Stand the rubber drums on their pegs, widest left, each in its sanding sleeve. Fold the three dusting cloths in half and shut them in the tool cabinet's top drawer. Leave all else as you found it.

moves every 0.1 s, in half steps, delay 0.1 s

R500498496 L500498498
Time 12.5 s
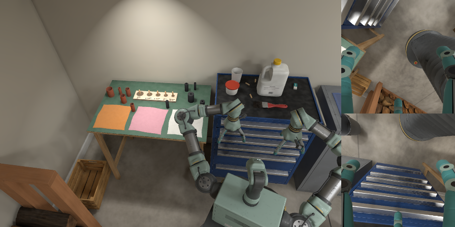C547 R633786447500600500413500550142t500418647i571541647m429541647e676745394 L561791473500600500587500451142t500582647i571459647m429459647e494753477

B500502500
B501506502
B503512504
L496498500 B504519505
B505525507
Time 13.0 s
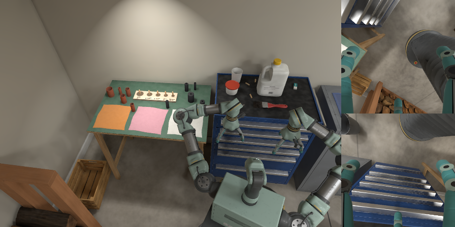C547 R629786450500600500413500549142t500418647i571541647m429541647e672745398 L557791476500600500587500452142t500582647i571459647m429459647e490753480

B507531509
B508537511
B509542512
B509547513
B511552515
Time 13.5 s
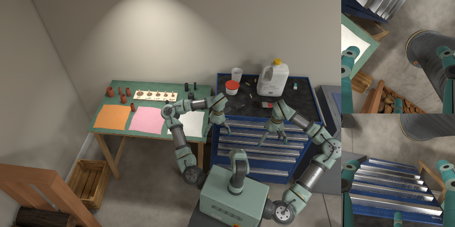C547 R610786466500600500411500545142t500418647i571541647m429541647e655746416 L537791489500600500589500455142t500582647i571459647m429459647e470753490

B511557516
B512560517
B513563518
B514566519
B514569520
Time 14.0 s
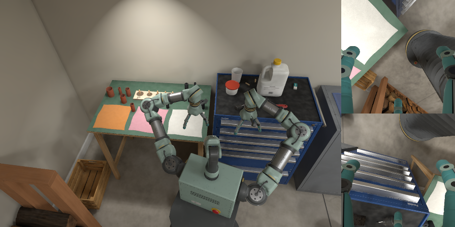C547 R578786490500600500408500540142t500418647i571541647m429541647e626745443 L504791508500600500592500461142t500582647i571459647m429459647e437753505

B514571520
B514573520
B514573520
B514573521
B515573521
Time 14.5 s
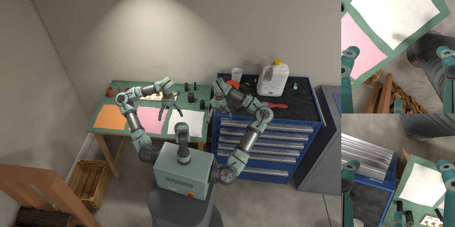C547 R538786516500600500405500533142t500418647i571541647m429541647e590745472 L463791528500600500595500468142t500582647i571459647m429459647e397753520

B515572521
B514570520
B513568520
B513566519
B513563518
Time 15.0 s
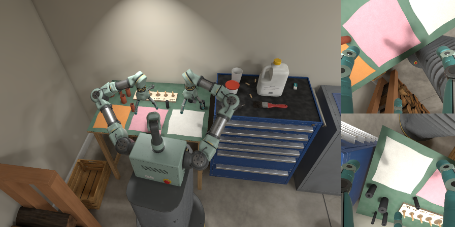C547 R498786538500600500403500526142t500418647i571541647m429541647e553745498 L422791545500600500597500475142t500582647i571459647m429459647e357753532

B512560516
B511556515
B510551514
B509546514
B508541512
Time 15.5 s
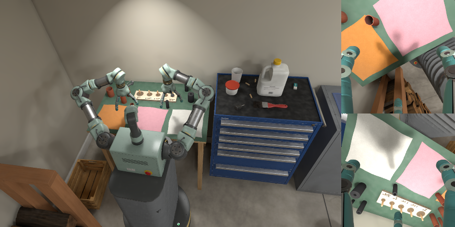C547 R466786553500600500402500520142t500418647i571541647m429541647e524745516 L390791556500600500598500480142t500582647i571459647m429459647e325753539

B508535510
B507529508
B505523507
R504498498 B503518505
B502511503
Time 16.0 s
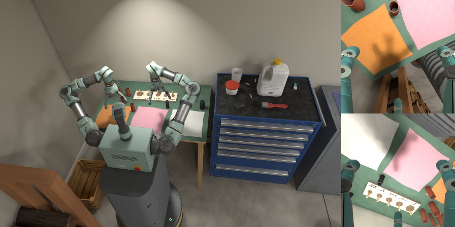C547 R449787560500600500402500517142t500418647i571541647m429541647e508746525 L373791560500600500599500483142t500582647i571459647m429459647e309753542

B501505501
hold
hold
L502498498
hold
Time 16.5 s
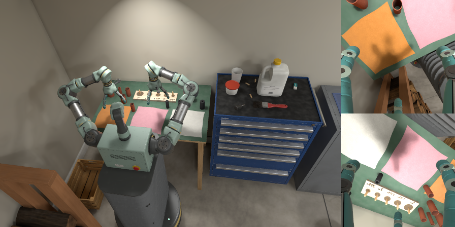C547 R449786560500600500401500517142t500418647i571541647m429541647e506745525 L372791560500600500599500483142t500582647i571459647m429459647e308753542

hold
hold
hold
hold
R502494498 L502494498
R502482498e498486502 L502482498e502486502
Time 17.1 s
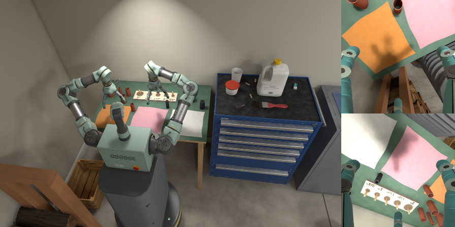C547 R448786560500600500401500517142t500418647i571541647m429541647e506745525 L372791560500600500599500483142t500582647i571459647m429459647e308753542

R500464498e498468502 L500464498e502468502
R500444496e498450502 L500444496e502448502
R500434496e496440500 L500432496e504438500
R502434496e496440500 L502432496e504438500
R502440496e498446502 L502440498e504444502
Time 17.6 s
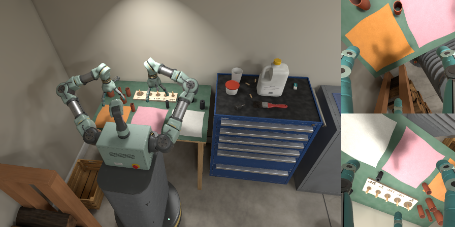C547 R448778560500600500401500517142t500418647i571541647m429541647e506736525 L372783560500600500599500483142t500582647i571459647m429459647e308744541

R502454498e502456504 L502456498e502456506
hold
hold
hold
hold
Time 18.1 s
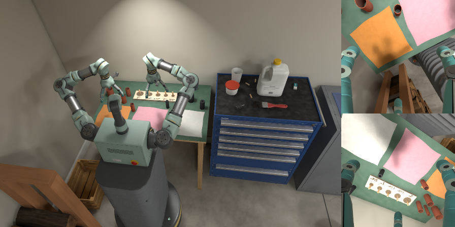C547 R448772560500600500401500517142t500418647i571541647m429541647e506731525 L372776561500600500599500483142t500582647i571459647m429459647e308739542

hold
B500500502
B500499508
B499498518
B498496529
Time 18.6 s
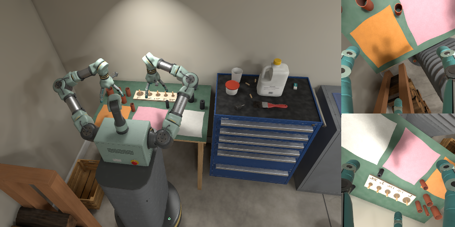C547 R446772561500600500401500515142t500418647i571541647m429541647e505731528 L370776560500600500599500486142t500582647i571459647m429459647e306739539

R500498496 B498495540
B498493550
B497492558
B497491565
B497491572
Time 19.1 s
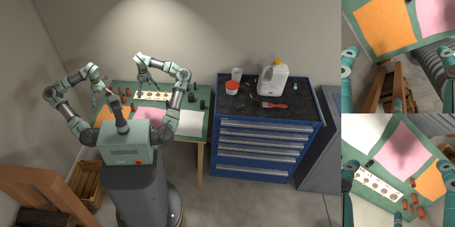C547 R429772564500600500400500496142t500418647i571541647m429541647e493731542 L354776548500600500600500504142t500582647i571459647m429459647e295739517

B497490577
B496490580
B496489582
B496489583
B497489581
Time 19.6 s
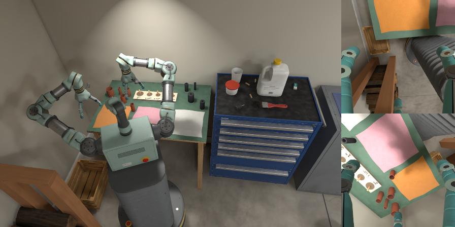C547 R401772562500600500405500467142t500418647i571541647m429541647e469731560 L334776526500600500594500533142t500582647i571459647m429459647e287739478

B497490578
B497490574
B497491569
B497492561
B497493553
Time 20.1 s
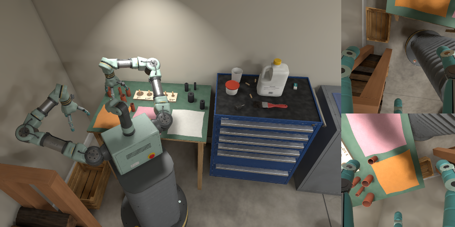C547 R378772554500600500417500444142t500418647i571541647m429541647e444731570 L323776502500600500583500556142t500582647i571459647m429459647e290739444

B498495544
B498496534
B499497523
B499498512
hold
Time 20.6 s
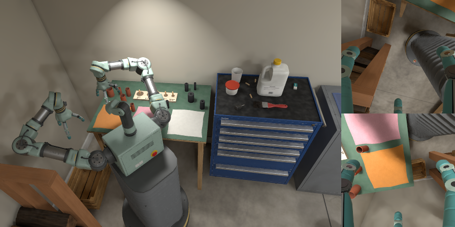C547 R369772549500600500424500435142t500418647i571541647m429541647e433731572 L320776490500600500576500565142t500582647i571459647m429459647e294739429

hold
hold
hold
R514502509500506500500
R525508523500514500500
R542516542500526500500
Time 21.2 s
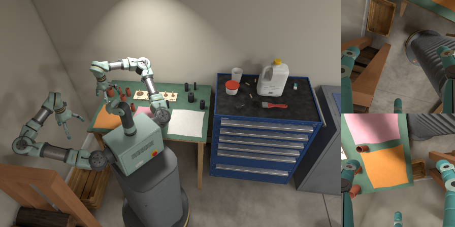C547 R370772550500600500422500437142t500418647i571541647m429541647e435731572 L320776490500600500576500565142t500582647i571459647m429459647e294739429

R556522556500534500500
R568526565500540500500
R571528569500542500500
R571530571500544500500
R571530571500544500500
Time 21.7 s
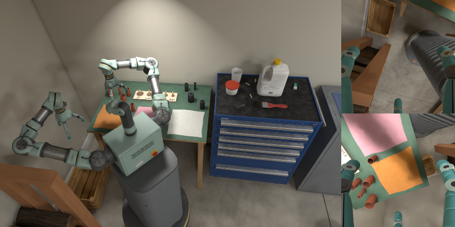C547 R382777562500600500409500458142t500418647i571541647m429541647e448736578 L320776491500600500576500565142t500582647i571459647m429459647e294739429

R571530571500544500500
R571530571500544500500
R571530569500544500500
R569530569502544500500
R569528569502544500500
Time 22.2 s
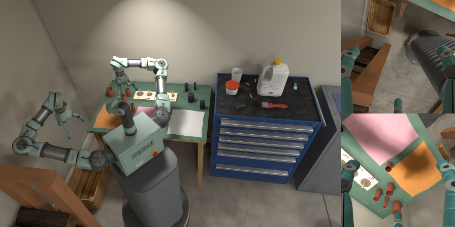C547 R395784576500600499401500487142t500418647i571541647m429541647e463743581 L320776491500600500576500565142t500582647i571459647m429459647e294739429

R569528571502544500500
R569528571500544500500
R569528571500544500500
R569530569500544500500
R569530569500544500500
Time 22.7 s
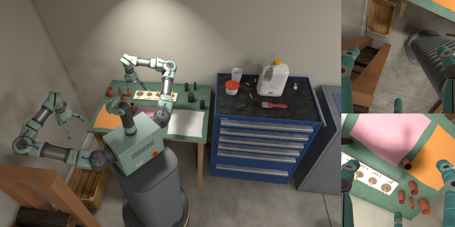C547 R408790590500600500401500517142t500418647i571541647m429541647e476748582 L320776491500600500576500565142t500582647i571459647m429459647e294739429

R569530569500544500500
R569528569500544498500
R571528569502544498500
R569528567502542498500
R560524558502538500500
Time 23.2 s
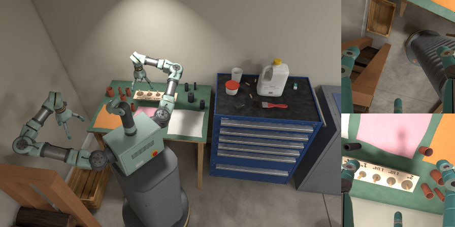C547 R422796604500600500411500545142t500418647i571541647m429541647e486753581 L320776491500600500576500565142t500582647i571459647m429459647e294739429

R548518546500530500500
R531510527500520500500
R516504513
hold
hold
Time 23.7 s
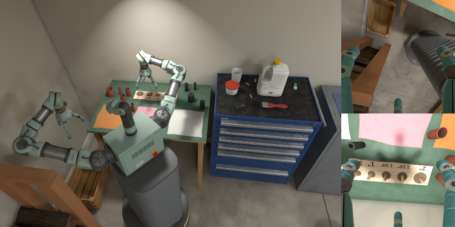C547 R428799610500600500418500557142t500418647i571541647m429541647e490756580 L321776491500600500576500565142t500582647i571459647m429459647e294739429

hold
hold
hold
R500494496
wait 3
R500496496
hold
hold
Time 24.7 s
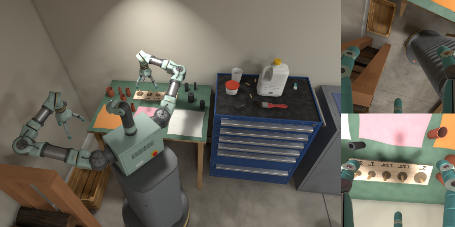C547 R428798610500600500418500557142t500418647i571541647m429541647e490755580 L320776491500600500576500565142t500582647i571459647m429459647e294739429

R518496493
R540496490
R571494485500502500500
R595494480500504500500
R611494476
R619494473500504500500
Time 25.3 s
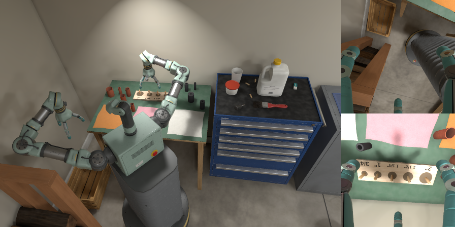C547 R438798608500600500418500558142t500418647i571541647m429541647e501757576 L320776491500600500576500565142t500582647i571459647m429459647e294739429

R621494473500504500500
R621494473500504500500
R619494473500504500500
R619494473500504500500
R619494473
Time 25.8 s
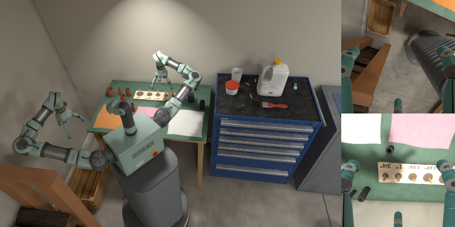C547 R462797603499600500420499560142t500418647i571541647m429541647e519763565 L321776491500600500576500565142t500582647i571459647m429459647e294739429

R617494473500504498500
R599494476
R579494481500504500500
R563496484
R557496486
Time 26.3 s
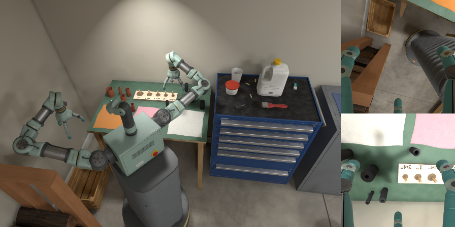C547 R482796599499600500421499561142t500418647i571541647m429541647e529770556 L321776491500600500576500565142t500582647i571459647m429459647e294739429

R569494483500502498500
R587494479500504498500
R597492478
R593490478500504498500e542482442 Le500500502
R565490483e528482459
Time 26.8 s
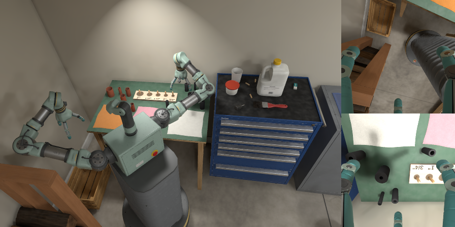C547 R496796596499600500422499563142t500418647i571541647m429541647e537771547 L321776491500600500576500565142t500582647i571459647m429459647e294739429

R536494489
hold
hold
hold
hold
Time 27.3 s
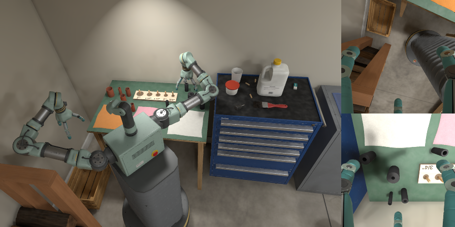C547 R503796595500600500423500563142t500418647i571541647m429541647e539769544 L320776491500600500576500565142t500582647i571459647m429459647e294739429

Rt500501500i499500500m501500500
R502502502t500503501i496498502m504498502
R504510506t500512504i484491505m516491505
R507522514t500504500i497498500m503498500e500506500
R511532518t500505499i497498498m503498498e500502500
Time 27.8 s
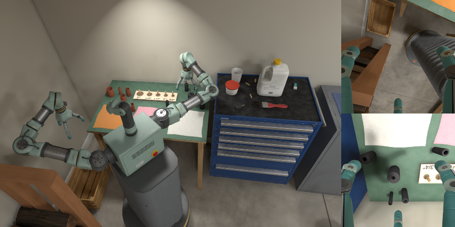C547 R503797596500600500423500564130t500425649i562536650m438536650e539769544 L321776491500600500576500565142t500582647i571459647m429459647e294739429

R515538523t500501499i502501499m498501499e502502496
R517542525t500511502i486492502m514492502e500498498
R517542527t500502499i499499499m501499499e500498500
R517542527t500505498i496497497m504497497e498496502
R517540527t500503498i504502498m496502498
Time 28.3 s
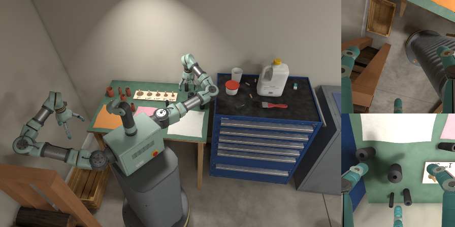C547 R506805601500600500423500563117t500432648i557533649m443533649e539769543 L321776491500600500576500565142t500582647i571459647m429459647e294739429

R517542525t500509501i490495501m510495501
R515542523t500499500i498499500m502499500
R513542521t500506499i495497499m505497499
R511544516t500501499i501500499m499500499
R510546512t500511500i488493500m512493500
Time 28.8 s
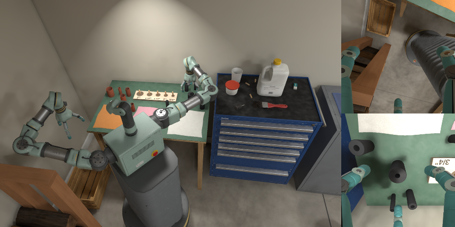C547 R509814606500600500423500563106t500439647i552530647m448530647e539770544 L321776491500600500576500565142t500582647i571459647m429459647e294739429

R506548508t500503500i496498500m504498500
R504550504t500509500i491495499m509495499
R502552500t500507500i497498499m503498499
R500552498t500507500i496498500m504498500
R500552496t500500499i493496499m507496499
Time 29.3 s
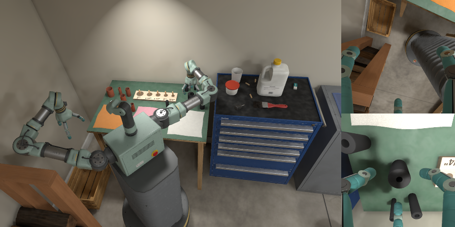C547 R510824608500600500423500564085t500450647i543525647m456525647e539771544 L321776491500600500576500565142t500582647i571459647m429459647e294739429

R500550496t500512498i479488496m521488496
R500544496t500506499i494496499m506496499
R500534498t500499501i506503501m494503501
R500520498t500494501i512507502
hold
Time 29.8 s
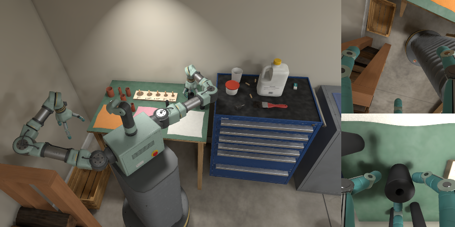C547 R510833608500600500423500563071t500455646i537521646m463521646e539772543 L321776491500600500576500565142t500582647i571459647m429459647e294739429

Ri503502500m497502500
hold
hold
Rt500504500i496498500m504498500
Rt500505500
Rt500505500i496498500m504498500
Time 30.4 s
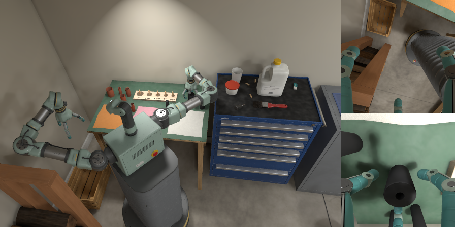C547 R510834608500600500423500564075t500455647i539523647m461522647e539772543 L321776491500600500576500565142t500582647i571459647m429459647e294739429

Rt500505500i496497500m504498500
Rt500505500i496497500m504498500
Rt500505500i496497500m504497500
Rt500505500i495498500m504497500
Rt500505500i495498500m504497500
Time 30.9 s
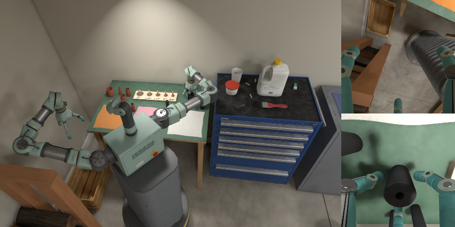C547 R510834608500600500423500564061t500462647i534519647m466519647e539772543 L321776491500600500576500565142t500582647i571459647m429459647e294739429

Rt500505500i495498500m505498500
Rt500505500i495497500m505498500
Rt500505500i496497500m505498500
Rt500505500i500499500m504497500
Rt500505500i501500500m504497500
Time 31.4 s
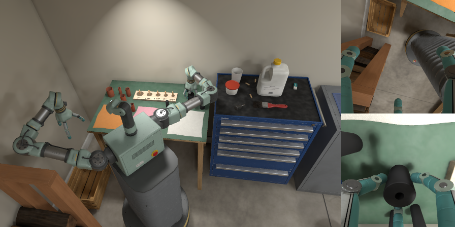C547 R510834608500600500423500564048t500470647i530517647m472516647e539772543 L321776491500600500576500565142t500582647i571459647m429459647e294739429

Rt500503499i495497499m503498499
Rt500508497i486492495m511494496
Rt500514494i478488491m518489491
Rt500516493i477487490m521488490
hold
Ri479488491m520489491
Rt500515494
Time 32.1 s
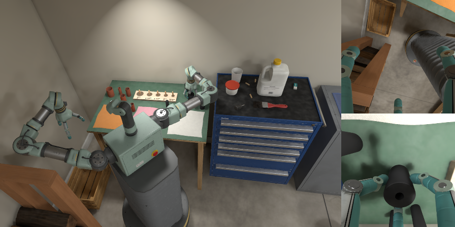C547 R510835608500600500423500564044t500472646i527516646m474515646e539772543 L321776491500600500576500565142t500582647i571459647m429459647e294739429

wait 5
R498494498
hold
hold
hold
R500480496
R500462496
R500436496e496496504
R498414496e496496506
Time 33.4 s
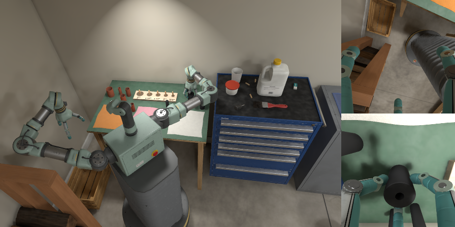C547 R510832608500600500423500564044t500472646i527516646m474515646e539772543 L321776491500600500576500565142t500582647i571459647m429459647e294739429

R498400498
R496396498
R488404500
R476416501i480487491m521490491
R458434504
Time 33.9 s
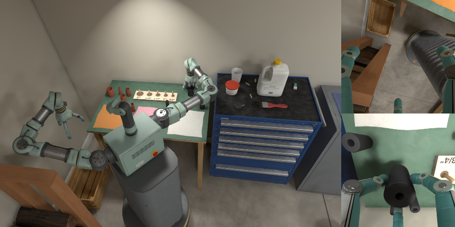C547 R509814608500600500423500563044t500472646i527516646m474515646e537770545 L321776491500600500576500565142t500582647i571459647m429459647e294739429

R440454510
R421472515
R411484519
R403492518
R401494518
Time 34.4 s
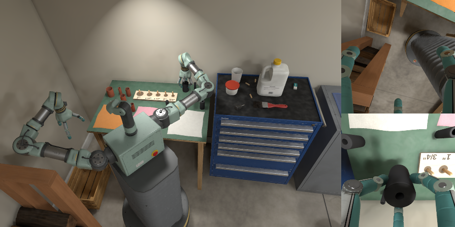C547 R497807611500600500423500564044t500472646i528516646m475516646e531769554 L321776491500600500576500565142t500582647i571459647m429459647e294739429

R399496518
R399496518
R399496520i479488491m519488491
R399496520
R399494520
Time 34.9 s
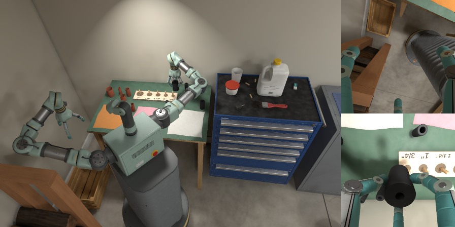C547 R477807615500600500423500564044t500472646i528516646m475515646e520769565 L321776491500600500576500565142t500582647i571459647m429459647e294739429

R399494520
R399494520
R399494518
R399496518e418490543
R399496518e418486541
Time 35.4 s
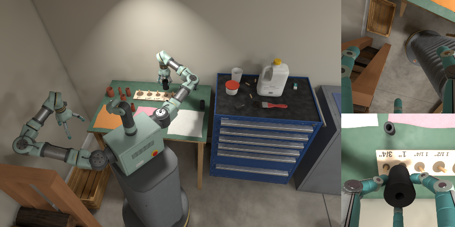C547 R458807620500600500423500564044t500472646i528516646m474515646e505769575 L321776491500600500576500565142t500582647i571459647m429459647e294739429

R399496520e414484539
R399494518
R399494520
R399494518
R399496518
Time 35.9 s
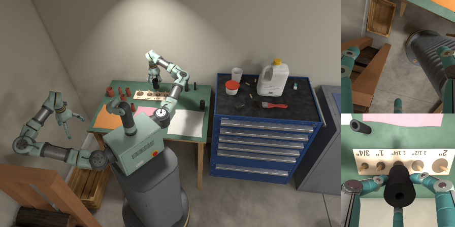C547 R438807624500600500423500564044t500472646i527516646m474515646e489767582 L321776491500600500576500565142t500582647i571459647m429459647e294739429

R401496518e399486524
R401496520e397486518
R401494520e393486514
R401498518e392486510
R405500516e392490506
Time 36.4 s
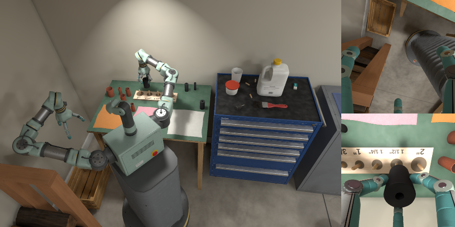C547 R419807629500600500423500564044t500472646i527516646m474515646e470764585 L320776491500600500576500565142t500582647i571459647m429459647e294739429

R417512515
R432526511
R456538506
R476540503
R492530500
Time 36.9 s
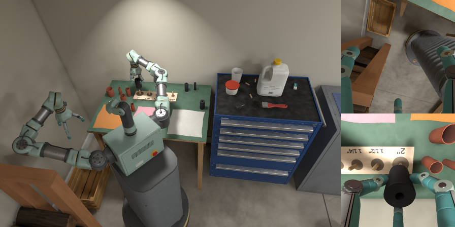C547 R404811632500600500423500564044t500472646i528516646m474515646e456766586 L320776491500600500576500565142t500582647i571459647m429459647e294739429

R500516498m520490491
hold
hold
hold
hold
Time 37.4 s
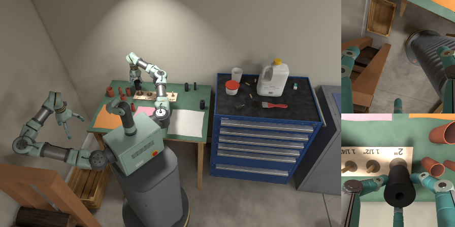C547 R404815632500600500423500564044t500472646i528516646m475516646e456768586 L320776491500600500576500565142t500582647i571459647m429459647e294739429

hold
hold
R502496496
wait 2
R502500496
R504502496
R504506496
R504510498
R504512498
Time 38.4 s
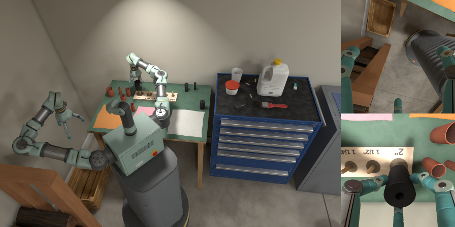C547 R404816632500600500423500564044t500472646i528516646m475516646e457769586 L320776491500600500576500565142t500582647i571459647m429459647e294739429

R502514498
R502514496
R500514496
R500514496
R500514496
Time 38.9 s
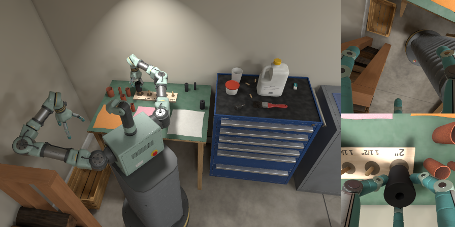C547 R404820632500600500423500563044t500472646i528516646m475516646e458771586 L320776491500600500576500565142t500582647i571459647m429459647e294739429

R502512496
R502510496
hold
hold
hold
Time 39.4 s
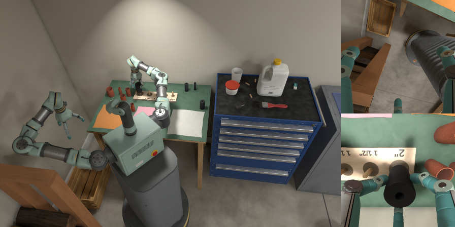C547 R404822632500600500423500564044t500472646i528516646m475516646e458772586 L320776491500600500576500565142t500582647i571459647m429459647e294739429

Ri478488491m520488491
hold
hold
R502500498
R502506498
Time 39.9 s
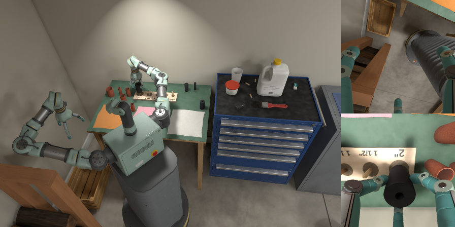C547 R404822632500600500423500564044t500472646i527516646m474515646e458772586 L320776491500600500576500565142t500582647i571459647m429459647e294739429

R500514496
R500522496
R500526496
R502528496
R502524496
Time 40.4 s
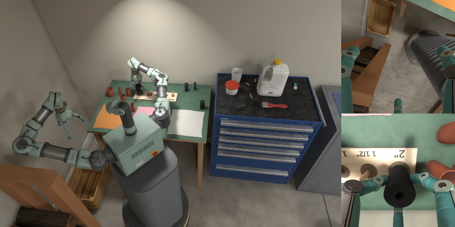C547 R404827632500600500423500564044t500472646i527516646m474515646e458775586 L320776491500600500576500565142t500582647i571459647m429459647e294739429

R502518496
R502510496
hold
hold
hold
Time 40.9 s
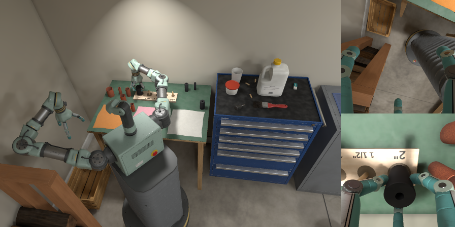C547 R404829632500600500423500564044t500472646i527516646m474515646e458777586 L320776491500600500576500565142t500582647i571459647m429459647e294739429

hold
R502498496t500511496i484490494m516492494
Rt500504499i494497499m505497499
Rt500499500i501500500m499500500
Rt500498500i502501500m498501500
Rt500497500i502501500m498501500
Rt500496500i503501500m497501500
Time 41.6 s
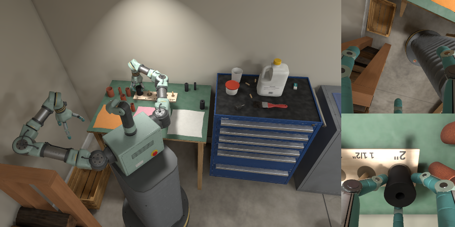C547 R405830632500600500423500564050t500470646i530518647m472517647e458777586 L320776491500600500576500565142t500582647i571459647m429459647e294739429

R500496498t500490500i507503499m493504499
Ri506503500m494503500
Rt500494500i503501500
Rt500497500
hold
hold
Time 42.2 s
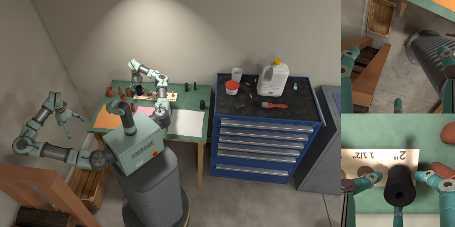C547 R404830632500600500423500564065t500459646i535520647m465520647e458777586 L320776491500600500576500565142t500582647i571459647m429459647e294739429

R502482496
R502464496
R502440496
R504424496
R516422493
R531432487
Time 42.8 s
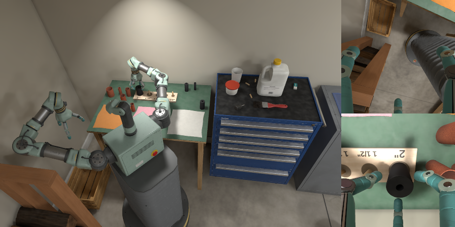C547 R405821632500600500423500564066t500459646i535520647m465520647e458771586 L320776491500600500576500565142t500582647i571459647m429459647e294739429

R551454478
R569472473
R583488467
R589494465
R594498464
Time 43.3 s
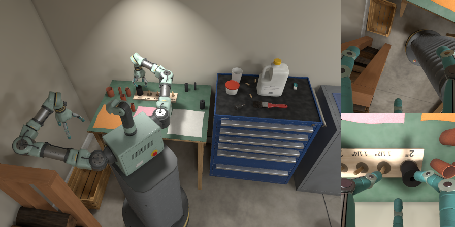C547 R416814628500600500423500563066t500459646i535520647m465520647e473769585 L320776491500600500576500565142t500582647i571459647m429459647e294739429

R594498464
R594498464
R594500464
R594500464
R594500464
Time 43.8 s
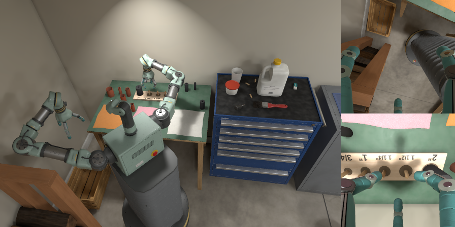C547 R434814621500600500423500563066t500459646i535520647m465520647e492770581 L320776491500600500576500565142t500582647i571459647m429459647e294739429

R594498464
R594498464i499499500m501499500
R592498464t500501500i499500500m500499500
R592498464m499500500
R592498464m500501500
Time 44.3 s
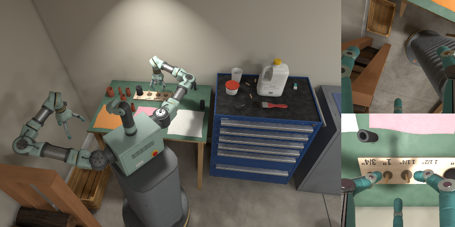C547 R452815615500600500423500563065t500459646i535520647m465520647e509771573 L321776491500600500576500565142t500582647i571459647m429459647e294739429

R594498464m500501500
R594498464
R594500464i499499500m501499500
R594500464i500499500m500499500
R592498462
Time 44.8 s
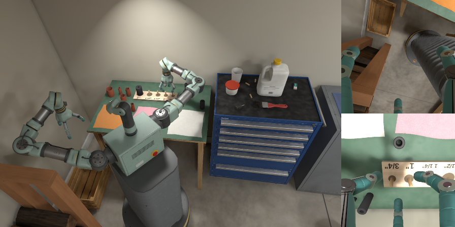C547 R470815608500600500423500564064t500460646i534520647m466520647e524770562 L321776491500600500576500565142t500582647i571459647m429459647e294739429

R592498464
R592498464
R594498464
R594498464i499500500m501500500
R594498464t500504500i494497499m506497499
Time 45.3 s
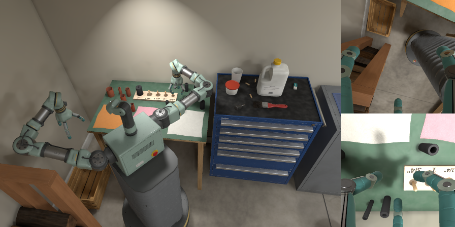C547 R488815602500600500423500563064t500460646i535519647m466519647e535768548 L321776491500600500576500565142t500582647i571459647m429459647e294739429

R592498462t500500501i499500500m501500500
R592498464t500500501
R592498464t500499500e537500435
R594500464e535496431
R594500464e531498435
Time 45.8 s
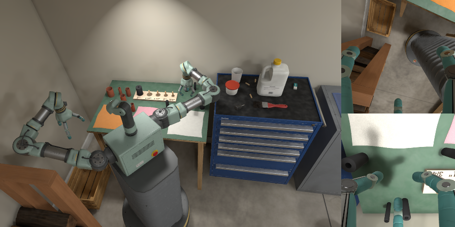C547 R506816595500600500423500563061t500461647i533519647m467519647e544767535 L321776491500600500576500565142t500582647i571459647m429459647e294739429

R594500464
R592500464
R587504465
R579512467
R561528474
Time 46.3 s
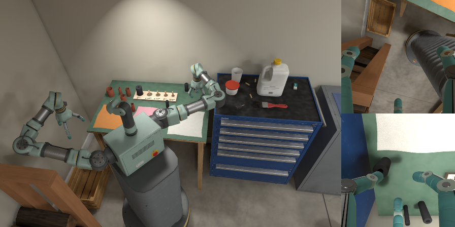C547 R523817589500600500423500564061t500461646i533519647m467519647e549766522 L321776491500600500576500565142t500582647i571459647m429459647e294739429

R545548480
R526568489e507534484
R512580492
R504576496
R500562496
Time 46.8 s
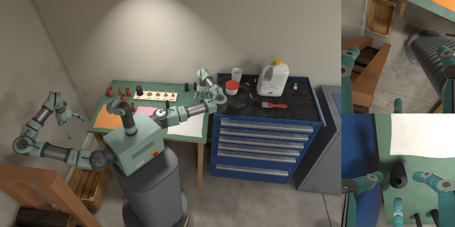C547 R531828586500600500423500564061t500461646i533519647m467519647e550771518 L321776491500600500576500565142t500582647i571459647m429459647e294739430

R500538496
hold
hold
hold
hold
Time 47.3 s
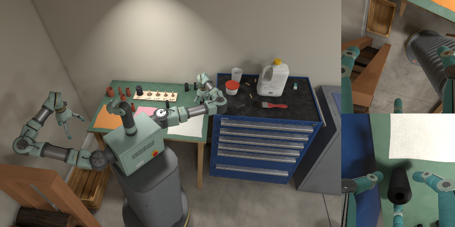C547 R531835586500600500423500564061t500461646i533519647m467519647e550773518 L321776491500600500576500565142t500582647i571459647m429459647e294739429

hold
hold
R498496500
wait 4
R500498494t500501500i498499500m502499500
R500498492t500506499i492495498m508495498
Rt500505500i496497500m504498500
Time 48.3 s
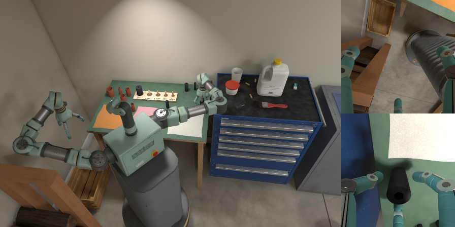C547 R531835586500600500423500564057t500463646i531518646m469518646e550773518 L321776491500600500576500565142t500582647i571459647m429459647e294739429

Rt500504500i496498500m504498500
Rt500504501i497499501m503498501
Rt500504500i496498500
Rt500505500i496498500m504498500
Rt500505500i496497500m504498500
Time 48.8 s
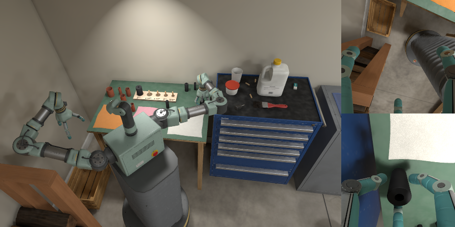C547 R531835585500600500423500564043t500470646i525515646m475515647e550773518 L321776491500600500576500565142t500582647i571459647m429459647e294739429

Rt500505500i496498500m504498500
Rt500505500i496498500m504498500
Rt500505500i499500500m499500500
Rt500505500i501500500m499500500
Rt500502499i495497498m505497498
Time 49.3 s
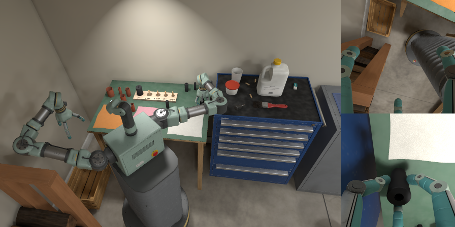C547 R531835585500600500423500564036t500477647i523513647m476514647e550773518 L321776491500600500576500565142t500582647i571459647m429459647e294739429

Rt500507496i487492494m515492494
Rt500510495i483490492m517491493
hold
hold
R500480498t500511496i483492493
R500462498m515492493
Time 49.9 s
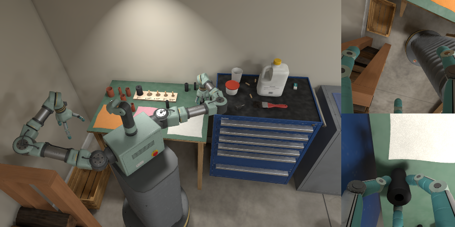C547 R531835585500600500423500564032t500478646i521511646m479512646e550773518 L321776491500600500576500565142t500582647i571459647m429459647e294739429

R500436498t500511495i483492492m516492493
R500418496t500512495
R500404496i481490491m518491492e498466504
R498398498t500514494i480489490m520490491
R492402500i479489489m520490490
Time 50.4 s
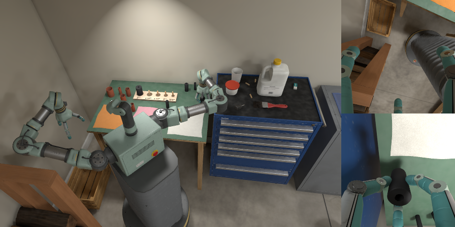C547 R531822585500600500423500564031t500478646i521511646m479512646e550767518 L321776491500600500576500565142t500582647i571459647m429459647e294739429

R482412503
R464432511
R445454520
R427474527
R415486533
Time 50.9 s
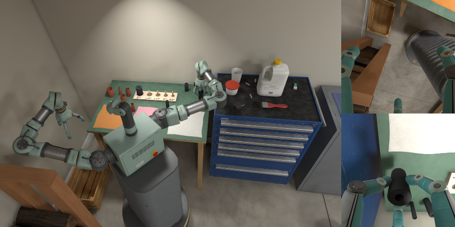C547 R525808588500600500423500564031t500478646i521511646m479512646e548761523 L321776491500600500576500565142t500582647i571459647m429459647e294739429

R409492534
R409496534
R407496534
R407496534
R405496534
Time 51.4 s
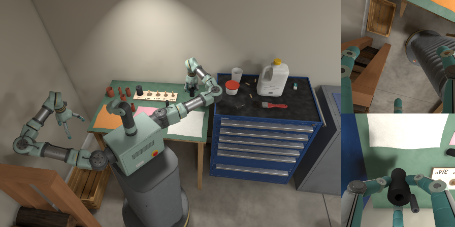C547 R508807595500600500423500564031t500478646i521511646m479512646e542763537 L321776491500600500576500565142t500582647i571459647m429459647e294739429

R405496534
R407496534
R407496534
R407498534
R405496534
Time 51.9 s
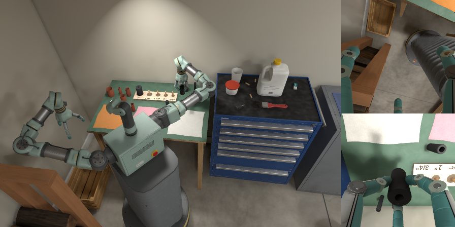C547 R490807602500600500423500564031t500478646i521511646m479512646e533766552 L321776491500600500576500565142t500582647i571459647m429459647e294739429

R405496534
R405496534
R405496534e423520569 Le500500502
R407496534
R407496534
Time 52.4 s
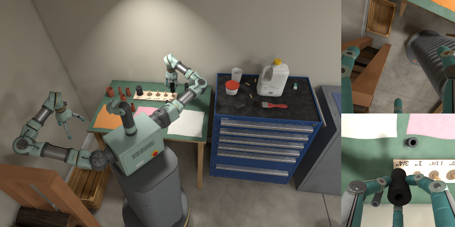C547 R471807610500600500423500564031t500478646i521511646m479512646e519771566 L321776491500600500576500565142t500582647i571459647m429459647e294739429

R406496536e418498557 Le500500502
R405496534e418488553 Le500500502
R404494536e414480549
R407494534e412482547
R407494534e410486542
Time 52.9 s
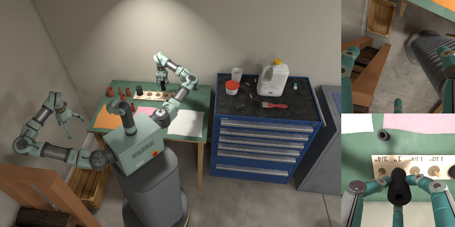C547 R453807617500600500423500564031t500478646i521511646m479512646e503769576 L321776491500600500576500565142t500582647i571459647m429459647e294739429

R407496534e406486540
R407496534e404484536
R407496534
R411500533
R421512529
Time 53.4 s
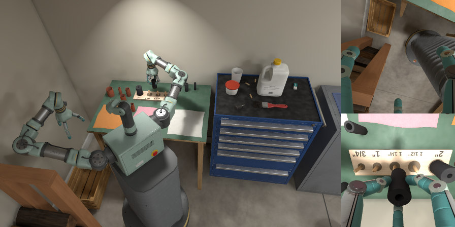C547 R435807625500600500423500564031t500478646i521511646m479512646e486767582 L321776491500600500576500565142t500582647i571459647m429459647e294739429

R437526522
R459538512
R480542505
R494532502
R498516498
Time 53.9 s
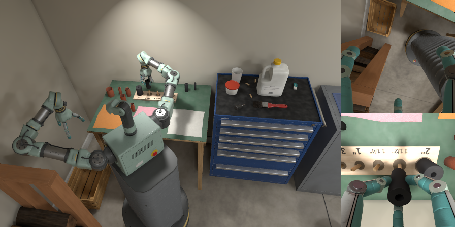C547 R425814629500600500423500564031t500478646i521511646m479512646e478770584 L320776491500600500576500565142t500582647i571459647m429459647e294739429

hold
hold
hold
R500500494
R498504494
R498506494
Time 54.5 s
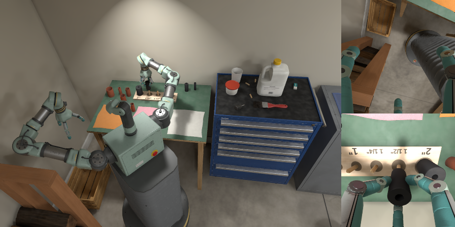C547 R425815629500600500423500563031t500478646i521511646m479512646e478771584 L320776491500600500576500565142t500582647i571459647m429459647e294739429

R498508494
R500510496
R500510496
R502512498
R500514498
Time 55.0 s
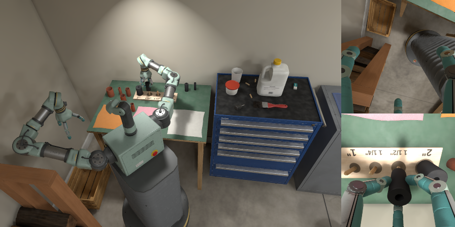C547 R424818628500600500423500564031t500478646i521511646m479512646e478772584 L320776491500600500576500565142t500582647i571459647m429459647e294739429

R500518498
R500520496
R500522496
R500526496
R500528496
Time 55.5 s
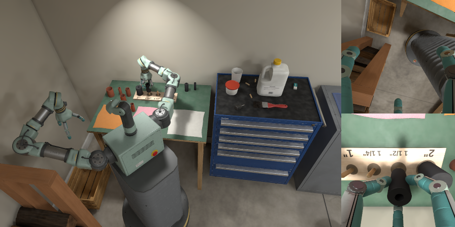C547 R424822628500600500423500564031t500478646i521511646m479512646e479775584 L321776491500600500576500565142t500582647i571459647m429459647e294739429

R500528496
R500526496t501514494i479490490
R500524498
R500520498
R500516496t501514494i478490489
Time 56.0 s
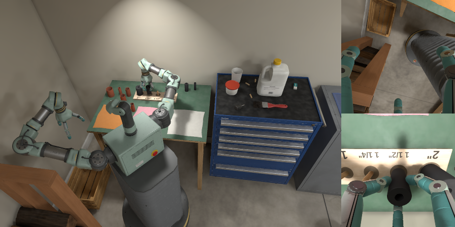C547 R424828628500600500423500564031t500478646i521512646m479512646e479778584 L321776491500600500576500565142t500582647i571459647m429459647e294739429

hold
R500502496t501514494
Rt501514494
Rt501514494
Rt501513494
Rt501513494
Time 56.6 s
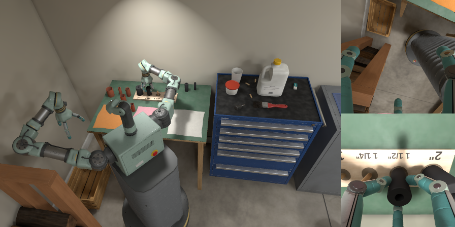C547 R424830628500600500423500564032t500478646i521512646m478512646e479779584 L321776491500600500576500565142t500582647i571459647m429459647e294739429

Rt501510496i483492492m516492493
Rt500504499i494497498m506497498
Rt500499500i501500500m499500500
Rt500498500i502501500m499501500
Rt500497500i503502500m498502500
Rt500496500i503502500m497502500
Rt500491500i507504500m493505500
Rt500491500m494504500
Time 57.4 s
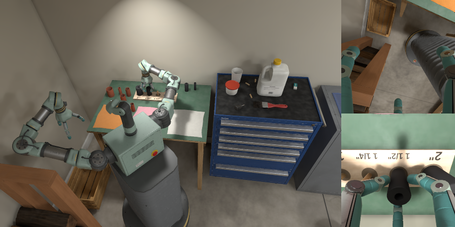C547 R424830628500600500423500563041t500473646i525514647m474514647e479779584 L320776491500600500576500565142t500582647i571459647m429459647e294739429

Rm497502500
hold
hold
hold
R500482498
R500466498
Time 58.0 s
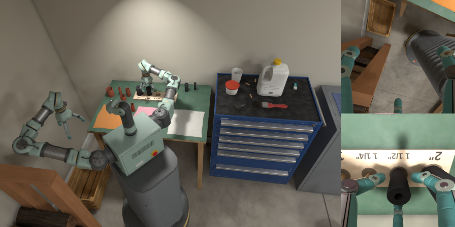C547 R424829628500600500423500563054t500465646i531517647m470517647e479779584 L320776491500600500576500565142t500582647i571459647m429459647e294739429

R502442498
R504424498
R516422499
R530432501
R552452504
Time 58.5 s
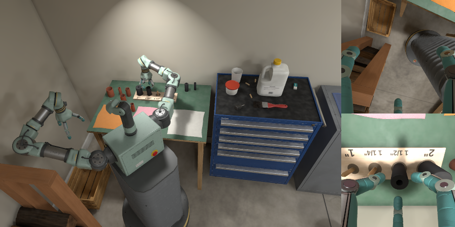C547 R426817628500600500423500563054t500465646i531517647m470517647e480772584 L320776491500600500576500565142t500582647i571459647m429459647e294739429

R570472507
R584486509
R592494512i499500500
R596498512
R596500512
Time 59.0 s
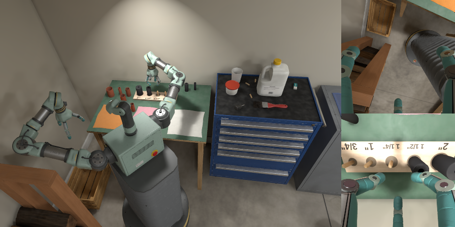C547 R441814631500600500423500563054t500465646i530517647m470517647e490770581 L321776491500600500576500565142t500582647i571459647m429459647e294739429

R596500510
R596500510
R596498512
R596498512i499499499m501499499
R596498512i500500499m501500500
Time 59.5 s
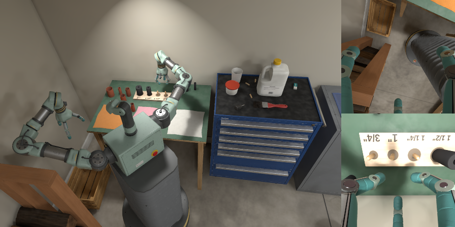C547 R460815633500600500423500564053t500465646i530517647m470517647e501770577 L321776491500600500576500565142t500582647i571459647m429459647e294739429

R596500512i501500500
R598500510i501500500
R596500510
R596500510
R596500512
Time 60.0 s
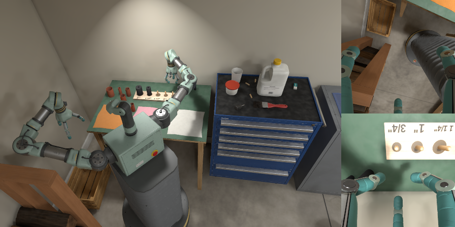C547 R478816636500600500423500563053t500465646i530517646m471517647e508769573 L321776491500600500576500565142t500582647i571459647m429459647e294739429

R596498512
R596500512
R590504510
R582514507
R564530505
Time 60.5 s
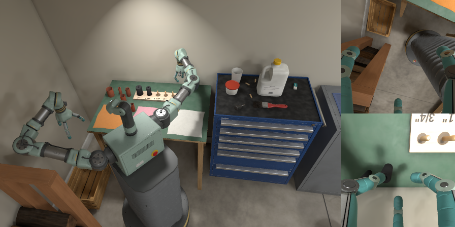C547 R496817639500600500423500563053t500465646i530517646m471517647e512769571 L321776491500600500576500565142t500582647i571459647m429459647e294739429

R544550504
R524568501
R512578500
R504574498
R500560496
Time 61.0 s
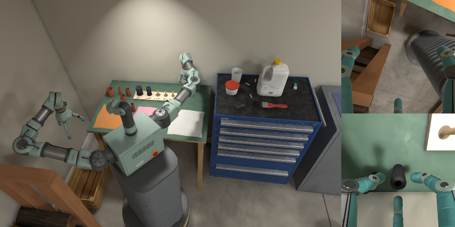C547 R502830640500600500423500563053t500465646i530517646m471517647e513773570 L321776491500600500576500565142t500582647i571459647m429459647e294739429

R500536496
R500518496
hold
hold
hold
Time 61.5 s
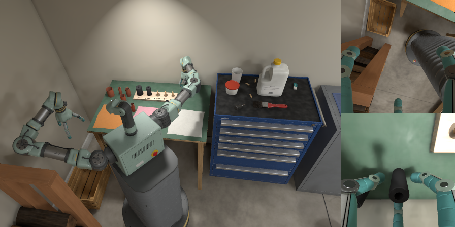C547 R502835640500600500423500564053t500465646i530517646m471517647e514775570 L321776491500600500576500565142t500582647i571459647m429459647e294739429

hold
R498496494t500501500i499500500m502498499
R498496492t500505499i493496499m508495498
Rt500504500i496498500m504497500
Rt500504501i497498501m503498501
Rt500503501i497499501m503499501
Rt500504500i496498500m504498500
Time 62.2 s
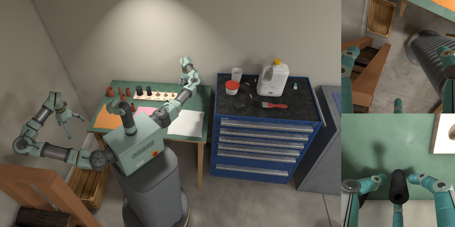C547 R502835639500600500423500564043t500470647i526514647m476514647e514775569 L321776491500600500576500565142t500582647i571459647m429459647e294739429

Rt500505500i495498500m505497500
Rt500505500i496497500m505497500
Rt500505500i496498500m504497500
Rt500505500i496497500m502499500
Rt500505500i499500500m500500499
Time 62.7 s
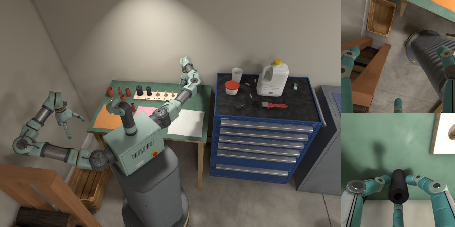C547 R502835639500600500423500564030t500477647i520512647m481511647e514775569 L321776491500600500576500565142t500582647i571459647m429459647e294739429

Rt500503499i495498498m506497498
Rt500508496i488493494m514492493
Rt500510495i484490492m517490492
hold
Rt500511495
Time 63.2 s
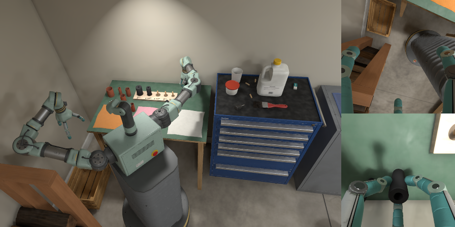C547 R502835639500600500423500564026t500479646i519510646m483509646e514775569 L321776491500600500576500565142t500582647i571459647m429459647e294739429

hold
Rm516492492
Rt500511495i484492492
Rt500512495
Ri483491491m517491491
Rt500512494
R500492496i482490491m518490491
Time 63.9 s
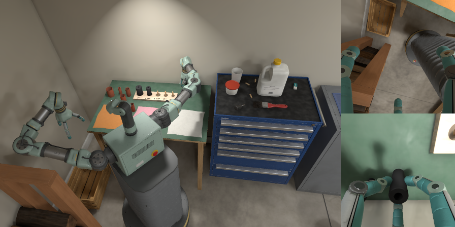C547 R502835639500600500423500564025t500480646i519511646m483510646e514775569 L321776491500600500576500565142t500582647i571459647m429459647e294739429

R500480496t500513494m518490490
R500462496i482490490
R500438496
R500418498
R496406496t500514494i481490490m519490490
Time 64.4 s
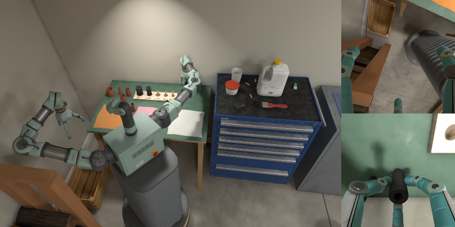C547 R502829639500600500423500563025t500480646i518510646m483510646e514773569 L321776491500600500576500565142t500582647i571459647m429459647e294739429

R492404496t500514493i480489489m520489489
R476416491
R460434488
R437458483
R419476479
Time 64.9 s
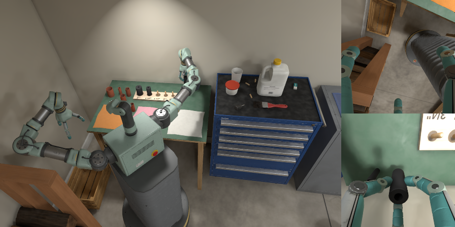C547 R499814638500600500423500564025t500480646i518511646m483509646e513768570 L321776491500600500576500565142t500582647i571459647m429459647e294739429

R407488474
R403494474
R401496472
R401496472
R399496474
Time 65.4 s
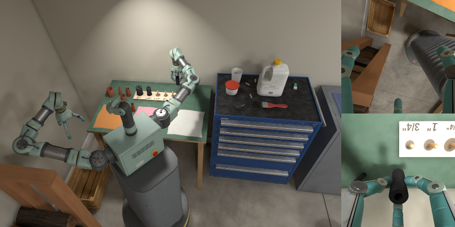C547 R481812634500600500423500564025t500480646i518511646m483509646e510769572 L321776491500600500576500565142t500582647i571459647m429459647e294739429

R399496474
R401496474
R401496474
R401496474e453498522
R401496474
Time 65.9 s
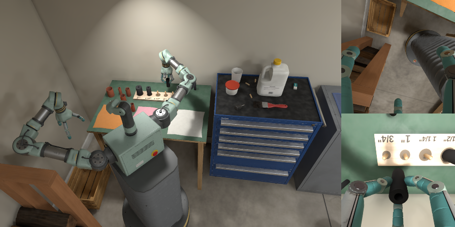C547 R461812630500600500423500563025t500480646i518511646m483509646e503770576 L321776491500600500576500565142t500582647i571459647m429459647e294739429

R403500474
R411504476
R431514479
R455520486500500502500
R478516491
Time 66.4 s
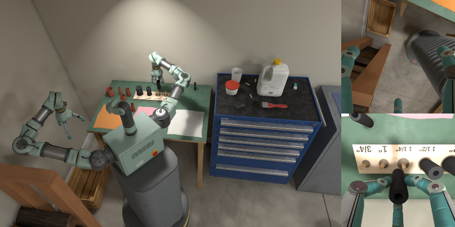C547 R444814626500600500423500564025t500480646i518511646m483509646e495771580 L320776491500600500576500565142t500582647i571459647m429459647e294738429

hold
hold
hold
Rt500514494m521490489
hold
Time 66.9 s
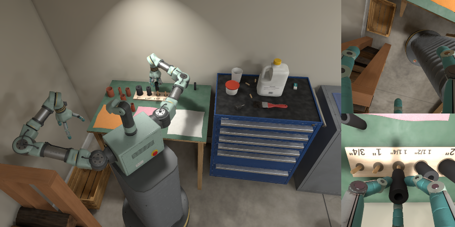C547 R443816625499600500423500564025t500480646i518511646m483510646e495772580 L321776491500600500576500565142t500582647i571459647m429459647e294738429

hold
R498500498
R498502500
R498506500
R500508498
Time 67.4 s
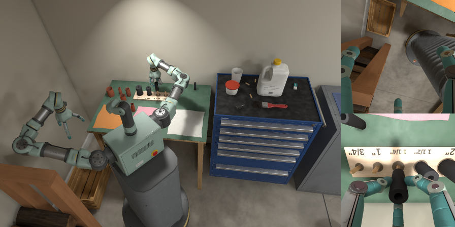C547 R442816626499600500423500564025t500480646i518510646m483510646e494772580 L321776491500600500576500565142t500582647i571459647m429459647e294738429

R500510498
R500512496
R500512498
R500514498
R500516498
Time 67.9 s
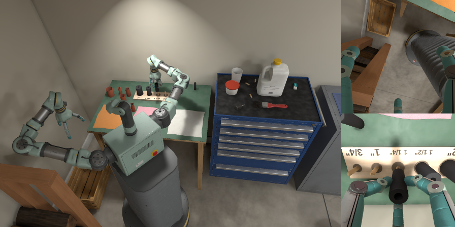C547 R442819626499600500423500564025t500480646i518510646m483510646e495774580 L321776491500600500576500565142t500582647i571459647m429459647e294738429

R500520496
R500524496
R500526496
R500528496
R500528498
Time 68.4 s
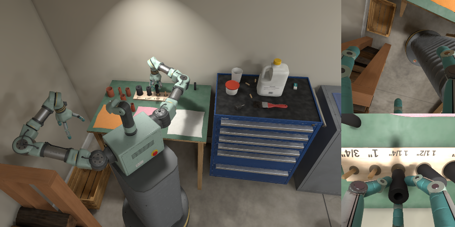C547 R442824626500600500423500564025t500479646i519511646m483510646e495776579 L321776491500600500576500565142t500582647i571459647m429459647e294738429

R500526498
R500524498
R500518496
R500512496
hold
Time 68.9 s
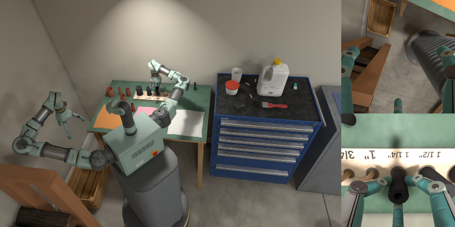C547 R442829626499600500423500564026t500479646i519511646m483510646e495778579 L321776491500600500576500565142t500582647i571459647m429459647e294738429

hold
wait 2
R500498498t500507497i489494495m511494495
Rt500499500i499500500m501500500
Rt500498500i501501500m499501500
Rt500498500i502501500m498501500
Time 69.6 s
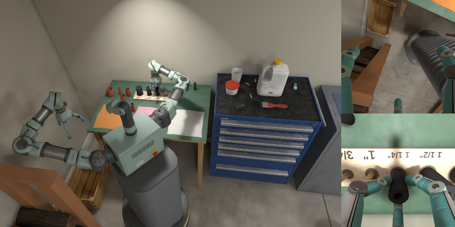C547 R442830626499600500423500564028t500478646i520512647m482510647e495779579 L321776491500600500576500565142t500582647i571459647m429459647e294738429

R500496496t500497500i503501500m497502500
Rt500493500i506504500m492505500
Ri505503500
hold
Rt500498500i502501500
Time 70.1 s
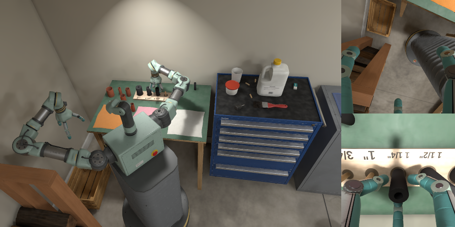C547 R442830626499600500423500564044t500471646i526515647m474515647e495779579 L321776491500600500576500565142t500582647i571459647m429459647e294738429

hold
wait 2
R500482498
R500466498
R500442498
R502426494
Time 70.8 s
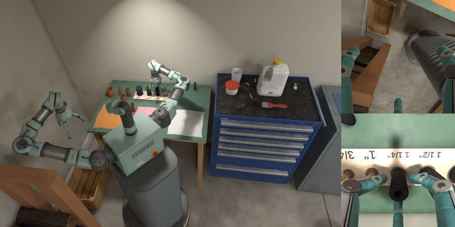C547 R442827626499600500423500564046t500469646i527516647m473516647e495777579 L321776491500600500576500565142t500582647i571459647m429459647e294738429

R507424484
R513432472
R524452455
R534472439
R543486428
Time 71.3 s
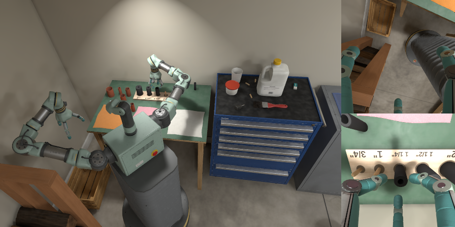C547 R445815622499600500423499564046t500469646i527516647m473516647e500772578 L320776491500600500576500565142t500582647i571459647m429459647e294738429

R547496422
R549500418
R549502416
R549502416
R547502416
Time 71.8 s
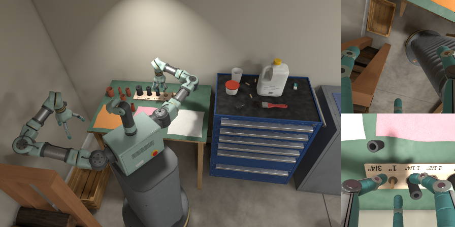C547 R454815607499600500423499564046t500469646i527516647m473516647e514772570 L321776491500600500576500565142t500582647i571459647m429459647e294738429

R545508420
R541516428
R532534443
R522552461
R513570476
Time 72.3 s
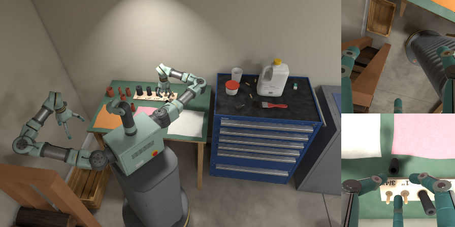C547 R462819593499600500423499564046t500469646i527516647m473516647e524770561 L321776491500600500576500565142t500582647i571459647m429459647e294738429

R504578488
R502574494
R500560496500500500500
R500538496
hold
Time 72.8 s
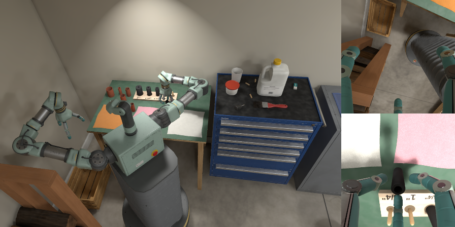C547 R463833592500600500423500564046t500469646i527516647m473516647e526771560 L321776491500600500576500565142t500582647i571459647m429459647e294738429

hold
hold
hold
Ri499499499m501499499
R502496496t500504499i494496498m506496498
Rt500503500i497498500m503498500
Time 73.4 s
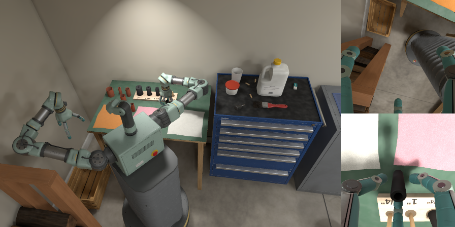C547 R463834592500600500423500564043t500470646i525515646m474515646e526772560 L321776491500600500576500565142t500582647i571459647m429459647e294738429

Rt500504500i497498500m504498500
R500498496t500503501i497499501m503498501
Rt500504500i497498500m504498500
Rt500504500i496498500m504498500
Rt500505500i496498500m504498500
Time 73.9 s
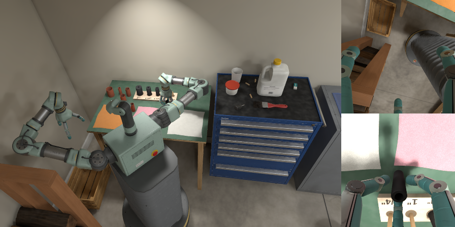C547 R463834591500600500423500564031t500476646i520512646m480511646e526771559 L321776491500600500576500565142t500582647i571459647m429459647e294738429

Rt500505500i496498500m504498500
Rt500505500i496498500m504498500
Rt500505500i496498500m504497500
Rt500505500i501500500m500500499
Rt500504498i495497497m506497497
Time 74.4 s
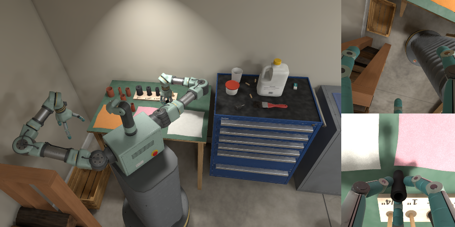C547 R463834591500600500423500564023t500482647i517510647m483510647e526771559 L321776491500600500576500565142t500582647i571459647m429459647e294738429

Rt500509495i486492493m514492493
Rt500514492i479488488m521488488
hold
hold
R500482498
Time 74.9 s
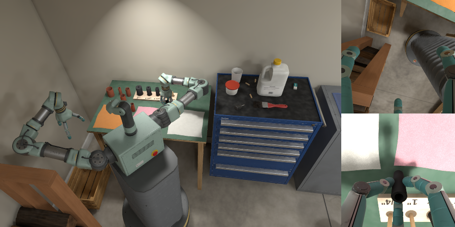C547 R463835591500600500423500564019t500484646i516509646m485509646e526771559 L321776491500600500576500565142t500582647i571459647m429459647e294738429

R500466498
R500442498
R500424496
R500412498
R500410500
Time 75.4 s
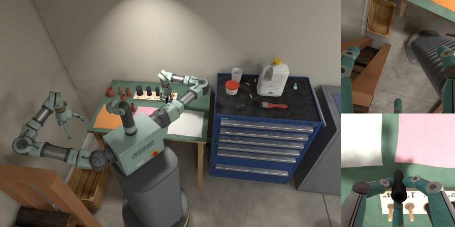C547 R463825591500600500423500563018t500484646i516509646m485509646e526770559 L321776491500600500576500565142t500582647i571459647m429459647e294738429

R498420510
R495432524
R492454544
R492470562
R491484576
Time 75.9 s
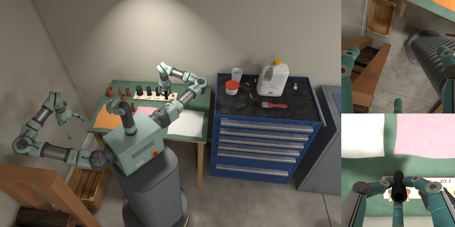C547 R462813597499600500423500564018t500484646i516509646m485509646e522771563 L321776491500600500576500565142t500582647i571459647m429459647e294738429

R489492584
R489496588e446502540 Le500502502
R489498588502500498500
R491500584
R491502578i480491489
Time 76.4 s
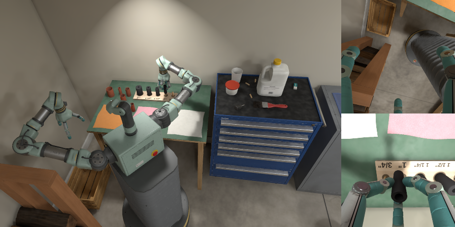C547 R460812614500600500423500564018t500484646i516509646m485509646e512771571 L321776491500600500576500565142t500582647i571459647m429459647e294739429

R492510558
R495518538
R497516518
hold
hold
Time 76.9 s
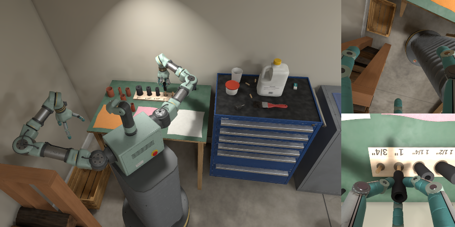C547 R459815623500600500423500563018t500484646i515509646m485509646e507772574 L321776491500600500576500565142t500582647i571459647m429459647e294739429

hold
hold
R500500496
R498502496
R500506496
R498506496
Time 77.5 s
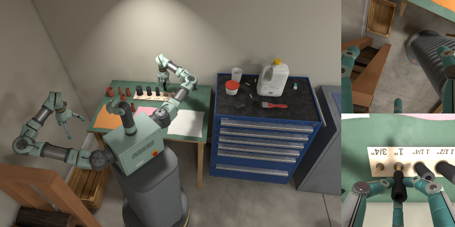C547 R459816623500600500423500563018t500484646i515509646m485509646e507773574 L321776491500600500576500565142t500582647i571459647m429459647e294739429

R500508496
R500510496
R500514498
R500516498i481490489m520491489
R500518498
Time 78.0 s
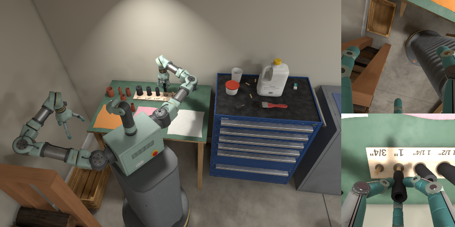C547 R459819623500600500423500564018t500484646i515509646m485509646e508774573 L321776491500600500576500565142t500582647i571459647m429459647e294739429

R500520496
R500522496
R500524496
R500528498
R500528498
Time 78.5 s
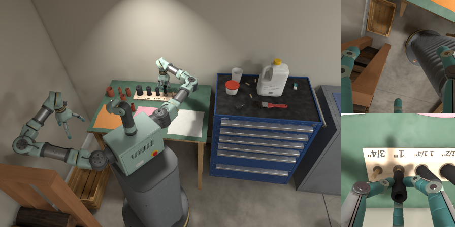C547 R459824623500600500423500563019t500484646i516509646m485509646e508775573 L321776491500600500576500565142t500582647i571459647m429459647e294739429

R500528498
R500524496
R500518496
R500512496
R500506498
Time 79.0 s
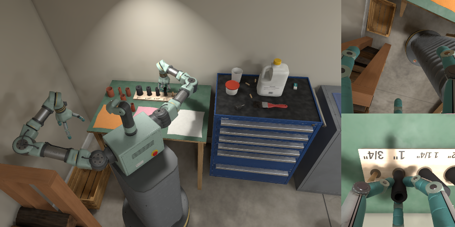C547 R459829623500600500423500564019t500484646i516509646m485509646e509777573 L321776491500600500576500565142t500582647i571459647m429459647e294739429

hold
Ri479491488
R498498496
hold
hold
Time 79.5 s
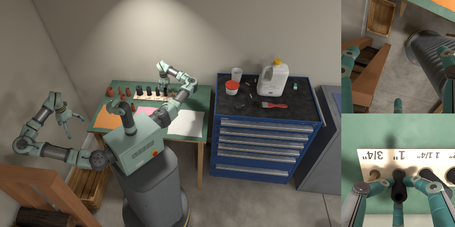C547 R459830623500600500423500564019t500484646i516509646m485509646e509777573 L321776491500600500576500565142t500582647i571459647m429459647e294739429

Rt500510495i484493492m516492492
Rt500503499i494498498m506497498
Rt500499500i501500500m499500500
Rt500498500i502501500m499501500
Rt500497499i502501499m498502499
Rt500496500i503502500m497502500
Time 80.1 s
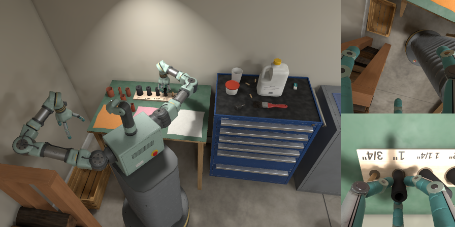C547 R459830623500600500423500564025t500481646i518511646m482510647e509777573 L321776491500600500576500565142t500582647i571459647m429459647e294739429

Rt500492500i506504500m493504499
Rt500493501m494503500
Ri504502500m496502500
Rt500498500
hold
Rt500499500
hold
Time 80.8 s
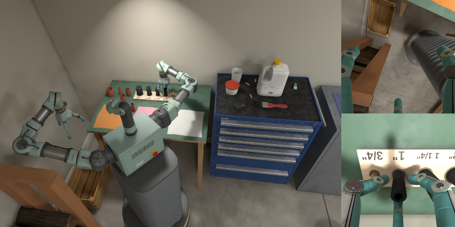C547 R459830623500600500423500563040t500472646i524514646m476514646e509777573 L321776491500600500576500565142t500582647i571459647m429459647e294739429

hold
R500482498
R500464498
R502440498
R504424498
R514422501
R528432505
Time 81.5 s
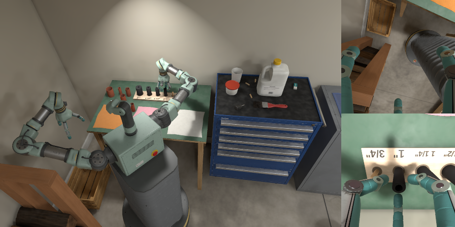C547 R459822623500600500423500563040t500472646i524514646m476514646e508774573 L321776491500600500576500565142t500582647i571459647m429459647e294739429

R548452510
R567472517
R581486521
R589494524
R591498524
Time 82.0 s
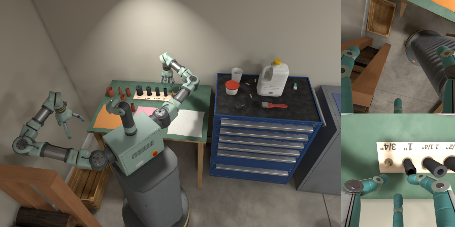C547 R470814626500600500423500564040t500472646i524514646m476514646e512771571 L321776491500600500576500565142t500582647i571459647m429459647e294739429

R593500524
R593500524
R593500524
R593498524
R593498524
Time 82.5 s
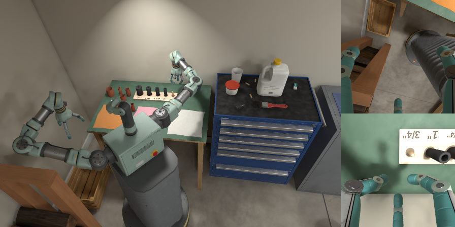C547 R488815631500600500423500563040t500472646i524514646m476514646e516771568 L321776491500600500576500565142t500582647i571459647m429459647e294739429

R593498524
R595500524
R593500524
R593502524
R587506521
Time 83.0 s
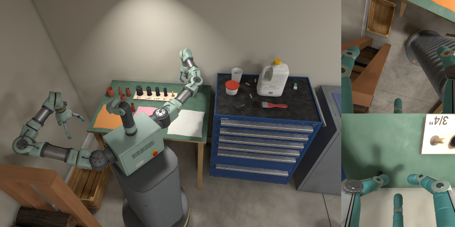C547 R506815636500600500423500564040t500472646i524514646m476514646e516770568 L321776491500600500576500565142t500582647i571459647m429459647e294739429

R579514519
R561530514
R544548510
R526568505
R512578500
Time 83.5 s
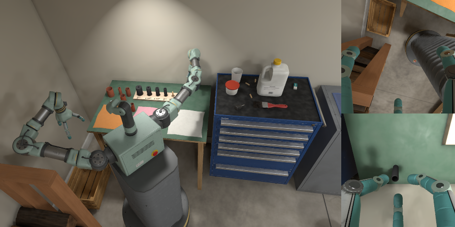C547 R519821640500600500423500563040t500472646i524514646m476514646e512771570 L321776491500600500576500565142t500582647i571459647m429459647e294739429

R504574498
R500560496
R500538496
hold
hold
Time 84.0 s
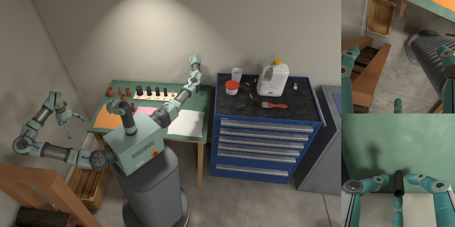C547 R520834641500600500423500563040t500472646i524514646m476514646e513775570 L321776491500600500576500565142t500582647i571459647m429459647e294739429

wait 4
R498496496
hold
hold
hold
Rt500501500i498499500m502499500
Rt500505499i493496498m507496498
Rt500501500i498499500m502499500
Rt500506498i493496497m508496497
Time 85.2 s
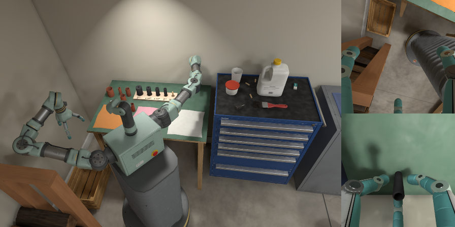C547 R520834641500600500423500564033t500475646i521512646m479512646e513775570 L321776491500600500576500565142t500582647i571459647m429459647e294739429

Rt500503501i498499501m502499501
Rm502499501
Rt500502501i499500502m501499502
Rt500504500i497498501m503498501
Rt500505500i496498500m504497500
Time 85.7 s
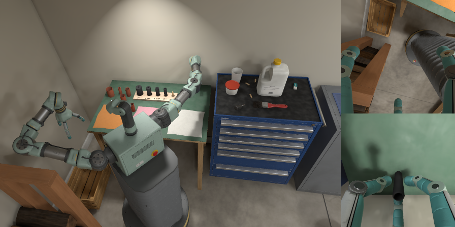C547 R520834641500600500423500564026t500479647i518511647m483510647e513775570 L321776491500600500576500565142t500582647i571459647m429459647e294739429

Rt500505500i495497500m505497500
Rt500505500i495497500m505497500
Rt500505500i495497500m502499500
Rt500503498i496498497m505497497
Rt500507496i490494493m511494493
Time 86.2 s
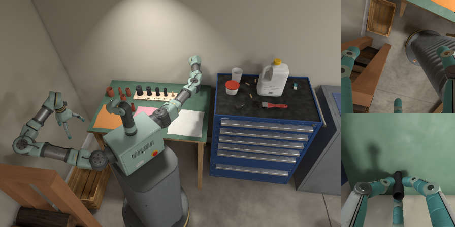C547 R520834641500600500423500564016t500485647i514508648m486508648e513775570 L321776491500600500576500565142t500582647i571459647m429459647e294739429

Rt500511494i484491490m517490490
Rt500512494m516491490
hold
Rm515492491
R500496494
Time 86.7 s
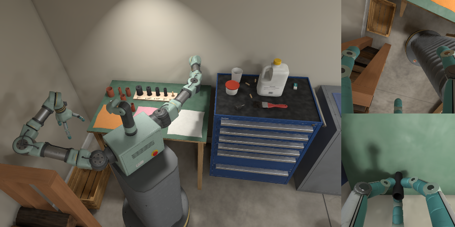C547 R520834641500600500423500563012t500486646i512507646m489506646e513775570 L321776491500600500576500565142t500582647i571459647m429459647e294739429

hold
hold
hold
R498482496
R498464496
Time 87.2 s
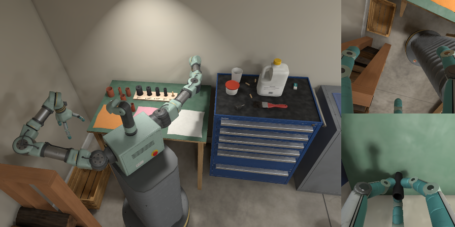C547 R520834640500600500423500564011t500486646i512507646m489506646e513775570 L321776491500600500576500565142t500582647i571459647m429459647e294739429

R498440496
R500420496
R498408496
R494406494
R480420489
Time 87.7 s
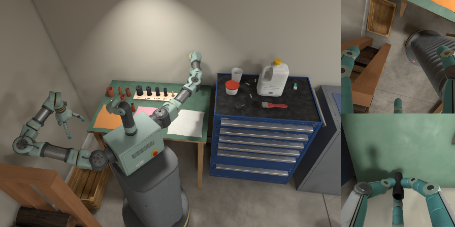C547 R520822640500600500423500563011t500486646i512507646m489506646e513770570 L321776491500600500576500565142t500582647i571459647m429459647e294739429

R467436483
R447456474
R431474465
R420486459
R414494457
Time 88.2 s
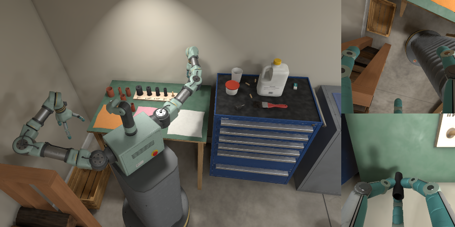C547 R512812637500600501423500563011t500486646i512507646m489506646e517769567 L321776491500600500576500565142t500582647i571459647m429459647e294739429

R412496456
R410498456
R410496456
R410496456i487491492
R410496456
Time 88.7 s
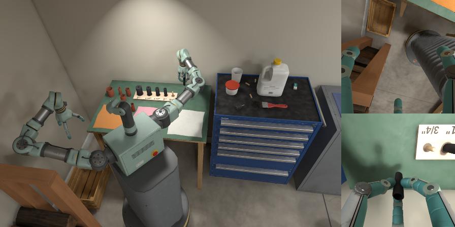C547 R494812629501600501423500564011t500486646i512507646m489506646e520770565 L321776491500600500576500565142t500582647i571459647m429459647e294739429

R410498456
R414500459498500502500
R419504461
R437512470
R457516478t500512494i486492492m513492492
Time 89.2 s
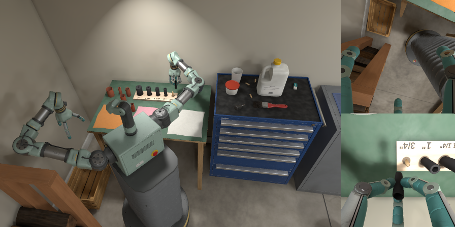C547 R478813622500600500423500564011t500486646i512506646m489506646e518771567 L321776491500600500576500565142t500582647i571459647m429459647e294739429

R476514487
hold
hold
hold
hold
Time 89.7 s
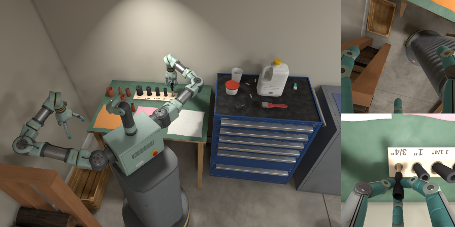C547 R473815620500600500423500564011t500486646i512507646m489506646e517772567 L321776491500600500576500565142t500582647i571459647m429459647e294739429

R500500498
R500504498
R500506498
R500508496
R500510496
R500512496
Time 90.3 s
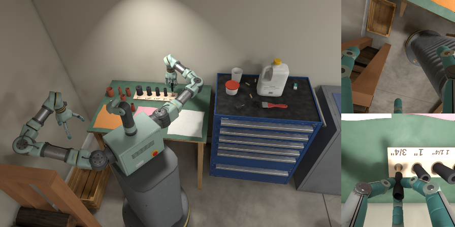C547 R473817620500600499423500564011t500486646i512507646m489506646e518772567 L321776491500600500576500565142t500582647i571459647m429459647e294739429

R500512498
R500514496
R500516498
R500520496
R500524496
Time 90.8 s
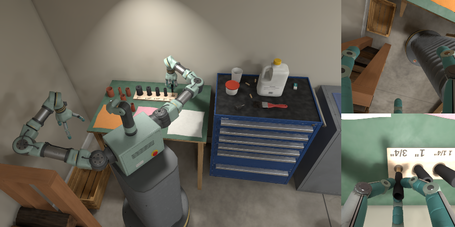C547 R473820620500600500423500564011t500486646i512507646m489506646e518773566 L321776491500600500576500565142t500582647i571459647m429459647e294739429

R500528496
R500534498
R500532498
R500528498
R500524496
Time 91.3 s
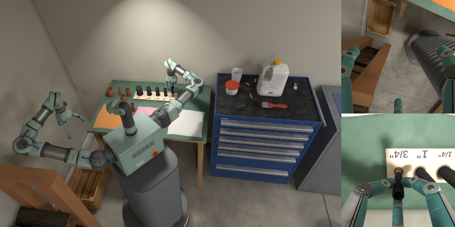C547 R473826620500600500423500564013t500486646i513507646m488506646e518774566 L321776491500600500576500565142t500582647i571459647m429459647e294739429

R500518496
R500514496
R500510496
hold
Rm516493492
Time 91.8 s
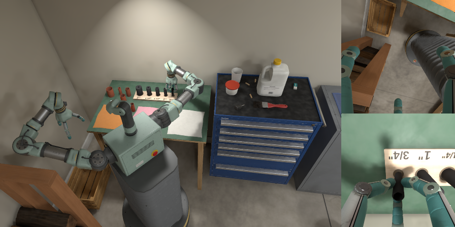C547 R473829620500600500423500564013t500486646i513507646m487506646e519774566 L321776491500600500576500565142t500582647i571459647m429459647e294739429

hold
hold
Rt500506497i492495496m508496496
Rt500499500i499500500m500499500
Rt500498500i501501500m499500500
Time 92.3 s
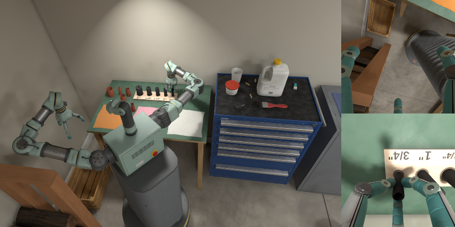C547 R473830620500600500423500564014t500486646i513508646m486507646e519774566 L321776491500600500576500565142t500582647i571459647m429459647e294739429

Rt500497500i502501500m498501500
Rt500497500i503501500m498502500
Rt500493500i507503499m494504499
Rt500493501i506503500m494504500
hold
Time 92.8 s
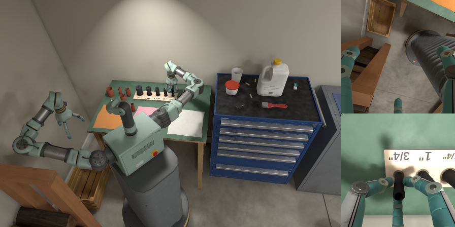C547 R473830620500600499423500564026t500479646i518510646m482510646e519774566 L321776491500600500576500565142t500582647i571459647m429459647e294739429

Rt500497500
hold
Ri501501500
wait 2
R500486498
R500474496
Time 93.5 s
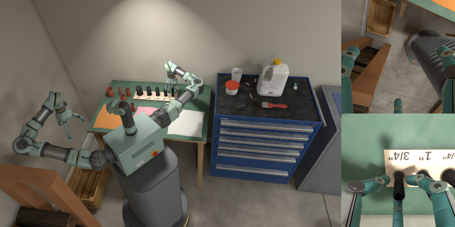C547 R473830620500600500423500564034t500475646i521513646m478512647e519774566 L321776491500600500576500565142t500582647i571459647m429459647e294739429

R498456494
R494442492
R489434486
R483432483t500496500i504502500m497502500
R477434477e490482510 Le500500500
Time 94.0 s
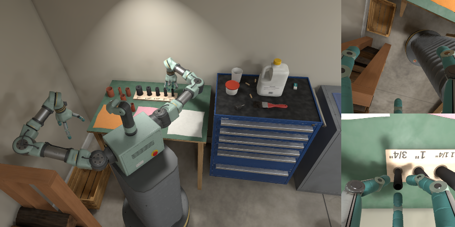C547 R472820619500600500423500564036t500474646i522513646m478512647e518773566 L321776491500600500576500565142t500582647i571459647m429459647e294739429

R473438473t500496500m497502500
R475446475t500495500i505502500m495503500
R479456477i504502500
R487470485
hold
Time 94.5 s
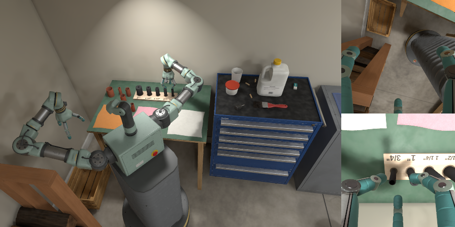C547 R468810615500600500423500564049t500467646i528516647m472516647e517770567 L321776491500600500576500565142t500582647i571459647m429459647e294738429

hold
R500496496
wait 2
B503502500
B511509500
B522518501
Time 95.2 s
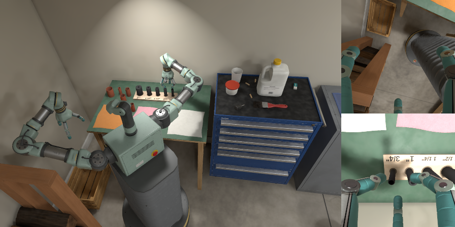C547 R467810615500600500423500564050t500467646i529516647m471516647e514770568 L320776491500600500576500565142t500582647i571459647m429459647e292738430

B532528501
B541534501
B546539500
B548540501
B545538501
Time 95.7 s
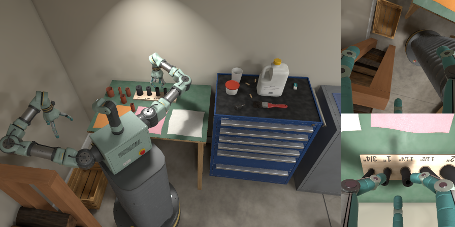C547 R440810619500600500423500563050t500467646i529516647m471516647e487770573 L294777495501600500576500565142t500582647i571459647m429459647e265739433

R508498496502500500500 B540533501
B531526500
R508498496 B521518500
B510508500
hold
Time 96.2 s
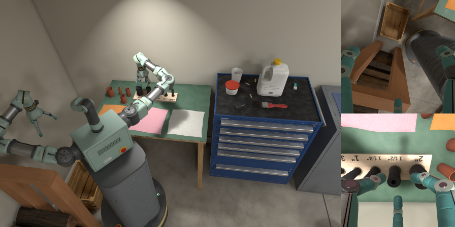C547 R418810623501600500422500563050t500467646i529516647m471516647e469770575 L272776498501600500576499565142t500582647i571459647m429459647e246738436

hold
hold
hold
hold
hold
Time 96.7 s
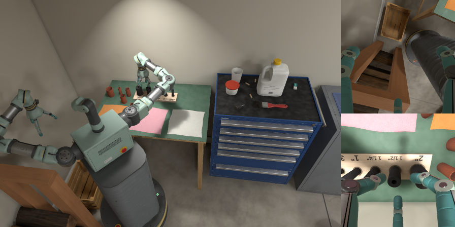C547 R420810623500600500422500563050t500467646i529516647m471516647e469770576 L273776498500600500576500565142t500582647i571459647m429459647e246738437

hold
hold
hold
hold
hold
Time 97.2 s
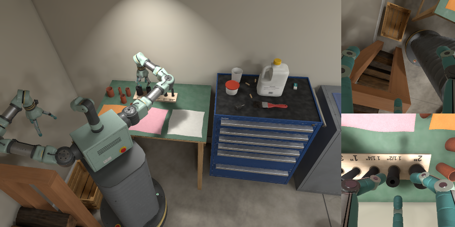C547 R420810623500600500422500563050t500467646i529516647m471516647e469770576 L273776498500600500576500565142t500582647i571459647m429459647e246738437

hold
R486498499t500498500i501501500m499501500
R470498503t500497500i502502500m497502500
R446500506
R426502509t500497500i503502500m497502500
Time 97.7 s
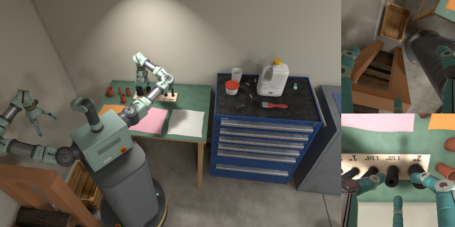C547 R417810623500600500422500563054t500465646i530518647m470517647e466770578 L273776498500600500576500565142t500582647i571459647m429459647e246738437

R412504511
R405504512t500497500i503501500m498502500
R405504512i502501500m498501500
R405504512t500497500i503501500m497501500
R405504512i502501500m498501500
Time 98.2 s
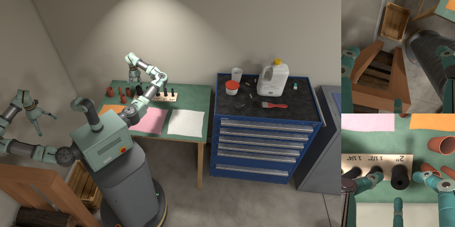C547 R400811626500600500422500563062t500461646i533519647m467519647e453771585 L273776498500600500576500565142t500582647i571459647m429459647e246738437

R405504512t500497500i503502500m497502500
R405504514i502501500
R405504514t500497500i503502500m497502500
R405504514
R405504512t500497500i503502500m497501500
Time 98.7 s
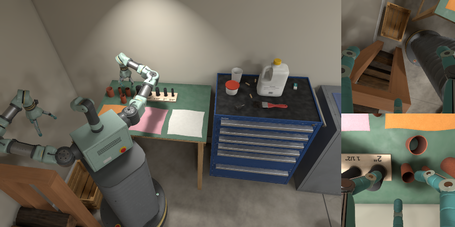C547 R382813629500600500422500563070t500457646i537521647m463521647e437772591 L273776498500600500576500565142t500582647i571459647m429459647e246738437

R405504512i502501500m498501500
R405504512t500497500i503501500m497502500
R405504512i502501500m498501500
R405504512t500497500i503502500m498502500
R405504512i502501500
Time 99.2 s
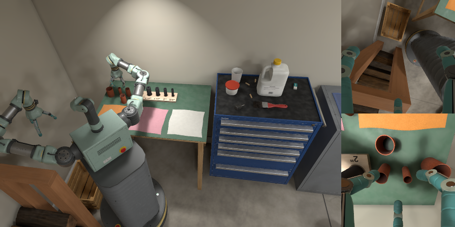C547 R363814632500600500422500563077t500454646i540523647m460523647e418772594 L273776498500600500576500565142t500582647i571459647m429459647e246738437

R405506512m499501500e392486498 Le500502506
R411508513
R417514513500502500500
R434528509
R452546506
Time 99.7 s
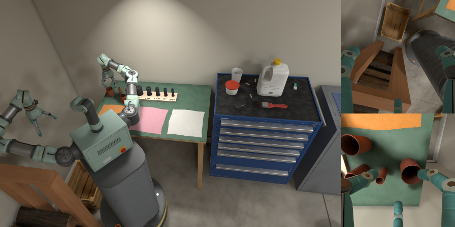C547 R346816636501600500423501563080t500452646i541524647m459524647e399770593 L273776498500600500576500565142t500582647i571459647m429459647e246739437

R474568501
R488578500
R496576498
R500562498
R502538498
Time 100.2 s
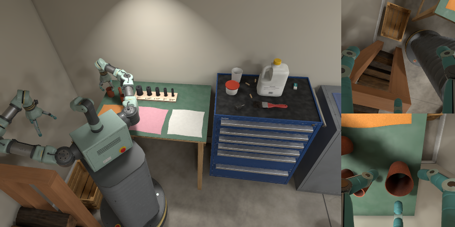C547 R341830636501600500423501564080t500452646i541524647m459524647e396778592 L273776498500600500576500565142t500582647i571459647m429459647e246739437

hold
hold
hold
hold
hold
hold
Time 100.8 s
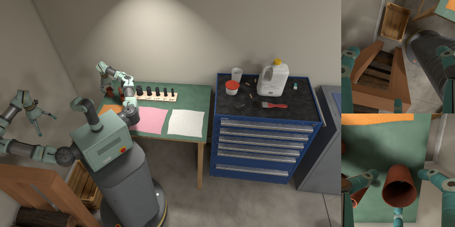C547 R341833636500600500423500564080t500452646i541524647m459524647e396779592 L273776498500600500576500565142t500582647i571459647m429459647e246739437

R504498498
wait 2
Rt500501500i498499500m502499500
Rt500505500i493496499m506496499
R502498498t500501500i499499500m501499500
Rt500505500i494497500m506496500
Rt500503500i498499500m502498500
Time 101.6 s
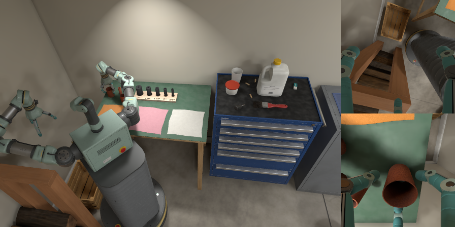C547 R341833637500600500423500564073t500455646i538522646m462522646e396780592 L273776498500600500576500565142t500582647i571459647m429459647e246739437

Rt500505500i496498500m504497500
Rt500505500i496498500m504498500
Rt500505500m504498500
Rt500505500i496498500m504498500
Rt500504500i496498500m504498500
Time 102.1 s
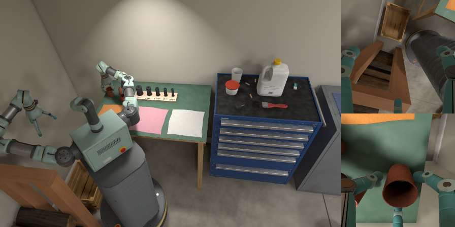C547 R341834637500600500423500564059t500462646i533519646m468518647e396780592 L273776498500600500576500565142t500582647i571459647m429459647e246739437

Rt500504500i496498500m504498500
Rt500504500i501500500m500501500
Rt500504500i501501500m500501500
Rt500504500
Rt500505500
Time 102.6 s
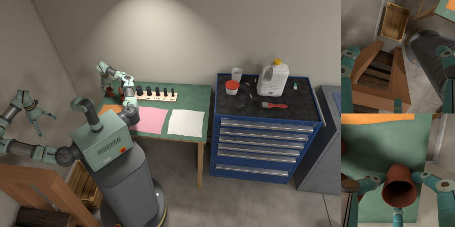C547 R341834637500600500423500564054t500468646i532518647m469518647e396780592 L273776498500600500576500565142t500582647i571459647m429459647e246739437

Rt500501499i496498499m504497499
Rt500504499i491495498m509494498
Rt500507497i487492496m513492496
hold
Ri489494497m511495496
Ri489495497
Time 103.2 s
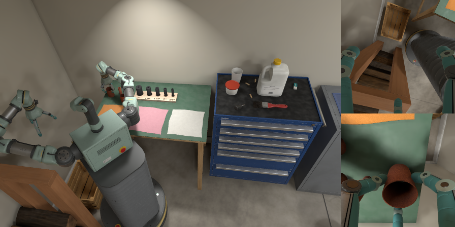C547 R341834637500600500423500564050t500470646i531517646m471517646e396780592 L273776498500600500576500565142t500582647i571459647m429459647e246739437

hold
hold
R502482498
R502466498
R502440498
R502422496
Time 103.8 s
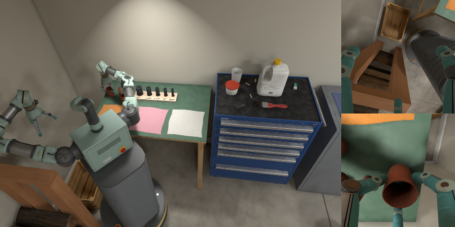C547 R341831637500600500423500564050t500470646i530517646m471517646e396777592 L273776498500600500576500565142t500582647i571459647m429459647e246739437

R502408496
R502404496
R502402496
R504406496
R520420495
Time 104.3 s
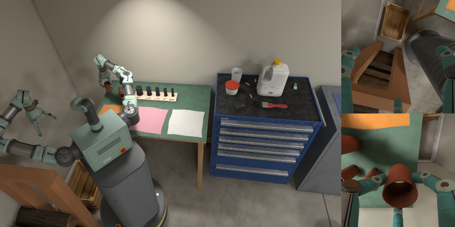C547 R341814637500600500423500564050t500470646i530517646m471517646e395766592 L273776498500600500576500565142t500582647i571459647m429459647e246739437

R538438494
R562462492
R580480493e578488509
R592492492
R596496492
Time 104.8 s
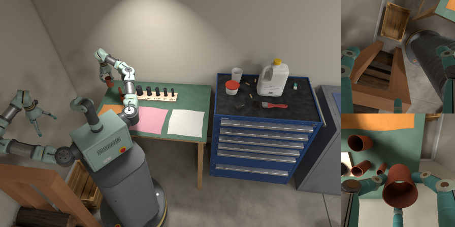C547 R350805636500600500423500564050t500470646i530517646m471517646e407761593 L273776498500600500576500565142t500582647i571459647m429459647e246739437

R596496490
R596498490
R594498490
R594498490
R596498490
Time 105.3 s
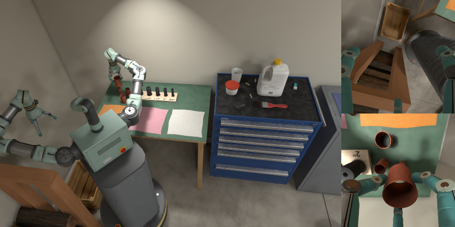C547 R369805635500600500423500564050t500470646i530517646m471517646e425762593 L273776498500600500576500565142t500582647i571459647m429459647e246739437

R596498490
R596498490
R594496490
R594496490
R594498490
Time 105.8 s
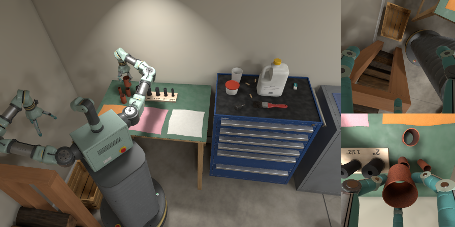C547 R387805633500600500423500564050t500470646i530517646m471517646e442763589 L273776498500600500576500565142t500582647i571459647m429459647e246739437

R592502492500500500500
R584508491
R562516492
R538522494
R518518495
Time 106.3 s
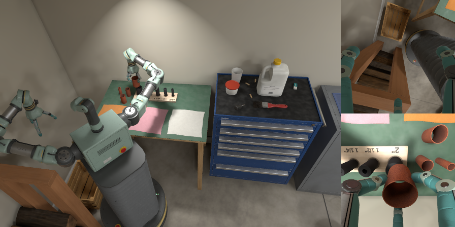C547 R403807632500600500423500564050t500470646i530517646m471517646e454765585 L273776498500600500576500565142t500582647i571459647m429459647e246739437

hold
Rm512496497
hold
hold
hold
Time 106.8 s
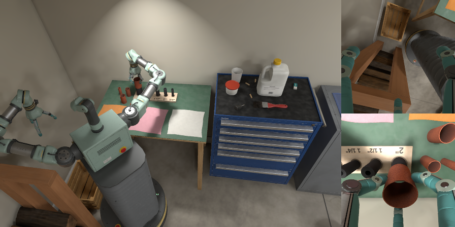C547 R405809632500600500423500564050t500470646i531517646m471517646e455766584 L273776498500600500576500565142t500582647i571459647m429459647e246739437

hold
R498498498
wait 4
R498496496
R498496494
R498498494
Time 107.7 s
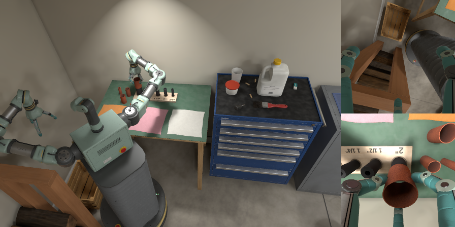C547 R404809632500600500423500564050t500470646i531517646m471518646e454766585 L273776498500600500576500565142t500582647i571459647m429459647e246739437

R500500496
R500502496i488496497m511494497
R500502498
R500502498
R500502498
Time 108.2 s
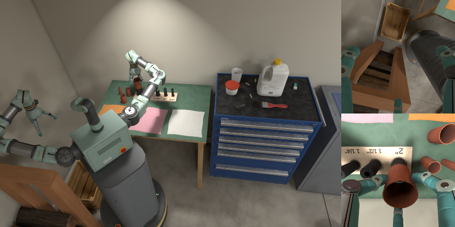C547 R404810632500600500423500564050t500470646i530518646m470517646e454767584 L273776498500600500576500565142t500582647i571459647m429459647e246739437

R500502496
R500502496
R500502496
R500502496
R500502498
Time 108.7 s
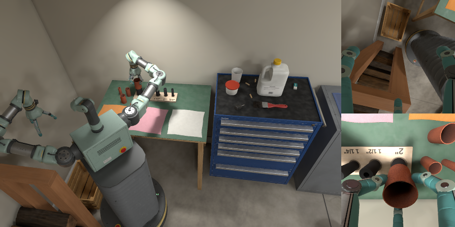C547 R404811632500600500423500564050t500470646i530518646m470517646e455767584 L273776498500600500576500565142t500582647i571459647m429459647e246739437

Ri489494497m512495497
R500498498
hold
hold
R500500496
R500504496
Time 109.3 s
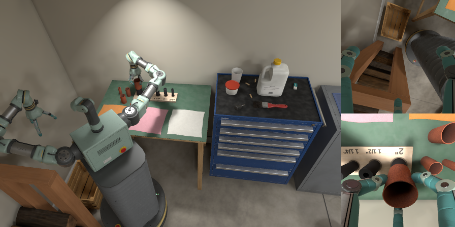C547 R404812632500600500423500564050t500470646i530518646m471517646e455767584 L273776498500600500576500565142t500582647i571459647m429459647e246739437

R500512496
R500516498
R500522498
R500526496
R500528496
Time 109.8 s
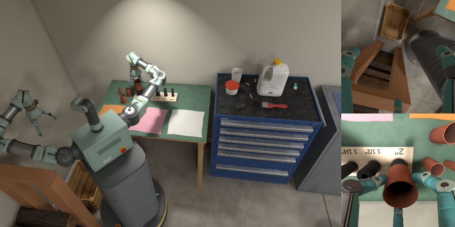C547 R404815632500600500423500564050t500470646i530518646m471517646e455769584 L273776498500600500576500565142t500582647i571459647m429459647e246739437

R500528496
R500528498m513496496
R500528498
R500526498
R500524496
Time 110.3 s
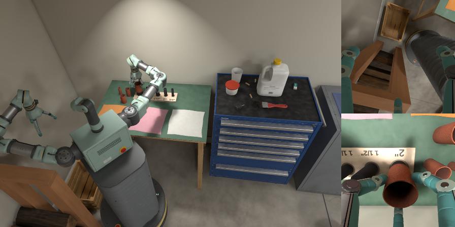C547 R404821632500600500423500564050t500470646i531518646m471518646e456771584 L273776498500600500576500565142t500582647i571459647m429459647e246739437

R500522496
R500520496
R498520498
R498518498i487495496m511495496
R498514498
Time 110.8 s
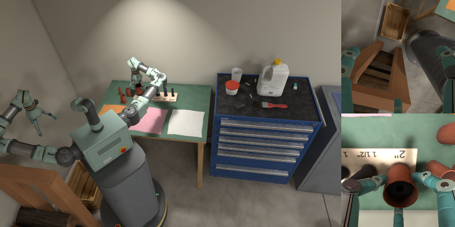C547 R404826632500600500423500564050t500470646i531518646m471518646e456773584 L273776498500600500576500565142t500582647i571459647m429459647e246739437

R500512496
R500510496
R500508496
R500504498
hold
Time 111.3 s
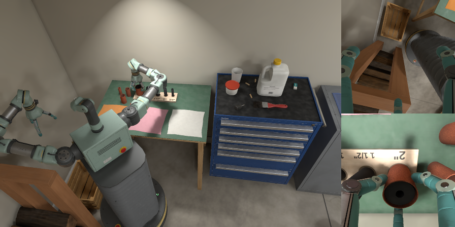C547 R404829632500600500423500564050t500470646i530518646m471517646e456774584 L273776498500600500576500565142t500582647i571459647m429459647e246739437

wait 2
Rt500504499i491496498m509496498
Rt500501499i497499499m503499499
Rt500499500i501500500m499500500
Rt500498500i502501500m498501500
Rt500497500i502502500m497502500
Rt500496500i503502500m497502500
Rt500492500i505503500m495503500
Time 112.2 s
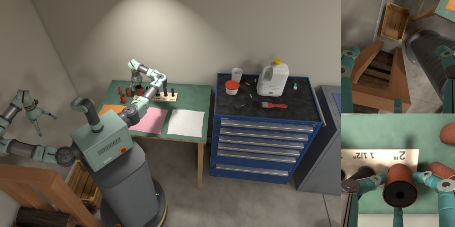C547 R404829632500600500423500564056t500467646i533519646m468519646e456774584 L273776498500600500576500565142t500582647i571459647m429459647e246739437

Rt500492501i503501500m497502500
Rm498501500
hold
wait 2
R500482496
R500464496
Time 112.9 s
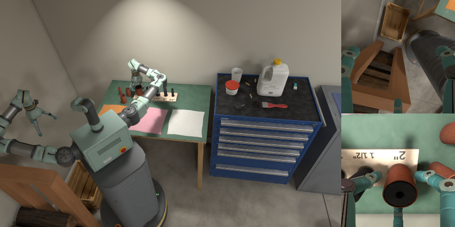C547 R404829632500600500423500564067t500459647i536521646m465521646e456774584 L273776498500600500576500565142t500582647i571459647m429459647e246739437

R498440496
R494424494
R482424487
R469436481
R449458470
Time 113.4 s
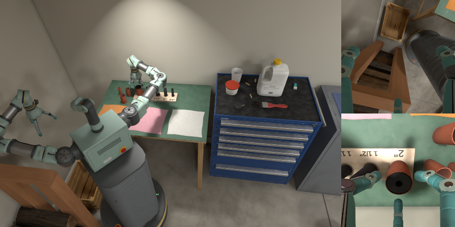C547 R403818631500600500423500564067t500459647i536521646m465521646e455770584 L273776498500600500576500565142t500582647i571459647m429459647e246739437

R433478461
R422492455
R416498451
R414500449
R412502448t500501500i499499500m501499500
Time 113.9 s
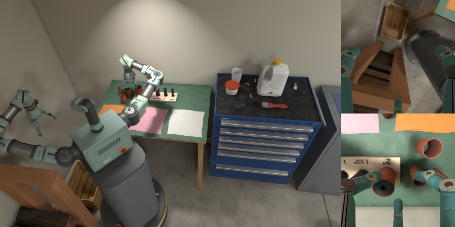C547 R390815624500600500423500564067t500459647i536521646m465521646e448770588 L273776498500600500576500565142t500582647i571459647m429459647e246739437

R416506451i499500500m500500501
R422512453
R435526461
R451544470
R471566481
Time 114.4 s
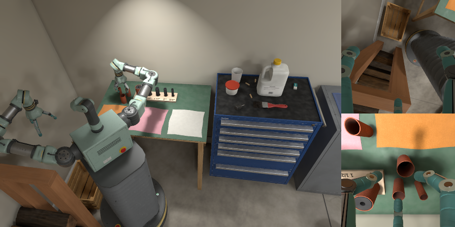C547 R374818615500600500423500564066t500459647i535521646m464521647e439773591 L273776498500600500576500565142t500582647i571459647m429459647e246739437

R486578489
R496576496
R500562498
R500540498
hold
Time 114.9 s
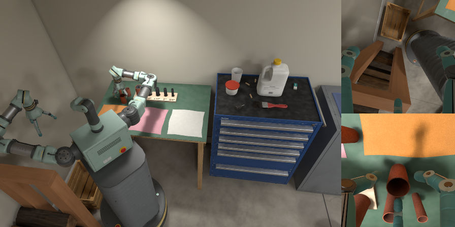C547 R372831614500600500423500564066t500459647i535521646m464521647e438780591 L273776498500600500576500565142t500582647i571459647m429459647e246739437

hold
hold
hold
R502498496t500503500i497498500m503498499
R504498496i496498500m505497499
Rt500503500i498498500m503498500
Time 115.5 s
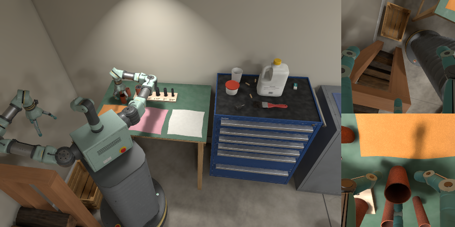C547 R372833614500600500423500564063t500461647i534520646m466520647e438781590 L273776498500600500576500565142t500582647i571459647m429459647e246739437

R504496496t500505500i496497500m504498500
Rt500505500i496498500m504498500
Rt500505500i496498500m504497500
Rt500505500i496498500m504497500
Rt500505500i496498500m504497500
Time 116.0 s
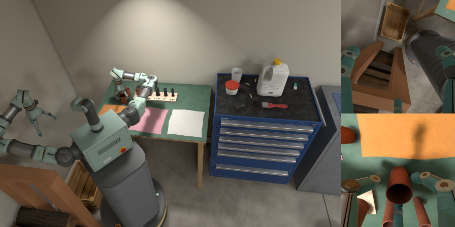C547 R372833614500600500423500564050t500468647i529517646m472516647e439781590 L273776498500600500576500565142t500582647i571459647m429459647e246739437

Rt500505500i496498500m504498500
Rt500505500i496498500m504498500
Rt500505500i496498500m504498500
Rt500503500i501500500m501500500
Rt500503498i496497498m505498498
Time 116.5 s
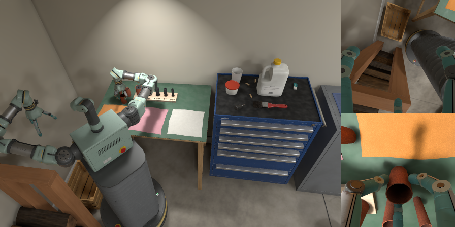C547 R372833614500600500423500564040t500474647i525515647m475514647e439781590 L273776498500600500576500565142t500582647i571459647m429459647e246739437

Rt500506497i491495496m509495496
Rt500508496i487493495m512492495
Rt500508497i488494496m511493496
hold
hold
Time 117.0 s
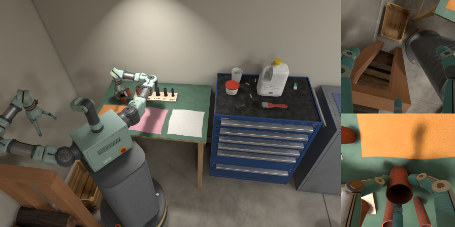C547 R372833614500600500423500564038t500475646i524514646m476513646e439781590 L273776498500600500576500565142t500582647i571459647m429459647e246739437

R500484498i490494496
R500466498
R500442498
R500422498
R500410498
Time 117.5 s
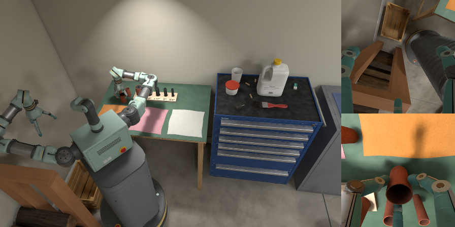C547 R372828614500600500423500564038t500475646i524514646m476513646e438777591 L273776498500600500576500565142t500582647i571459647m429459647e246739437

R502404496
R502404496m512495495
R504404498
R514416501
R530434505
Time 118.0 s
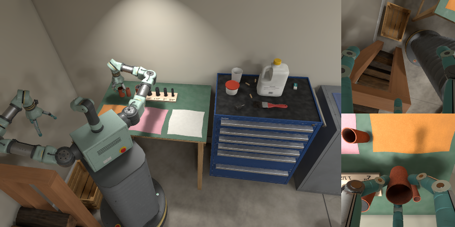C547 R372811614500600500423500564038t500475646i525514646m477514646e437768591 L273776498500600500576500565142t500582647i571459647m429459647e246739437

R554458512
R571476519
R585488521
R591496524
R591498524
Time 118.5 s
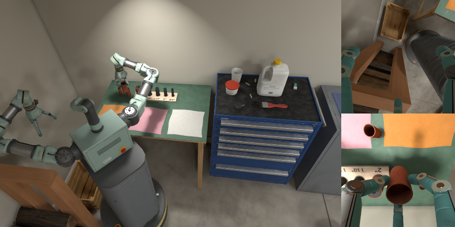C547 R384804617500600500423500564038t500475646i525514646m477514646e446765588 L273776498500600500576500565142t500582647i571459647m429459647e246739437

R591498524
R591498524
R591498524
R591496524i488495496m511494496
R591496524
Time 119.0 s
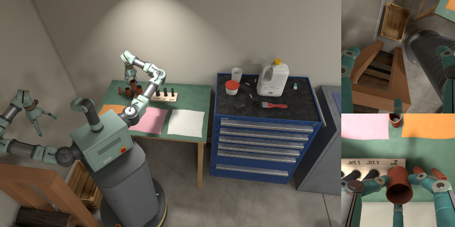C547 R401804622500600500423500564038t500475646i525514646m477514646e458765583 L273776498500600500576500565142t500582647i571459647m429459647e246739437

R591496524
R591498522
R585502521
R577508519
R558518512
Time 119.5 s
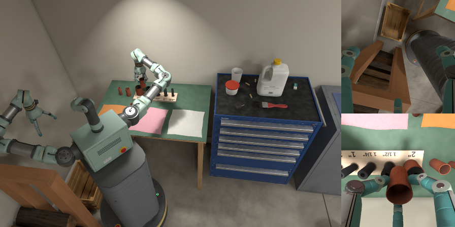C547 R419804627500600500423500564038t500475646i524514646m476513646e466766578 L273776498500600500576500565142t500582647i571459647m429459647e246739437

R534524505
R516520501
hold
R502502498
hold
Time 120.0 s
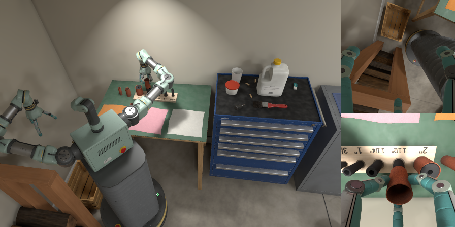C547 R425808629500600500423500564038t500475646i524514646m476513646e468767576 L273776498500600500576500565142t500582647i571459647m429459647e246739437

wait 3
R498498496
hold
R498502496
hold
R500504498
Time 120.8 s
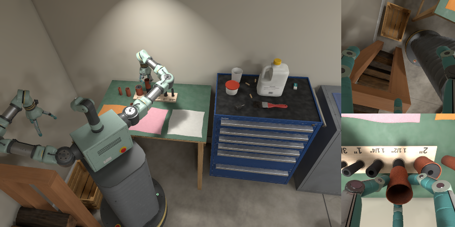C547 R425809629500600500423500564038t500475646i524514646m476513646e468768576 L273776498500600500576500565142t500582647i571459647m429459647e246739437

R500504498
R500504498
R500504498
R500504496
R500506496
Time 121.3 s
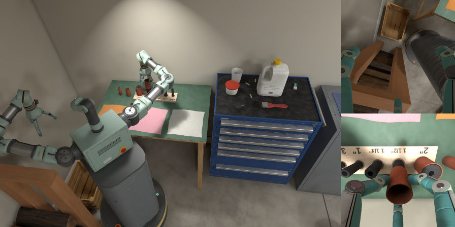C547 R425810629500600500423500564038t500475646i524514646m476513646e469768576 L273776498500600500576500565142t500582647i571459647m429459647e246739437

R500504496
Rm512495495
hold
hold
R500502498
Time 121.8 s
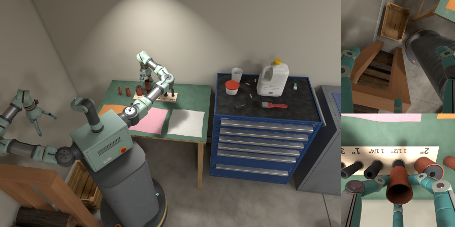C547 R425812629500600500423500564038t500475646i524514646m476514646e469768576 L273776498500600500576500565142t500582647i571459647m429459647e246739437

R500506498
R500512496
R500516496
R500522496
R498526498
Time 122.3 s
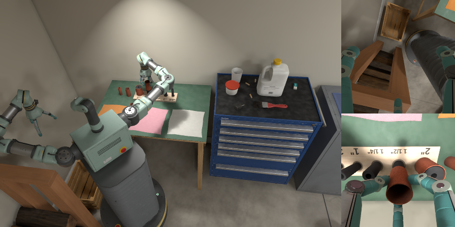C547 R425814629500600500423500564038t500475646i524514646m476514646e469769575 L273776498500600500576500565142t500582647i571459647m429459647e246739437

R498528498
R498528498
R500528496
R500528496
R500526496
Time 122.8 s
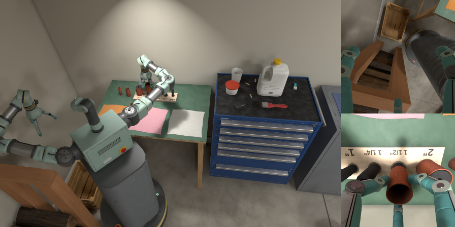C547 R425821629500600500423500564038t500475646i524514646m476514646e470770575 L273776498500600500576500565142t500582647i571459647m429459647e246739437

R500524498
R500522498
R500520498
R500518498
R500516496
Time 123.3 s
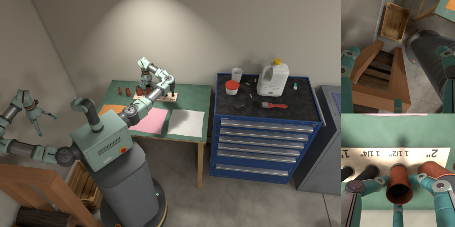C547 R424826629500600500423500564038t500475646i524514646m476514646e470771575 L273776498500600500576500565142t500582647i571459647m429459647e246739437

R500514498
R500512496
R500510496
R500506498
R500502498
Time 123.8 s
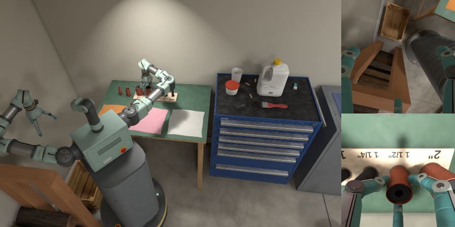C547 R425829629500600500423500564038t500475646i524514646m476514646e470772575 L273776498500600500576500565142t500582647i571459647m429459647e246739437

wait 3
Rt500503499i494497498m506498498
Rt500500501i499500500m501500500
Rt500498500i501501500m499501500
Rt500497500i502501500m498501500
Rt500496500i503502500m497502500
Rt500493500i506503500m495503500
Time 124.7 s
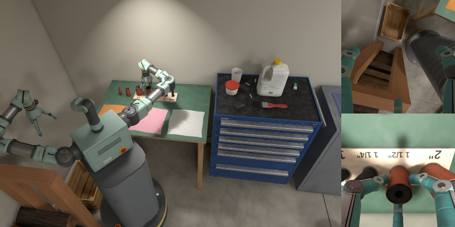C547 R425829629500600500423500564044t500472646i527516646m474515646e470772575 L273776498500600500576500565142t500582647i571459647m429459647e246739437

Rt500494500i504502500
Rt500495500
hold
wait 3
R500482496
R500464496
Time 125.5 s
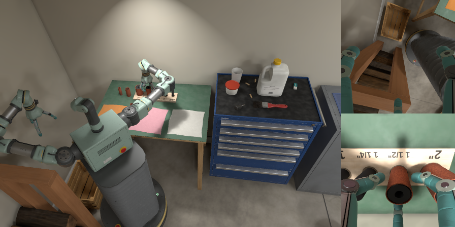C547 R425829629500600500423500564055t500465647i530518646m470518646e470772575 L273776498500600500576500565142t500582647i571459647m429459647e246739437

R498440496
R494424498
R480426499e479480513
R462438501e467478521
R440460504
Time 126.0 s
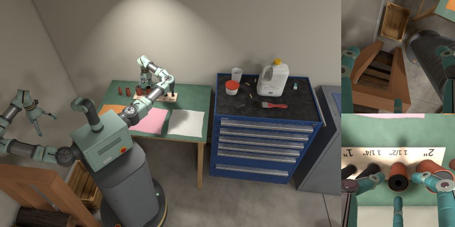C547 R423818629500600500423500564055t500465647i530518646m470518646e468769576 L273776498500600500576500565142t500582647i571459647m429459647e246738437

R422478507
R410490508
R404496508
R402500506
R402500506m499500500
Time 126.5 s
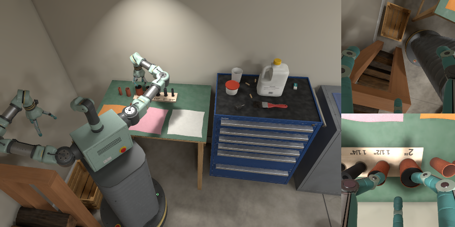C547 R408815631500600500423500564055t500465647i530518646m470518646e457767583 L273776498500600500576500565142t500582647i571459647m429459647e246739437

R400500506
R402502506
R404504506
R410512506
R426526505
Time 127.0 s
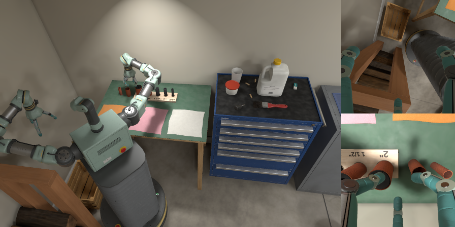C547 R389816632500600500423500564055t500465647i530518646m469518646e442768590 L273776498500600500576500565142t500582647i571459647m429459647e246739437

R446544504
R468564501
R484576499
R494574498
R498562498
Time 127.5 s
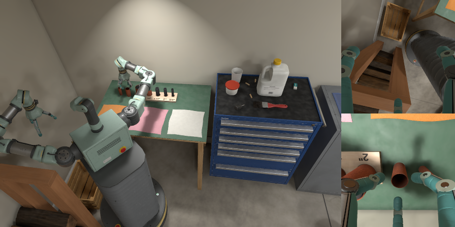C547 R380826633500600500423501564055t500465647i530518646m469518646e436774591 L273776498500600500576500565142t500582647i571459647m429459647e246739437

R500540498
hold
hold
hold
hold
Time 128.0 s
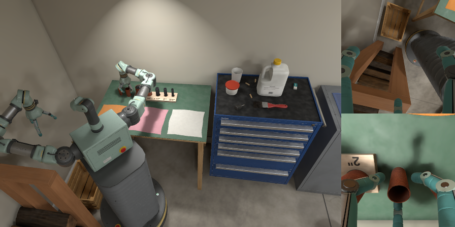C547 R380833634500600500423500564055t500465647i530518646m469518646e436777591 L273776498500600500576500565142t500582647i571459647m429459647e246739437

Rt500501500m501500500
R500498496t500504499i495497499m505497499
Rt500503500i498499500m503499500
Rt500504500i497498500m504498500
Rt500504501i497498501m503498501
Rt500504500m504498500
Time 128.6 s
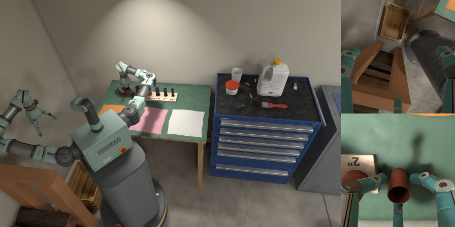C547 R380834633500600500423500564046t500470647i527516646m473515646e436777591 L273776498500600500576500565142t500582647i571459647m429459647e246739437

Rt500505500i496498500m504498500
Rt500505500i496497500m505498500
Rt500505500i496497500m504498500
Rt500505500i496498500m504497500
Rt500503500i499500500m500499500
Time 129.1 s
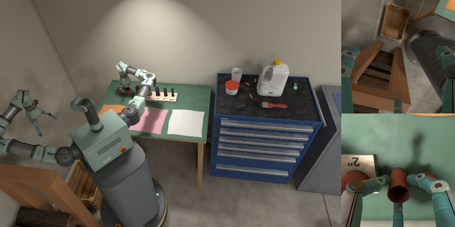C547 R380834633500600500423500564034t500476647i523513647m478513647e436777591 L273776498500600500576500565142t500582647i571459647m429459647e246739437

Rt500503499i495498498m505497498
Rt500506497i491495496m509495496
Rt500508496i488493494m513493494
Ri489493495m512494495
hold
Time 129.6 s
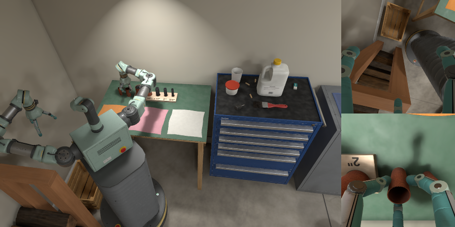C547 R380834633500600500423500564032t500478646i521512646m479512646e436777591 L273776498500600500576500565142t500582647i571459647m429459647e246739437

Ri490494496
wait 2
R502482496
R502466496
R502442496
R500426496
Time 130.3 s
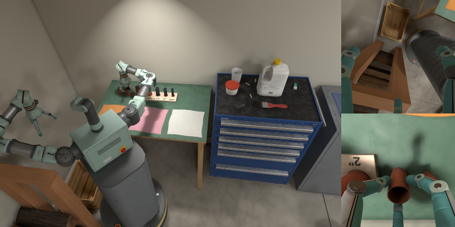C547 R380831633500600500423500564032t500478646i521512646m479512646e437775591 L273776498500600500576500565142t500582647i571459647m429459647e246739437

R500414498
R500408498
R500406496
R502408496
R508414496
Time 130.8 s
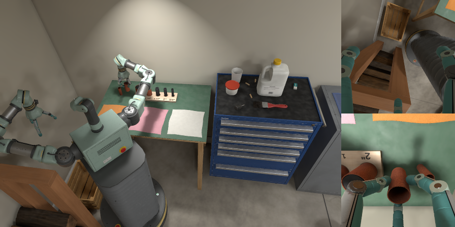C547 R380815633500600500423500564032t500478646i521512646m479512646e436766591 L273776498500600500576500565142t500582647i571459647m429459647e246739437

R518424495
R540446492
R562468490
R579484487
R587492487
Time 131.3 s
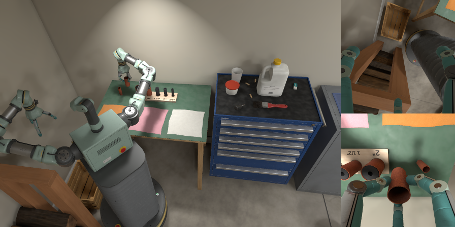C547 R386804632500600500423500564032t500478646i521512646m479512646e442761589 L273776498500600500576500565142t500582647i571459647m429459647e246739437

R589496487
R591498488
R591498488
R591498486
R591498486
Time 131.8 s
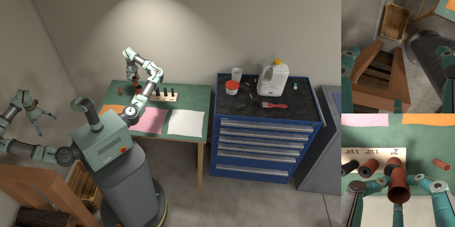C547 R403804631500600500423500564032t500478646i521512646m479512646e455763584 L273776498500600500576500565142t500582647i571459647m429459647e246739437

R591498486
R589496485500498500500
R589496485
R589498485m512495495
R591498486500500500500
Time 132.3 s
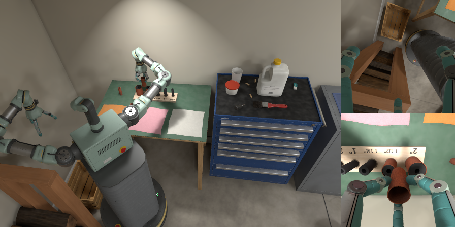C547 R421804628500600500422500563032t500478646i521512646m479512646e467765577 L273776498500600500576500565142t500582647i571459647m429459647e246739437

R591498488
R589498487
R581504487
R571512487
R550522490
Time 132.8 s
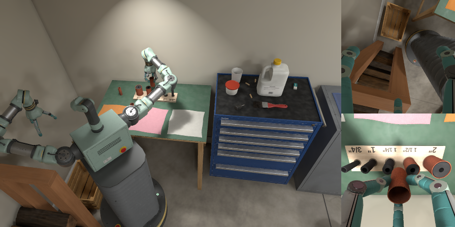C547 R438804626499600500423500563032t500478646i522512646m479513646e476767570 L273776498500600500576500565142t500582647i571459647m429459647e246739437

R530528493
R512522496
hold
hold
hold
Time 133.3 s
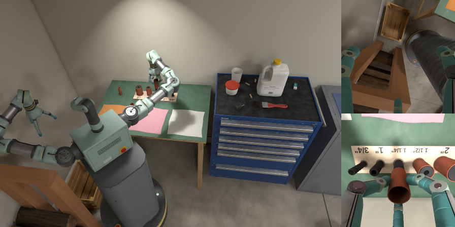C547 R443809626500600500423500563032t500478646i522512646m479513646e478769568 L273776498500600500576500565142t500582647i571459647m429459647e246739437

R500498496
hold
Ri489495496
R498496496
hold
R498498496
R498500496
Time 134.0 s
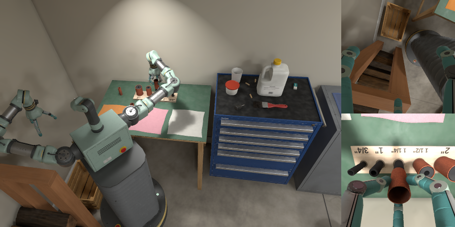C547 R443809626500600500423500563032t500478646i522512646m479513646e478769568 L273776498500600500576500565142t500582647i571459647m429459647e246739437

R498504496
R500504496
R500504498
R500504498
R500504498
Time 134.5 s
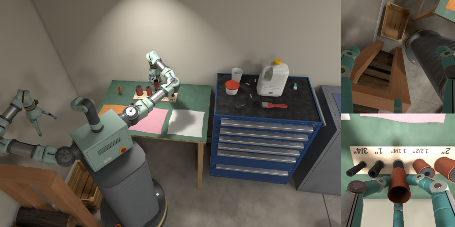C547 R442810626500600500423500563032t500478646i522512646m479513646e478769567 L273776498500600500576500565142t500582647i571459647m429459647e246739437

R500504496
R500504496
R500504496
hold
R500500498
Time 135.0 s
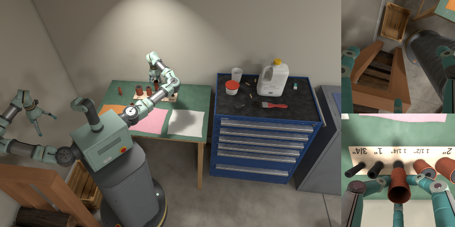C547 R443812625500600500423500563032t500478646i522512646m479513646e479769567 L273776498500600500576500565142t500582647i571459647m429459647e246739437

hold
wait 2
R500500496
R500504496
R500512496
R500516498
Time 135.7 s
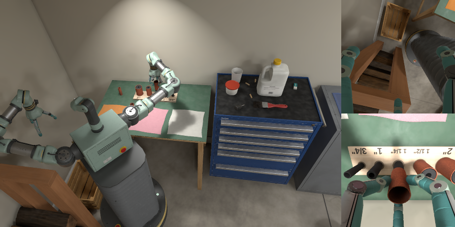C547 R443813625500600500423500563032t500478646i522512646m479513646e479770567 L273776498500600500576500565142t500582647i571459647m429459647e246739437

R500522498
R498524498
R498528496i488495495
R498528496
R500530496
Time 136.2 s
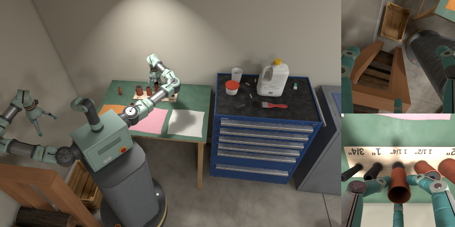C547 R442818626500600500423500563032t500478646i522513646m479513646e480770566 L273776498500600500576500565142t500582647i571459647m429459647e246739437

R500528498502500502500
R500526498
R500524498
R500522498
R500520498
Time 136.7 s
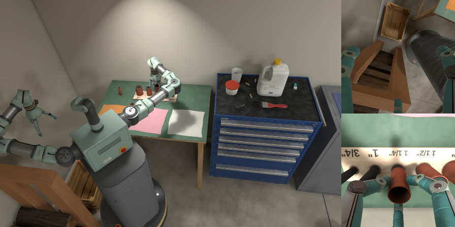C547 R442824626499600500423499563032t500478646i521513646m479513646e480771566 L273776498500600500576500565142t500582647i571459647m429459647e246739437

R500518498
R500516496
R500514496
R500512496
R500508498
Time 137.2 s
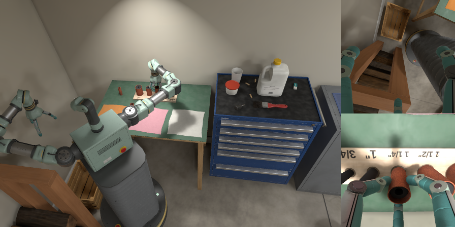C547 R442828626499600500423499563032t500478646i521513646m479513646e481771565 L273776498500600500576500565142t500582647i571459647m429459647e246739437

R500506498
hold
hold
hold
Rt500505499i491496497m509496497
Rt500502499i497499499m503499499
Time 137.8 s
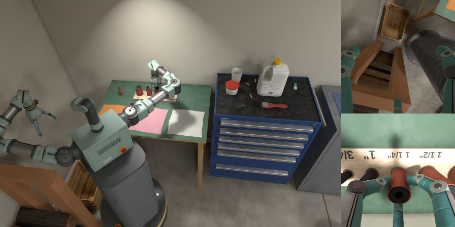C547 R442829626499600501423499563035t500477646i523513646m478513646e481771565 L273776498500600500576500565142t500582647i571459647m429459647e246739437

Rt500499500i501500500m499500500
Rt500498500i502501500m498501500
Rt500497500i503501500m497501500
Rt500496500i503502500m497502500
Rt500494500i504502500m496502500
Rt500494500
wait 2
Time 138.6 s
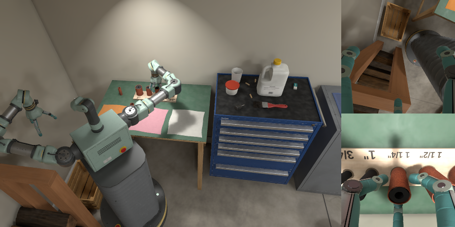C547 R442829626499600500423499563046t500469646i527516646m474515647e481771565 L273776498500600500576500565142t500582647i571459647m429459647e246739437

hold
Rm499500500
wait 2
R500482496
R498464496
R498440496
R496424494
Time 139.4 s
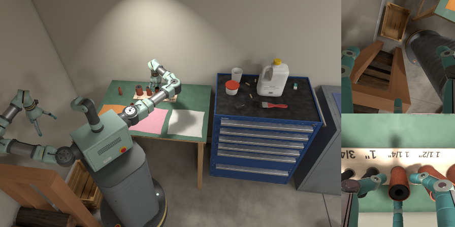C547 R442826625499600501423499563048t500468646i528516646m472516647e481771565 L273776498500600500576500565142t500582647i571459647m429459647e246739437

R485422485500496500500
R473434475500494498500
R454456460500490498500
R440476450500486500500
R428488439500484500500
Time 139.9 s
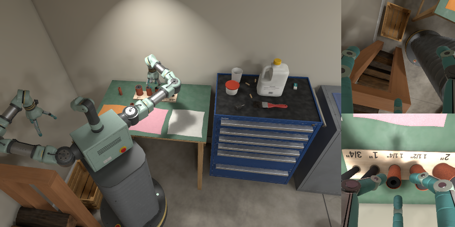C547 R437815621500600501420499560048t500468646i528516646m472516647e480770566 L273776498500600500576500565142t500582647i571459647m429459647e246739437

R425496435498482500500
R423498433500482500500
R421500435500482500500
R421500435500482500500
R421500433498482500500
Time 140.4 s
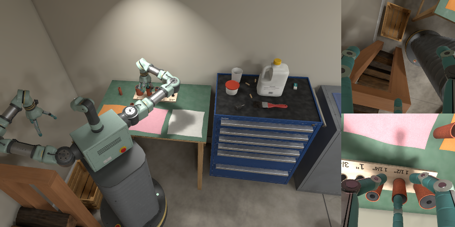C547 R422815609500600501413499550048t500468646i528516646m472516647e478769568 L273776498500600500576500565142t500582647i571459647m429459647e246739437

R421500433498482500500
R423500433500482502500e469488527 Le500502502
R423500433500480502500
R423500435500480502500
R424502437500482500500
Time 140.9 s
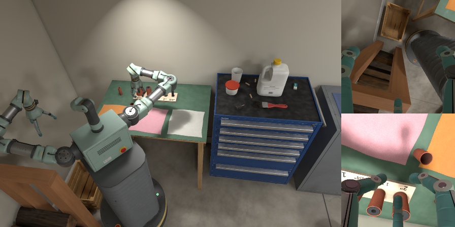C547 R406815597499600501408499538048t500468646i528516646m472516647e472768573 L273776498500600500576500565142t500582647i571459647m429459647e246739437

R428508439500482500500
R440524450500486500500
R456542460
R473564475
R487578485
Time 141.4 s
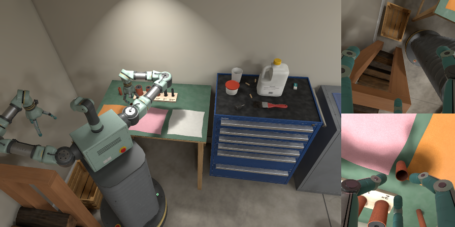C547 R395821588500600501405500531048t500468646i528516646m472516647e465767578 L273776498500600500576500565142t500582647i571459647m429459647e246739437

R496578494500498502500
R500564496
R500540498
hold
R500506498500500500500
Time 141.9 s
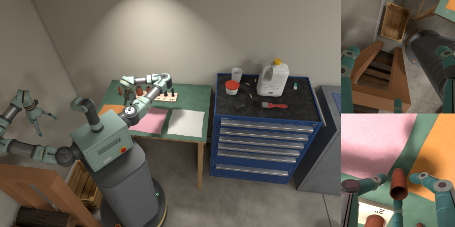C547 R394833587499600500405499530048t500468646i528516646m472516647e465771579 L273776498500600500576500565142t500582647i571459647m429459647e246739437

hold
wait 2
Rt500501500i497499499m503498499
Rt500505499i493496498m507496498
Rt500504500i496498500m504498500
Rt500503501m503499501
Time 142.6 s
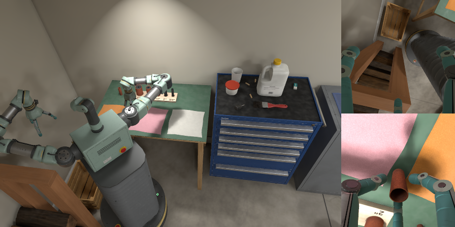C547 R394833587499600500405499530040t500471646i524514645m476513645e465771579 L273776498500600500576500565142t500582647i571459647m429459647e246739437

Rt500503501i498499501m502499501
Rt500504501i497498501m503498501
Rt500505500i497498500m504498500
Rt500505500i496498500m504497500
Rt500506500i496497500m505497500
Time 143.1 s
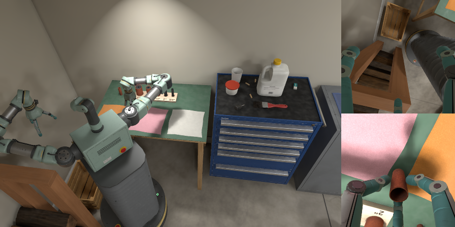C547 R394833587499600500405499530031t500477647i521512647m480511647e465771579 L273776498500600500576500565142t500582647i571459647m429459647e246739437

Rt500505500i496498500m505497500
Rt500503498i497498498m504498498
R500498498t500505497i492496496m508495495
Rt500509495i488493494m512493493
Ri489494495m511494494
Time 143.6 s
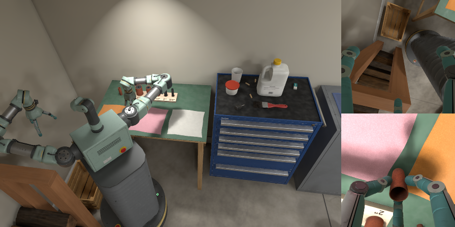C547 R394833587499600500405499530026t500479647i519511646m482510646e465771579 L273776498500600500576500565142t500582647i571459647m429459647e246739437

hold
Rt500508497
Ri489493495m510494495
hold
hold
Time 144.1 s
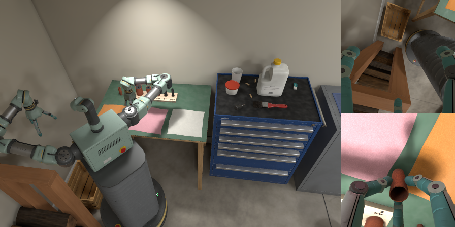C547 R394833587499600500405499530026t500480646i519511646m483510646e465771579 L273776498500600500576500565142t500582647i571459647m429459647e246739437

R500484498
R500468498
R500444498
R500426498e494474502
R500414496
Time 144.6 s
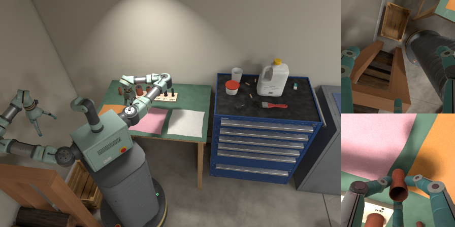C547 R394829587499600500405499530026t500480646i519511646m483510646e465769579 L273776498500600500576500565142t500582647i571459647m429459647e246739437

R500408496
R502408498
R506412500
R520428509500502500500
R537446517500506500500
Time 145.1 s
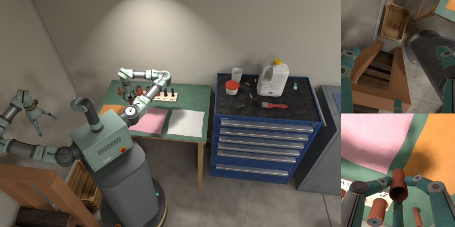C547 R395812588499600500405499530026t500480646i519511646m483510646e464764579 L273776498500600500576500565142t500582647i571459647m429459647e246739437

R557466526500510500500
R569480535500512500500
R577488539500514500500
R578492541500514498500
R578492541500514498500
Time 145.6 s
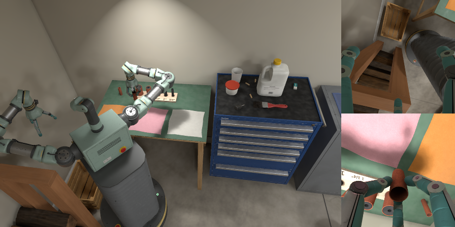C547 R406806594499600500407499536026t500480646i519511646m483510646e473766573 L273776498500600500576500565142t500582647i571459647m429459647e246739437

R578492541500514498500
R580492541500514500500
R581492539500514500500
R581492539500514500500
R581492539500514498500
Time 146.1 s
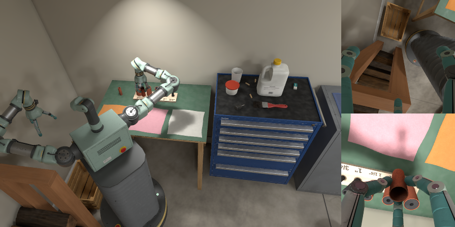C547 R421805602499600500411499545026t500480646i519511646m483510646e479769566 L273776498500600500576500565142t500582647i571459647m429459647e246739437

R578492541500514498500
R578492541502514498500m510495496e515512487
R578492541502514500500e512512488
R579492539502514500500e510510490
R579492539500512500500e508504492
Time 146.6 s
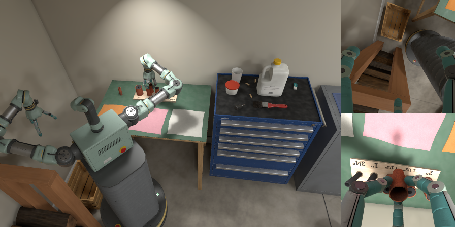C547 R437805611499600500415499553026t500480646i519511646m482510646e483771563 L273776498500600500576500565142t500582647i571459647m429459647e246739437

R579492539500512498500e504500496
R580492541500514498500e502498498
R578492541500514498500e498496500
R571500537500514500500e498496500
R561510530502510500500e500498500
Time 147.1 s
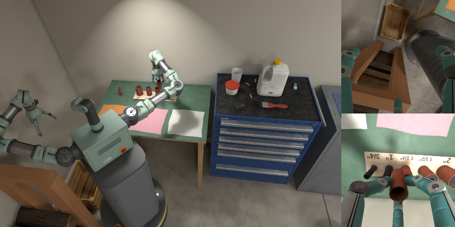C547 R452804619499600500420500560026t500480646i519511646m482510646e484771562 L273776498500600500576500565142t500582647i571459647m429459647e246739437

R543522520e504502498
R524528509502504498500e504504496
R510522502e502504498
hold
hold
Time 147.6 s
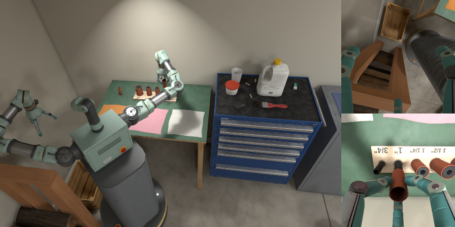C547 R459808623500600500423500563026t500480646i519511646m482510646e484772561 L273776498500600500576500565142t500582647i571459647m429459647e246739437

hold
hold
R498498496
hold
R498500496
R498500496
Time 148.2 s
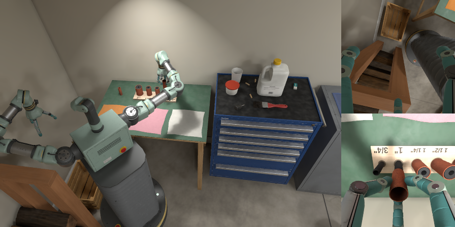C547 R459809623500600500423500563026t500480646i519511646m482510646e485772561 L273776498500600500576500565142t500582647i571459647m429459647e246739437

R498502496
R500504496
R500504496
R500504498
R500504498
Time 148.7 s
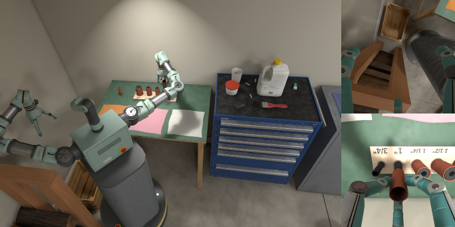C547 R459810623500600500423500563026t500480646i519511646m482510646e485772560 L273776498500600500576500565142t500582647i571459647m429459647e246739437

R500504498
R500504496
R500504496
hold
hold
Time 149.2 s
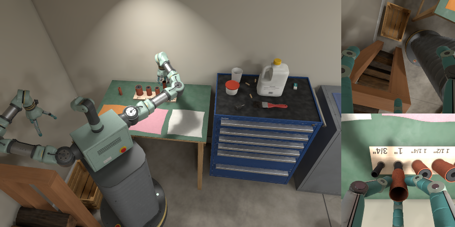C547 R459812623500600500423500563026t500480646i519511646m482510646e485772560 L273776498500600500576500565142t500582647i571459647m429459647e246739437

hold
hold
R500500498
R500504498
R500512498
R500518498
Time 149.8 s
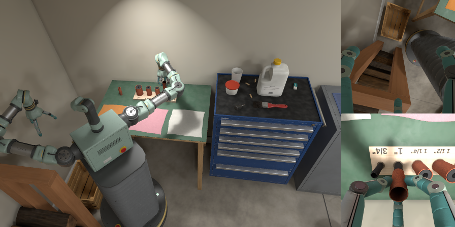C547 R459813623500600500423500564026t500480646i519511646m482510646e485772560 L273776498500600500576500565142t500582647i571459647m429459647e246739437

R498522496
R500524496
R498526496
R500528496
R500528498
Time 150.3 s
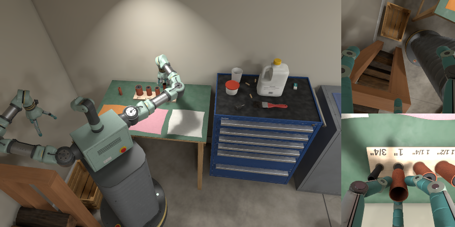C547 R458818623500600500423500563026t500480646i519511646m482510646e486773559 L273776498500600500576500565142t500582647i571459647m429459647e246739437

R500528498
R500526498
R500526496
R500522496
R500520496
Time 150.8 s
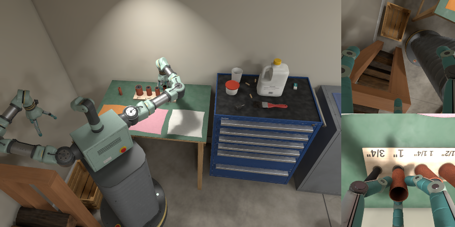C547 R459824623500600500423500563026t500480646i519511646m482510646e486774558 L273776498500600500576500565142t500582647i571459647m429459647e246739437

R500518498
R500516498
R500514498
R500512496
R500508496
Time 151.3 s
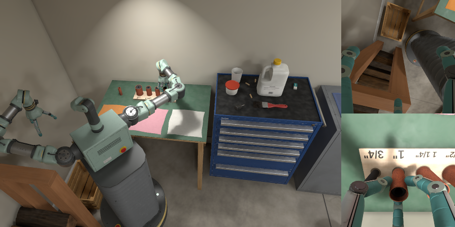C547 R459828623500600500423500563026t500480646i519511646m482510646e487775558 L273776498500600500576500565142t500582647i571459647m429459647e246739437

R500506496t500507497i489492494
hold
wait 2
R500498498
hold
hold
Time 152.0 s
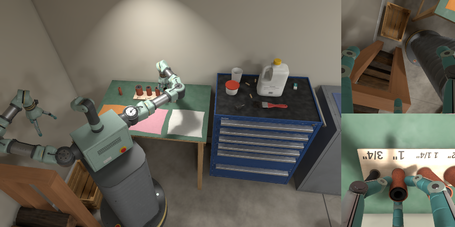C547 R459829623500600500423500563026t500480646i518510646m482510646e487775558 L273776498500600500576500565142t500582647i571459647m429459647e246739437

Rt500506498i492495496m508496497
Rt500502499i497498499m503499499
Rt500499500i501500500m499500500
Rt500498500i502501500m498501500
Rt500497500i503502500m497502500
Rt500496500i503502500m496502500
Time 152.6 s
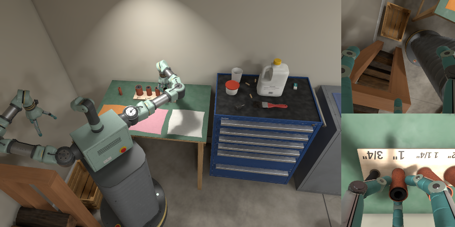C547 R459829623500600500423500563030t500477647i520511646m481511647e487775558 L273776498500600500576500565142t500582647i571459647m429459647e246739437

Rt500494500i504503500m495503500
Ri503502500
hold
hold
hold
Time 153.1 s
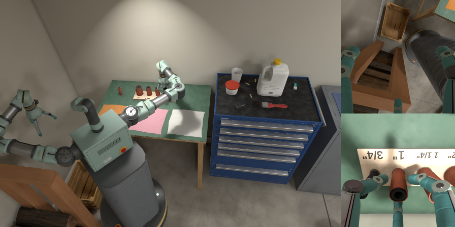C547 R459829623500600500423500563042t500471647i525514646m475514647e487775558 L273776498500600500576500565142t500582647i571459647m429459647e246739437

hold
R500482496
R498464496
R498440498
R494424498
R482424499
R466436503
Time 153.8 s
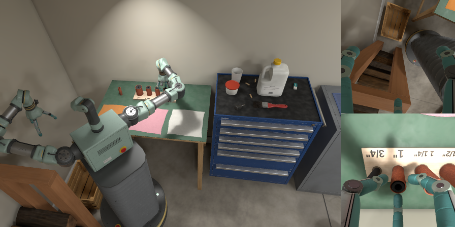C547 R458821623500600500423500563042t500471647i525514646m475514647e486773559 L273776498500600500576500565142t500582647i571459647m429459647e246739437

R444456506
R426474509
R412488511
R406494510
R402498510
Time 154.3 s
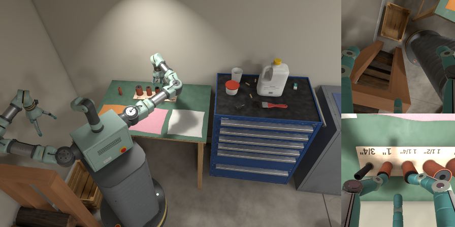C547 R446814625500600500423500563042t500471647i525514646m475514647e480770566 L273776498500600500576500565142t500582647i571459647m429459647e246739437

R402498510
R402498510
R404498510
R403498512
R403498512
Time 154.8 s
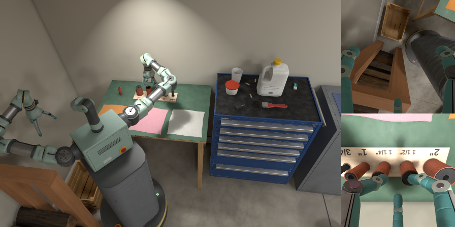C547 R427815627500600500423500563042t500471647i525514646m475514647e470767574 L273776498500600500576500565142t500582647i571459647m429459647e246739437

R401498512
R402498510
R402498510
R402498510
R403498512e424488537
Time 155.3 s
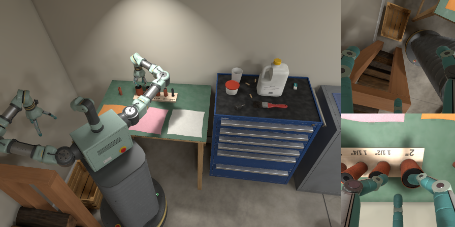C547 R408815630500600500423500563042t500471647i525514646m475514647e458766583 L273776498500600500576500565142t500582647i571459647m429459647e246739437

R403498512
R403498512
R402498510
R402498510
R402498510
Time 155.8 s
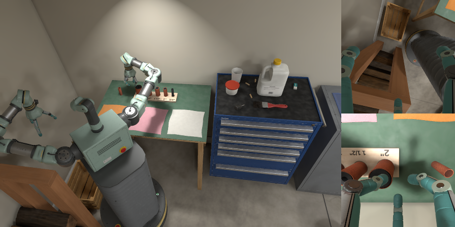C547 R389815633500600500423500564042t500471647i525514646m475514647e442764589 L273776498500600500576500565142t500582647i571459647m429459647e246739437

R404498510
R404498510
R406502510
R412508511
R430526507
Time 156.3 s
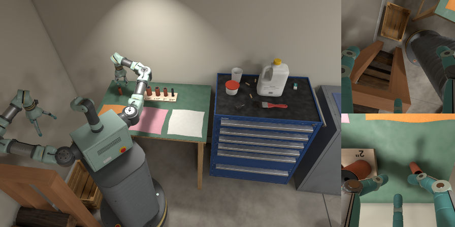C547 R371816636500600500423500563042t500471647i525514646m475514647e425764593 L273776498500600500576500565142t500582647i571459647m429459647e246739437

R448544506
R470564503
R486576499
R494574498
R498562498
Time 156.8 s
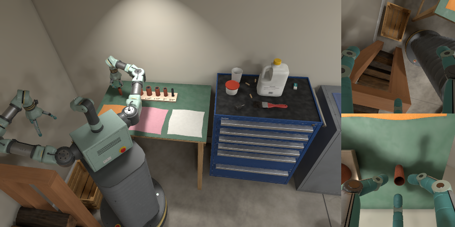C547 R362826637500600500423500564042t500471647i525514646m475514647e418770594 L273776498500600500576500565142t500582647i571459647m429459647e246739437

R500540498
hold
hold
hold
hold
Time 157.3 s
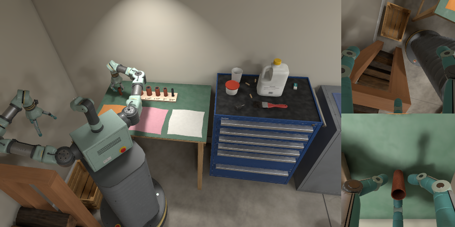C547 R362833637500600500423500563042t500471647i525514646m475514647e418773594 L273776498500600500576500565142t500582647i571459647m429459647e246739437

R502496498t500501500m501500500
R502496500t500504500i497498500m504498500
Rt500505500i496498500m505498500
Rt500505500m505497500
Rt500505500i496498500m505497500
Rt500505500i496498500m505497500
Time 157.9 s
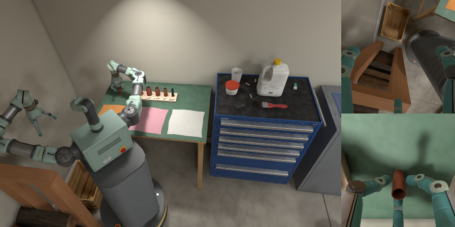C547 R362833637500600500423500563030t500477647i521512646m481511647e418773594 L273776498500600500576500565142t500582647i571459647m429459647e246739437

Rt500505500i496498500m505497500
Rt500505500i496498500m505497500
Rt500505500i496498500m505497500
Rt500501499i499499499m502498498
Rt500504498i495496497m506496496
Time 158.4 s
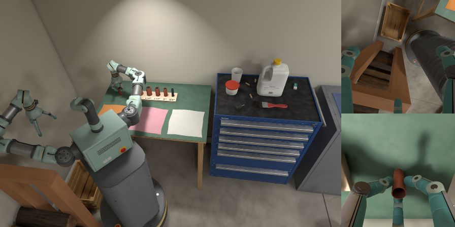C547 R362833638500600500423500563021t500482647i518511647m485509648e418773594 L273776498500600500576500565142t500582647i571459647m429459647e246739437

Rt500507496i490494495m510494494
Rt500509496i489494495m511494494
hold
hold
R502482498
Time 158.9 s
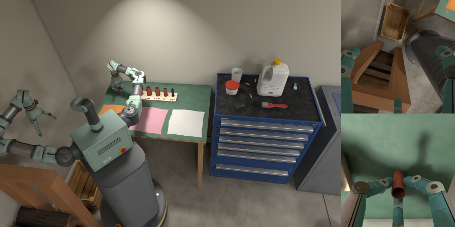C547 R362833638500600500423500563019t500483646i517510646m486508646e418773594 L273776498500600500576500565142t500582647i571459647m429459647e246739437

R502466498m510494495
R502442498
R502424496
R502408496
R502402496
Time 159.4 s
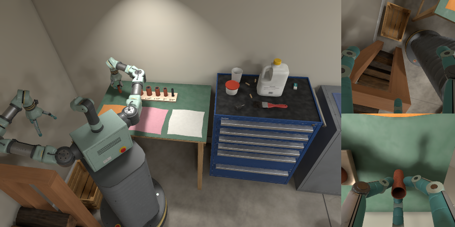C547 R362823638500600500423500563019t500483646i517510646m486508646e418768594 L273776498500600500576500565142t500582647i571459647m429459647e246739437

R500400498
R502404496
R512414494
R528428493
R550452490
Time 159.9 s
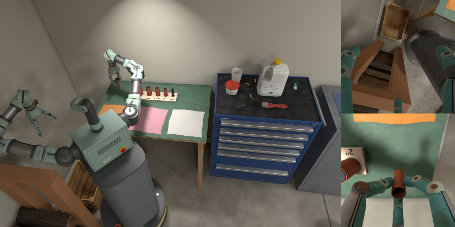C547 R363806637500600501423500563019t500483646i517510646m486508646e418758593 L273776498500600500576500565142t500582647i571459647m429459647e246739437

R573472487
R587488483
R595494484
R595498484
R595498484
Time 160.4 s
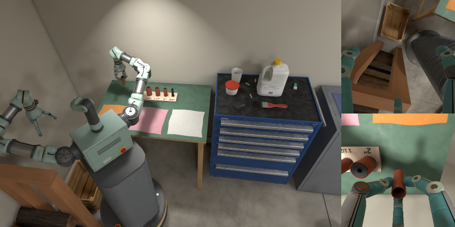C547 R379803635500600501423499563019t500483646i517510646m486508646e433757591 L273776498500600500576500565142t500582647i571459647m429459647e246739437

R595498482498500500500
R595498482
R595498482
R595496482i490494495m509495496
R595496482
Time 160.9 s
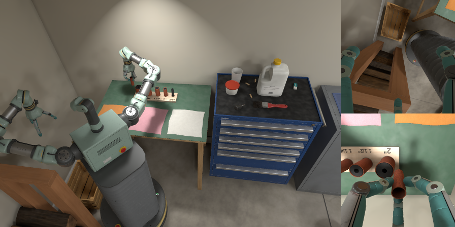C547 R397803632500600500423500563019t500483646i517510646m486508646e449759586 L273776498500600500576500565142t500582647i571459647m429459647e246739437

R595498482
R595498484
R593498482
R593496484
R593496482
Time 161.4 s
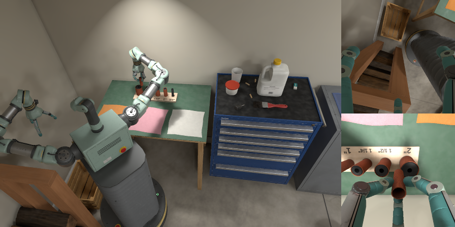C547 R416803629500600500423500563019t500483646i517510646m486508646e463761579 L273776498500600500576500565142t500582647i571459647m429459647e246739437

R595496482
R595498482
R595498482
R595498482
R593496482
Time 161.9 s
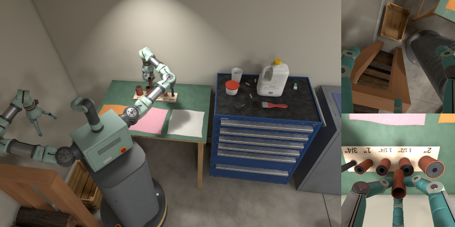C547 R434803626499600500423500563019t500483646i517510646m486508646e474765572 L273776498500600500576500565142t500582647i571459647m429459647e246739437

R593496484
R593496484
R595498482
R595498482
R595498482
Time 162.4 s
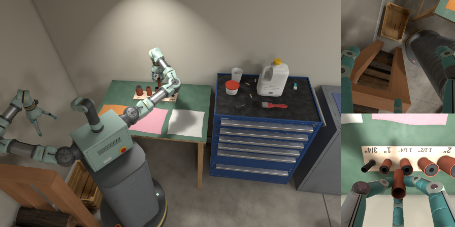C547 R452803624499600500423500563019t500483646i517510646m486508646e481770565 L273776498500600500576500565142t500582647i571459647m429459647e246739437

R593498482
R593498482e527506467 Le500500502
R587504483e529502467
R577510485e525500469
R555520488e519502475
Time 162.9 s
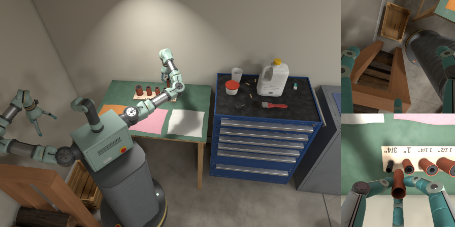C547 R470804621499600500423500563019t500483646i517510646m486508646e487772558 L273776498500600500576500565142t500582647i571459647m429459647e246739437

R532526493e515502481
R514522495e508500488
hold
hold
hold
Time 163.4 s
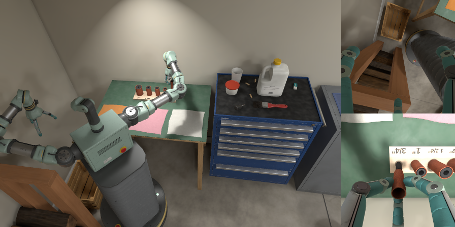C547 R474808620500600500423500563019t500483646i517510646m486508646e489772555 L273776498500600500576500565142t500582647i571459647m429459647e246739437

R500498498
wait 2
R498496500
R498496500
R498498500
R498500498
R500502498e502494500
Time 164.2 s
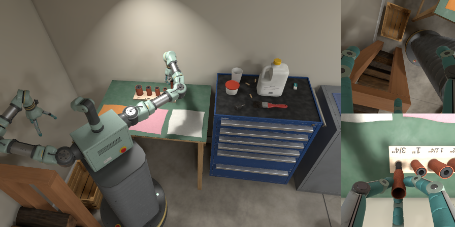C547 R474809621500600500423500563019t500483646i517510646m486508646e488772556 L273776498500600500576500565142t500582647i571459647m429459647e246739437

R500504498e504494498
R500504498e502492500
R500504496e502496500
R500504496e502496500
R500504496e502496500
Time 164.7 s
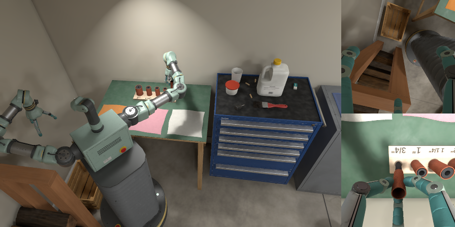C547 R474810621500600500423500563019t500483646i517510646m486508646e489771555 L273776498500600500576500565142t500582647i571459647m429459647e246739437

R500504498e500492498 Le500502502
R500504498
hold
hold
hold
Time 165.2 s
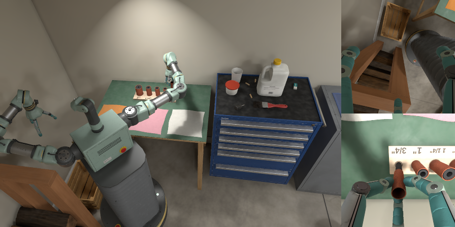C547 R474811621500600500423500563019t500483646i517510646m486508646e489770555 L273776498500600500576500565142t500582647i571459647m429459647e246739437

hold
R500500496
R498506496
R498512496
R500516498
R500522498m508494496
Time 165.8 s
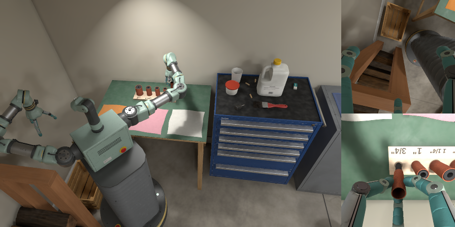C547 R474813621500600500423500563019t500483646i517510646m486508646e490771554 L273776498500600500576500565142t500582647i571459647m429459647e246739437

R500526498
R500528498
R500528496
R500528496
R500528496
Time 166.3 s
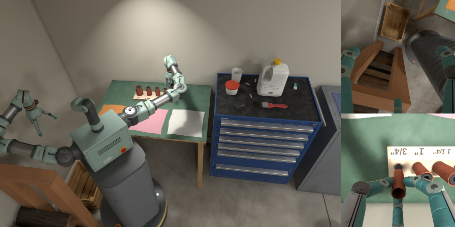C547 R474819621500600499423500563019t500483646i516510646m486508646e490772553 L273776498500600500576500565142t500582647i571459647m429459647e246739437

R498526496
R500524498
R500522498
R500520498
R500518498
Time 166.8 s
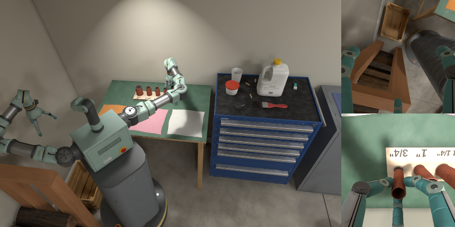C547 R474824621500600500423500563019t500483646i516510646m486508646e490773553 L273776498500600500576500565142t500582647i571459647m429459647e246739437

R498516498
R500514496
R500512496
R500508496
R500506498
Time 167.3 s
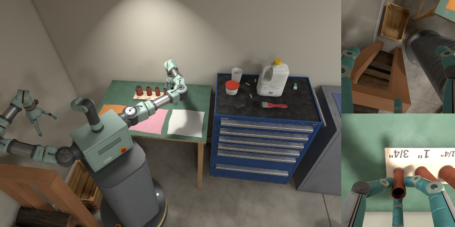C547 R474828621500600499423500563019t500483646i516510646m486508646e491773552 L273776498500600500576500565142t500582647i571459647m429459647e246739437

hold
Ri490493495m509495496
hold
hold
Rt500504498i495497498m505498498
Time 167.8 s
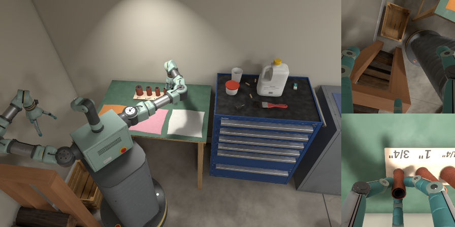C547 R474829621500600500423500563019t500483646i516510646m486508647e491773552 L273776498500600500576500565142t500582647i571459647m429459647e246739437

Rt500501500i499500500m500499500
Rt500498500i501501500m499500500
Rt500497500i502501500m497501500
Rt500496500i503502500m497502500
Rt500494500i505503500m493504500
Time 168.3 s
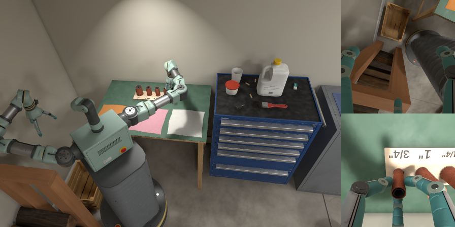C547 R474829621500600500423500563024t500480646i518511646m484509647e491773552 L273776498500600500576500565142t500582647i571459647m429459647e246739437

Ri504502500
Ri502501500
hold
Rt500499500
hold
hold
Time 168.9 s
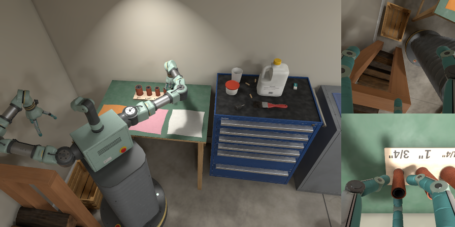C547 R474829621500600500423500563036t500474647i522513646m477513647e491773552 L273776498500600500576500565142t500582647i571459647m429459647e246739437

R500480496
R498460496
R498432496
R494414496
R478412493
R456422490500498500500
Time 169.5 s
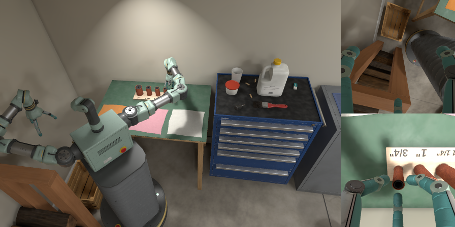C547 R473819621500600500423500563036t500474647i522513646m477513647e490771553 L273776498500600500576500565142t500582647i571459647m429459647e246739437

R431442485500496500500
R411458482t500499500i501500500m499501499
R399468480500494500500
R393472478500494500500t500497500i503501500m498502500
R391474478500494500500t500498500
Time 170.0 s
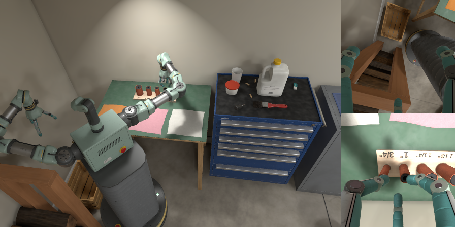C547 R459809618500600500421500561038t500473647i523513646m477513646e487769557 L273776498500600500576500565142t500582647i571459647m429459647e246739437

R391474478500494500500t500497500i503502500m498502500
R391476478500494502500m498501500
R391474478500494502500t500497500i503502500m497501500
R391474478500494502500i502501500m498501500
R391474478500494500500t500497500i503501500m497502500
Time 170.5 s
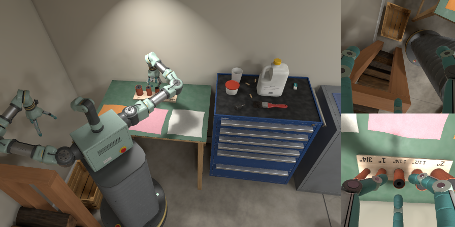C547 R438805615500600500419500558046t500469647i527515646m473515647e481769565 L273776498500600500576500565142t500582647i571459647m429459647e246739437

R391474478500494500500i502501500m498501500
R391474478500494500500t500497500i502502500m497502500e440490552
R391474478m498501500e436486552
R391474478500494502500t500497500i503502500m497501500e432482551
R391474478500494500500i502501500m498501500
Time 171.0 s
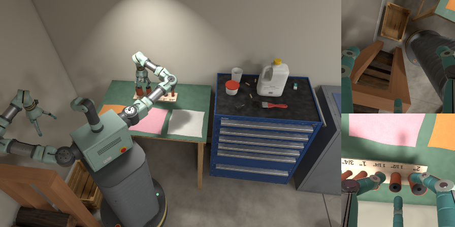C547 R416801611500600500417500555053t500465647i530517647m470517647e470767575 L273776498500600500576500565142t500582647i571459647m429459647e246739437

R391474478500494500500t500497500i503501500m497502500
R391474478500494500500m498501500
R391474478500494502500t500497500i503501500m498502500e416476545
R393474478500494502500i502501500
R395476478500494500500t500497500i503502500m497502500
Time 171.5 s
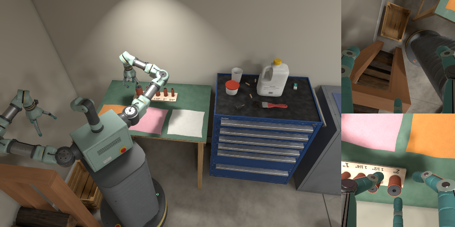C547 R395796607500600500414500552061t500461647i533519647m467519647e454763584 L273776498500600500576500565142t500582647i571459647m429459647e246739437

R409478480m498501500
R427482483500496500500
R452488488
hold
hold
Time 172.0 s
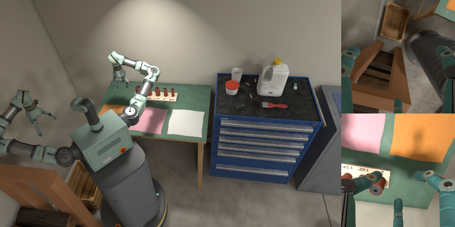C547 R380793604500600500413500549066t500459647i536520647m465521647e443760589 L273776498500600500576500565142t500582647i571459647m429459647e246739437

hold
hold
hold
hold
B498499494
B495496484
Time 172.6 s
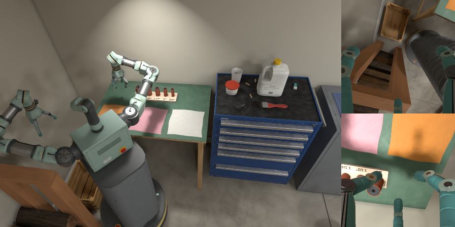C547 R380793604500600500413500550066t500459647i536521647m465521647e443760588 L273776499500600500576500565142t500582647i571459647m429459647e246739437

B492492473
R508496498 B489489462
B485487452
B482485442
B480483435
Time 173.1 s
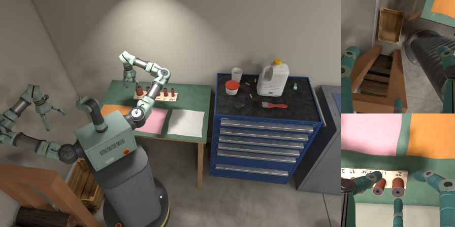C547 R410793601500600500421500562066t500459647i536521647m465521647e470760576 L288776512500600500585500553142t500582647i571459647m429459647e253739456

B478482428
B476481423
B474480420
B474479418
B474479418
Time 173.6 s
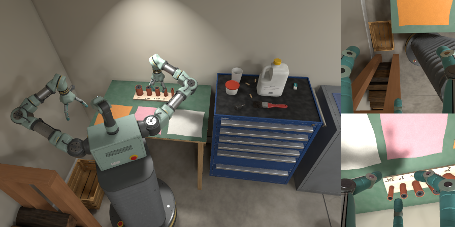C547 R463793583500600500442500581066t500459647i536521647m465521647e515760542 L322776531500600500596500528142t500582647i571459647m429459647e272739487

B475479420
B476480423
B478482428
B480484435
B482485443
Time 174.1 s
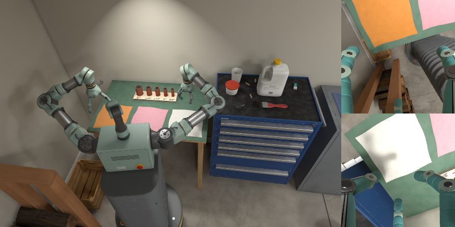C547 R509793552499600500466500594066t500459647i536521647m465520647e547760499 L360776540500600500600500501142t500582647i571459647m429459647e299739511

B485487452
B488490461
B492493472
B495496484
B498498493
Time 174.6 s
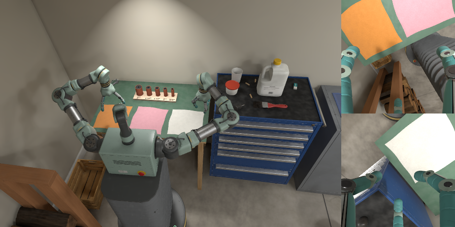C547 R527793533499600500478500598066t500459647i536521647m465520647e558760476 L377776541500600500599500488142t500582647i571459647m429459647e313739519

B500497492
B501493482
B501487470
B500483459
B500479449
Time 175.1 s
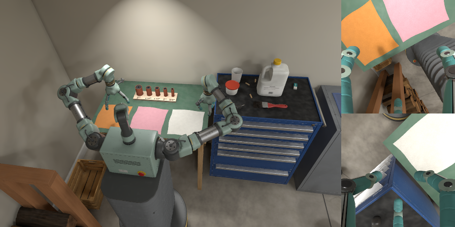C547 R538793525500600500486500599066t500459647i536521647m465520647e565760464 L389776544501600500598499480142t500582647i571459647m429459647e325739527

B500475440
B500472433
B500470427
B500469422
B500468419
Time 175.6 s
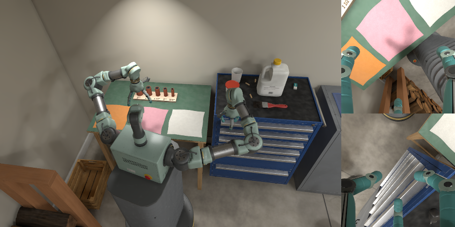C547 R571793490500600500511500599066t500459647i536521647m465520647e582760425 L432776545500600500590500456142t500582647i571459647m429459647e365739545

B500467418
B500467419
B499468421
B499469425
B500471430
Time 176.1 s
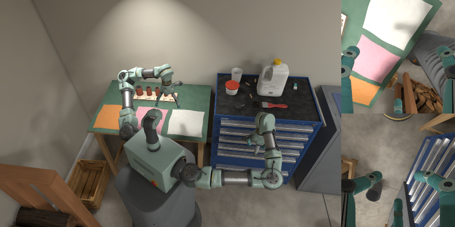C547 R597793440500600500539500592066t500459647i536521647m465520647e588760375 L479776533500600500574500432142t500582647i571459647m429459647e415739553

B500475437
B500478445
B500482455
B501486465
B501491476
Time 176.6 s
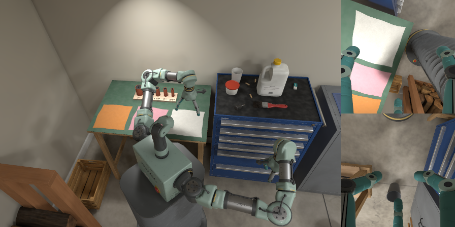C547 R605793405500600501555500583066t500459647i536521647m465520647e585760343 L507776518500600500560500420142t500582647i571459647m429459647e447739550

B500495488
hold
hold
hold
hold
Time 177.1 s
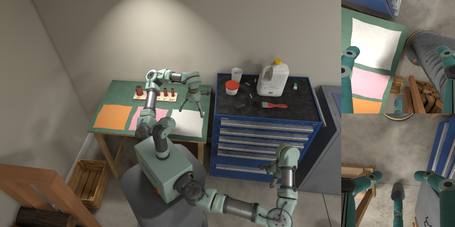C547 R605793401500600500557500582066t500459647i536521647m465520647e584760339 L510776517500600500558500419142t500582647i571459647m429459647e451739549

hold
R498502512506498498500
R495506528512498494500
R490512552522494491500
R489518570531494487500
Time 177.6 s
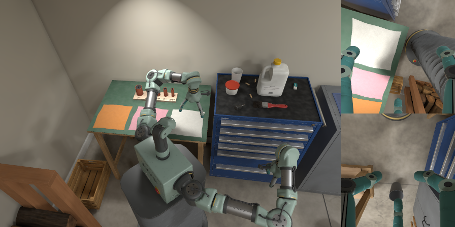C547 R605794405502600505556495583066t500459647i536521647m465520647e585763340 L510776517500600500558500419142t500582647i571459647m429459647e451739549

R489524582537492485500
R489526586539492484500
R489526588539490484500
R487526588539490484500
R487526588541490486500
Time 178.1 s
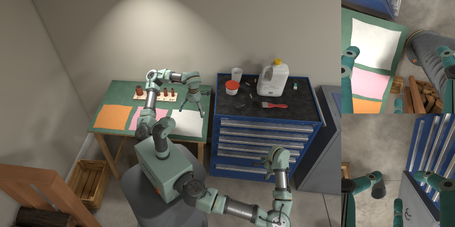C547 R604799422511595529549469581066t500459647i536521647m465520647e586774342 L510776517500600500558500419142t500582647i571459647m429459647e451739549

R487526588541490486500
R489526588541490486500e499582526
R489526588541492484500e497598538
R489528588541492484500e490614546
R489528588541492484500e484620549
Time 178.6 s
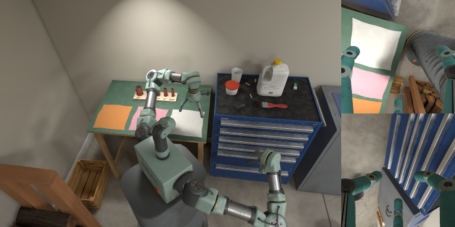C547 R602805440517582554540444573066t500459647i536521647m465520647e586790347 L510776517500600500558500419142t500582647i571459647m429459647e451739549

R491528588539492484500e478618551
R489528588539492484500e472614551
R491528588539492484500
R489528588539490484500e458614554
R489530588539490484500e448618562
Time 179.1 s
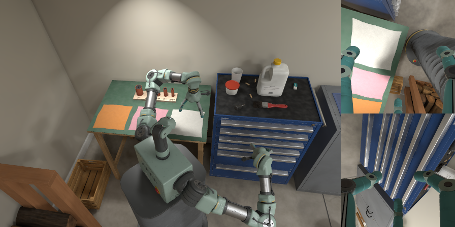C547 R601810458521564574529423557066t500459647i536521647m465521647e581812357 L510776517500600500558500419142t500582647i571459647m429459647e451739549

R491530588539492484500
R491530588541492484500e431612567
R491530588541492484500e421610575
R491530588541492486500e417604579
R491530588539492484500
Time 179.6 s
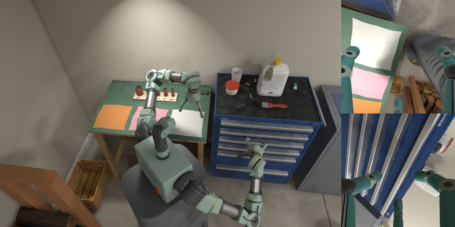C547 R599815476521539589517408536066t500459647i536521647m465521647e568834370 L510776517500600500558500419142t500582647i571459647m429459647e451739549

R491530588539492484500
R490530590539492484500
R490530590539492484500
R491530588539492486500
R493526574535494487500
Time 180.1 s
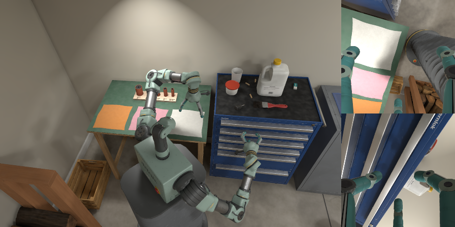C547 R598821494518513597505401513066t500459647i536521647m465521647e554846383 L510776517500600500558500419142t500582647i571459647m429459647e451739549

R496520558528496489500
R497510536
R497504518
hold
hold
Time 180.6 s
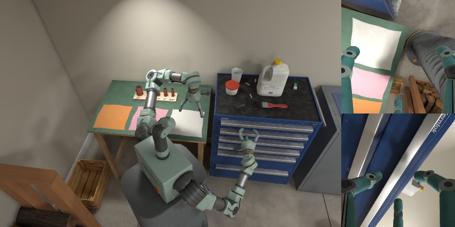C547 R597823502517500599500400500066t500459647i536521647m465520647e550848389 L510776517500600500558500419142t500582647i571459647m429459647e451739549

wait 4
R500496496
hold
hold
hold
R500496504
R501496514
R503496526e511486524
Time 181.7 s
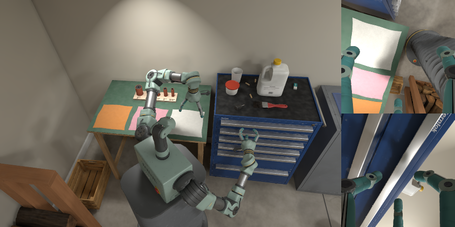C547 R597823503517500599500400500066t500459647i536521647m465520647e551847389 L510776517500600500558500419142t500582647i571459647m429459647e451739549

R504496538
R506494544
R506494548
R506494548
R506494548
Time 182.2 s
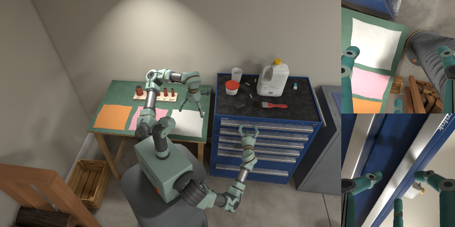C547 R599823511516500599500400500066t500459647i536521647m465520647e552844397 L510776517500600500558500419142t500582647i571459647m429459647e451739549

R506494540
R505496532
R503496520
hold
hold
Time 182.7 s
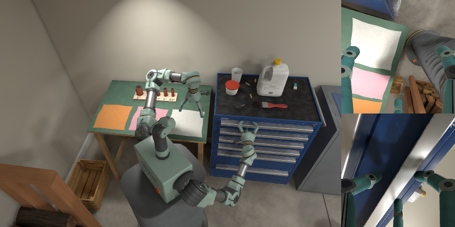C547 R600823518517500599500400500066t500459647i536521647m465520647e553842403 L510776517500600500558500419142t500582647i571459647m429459647e451739549

R498496498
hold
R498496496502498500500
hold
hold
R498496498500500500500
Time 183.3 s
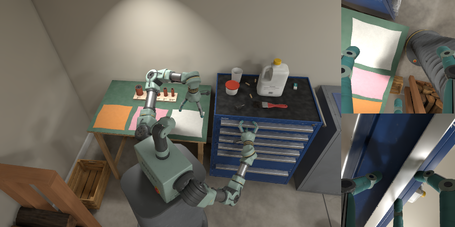C547 R600823518516500599500400500066t500459647i536521647m465520647e553842402 L510776517500600500558500419142t500582647i571459647m429459647e451739549

hold
hold
hold
Rt500504500i496498500m504498500
Rt500505500m504497500
Rt500505500i496498500m504497500
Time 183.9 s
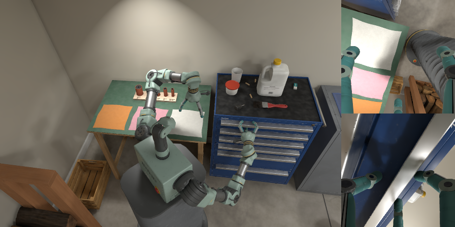C547 R600823518516500599500400500063t500461647i534520647m466520647e553842403 L510776517500600500558500419142t500582647i571459647m429459647e451739549

Rt500505500i496497500m504497500
Rt500505500i496497500m504498500
Rt500505500i496497500m504498500
Rt500505500i496498500m504498500
Rt500505500i496498500m504498500
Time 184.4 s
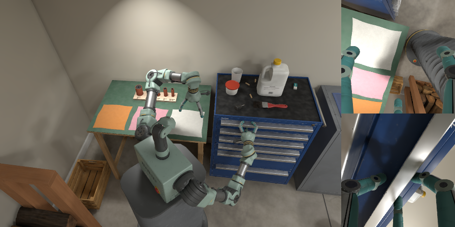C547 R600823518516500599500400500048t500469647i528516647m472516647e553842403 L510776517500600500558500419142t500582647i571459647m429459647e451739549

Rt500505500i496498500m504498500
Rt500505500i496498500m504498500
Rt500505500i496498500m504497500
Rt500505500i496498500m504497500
Rt500505500i496497500m505497500
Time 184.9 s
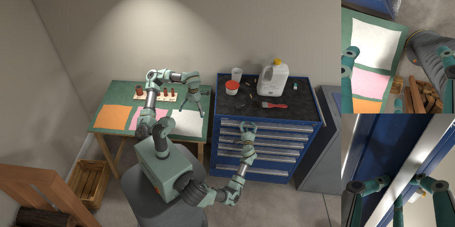C547 R600823518516500599500400500035t500477647i523513647m478513647e553842403 L510776517500600500558500419142t500582647i571459647m429459647e451739549

Rt500505500i496497500m505497500
Rt500505500i501500500m505497500
Rt500500499i501500500m506496500
Rt500499500m506495499
Rm507494499
Rm507494498
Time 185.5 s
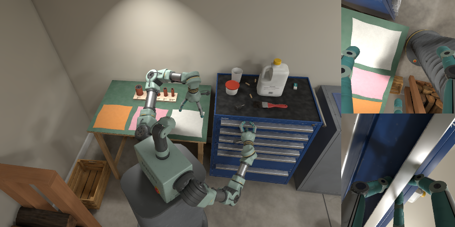C547 R600823518516500599500400500028t500480647i522513647m483512648e553842403 L510776517500600500558500419142t500582647i571459647m429459647e451739549

Rm507494498
Rm508493498
hold
Rm508493498
Rm508492497
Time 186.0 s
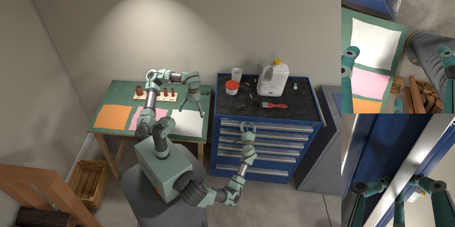C547 R600822518516500599500400500026t500479647i522513647m487511649e553842403 L510776517500600500558500419142t500582647i571459647m429459647e451739549

Rm508492497
Rt500507497i492495497m511490493
Rt500518491i478487488m524482482
Rt500527484i468482478m534476469
Rt500529482i472482478m531475468
Rt500528483i480483484m525475473
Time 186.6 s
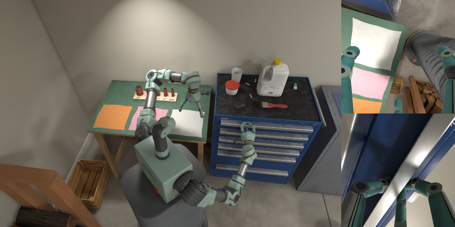C547 R600822518516499599500400499010t500483645i509509642m499509645e553842403 L510776517500600500558500419142t500582647i571459647m429459647e451739549

Ri481483485
Rt500526484i481482485m524475474
Ri482482485m524474474
hold
hold
R496502492
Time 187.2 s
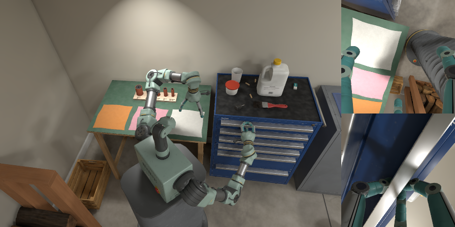C547 R600822518516498599500400498009t500483645i509509642m499508645e553842403 L510776517500600500558500419142t500582647i571459647m429459647e451739549

R496502490t500527483i483481485m523474474
R497502486
R497502484
R495502482i484481486m522473475
R495500480
R495500476
R495500476
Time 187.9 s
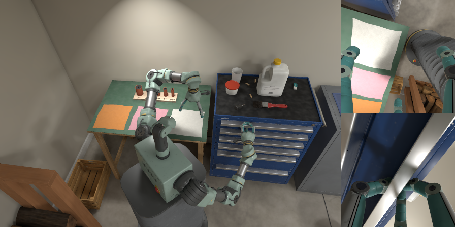C547 R600822517516498599500400498010t500483645i509509642m498508645e553842402 L510776518500600500558500419142t500582647i571459647m429459647e451739549

R495500474t500528482i485481486m522472474
R495500476
R495500478i486481487m521472475
R495502480
R497502482
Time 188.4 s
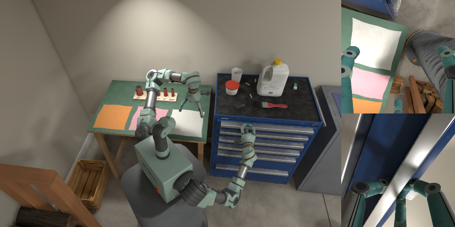C547 R599822514516498599500400498009t500483645i509508642m498508645e552844399 L510776517500600500558500419142t500582647i571459647m429459647e451739549

R497502482t500529482i487481488m520472476
R497502484
hold
R496502490t499529481i488480488m519471476
hold
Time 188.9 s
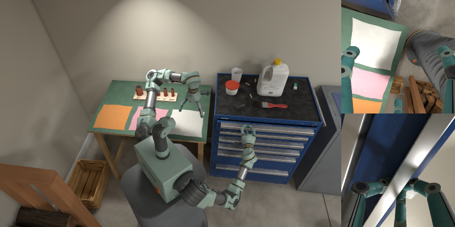C547 R599822512516498599500400498009t500483645i510508642m499508645e552844398 L510776517500600500558500419142t500582647i571459647m429459647e451739549

hold
Ri489480489m518471477
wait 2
R497502486t499530480i490480489m517471477
R493502474
R492502456t499530480i491480490m517470478
R488502439
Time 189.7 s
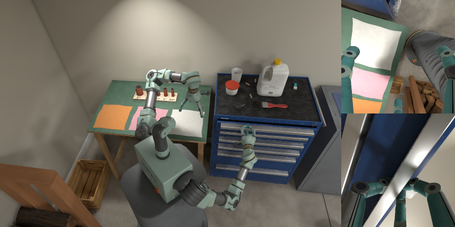C547 R598822510516498599500400498009t500483645i510508642m498507645e551845396 L510776517500600500558500419142t500582647i571459647m429459647e451739549

R487502431
R487502425t499530480i492479490m516470478
R487502425e501510434
R487502425e501508432
R487502425i493479491e501506432
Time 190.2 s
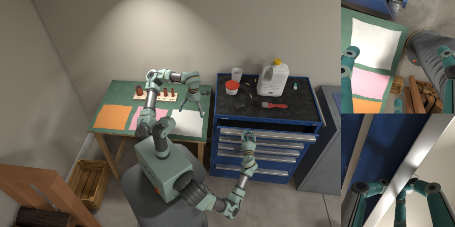C547 R596822497516498599500400497009t500483645i510508642m498507645e550848384 L510776517500600500558500419142t500582647i571459647m429459647e451739549

R487502425e499506432
R487502425
R487502425t499531479i494478490m516471479
R487502425
R487502425
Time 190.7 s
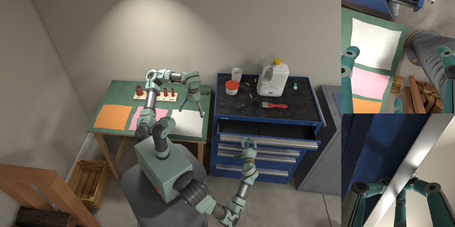C547 R594822484516497599500400497009t500483645i510508643m499507645e548850372 L510776517500600500558500419142t500582647i571459647m429459647e451739549

R487502425
R487502425
R487502425
R487502425
R487502425
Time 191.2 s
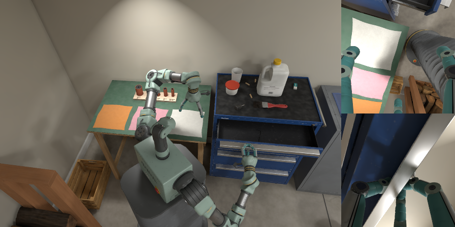C547 R592822471516497599500400497009t500483645i510508643m499507645e545850359 L510776517500600500558500419142t500582647i571459647m429459647e451739549

R487502425
R487502425e491482428
R487502427e489480428
R489502435t499531478i494479491m515471480
R490502448
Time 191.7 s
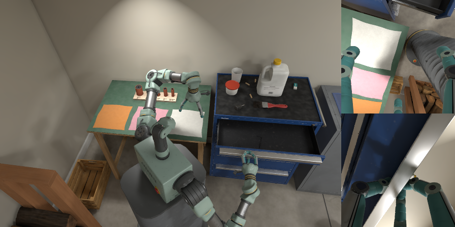C547 R590822458516497599500400497009t500483645i510508643m499507645e541848347 L510776517500600500558500419142t500582647i571459647m429459647e451739549

R493502466
hold
hold
hold
R498502494
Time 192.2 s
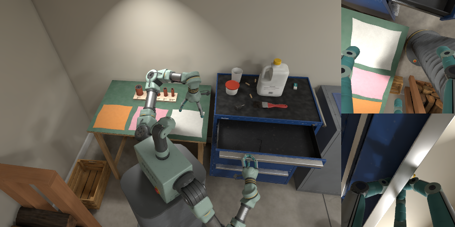C547 R589822454516497599500400497009t500483645i510508643m499507645e540848343 L510776517500600500558500419142t500582647i571459647m429459647e451739549

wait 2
R498502490
R497502486
R495502478t499532478
R495502472
R495502468
R493502466
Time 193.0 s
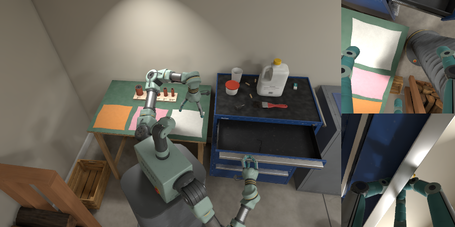C547 R589822452516497599500400497009t500483645i510508643m499507645e538847341 L510776517500600500558500419142t500582647i571459647m429459647e451739549

R493502466
R493502466
R493502468
R493502466
R493502466
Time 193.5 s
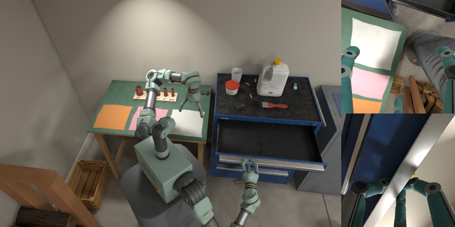C547 R588822446516497599500400497009t500483645i510508643m499507645e536846336 L510776517500600500558500419142t500582647i571459647m429459647e451739549

R493502466
R495502466
R495502468
R495502468
R493502468
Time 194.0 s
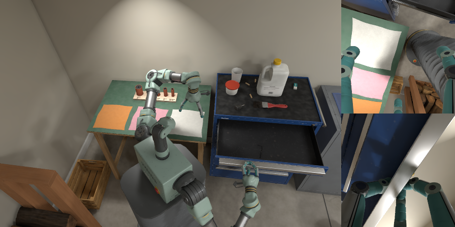C547 R587822441516497599501400497009t500483645i510508643m499507645e533845332 L510776517500600500558500419142t500582647i571459647m429459647e451739549

R495502470
R495502474
hold
hold
hold
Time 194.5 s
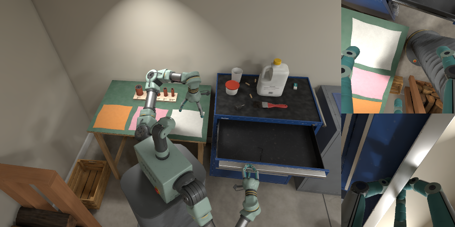C547 R586822437516497599501400497009t500483645i510508643m499507645e531844329 L510776517500600500558500419142t500582647i571459647m429459647e451739549

hold
Rt499525485i493486494m514479485
Rt500509496i498495499m505493497
Rt500499500i501500500m499500500
Rt500498500i502500500m498500500
Rt500498499i503500499m497500499
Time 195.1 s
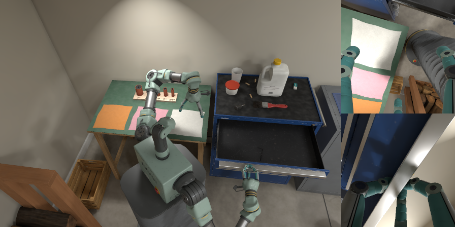C547 R586822436516499599500400499014t500480646i511510643m498510646e531843328 L510776517500600500558500419142t500582647i571459647m429459647e451739549

Rt500497499i504500500m496500499
Rt500486500i515506502m479508500
Rt500478501i527511503m466514500
Rt500485501i528512502m465511499
Rt500494501i512506501m483504500
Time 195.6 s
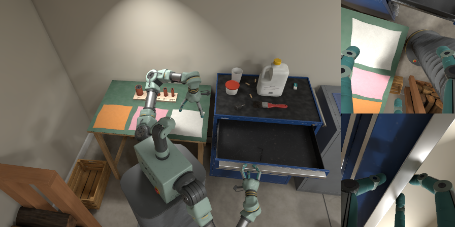C547 R586823436516500599500400500062t500461646i535520646m469521646e532843328 L510776517500600500558500419142t500582647i571459647m429459647e451739549

Ri500500501m497499501
Ri495498501
Rm503498501
hold
hold
hold
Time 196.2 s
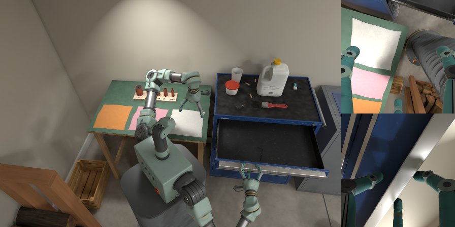C547 R586823436516500599500400500063t500461647i534520647m466519646e532843328 L510776517500600500558500419142t500582647i571459647m429459647e451739549

R497496486 L500500498500492500500t500497501i496502502m504502502
R493496474 L504500498500484500500t500491503i488507504m512507504
R490496454 L508502496500474500500t500497501i497502501m503502501
R486496441500500498500 L512504494500464500500t500489503i486508504m514508504
R488490441496498498500 L514506495500458500500t500502498i503498497m497498497
R490484454490496496500 L514508495500454500500t500499500i498501500m502501500
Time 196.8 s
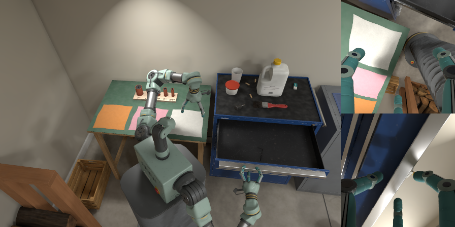C547 R585822430516500599500400500063t500461647i534520647m466519646e527841322 L511777517500600500569500428125t500573649i560465650m440465650e454740549

R493476472484494495500 L516506495500454500500t500489501i485509501m515509501
R495470486480492495500 L516506497500454500500t500498499i501499498m499499498
R496464496478492495500 L516506495500454500500t500501498i505497498m495497498
R496462500476490495500 L516506495500454500500t500495499i497502499m503502499
R496462500474490493500 L516506495500454500500t500500499i502499498m498499498
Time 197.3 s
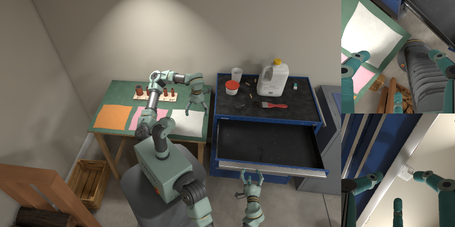C547 R584818425512511599497401511063t500461647i534520647m466519646e535830315 L515778516500600500588500452125t500571648i560465648m440465648e458742549

R496462502474490493500 L514508495500454500500t500493500i493504500m507504500
R498462502474490493500 L514508495500454500500t500502499i504498498m496498498
R496462502476490495500 L514508495502454500500t500500499i501499499m499499499
R496462502476490495500 L516506497502454498500t500497500i498501500m502501500
R496462500476492495500 L516506497500454498500t500498499i499501499m501501499
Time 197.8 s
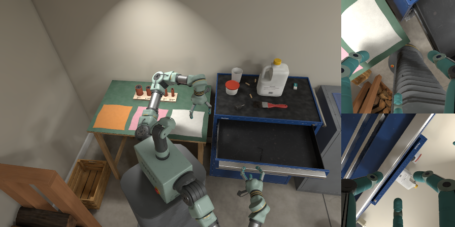C547 R584812425506527596492404528063t500461647i534520647m466519646e547816311 L518780515500600500598500482117t500567647i558467647m442467647e462744549

R496462502474490493500 L516506497500454498500t500494500i495503500m505503500
R496462502474490493500 L514506497500452500500t500487500i485509500m515509500
R496462502474490493500 L514508495500452500500t500498500i497502500m503502500
R496464502474490493500 L514506495500454500500t500492500i489506500m511506500
R496466506474490493500 L514506495500454500500t500505499i506496499m494496499
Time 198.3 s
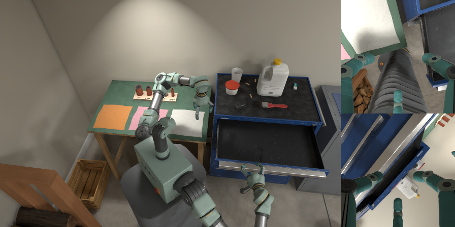C547 R583806426501543590486411543063t500461647i534520647m466519646e558799310 L522782514500600500599500513096t500558647i548473647m452473647e465746548

R496470510476490495500 L514506495500454500500t500502499i504498499m496498499e526520497
R495476516476492495500 L514508497500454500500
R493482522476492495500 L516508497500454500500t500499500i501500500m499500500
R493486528474490493500 L516506497500454500500
R493486532474490493500t500501500i498499500m501500500 L516506495500454500500t500497500i497501500m503501500
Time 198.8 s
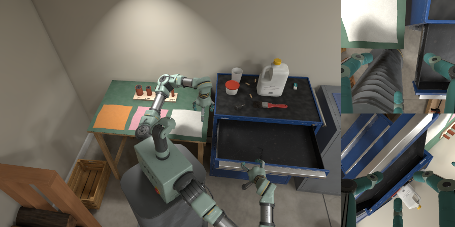C547 R583802428498557582480419556063t500461647i534520647m466519646e568793318 L525784513500600500590500543101t500559646i551471647m449471647e470749548

R493486532474490493500i499500500 L514506495500454500500t500493500i493504500m507504500
R493486532474490493500i499499500 L512508494500454500500t500497500i498501500m502501500
R491486532474490493500 L512508494500454498500t500495500i493504500m507504500
R491486532474490493500t500501500i499499500 L514506495500454498500t500487499i483510498m517510498
R491486532476490493500 L514506497500452500500t500502500i499501500m501501500
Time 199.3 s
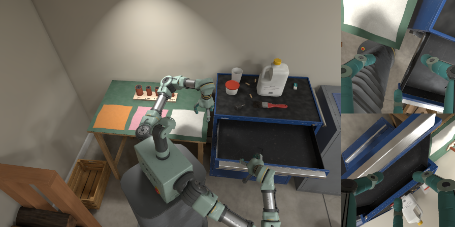C547 R582800434495571571472431567061t500462647i533519647m467519646e579792332 L529785512500600500573500569086t500552646i544475647m456475647e473752547

R491486532476490493500i499499500 L512506496500452500500t500501500i503499500m497499500
R491486532476490493500i499500500m501499500 L512506494500454500500e514506495
R493488532474490493500m501500500 L512506494500454500500t500497500i501499500m499499500e512500494
R493488532474492495500t500501500m501499500 L514508495500454500500
R493488532474492495500i499499500 L512506494500454500500t500496500i497501500m503501500
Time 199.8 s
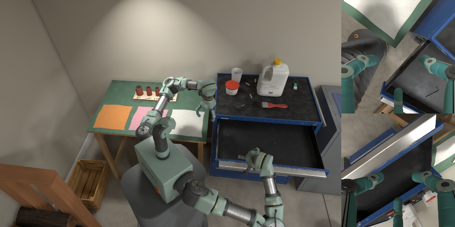C547 R581799440494582558465444575059t500463647i532519647m467519646e587786347 L532787511500600500548500588082t500549646i543476647m457476647e476753546

R493488532474490495500t500504499i495497498m505497499 L514508495500454500500t500494500i491505499m509505499
R491488532474490493500t500501500i499499500m502499500 L512508494500454498500t500497500i497502500m503502500
R491488532474490493500 L514508495500454498500t500494499i493504499m507504499e518510493
R491488532476490493500t500500501i500500501m500500501 L512506494500454500500t500488498i487508497m513508497e512504494
R491488532476490493500i501500500 L512506494500454500500t500498500i497502500m503502500
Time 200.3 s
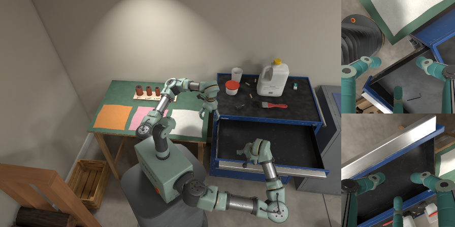C547 R580797445494590542458459581055t500464646i530517647m470517646e591777361 L535789510500600500518500598066t500542646i535480646m465480646e479755545

R491488530476490493500t500501500i499499500m501499500 L512506494500454500500t500502501i502499501m498499501
R493488530474490493500i500501500m500500499 L514506495500452500500t500504502e516506493
R493488532474490493500i499500500m501500500 L514506495500452500500t500499501i502499501m498499501e514502493
R493488532474490493500 L514506495500454500500e514502493
R493490532476492493500t500501500i499499500m501500500 L514506495500454500500t500496500i498501500m502501500
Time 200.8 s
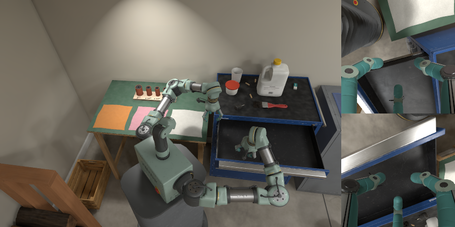C547 R579796451496596526451475583053t500465647i530517647m470517646e592768375 L538791510500600500487500599063t500540647i534481646m466481646e482755544

R491490532476492495500 L514506495500454500500t500494498i492504498m508504498
R491490532476490495500i499499500m501499500 L514508493500454500500t500496500i497501500m503501500
R491488532474490495500 L512508492500454500500t500494499i493504499m507504499
R493488530474490493500t500501500i499499500m501499500 L512508492500454500500t500488497i486508496m514508496e514504493
R493490526478492493500i500501500 L510504494500460498500t500498500i497502500m503502500
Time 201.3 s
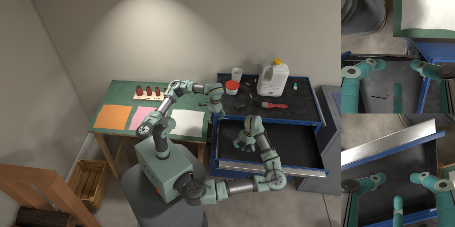C547 R578794457498600509445491583051t500466647i529516647m471516647e591758388 L541792508499600500457500590048t500532646i527484646m473484646e485757542

R493492520484494495500i500501500 L508502496500468498500t500503502i504498502m496498502
R496494512490496498500 L504500496t500506502
L502500498500490500500
hold
Ri500499500
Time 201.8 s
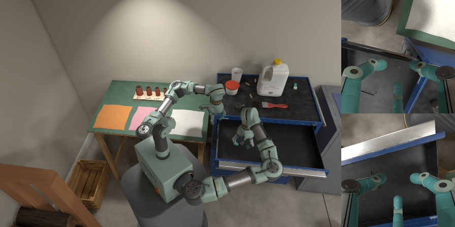C547 R577793460500600500442500581050t500467647i528517647m472516647e589753393 L543793508500600500442500582049t500533647i528484647m472484647e486757542

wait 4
R496500500 L496496496
L496494496
hold
hold
hold
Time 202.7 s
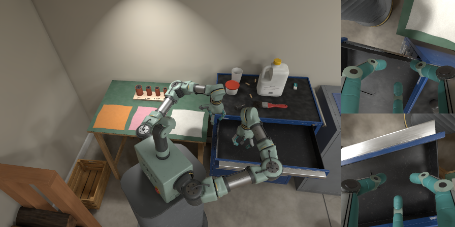C547 R577794460500600500442500581050t500467647i528516647m472516647e589754394 L543793508500600500442500581050t500533646i528484647m472484647e486757542

hold
B500500503
B502500510
B505499522
B507499534
B509499545
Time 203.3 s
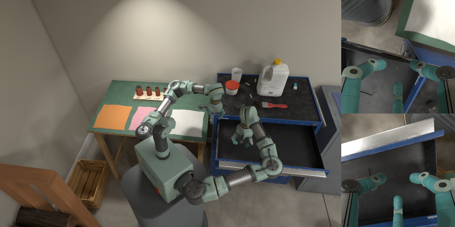C547 R576793465500600500438500579050t500467647i528516647m472516647e592754402 L540793511500600500439500579050t500533646i528484647m472484647e480757544

B511499554
B513499563
B514499570
B515499575
B516499579
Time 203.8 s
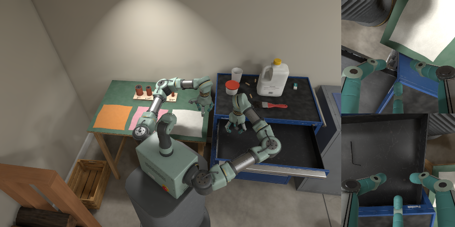C547 R568794493500600500423500564050t500467647i528516647m472516647e597754436 L522793530500600500423500564050t500533646i528484647m472484647e455757548

B516499581
B516499581
B516499579
B516498576
B514498571
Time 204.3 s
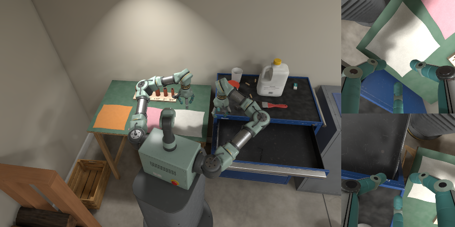C547 R547794525500600500408500539050t500467647i528516647m472516647e592754479 L493793547500600500408500539050t500533646i528484647m472484647e424757546

B513499564
B511499555
B509499546
B507499535
B505500524
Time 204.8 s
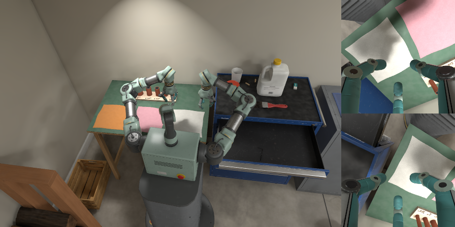C547 R528794543500600500402500519050t500467647i528516647m472516647e582754505 L470793554500600500402500519050t500533646i528484647m472484647e404757539

B502500512
hold
hold
hold
hold
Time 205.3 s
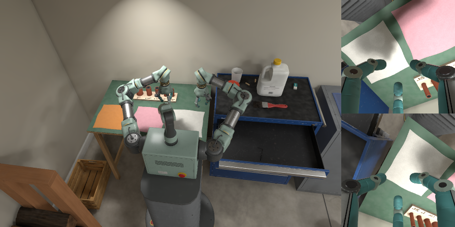C547 R524793546500600500401500516050t500467647i528516647m472516647e580754508 L466793555500600500401500516050t500533646i528484647m472484647e402757538

hold
hold
hold
hold
R500510496 L500512498
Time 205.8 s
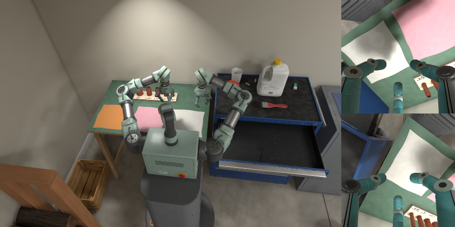C547 R525794546500600500401500516050t500467647i528516647m472516647e580754508 L467793555500600500401500516050t500533646i528484647m472484647e402757538

R502528498 L500528498
R502552498 L500552498
R504568498 L500570498
R504580496 L498582498
R504584494 L498586498
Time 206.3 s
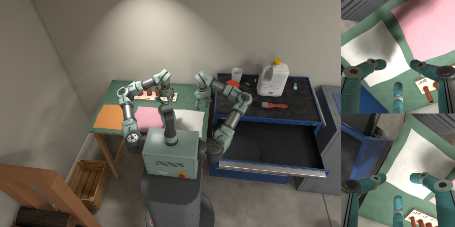C547 R525803546500600500401500516050t500467647i528516647m472516647e582761508 L467803555500600500401500516050t500533646i528484647m472484647e401764539

R504588494 L498588498
R504588494 L500588498
R504588496 L500590498
R504588496 L500590498
R502588496500502500500 L500590498
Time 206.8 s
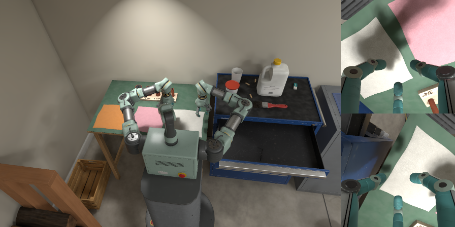C547 R526821545500600500401500516050t500467647i528516647m472516647e584773507 L467820555500600500401500516050t500533646i528484647m472484647e400777538

R502588496 L500588498
R502588496 L500588498
R504586494 L498586498
R504574494 L498576500
R504558496502500500500 L498560498
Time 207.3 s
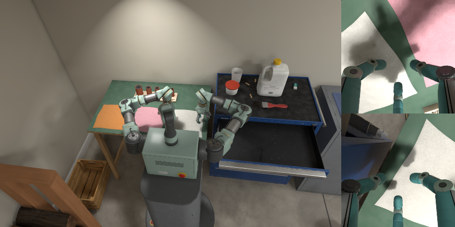C547 R527838545500600500401500517050t500467647i528516647m472516647e585784506 L467838555500600500401500516050t500533646i528484647m472484647e399788537

R502536496 L500538498
L500518498502502500500
R500506498
hold
L500498498500500500500
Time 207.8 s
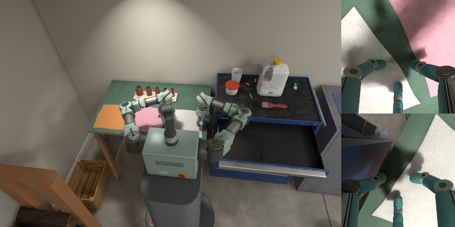C547 R527843545500600500401500517050t500467647i528516647m472516647e585787505 L466843555500600500401500517050t500533646i528484647m472484647e399792536

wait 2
L500498498
R498500498 L500500498
R498502498 L500502498
R498504498 L500504498
R500504498 L500506498
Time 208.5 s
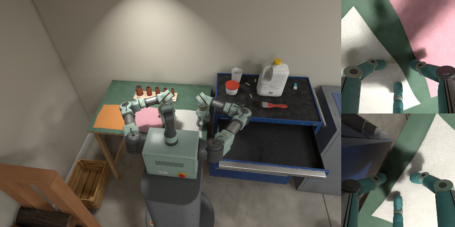C547 R527843545500600500401500517050t500467647i528516647m472516647e585788505 L467843555500600500401500516050t500533646i528484647m472484647e399792536

R500506498 L500506498
L500506498
R500504498
hold
Rm499500500
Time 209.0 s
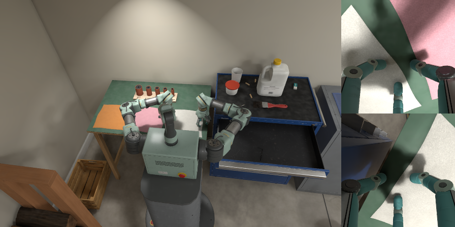C547 R527844545500600500401500517049t500467647i528516646m472516646e585789505 L467844555500600500401500516050t500533646i528484647m472484647e399793536

hold
Ri501501500m499501500
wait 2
Rt500503500i498499500m502499500 Lt500498500i497502499m503502499
R498500498t500508497i490495497m509495497 L500502498t500493498i491505497m509505497
Rt500503499i497499499m503498499 Lt500498499i496502499m504502499
Rt500498501i500500501m499500501 L500500498t500501501i501499501m499499501
R500498498500500500500i504502502 Lm496497502
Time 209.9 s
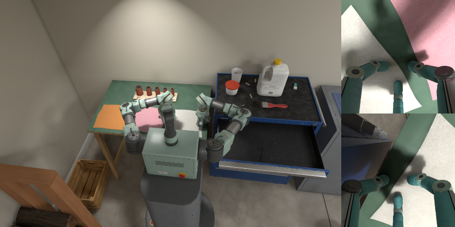C547 R527845545500600500401500517040t500471646i524514645m476514645e585789505 L467845555500600500401500516041t500530646i524486645m476487645e400793536

R498498498t500500501i500500501m500500501 L500498498t500499500i500500501m500500501
Rt500507498i493496498m508496498 Lt500493498i492504498m508504498
Rt500514495i484491494m516491494 L502500498t500486495i484509493m516509493
R498498498t500521491i475486487m525486487 L502500498t500480492i475514487m525514487
R496496498i481489490m519489490 Lt500502502i504498503m496498503
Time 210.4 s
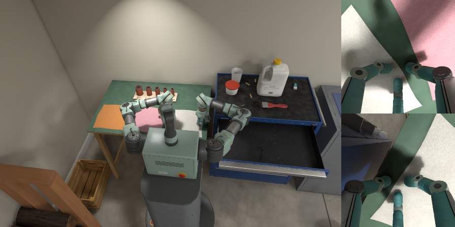C547 R526845545500600500401500517011t500484642i510506640m490506640e584789505 L467845555500600500401500516010t500517642i510494640m490494640e400793536

R496496498t500491505i512507506m488507506 L502496496m488493507
Rt500487507i514509509m486510509 Lt500509505i513493507m487492507
Rt500489506 L502496498
R498498500 L502498498i503498502m497498502
Rt500501500i501501501m499500501 Lt500498499i499500500m501501500
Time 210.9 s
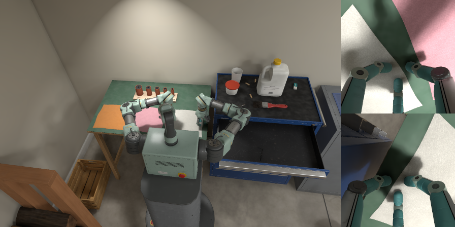C547 R526845545500600500401500517028t500477646i518510646m482511646e584789505 L467845555500600500401500516029t500524646i519490646m481489646e400793536

Rt500502500 L502500498t500491497i490505496m511506496
R498498498i500500501m499500501 L502500498t500483493i480511489m520511489
Ri500501501 Lt500500501i502499501m498499501
R498500498m499501501
Rt500502500i498500500m502499500 L500496498t500507504i509494506m490494506
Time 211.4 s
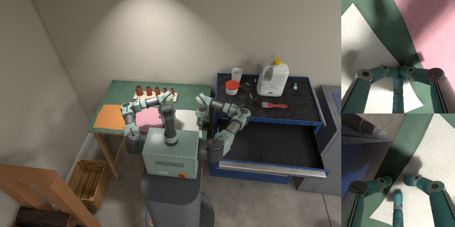C547 R526845545500600500401500517026t500479646i518510646m482510646e584789505 L468845555500600500401500516017t500518645i514493644m486493644e400793536

R496500500t500508497i491495496m509495496 L502496498
Rt500503499i496498499m504498499 Lt500500501i502498502
Rt500507497i490494495m510495495
Rt500496502i504503502m496503502 Lm498498501
Ri504503503m496503503 Lm499499501
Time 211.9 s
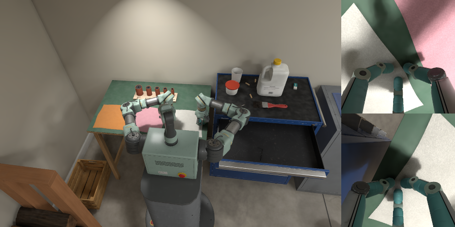C547 R525845545500600500401500516010t500485644i511506643m490506643e584789506 L468845555500600500401500516021t500520647i516491646m484491646e401793536

Rt500499501i500501501m499500501 Lt500495498i495502498m505502498
Rt500508497i490495496m509494496 L502500498t500489495i488506494m512507494
R498498498t500517491i480488487m520488487 Lt500482490i478512486m522512486
Rt500522487i475485480m526485480 L502498498t500501502i502499502m498499502
Rt500496503i503502503m497502503 Lt500500501i499501500m501501500
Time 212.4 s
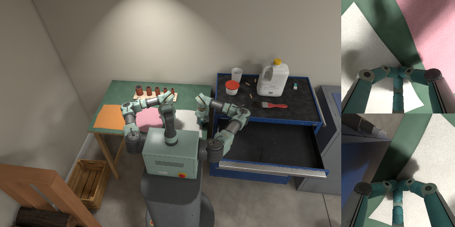C547 R525845545500600500401500517000t500492642i505502641m494502641e584789506 L468845555500600500401500516000t500509642i506497641m494497641e401793536

Rt500502500i495498498m505499498 Lt500506504i507495505m493495505
Rt500493503i506504504m495505504 Lt500505503
R498498498t500497503i505504504m495504504
Rt500498502i502502502m498502502 Lt500498499i496503498m504503498
Rt500500501i503502502m497502502 L500500498t500489495i486508492m514508492
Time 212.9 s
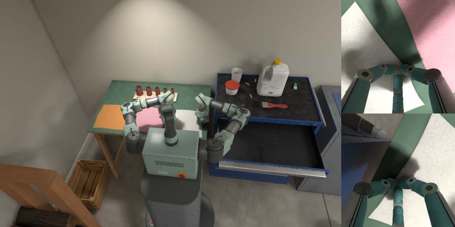C547 R525845545500600500401500517008t500486646i510505645m490506645e583789506 L468845555500600500401500516012t500514646i512493645m488493645e401793536

R498498498t500500501 Lt500484491i480511487m520512487
R498498498 Lt500485492i481510487m518511487
Rt500507497i492496496m508495496 Lt500483490i479512484m521512484
Rt500515492i482490489m518490489 Lt500504502i502498502m498498502
R498498498t500518490i478488485m521488485 L502496498t500495498i492504496m508504496
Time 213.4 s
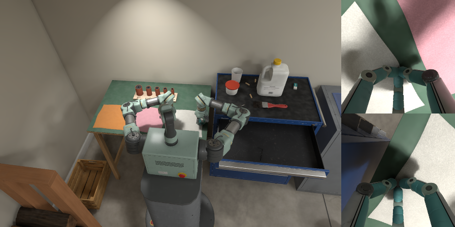C547 R525845545500600500401500516000t500492644i506503643m494503643e583789506 L469845555500600500401500516000t500508644i506497643m494497643e401793536

Rt500512493i484491489m515491489 Lt500502501i501499501m499499501
Rt500495503i505503504m495503504 Lt500493497i491504495m509504495
Lt500504502i504497503m496497503
R498498498t500498501i502501501m498502501 Lt500497499i495502498m505502498
Rt500507497i492496496m508496496 L500498498t500501502i502498503m498498503
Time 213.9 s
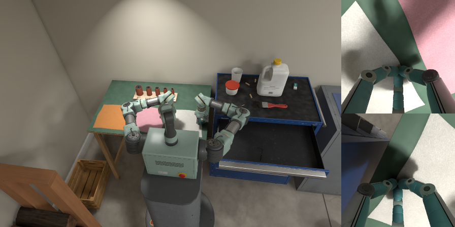C547 R525845545500600500401500517004t500489646i508504646m492504646e583789506 L469845555500600500401500516001t500510645i507496645m493496645e402793536

Rt500503499i497499499m503499499 Lt500495498i494503497m507503497
R498498500t500507497i491495495m509495495 Lt500501501i502499502m498499502
Rt500512494i485492490m515492490 Lt500494497i493504496m507504496
Rt500511494i486493491m514492491 Lt500489494i486508491m514508491
Rt500508495i489494493m511494493
Rt500510495i487493492m513493492 Lt500488494i485508490m515508490
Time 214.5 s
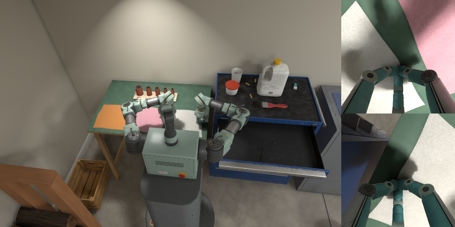C547 R524845545500600500401500516000t500493645i506502644m495503644e583789506 L469845555500600500401500516000t500507645i505497644m495497645e402793536

Rt500518489i477487482m523487482 Lt500480488i475513480m524513480
Rt500524483i470484473m530483473 L502498496t500476483i471516473m529516473
R498498498t500524482i470483472m530483472 Lt500476482i470517472m530517472
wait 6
R500494498 L500494498
R500488498 L500488498
R500482498 L500482498
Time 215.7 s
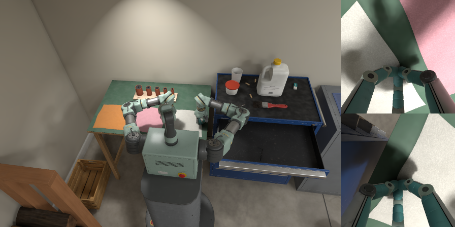C547 R524845545500600500401500516000t500494644i505502644m495503644e583789506 L469845555500600500401500516000t500506644i505497644m495497644e402793536

R500476498 L498476498
R500474498 L498474498
R500472496t500500502i499500502m500500502 L498472498t500500502i499500502m501500502
R500472496 L500472498
R500472498t500502502m502499502 L500472498t500498501i498501501m502501501
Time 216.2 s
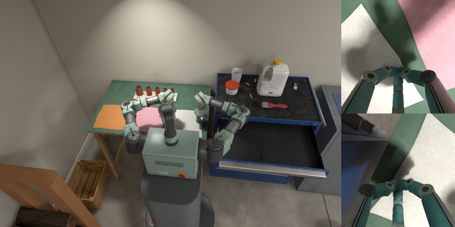C547 R524841545500600500401500516000t500492646i506503646m494503646e583786507 L469841555500600500401500516000t500508646i506497646m494497646e402790537

R500472498t500505498i494497497m506497497 L500472498t500494497i492505495m508505495
R498472498m506497497 L500472498t500495498i494504497m506504497
R498478498t500505497i493496497 L500478498
Rm506497497 Li494503497m506503497
hold
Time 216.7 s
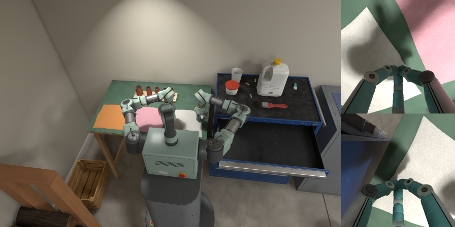C547 R524836545500600500401500516000t500492647i506503647m494504647e583783507 L469836555500600500401500516000t500508647i506497647m494497647e402787537

hold
R500498498 L498498498
R500500498t500504498i495498497m504498497 L498500498t500497498i496502497m504502497
R502502498500500498500t500498499i501501498m499501499 Lt500502499i501499499m499499499
Ri502502499m498501499 L498502498500500502500i502499499m498499499
R502502498t500492500i508505500m493504500 L498502498t500508500i507496500m493496500
Rt500497500i504502500m496502500 L498502498t500503500i503498500m497498500
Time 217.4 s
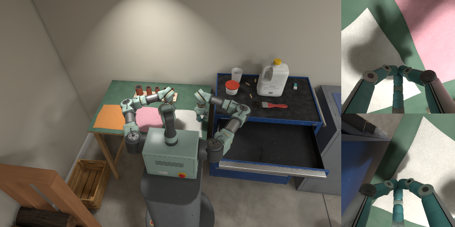C547 R524836545501600500401500516003t500490646i508505646m492505646e583783507 L469836555500600500401500516003t500510647i508496646m492496646e402787537

R502502496500500498500t500492500i508504500m492504500 L498500498t500508500i508495500m492495500
Rt500497500i503502500m497502500 L496500498502500502500t500503500i503498500m497498500
R502502496t500492500i507504500m493504500 L496502498t500507500i507496500m493496500
Rt500496500i503502500m497502500 Lt500503500i503498500m497498500
R502502498500500498500t500493500i506504500m494504500 L498502500t500507500i506496500m494496500
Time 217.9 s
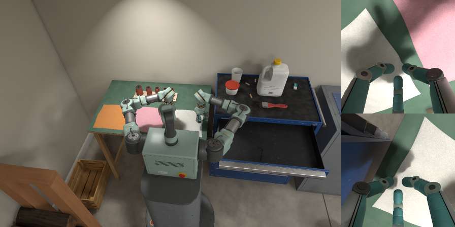C547 R525837545501600500401501516022t500480647i516509646m484509646e583783507 L468837555499600500401498516021t500519647i516491646m484491646e402787537

Rt500497500i503502500m496502500 L498502500500500502500t500503500i503498500m497498500
R500502498t500494500i506503500m494503500 Lt500507500i506497500m494497500
R500500498500500498500t500497500i504502500m496502500 L496500498t500503500i504498500m496498500
R502502498t500494500i506503500m495503500 L496500498t500506500i506497500m494497500
Rt500496500i503502500 Lt500503500i503498500m497498500
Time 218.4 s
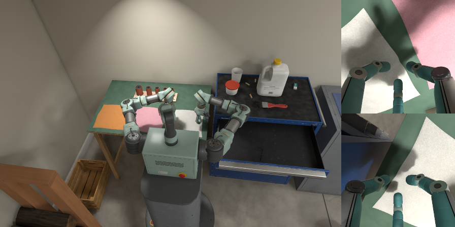C547 R525838545502600500401502516037t500473647i523513646m477513646e583783507 L468838555498600500401498516036t500526647i522487646m478487646e402787537

R502502498t500494500i505503500m495503500 L498502498500500502500t500506500i505497500m495497500
R502502498500500498500 L498502498t500504500
Rt500495500i505503500m495503500 Lt500506500i506497500m494497500
R500500498 L498500498t500503500i503498500m497498500
R500500496t500495500i505503500m495503500 L498500498t500505500i505497500m495497500
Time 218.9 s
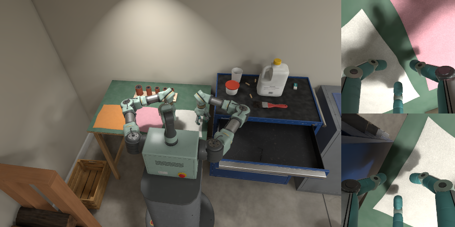C547 R526839545503600500401503516052t500466647i529517647m471517646e583783507 L468838555497600500401497516052t500534647i529483646m471483646e402787537

R502502496500500498500 L498502498502500502500
Rt500495500i505503500m495503500 L498502498t500506500i505497500m495497500
R502502498i503502500m497502500 L498502498t500503500i503498500m497498500
R502500498498500498500t500495500i505503500m495503500 L498500498t500506500i505497500m495497500
R500502498i503502500m497502500 L498500498500500502500t500503500i503498500m497498500
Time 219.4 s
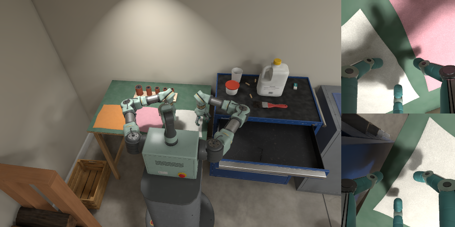C547 R526839545504600500401504516065t500459647i535520647m465520646e583784507 L467839555496600501401496516064t500540647i535480647m465480647e402788537

Rt500494500i505503500m495503500 L496502498t500506500i505497500m495497500
R502502498t500496500i503502500m497502500 Lt500503500
R502502498500500498500t500494500i505503500m495503500 L498502498t500506500i505497500m495497500
Rt500497500 L498502498t500503500
R502500498t500495500i505503500m495503500 L498502498500500502500t500506500i505497500m495497500
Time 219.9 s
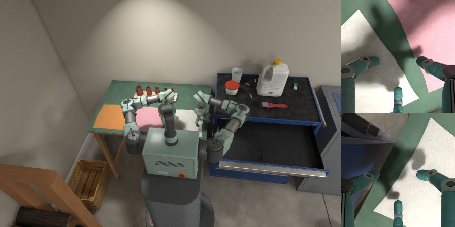C547 R526840545505600499402506516080t500452647i541524647m459524646e582784508 L467840555495600501401495516079t500548647i541476647m459476647e402788537

R502500498 Lt500503500
R502502498500500498500t500494500i505503500m495503500 L496500498t500506500i505497500m495497500
R502502496t500496500i503502500m497502500 L498500500t500504500
Rt500494500i505503500m495503500 L496502500502500502500t500506500i505497500m495497500
R500500498t500496500
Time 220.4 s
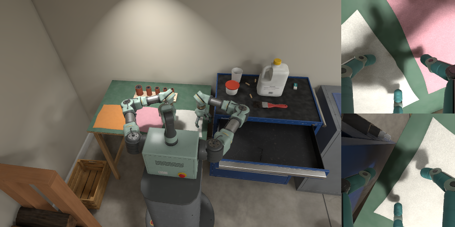C547 R527841545506600499402507516093t500445647i547527647m453527647e582784508 L466841555494600501402494516093t500555647i547473647m453473647e402788537

R500500498
hold
hold
hold
R500498498 L500500498
R500500498 L500502498
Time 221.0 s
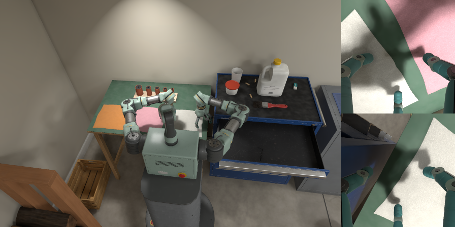C547 R527841545507600499402507516100t500442647i550529647m450529647e582784508 L466841556493600501402493516099t500558647i550471647m450471647e402788537

R500504498 L500504498
R500506498 L500506496
R500508498 L500508496
R500508498 L500508496
R500508498 L500508498
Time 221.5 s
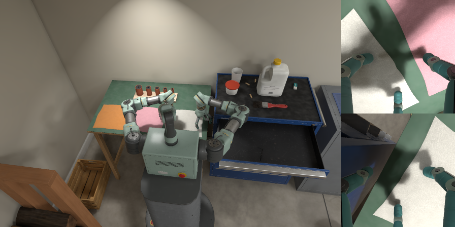C547 R527843545507600499402507516100t500442647i550529647m450529647e582785507 L466843555493600501402493516099t500558647i550471647m450471647e402789537

R500508498 L500508498
R500508498 L500508498
hold
hold
hold
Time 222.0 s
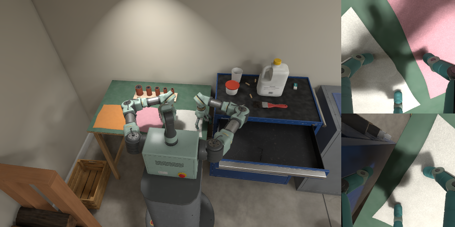C547 R527844545506600499402507516100t500442647i550529647m450529646e582786507 L466844555493600501402493516099t500558647i550471646m450471647e402790537

R498502498500500498500t500502500i498499500m502499500 L500502498t500498500i499501500m501501500
Rt500504500i497498500m503498500 Lt500496500i497502500m503502500
R496500498t500508500i491495500m509495500 L502502498t500492500i492505500m508505500
Rt500502500i497499500m503499500 Lt500498500i497502500m503501500
R496500498t500502500i496498500m503499500 L502502498t500497500i492504500m508504500
Rt500505500i489494500m511494500 L502500498t500488499i480511498m520510498
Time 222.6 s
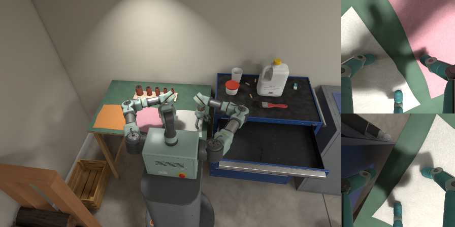C547 R527844545507600499402507516092t500447647i548527646m453526646e582786508 L467844555494600501402493516091t500552647i547474646m452473646e403790537

R496502498t500499500i496499500m503499500 Lt500499499i496501500m504501500
Rt500502500i493497500m506497500 L502500498t500495500i492504500m508504500
R496502498t500513498i482490497m518490497 L502500496t500503500i506496501m496498501
Rt500505500i495498500m503499500 Lt500499500i504497501m497499501
Rt500503500i495498500m504497500 L504500496i505497501
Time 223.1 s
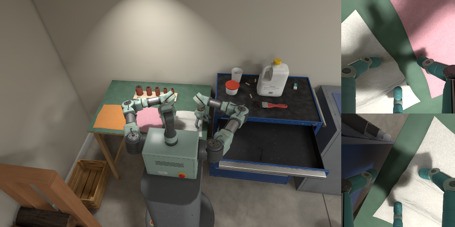C547 R526844545507600499402507516069t500456646i537521645m464521646e581786508 L467844555494600502402493516074t500547646i538479646m461478646e403790537

R498500498i503502501m496502501 Lt500497500i501499500m500500501
Ri502502501 L504502496t500496500i494503500m506503500
R496500498i501501501m499500501 Lt500497500i498501500m503501500
Rt500504500i495498500m505497500 L504502496t500495499i493504499m508503498
R494500498t500503500i498500501m502499501 Lt500487498i484509496m518509496
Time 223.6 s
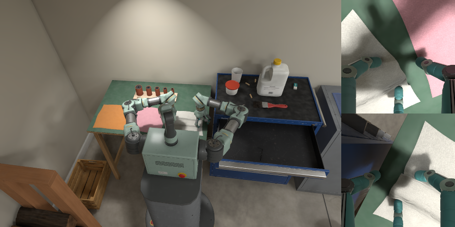C547 R526844545507600499402507516070t500456647i537520646m464521646e581786508 L468844555494600502402493516070t500543646i537480646m462480647e404790537

Rt500506499i493497499m507496499 Lt500498500i496501500m504501500
R496502500t500514497i482491495m518491495 L502500498t500491499i488506498m511506498
R496502498t500503500i496499500m504499500 L502498498t500503501i505496502m494496502
R496500498t500509499i490495498m510494498 L504498498t500500501i504497502m496497502
R496496498t500497502i506504503m493504503 Li506496502m494496502
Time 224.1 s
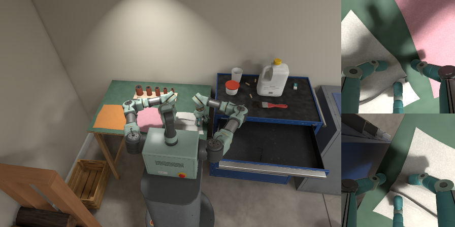C547 R525845545507600499402507516046t500466645i525514644m475515644e580786509 L468845555493600501402493516049t500535646i527485645m473484645e404790537

R496498498i507505503m492505503 Li506496502m495497502
Rm492505502 L502500498m495497502
Rt500498500i507504501m493504501 Li506496502m495497502
Ri506504501m494504501 Lm495497501
Ri506504501 Li506496501m495496501
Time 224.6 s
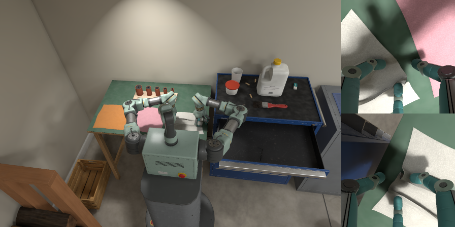C547 R525844545507600499402507516054t500464647i530517646m470517646e580786509 L469844555493600502402493516054t500536646i530483646m470483646e405790538

Ri506504501 Lm494496501
Li506495501
Ri505504502
Ri505503502m496503501
Rt500498500i507504502m494504501 Lt500502500i506495501m494496501
Ri507505501 Li506494501m493496501
R502502498t500497500i509506501m493505501 Lt500504500i508493501m491494501
Ri510506501 L498502498i508493501
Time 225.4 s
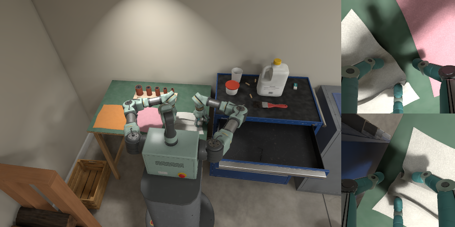C547 R525844545507600499402507516061t500462647i533519647m466520647e580786509 L469844555493600501402493516061t500538647i533481646m466481647e405790538

R502502496t500496500i511507501m492505501 Lt500504500i510493501m491494501
R502502496m492504500 L496502498m491495501
R502502496t500496500i511507500m491505500 Lt500503500i511493500m490494500
R504502496i510506500m492504500 L496502498i510494500
Rt500496500i512507500m493504500 L496502498t500504500i511494500m490495500
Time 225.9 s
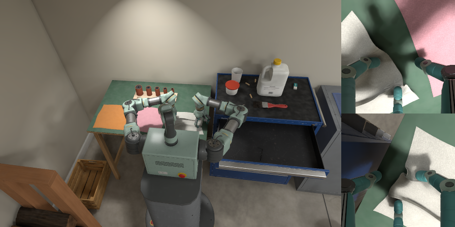C547 R525844545507600499402507516075t500457646i539524646m459524647e580786508 L468844555494600501402493516075t500543646i540476646m460476647e404790537

Ri510505500m494503500
R502502496t500496500i510505500m493503500 L496502496t500504500i510496500m492496500
R502502496 L496502498
R504502496t500496500i509504500m494502500 L496502498t500504500i509497500m491496500
Ri507503500 L496502498
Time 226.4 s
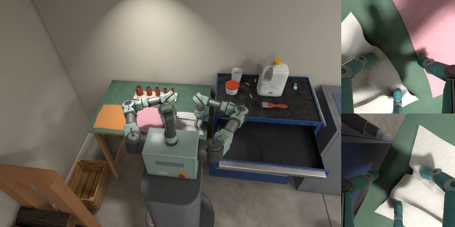C547 R526844545507600499402507517088t500452646i546528646m454527646e581786508 L468844555494600501402493516086t500548646i546472646m456473646e403790537

Rt500496500i508503500m494502500 Lt500504500i508498500m490496500
R502502496i507502500m496501500 L496502500m490497500
Rt500496500i508502500m495502500 L496502500t500504500i507498500m489496499
R504502496 Li506499500m492498499
Rt500496500i508502500m495502500 L496500498t500504500i507499500m493498499
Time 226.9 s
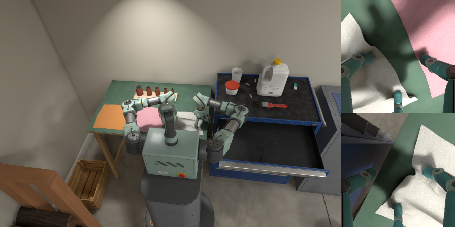C547 R526844545507600499402507517096t500447647i549530646m451529647e581786508 L467844555494600501402494516099t500553646i550470646m447470646e403790537

R504500496 L494500498i506499500
Rt500496500i508502499m494502499 Lt500504500i508499500m496498500
R504500496i508501499 Lm499499500
Rt500496500i507501499m494503499 L496500496t500504500i508499499m501500500
R504500496m496502500 L494500496m502501501
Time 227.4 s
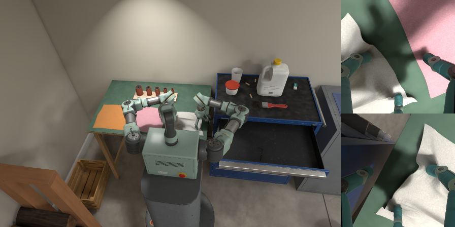C547 R527844545507600499402507516108t500441647i557531646m446531646e582786507 L467844556494600501402493516107t500558647i554469646m444468646e402790537

Rt500497500i504502500m495503500 Lt500504500i508498499m501500501
Rt500498500m496502500
R504500498t500496500m495502500 L496500498t500503500i503498500m500500501
Rt500497500i500501501 L496500500t500502500i500499501
Ri499500501 L496500500i496500501
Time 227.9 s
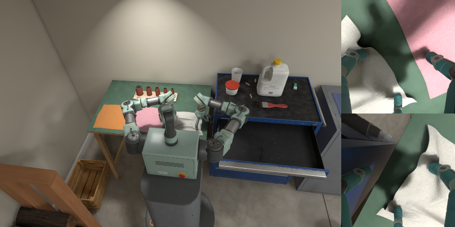C547 R528844544507600499402507516116t500437647i560533646m443533646e582786507 L466844555494600502402493516116t500563647i561467646m443467646e402790537

Ri498500501 Li495501501m501501501
Ri497499501m497500500 Li495502500
Rm498500500 Li495502500m502502500
Ri496498500 Li495502500m502503500
Ri496498500
Ri495498500m499499500
Ri496498500 Lm503504501
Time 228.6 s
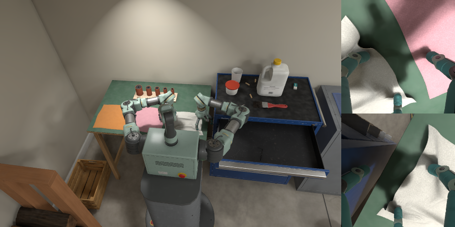C547 R528844544507600499402507516115t500436647i557533646m443533646e582786507 L466844555494600502402494517113t500564647i555468646m443466646e402790537

Rm500499501 Li498500501
Ri496498501
Rm501498501 Lm503504501
Rm501498500
R502500500 Lm503504500
R502498500m501498500 L498498498
R502494498m502498500 L498494498
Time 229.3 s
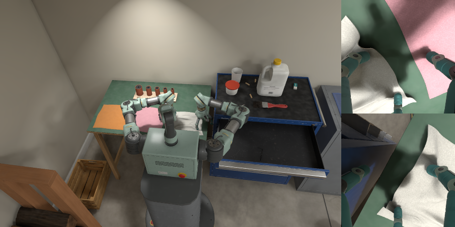C547 R528844545507600499402507516114t500436647i556532647m443533647e583786507 L466844555494600501402494517112t500564647i555468647m445469647e402790537

R502490498 L498490498
R500486498 L498486498
R500484498i501500500m501500500 L500484498500500500500i500501500m500499500
R498484498t500503500i499499500m503499500 L500484498t500499500m502499500
Rt500507500i491495500m510495500 Lt500494500i493505500m509503500
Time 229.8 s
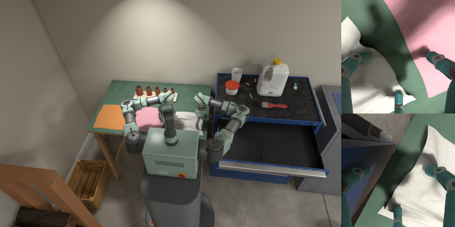C547 R528843545507600499402507516110t500436647i554531647m445531647e583784507 L465843555493600501402493516109t500564647i554468647m447471647e401789537

R498490498t500502500i499500500m502499500 L502490498t500499500i500500499m501500500
Rt500509500i490494500m511494500 Lt500492500i491505500m509505500
Rt500498500i504502499m497502500 Lt500501500i502499500m496498500
hold
Rt500498500i504502500m496502500 Lt500501500i502499500m496498500
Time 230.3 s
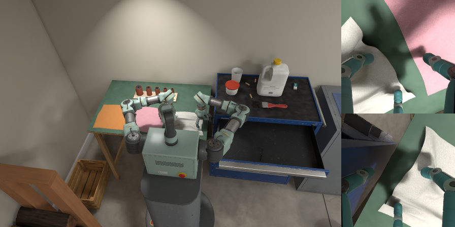C547 R528841545507600499402507516097t500442647i548528647m452528647e583784507 L466841555493600501402493516099t500559647i550471647m452472647e402788537

hold
R498498500t500502500i499500500 L500498498t500495500i497502500m503502500
Rt500509500i490494500m510495500 L502498498t500490500i490506500m511506500
Rt500503500i497499500m503499500 Lt500498500i498501500m502501500
Rt500508500i491495500m509495500 Lt500493500i491505500m509505500
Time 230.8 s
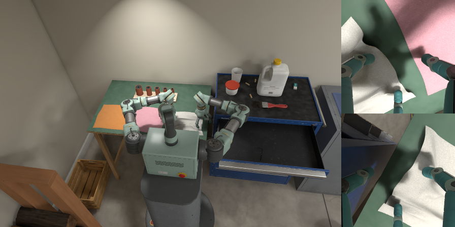C547 R527841545507600499402507516090t500446647i545526647m454527647e582784508 L466841555493600501402493516088t500553647i545474647m455474647e402788537

Rt500496500i501500500m499500500 Lt500504500i501499500m499499500
Rt500497500i499499500m501499500 L500498496t500503500i499501500m501500500
R498498498t500498500 Lt500500499m499500500
Rt500504500i499500500m501500500 L502498496t500497500i495503500m505503500
Rt500505500 Lt500488499i485508497m515509497
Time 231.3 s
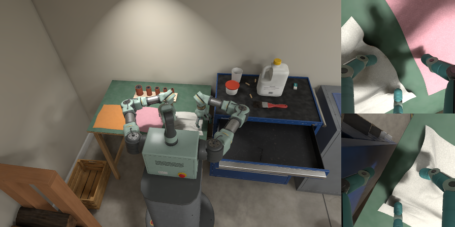C547 R527841545507600499402507516089t500446647i544525647m456526647e582784508 L466842555493600501402493516086t500553646i543475647m457475647e402788537

R498498498t500507500i490495499m510494499 Lt500496500i496502499m504502499
Rt500502500i499500500m500499500 Lt500501500i505497500m495497500
Ri502501500
hold
hold
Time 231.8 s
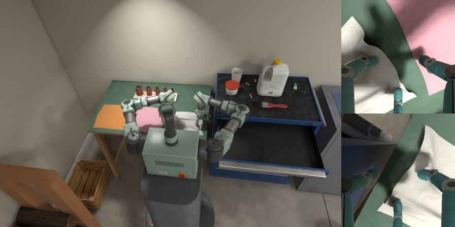C547 R527842545507600499402507516084t500450647i543525647m457524647e582784508 L466842555493600501402493516084t500551646i543475646m457475646e402788537

Rt500501500i499499500m501500500 Lt500499500i499500500m501500500
Rt500503499i496497499m504498499 Lt500496500i496503500m504502500
Rt500511499i487492498m514493498 L502498498t500489499i486508498m514508498
R498498498t500505499i494497499m506497499 Lt500495500i494504500m506504500
Rt500498500i503502500m497502500 Lt500502500i503498500m497499500
Rm493504501 Li507496501m493496501
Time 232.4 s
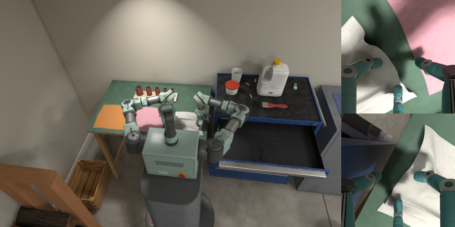C547 R527842545507600499402507516069t500456646i536521646m464521646e582784508 L467842555493600501402493516069t500544646i536479646m464479646e403788537

Ri505503501
hold
Rt500501500i499500500m501500500 Lt500499500i499500500m501500500
Rt500503500i496497500m504497500 Lt500497500i496502500m504502500
Rt500511499i486492498m514492498 Lt500489499i487508498m513508498
Rt500505500i494496499m506496499 L502496496t500495500i494504499m506504499
Rt500500501i500500501m499500500 Lt500500501i500500501m499500500
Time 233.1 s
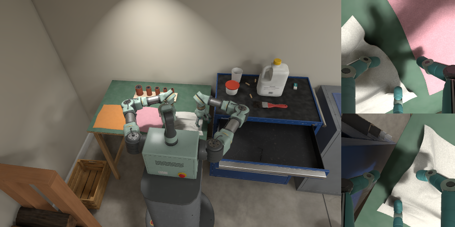C547 R527842545507600499402507516063t500459646i533519646m467519646e582784508 L467842555493600501402493516063t500541646i534481646m466481646e403788537

Rt500497501m495503501 Lt500502501i504497501m496497501
R498498498i503502501m497502501
Rt500501500i499499500m501500500 L500498498t500499500i499501500m501500501
Rt500506499i492495498m508496499 Lt500494499i492505499m507504499
Rt500501500i499499500m501500500 L502498498t500499500i499501500m501501500
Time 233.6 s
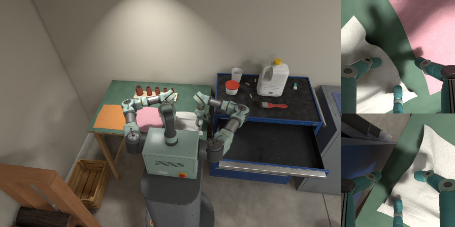C547 R527842545507600499402507516064t500459647i534519646m466520646e582784508 L467842555493600501402493516064t500541647i534481647m466480647e403788538

Rt500508498i491495498m509494498 Lt500492499i491505498m509505498
Rt500499500i501501500m499500500 Lt500499500i499500500m500501500
R498498498t500504499i494497499m505497499 Lt500496499i495503499m505503499
Rt500499501i503502501m498502501 L500498498t500501500i503498501m497499501
Rm498501501
R498500498 L500500498t500501501m497498501
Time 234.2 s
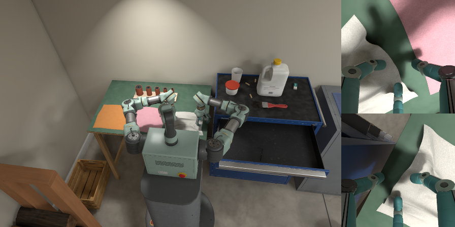C547 R527842545507600499402507516055t500463646i529517646m470517646e582784508 L467842555493600501402493516054t500536646i529483646m470483646e403788538

R500502498 L500502498
R500504498 L500504498
R500504498 L500504498
hold
R500502498 L500502498
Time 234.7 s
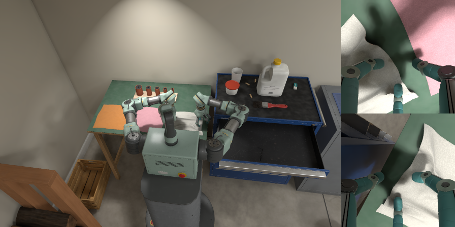C547 R527843545507600499402507516058t500463647i532518646m468518646e582785508 L467843555493600501402493516058t500537647i532482647m468482647e403789538

hold
hold
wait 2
R500500498 L502500496
R500504498 L504502496
L504504496
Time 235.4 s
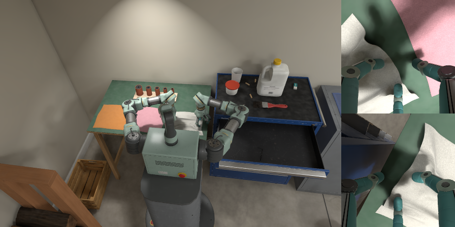C547 R527843545507600499402507516058t500463647i532518646m468518646e582785508 L468843555493600501402493516058t500537647i532482647m468482647e404789537

R500506498 L502504498
L500504498
R498504498 L500504498
hold
Lt500499500i499501500m501500500
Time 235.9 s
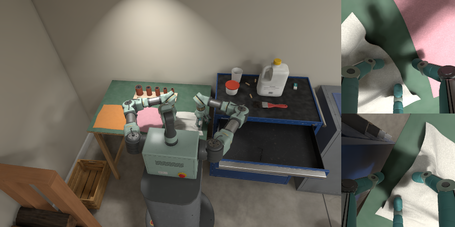C547 R527844545507600499402507516058t500463647i532518646m468518646e582786508 L468844555493600501402493516057t500537647i532482646m468482647e404790537

R498502496t500506499i493496499m507496499 L500502496t500495499i494503499m506503499
R498502494t500503500i497499500m503499500 L500502494t500496500i497501500m503501500
R496502492t500505499i493496499m507497499 L500500492t500494498i492504498m508504498
R496502494t500513496i482490494m517491494 L500500492t500487496i483510494m517510494
R496502494t500501500i498500500m502500500 L500500492t500499500i499501500m502500500
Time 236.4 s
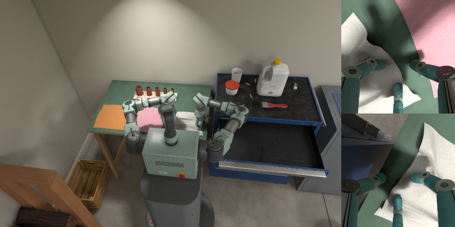C547 R526845544507600499402507516042t500470645i525514645m476514645e581786508 L468845554494600501402493516039t500528645i523486644m476486645e404790537

R496500494t500508498i490495497m510495497 L502498492t500493499i493504498m507504498
R494498492t500497502i505503503m495503503 L502498492t500505502i505497503m495497503
R494498492t500502500i497498500m503498500 L502498490t500497499i495503499m505503499
R494498492t500498502i503502503m496502503 Lt500502502i503498503m498499503
Rt500503500i497498500m504498500 L502498492t500495499i495503498m505503498
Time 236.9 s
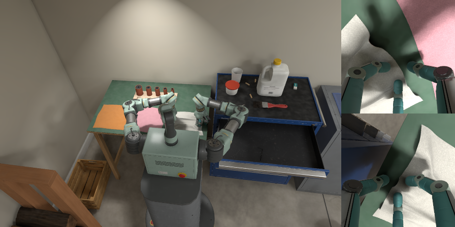C547 R525845543507600499402507516032t500473645i519511644m480511645e581786508 L469845553493600501402493516032t500526645i520488645m479488645e404791537

R494498492t500513495i486492493m515492493 L502498492t500501502i502499502m499499502
Rt500501500i501500501m501501500 L502498492t500495499i494504498m507503498
R496498494t500507498i492495497m509496497 Lt500487495i484509492m517509492
Rt500494504i509505505m490506505 L500498494t500501501i503498502m497498502
Lt500505502
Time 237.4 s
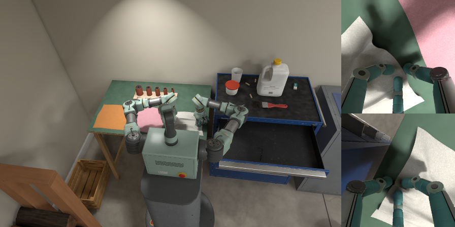C547 R525845543507600499402507516018t500480644i513507643m487507643e581787508 L469845552493600501402493516012t500517643i511494642m490494642e404791537

Rt500495502 Lm489494505
Ri507504502
Ri506504502m495503502 Li504498501m496497501
Ri506504502m495503502 Li504498501m496497501
Ri506504502m494504502 Li505497501m495497501
Ri506504502
Ri506504502m494504502 Li505497501
Lm496497502
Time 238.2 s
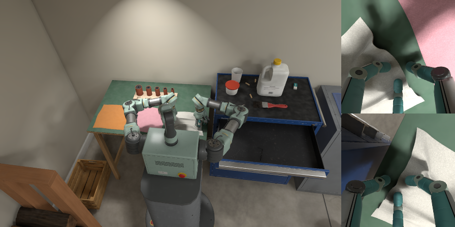C547 R525844543507600499402507516033t500475646i521512646m479512646e581786508 L469844552493600501402493516034t500525646i522487646m478487646e404791537

Ri506504502 Li504498502m496498502
R500498498m495504502 L500498498
R500496498i505503503m495504502 L500494498
R500492498 L500492498
R498490498t500497500i506504502m494504501 L500488498t500502500i504498501m495497501
R500490498i506504501m494503501 L498488498t500503500
R500490498m500500499 L498488498t500502500i500500499m500500499
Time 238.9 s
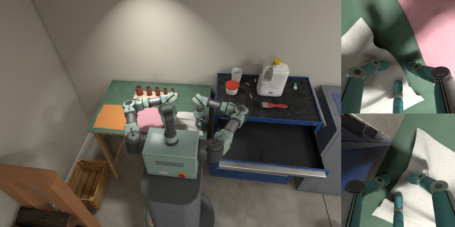C547 R525843543507600499402507516044t500473646i527516648m473516648e581786508 L469843552493600501402493516041t500526646i526485648m474485648e404790538

Rt500497500i501500499m500499499 L496492500t500504500i501499499m500500499
R502494498i498498498m501499499 Lt500502500i500500499m501501499
Rt500495500i500500498m498501499 L496496500t500505500i503498499m497498499
R504496498t500498500i500500499m499500499 Lt500502500i501499500m499499500
Rt500495500i504502500m496502500 L496496498t500506500i505497500m495497500
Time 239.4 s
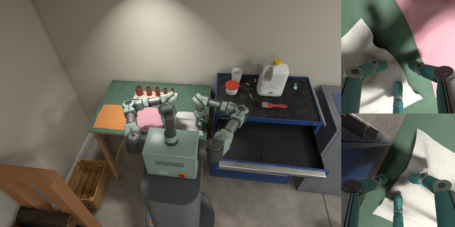C547 R525843543507600499402507516048t500468646i527516646m473516646e581785508 L469843552493600501402493516046t500531646i527484646m473484646e404789538

Rt500498500i502501500m498501500 L496496498t500502500i502499500m498499500
R502498498t500494500i505503500m495503500 Lt500506500i505497500m495497500
R502498498t500498500i502501500m498501500 L496498500t500502500i502499500m498499500
R504498498t500494500i505503500m495503500 Lt500506500i505497500m494497500
Rt500498500i502501500m498501500 L496498500t500501500i502499500m498499500
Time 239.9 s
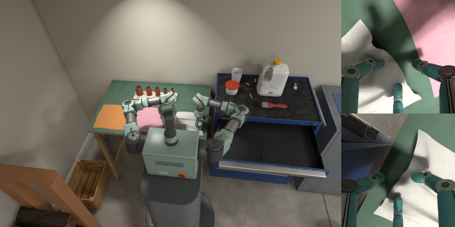C547 R526843543507600499402507516058t500463646i532518646m468518646e582785508 L468843552493600501402493516058t500537646i532482647m468482647e403789537

Rt500494500i506503500m494503500 Lt500506500i506497500m494497500
R502496496t500498500i502501500m498501500 L496496498t500502500i502499500m498499500
Rt500494500i506503500m494504500 Lt500507500i506497500m494496500
R504496496t500495500m496503500 L496496498
R502498498 L498498500m496498500
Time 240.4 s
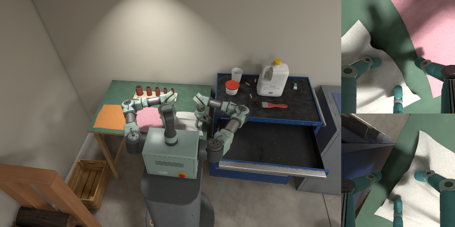C547 R526843542507600499402507516073t500456646i538522646m462522646e582785507 L467842552493600501402493516072t500545647i538478647m462478647e403789537

L498500500i502499500
R500502498i501501500 L500502498
R500504498 L500504498
R500506498 L500506498
R500508498 L500506498
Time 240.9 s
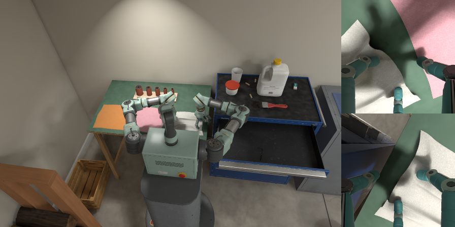C547 R526843542507600499402507516076t500454646i540523646m461523646e582785507 L467843553493600501402493516076t500546646i540477647m460477647e403790537

R500508498 L498506498
R500506498 L498506498
R500504498
R500506498 L500504498
hold
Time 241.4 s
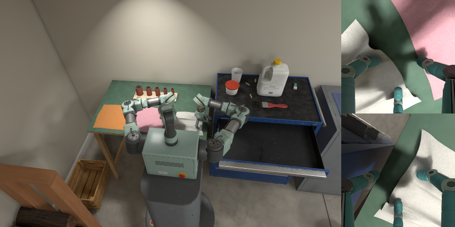C547 R526844543507600499402507516076t500454646i540523646m461523646e582786507 L467844553494600501402494516076t500546646i540477646m460477646e403790537

Rm499500501
hold
Ri500501501 Li500499500m500499500
Rm498501501
hold
Rt500502500i498500501m499500501 Lt500498500i499500500m502500500
R500506496t500503500i496498500m504498500 Lt500497500i496502500m504502500
R498506496t500501500i499500500m501500500 L500504496t500499500i499500500m501500500
R498506494t500504499i494497499m506497499 L500504494t500496500i494503500m506503500
R498506494t500501500i499500500m501500500 L500504492t500499500i499500500m501500500
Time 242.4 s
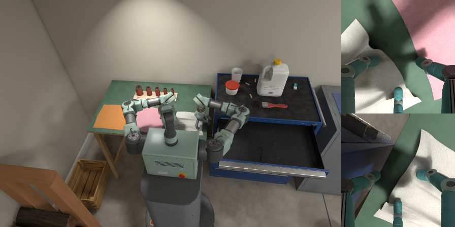C547 R526844542507600499402507516073t500456646i540522646m461521646e582786507 L467844553494600501402494516074t500544647i539478646m460478646e403791537

R498506492t500503500i495499500m505498500 L500504492t500496500i495502500m505502500
R498504492t500511498i485493497m516492497 L500504492t500488498i484508497m517508497
R496506492t500502500i496499500m505499500 L500504492t500498500i496501501m505501501
R496504492t500507499i489495499m511495498 L500502492t500498500i498501500m503500500
Rt500497502i502501502m500501502 L500502490t500503501i503498502m500499501
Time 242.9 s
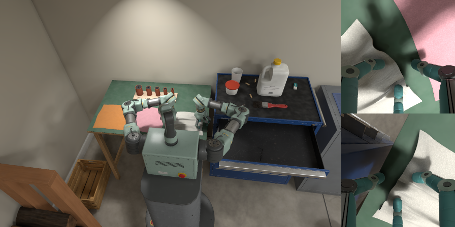C547 R526845542507600499402507517058t500463646i531518645m466518645e582787507 L468844552494600502402494516058t500537646i531482646m466482646e403791537

R496502492t500499501i501501502 L500502490t500500501i501499501m501499501
R496504492t500498501m501502501 L502502490t500498499i498501500m504500500
R496504492t500502500i501501501 Lt500499500i501500501m501498501
R496504490t500503499i498499500m504500499 L502502490t500498499i499501500m503499500
R496504490t500501500i501501501m501502501 Lt500492499i492505498m511503498
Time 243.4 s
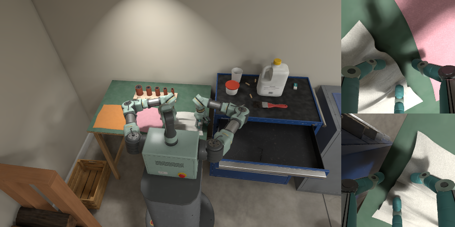C547 R525844541507600499402507517055t500464646i529516646m466517646e582787507 L468844551494600502401494516057t500536646i529484646m465483646e403791537

R496504490t500502500i498499500m504500500 L502502490t500498501i500500501m505500501
R496504490t500509498i490495497m514495497 L500502490t500498501i500499501m505500501
Rt500518494i480489492m524490492 L500502490t500499500i500500501m503499500
R494504492t500525490i472484485m534484485 L500504490t500499500i502499501m504499500
R496500494t500494503i509505504m496504503 Lm506499500
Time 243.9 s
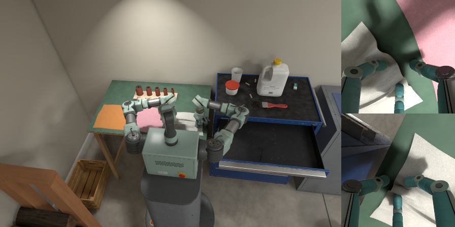C547 R525845540507600499402507516014t500482641i510506639m487507639e582787507 L468844550494600502401494516049t500531646i526485646m467485646e403791537

Rt500485506i519511508m484510508 Lt500501500i503498501m507499500
Ri523514509m479512509 Lm508499500
Ri513508504 Lm508498500
Ri510506503m489506503 Li504498501m508498500
Ri509505503m489506503 Li504497501m508498500
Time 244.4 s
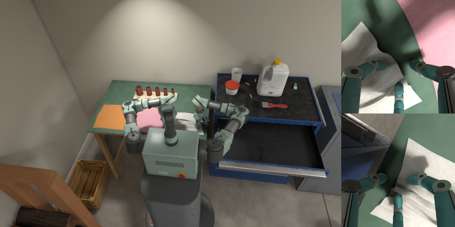C547 R524845540507600499402507517043t500468647i525514645m476514645e582787507 L469844550494600502401494516049t500532646i527485646m470485647e403791537

Ri509506503m489507503
Ri510506503 Lm508497499
Rm489507503 Li503498501
Ri510506502m489506502 Lm507497499
Ri510506502
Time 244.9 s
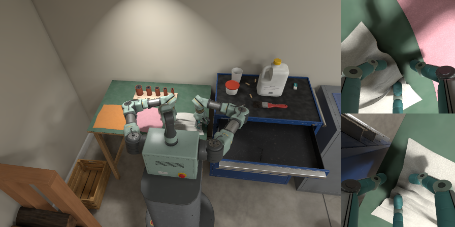C547 R524844540507600499402507517048t500467647i527516646m472516646e582787507 L469844550494600502401494516047t500532646i527484646m475483646e403791537

Ri510506502m490506502 Li504498502
Lm503499500
Li505497502m502499500
R498504498496500500500 L498502496494500502500m501499500
R498504498492500502500 L500500496492500502500m500499500
R498502498488500502500i508505502 L500500496488500504500
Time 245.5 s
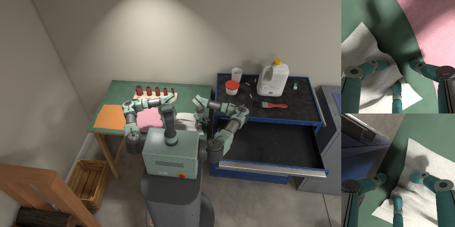C547 R524844540507600498402507517051t500467647i529517647m471517646e582787507 L469844550494600501402494516047t500532646i527484647m475483646e404791537

R498502498488500502500t500502500i501501501m498502502 L500498498488500504500i502500500m500501500
Rt500507498i491495497m507497498 L500500500t500496499i493504498m505504499
R498504500t500503500i495497499m503500501 L500500500494502502500t500497500i495503499m501502500
Rt500502500i495497499m504499500 L502502500t500495499i492504498m505505499
R498502498t500501501i497498501m499502501 L502502500t500487496i484509493m516511493
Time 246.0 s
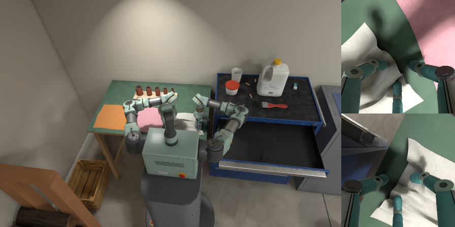C547 R524844540506600493402507516046t500472646i528516646m472515646e581786508 L469844550492600495402493517043t500529646i525485646m475484646e405790538

R498504498i496498500 L502502502t500499500i499501500m500502500
R496504500t500504500i496498500 L504500504t500493498i491505497m508505497
R496504502t500501499i498499499m501501500 L504498504t500503503i505497504m495497504
R496504504t500508497i490494496m509496498 L504498504t500497499i496502499m504502499
Rt500503500i497498500m501501501 L504498502t500502502i503498503m497498503
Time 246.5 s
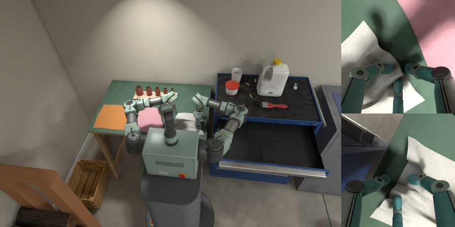C547 R524844541506600493402507516039t500475646i523514646m473514645e580786509 L470845551492600494402493517026t500523645i517490645m482490644e406790538

R498502502t500502501i498499501m507498502 L504498502t500497500i496503499m503501500
R498502502t500501502i499500502m506498502 L504498502t500489496i486508493m513507494
R498502502t500503499i496497499m504500500 L504498502t500499500i499501500m499499501
R498504502t500514494i483490492m515493493 L502498502504500500500t500492497i491505496m509505496
R498504500t500502500i498498500m504499500 L500498498508500498500t500505504i509495505m492496505
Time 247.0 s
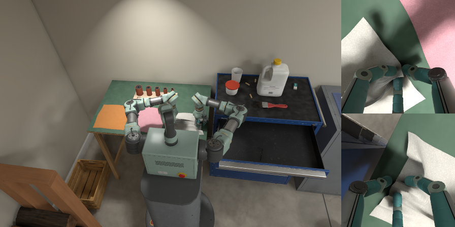C547 R523844542506600493402507516026t500481646i517510646m479511646e579786509 L470845552492600494402493517013t500517644i511494643m489493643e407790538

R498502500502500500500 L500498496510500498500t500504503
R498498498506500498500m498502504 L498500496512498496500i506497504m494497504
R498500498510500498500t500508497i490495495m507496497 L500500496t500497499i496502499m502501500
R498502498512500498500t500518491i479488487m518490489 Lt500499500i501500500m498499501
Rt500520489i475486483m522488485 L502502498502500500500t500494498i495503498m504502498
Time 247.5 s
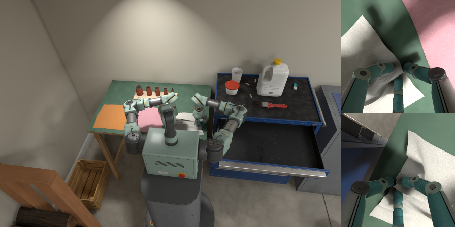C547 R523845542507600496402507516011t500486645i511506644m488507644e580787509 L470845552494600501402494516018t500518646i514492646m486492646e406791538

R498498498t500513493i484492490m516491490 L502500496t500490496i489506494m511506494
Rt500509496i487494493m511494494 L502500496t500486493i483509490m516509490
Rt500507497i490496495m508496496 Lt500490495i487507493m512507493
Rt500505498i493497497m505498497 Lt500495498i492504497m507504497
Rt500507497i490495496m508496496 Lt500491496i487507493m512506493
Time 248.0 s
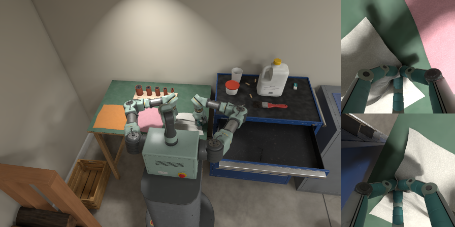C547 R523845542507600499402507517003t500490644i508503642m491505643e580787509 L471845551493600501402493516003t500510643i508496643m493497642e406791538

R498498498 Lt500490495i486507491m513507492
Rt500507497i491496496m507496496 L500498496t500492496i488506493m512506494
Rt500506497i493497496m506497497 Lt500494498i491505495m509504496
Rt500504499i495498499m504499499 Lt500496499i493504497m506502498
Rt500502499i497500499m501500500 Lt500498499i495502498m504500498
Rt500501500i499501501m500501501 Lt500499500i497501499m502500500
Rt500501500i500501501m499502501 Lt500500501i499501500m501499501
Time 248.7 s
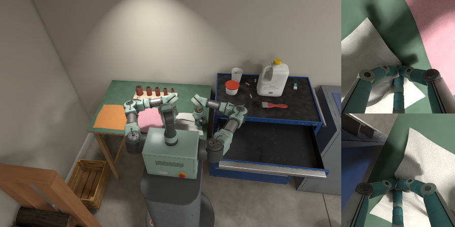C547 R523845542507600499402507517006t500488646i508504644m489506644e580787509 L471845551493600501402493516004t500511645i509495645m492497644e406791538

Rt500500501i501501501m499502501 Lt500501501i500500501m500498501
Ri501502501m498502501 Lm500498501
hold
Rm498502502 Lt500501501i501499501m499498501
Rt500507496i492496496m507496496 Lt500494497i492505496m509503496
Rt500517490i481490487m519490488 Lt500484491i480511486m520510486
Rt500525483i471484475m529484476 Lt500475483i470517474m530515474
Rt500525483i471484474m528485476 Li470517473
hold
Rm527486477 Lm529515474
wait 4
R500496498 L500494500
R500494498 L500492500
R500490498 L500488498
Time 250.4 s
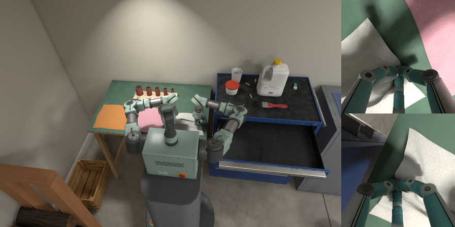C547 R523845542507600499402507517001t500491645i507504644m492502643e580787509 L471845551493600501402493516000t500509644i507495644m493498644e406791538

R500486498 L500486498
R500482498 L498482496
R500480498 L498480498
R500478498 L498476498
R500474498 L500474498
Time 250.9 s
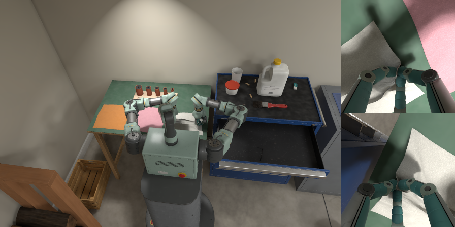C547 R523843542507600499402507517000t500492644i507504644m492502643e580785509 L471842551493600501402493516000t500507644i506494644m493502643e406789538

R500470498 L500470498i472519474
R500464498 L500466498
R500460498 L498462498
R500458498 L498458498
R500454498 L498454498
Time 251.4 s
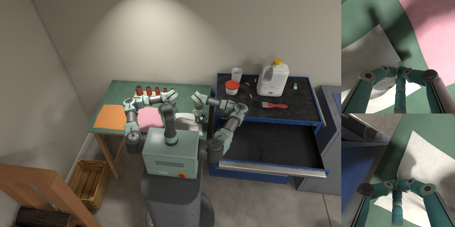C547 R523837542507600499402507517000t500492644i507504644m492502643e580781509 L471837551493600501402493516000t500507644i506494644m492502643e406785539

R500452498 L498452498
R500448496 L498448498
R500446498 L498446498
R500444496 L498444498
R500444498 L498444498
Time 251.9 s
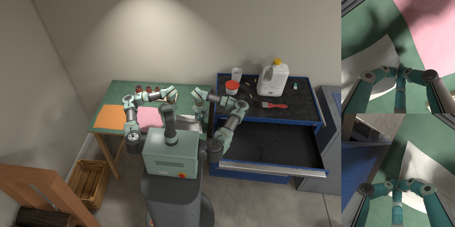C547 R523828542507600499402507517000t500492644i507504644m492502643e580775510 L471827551493600501402493516000t500507644i506494644m492502643e406778540

R500444498 L500444498
R498444498 L500444498
R498446498 L500446498
R498448498 L500448498
R500450498 L500450498
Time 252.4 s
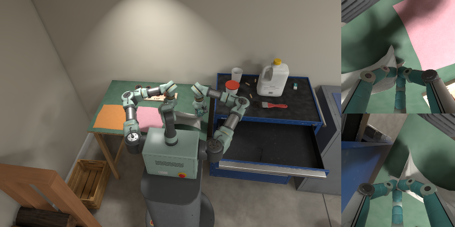C547 R523817542507600499402507517000t500492644i507504644m492502643e580767510 L470817551493600501402493516000t500507644i506494644m492502643e406771540

R500454498 L500452498
R500458498 L498458498
R500462496 L498462498
R500470496 L498470498
R500476498 L500476498
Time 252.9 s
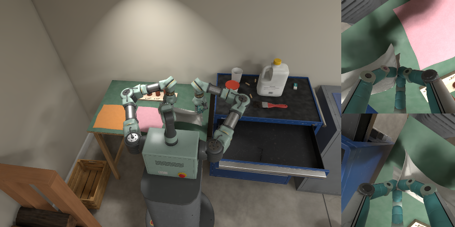C547 R523809542507600499402507517000t500492644i507504644m492502643e580762510 L470809551493600501402493516000t500507644i506494644m492502643e407765540

hold
hold
hold
R498496498
hold
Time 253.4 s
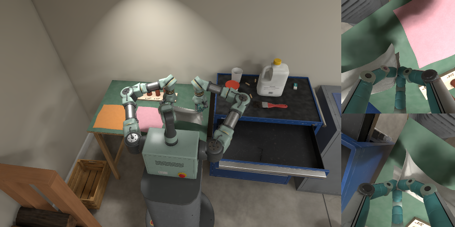C547 R523807542507600499402507517000t500492644i507504644m492502643e580761510 L471807551493600501402493516000t500507644i506494644m492502643e407764540

hold
hold
hold
hold
hold
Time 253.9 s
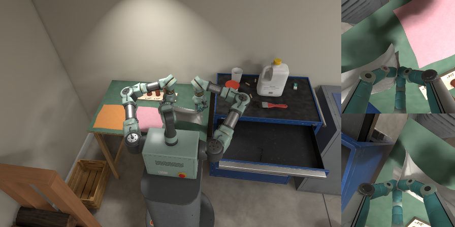C547 R523807542507600499402507517000t500492644i507504644m492502643e579761510 L471807551493600501402493516000t500507644i506494644m492502643e407764540

hold
hold
hold
hold
hold
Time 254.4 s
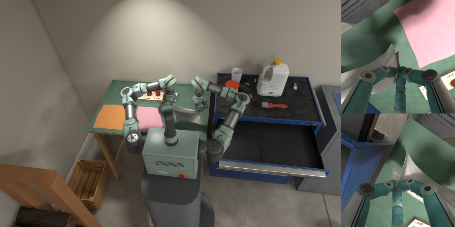C547 R523807542507600499402507517000t500492644i507504644m492502643e579761510 L471807551493600501402493516000t500507644i506494644m492502643e407764540

hold
hold
hold
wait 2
R498490492 L498490492
R499480484 L497480486
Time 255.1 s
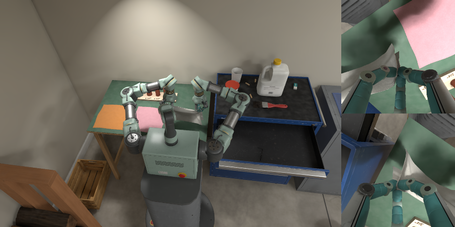C547 R523807542507600499402507517000t500492644i507504644m492502643e579761510 L470807551493600501402493516000t500507644i506494644m492502643e407763540

R497464476 L495464476
R495452468 L493452468
R493444464 L494444462
R494442462 L494442462e494454492
R494442460 L494442460e498454492
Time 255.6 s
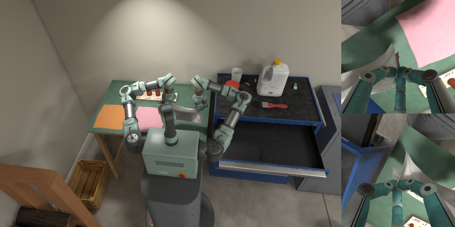C547 R522799537507600499402507517000t500492644i507504644m492502643e580755508 L469799546494600501402493516000t500507644i506494644m492502643e406758539

R494442460 L494440462e498456492
R494440462 L494440462
R494442462 L494442462
R493450466 L495450466
R495460472 L495460472
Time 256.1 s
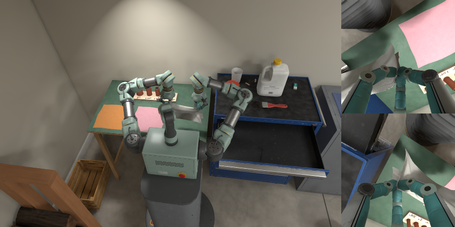C547 R521788530507600499402507517000t500492644i507504644m492502643e580748507 L468788539493600501402493516000t500507644i506494644m492502643e405750537

R497474482 L497474482
R498484490 L498486490
hold
hold
hold
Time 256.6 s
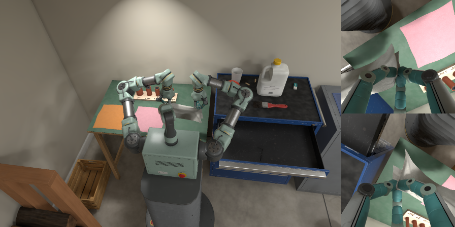C547 R521785528507600499402507517000t500492644i507504644m492502643e580746506 L468785537493600501402493516000t500507644i506494644m492502643e405748537

hold
hold
B494498500
B483494500
B469489500
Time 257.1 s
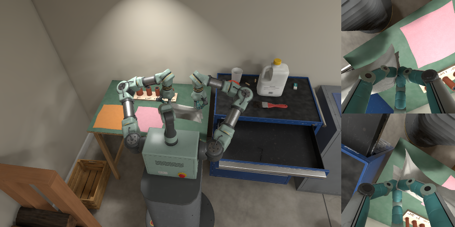C547 R521786527507600498402507517000t500492644i507504644m492502643e580746503 L468786536494600500402494516000t500507644i506494644m492502643e406748534

B456485500
B447482500
R502496490 B442480500
B442480500
B446482500
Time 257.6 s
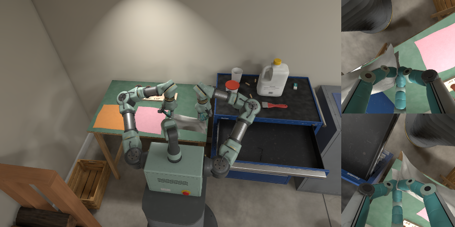C547 R526785496507600499402507517000t500492644i507504644m492502643e585746475 L473785505493600501402493516000t500507644i506494644m492502643e411748506

B455485500
B466488500
B480493500
B493496500
B500492499
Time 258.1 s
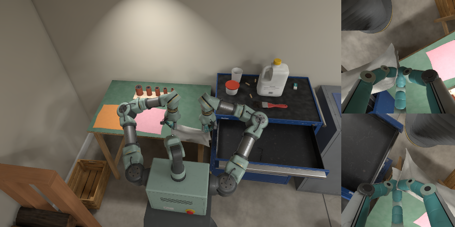C547 R529785480507600499402507517000t500492644i507504644m492502643e588746459 L477785489493600501402493516000t500507644i506494644m492502643e414748490

B501483500
B500473500
B499463500
B499453499
B499445500
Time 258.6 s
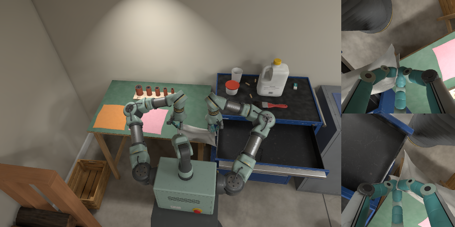C547 R544785478507600499402507517000t500492644i507504644m492502643e604746456 L491785487494600501402494516000t500507644i506494644m492502643e430747487

L502498500 B500440500
B500436500
B500434500
B499432500
B499432500
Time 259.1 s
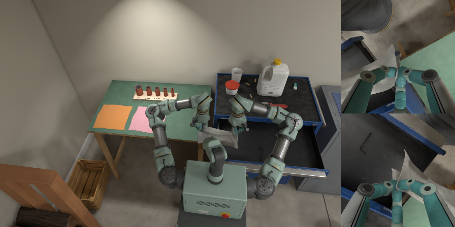C547 R577785473507600498402507517000t500492644i507504644m492502643e636746451 L524785482493600501402493516000t500507644i506494644m492502643e462748482

B499434500
B500438500
B500443500
B500450500
B499458500
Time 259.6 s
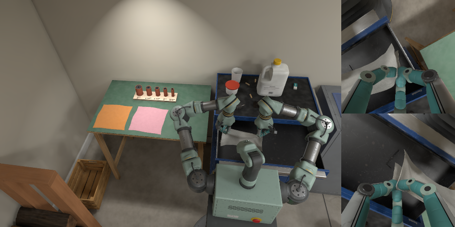C547 R609785468507600499402507517000t500492644i507504644m492502643e667746446 L556785477493600501402493516000t500507644i506494644m492502643e493748476

B499467500
B500476500
B500486500
hold
hold
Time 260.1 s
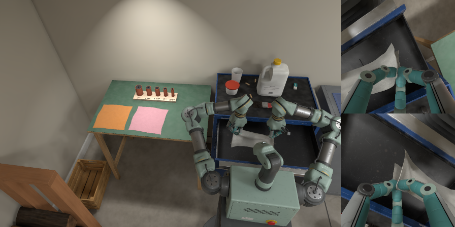C547 R620785466507600499402507517000t500492644i507504644m492502643e678746444 L567785475493600501402493516000t500507644i506494644m492502643e503748474

hold
hold
hold
hold
hold
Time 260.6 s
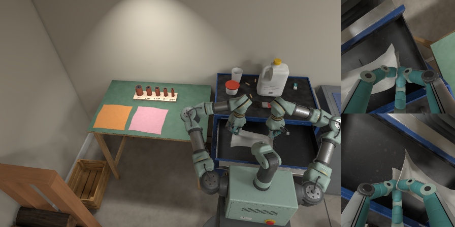C547 R619785466507600499402507517000t500492644i507504644m492502643e678746444 L566785475493600501402493516000t500507644i506494644m492502643e504748474

hold
hold
hold
hold
hold
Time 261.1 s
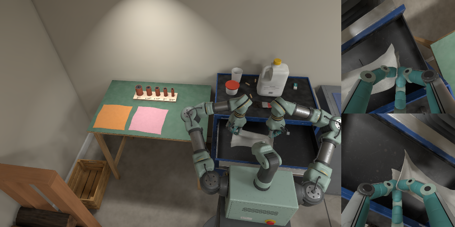C547 R619785466507600499402507517000t500492644i507504644m492502643e678746444 L566785475493600501402493516000t500507644i506494644m492502643e504748474

hold
hold
hold
hold
hold
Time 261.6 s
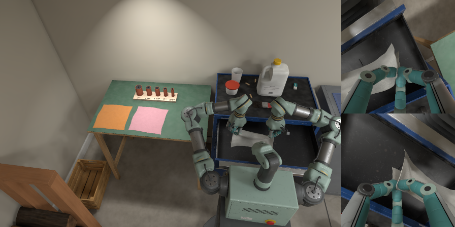C547 R619785466507600499402507517000t500492644i507504644m492502643e678746444 L566785475493600501402493516000t500507644i506494644m492502643e504748474

hold
hold
hold
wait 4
R500506498 L500506498
R498514498 L498514498
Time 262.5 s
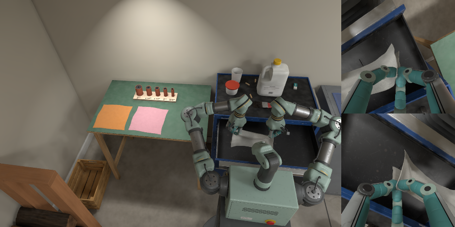C547 R619785466507600499402507517000t500492644i507504644m492502643e678746444 L566785475493600501402493516000t500507644i506494644m492502643e504748474

R498528500 L498528500
R498538500 L498538500
R498544502 L498544500
R498548502 L498548500
R498548502 L496548500
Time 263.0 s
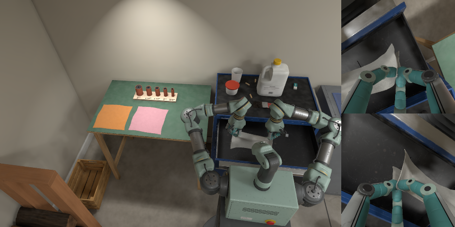C547 R619792466507600499402507517000t500492644i507504644m492502643e678751445 L566791475493600501402493516000t500507644i506494644m492502643e503753476

R498548500 L496548500
R498546504 L496548504
R498546506 L498546506
R500544512 L500544512
R501540518498500500500 L501540516498500500500
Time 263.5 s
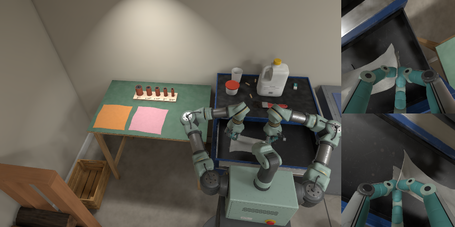C547 R618801467507600499402507517000t500492644i507504644m492502643e679758446 L566801476493600501402493516000t500507644i506494644m492502643e502760476

R503538524 L503538524
R505536530 L505536528
R505534532498500500500 L505534532498500500500
R507532534498500502500 L507534534498500500500
R507532534496500502500 L507534534496500500500
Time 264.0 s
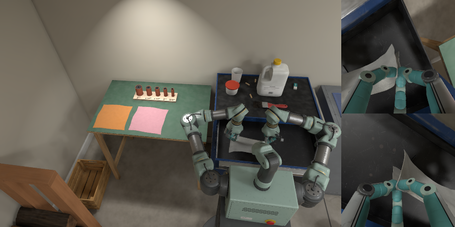C547 R619809473507600497402507517000t500492644i507504644m492502643e678763447 L566809481493600499402494516000t500507644i506494644m492502643e502765477

R507532534 L507534534
R505534534496500500500 L505534534496500502500
R505534534494500500500 L505534534496500502500
R505534534494500500500 L505534534494500502500
R505534534494500502500 L505532534494500502500
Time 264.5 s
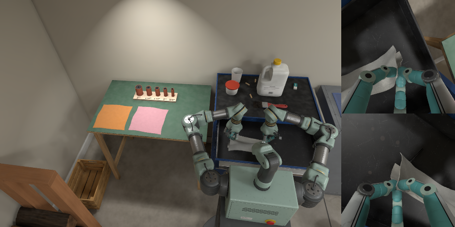C547 R620816480506600494402507517000t500492644i507504644m492502643e676766449 L567816489492600496402493516000t500507644i506494644m492502643e504769478

R507534532494500502500 L507534534492500500500
R507534532494500502500 L507534534494500500500
R507534532494500502500 L507534534494500500500
R505534534494500502500 L505532534494500502500
R505534534494500500500 L505534534494500502500
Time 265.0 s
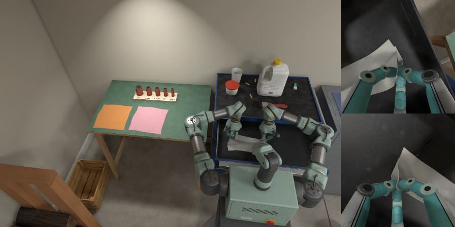C547 R621823487505599489402507516000t500492644i507504644m492502643e674770450 L569823496492599491402494517000t500507644i506494644m492502643e507772478

R507532534492500500500 L505534532492500502500
R507532534492500502500 L505534534492500502500m530511475
R507532534492500502500 L507532536492500502500
R507532536492500502500 L507530536492500502500
R507530536492500502500 L507530536492500502500
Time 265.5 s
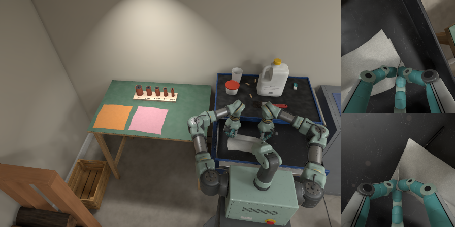C547 R623830494504598483402507516000t500492644i507504644m492502643e669773453 L570830503491599486402493517000t500507644i506494644m492502643e513775479

R505524530492500502500 L505524530492500500500
R503520524 L503520524494500500500
R501510514496500500500 L501512514
hold
hold
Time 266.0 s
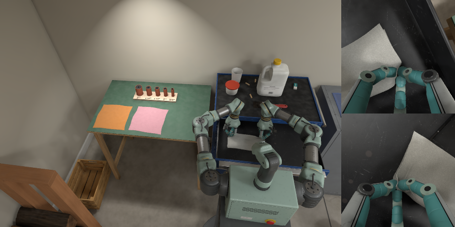C547 R623834499503598479401507516000t500492644i507504644m492502643e664774455 L571835508490598481402494518000t500507644i506494644m492502643e518776479

R500498498
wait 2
Rt500520486i474485478m524488481 Lt500481487i475517478m526511479
Rt500506495i489493492m510496493 Lt500495495i490509491m511503492
Rt500490501i508504501m493506502 Lt500511501i508498500m492492501
Rt500484502i515509503m487510504 Lt500517503i516493503m485488504
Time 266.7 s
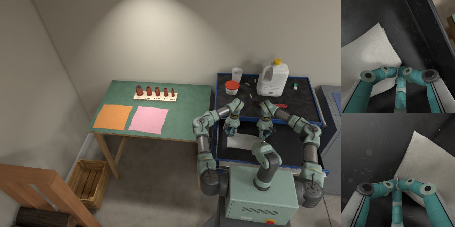C547 R623835499504598478401507516003t500489644i508504643m491502642e663774455 L571835508490598481402494518002t500510643i506495643m491501642e518776479

Rt500483503i516510504m485512505 Lt500518504i518491504m485484505
Rt500491502i511507503m490507503 Lt500509502i512494503m491490503
Ri504502501m496502501 Li504498501m497496501
Lt500499500
Rt500501500i499500500
Lm501500500
hold
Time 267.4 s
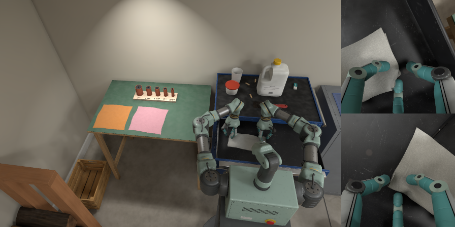C547 R623835499504598478401507516035t500475647i522513647m478512647e664774455 L571835508490598481402494518034t500525647i522487647m478487647e518776479

hold
R502488496 L498488498
R502476496 L494476498
R504458490504500500500 L490458494502500500500
R503446484508500500500 L488446488506500500500
R503436478512500498500 L489436480512500498500
R501434472514500499500 L489434474514500499500
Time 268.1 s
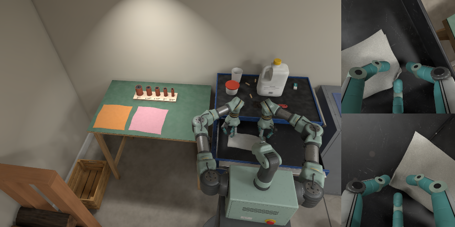C547 R624829498504598481401507516035t500475647i522513647m478512647e667770454 L569829508490598483402493517034t500525647i522487647m479487647e515772479

R501436468514498497500 L489436470516500499500
R499438464514498497500t500498500i502501500m498501500 L485440465514500499500t500503500i502499500m498499500
R500444458512500498500 L484444459512500498500
R500446454510500498500t500497500i503501500m498502500 L482446455510500498500t500503500i503498500m497498500
R500448450508500498500t500496500i503502500m497502500 L482448451508500498500t500503500i503498500m496498500e466482493
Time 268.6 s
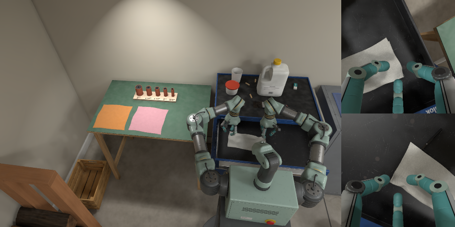C547 R624817493506599490402507516038t500473647i523514647m476513647e673764450 L567817502492599492402493517038t500528647i524486647m477487647e507766478

R500448448506500498500 L482448451508500498500t500503500e468486493
R500448448506500498500t500496500i504502500m496502500 L480448451506500498500t500504500i503498500m496498500
R500450448506500500500 L480450451506500498500
R500450448508500500500t500495500i505502500m496503500 L480450451506500498500t500505500i504498500m496498500
R500452448508500498500t500497500i503502500m498502500 L480452453506500500500t500503500
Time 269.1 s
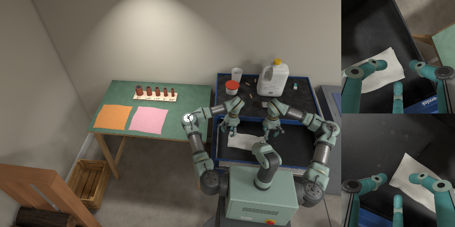C547 R624808483506600495402507516048t500468647i528516647m472516647e679759446 L563808493493600498402493516048t500532647i528484647m472484647e500762476

R500458454506500498500t500495500i505503500m496503500 L484456459506500500500t500505500i505497500m495497500
R499466464504500498500 L485466467
R501478476e504496496 L491478478504500500500
R500486488
L498494494
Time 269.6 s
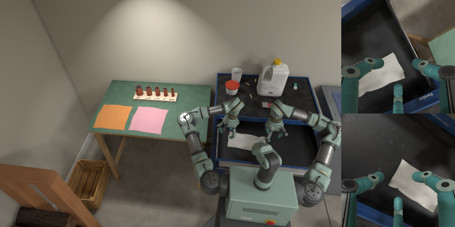C547 R624801476507600499402507516060t500462647i533519647m468519647e681756444 L561801487493600501402493516060t500538647i533481647m467481647e497758475

hold
hold
hold
B500505500
B500514500
B500526499
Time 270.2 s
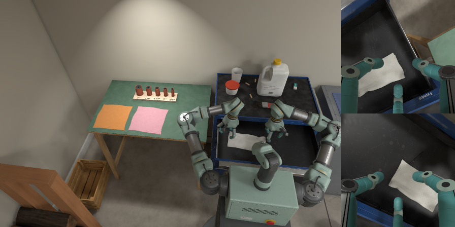C547 R624801476507600499402507516060t500462647i533519647m468519647e679756445 L560801487493600502402492516060t500538647i533481647m467481647e495758475

B501536499
B501545500
B501552500
B501559500
B501564499
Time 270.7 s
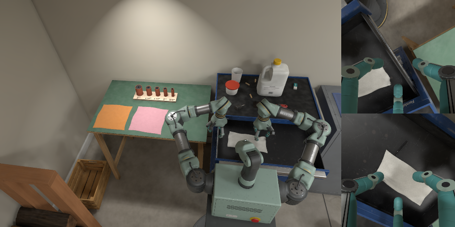C547 R602801480507600499402507516060t500462647i533519647m468519647e655756449 L538801491493600502402493516060t500538647i533481647m467481647e471758480

B501567499
B501569499
B501569500
R498498498 B501567500
B501563500
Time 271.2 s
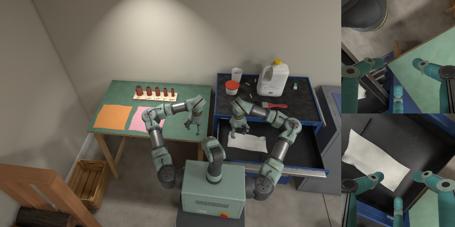C547 R567801486507600499402507517060t500462647i533519647m468519647e620756455 L503801497493600502402493517060t500538647i533481647m467481647e437758486

B501558499
B501552499
B501544499
B500535500
B500525500
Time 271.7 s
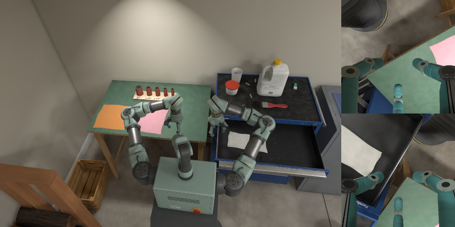C547 R540801491508600499402508517060t500462647i533519647m468519647e595756459 L476801502493600502402493517060t500538647i533481647m467481647e412758491

B500515500
B501507500
B503508500
B506516500
B509527500
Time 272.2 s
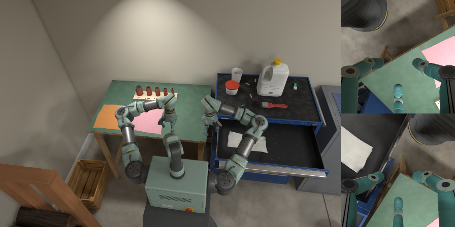C547 R535801493507600499402507517060t500462647i533519647m468519647e589756462 L471801504493600502402492517060t500538647i533481647m467481647e405758494

B513538500
B516547500
B518554500
B520559500
B522563499
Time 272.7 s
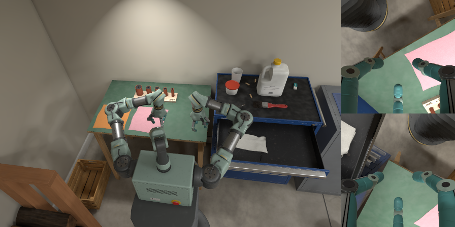C547 R512801505507600499402507517060t500462647i533519647m468519647e565756474 L448801516493600502402493517060t500538647i533481647m467481647e382758506

B523565499
B523565500
B522564500
B521562500
B520558500
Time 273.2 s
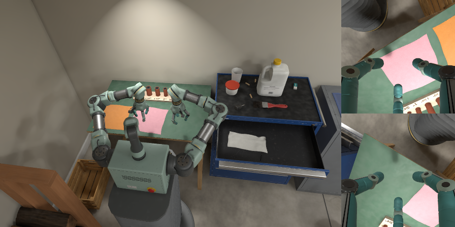C547 R481801522507600498402507517060t500462647i533519647m468519647e534756491 L417801533493600502402493517060t500538647i533481647m467481647e351758523

L502496494500500500500 B518552500
L504496496 B515544500
B512535500
B509525500
B505515500
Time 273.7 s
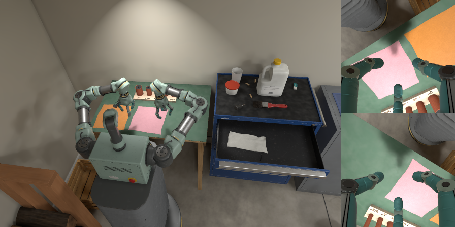C547 R458801534508600498402508517060t500462647i533519647m468519647e515756502 L395801545494600501402493517060t500538647i533481647m467481647e331758534

hold
hold
hold
hold
hold
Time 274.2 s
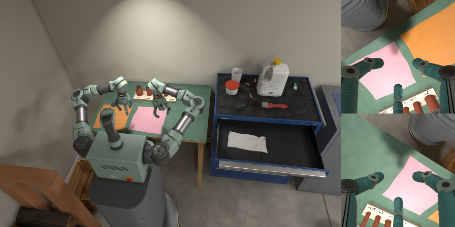C547 R457801534507600499402507517060t500462647i533519647m468519647e513756503 L394801545493600502402493517060t500538647i533481647m467481647e330758535

hold
hold
hold
hold
R500508502t500498500i501501500m498500500 L500506504t500501500i501500500m499500500
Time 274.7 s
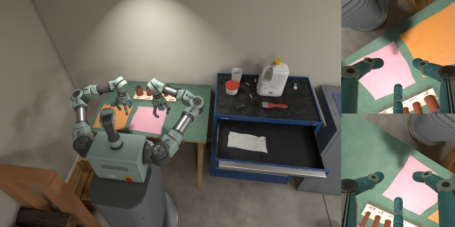C547 R457801535507600499402507517060t500462647i533519647m468519647e513756503 L393801546493600501402493517060t500538647i533481647m467481647e330758535

R500520510t500497500i502501500m497501500 L500518512t500503500i502499500m498499500
R497536518500502500500 L499536522500502500500
R497548526t500498500i502501500m498502500 L499548530t500503500i503498500m498498500
R497556530500502498500 L501556536500502502500
R499562532500502498500t500498500i502501500m498501500 L501560538t500502500i502499500m498499500
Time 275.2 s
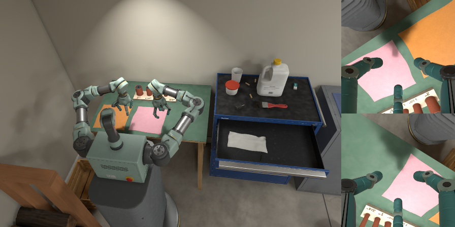C547 R457806538507600498402507518066t500459647i535520647m465520647e512760504 L393806550493600501402493518066t500541647i535480647m465480647e330762535

R497562532500502498500 L501562538500502502500
R499562532t500497500i503502500m497501500 L501562538502504500500t500502500i502499500m497499500
R497562532502504500500 L501562538t500502500
R499564532t500497500i503502500m497502500 L501562538502504500500t500503500i503498500m497498500
R497562534502504500500 L500562540
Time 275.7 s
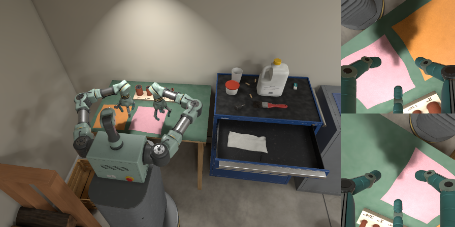C547 R456819545508600498402508519072t500456647i538522647m462522647e509768507 L393819557492600502402492520071t500544647i538478647m462478647e331770536

R499564532 L501562538
R499564530500502498500 L499562536500502502500
R499564526500502498500 L499564532
R497566520 L499566524
R498564512 L499566516
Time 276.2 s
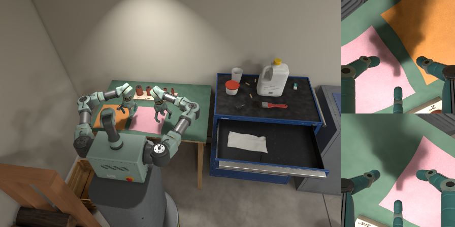C547 R456832551509600498403509521075t500455647i539523647m461523647e506776509 L393832565491600501403491521075t500546647i539477647m460477647e334777537

R500558506 L500558508502502500500
R500546502 L500548502
R500534498 L500534500
R500524498 L500524498
R500516498 L500516498
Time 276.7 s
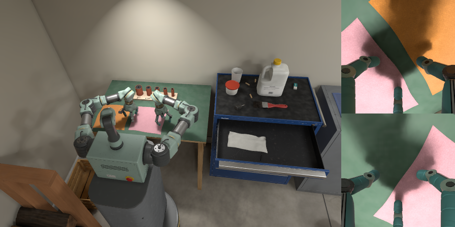C547 R456842552509600498403509521075t500455647i539523647m460523647e505782509 L393842567491600502403491522075t500546647i539477647m460477647e334783536

R500510498 L500512498
R500506498 L500508498
R500504498 L500504498
hold
R500504498 L500504498
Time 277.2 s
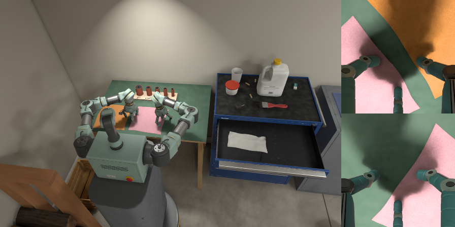C547 R456844552509600498403509521075t500455647i539523647m460523647e505783509 L393844567492600502403491522075t500546647i539478647m460477647e334784536

Ri501501500 Lm499499500
hold
Rm499501500
Lm499499500
Rm499501499 Li501498500
hold
Rt500501500i499500500m501500500 Lt500499500i499499500m501500500
R500504496
R498504496t500502500i498499501m503499501 L500502494t500497500i497501501m502501501
R498504494t500506499i493497500m507497500 Lt500494499i493503499m507504499
R498504494t500503499i497499500m503499500 L500502492t500497500i497501500m503501500
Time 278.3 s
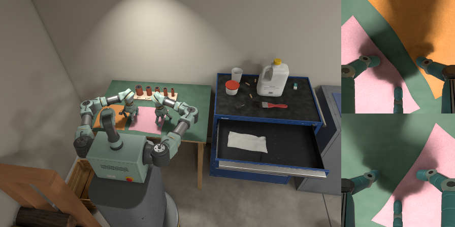C547 R456844552508600498403508521074t500456647i539522646m460522646e505783509 L394844567492600502403492522073t500544647i539478646m460478647e334784536

R498504494t500506499i492496499m508496499 Lt500494499i492504499m508504499
R498504494t500512497i484491496m516492496 L500502494t500488498i484508497m516508497
R498504494t500501500i497499500m503499500 L500502492t500498500i497501500m503500500
R498502494t500506500i491495499m509496499 Lt500494499i492504499m508504499
R496500492t500495502i505503503m496502502 L500500492t500505501i504498502m496497502
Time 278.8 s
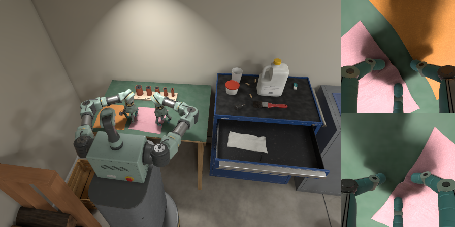C547 R455845552508600498403509521053t500465645i529516645m470517645e505784509 L394845566492600502403491522053t500534646i530483645m470483645e334785536

R496500492t500499501i502502502m499501502 L500500492t500503501i503498502
R496502492t500497501i504503502m498502502 L500500492i504498502
R496502492t500501500i502501501m500501501 L500502492t500500501i502499501m499498501
R494502492t500501500i503502501 L502502492t500496499i497502499m505501499
R494504490i502501501 L502502490t500497500i500500501m502500501
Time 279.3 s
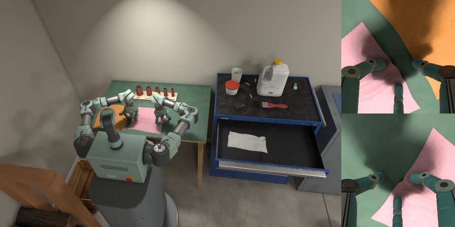C547 R455844551509600499403509522054t500464647i529516646m468516646e505784509 L394844565492600503403491521055t500537647i529483646m469484646e334785536

Rt500505499i495498499m507498499 Lt500494499i494504499m508503499
R494504490t500503500i500500501m504501500 L500502490t500498501i500500501m503499501
R494504490t500505499i495497499m509498498 L500502490t500496499i495502499m507501499
Rt500512496i485492494m519492494 Lt500501500i502498501m503498500
R496502492t500501500i499500500m503501500 Lt500501500
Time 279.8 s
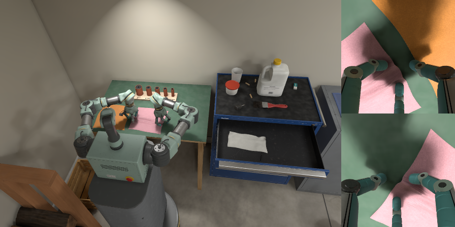C547 R454844551509600499403509522046t500469646i525514645m471515646e505784509 L394844564492600503403491521046t500531646i525485646m470486646e334785536

Rt500496501i506504502m498503502 Li504498502
Rt500493503 Lm504497501
Ri509505503m493505503 Li504497501
Ri508505503m493505503 Li505497501m504497500
Ri508505503m493505503 Li505497501m504496500
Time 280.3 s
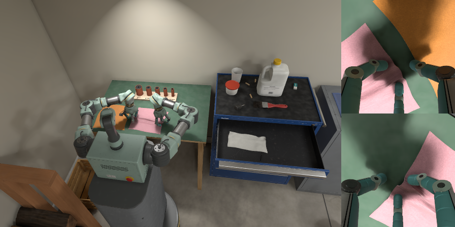C547 R454844550509600498403509521044t500468647i525514645m475514645e505784509 L394844564492600503403491521048t500532646i527485646m470485647e334785536

Ri508505503m493505503 Lm505496500
Ri508505503m492505502 Li505497501
Rm492505502
R498504498496500500500i508505502m492505501 L500502494494500502500
R498502498492500502500i509505502m493505501 L500500494490500502500m503497500
R498502498490500502500 L500500494488500504500
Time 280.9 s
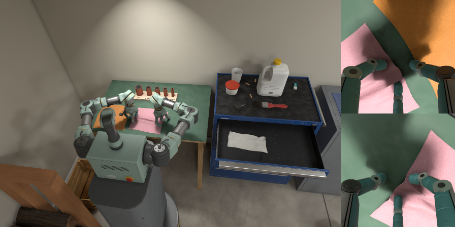C547 R454844550508600498403509521048t500468647i527515646m472516646e504784509 L394844564492600502403491521049t500532646i529483646m472484647e335784536

R500500500488500504500t500502499i503502501m498502501 L500500496486500503500t500498500i499501501m504499500
R498500500t500505499i494497499m503499500 L502500496t500495499i493504498m507503498
R498502502t500503500i496498500m501500501 L502502498t500498500i497502499m503501500
Rt500504499i493496498m505498499 L502502498t500498500i495503499m505502499
R498502500t500513496i484491493m516492494 L502500500t500490497i486508495m514508495
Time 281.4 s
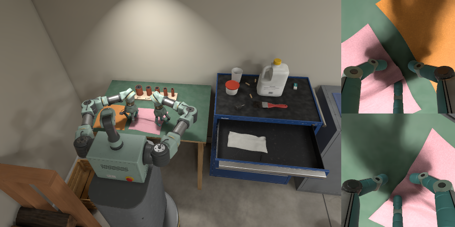C547 R453844551507599492403508521044t500471646i526515647m473514646e503783510 L395844564490599496403491522044t500529646i527485646m474486646e337784537

R498502500t500502500i497498500m503499501 L502500500t500497501i497502501m503501501
R498500502t500506498i492495497m507497498 L504500500t500496499i496502499m504502499
R498498502502500498500t500497502i504502503m496503503 L504498502t500489496i488507495m512506495
R498498500506500498500t500503500i496498499m503499500 L506498502t500499500i499501500m500500501
R498498500510500498500t500497502i504502503m497502503 L504498502t500494498i491505497m509505497
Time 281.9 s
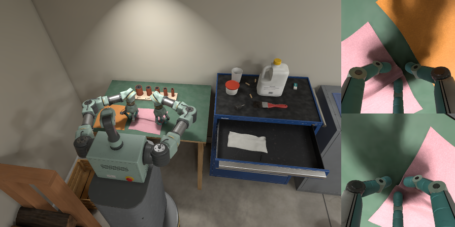C547 R453845551507599492403509521027t500478645i518510645m482510644e502783510 L395845565490599495403491522018t500518643i514492643m486492642e338784537

R498500498512500498500t500503499i495497499m503498500 L504498502t500503503i504498504m496498504
R498500496510500498500t500499501i502502501m497502502 L504498502t500497499i496502499m504502499
R496500494t500501501i501501501m498501502 L504498504t500503502i504498503m496498503
Rt500501500i497499500m502500500 L504498502t500499500i499501500m501501500
R496500494t500501500i500501501m500501501 L504498502t500493497i490506495m510506495
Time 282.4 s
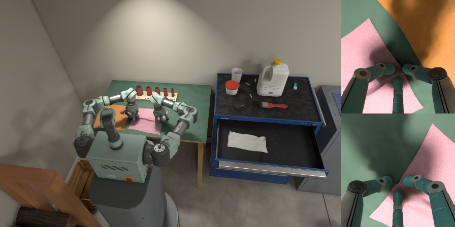C547 R453845551508600498403508522025t500478646i517509645m483509645e504784509 L396845566490599495403491522018t500519645i514492645m486492645e339784537

R496502494t500505498i496498498m505498498 L502498500504500498500t500501501i500500501m500500501
R496502494t500501500i500501501m500501501 L502498498508500498500t500496498i493504497m506503497
R496500494t500503499i496499499m504498499 L500498496510500498500t500493498i492504496m508504496
R496500494t500509496i487493494m513493494 L500498496512500496500t500501502i504497503m495497503
R496500492t500500501i501502501m500502501 L500500496t500501501i499500501m501500501
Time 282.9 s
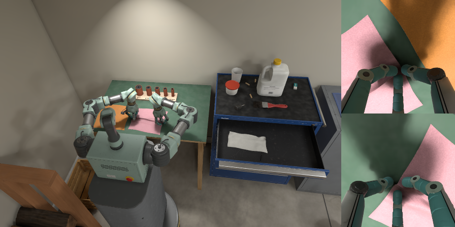C547 R452845551508600499403508522018t500482645i514507645m485507645e504784509 L397845566491600499403491522005t500513643i509496643m492496642e338784537

R496500494t500505498i494497497m507497497 Lt500494497i489505494m510506495
R496498494t500513494i485491490m516492490 L500498494502500500500t500485492i480512486m520511487
R496498494t500524485i473484477m528484477 L502498494t500488494i483509489m516509489
Rt500521488i475486480m525486480 Lt500492496i485506491m514507491
Rt500517490i478488483m522488483 Lt500495498i488504494m512505494
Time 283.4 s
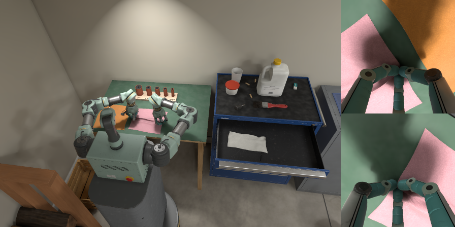C547 R451845550508600498403508522000t500491642i507502641m494503641e503785509 L397845566492600502403491521002t500510643i508499643m492497643e337785536

Rt500514492i480491487m519489486 Lt500496499i490503495m510504495
Rt500512493i482492489m517490488 Lt500498499i492502496m508503496
Rt500511494i484493490m515492490 Lt500499500i494500498m506502498
Rt500509495i486494492m513493492 Lt500501501i496499499m504501499
R500496498t500507497i489496495m509495495 Lt500502501i499498500m501499500
R500492498t500505498i491497496m508496496 L500492498t500502502i499498501m501499501
R500486498t500504498i493498497m506497497 L500488498t500502501i500498501m500499501
R500482498t500503499i495500498m504498498 L500482498t500502501i500498501m500499501
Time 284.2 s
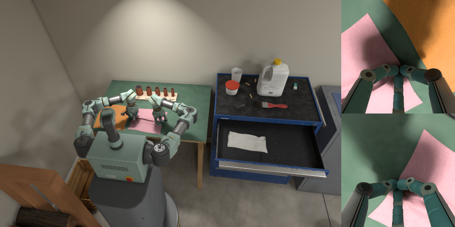C547 R451845550508600498403508522001t500490644i507502643m493503643e503784509 L397844566491600502403491521005t500513645i508496645m491496645e337784537

R500480498t500501499i496500499m503499499 L500480498
R500480498t500499500i499502500m501500500 L498480498i502498501m499499501
R502482498t500495502i504505502m496503502 L498482498t500502501i504497501m496497501
R502484500t500490503i510508503m490506503 L496484498t500507501i509494501m491495501
R504486500t500493502i508506503m491505502 L496488500t500503501i505497501m495497501
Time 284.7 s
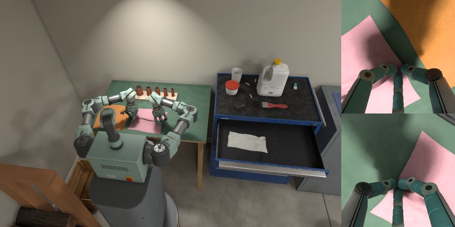C547 R451841550508600498403508522011t500485646i511506645m489506645e504782509 L397841566491600502403491521014t500517646i512493646m488493646e337782537

Rt500491501i510506502m490506502 L496490500t500507500i509495500m492495500
Rt500497500i504503501m496503501 L496494500t500502500i504498500m497498500
R504496498t500493500i506504500m493504500 L496496500t500508500i508496500m493496500
Rt500497500i503502500m497502500 L496496500t500503500i503499500m497498500
R504498500t500493500i506504500m494504500 L496496500t500507500i507496500m493496500
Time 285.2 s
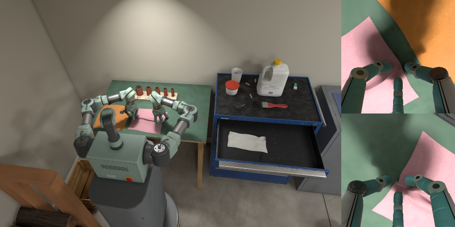C547 R452840550508600498403508522034t500475646i521512646m479512646e504781509 L396841566491600502403491521033t500525647i521488646m479488647e336782537

Rt500497500i503502500m497502500 L496496500t500502500i502498500m497498500
R504498500t500493500i506503500m494503500 Lt500507500i506496500m493496500
Rt500497500i503501500m497501500 L496498500t500503500i502499500m497498500
R504498500t500493500i506503500m494503500 L496498500t500507500i507496500m494496500
R504498500t500497500i503502500m497502500 L494498500t500503500i503499500m498499500
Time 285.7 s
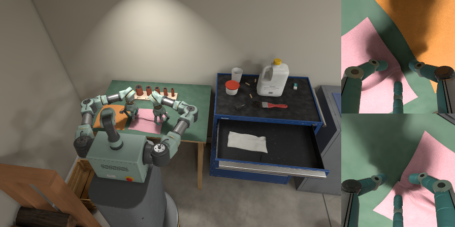C547 R453841550508600498403508522048t500468646i528516647m473516647e504781509 L395840566491600502403491521047t500532647i527484647m472484647e336782537

R504500500t500493500i506504500m494504500 L494500498t500507500i507496500m494497500
Rt500497500i503502500m497502500 Lt500503500i502499500m497499500
R504502498t500494500i506503500m494503500 L496502498t500507500i506496500m494496500
R504502498t500497500i503502500m497501500 L496502500t500502500i502499500m497498500
R504504498t500495500i504503500m496502500 L496504500t500505500i505497500m495497500
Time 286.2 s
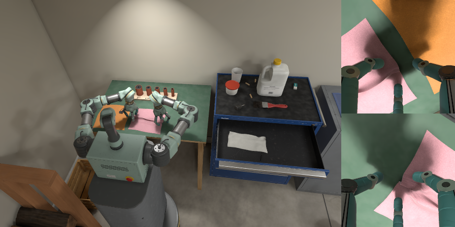C547 R453841551508600498403508522064t500460647i534520647m466520647e505782509 L394841566491600502403491521063t500540647i534480647m466480647e335782536

R502504500i503502500m497502500 L498504500
L498504498
R500502500 L500504498
R500502498
R500502498 L500502498
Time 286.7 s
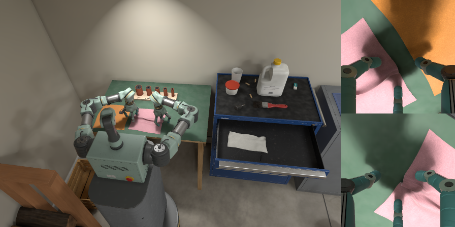C547 R454842551508600498403508522070t500457646i537522647m463521647e505782509 L394842567491600502403491521070t500543647i537479647m463479647e335783536

hold
hold
hold
R500502500 L500502498
R500506502 L500504498
R500508502 L500508498
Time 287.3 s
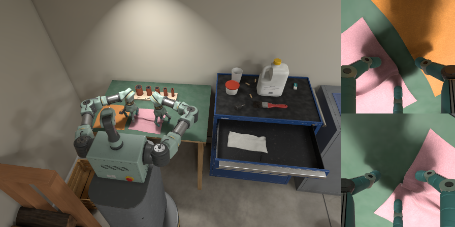C547 R454843551508600498403508522070t500457646i537522647m463521647e505783509 L394843567491600502403491521070t500543647i537479647m463479647e335783536

R500508502 L500508498
R500506500 L500506498
R500504498 L500504498
R500504498 L498504496
L498504498
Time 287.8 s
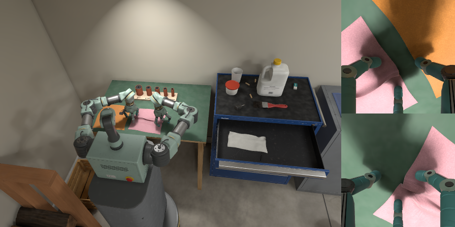C547 R454844552508600498403508522070t500457646i537521646m463521647e504783509 L394844567492600502403492521069t500543647i537479646m463479647e335784536

hold
R500504498
Rt500502500i497498500m503498500 Lt500497500i497502500m503502500
Rt500507499i491495499m509495499 L500504498t500493499i492504499m508504499
R498504498t500503500i496498500m504498500 Lt500497500i496502500m504502500
Rt500511497i484491496m515492496 L500504496t500490498i487507497m514508497
Rt500498500i498500500m499502500 Lt500502500i501499500m501500500
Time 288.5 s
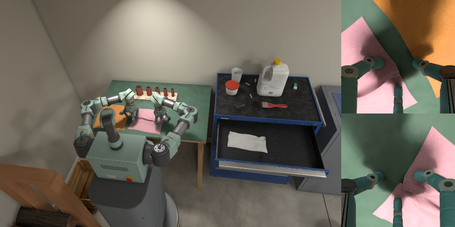C547 R453844552508600498403508521059t500463646i534519646m469517646e504784509 L395844567492600502403492521059t500537646i532482646m466481646e335784536

R500504498t500498501i499501501m498502501 Lt500502501i502499501m501500501
Ri504503502m493504502 L500502496t500504501i505497502
R498502498i504503502m494504502
Rt500502500i503502501m496502501 Lt500499500i502499501m500499501
Ri503502502m496502502 L502504496
Rt500503500i501501501m498501501 Li501499501
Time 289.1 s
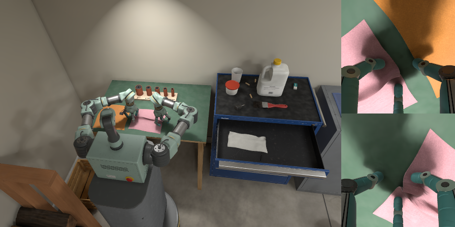C547 R453844552508600498403508522055t500463647i530517646m470517646e504784509 L395844567492600502403492521057t500538647i531483646m468483646e336784536

R496504498t500504499i496498500m504498500 L502504496t500495499i495503499m506502499
Rt500503500i499500501m500500501 L502504496t500490498i488506497m512506497
R496504500t500505499i493497499m507497499 L502504496t500483495i478511492m522511492
Rt500500501i500502501m500502501 Lt500481493i476513489m526513489
Lt500507502i509495503m492495503
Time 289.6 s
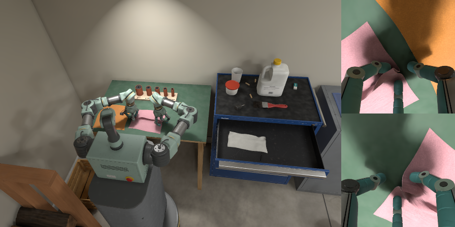C547 R453844552508600498403508522049t500468646i530514646m472514646e503784509 L395845567492600502403491521017t500521642i512493640m487493640e336785536

R500504498i500504501
Rt500503499i497501500m503500500 L502496498t500512505i517491507m484491507
R498504498t500502500i498503501m500502501 Li509495503m491495503
Rt500501500 Li507496502m493496502
Rt500501500i497502500m503501500 L504502498t500498500i504497502m496497502
Rt500507498i490498498m510497498 Lm496497502
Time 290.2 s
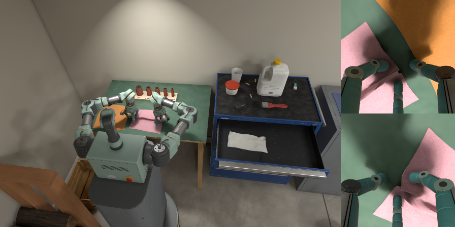C547 R453844552508600498403508522048t500468647i529514646m472514646e503784509 L395845567492600502403491521044t500533647i525486645m475486645e336784536

R498506500t500502500i497502500m502501500 L504502496t500497499i500500501m500500501
R498504498t500508498i489496497m511495497 Lt500491497i492504498m507504498
R498504498t500499501i499502501m499502501 Lt500497499i498500500m501500500
Rt500498501 Lt500501501i501498502m498498502
Ri502504502m495504502 Li503496502m496496502
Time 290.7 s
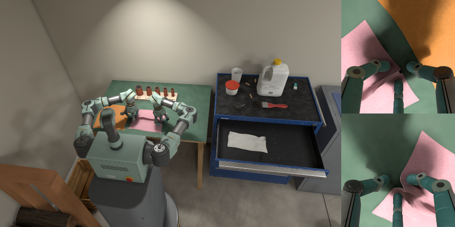C547 R452845552508600498403508522036t500473646i524512645m478512645e503784510 L396845566492600502403491521035t500526645i523489645m477488645e336784536

Ri503504502m495505502 Li504495502m496495503
Ri503505503m495505502 L502502498t500501500m495495502
Ri504505503m494505502 Li505495502
Ri504506503m494506503 Li505495502m494494502
Ri505506503m494505503 Li506494503m494494503
Rt500501500i502503502m497503502 Li503497502m497497502
Ri502504502m498502502 Lt500496499i496501499m503501499
R498506500t500503500i500502501m500500501 L504504496t500497500i499500500m501500500
R496506500t500505498i494498498m506497498 L504504496t500495498i494503498m506503498
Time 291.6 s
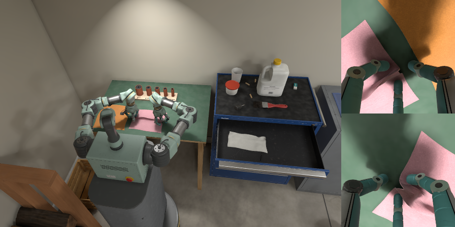C547 R452844552508600499403508522039t500472647i523512646m477513646e503784510 L396844566492600502403491521038t500527646i523488646m477487646e337784536

Rt500503500i497500500m502499500 L504504496t500489496i484507494m515508494
R496504498t500505499i492498498m507497498 Lt500500501i499499500m501499500
R496504498t500512496i483493493m516492493 L504500498t500494498i492503497m507503497
Rt500501500i498502500m501501500 Lt500503503i504497504m496497504
R496500498t500507498i492497497m508496497 L504496496t500498500i498501501m502501501
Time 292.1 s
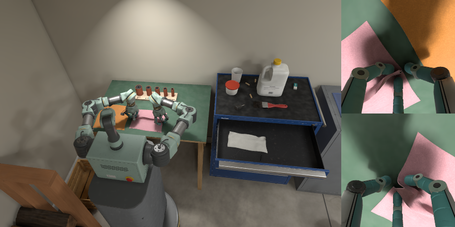C547 R451845552508600498403508521017t500482644i513507642m486507643e502784510 L396845566491600502403491521020t500520644i514492643m485492643e337785537

R496496498t500497503i504503504m496503504 L504496496t500490496i487507494m512507494
Rt500502499i498499500m502499500 L504498496t500497501i501499503m499499503
R496496498t500511495i487493493m513493493 L504498496t500501502i505497503m495497503
R494498498t500501501i503502503m498502503 L504496496t500495498i493503497m507503497
Rt500504499i496498499m504498499 L504496496t500480489i477512484m522512485
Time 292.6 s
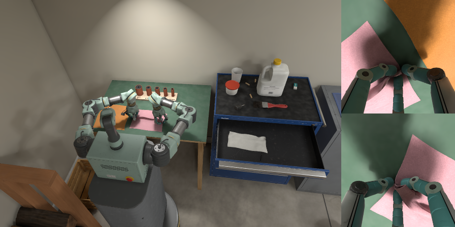C547 R451845552508600498403508522006t500487643i508505641m491504641e502784510 L397845566491600502403491521014t500518646i512494644m488493644e338785537

R496496500t500513493i484491490m516491490 Lt500477487i473515480m527515480
Rt500522487i474485480m526486480 L502496498t500484491i478512484m521512484
Rt500519489i477487482m523487482 Lt500485491m522512484
R498496498i478487483m522490484 Lt500485492i479512484m521512485
Rt500515491i480487485m519491486 L502498498t500486492i480511485m520511486
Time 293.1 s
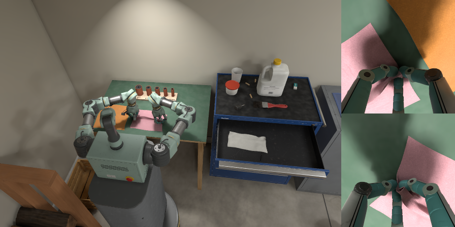C547 R450845553508600498403508522002t500490643i507506642m493501641e501784510 L398845566491600502403491521003t500510643i508496643m492496643e338785537

Rt500513493i482488487m517493489 Lt500487493i481511486m519510487
Rt500512494i484489489m516493490 Lt500488494i482510488m518509489
Rt500511494i485489489m515494491 Lt500489494i483509489m516509489
Rt500510495i486490491m513495492 Lt500490495i484508490m515508491
Rt500508496i488492493m511496494 Lt500491496i486507492m514507492
Rt500507497i490493494m509497495 Lt500492496i488506493m512506493
Rt500506498i492494496m507499497 Lt500493497i489505494m511505494
Rt500508496i490493494m510497495 Lt500491495i487507492m513506492
Rt500516490i480487484m520491486 Lt500482490i477512483m523512483
Rt500523485i473482476m527487478 Lt500478485i472515475m528515476
Ri472482475m527487477 Lt500478485i471516475
Lm528515476
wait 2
R500494498 L498494498
R500492498 L498492498
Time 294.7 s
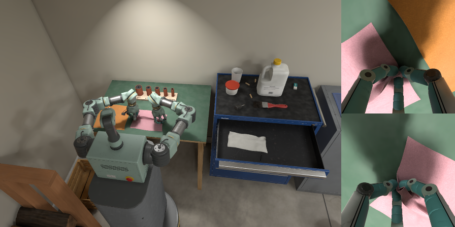C547 R450845553508600498403508522001t500491644i507506644m493501642e501784511 L398845566491600502403491521002t500510643i508496644m492497643e339784537

R500488498 L498488498
R500486498 L500486498
R500482498 L500482498
R500480498 L500480496
R500476498 L500476496t500479486
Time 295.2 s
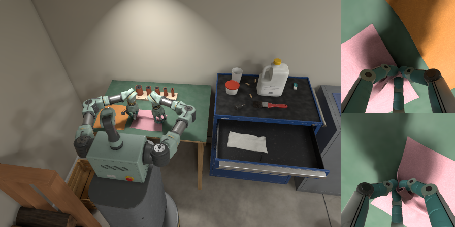C547 R450843553508600498403508522001t500491644i507506644m493501642e501782511 L398842566492600502403491521002t500510643i508497644m492497643e338783537

R500474496 L498474498
R500470496 L498470498
R500466496 L498466498
R500462498 L500462498
R500458498 L500458498
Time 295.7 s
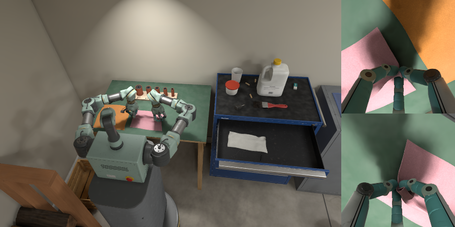C547 R450837552508600498403508522001t500491644i507506644m493501642e502779511 L398837566491600502403491521001t500509643i508497644m492497643e338779537

R502454498 L500454498
R502452498 L498450498
R502448498 L498448498
R500446496 L498446498
R500444496 L500444498
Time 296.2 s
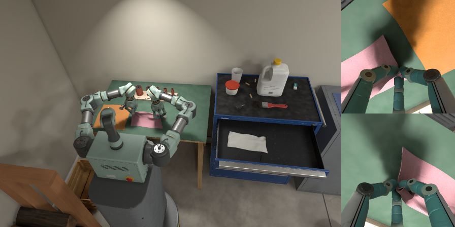C547 R450828552508600498403508522001t500491644i507506644m493501642e502773511 L398828566491600502403491521001t500509643i508497644m492497643e338773538

R500442498 L500444498
R500444498 L500444498
R500444498 L498446498
R500448498 L498450496
R500454498 L498454496
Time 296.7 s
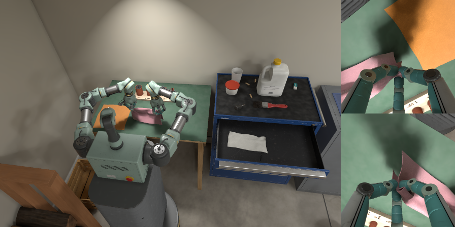C547 R450818552508600498403508522001t500491644i507506644m493501642e502765511 L398818566491600502403491521001t500509643i508497644m492497643e338766538

R500460498 L500460498
R500468496 L500466498
R500478496 L500476498
hold
R500494498
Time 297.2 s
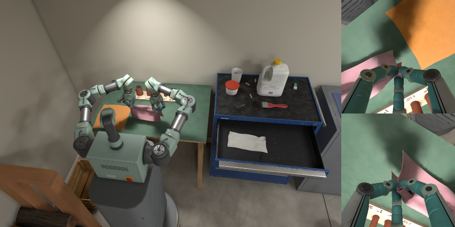C547 R450813552508600498403508522001t500491644i507506644m493501642e501761511 L398812566491600502403491521001t500509643i508497644m492497643e338762537

hold
hold
hold
hold
hold
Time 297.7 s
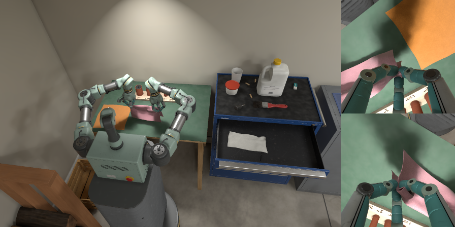C547 R450812552508600498403509522001t500491644i507506644m493501642e501761511 L398812566491600502403491521001t500509643i508497644m492497643e338762537

hold
hold
hold
hold
hold
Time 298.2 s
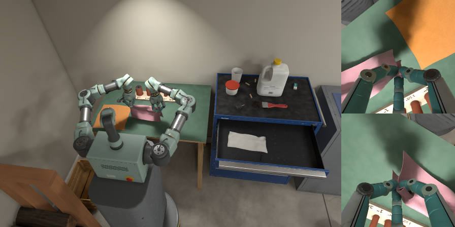C547 R450812552508600498403509522001t500491644i507506644m493501642e501761511 L398812566491600502403491521001t500509643i508497644m492497643e338762537

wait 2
R506492490 L506492488
R515484481 L515486479
R525474467500498500500 L525474463
R536466457 L534466451e524494503
R542460452 L540460444500498500500e530490503
R544458448500498500500 L544460442
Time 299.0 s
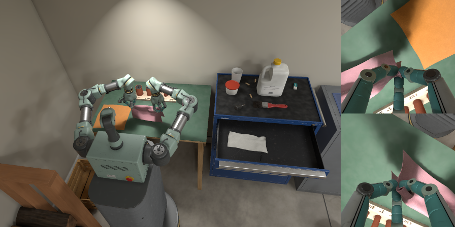C547 R454809548508600499403508521001t500491644i507506644m493501642e507759507 L401809561492600502403491521001t500509643i508497644m492497643e341760538

R544458448 L544458442500496500500
R544458448500498500500 L542458440
R544458448498498500500 L542458440
R544458446498496500500 L542460440500498500500
R542458448 L542458440
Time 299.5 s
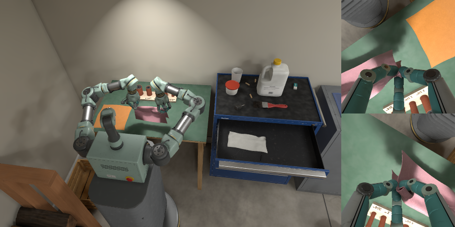C547 R463801538508600498402508520001t500491644i507506644m493501642e517754500 L410801550491600502402491519001t500509643i508497644m492497643e348756538

R542460448 L542458440500498500500
R542458448500498500500 L540458440500498500500
R544458448 L540460440500496500500
R544458448500498498500 L540458442
R542460448500498498500 L540460442
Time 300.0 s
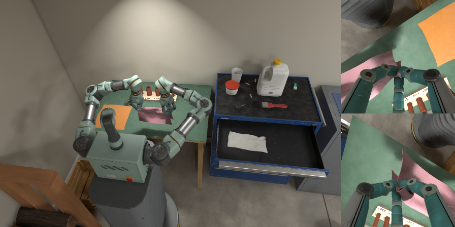C547 R472794529508600499402508518001t500491644i507506644m493501642e525749491 L418794539491600502402491518001t500509643i508497644m492497643e356751537

R536464455 L534464449
R527472463500498500500 L528472459
R515480477 L515482473
L507490486
R500494494 L500494494
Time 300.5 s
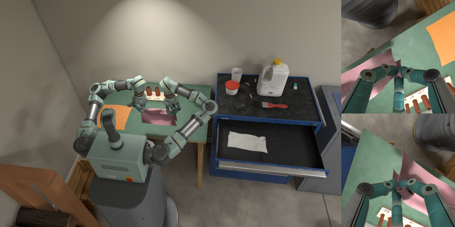C547 R478788521508600499402508517001t500491644i507506644m493501642e530746485 L425788530491600502402491517001t500509643i508497644m492497643e363748536

hold
hold
hold
L498498496500498500500 B500499500
B498493500
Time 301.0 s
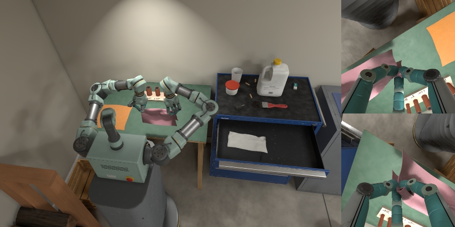C547 R478788521508600499402509517001t500491644i507506644m493501642e530746484 L425788530491600502402491517001t500509643i508497644m492497643e363748536

L498498498 B494484500
L502498496500500500500 B490473501
B486464501
B483455500
B481448500
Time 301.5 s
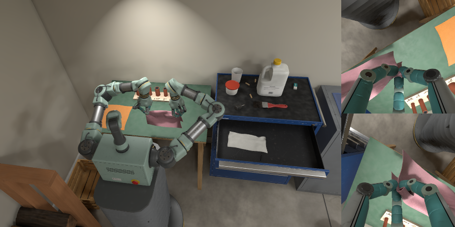C547 R492788513509600499402509517001t500491644i507506644m493501642e544746476 L438788522492600501402491516001t500509643i508497644m492497643e377748528

B479442501
L500498500 B478438501
B477436501
B477436500
B477437500
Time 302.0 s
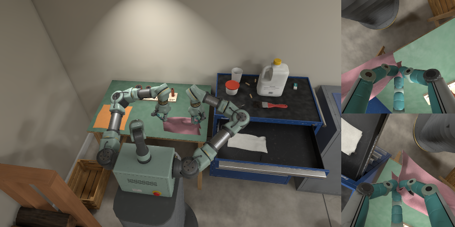C547 R522788497508600499402509516001t500491644i507506644m493501642e573746460 L468788505491600501402491516001t500509643i508497644m492497643e406748511

B478440500
B480444501
B482451501
B485459501
B488468500
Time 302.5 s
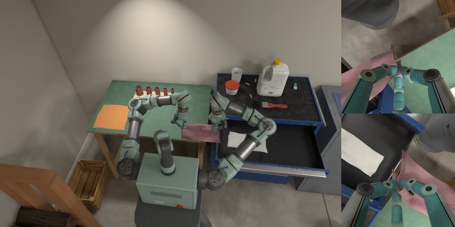C547 R548788482508600499402508516001t500491644i507506644m493501642e598746446 L494788491491600501402491516001t500509643i508497644m492497643e431748496

B492477500
B495487500
B499494500
B500494500
B500487500
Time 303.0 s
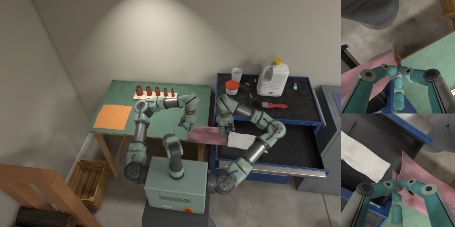C547 R553788479509600499402509516001t500491644i507506644m493501642e605746443 L499788488492600501402491516001t500509643i508497644m492497643e438748493

B500479500
B500471500
B500464500
B500457500
B500452500
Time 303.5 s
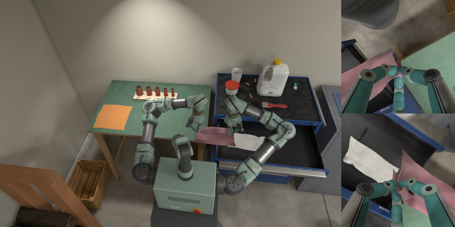C547 R569788476509600499402509516001t500491644i507506644m493501642e621746440 L516788485491600501402491516001t500509643i508497644m492497643e454748490

B499447500
B499443500
B500439500
B500436500
B500434500
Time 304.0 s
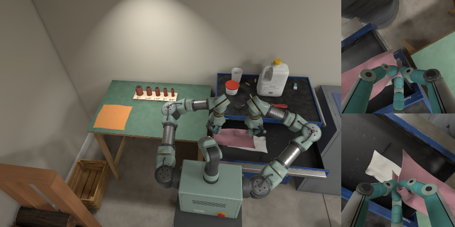C547 R599788471509600499402509516001t500491644i507506644m493501642e651746435 L546788480491600501402491516001t500509643i508497644m492497643e484748485

B500433500
B500432500
B500432500
B499434500
B499436499
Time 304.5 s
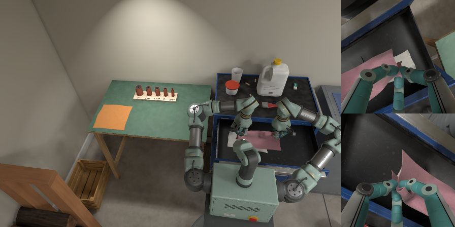C547 R635788465508600499402508516001t500491644i507506644m493501642e686746429 L581788474491600501402491516001t500509643i508497644m492497643e519748479

B500439499
B500443500
B500448500
B500452500
B500458500
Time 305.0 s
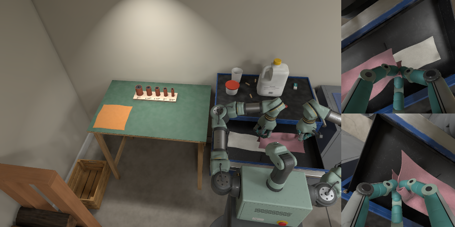C547 R663788460508600499402508516001t500491644i507506644m493501642e715746424 L610788469491600501402491516001t500509643i508497644m492497643e547748474

B500465500
B500472500
B500478500
B500486500
B500493500
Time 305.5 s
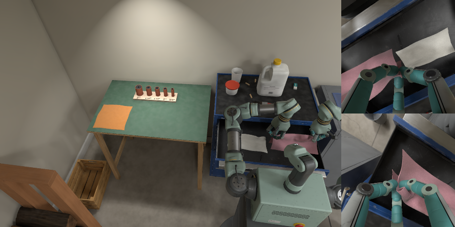C547 R677788458508600499402508516001t500491644i507506644m493501642e728746422 L624788467491600501402491516001t500509643i508497644m492497643e561748472

hold
hold
hold
hold
hold
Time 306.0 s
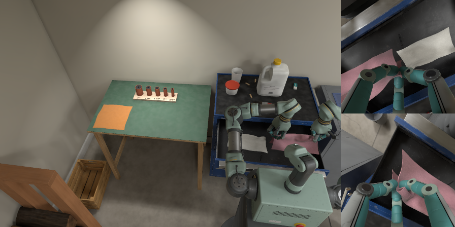C547 R677788458509600499402509516001t500491644i507506644m493501642e729746421 L623788467491600501402491516001t500509643i508497644m492497643e562748472

hold
hold
R496504496 L496504496
R496512492500500498500 L496512492
R498524488 L498524488500500498500
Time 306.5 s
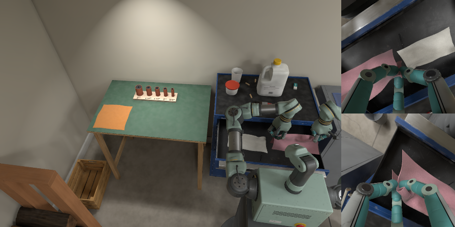C547 R677789457509600499402509516001t500491644i507506644m493501642e729747421 L624789466491600501402491516001t500509643i508497644m492497643e562749472

R501532484500500498500 L501534484
R501538482500500496500 L503538482500500496500
R501540480 L501542480
R501542480500500496500 L501542480
R501542480 L501544480500500498500
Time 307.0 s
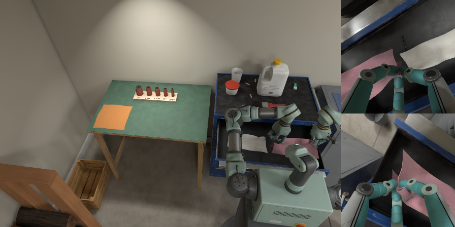C547 R678796455511599499402511516001t500491644i507506644m493501642e731752421 L624796463493600501402493516001t500509643i508497644m492497643e562756474

R503542480498500496500 L501542480
R503542478 L503544480498500496500
R501542480498500496500 L501542482
R501542484 L501542484
R502540492 L502540492
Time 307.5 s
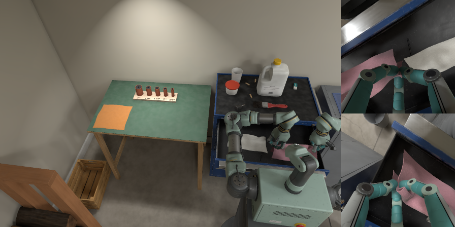C547 R679805451513599498402513516001t500491644i507506644m493501642e732757421 L625805460495600500401495516001t500509643i508497644m492497643e562764475

R504538500498500496500 L504538500500500498500
R506536510 L506536510498502496500
R507534520496500496500 L507534520
R507530528 L505532530496500496500
R507528534494500498500 L507528534494500498500
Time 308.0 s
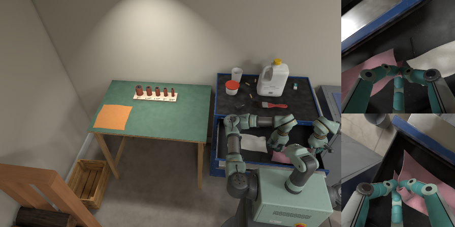C547 R680813453515599496402515516001t500491644i507506644m493501642e732761422 L627812462496600499401496517001t500509643i508497644m492497643e562770475

R506524538494500498500 L504524538494500498500
R504522540492500496500 L506522540492500498500
R504520540492500496500 L504520540492500498500
R504518540492500496500 L504520542492500496500
R504518542494500496500 L504518542494500496500
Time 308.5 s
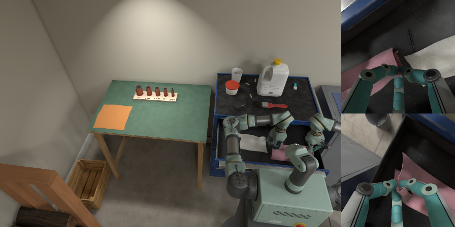C547 R682817461517598491403518515001t500491644i507506644m493501642e729762426 L628817470498600494401499517001t500509643i508497644m492497643e561773475

R504518542494500496500 L504518542494500496500
R504520542492500496500 L504520540492500498500
R504520540490498498500 L504520540490500498500
R504522540490498498500 L504522540490500498500
R504522540488498498500 L504524540488498498500
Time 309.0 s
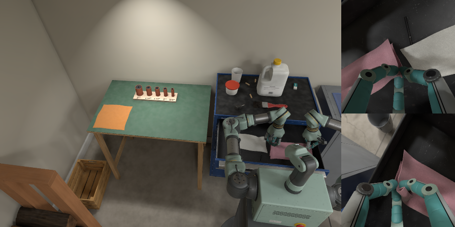C547 R683822469519597485403521514001t500491644i507506644m493501642e724763431 L630822478499599488401501516001t500509643i508497644m492497643e562776475

R504524540488500496500 L504524540488498498500
R504524540486500495500 L504524540486498497500
R504524538486500495500 L504524540486500497500
R504524538486498497500 L502526538486500497500
R504526538486498499500 L502526538486500499500
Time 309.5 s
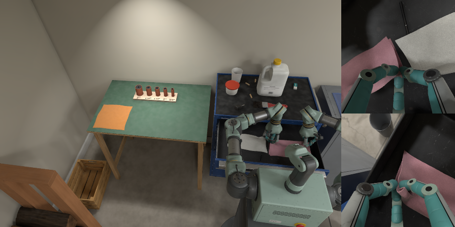C547 R685827477521595476404524511001t500491644i507506644m493501642e717764437 L631827486501598479401504515001t500509643i508497644m492497643e565778474

R504526538486498499500 L503528536486500499500
R505528536486500501500 L505528536486500501500
R505528534486500501500 L505528534484500501500
R503524528486500501500 L503524530486500501500
R501518522488500502500 L503518524490500502500
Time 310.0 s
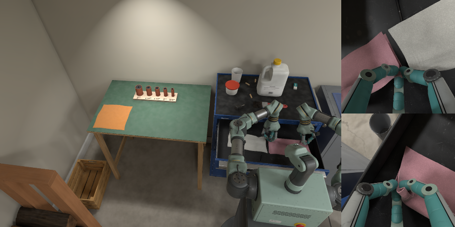C547 R686833484520592466403524508001t500491644i507506644m493501642e709766444 L632833493500595469401505515001t500509643i508497644m492497643e573778473

R501510514 L499510514
R500504506
L498500498498500500500
hold
hold
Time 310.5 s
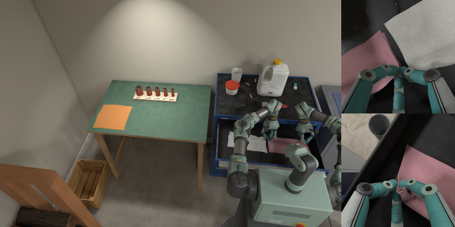C547 R686834486520591463403524507001t500491644i507506644m493501642e705767445 L632834495499594466401505515001t500509643i508497644m492497643e577778472

hold
Rt500522485i473482476m526488478 Lt500480487i471514476m528514477
Rt500514491i481487485m518493487 Lt500488492i480510484m520509485
Rt500498499i499497497m501503499 Lt500503500i497500497m502499498
Rt500487502i512505502m488510504 Lt500514503i511492502m489492503
Rt500485503i515506503m485512505 Lt500515504i513490503m486490504
Ri515507504m485512505 Lt500513504i513491504m486491504
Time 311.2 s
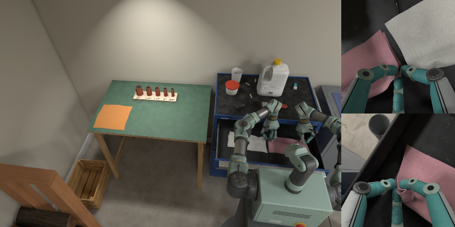C547 R686834486520591463403524507020t500480646i515509645m485508645e705767445 L633834495499594465401505515021t500520645i515492645m485492645e577778472

Rt500495501i507503502m493505502 Lt500504501i506496502m494496502
Rt500499500i501501500m498501500
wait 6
L494498496
hold
hold
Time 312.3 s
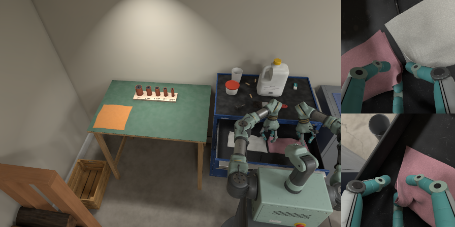C547 R686834486520591463403524507033t500476647i521512646m479512647e705767445 L632834495499594466401505515033t500524646i521488647m479488647e576778472

hold
hold
R498498500506500498500 L500496500506500502500
R500498502510500498500 L502494502512500504500
R500500506516500497500 L504492504518502505500
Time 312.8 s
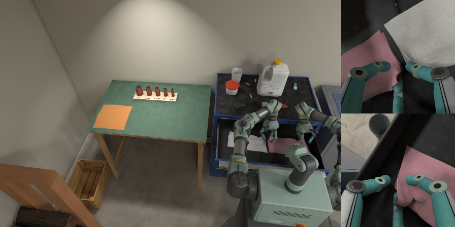C547 R686835487520592465403524508033t500476647i521512646m479512647e706767445 L632834496499595468401504515033t500524646i521488647m479488647e576778472

R502500506518500497500 L504492504520502507500
R500500506520500497500 L504494506522504507500
R502498508520500497500 L504494506522504507500
R502498508520500497500 L504494506522502505500
R500498508518500497500m500500501 L502492506520502505500
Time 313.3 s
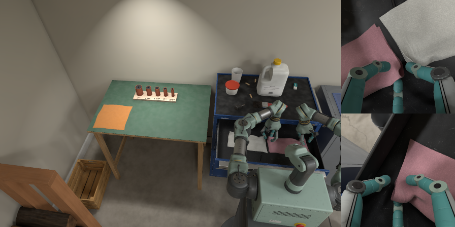C547 R687835489522595477404525511033t500476647i521512646m479512646e710768443 L633834498494598481402497517033t500524646i521488647m479488647e576776472

R500498508518500497500 L502494508518500505500
R498498508520500497500 L502494508518500503500
R500498508520500497500 L502494506518500503500
R500496508520500497500 L502492506518502503500
R500488504514500499500 L498488504516502503500
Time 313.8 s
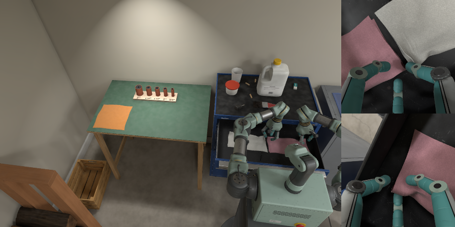C547 R687835491524596489404526514033t500476647i521512646m479512647e714769440 L634833500491599493402493517033t500524646i521488647m479488647e576775472

R502480500510500498500 L496482500512500500500
R504472498506500500500 L494476498508500500500e492496500
R504468496506500500500 L494472496506500498500
R504468496 L492472498506500498500
R504466494506500502500 L492472496506500498500
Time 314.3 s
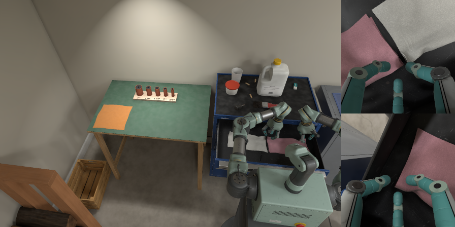C547 R688831492524597495404525516033t500476647i521512646m479512647e716767438 L634829500491600499402491517033t500524646i521488647m479488647e574773473

R503460486504500504500 L486464487
R499450476504500508500t500497500i502501500m497502499 L483456477t500503500i502499500m498499500
R497442468502500510500 L479448469
R496438462502500512500t500497500i503502500m496502500 L477446467t500504500i503498500m497498500
R496438462502500512500t500497500i504502500m496502500 L477444465t500504500i504498500m496498500
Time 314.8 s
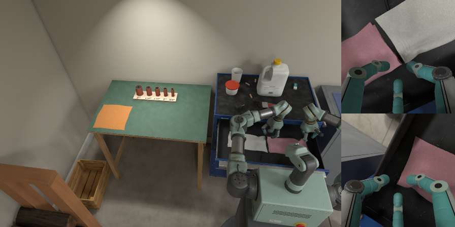C547 R688822488520598497403520516038t500473647i523513646m477513646e721762434 L631821497492600502402491516038t500527646i523487647m477487647e569769474

R494438460502500512500t500496500i504502500m496502500 L477444463
R492438452502500512500t500495500i505503500m496503500 L474442453t500504500i504497500m496498500
R488438437502500510500m497502500 L470440443i503498500
R487436429502500508500t500495500i505503500m496503500 L465440435t500505500i505497500m495497500
R485438425502500506500 L463438428i503498500m497498500
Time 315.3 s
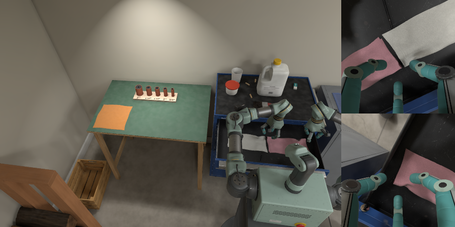C547 R687811478512599498402512516051t500466647i529517646m471517647e727758427 L626811488492600502402491516050t500533646i528483647m472484647e563762474

R485438425500500506500t500495500i505503500m495503500 L463438426t500506500i505497500m495497500
R485442427500500506500t500496500 L465442431
R490456446 L474458449
hold
hold
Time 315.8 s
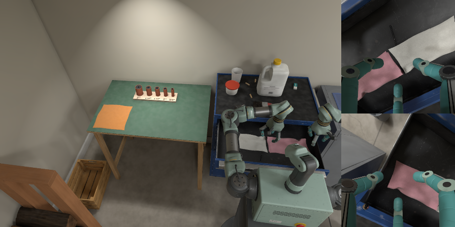C547 R685801466509600499402509517062t500461647i534520646m467519647e732754421 L621801477492600502402492516061t500539646i533481647m467481647e557757474

hold
hold
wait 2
R496496498
R494496498
hold
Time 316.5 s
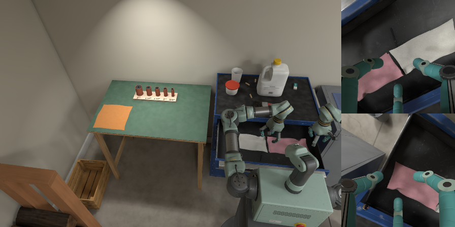C547 R685801466509600499402509516062t500461647i534520646m467520647e732753421 L621801476491600501402491516061t500539646i533481647m467481647e557757474

hold
hold
R498496498
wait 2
B500502500
B500508500
B500516500
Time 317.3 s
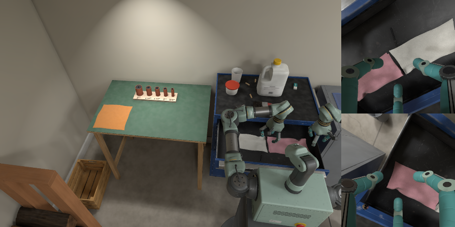C547 R684801466508600499402509516062t500461647i534520646m467520647e730753421 L621801476491600501402491516061t500539646i533481647m467481647e556757474

B500525500
B500534500
B500542500
B500549500
B500556500
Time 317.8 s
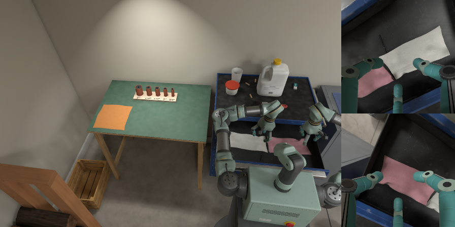C547 R668801469509600499402509516062t500461647i534520646m467520647e712753425 L604801479491600501402491516061t500539646i533481647m467481647e537757477

B500561500
B500565500
L496496498 B500568501
B500572501
B500573500
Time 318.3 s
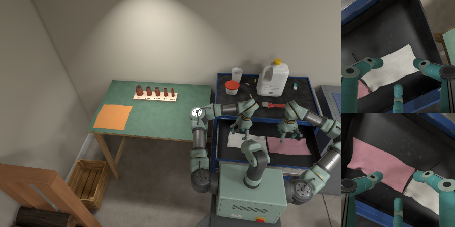C547 R635801474509600499402509516062t500461647i534520646m467520647e678753430 L571801485491600501402491516061t500539646i533481647m467481647e503757483

B500573500
B500572500
B500571500
B500568500
B500563500
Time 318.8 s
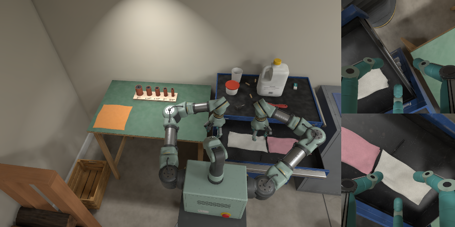C547 R597801480509600499402509516062t500461647i534520646m467520647e641753436 L534801491492600501402491516061t500539646i533481647m467481647e467757489

B500558500
B500552500
B500546501
B500539501
B500531500
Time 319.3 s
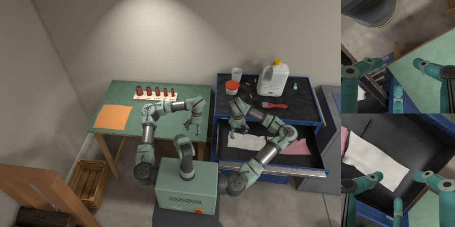C547 R569801485509600499402509516062t500461647i534520646m467520647e615753441 L505801495492600501402492516061t500539646i533481647m467481647e440757493

B500522499
B500513500
hold
B503505500
B506513500
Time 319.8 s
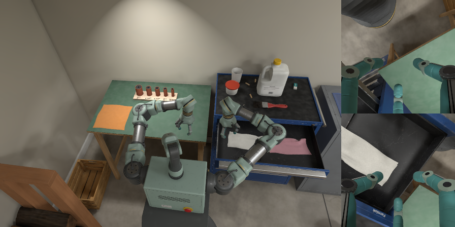C547 R561801486509600499402509516062t500461647i534520646m467520647e608753442 L497801497492600501402492516061t500539646i533481647m467481647e434757495

B510523499
B514532500
B517540500
B520547500
B522553499
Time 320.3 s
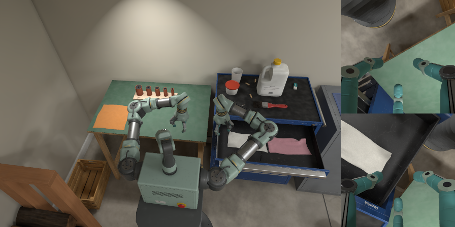C547 R547801496509600499402509516062t500461647i534520646m467520647e592753453 L483801506492600501402492516061t500539646i533481647m467481647e417757505

B525557499
B526561500
B528564500
B528566500
B529566500
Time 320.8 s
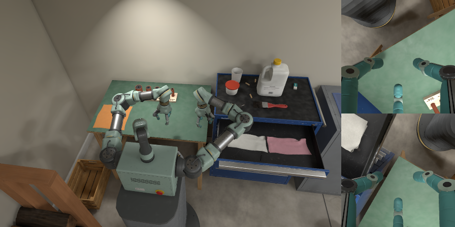C547 R519801514509600499402509517062t500461647i534520646m467520647e563753471 L455801524491600501402491516061t500539646i533481647m467481647e388757524

B528565500
B527563499
B525560499
B524555500
B521549500
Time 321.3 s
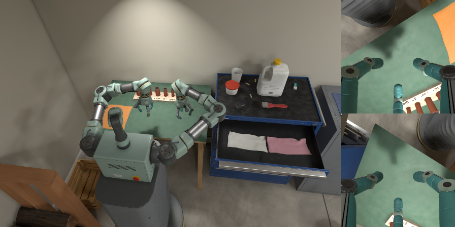C547 R489801533509600499402509517062t500461647i534520646m467520647e534753489 L425801544492600501402492517061t500539646i533481647m467481647e359757543

B518543500
B515535500
B512527500
B508518500
B504510500
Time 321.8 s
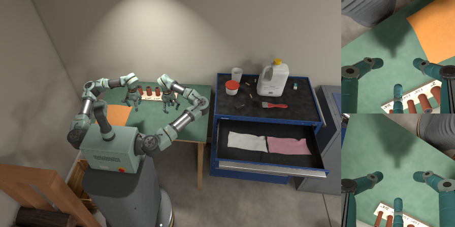C547 R471801545509600498402509517062t500461647i534520646m467520647e518753499 L407801555492600501402492517061t500539646i533481647m467481647e343757553

hold
hold
hold
hold
hold
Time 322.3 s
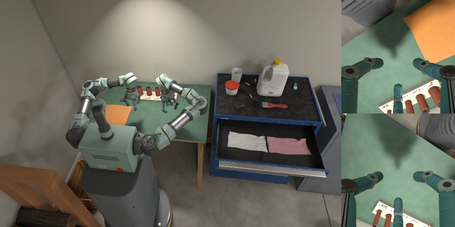C547 R471801545508600499402509517062t500461647i534520646m467520647e517753500 L407801555491600501402491517061t500539646i533481647m467481647e343757554

hold
hold
hold
R496498498t500499500m499500500 L496498498m499500499
R484500501i501500500m499501500 L484500501t500501500i501499499m498499499
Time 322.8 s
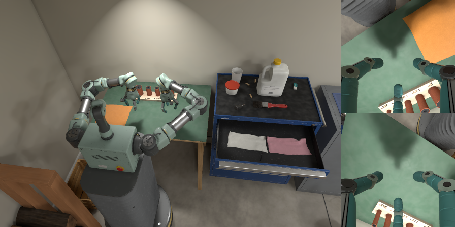C547 R470801545509600499402509517062t500461647i534520646m467520647e517753500 L406801556491600501402491516061t500539646i533481647m467481647e343757554

R466504507t500498500i502501500m498501500 L466506507t500503500i503499500m497498500
R441510514m498501500 L441512514
R423514517t500497500i502502500m497501500 L421516517t500503500i503499500m498498500
R409518520t500498500i502501500m498501500 L407518520
R405520520t500497500i503501500m497502500 L401518522t500502500i502498500m498499500
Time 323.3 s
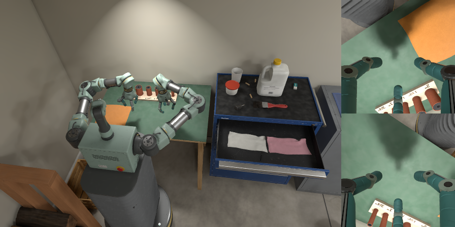C547 R462803547509600499402509517068t500458647i536521646m464521647e511755508 L398803558492600501402492516068t500542646i536479647m464479647e332759554

R403520522i502501500 L401518522
R403520522t500497500i502501500m498502500 L403520522t500503500i502498500m497499500
R403520522i502501500 L403520522t500502500i502499500m498499500
R403520522t500498500i502502500m498501500 L403520522t500503500i503499500m498499500
R405520520 L401520522i502499500m498499500
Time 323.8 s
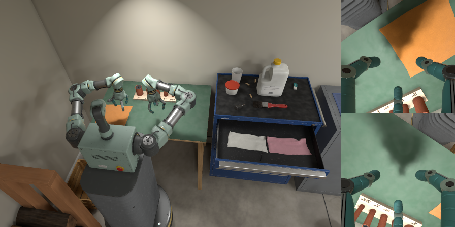C547 R443807552509600498402509517074t500455647i539522646m462523646e497758520 L379807563492600501402492517074t500545646i539477647m461478647e314761551

R405520520t500498500i502502500m497501500 L401520522t500503500i502499500m498499500
R405520520i502501500 L403520522t500502500m498499500
R405520522t500497500i503501500m497501500 L403520520t500502500i502499500m498499500
R405520522m498501500 L405518520i502499500m498499500
R405520522t500497500i503501500m498501500 L403520522t500502500i503498500m497498500
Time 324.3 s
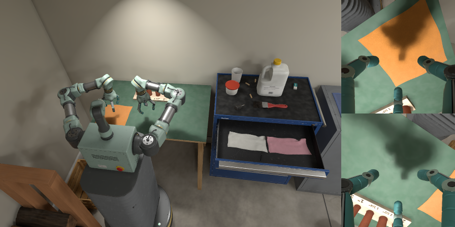C547 R425811557509600498402509517080t500452647i542524646m458524646e481760529 L360812568492600501402492517080t500548646i541476647m459476647e297763544

R405522520 L405520522t500502500
R407524520t500498500i502501500m498502500 L405522522t500503500i503498500m497499500
R409528520 L407524520
R413532521t500497500i502502500m497502500 L411530521t500503500i502499500m498499500
R417538519t500498500m498501500 L415538519
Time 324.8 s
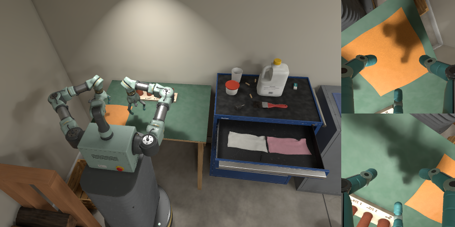C547 R406817562509600498402509517086t500449647i544525646m456526646e464764535 L341816572492600501402492517087t500551646i545474647m455475647e284766536

R421546517t500497500i503502500m497501500 L419544519t500502500i502499500m498498500
R425552517m498501500 L421552519
R429556515t500497500i503501500m498501500 L425556517t500502500i503499500m498498500
R439552514t500498500 L437554514t500502500i502499500m498499500
R452542510 L452542508
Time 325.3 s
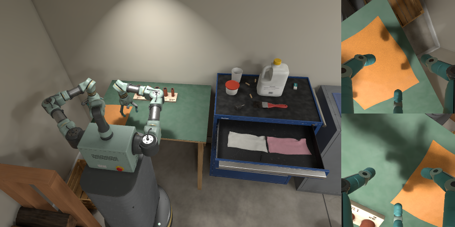C547 R391826566509600498402509517094t500445647i547527646m453527646e449770537 L326826577492600501402492517093t500554646i547473647m453473647e276771530

R472526505 L470526505
R486512501
hold
hold
hold
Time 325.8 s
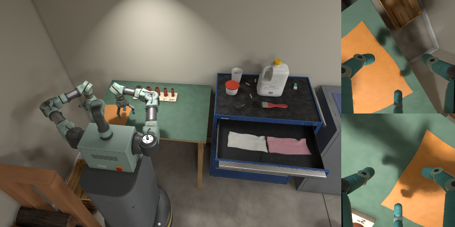C547 R386831567509600499402509517095t500444647i548527646m453527646e444773537 L320831578492600501402492517094t500555646i548473647m452472647e275772528

hold
hold
R504498496 L504496498
R506498496 L506496498
hold
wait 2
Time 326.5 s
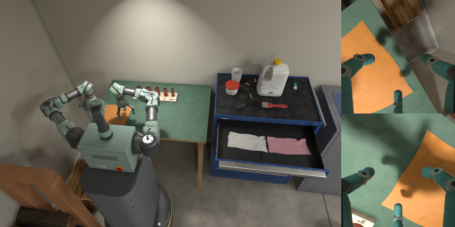C547 R386831567509600499402509517095t500444647i548527646m453527646e445773537 L321831578492600501402491517094t500555646i548473647m452472647e275773528

hold
R500508498 L502508498
R500520498 L504518498
R500534498 L504532498
R502540498 L504540498
R502542498 L502542498
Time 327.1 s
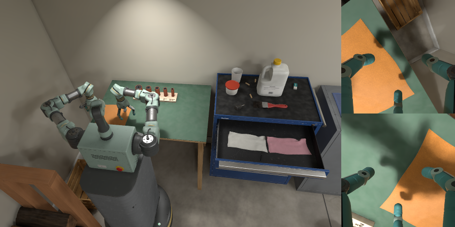C547 R386835567509600499402509517095t500444647i548527646m453527646e445776537 L321835578492600501402492517094t500555646i548473647m452472647e275775529

R502542498 L502542498
R502536498 L500536498
R500530498 L502530498
R500522496 L502520498
R502516496 L502514498
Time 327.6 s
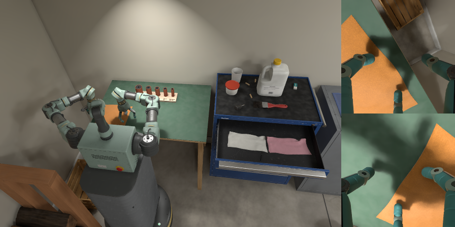C547 R386843567509600499402509517095t500444647i548527646m453527646e444781536 L321843578492600501402491517094t500555646i548473647m452472647e275779529

R502510498 L502510496
R502508498 L502506496
L502504496
Rm499501500
hold
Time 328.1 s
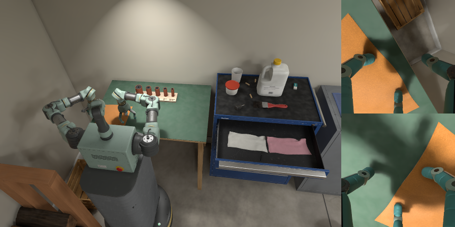C547 R386844567508600499402508517095t500444647i548527646m453527646e444782536 L321844578492600502402492516094t500555646i548473646m452473647e276779529

Ri500501501 Li501499500
L500502498m500499500
Rm498501501 Li501498500
hold
Rm498502501 Lm500499500
Rm498502500
Lm500499500
R502506498i499500500m500501500 Lt500499500i499500500m501500500
R502506496t500505500i494497500m506497500 L502502496t500495500i494503500m506503500
R500506494t500503500i497499500m502499500 L502502492t500497500i498501500m503501500
R500506490t500507500i489495500m510495500 L502502490t500494500i491505500m510505500
R500506490t500502500i496499500m503499500 L500502490t500499500i497501500m503501500
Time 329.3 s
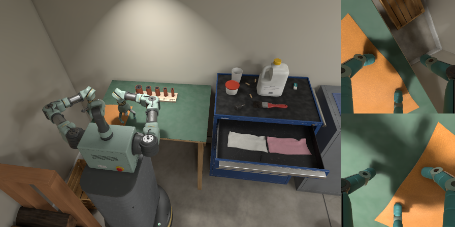C547 R386844567508600499402508517092t500448647i548526646m452526647e444782536 L321844578492600501402492516091t500552646i547474646m452473646e275780528

R500506490t500507500i490495500m510496500 L500502490t500495500i493504500m508504500
R500506490t500501500i497499500m503500500 L500502490t500500501i499500500m501500500
Rt500504499i493496500m508497499 L500502490t500496500i495503500m506503500
R500504492t500499500i497499501m505499500 L500502490t500499500i498501501m504501501
R500504492t500503500i496498501 L502502490t500496499i495503500m507502500
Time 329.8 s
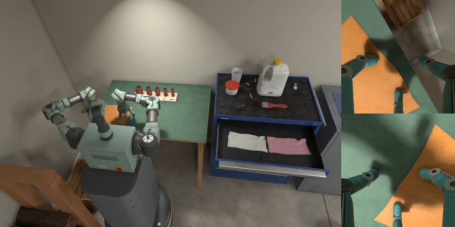C547 R385844566508600499402508517083t500454646i543525646m455524646e444782536 L322844577492600502402492516083t500547647i543475646m455475646e275780528

R500504492t500500501m504499501 Lt500499500i498501501m504501501
R500504492t500504500i495497500m506498500 L502502492t500497500i496503500m505502500
R498506492t500501500i497498500m504500500 L500502492t500492499i489506499m512505499
Ri499499500m502501500 L500502490t500499500i499501500m505501500
R500506492t500507499i492495500m510497500 Lt500497500i496502500m505501500
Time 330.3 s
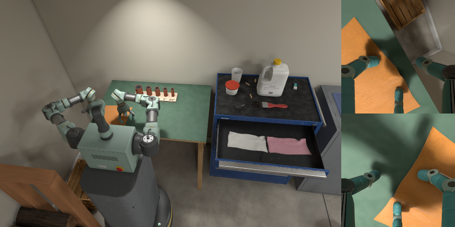C547 R385844565508600499402508517078t500456647i540524646m456523646e444782536 L322844576492600502402492517070t500541646i536479646m459478646e275780528

R498504492t500514497i483490497m519491497 L500502490t500503501i502499501
R498504492t500519495i476486494m526487494 Lt500500501i501500500m505501500
R500504492t500519495i473484492m527486492 L502502490t500497500i497502500
Rt500490503i508504503m495503502 L502502490t500492499i492505499m510504499
R500498492 L502502488t500499499i500500501m505501500
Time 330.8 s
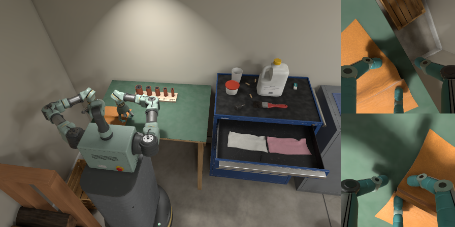C547 R384845564509600499402509517027t500477642i516510640m481511641e444783536 L322844575492600502402492516068t500540647i534480646m459478646e274780527

R498496494m485509505 Lt500502500m505501500
Ri513508503m489507503 L500502492i504498501m504500501
Rt500499500i512507502m490506502
Ri512507502m491506502 Li505497500m505500500
Ri511507502m491506502 Li505497501m506500500
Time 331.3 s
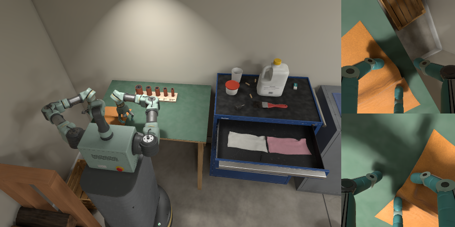C547 R384844563509600499402509517060t500460647i531518645m468518646e444782536 L322844574492600502402492516065t500540646i533481646m461480647e274780527

Ri511507502m491506502
Li504498501m507500500
Ri510506502m491506501 Lm507500500
Rm491506501
Ri509506502m492506501 Li505497501m507500499
Rm492506501
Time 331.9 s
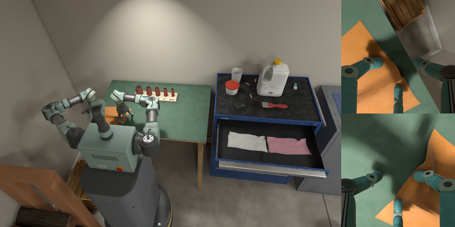C547 R384844564508600499402508517065t500460647i535520646m465520646e444782536 L322844574492600502402492516065t500540646i534480646m464480647e274780527

hold
R500506496
Li506497501m501500500
Rm495504502
R500502496 Li507497501m500501500
R500496496 Lm499500500
R500490496i508506501m495504501
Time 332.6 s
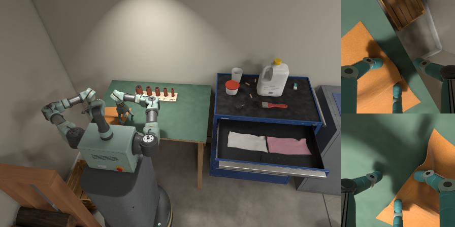C547 R384844564508600499402508517067t500460647i536521647m463521647e444782536 L322844574492600502402492516062t500540646i534480646m468480646e274780527

R500484496t500499500i509506501 Lm498500500
R500480498t500497500i507505500m495504500 Li507497501m497500501
R502476498t500496500i501500499m499500499 Li508497501
R502478498t500495500i497498499 Lm496501501
R502480498t500495500i497498499 Li507497502
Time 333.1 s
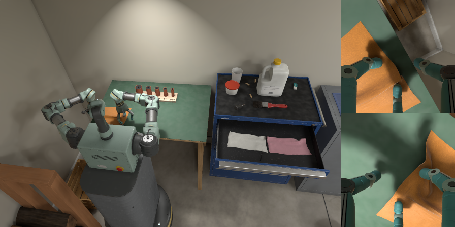C547 R384841563509600499402509517079t500456647i543525647m459524647e444780536 L322844574492600501402492516064t500540646i536480646m467480646e274780527

R502484498t500495500i500499500m499500500 Lm496501501
R502486498t500498500i500499500m500500499 Lm496500501
R502490498t500495500i503502500m496502500 Lm496500501
Rt500496500
Li505497501m496500501
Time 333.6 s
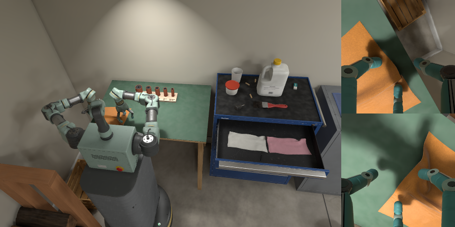C547 R384839563509600499402509517085t500449647i544525647m457525647e444778536 L322844574492600501402492517065t500540646i536480647m466480647e274780527

Rt500499500i501500500
Rt500497500i504502500m497502500 Lm495499500
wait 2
R500496498 Li504498501
Rt500497500i502501500m497501500
Lm498499501
hold
Lm499499501
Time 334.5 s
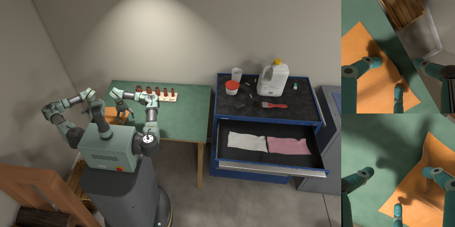C547 R384839563509600499402509517098t500443647i549528647m451528647e444778536 L322844574492600501402492516066t500540647i536480647m464480647e274780527

hold
R500500498 Li503498500
Re492510500
R500502498 Lm499498500
hold
Lm500498500
Li502498501
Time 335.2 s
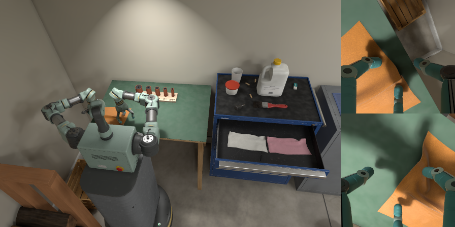C547 R384839563509600499402509517098t500443647i549528647m451528647e443779536 L322844574492600501402492516066t500540646i536479646m464480646e274780527

R502498498
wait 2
R498498498t500501500m499501500 Li501499501m501498501
R494500498500502500500t500507500i493496500m506497500
R492502498500504500500t500504500i498498500m502499500
R494506500t500504500i496498500m503498500
R496508500500504500500t500502500i498499500m503498500 Lm502498500
R498510500500504500500i496498500
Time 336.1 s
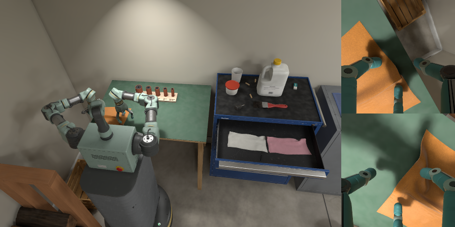C547 R383840564509600498402509518089t500448647i545526647m454526647e442780536 L322844574492600502402492516066t500540647i536479647m464480647e274780527

R498510500500506500500t500503500m504498500 Li500499501
R498510500t500506499i492495499m507496499
R498510500500504500500t500517498i480488496m520489496 Li500499500
R498512500t500504499i495497499m505497499
R500512500t500496501i506503501m496503501 Li500499500m502498500
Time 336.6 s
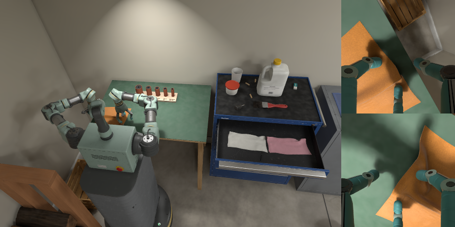C547 R382842564509600498403509521060t500460646i531518645m468519645e441782536 L322844574492600501402492516066t500540646i536479647m464480647e274780527

R502510500t500492501
R502508498 Li499500500
R502506498 Lm503498500
R502506498i502502500m497501500
hold
Ri503502500m497502500 Li499500501
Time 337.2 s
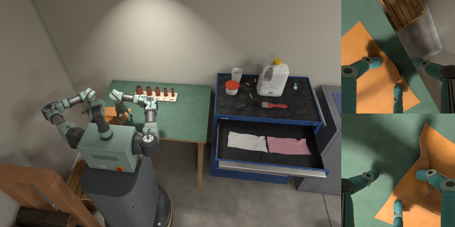C547 R382844564508600498403509521075t500453647i539522646m461522646e441783536 L322844574492600502402492516066t500540647i536480647m464480647e274780527

Ri503503500m496502500
Ri504503501 Li498500501
Lm503499500
Ri504503501m495503501
Ri505504501
Rt500501500i501501501m499501501 Lt500499500i498501500m502501500
R502506500i502502501m498501501 Li498500500
R500506500t500503500i500500501m500500501 L502504498m501501500
R500506502t500504500i495497500m505497500 L502504500t500496500i493503499m506504499
Rt500510499i487493498m512493498 Lt500498500i497501500m502502500
R502506502t500516496i478489494m521488494 Lt500494499i491505498m509505498
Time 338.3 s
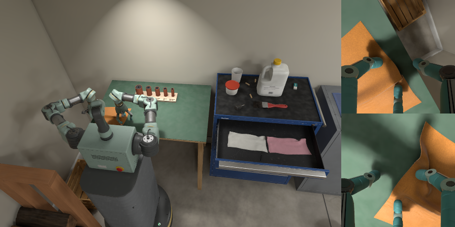C547 R381844565508600498403508521068t500458646i538520646m464520646e440783536 L323844574492600501402492517061t500537647i535481647m466481646e274780527

R502506502t500515496i478489494m521489494 L502504500t500499500i499499500m502501500
Rt500495501i506505502m493505502 Lt500496499i493503499m506503499
R500498500t500491503i513508505m486508505 L502502500t500501501i500499501m499500501
R500498500t500491503 Lt500497500i495501500m503502500
R498502500t500499501i510506503m489506503 Lt500500501i497499501m501500501
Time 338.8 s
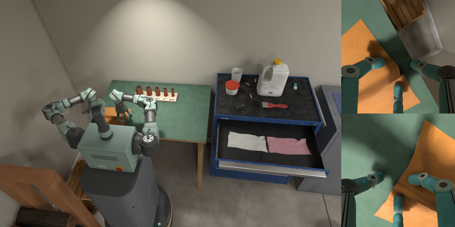C547 R382845565509600498403509521053t500461646i527516645m472516645e440783536 L323844574492600501402492517055t500534646i533483646m469483646e275780528

R498504502i510506503m490506503 L502504500t500496499i494501499m505502499
R498504502t500501500i505503502m496503502 Lt500501500i497500500m502500500
R498504502t500502500i506505502m494504502 L502504502t500497499i494501499m504502499
R498506502t500503500i503504502m496503502 Lt500500501i496499501m502500501
R498506502t500504499i497500500m502499500 L502504502t500496499i493501499m505502499
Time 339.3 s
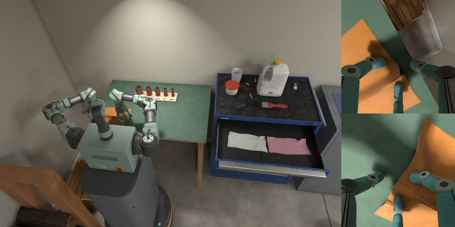C547 R381844566509600498403509521052t500463647i529515645m472515645e439783536 L323844575492600501402492517051t500532646i532484646m470484646e275780528

R498506502t500508498i491497498m508496498 Lt500491497i486505496m512506496
R498506502t500512496i484494495m515493495 L502504502t500485495i478510492m520511493
R500504502t500512497i482493495m516493495 L502502502t500490497i484507495m513508496
R502502502t500497502i504505503m494505503 L504498500t500508503i506496504m493496504
R502498500t500494504i511508506m488508506 Lt500511505i511493506
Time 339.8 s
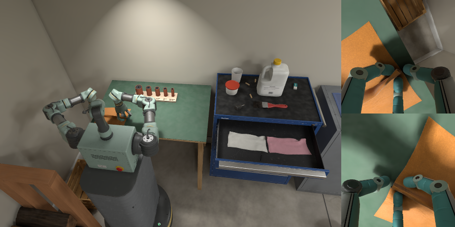C547 R380846567509600498403509521025t500475644i516508642m484509642e438783536 L323845576492600501402492516022t500521643i516491642m485492642e276780529

Rt500494503i514510507m484510507 Lt500509503i511494504
R500502500t500500501i512509505 L504500498t500502501i508495503m492495503
R498504502i512508504m487507504 Li507496503m493496503
Ri506504503m493503503 L504502502i504498502m497498502
R498506502t500502500i506504503 Lt500498500i502498502
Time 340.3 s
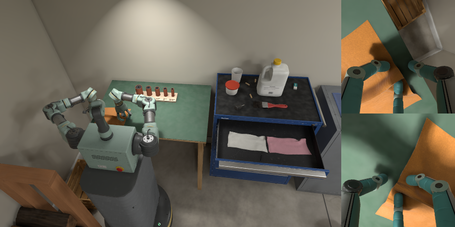C547 R381845567509600498403509521038t500471647i522512645m478513645e438783536 L324844575492600501402492516038t500529647i523488646m478488646e276780529

R498506502i506505503m493504503 L504504500
Ri507506503m492505503 Lt500499500i502497502m496497502
Ri507507503m491506503 Li502496502
Ri507508503 L502504500m495496502
Ri507509503m490506504 Li503495502
Rm490507504 Li503494502m494495502
Ri507510504m489507504
Rm488508504 Li503493502m494495502
R500502500i508511504 L502498500m494495502
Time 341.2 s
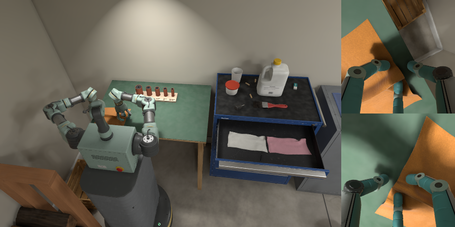C547 R380844567509600498403509521037t500472647i523511646m478512646e437783536 L324844576492600501402492516038t500528647i524488646m477487646e276780529

R500496500i508511503m488508504 L502494498m493495502
R498490500i508512503m488508503 L502488498i503493502
R500486498t500497500i510512502m486509502 L502484498t500503500i505493501m493495501
R500484496i508509501 L502480498
R502482496t500496500i507506500m492505500 L500480498t500504500i503500499m498499499
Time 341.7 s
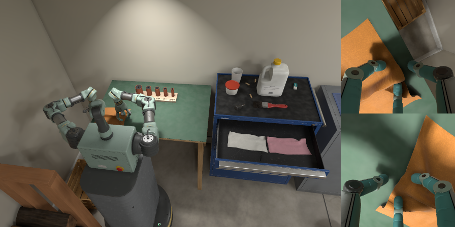C547 R380843568509600498403509521057t500470647i532523649m465521649e437781536 L324843576492600501402492517051t500530647i528480648m470481648e276779529

R506484496t500496500i500497499m502498499 L500482498t500504500i501503499m501501499
R506486496t500494500i499495498m504497498 L498486500t500505500i502502499m500501499
R506490496i498495498m505497498 L498490502t500504500i503501499m499500499
R506492496t500495500i501498499m501499499 L496492502t500504500i503499500m498499500
R506494496t500496500m499500500 L496494502t500504500i504498500m496498500
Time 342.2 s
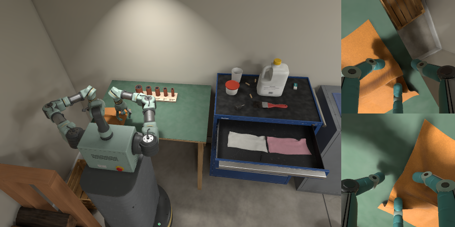C547 R381841568509600498403509521059t500463647i532519647m467519647e438780536 L324841576492600501402492517056t500536647i531482647m469482646e276778529

R506496496t500496500i503501500m497501500 Lt500504500
R506496496t500496500i504502500m496502500 L498496500t500505500i505497500m495498500
R506496496 L498496500t500503500i503498500
R506498498t500497500i503502500m497502500 L498498500t500504500i504498500m496498500
R506498498 L498498500
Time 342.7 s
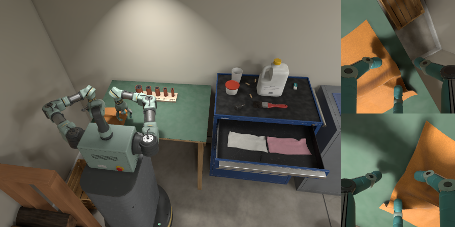C547 R382841567509600498403509521069t500458647i536521647m463521647e439780536 L323840577492600501402492517068t500542647i536479647m464479647e276778529

R504500498
L500500498
R502502496
L502500498
L502500498
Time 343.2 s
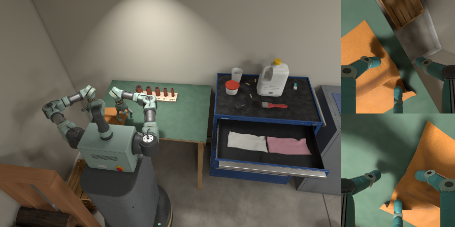C547 R382841567509600498403509521071t500457647i537522647m462522647e440780536 L322841577492600501402492517072t500544647i538478647m462478647e276778529

hold
hold
hold
R502500500 L502500498
R502504502 L502502498
R500506506 L504506498
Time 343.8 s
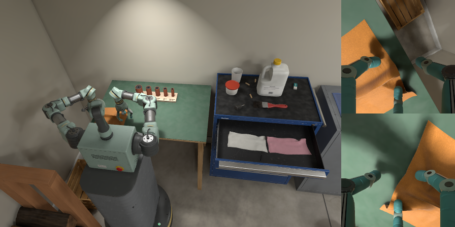C547 R382842568509600498403509521071t500457647i537522647m462522647e440781536 L322842577492600501402492517072t500544647i538478647m462478647e276778529

R500508506 L504508500
R500510506 L504508500
R500510502 L504508500
R502510500 L502508498
R502508500 L502508498
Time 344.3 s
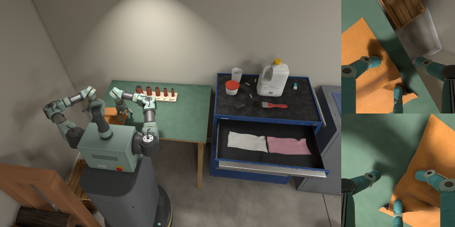C547 R382844569509600498403509521071t500457647i537522647m463521647e438782536 L323844578492600501402492517072t500544647i538478647m462478647e276779529

R502508498 L502506498
Ri501501500m499501500 L502506498
R502510498
L500506498i500499500
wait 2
Rt500501500i499501501m500501501 Lt500497500i496501500m503501500
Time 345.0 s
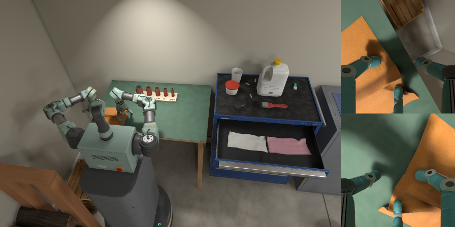C547 R382844569508600498403508521071t500457647i538521646m463521646e438782536 L323844578492600502402492517071t500544647i538479646m462479646e276780529

Lt500493499i491504499m508504499
R502508496t500503499i497499500m503499500 L502506496t500487497i483509496m516509496
R500508496t500509498i489495498m511494498 Lt500481495i474514492m526514492
Rt500515496i480490495m520490495 Lt500504501i504497501m498498501
Rt500516496i477489494m523488494 Lm488492504
Rt500493502i504504502m496504502
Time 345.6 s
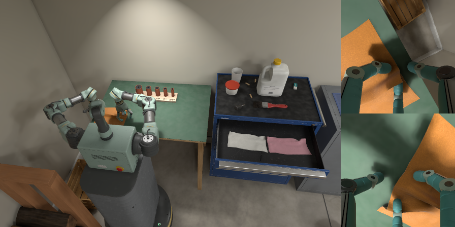C547 R381845569508600498403509521046t500469644i527515644m473515644e438783536 L323845578492600501402492516040t500533645i522487643m478487643e276780529

Ri514509504m486510504 Li514492504m485491504
Rt500489503i516509505m482512505 Lt500500501i511493503
R500502496i515508504m484510504 L502504496t500499500i510494502m488493502
Ri514507503m485509503 Li510494502m490493502
R498506498i514507503m486509503 Li510494502m490493502
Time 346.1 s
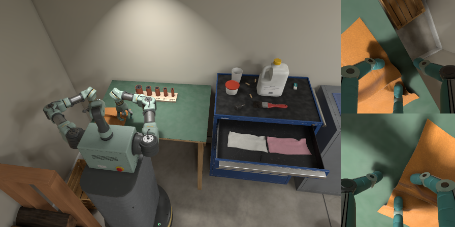C547 R382844569509600498403509522057t500460647i529517645m470517645e438782536 L323844577492600502402492516060t500540647i532482646m467481646e276780529

Rt500502500i512506503m488508503 L504506496t500499500i504497502m497497502
R498508498i511506503m488508503
R498508496t500502500i501500501m499501501 L504506494t500497499i498501500m502501500
R496508496t500508498i491495498m509495498 L504506494t500491498i489505497m511505497
Rt500514496i483491495m517491494 Lt500498500i498500500m503500500
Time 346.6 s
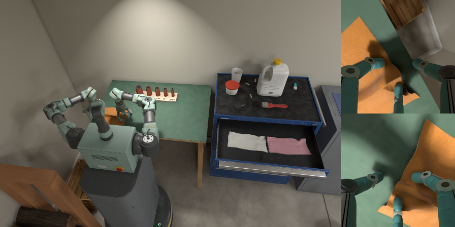C547 R381844569508600498403508522056t500464646i531516646m468517646e438782536 L324844577492600502402492516056t500535646i531483646m467483646e276780529

R498508494t500519494i475487490m526487490 L502506494t500492498i488505497m514506497
Rt500513496i482491493m519491493 L502504492t500500501i502499501m499497501
R500500496t500491504i512507505m489507505 Lt500495499i493503499m509503499
Ri518511508 Lt500503501i505497502m500498501
Ri516509506 Lm501498502
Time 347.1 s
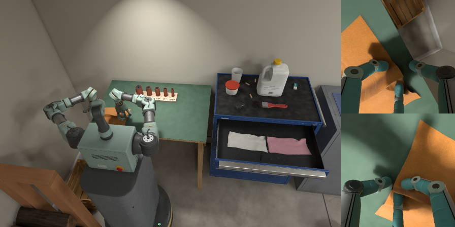C547 R381845569509600498403509522032t500470646i518510643m482510643e437783536 L324845577492600502402492516045t500530645i524486645m470485645e276780529

Ri514508505m486508505 Lt500503501i507496502m501497502
Rt500501500 L500504494t500500501i504498502m503498501
R498504496i512507504m488507504 Lt500496499i496502499m506500499
Ri507504503m494504503 L502506492t500498500i500500501m504499500
Rt500502500i507505503m493505503 Lt500495499i494503499m509502498
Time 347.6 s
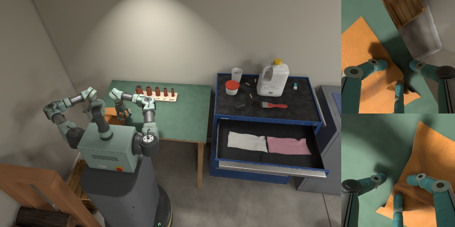C547 R381845568509600498403509522041t500468647i523513645m477513645e437783536 L324844577492600502402492516047t500531646i526485646m470486646e276780529

R496506496t500501500i505503503m496503503 Lt500489497i486508495m517507495
R496506494t500505498i498499500m502499500 L502504494t500500501i499500500m503498500
Rt500501500i503502502m498502502 L502502496t500492498i489506496m510504497
R498506494t500501500 Lt500505502i507495503m495496503
Ri504505503m498505502 Li509494504m494495504
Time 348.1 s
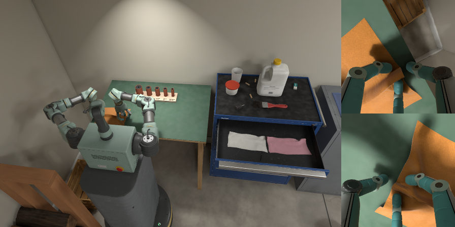C547 R380845568509600499403509522037t500471646i522511645m476510645e437783536 L324845576492600502402492516028t500523645i517490643m480490644e276780529

Ri505506503m498506502 Li509495504m492494505
Rm498507502 Li508495503m492493504
Ri507507503m498507502 Li508495503m491493504
R498506496m498508502 Li509495502
Ri504505502m499506502 Li504498502m496496502
R496506496t500504499i498500500m504501500 Lt500499500i504498502m495496502
Rt500509497i491496497m510497497 L504504498t500497500i501499501m498497501
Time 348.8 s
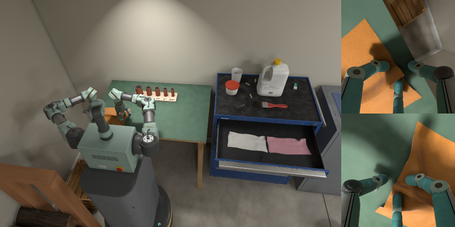C547 R380845568509600499403509522038t500471646i522511645m476511645e437782535 L324844576492600502402492516037t500529646i523487646m478488646e276780529

R494506496t500516494i481491492m520491492 Lt500495499i496502499m505502499
Rt500516494i479490490m522490490 L504502498t500497500i499500501m500499501
R498502496t500515493i481490489m520490489 L504502498t500495498i494503498m506502498
R498498498t500490505i512507507m489507507 Lt500489496i484508494m515507494
Rt500493504i507505506m494505506 L504500498t500500501i499499500m501499500
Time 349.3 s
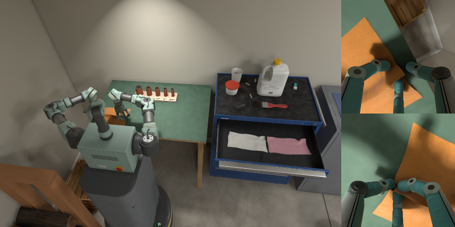C547 R379846568509600498403509521006t500486642i507503639m491504640e436783535 L325845576492600501402492516029t500523645i521489645m481490645e277780530

R496498498t500497502i504503503m498503503 Lt500493498i491504497m508504497
Rt500501500i502502502m498503502 Lt500505503i506496504m493495504
Rt500497502i511507505m489507505 Lm493496504
Rt500496502i513508505m487509505 Lt500505502
Ri515510506m486511506 Li505497502m494497502
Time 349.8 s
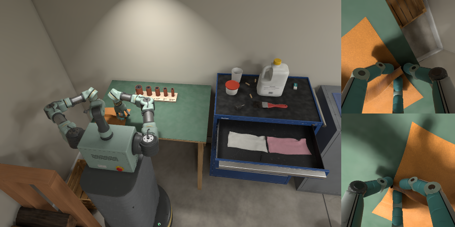C547 R379845568509600498403509521016t500479646i512506643m488505643e435783535 L325845576492600501402491517024t500522647i517490645m484491645e277780530

Ri514510505m486511505 Lm495497502
Ri514509505m487510505 Li504497502m495497502
Ri514509505m487510505 Lm495497502
Ri514509505m487510505 Li504497502m494496502
Rm487510505
Ri513509505m487510505 Li504497502
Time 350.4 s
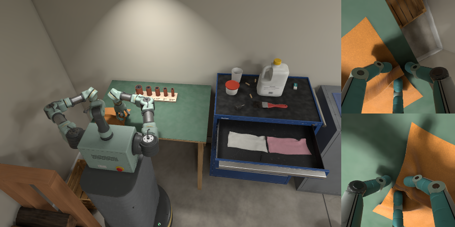C547 R379845568509600498403509522028t500477647i519511645m482510645e435782535 L325844576492600501402491516029t500523647i519489646m481489646e277780530

Ri513509505m487510505 Lm494497502
Rt500501500i506504503m494504503 Lt500499500i500500501m499499501
Rt500506498i497498499m503498499 L502502498t500495498i494503498m505503498
R498508498t500503500i499500501m501500501 Lt500497500i499501500m502501500
R500506498t500507497i493497497m507497497 L504502498t500495498i492504496m507504497
Rt500499501i501503502m499503502 Lt500489496i484509492m515508493
Rt500502500i497500500m503500500 Lt500485493i479512488m520511489
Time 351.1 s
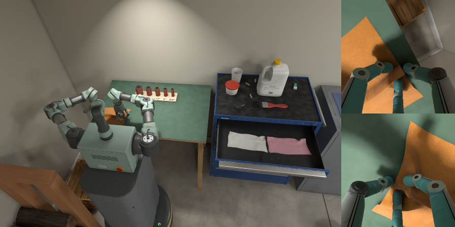C547 R378845568509600498403509521021t500483645i517508645m484508645e435783535 L325845576492600501402492516018t500518645i514492645m485491645e277781530

Rt500506498i490497497m509497497 Lt500492497i489506495m511506495
Rt500514494i484493492m516493492 Lt500500501i498500501m502500501
Rt500514493i482491490m517491490 Lt500501501i499499501m501499501
Rt500508496i489494494m510494494 Lt500502502i502498502m499498502
R502496498t500504499i494497498m506497498 Lt500504502i505496503m496497503
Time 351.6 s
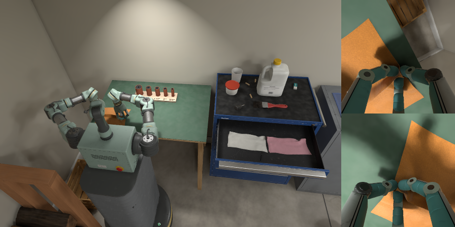C547 R378846568509600498403509521002t500491642i508504641m492504641e435783535 L326845576492600501402492517005t500512644i508496643m491495643e277780530

Rm507497497 L502496496t500505502i506496503m495496503
Rt500506498i492497497 L504496498t500502502i504497503m496497503
R500498500t500510495i488494493m512494493 Lt500498500i498501500m501500500
Rt500509496i489495494m511494494 Lt500492497i491505496m508504496
Rt500507496i491496495m510495495 L504498498t500488494i486507492m513507493
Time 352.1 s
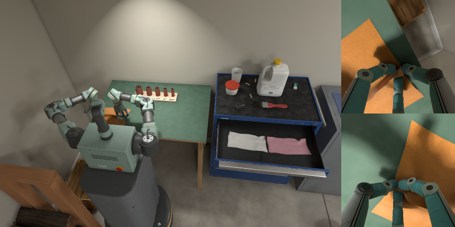C547 R378845568509600498403509521002t500492643i508504642m492504642e435783535 L326845576492600501402491516010t500514646i511494645m489494645e277780530

Rt500505498i493497497m507496497 Lt500493497i491505495m508504496
R502498498t500503498i495498498m505498498 Lt500498499i496501498m504502498
Rt500502499i497499499m503499499 Lt500500501i498500499m502500500
Rt500501500i499501500m501500500 Lt500501501i499499501m500499501
Rt500499501i501502502m499501502 Lt500501501i500499501m499499501
Rt500499501i502502502m498502502
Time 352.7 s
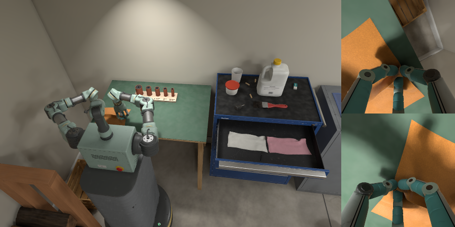C547 R378845568509600498403509521004t500490645i509504643m492504643e435783535 L326845576492600501402492517005t500511645i509496645m491495645e277780530

Rt500499501i502503502 Lt500501501i501499501m499499501
Ri501502502 Li500499501m500499501
Rt500508496i492497496m507496496 Lt500493496i491505495m510505495
Rt500517490i481490487m519490487 Lt500482490i479512485m521512485
Rt500525483i472485476m528484476 Lt500474483i469517473m531517473
hold
Li470516473
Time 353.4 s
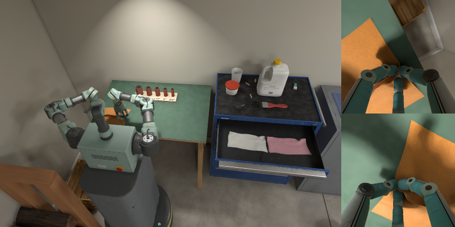C547 R378845569509600498403509521001t500492644i508503643m493504643e434783535 L326845576492600501402492517001t500508644i508496645m492496644e277780530

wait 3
R502496498 L502494498
R502492498 L502492498
R502488498 L502488498
R502486496 L502486498
R500482496 L500482496
R502480496 L500480496
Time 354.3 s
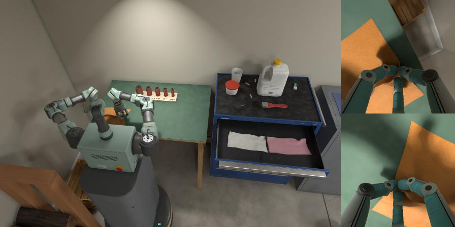C547 R378844569509600498403509521000t500492644i508503643m493504643e435782535 L326843576492600501402492517001t500508644i508496645m492496644e277780530

R502476496 L500476496
R502474496 L502474498
R502472498 L502470498
R502470498 L502470498
R500468498 L502468498
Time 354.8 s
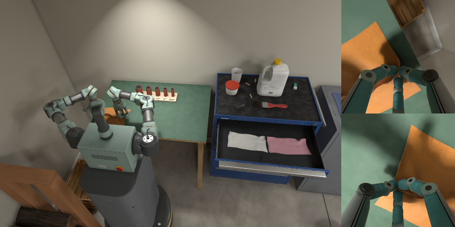C547 R378839569509600498403509521000t500492644i508503643m493504643e435779536 L326839576492600501402492517001t500508644i508496645m492496644e277777530

R500466496 L500466498
R500466496 L500466498
R502470496 L502470496
R502478498 L502478496
hold
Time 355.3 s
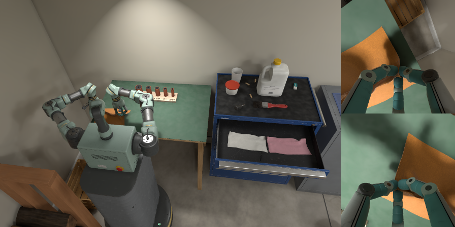C547 R378834568509600498403509521000t500492644i508503643m493504643e435775536 L326833576492600501402492516001t500508644i508496645m492496644e277775530

L502492498
hold
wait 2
R502486496 L502486498
R502472496 L500472498
R504452496 L500452498
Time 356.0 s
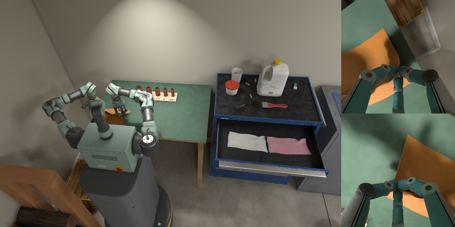C547 R378833568509600498403509521000t500492644i508503643m493504643e435774536 L326832576492600501402492517001t500508644i508496645m492496644e277774530

R504438496 L500438496
R504428494 L500428496
R504424494 L502424496
R506424494 L504424496
R510426492 L510428494
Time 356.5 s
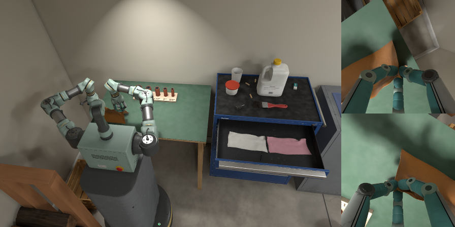C547 R378821568509600498403509521000t500492644i508503643m493504643e436765536 L326821576492600501402492517001t500508644i508496645m492496644e277767531

R518430489 L516432491
R525436485 L523436485
R533440479500498500500 L531440481
R541444478 L539444478
R547450474500496500500e548478498 L547450476
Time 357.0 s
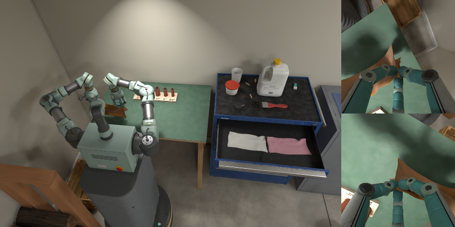C547 R382809566509600498403509521000t500492644i508503643m493504643e441756535 L329808574492600501402492517001t500508644i508496645m492496644e279760532

R553454470 L551454472
R555458468500496500500 L555456470
R557458466500496500500 L557458468
R559458466 L559458468
R559460466500496500500 L559460468
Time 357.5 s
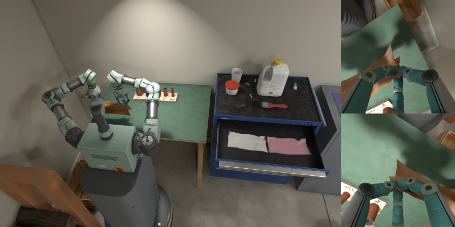C547 R392800561509600499402509519000t500492644i508503643m493504643e452752535 L339800569492600501402491517001t500508644i508496645m492496644e285756536

R561462466 L561462468
R561466466 L563466468
R563470468500498500500 L563470468
R565474469 L565474469
R567478469498498500500 L567478471
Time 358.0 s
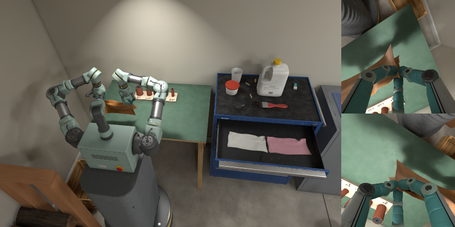C547 R404794555509600499402509517000t500492644i508503643m493504643e465748532 L351794564491600501402491516001t500508644i508496645m492496644e293752540

R569482469 L569482471
R571486471 L569488471
R571490471 L571490471
R571490471 L571492471
R571492471 L571492471
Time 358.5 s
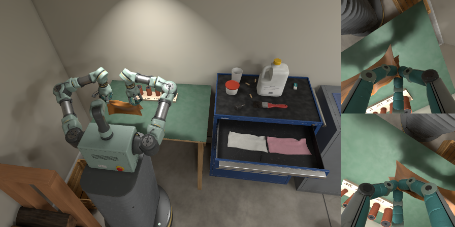C547 R417791550509600498402509516000t500492644i508503643m493504643e478747527 L364791559491600501402491516001t500508644i508496645m492496644e304750545

R573492471 L571492471
R573492471 L571492473
R573492471 L571492473
R571492471 L571492473
R571492471 L571492471
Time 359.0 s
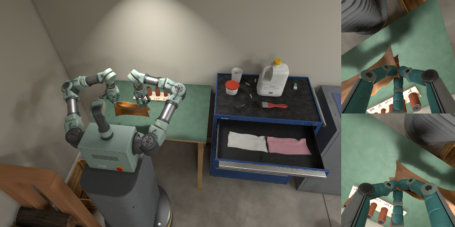C547 R431790545508600498402509516000t500492644i508503643m493504643e491746521 L378790554491600501402491517001t500508644i508496645m492496644e317750550

R571492471 L571494471
R571492471 L571494471
R571494471 L569494473
R569494471 L569492473
R569492471 L569492473
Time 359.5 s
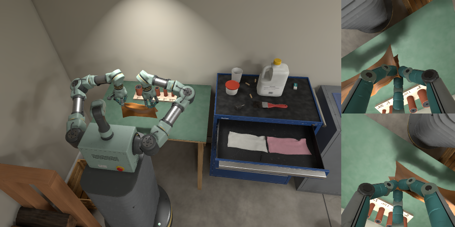C547 R445789539508600498402509516000t500492644i508503643m493504643e503746512 L392789549491600501402491516001t500508644i508496645m492496644e331749552

R569492471 L569492471
R567492473 L567492473
R559494474 L559494474
R547494480 L547494480
R529494487 L529496487
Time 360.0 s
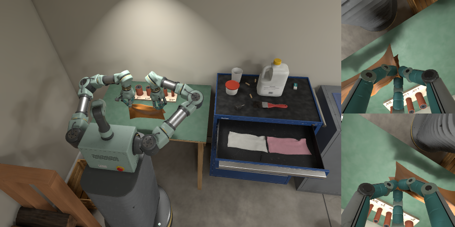C547 R458788534508600498402508516000t500492644i508503643m493504643e513746502 L405788544491600501402491516001t500508644i508496645m492496644e344748552

hold
R502496496
hold
hold
hold
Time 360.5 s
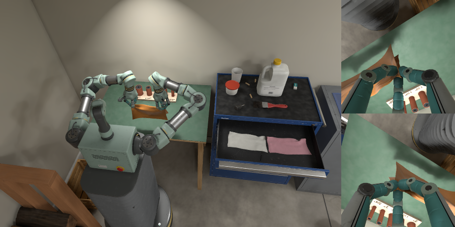C547 R461788534509600498402509516000t500492644i508503643m493504643e515746500 L408788543492600501402491516001t500508644i508496645m492496644e346748552

hold
hold
R494498498 L494498498
R494498500
hold
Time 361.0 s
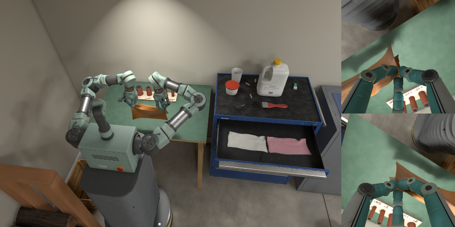C547 R461788533509600498402509516000t500492644i508503643m493504643e514746500 L408788543492600501402491517001t500508644i508496645m492496644e346748552

hold
R496496498 L496498498
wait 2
B499498500
B497492500
B493483500
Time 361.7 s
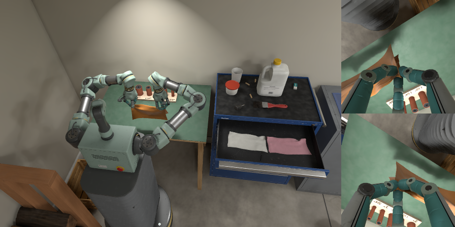C547 R461788533509600498402509516000t500492644i508503643m493504643e515746500 L408788543492600501402492517001t500508644i508496645m492496644e347748551

R504498494502500500500 B489474500
B486466500
B483458500
B479451500
B477445500
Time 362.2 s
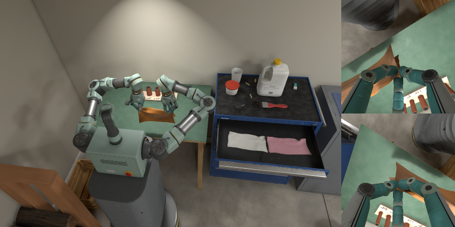C547 R479788522509600499402509516000t500492644i508503643m493504643e533746489 L425788531492600501402492517001t500508644i508496645m492496644e364748540

R500498498 B475441500
B474437500
B473435500
B473434500
B472434500
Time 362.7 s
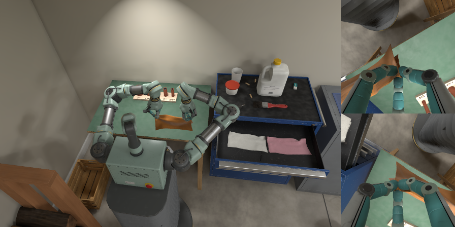C547 R509788503509600499402509516000t500492644i508503643m493504643e563746470 L456788512492600501402491516001t500508644i508496645m492496644e394748521

B473435500
B474438500
B476443500
B478448501
B481454501
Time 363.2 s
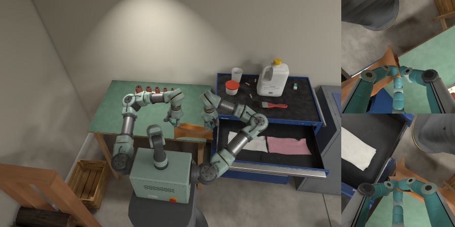C547 R538788485508600499402509516000t500492644i508503643m493504643e591746452 L485788494491600501402491516001t500508644i508496645m492496644e422748503

B483460500
B487468499
B490477500
B494486500
B498494500
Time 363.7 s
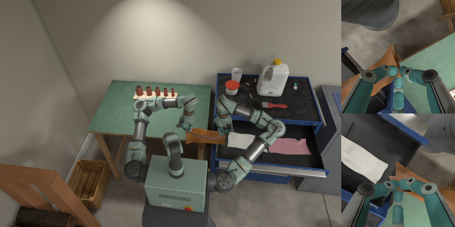C547 R552788476508600499402508516000t500492644i508503643m493504643e605746444 L499788485491600501402491516001t500508644i508496645m492496644e436748494

B500495500
B500490500
B500481500
B500474500
B500466500
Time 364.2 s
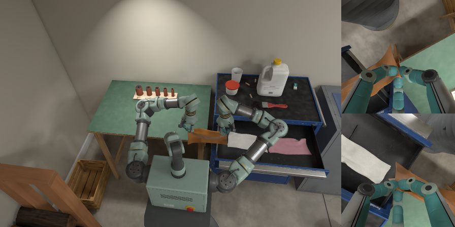C547 R558788475509600499402509516000t500492644i508503643m493504643e613746442 L504788484492600501402492516001t500508644i508496645m492496644e444748493

B500459500
B500453500
B500449500
B500444500
B499440500
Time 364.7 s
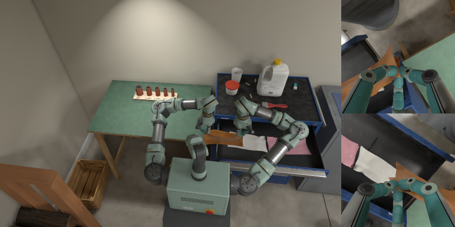C547 R583788471509600499402509516000t500492644i508503643m493504643e637746438 L530788480492600501402492516001t500508644i508496645m492496644e468748489

B499437500
B500434500
B500432500
B500432500
B500432500
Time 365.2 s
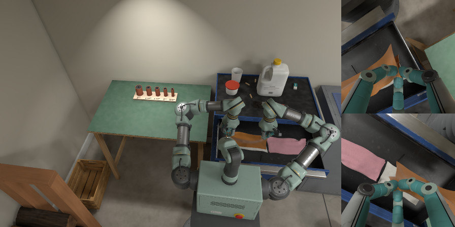C547 R617788465509600499402509516000t500492644i508503643m493504643e671746432 L564788474491600501402491516001t500508644i508496645m492496644e502748483

B500433500
B499435500
B499438500
B500441500
B500446500
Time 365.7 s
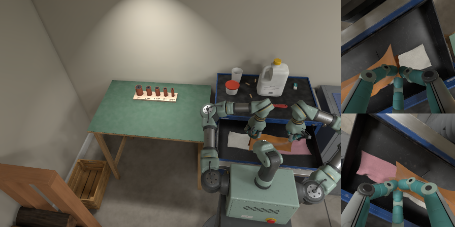C547 R650788459509600499402509516000t500492644i508503643m493504643e704746427 L597788468491600501402491516001t500508644i508496645m492496644e535748477

B500451500
B500457500
B500463500
B500469500
B500476500
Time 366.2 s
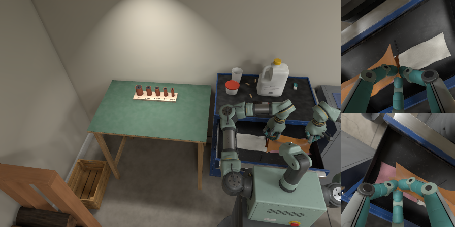C547 R672788456509600499402509516000t500492644i508503643m493504643e725746423 L619788465491600501402491516001t500508644i508496645m492496644e556748474

B500484500
B500492500
hold
hold
hold
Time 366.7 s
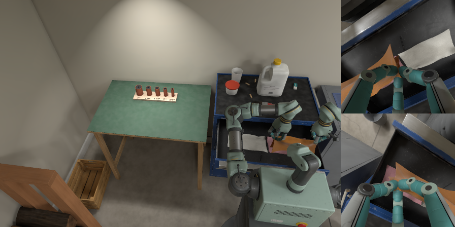C547 R676788455509600499402509516000t500492644i508503643m493504643e729746423 L622788464492600501402492516001t500508644i508496645m492496644e561748473

hold
hold
hold
hold
hold
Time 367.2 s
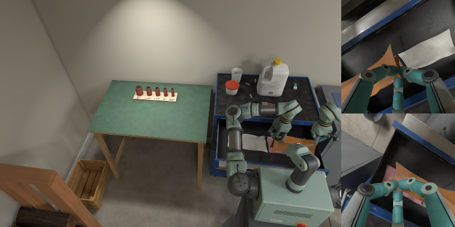C547 R676788455509600499402509516000t500492644i508503643m493504643e730746422 L623788464491600501402491516001t500508644i508496645m492496644e561748473

hold
hold
R498502494496500500500 L498504494
R498510490490500500500 L498510490498500500500
R497518484482500501500 L497518486496500498500
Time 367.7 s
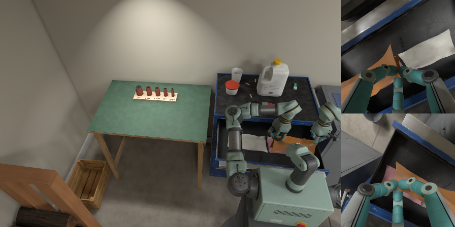C547 R676788455509600497402509516000t500492644i508503643m493504643e730746422 L623789464491600501402491516001t500508644i508496645m492496644e561749473

R495526480474500501500 L497524482494500498500
R495530478470498501500 L495530480494500498500
R495534476468498501500 L495532478494500498500
R495534474468498501500 L495534478494500498500
R493534474466500501500 L495534476492500498500
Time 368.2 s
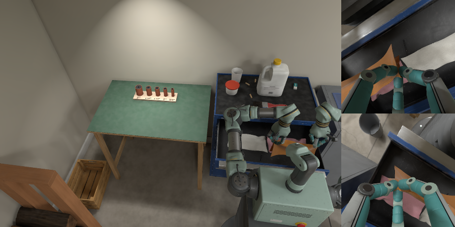C547 R676795450508597478402511513000t500492644i508503643m493504643e729749425 L623795460493600497402493517001t500508644i508496645m492496644e561755474

R493534474468500501500 L495534476492500498500
R493534474468498501500 L495534476492500498500
R495534474468498501500 L495534478494500498500
R495534476468498501500 L495532478494500498500
R495528478472500501500 L495528480494500498500
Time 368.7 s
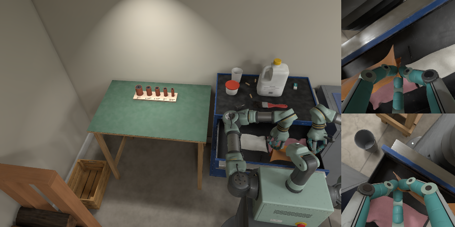C547 R675801445508590458401513510000t500492644i508503643m493504643e727754428 L622802456494600493402495517001t500508644i508496645m492496644e561763475

R495522482478500501500 L497520484
R496514488 L496512488
R496506492492500500500
hold
hold
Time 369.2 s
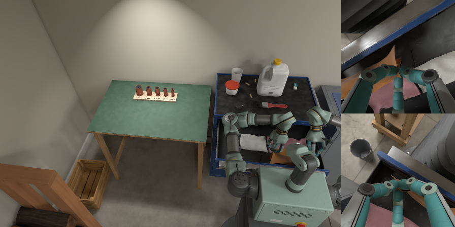C547 R675805443507586449401514509000t500492644i508503643m493504643e726756430 L622804454495599491402496517001t500508644i508496645m492496644e560767476

hold
hold
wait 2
R498504498 L498506498
R498512496 L498512496498500500500
R498524496 L496524494
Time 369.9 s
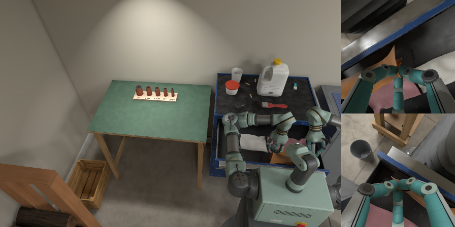C547 R675805443507585449401514509000t500492644i508503643m493504643e726757430 L622805454495599490402496517001t500508644i508496645m492496644e560767476

R498532500 L496532494496500500500
R498534506 L498534500
R499532514502498498500 L500534508496500500500
R501530522 L501532518
R503526530504498496500 L501528526
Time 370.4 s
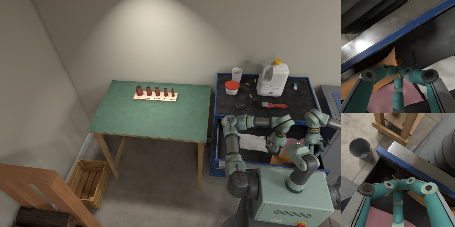C547 R675812444508586449401514508000t500492644i508503643m493504643e726761431 L622812455495599488402497517001t500508644i508496645m492496644e560773476

R503524534 L503526532498500500500
R503522536506498496500 L503524534496500500500
R505522536 L505524536
R505522536508498496500 L505522536494500500500
R505520536508500496500 L505520536494500502500
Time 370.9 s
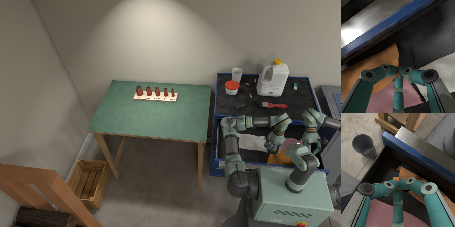C547 R676817452510587451402516508000t500492644i508503643m493504643e723761434 L623817461494599485402497517001t500508644i508496645m492496644e559775476

R504520538508500496500 L504520538
R504520538508500498500 L504520538496500502500
R505520536508498498500 L504520538496500500500
R505520536508498498500 L505522536494500500500
R505520536508498496500 L505522536494500500500
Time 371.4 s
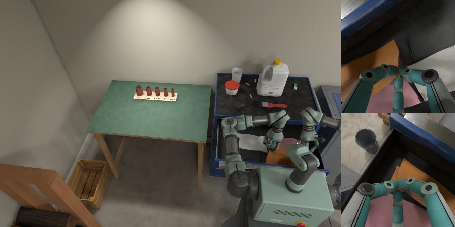C547 R677821459512589456402517508000t500492644i508503643m493504643e721762436 L624822469493598482402497517001t500508644i508496645m492496644e559776476

R505522536510500496500 L505522536494500500500
R505522536510500496500 L505522536494500500500
R505524536512500498500 L505522536494500502500
R505522536510500498500 L505524536
R505524536512500498500 L505524536496500502500
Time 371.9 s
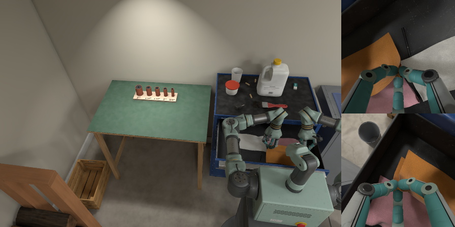C547 R679826467513592462402518509000t500492644i508503643m493504643e719764438 L626826476493597477402497517001t500508644i508496645m492496644e561777475

R505524534512500498500 L505524534496500500500
R505524534512500498500 L505524534496500500500
R503524532510500498500 L503524532496500500500
R503520528510500498500 L503522528
R501516522 L501518522498500500500
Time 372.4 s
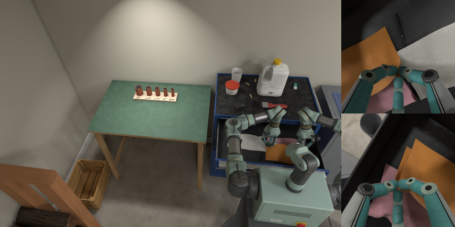C547 R680832474514594468402518511000t500492644i508503643m493504643e717767439 L627832483492596474402497518001t500508644i508496645m492496644e565778475

R499508514 L501510514
hold
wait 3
Rt500520486i475487480m524486480 Lt500480486i473515477m527515478
Rt500506495i489495492m511494492 Lt500493494i487507490m513507490
Rt500490501i506505501m493504501 Lt500509501i506496500m494496501
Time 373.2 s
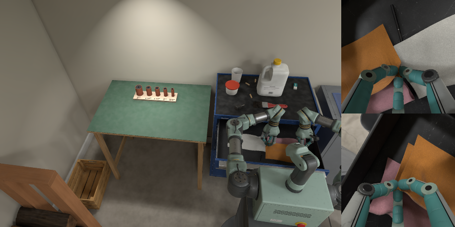C547 R680833476514594470402518511001t500492644i508503643m493504643e716768440 L627833485492596474402497518001t500509644i508496645m492496644e566778475

Rt500484503i513509504m487509504 Lt500515502i513491502m487492502
Rt500483503i514510504m485510504 Lt500516503i515490503m486490503
Rt500491502i510506503m490507503 Lt500509502i510494503
Rt500498500i503502501m496502501 Lt500502501i503498501m497497501
hold
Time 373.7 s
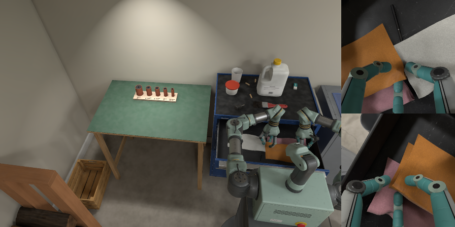C547 R680833476514594470402518511034t500475647i521512646m479512646e716768440 L627833485492596474402497518033t500525647i521488647m479487646e566778475

Rm501499500 Lt500499500m501501500
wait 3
R498496500504500498500 L498498500504500500500
R498496504510500498500 L498496504508500500500
R500494506514500497500 L500496508512500502500
R500494508516500497500 L500494508514500503500
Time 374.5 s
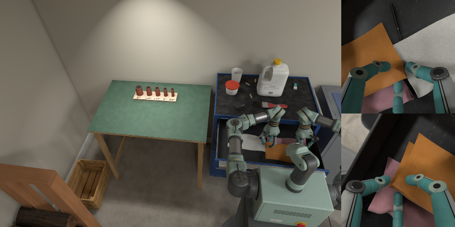C547 R680833477515595474402519511032t500476646i521512647m480512647e717768439 L627833486492597477402496517032t500524647i521488647m479488646e566778475

R500494506514500497500 L502494508516500503500
R498496506514500499500 L500494508516502501500
R498496506514500499500 L500494510516502501500
R498494508516500499500 L500494510516500499500
R500494508516500497500 L500494510516500499500
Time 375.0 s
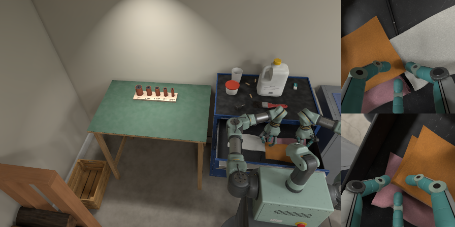C547 R680833479516597483403519513032t500476646i521512647m480512647e719768438 L628833488491599487402493517032t500524647i521488647m479488646e566777475

R500494508516500497500 L500494508516500499500
R500494506514500497500 L500494510516500501500
R500492506514500497500 L498494508516500501500
R500486504512500498500 L496488506512500500500e498500500
R500480502 L494480502508500498500
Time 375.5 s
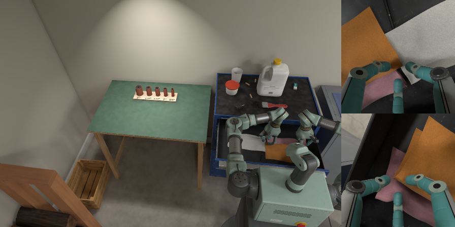C547 R681832481518598493403519515032t500476646i521512647m480512647e721768436 L628832491491600497402491517032t500524647i521488647m479488646e565776475

R500474500506500500500 L492476500506500498500
R500472498506500502500 L492472500
R500472496 L490472500504500500500
R500470494504500502500 L488470498504500500500t500502500i502499500m498499500
R497462486504500502500 L476462489
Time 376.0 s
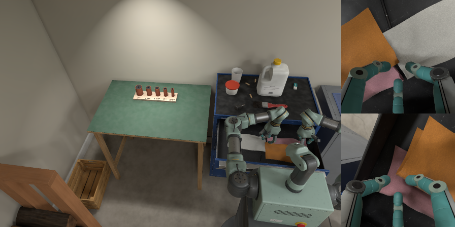C547 R681827481517598496403518516032t500476646i521512647m480512647e722766435 L627827491491600500402491516033t500524647i521488647m479488646e563773476

R491452476502500504500 L461452480t500504500i503498500m497498500
R487442467502500504500 L447444472m497498500
R483438463502500506500 L441440468t500503500i503498500m497498500
R484438461502500506500 L439438468t500503500i503498500m497498500
R484440459502500506500 L439440468t500503500i503498500m497498500
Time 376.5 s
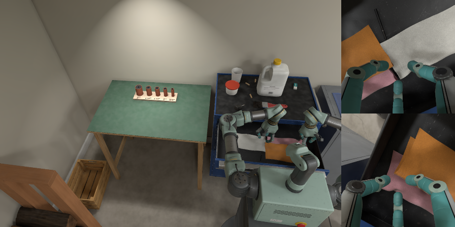C547 R679817476514599498402514516032t500476646i521512647m480512646e725761432 L618817487492600501402491516042t500529647i525485647m475485646e554767476

R482444457500500506500 L435444465500500500500t500504500i503498500m497498500
R478450453 L433450461i503498500m497499500
R476456449500500504500 L432454457t500504500i504498500m496498500
R474458447 L430458455
R476460447 L430458455t500504500i504498500m496498500
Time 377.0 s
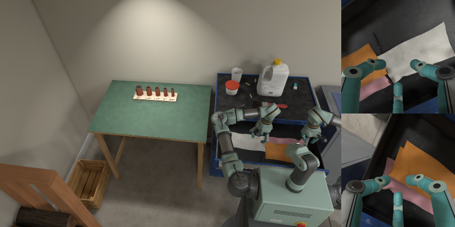C547 R675808467511599498402511516032t500476646i521512647m480512646e727757429 L606808480492600502402492516053t500535647i530483647m470483647e541762475

R474460447500500504500 L430458455
R474460447 L430458455t500504500i504498500m496498500
R476462449500500504500 L434460459
R482472461 L451470468
hold
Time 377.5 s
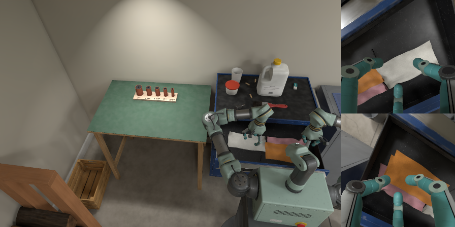C547 R671801458509600499402509516032t500476646i521512647m480512646e727754428 L593800472492600502402492516063t500539647i534480647m466480647e529757471

hold
hold
hold
hold
R498496498
hold
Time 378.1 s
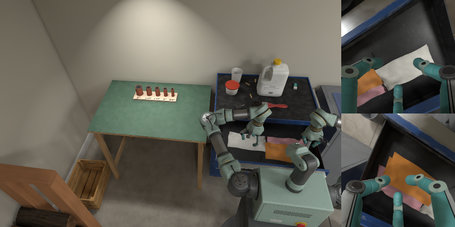C547 R670800457509600498402509516032t500476646i521512647m480512647e727754428 L591800471492600501402491516063t500539647i535480647m465480647e528757471

hold
L500496498
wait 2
B498502500
B491507500
B480514500
B470521499
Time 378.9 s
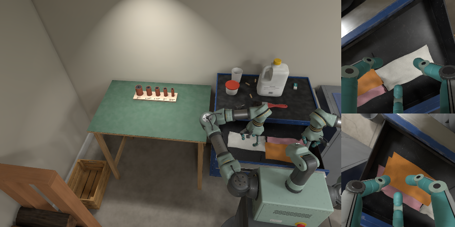C547 R669801456508600498402509516032t500476646i521512647m480512646e724753425 L590800470491600501402491516063t500539647i535480647m465480647e525757468

B461528499
B454533500
B449537500
B447538500
B446539499
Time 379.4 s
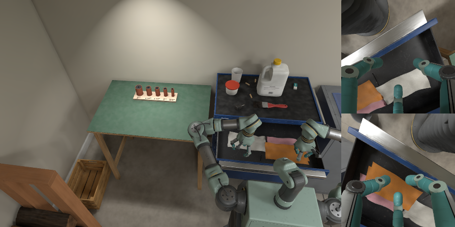C547 R648800435509600499402509516032t500476646i521512647m480512647e703753404 L570799449492600502402491517063t500539647i535480647m465480647e504757447

B448537499
B452535499
B457531500
B465525500
B474518500
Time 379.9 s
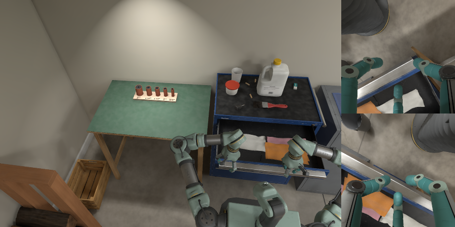C547 R626800413509600499402509517032t500476646i521512647m480512646e682754383 L548800427492600502402492517063t500539647i535480647m465480647e484757427

B484511500
hold
hold
hold
L500498496
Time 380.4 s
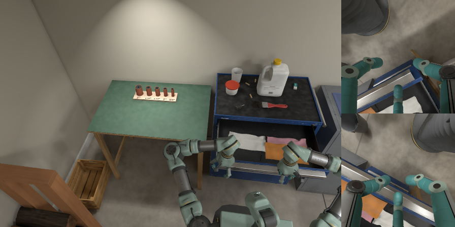C547 R622801409509600498402509517032t500476646i521512647m480512646e679754379 L544800423491600501402491517063t500539647i535480647m465480647e480757423

hold
hold
hold
hold
hold
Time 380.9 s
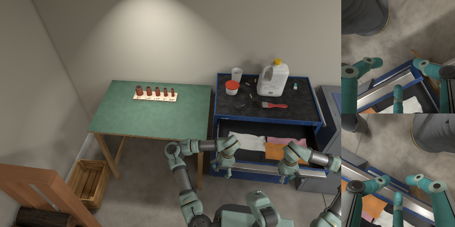C547 R622800408509600499402509517032t500476646i521512647m480512647e679753379 L543800423492600502402491517063t500539647i535480647m465480647e480757423

R494504502506500500500t500505500i496497500m504498500
R488512504512500500500
R480522507520498501500t500505500i495497500m504498500
R474532511526498501500t500505500i495498500m504498500
R467538515532498501500t500505500i495498500m504498500
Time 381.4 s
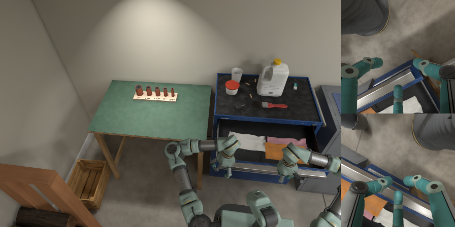C547 R620803409509600505402508517022t500481646i517509647m483510647e679756380 L543800423492600501402491517063t500539647i535480647m465480647e480757423

R465542517534498501500t500505500i495497500m504497500
R465542517534498501500t500505500i495497500m504497500
R465542517534498501500t500505500i495497500m504497500
R465542517534500501500t500505500i495497500m505498500
R465542517534500501500t500505500i495497500m505498500
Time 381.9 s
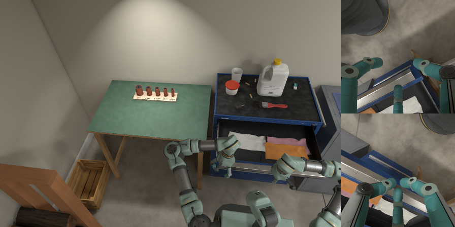C547 R614811414508596527401504517007t500489646i509506647m489506647e677763383 L543800423492600501402491517063t500539647i535480647m465480647e480757423

R469542519534498499500t500505500i495497500m505497500
R473542521534498499500t500505500i496498499m505497500
R475542525532498497500t500504498i493496496m506497497
R479542525530500497500t500505497i492495496m506496496
R483536523524500497500t500505497m506496496e481502517
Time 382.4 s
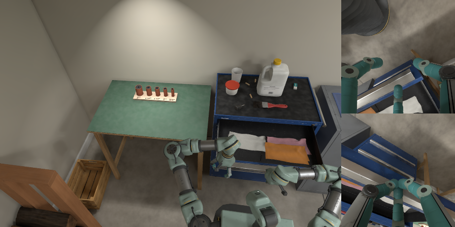C547 R608820419508588547401500517000t500493647i506504648m493504648e673769387 L543800423492600501402491517063t500539647i535480647m465480647e480757423

R487528520520500497500e483472515
R494516512e488464510
Re490474506
hold
Rt500505498i493496496
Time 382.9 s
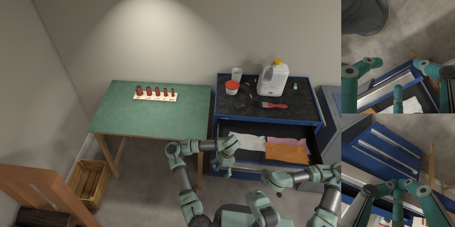C547 R607824422510582556401500517000t500493647i506504648m493504647e670765390 L543800423492600501402491517063t500539647i535480647m465480647e480757423

hold
Ri494497496
R500498498
hold
Rt500504498
R502498498
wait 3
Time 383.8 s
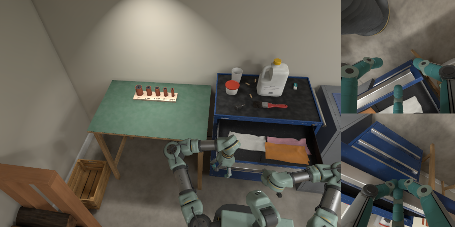C547 R607824423510582556401500517000t500493647i506504648m493504647e670765389 L543800423492600501402491517063t500539647i535480647m465480647e480757423

hold
R500496504
R502494508i494497497
R501494514
R501494516
R501496518
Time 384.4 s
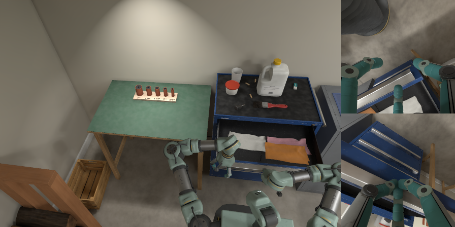C547 R607824424510582556401500517000t500493647i506504648m493504647e670765389 L543800423492600501402491517063t500539647i535480647m465480647e480757423

R503496520502500500500
R503498524t500503497
R505498530
R507498536502500500500m504496497
R506498542504500500500t500504498i494498496
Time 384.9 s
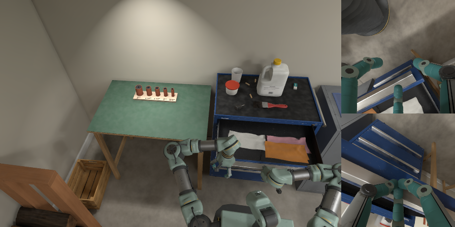C547 R608824429510582557401500516000t500492646i507503648m494503647e671765389 L543800423492600501402491517063t500539647i535480647m465480647e480757423

R508498548
R510498554504500500500e498506500
R512498561504500500500i495498497m503497498
R511496565504500500500
R513496571504500498500t500503498
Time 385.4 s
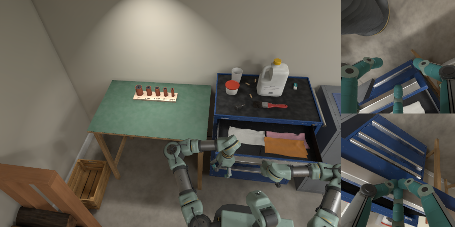C547 R610824439510581558401500516000t500492646i507504647m495503646e671767388 L543800423492600501402491517063t500539647i535480647m465480647e480757423

R513496575506500498500
R513496577m502497498
R513496579506500500500
R513496579506500500500
R513496579i495498497e481508513
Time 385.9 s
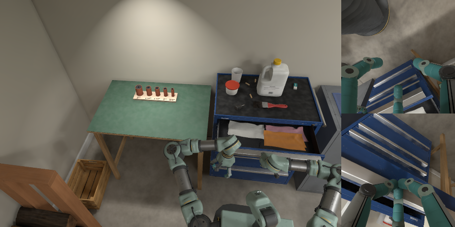C547 R612824453510579561401500516000t500492646i507503647m495503646e670769390 L543800423492600501402491517063t500539647i535480647m465480647e480757423

R513496579506502500500
R513496579506502498500m502497498
R513496579506500498500m501497498
R513496579506500498500
R513496577506500500500i496498498
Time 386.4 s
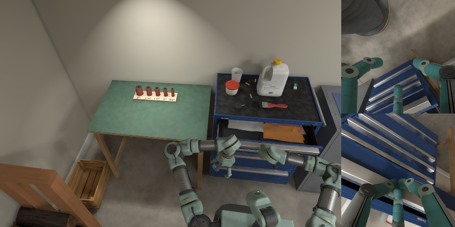C547 R615824468511577563401500516000t500492646i507503647m495503645e666771392 L543800423492600501402491517063t500539647i535480647m465480647e480757423

R513496577506500500500
R513496577
R513496577506500498500
R513496575t500498500i501501500m497499501
R513498573t500500501m498499501
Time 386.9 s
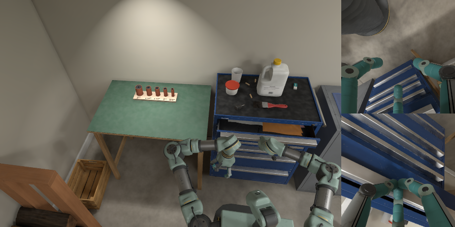C547 R617824483511575565401500516000t500491646i508504647m495503645e661774396 L543800423492600501402491517063t500539647i535480647m465480647e480757423

R511496568
R511496565t500501500i499500500
R510496558502500500500t500498499i501501499m495500501
R510498554t500501498i498499498m498498499
R508498548i497499497
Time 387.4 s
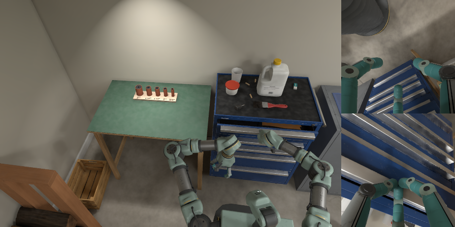C547 R619824496511575566401500516002t500490646i510504646m496503644e654776400 L543800423492600501402491517063t500539647i535480647m465480647e480757423

R508498542t500512493i485492489m510491491
R507496536t500507496i491496494m504494496
R507496530t500501500i499501500m498499501
R507498524t500499500
R505498520
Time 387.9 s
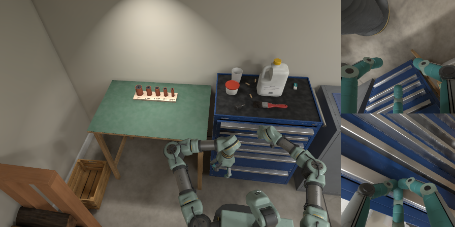C547 R620824503511574566401500516000t500491645i509504645m496503644e648776402 L543800423492600501402491517063t500539647i535480647m465480647e480757423

R503498516t500501499
R502498512t500506497i492496496m504495497
R502496510t500517490i480489485m517488486
R500496508t500519488i477487481m521486482
Rt500512493i486492489m514491489
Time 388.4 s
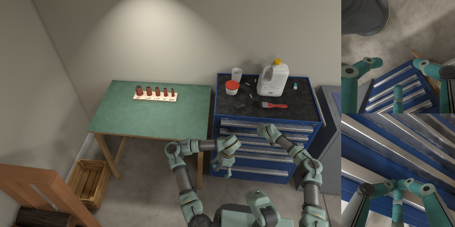C547 R621824507511574566401500516000t500492644i506502644m495502643e645777404 L543800423492600501402491517063t500539647i535480647m465480647e480757423

Rt500505497i494497496m506496496
Rt500499500i502502501m498501501
Rt500499500
hold
R500496496
Rt500510494i487493491m512493491
Rt500520487i475486480m523486480
Rt500522485i473485476m526485476
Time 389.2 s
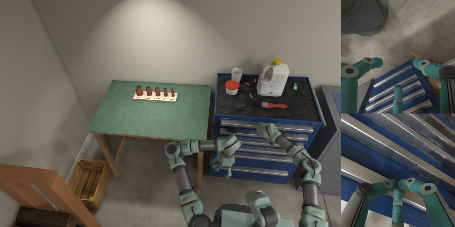C547 R621824507511574566401500516000t500492644i506503643m494502643e644777404 L543800423492600501402491517063t500539647i535480647m465480647e480757423

R502494494t500515490i481489485m519489485
Rt500508495i489493492m511493492
Rt500502499i497498498m504498498
R500496496t500497501i503501502m498502502
hold
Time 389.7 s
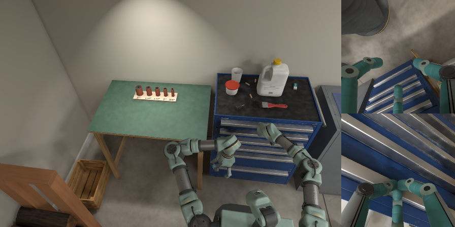C547 R621824507511574566401500516000t500491644i507503644m493503644e645777404 L543800423492600501402491517063t500539647i535480647m465480647e480757423

hold
Rt500506497i493496496m507496496
Rt500517490i480489484m520489484
Rt500525483i470483472m529484472
Rt500520486i475486478m524486478
Rt500513492i482490487m517490487
Rt500507496i490495493m510494493
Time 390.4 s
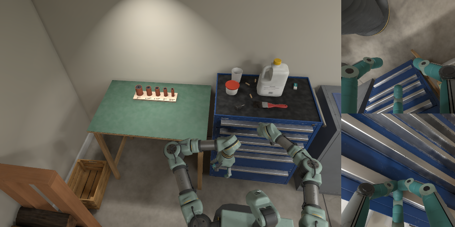C547 R621824507511574566401500516000t500492644i506503643m494503643e645777404 L543800423492600501402491517063t500539647i535480647m465480647e480757423

Rt500501500i497500499m502498499
Rt500497501i502502501m497501501
hold
Ri501501501
Rt500507497i491495495m509495495
Rt500518490i478488484m522487484
Rt500524484i471484474m529483474
Rt500517489i479488482m521487482
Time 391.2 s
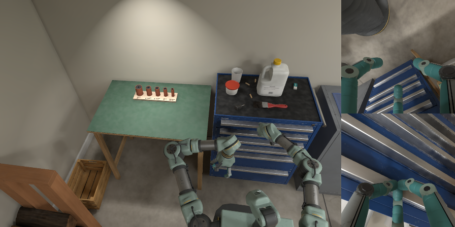C547 R621824507511574566401500516000t500493643i505502643m495502643e645777404 L543800423492600501402491517063t500539647i535480647m465480647e480757423

Rt500511494i486492490m514492490
Rt500504497i494496496m507497496
Rt500498501i502501501m499502501
Rt500497501i503501501m498502501
hold
Rt500502500i499499500m501500500
Rt500513493i484491489m516491489
Rt500523485i473485477m527485477
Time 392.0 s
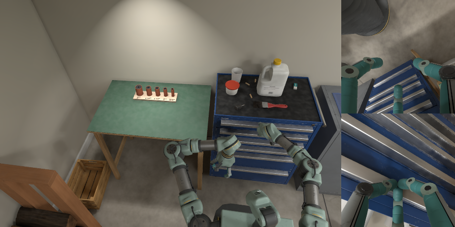C547 R621824507511574566401500516001t500491644i508503644m493504644e645777404 L543800423492600501402491517063t500539647i535480647m465480647e480757423

Rt500524483i471484473m529484473
Rt500518489i478487482m521487482
Rt500511493i485491489m514491489
Rt500505497i493496495m507495496
Rt500498501i501501501m499500501
Rt500498501i502502502m498501502
Ri501501501m498501501
hold
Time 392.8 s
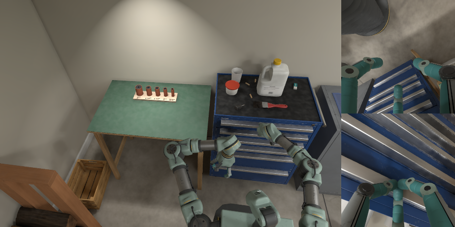C547 R621824507511574566401500516002t500491645i508504645m493504645e645777404 L543800423492600501402491517063t500539647i535480647m465480647e480757423

Rt500510495i488494492m511493492
Rt500520487i476487480m524486480
Rt500523484i472484475m528484475
Rt500516490i479489484m520488484
Rt500509494i487493491m513493491
Rt500503498i495497497m505497497
Rt500497501i502501502m498501502
Ri502501501m498501501
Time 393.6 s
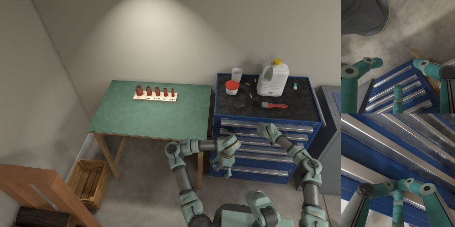C547 R621824507511574566401500516000t500491644i507503644m494503644e645777404 L543800423492600501402491517063t500539647i535480647m465480647e480757423

hold
Rt500504498i496498497m504498497
Rt500516492i482490487m518490487
Rt500524484i472484475m527484475
Rt500520487i476487480m523487480
Rt500513492i483491488m516491488
Rt500506496i491496494m508495494
Rt500499500i499500500m500499500
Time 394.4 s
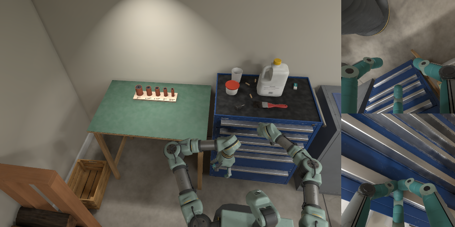C547 R621824507511574566401500516000t500493644i506503643m495503643e645777404 L543800423492600501402491517063t500539647i535480647m465480647e480757423

Rt500497501i502502502m497501502
Ri501502501
R500498498
R500498500t500509496i489495494m510494494
R500498502t500519489i477487482m523487482
R502496504t500524484i472484474m529484474
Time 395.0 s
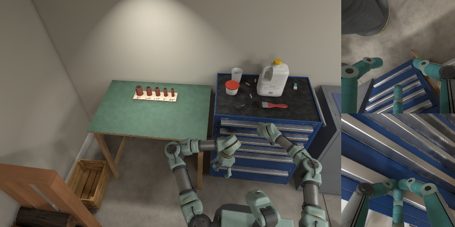C547 R621824507511574566401500516000t500493644i506503644m494503644e644777404 L543800423492600501402491517063t500539647i535480647m465480647e480757423

Rt500517489i479488483m521488482
Rt500510494i487492490m513492490
Rt500503497i494496496m505496496
Rt500497501i502501501m497500501
Ri502501501
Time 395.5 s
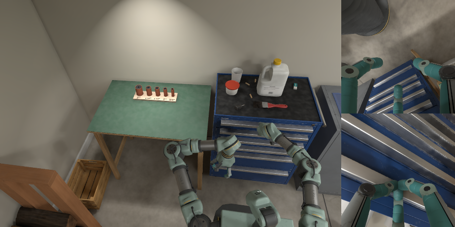C547 R621824508511574566401500516000t500492644i507503644m495503643e644777404 L543800423492600501402491517063t500539647i535480647m465480647e480757423

R500496500
hold
Ri499500500
Rt500508496i490494494m506495496
Rt500502499i497499499m498499501
Rt500499500i499500500m497500502
Rt500499500i500501500
hold
Rt500501500
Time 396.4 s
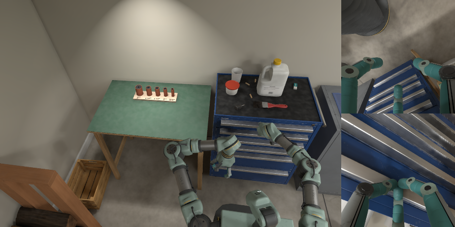C547 R621824508511574566401500516001t500490645i509504645m496503643e643777404 L543800423492600501402491517063t500539647i535480647m465480647e480757423

Rt500507497i491496495m504496497
Rt500517490i479489484m516489486
Rt500522485i473485476m522486478
R500498494t500515490i481490485m516490486
R499496484t500508495i489495493m508494494
R497496470t500492502i507505503m490505504e520490495 Lt500502500i501499500m499499500
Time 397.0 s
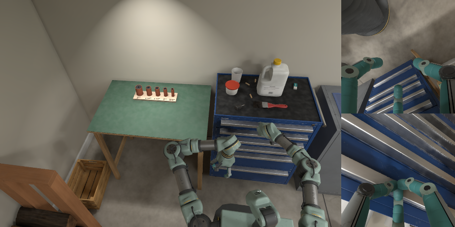C547 R621824508511574566401500516000t500493644i507502643m496503642e644777404 L543800423492600501402491517063t500539647i535480647m465480647e480757423

R498494458t500492501i506504502m492504503e532490489
R498492448i506504502m492504503 Lt500505500i504498500m496498500
R496490442498500500500t500496501i504503501m495503502 L500496496
R498488442496500502500t500492502i508506502m491505502 Lt500506500i505497500m495497500
R500486442492500502500t500491502i508506502m491505502
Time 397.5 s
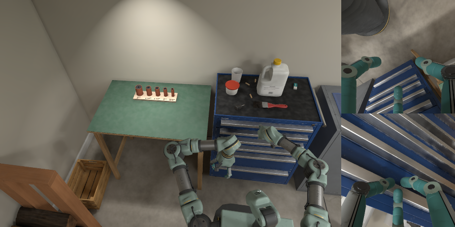C547 R621823499511575566401500516018t500483646i515507646m486508646e652774401 L543800423492600501402491517073t500545647i538478647m462478647e480757423

R502482444488500502500t500489501i510507501m489506501 Lt500506500i506497500m495497500
R504482444486500501500i507504500
R504480444486500503500t500493500i507504500m493504500 Lt500506500i506497500m494497500
R504480444486500503500t500494500i506503500m494504500
R506480444486500503500t500493500i507504500m493504500 Lt500506500i505497500m494496500
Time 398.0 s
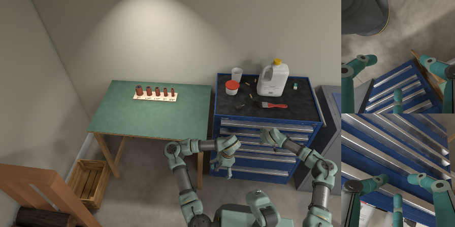C547 R621820488510580559401500517046t500469647i527515647m473515647e659770397 L543800423492600501402491517089t500553647i546474647m455474647e480757423

R506480444486500501500t500492500i507504500m493504500
R506480444486500501500t500493500i506504500m494503500 Lt500505500i505497500m495497500
R504480444486500501500t500492500i506504500m493504500
R504480444484500503500t500494500i505504500 Lt500506500i505496500m495497500
R504478444486500503500t500491500i508505500m492505500
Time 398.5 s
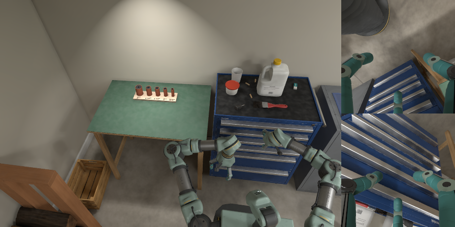C547 R622817478509585552401500517068t500458647i536521647m464521647e664765394 L543800423492600501402491517104t500560647i552470647m448470647e480757423

R504480444486500503500t500494500i506503500m495503500 Lt500506500i505497500m494497500
R506480444486500501500t500490500i509505500m491505500
R506478444486500501500t500495500i505503500m495503500 Lt500505500i506497500m495497500
R506478446486500501500t500490500i509506500m490506500
R506478446486500501500t500495500i505503500m495503500 Lt500506499i506497499m495497499
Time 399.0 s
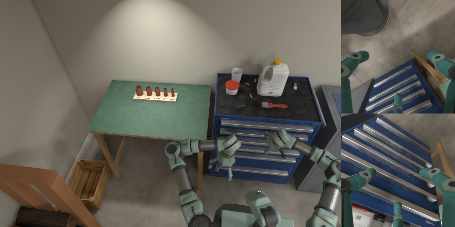C547 R623813467507590544401500517091t500446647i546527647m454526647e668761391 L543800423492600501402491517120t500568647i559466647m441466647e480757423

R506478446486500501500t500489500i510506500m490506500
R506478446486500503500t500494500i506503500m495503500 Lt500506500i505497500m494497500
R508478446486500503500t500489500i510506500m490506500 Lt500504500i504498500
R506478444486500503500t500495500i504502500m496503500 Lt500505500i504497500m496497500
R506478446486500501500t500487499i510506499m490506499 Li503498500m497498500
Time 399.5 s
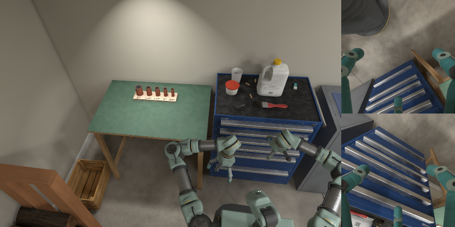C547 R625809457506593535401500517118t500433647i558534647m442533647e672757387 L543800423492600501402491517136t500576647i566462647m434462646e480757423

R506478444486500501500t500496499i504502499m496502499 Lt500506500i505497500m495497500
R506478446486500501500t500490500i510505500m490505500 Lt500504500
R506478446486500501500t500498500i504502500m496502500e513476482 Lt500503500
R506478446486500503500t500495501i507504500m493504500
R506478446486500503500t500495500
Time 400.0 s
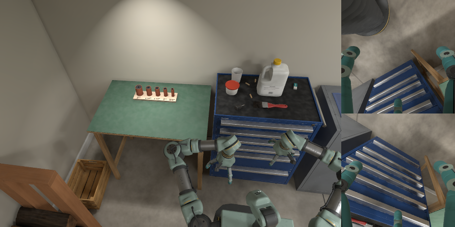C547 R626806447505596526401500517140t500423647i568539647m432539647e675753383 L543800423492600501402491517142t500582646i571459647m429459646e480757423

R506478444486500503500
R506478446486500501500
R506478446486500501500
R504480450486500501500
R504482456488500502500
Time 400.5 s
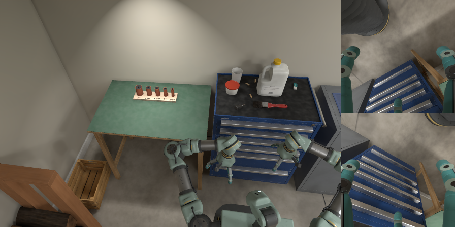C547 R627802436503598517401500517142t500418647i571541647m429541647e678750379 L543800423492600501402491517142t500582646i571459647m429459646e480757423

R503486468
hold
hold
hold
hold
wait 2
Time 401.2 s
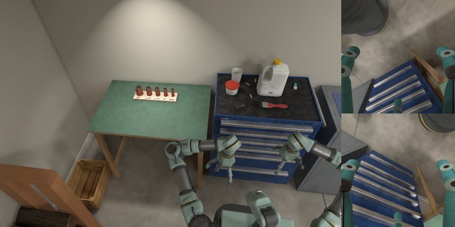C547 R628801432502599514401500517142t500418647i571541647m429541647e679749378 L543800423492600501402491517142t500582646i571459647m429459646e480757423

R498498498
hold
R496498500
hold
hold
R498498498
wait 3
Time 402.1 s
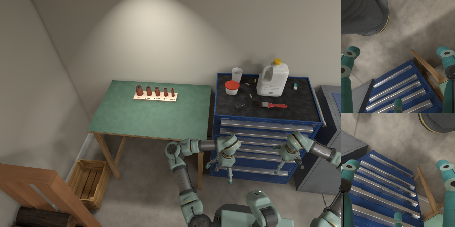C547 R628801433502599514401500517142t500418647i571541647m429541647e679749378 L543800423492600501402491517142t500582646i571459647m429459646e480757423

hold
hold
hold
hold
hold
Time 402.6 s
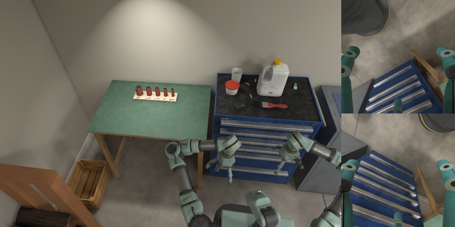C547 R628801433502599514401500517142t500418647i571541647m429541647e679749378 L543800423492600501402491517142t500582646i571459647m429459646e480757423

done
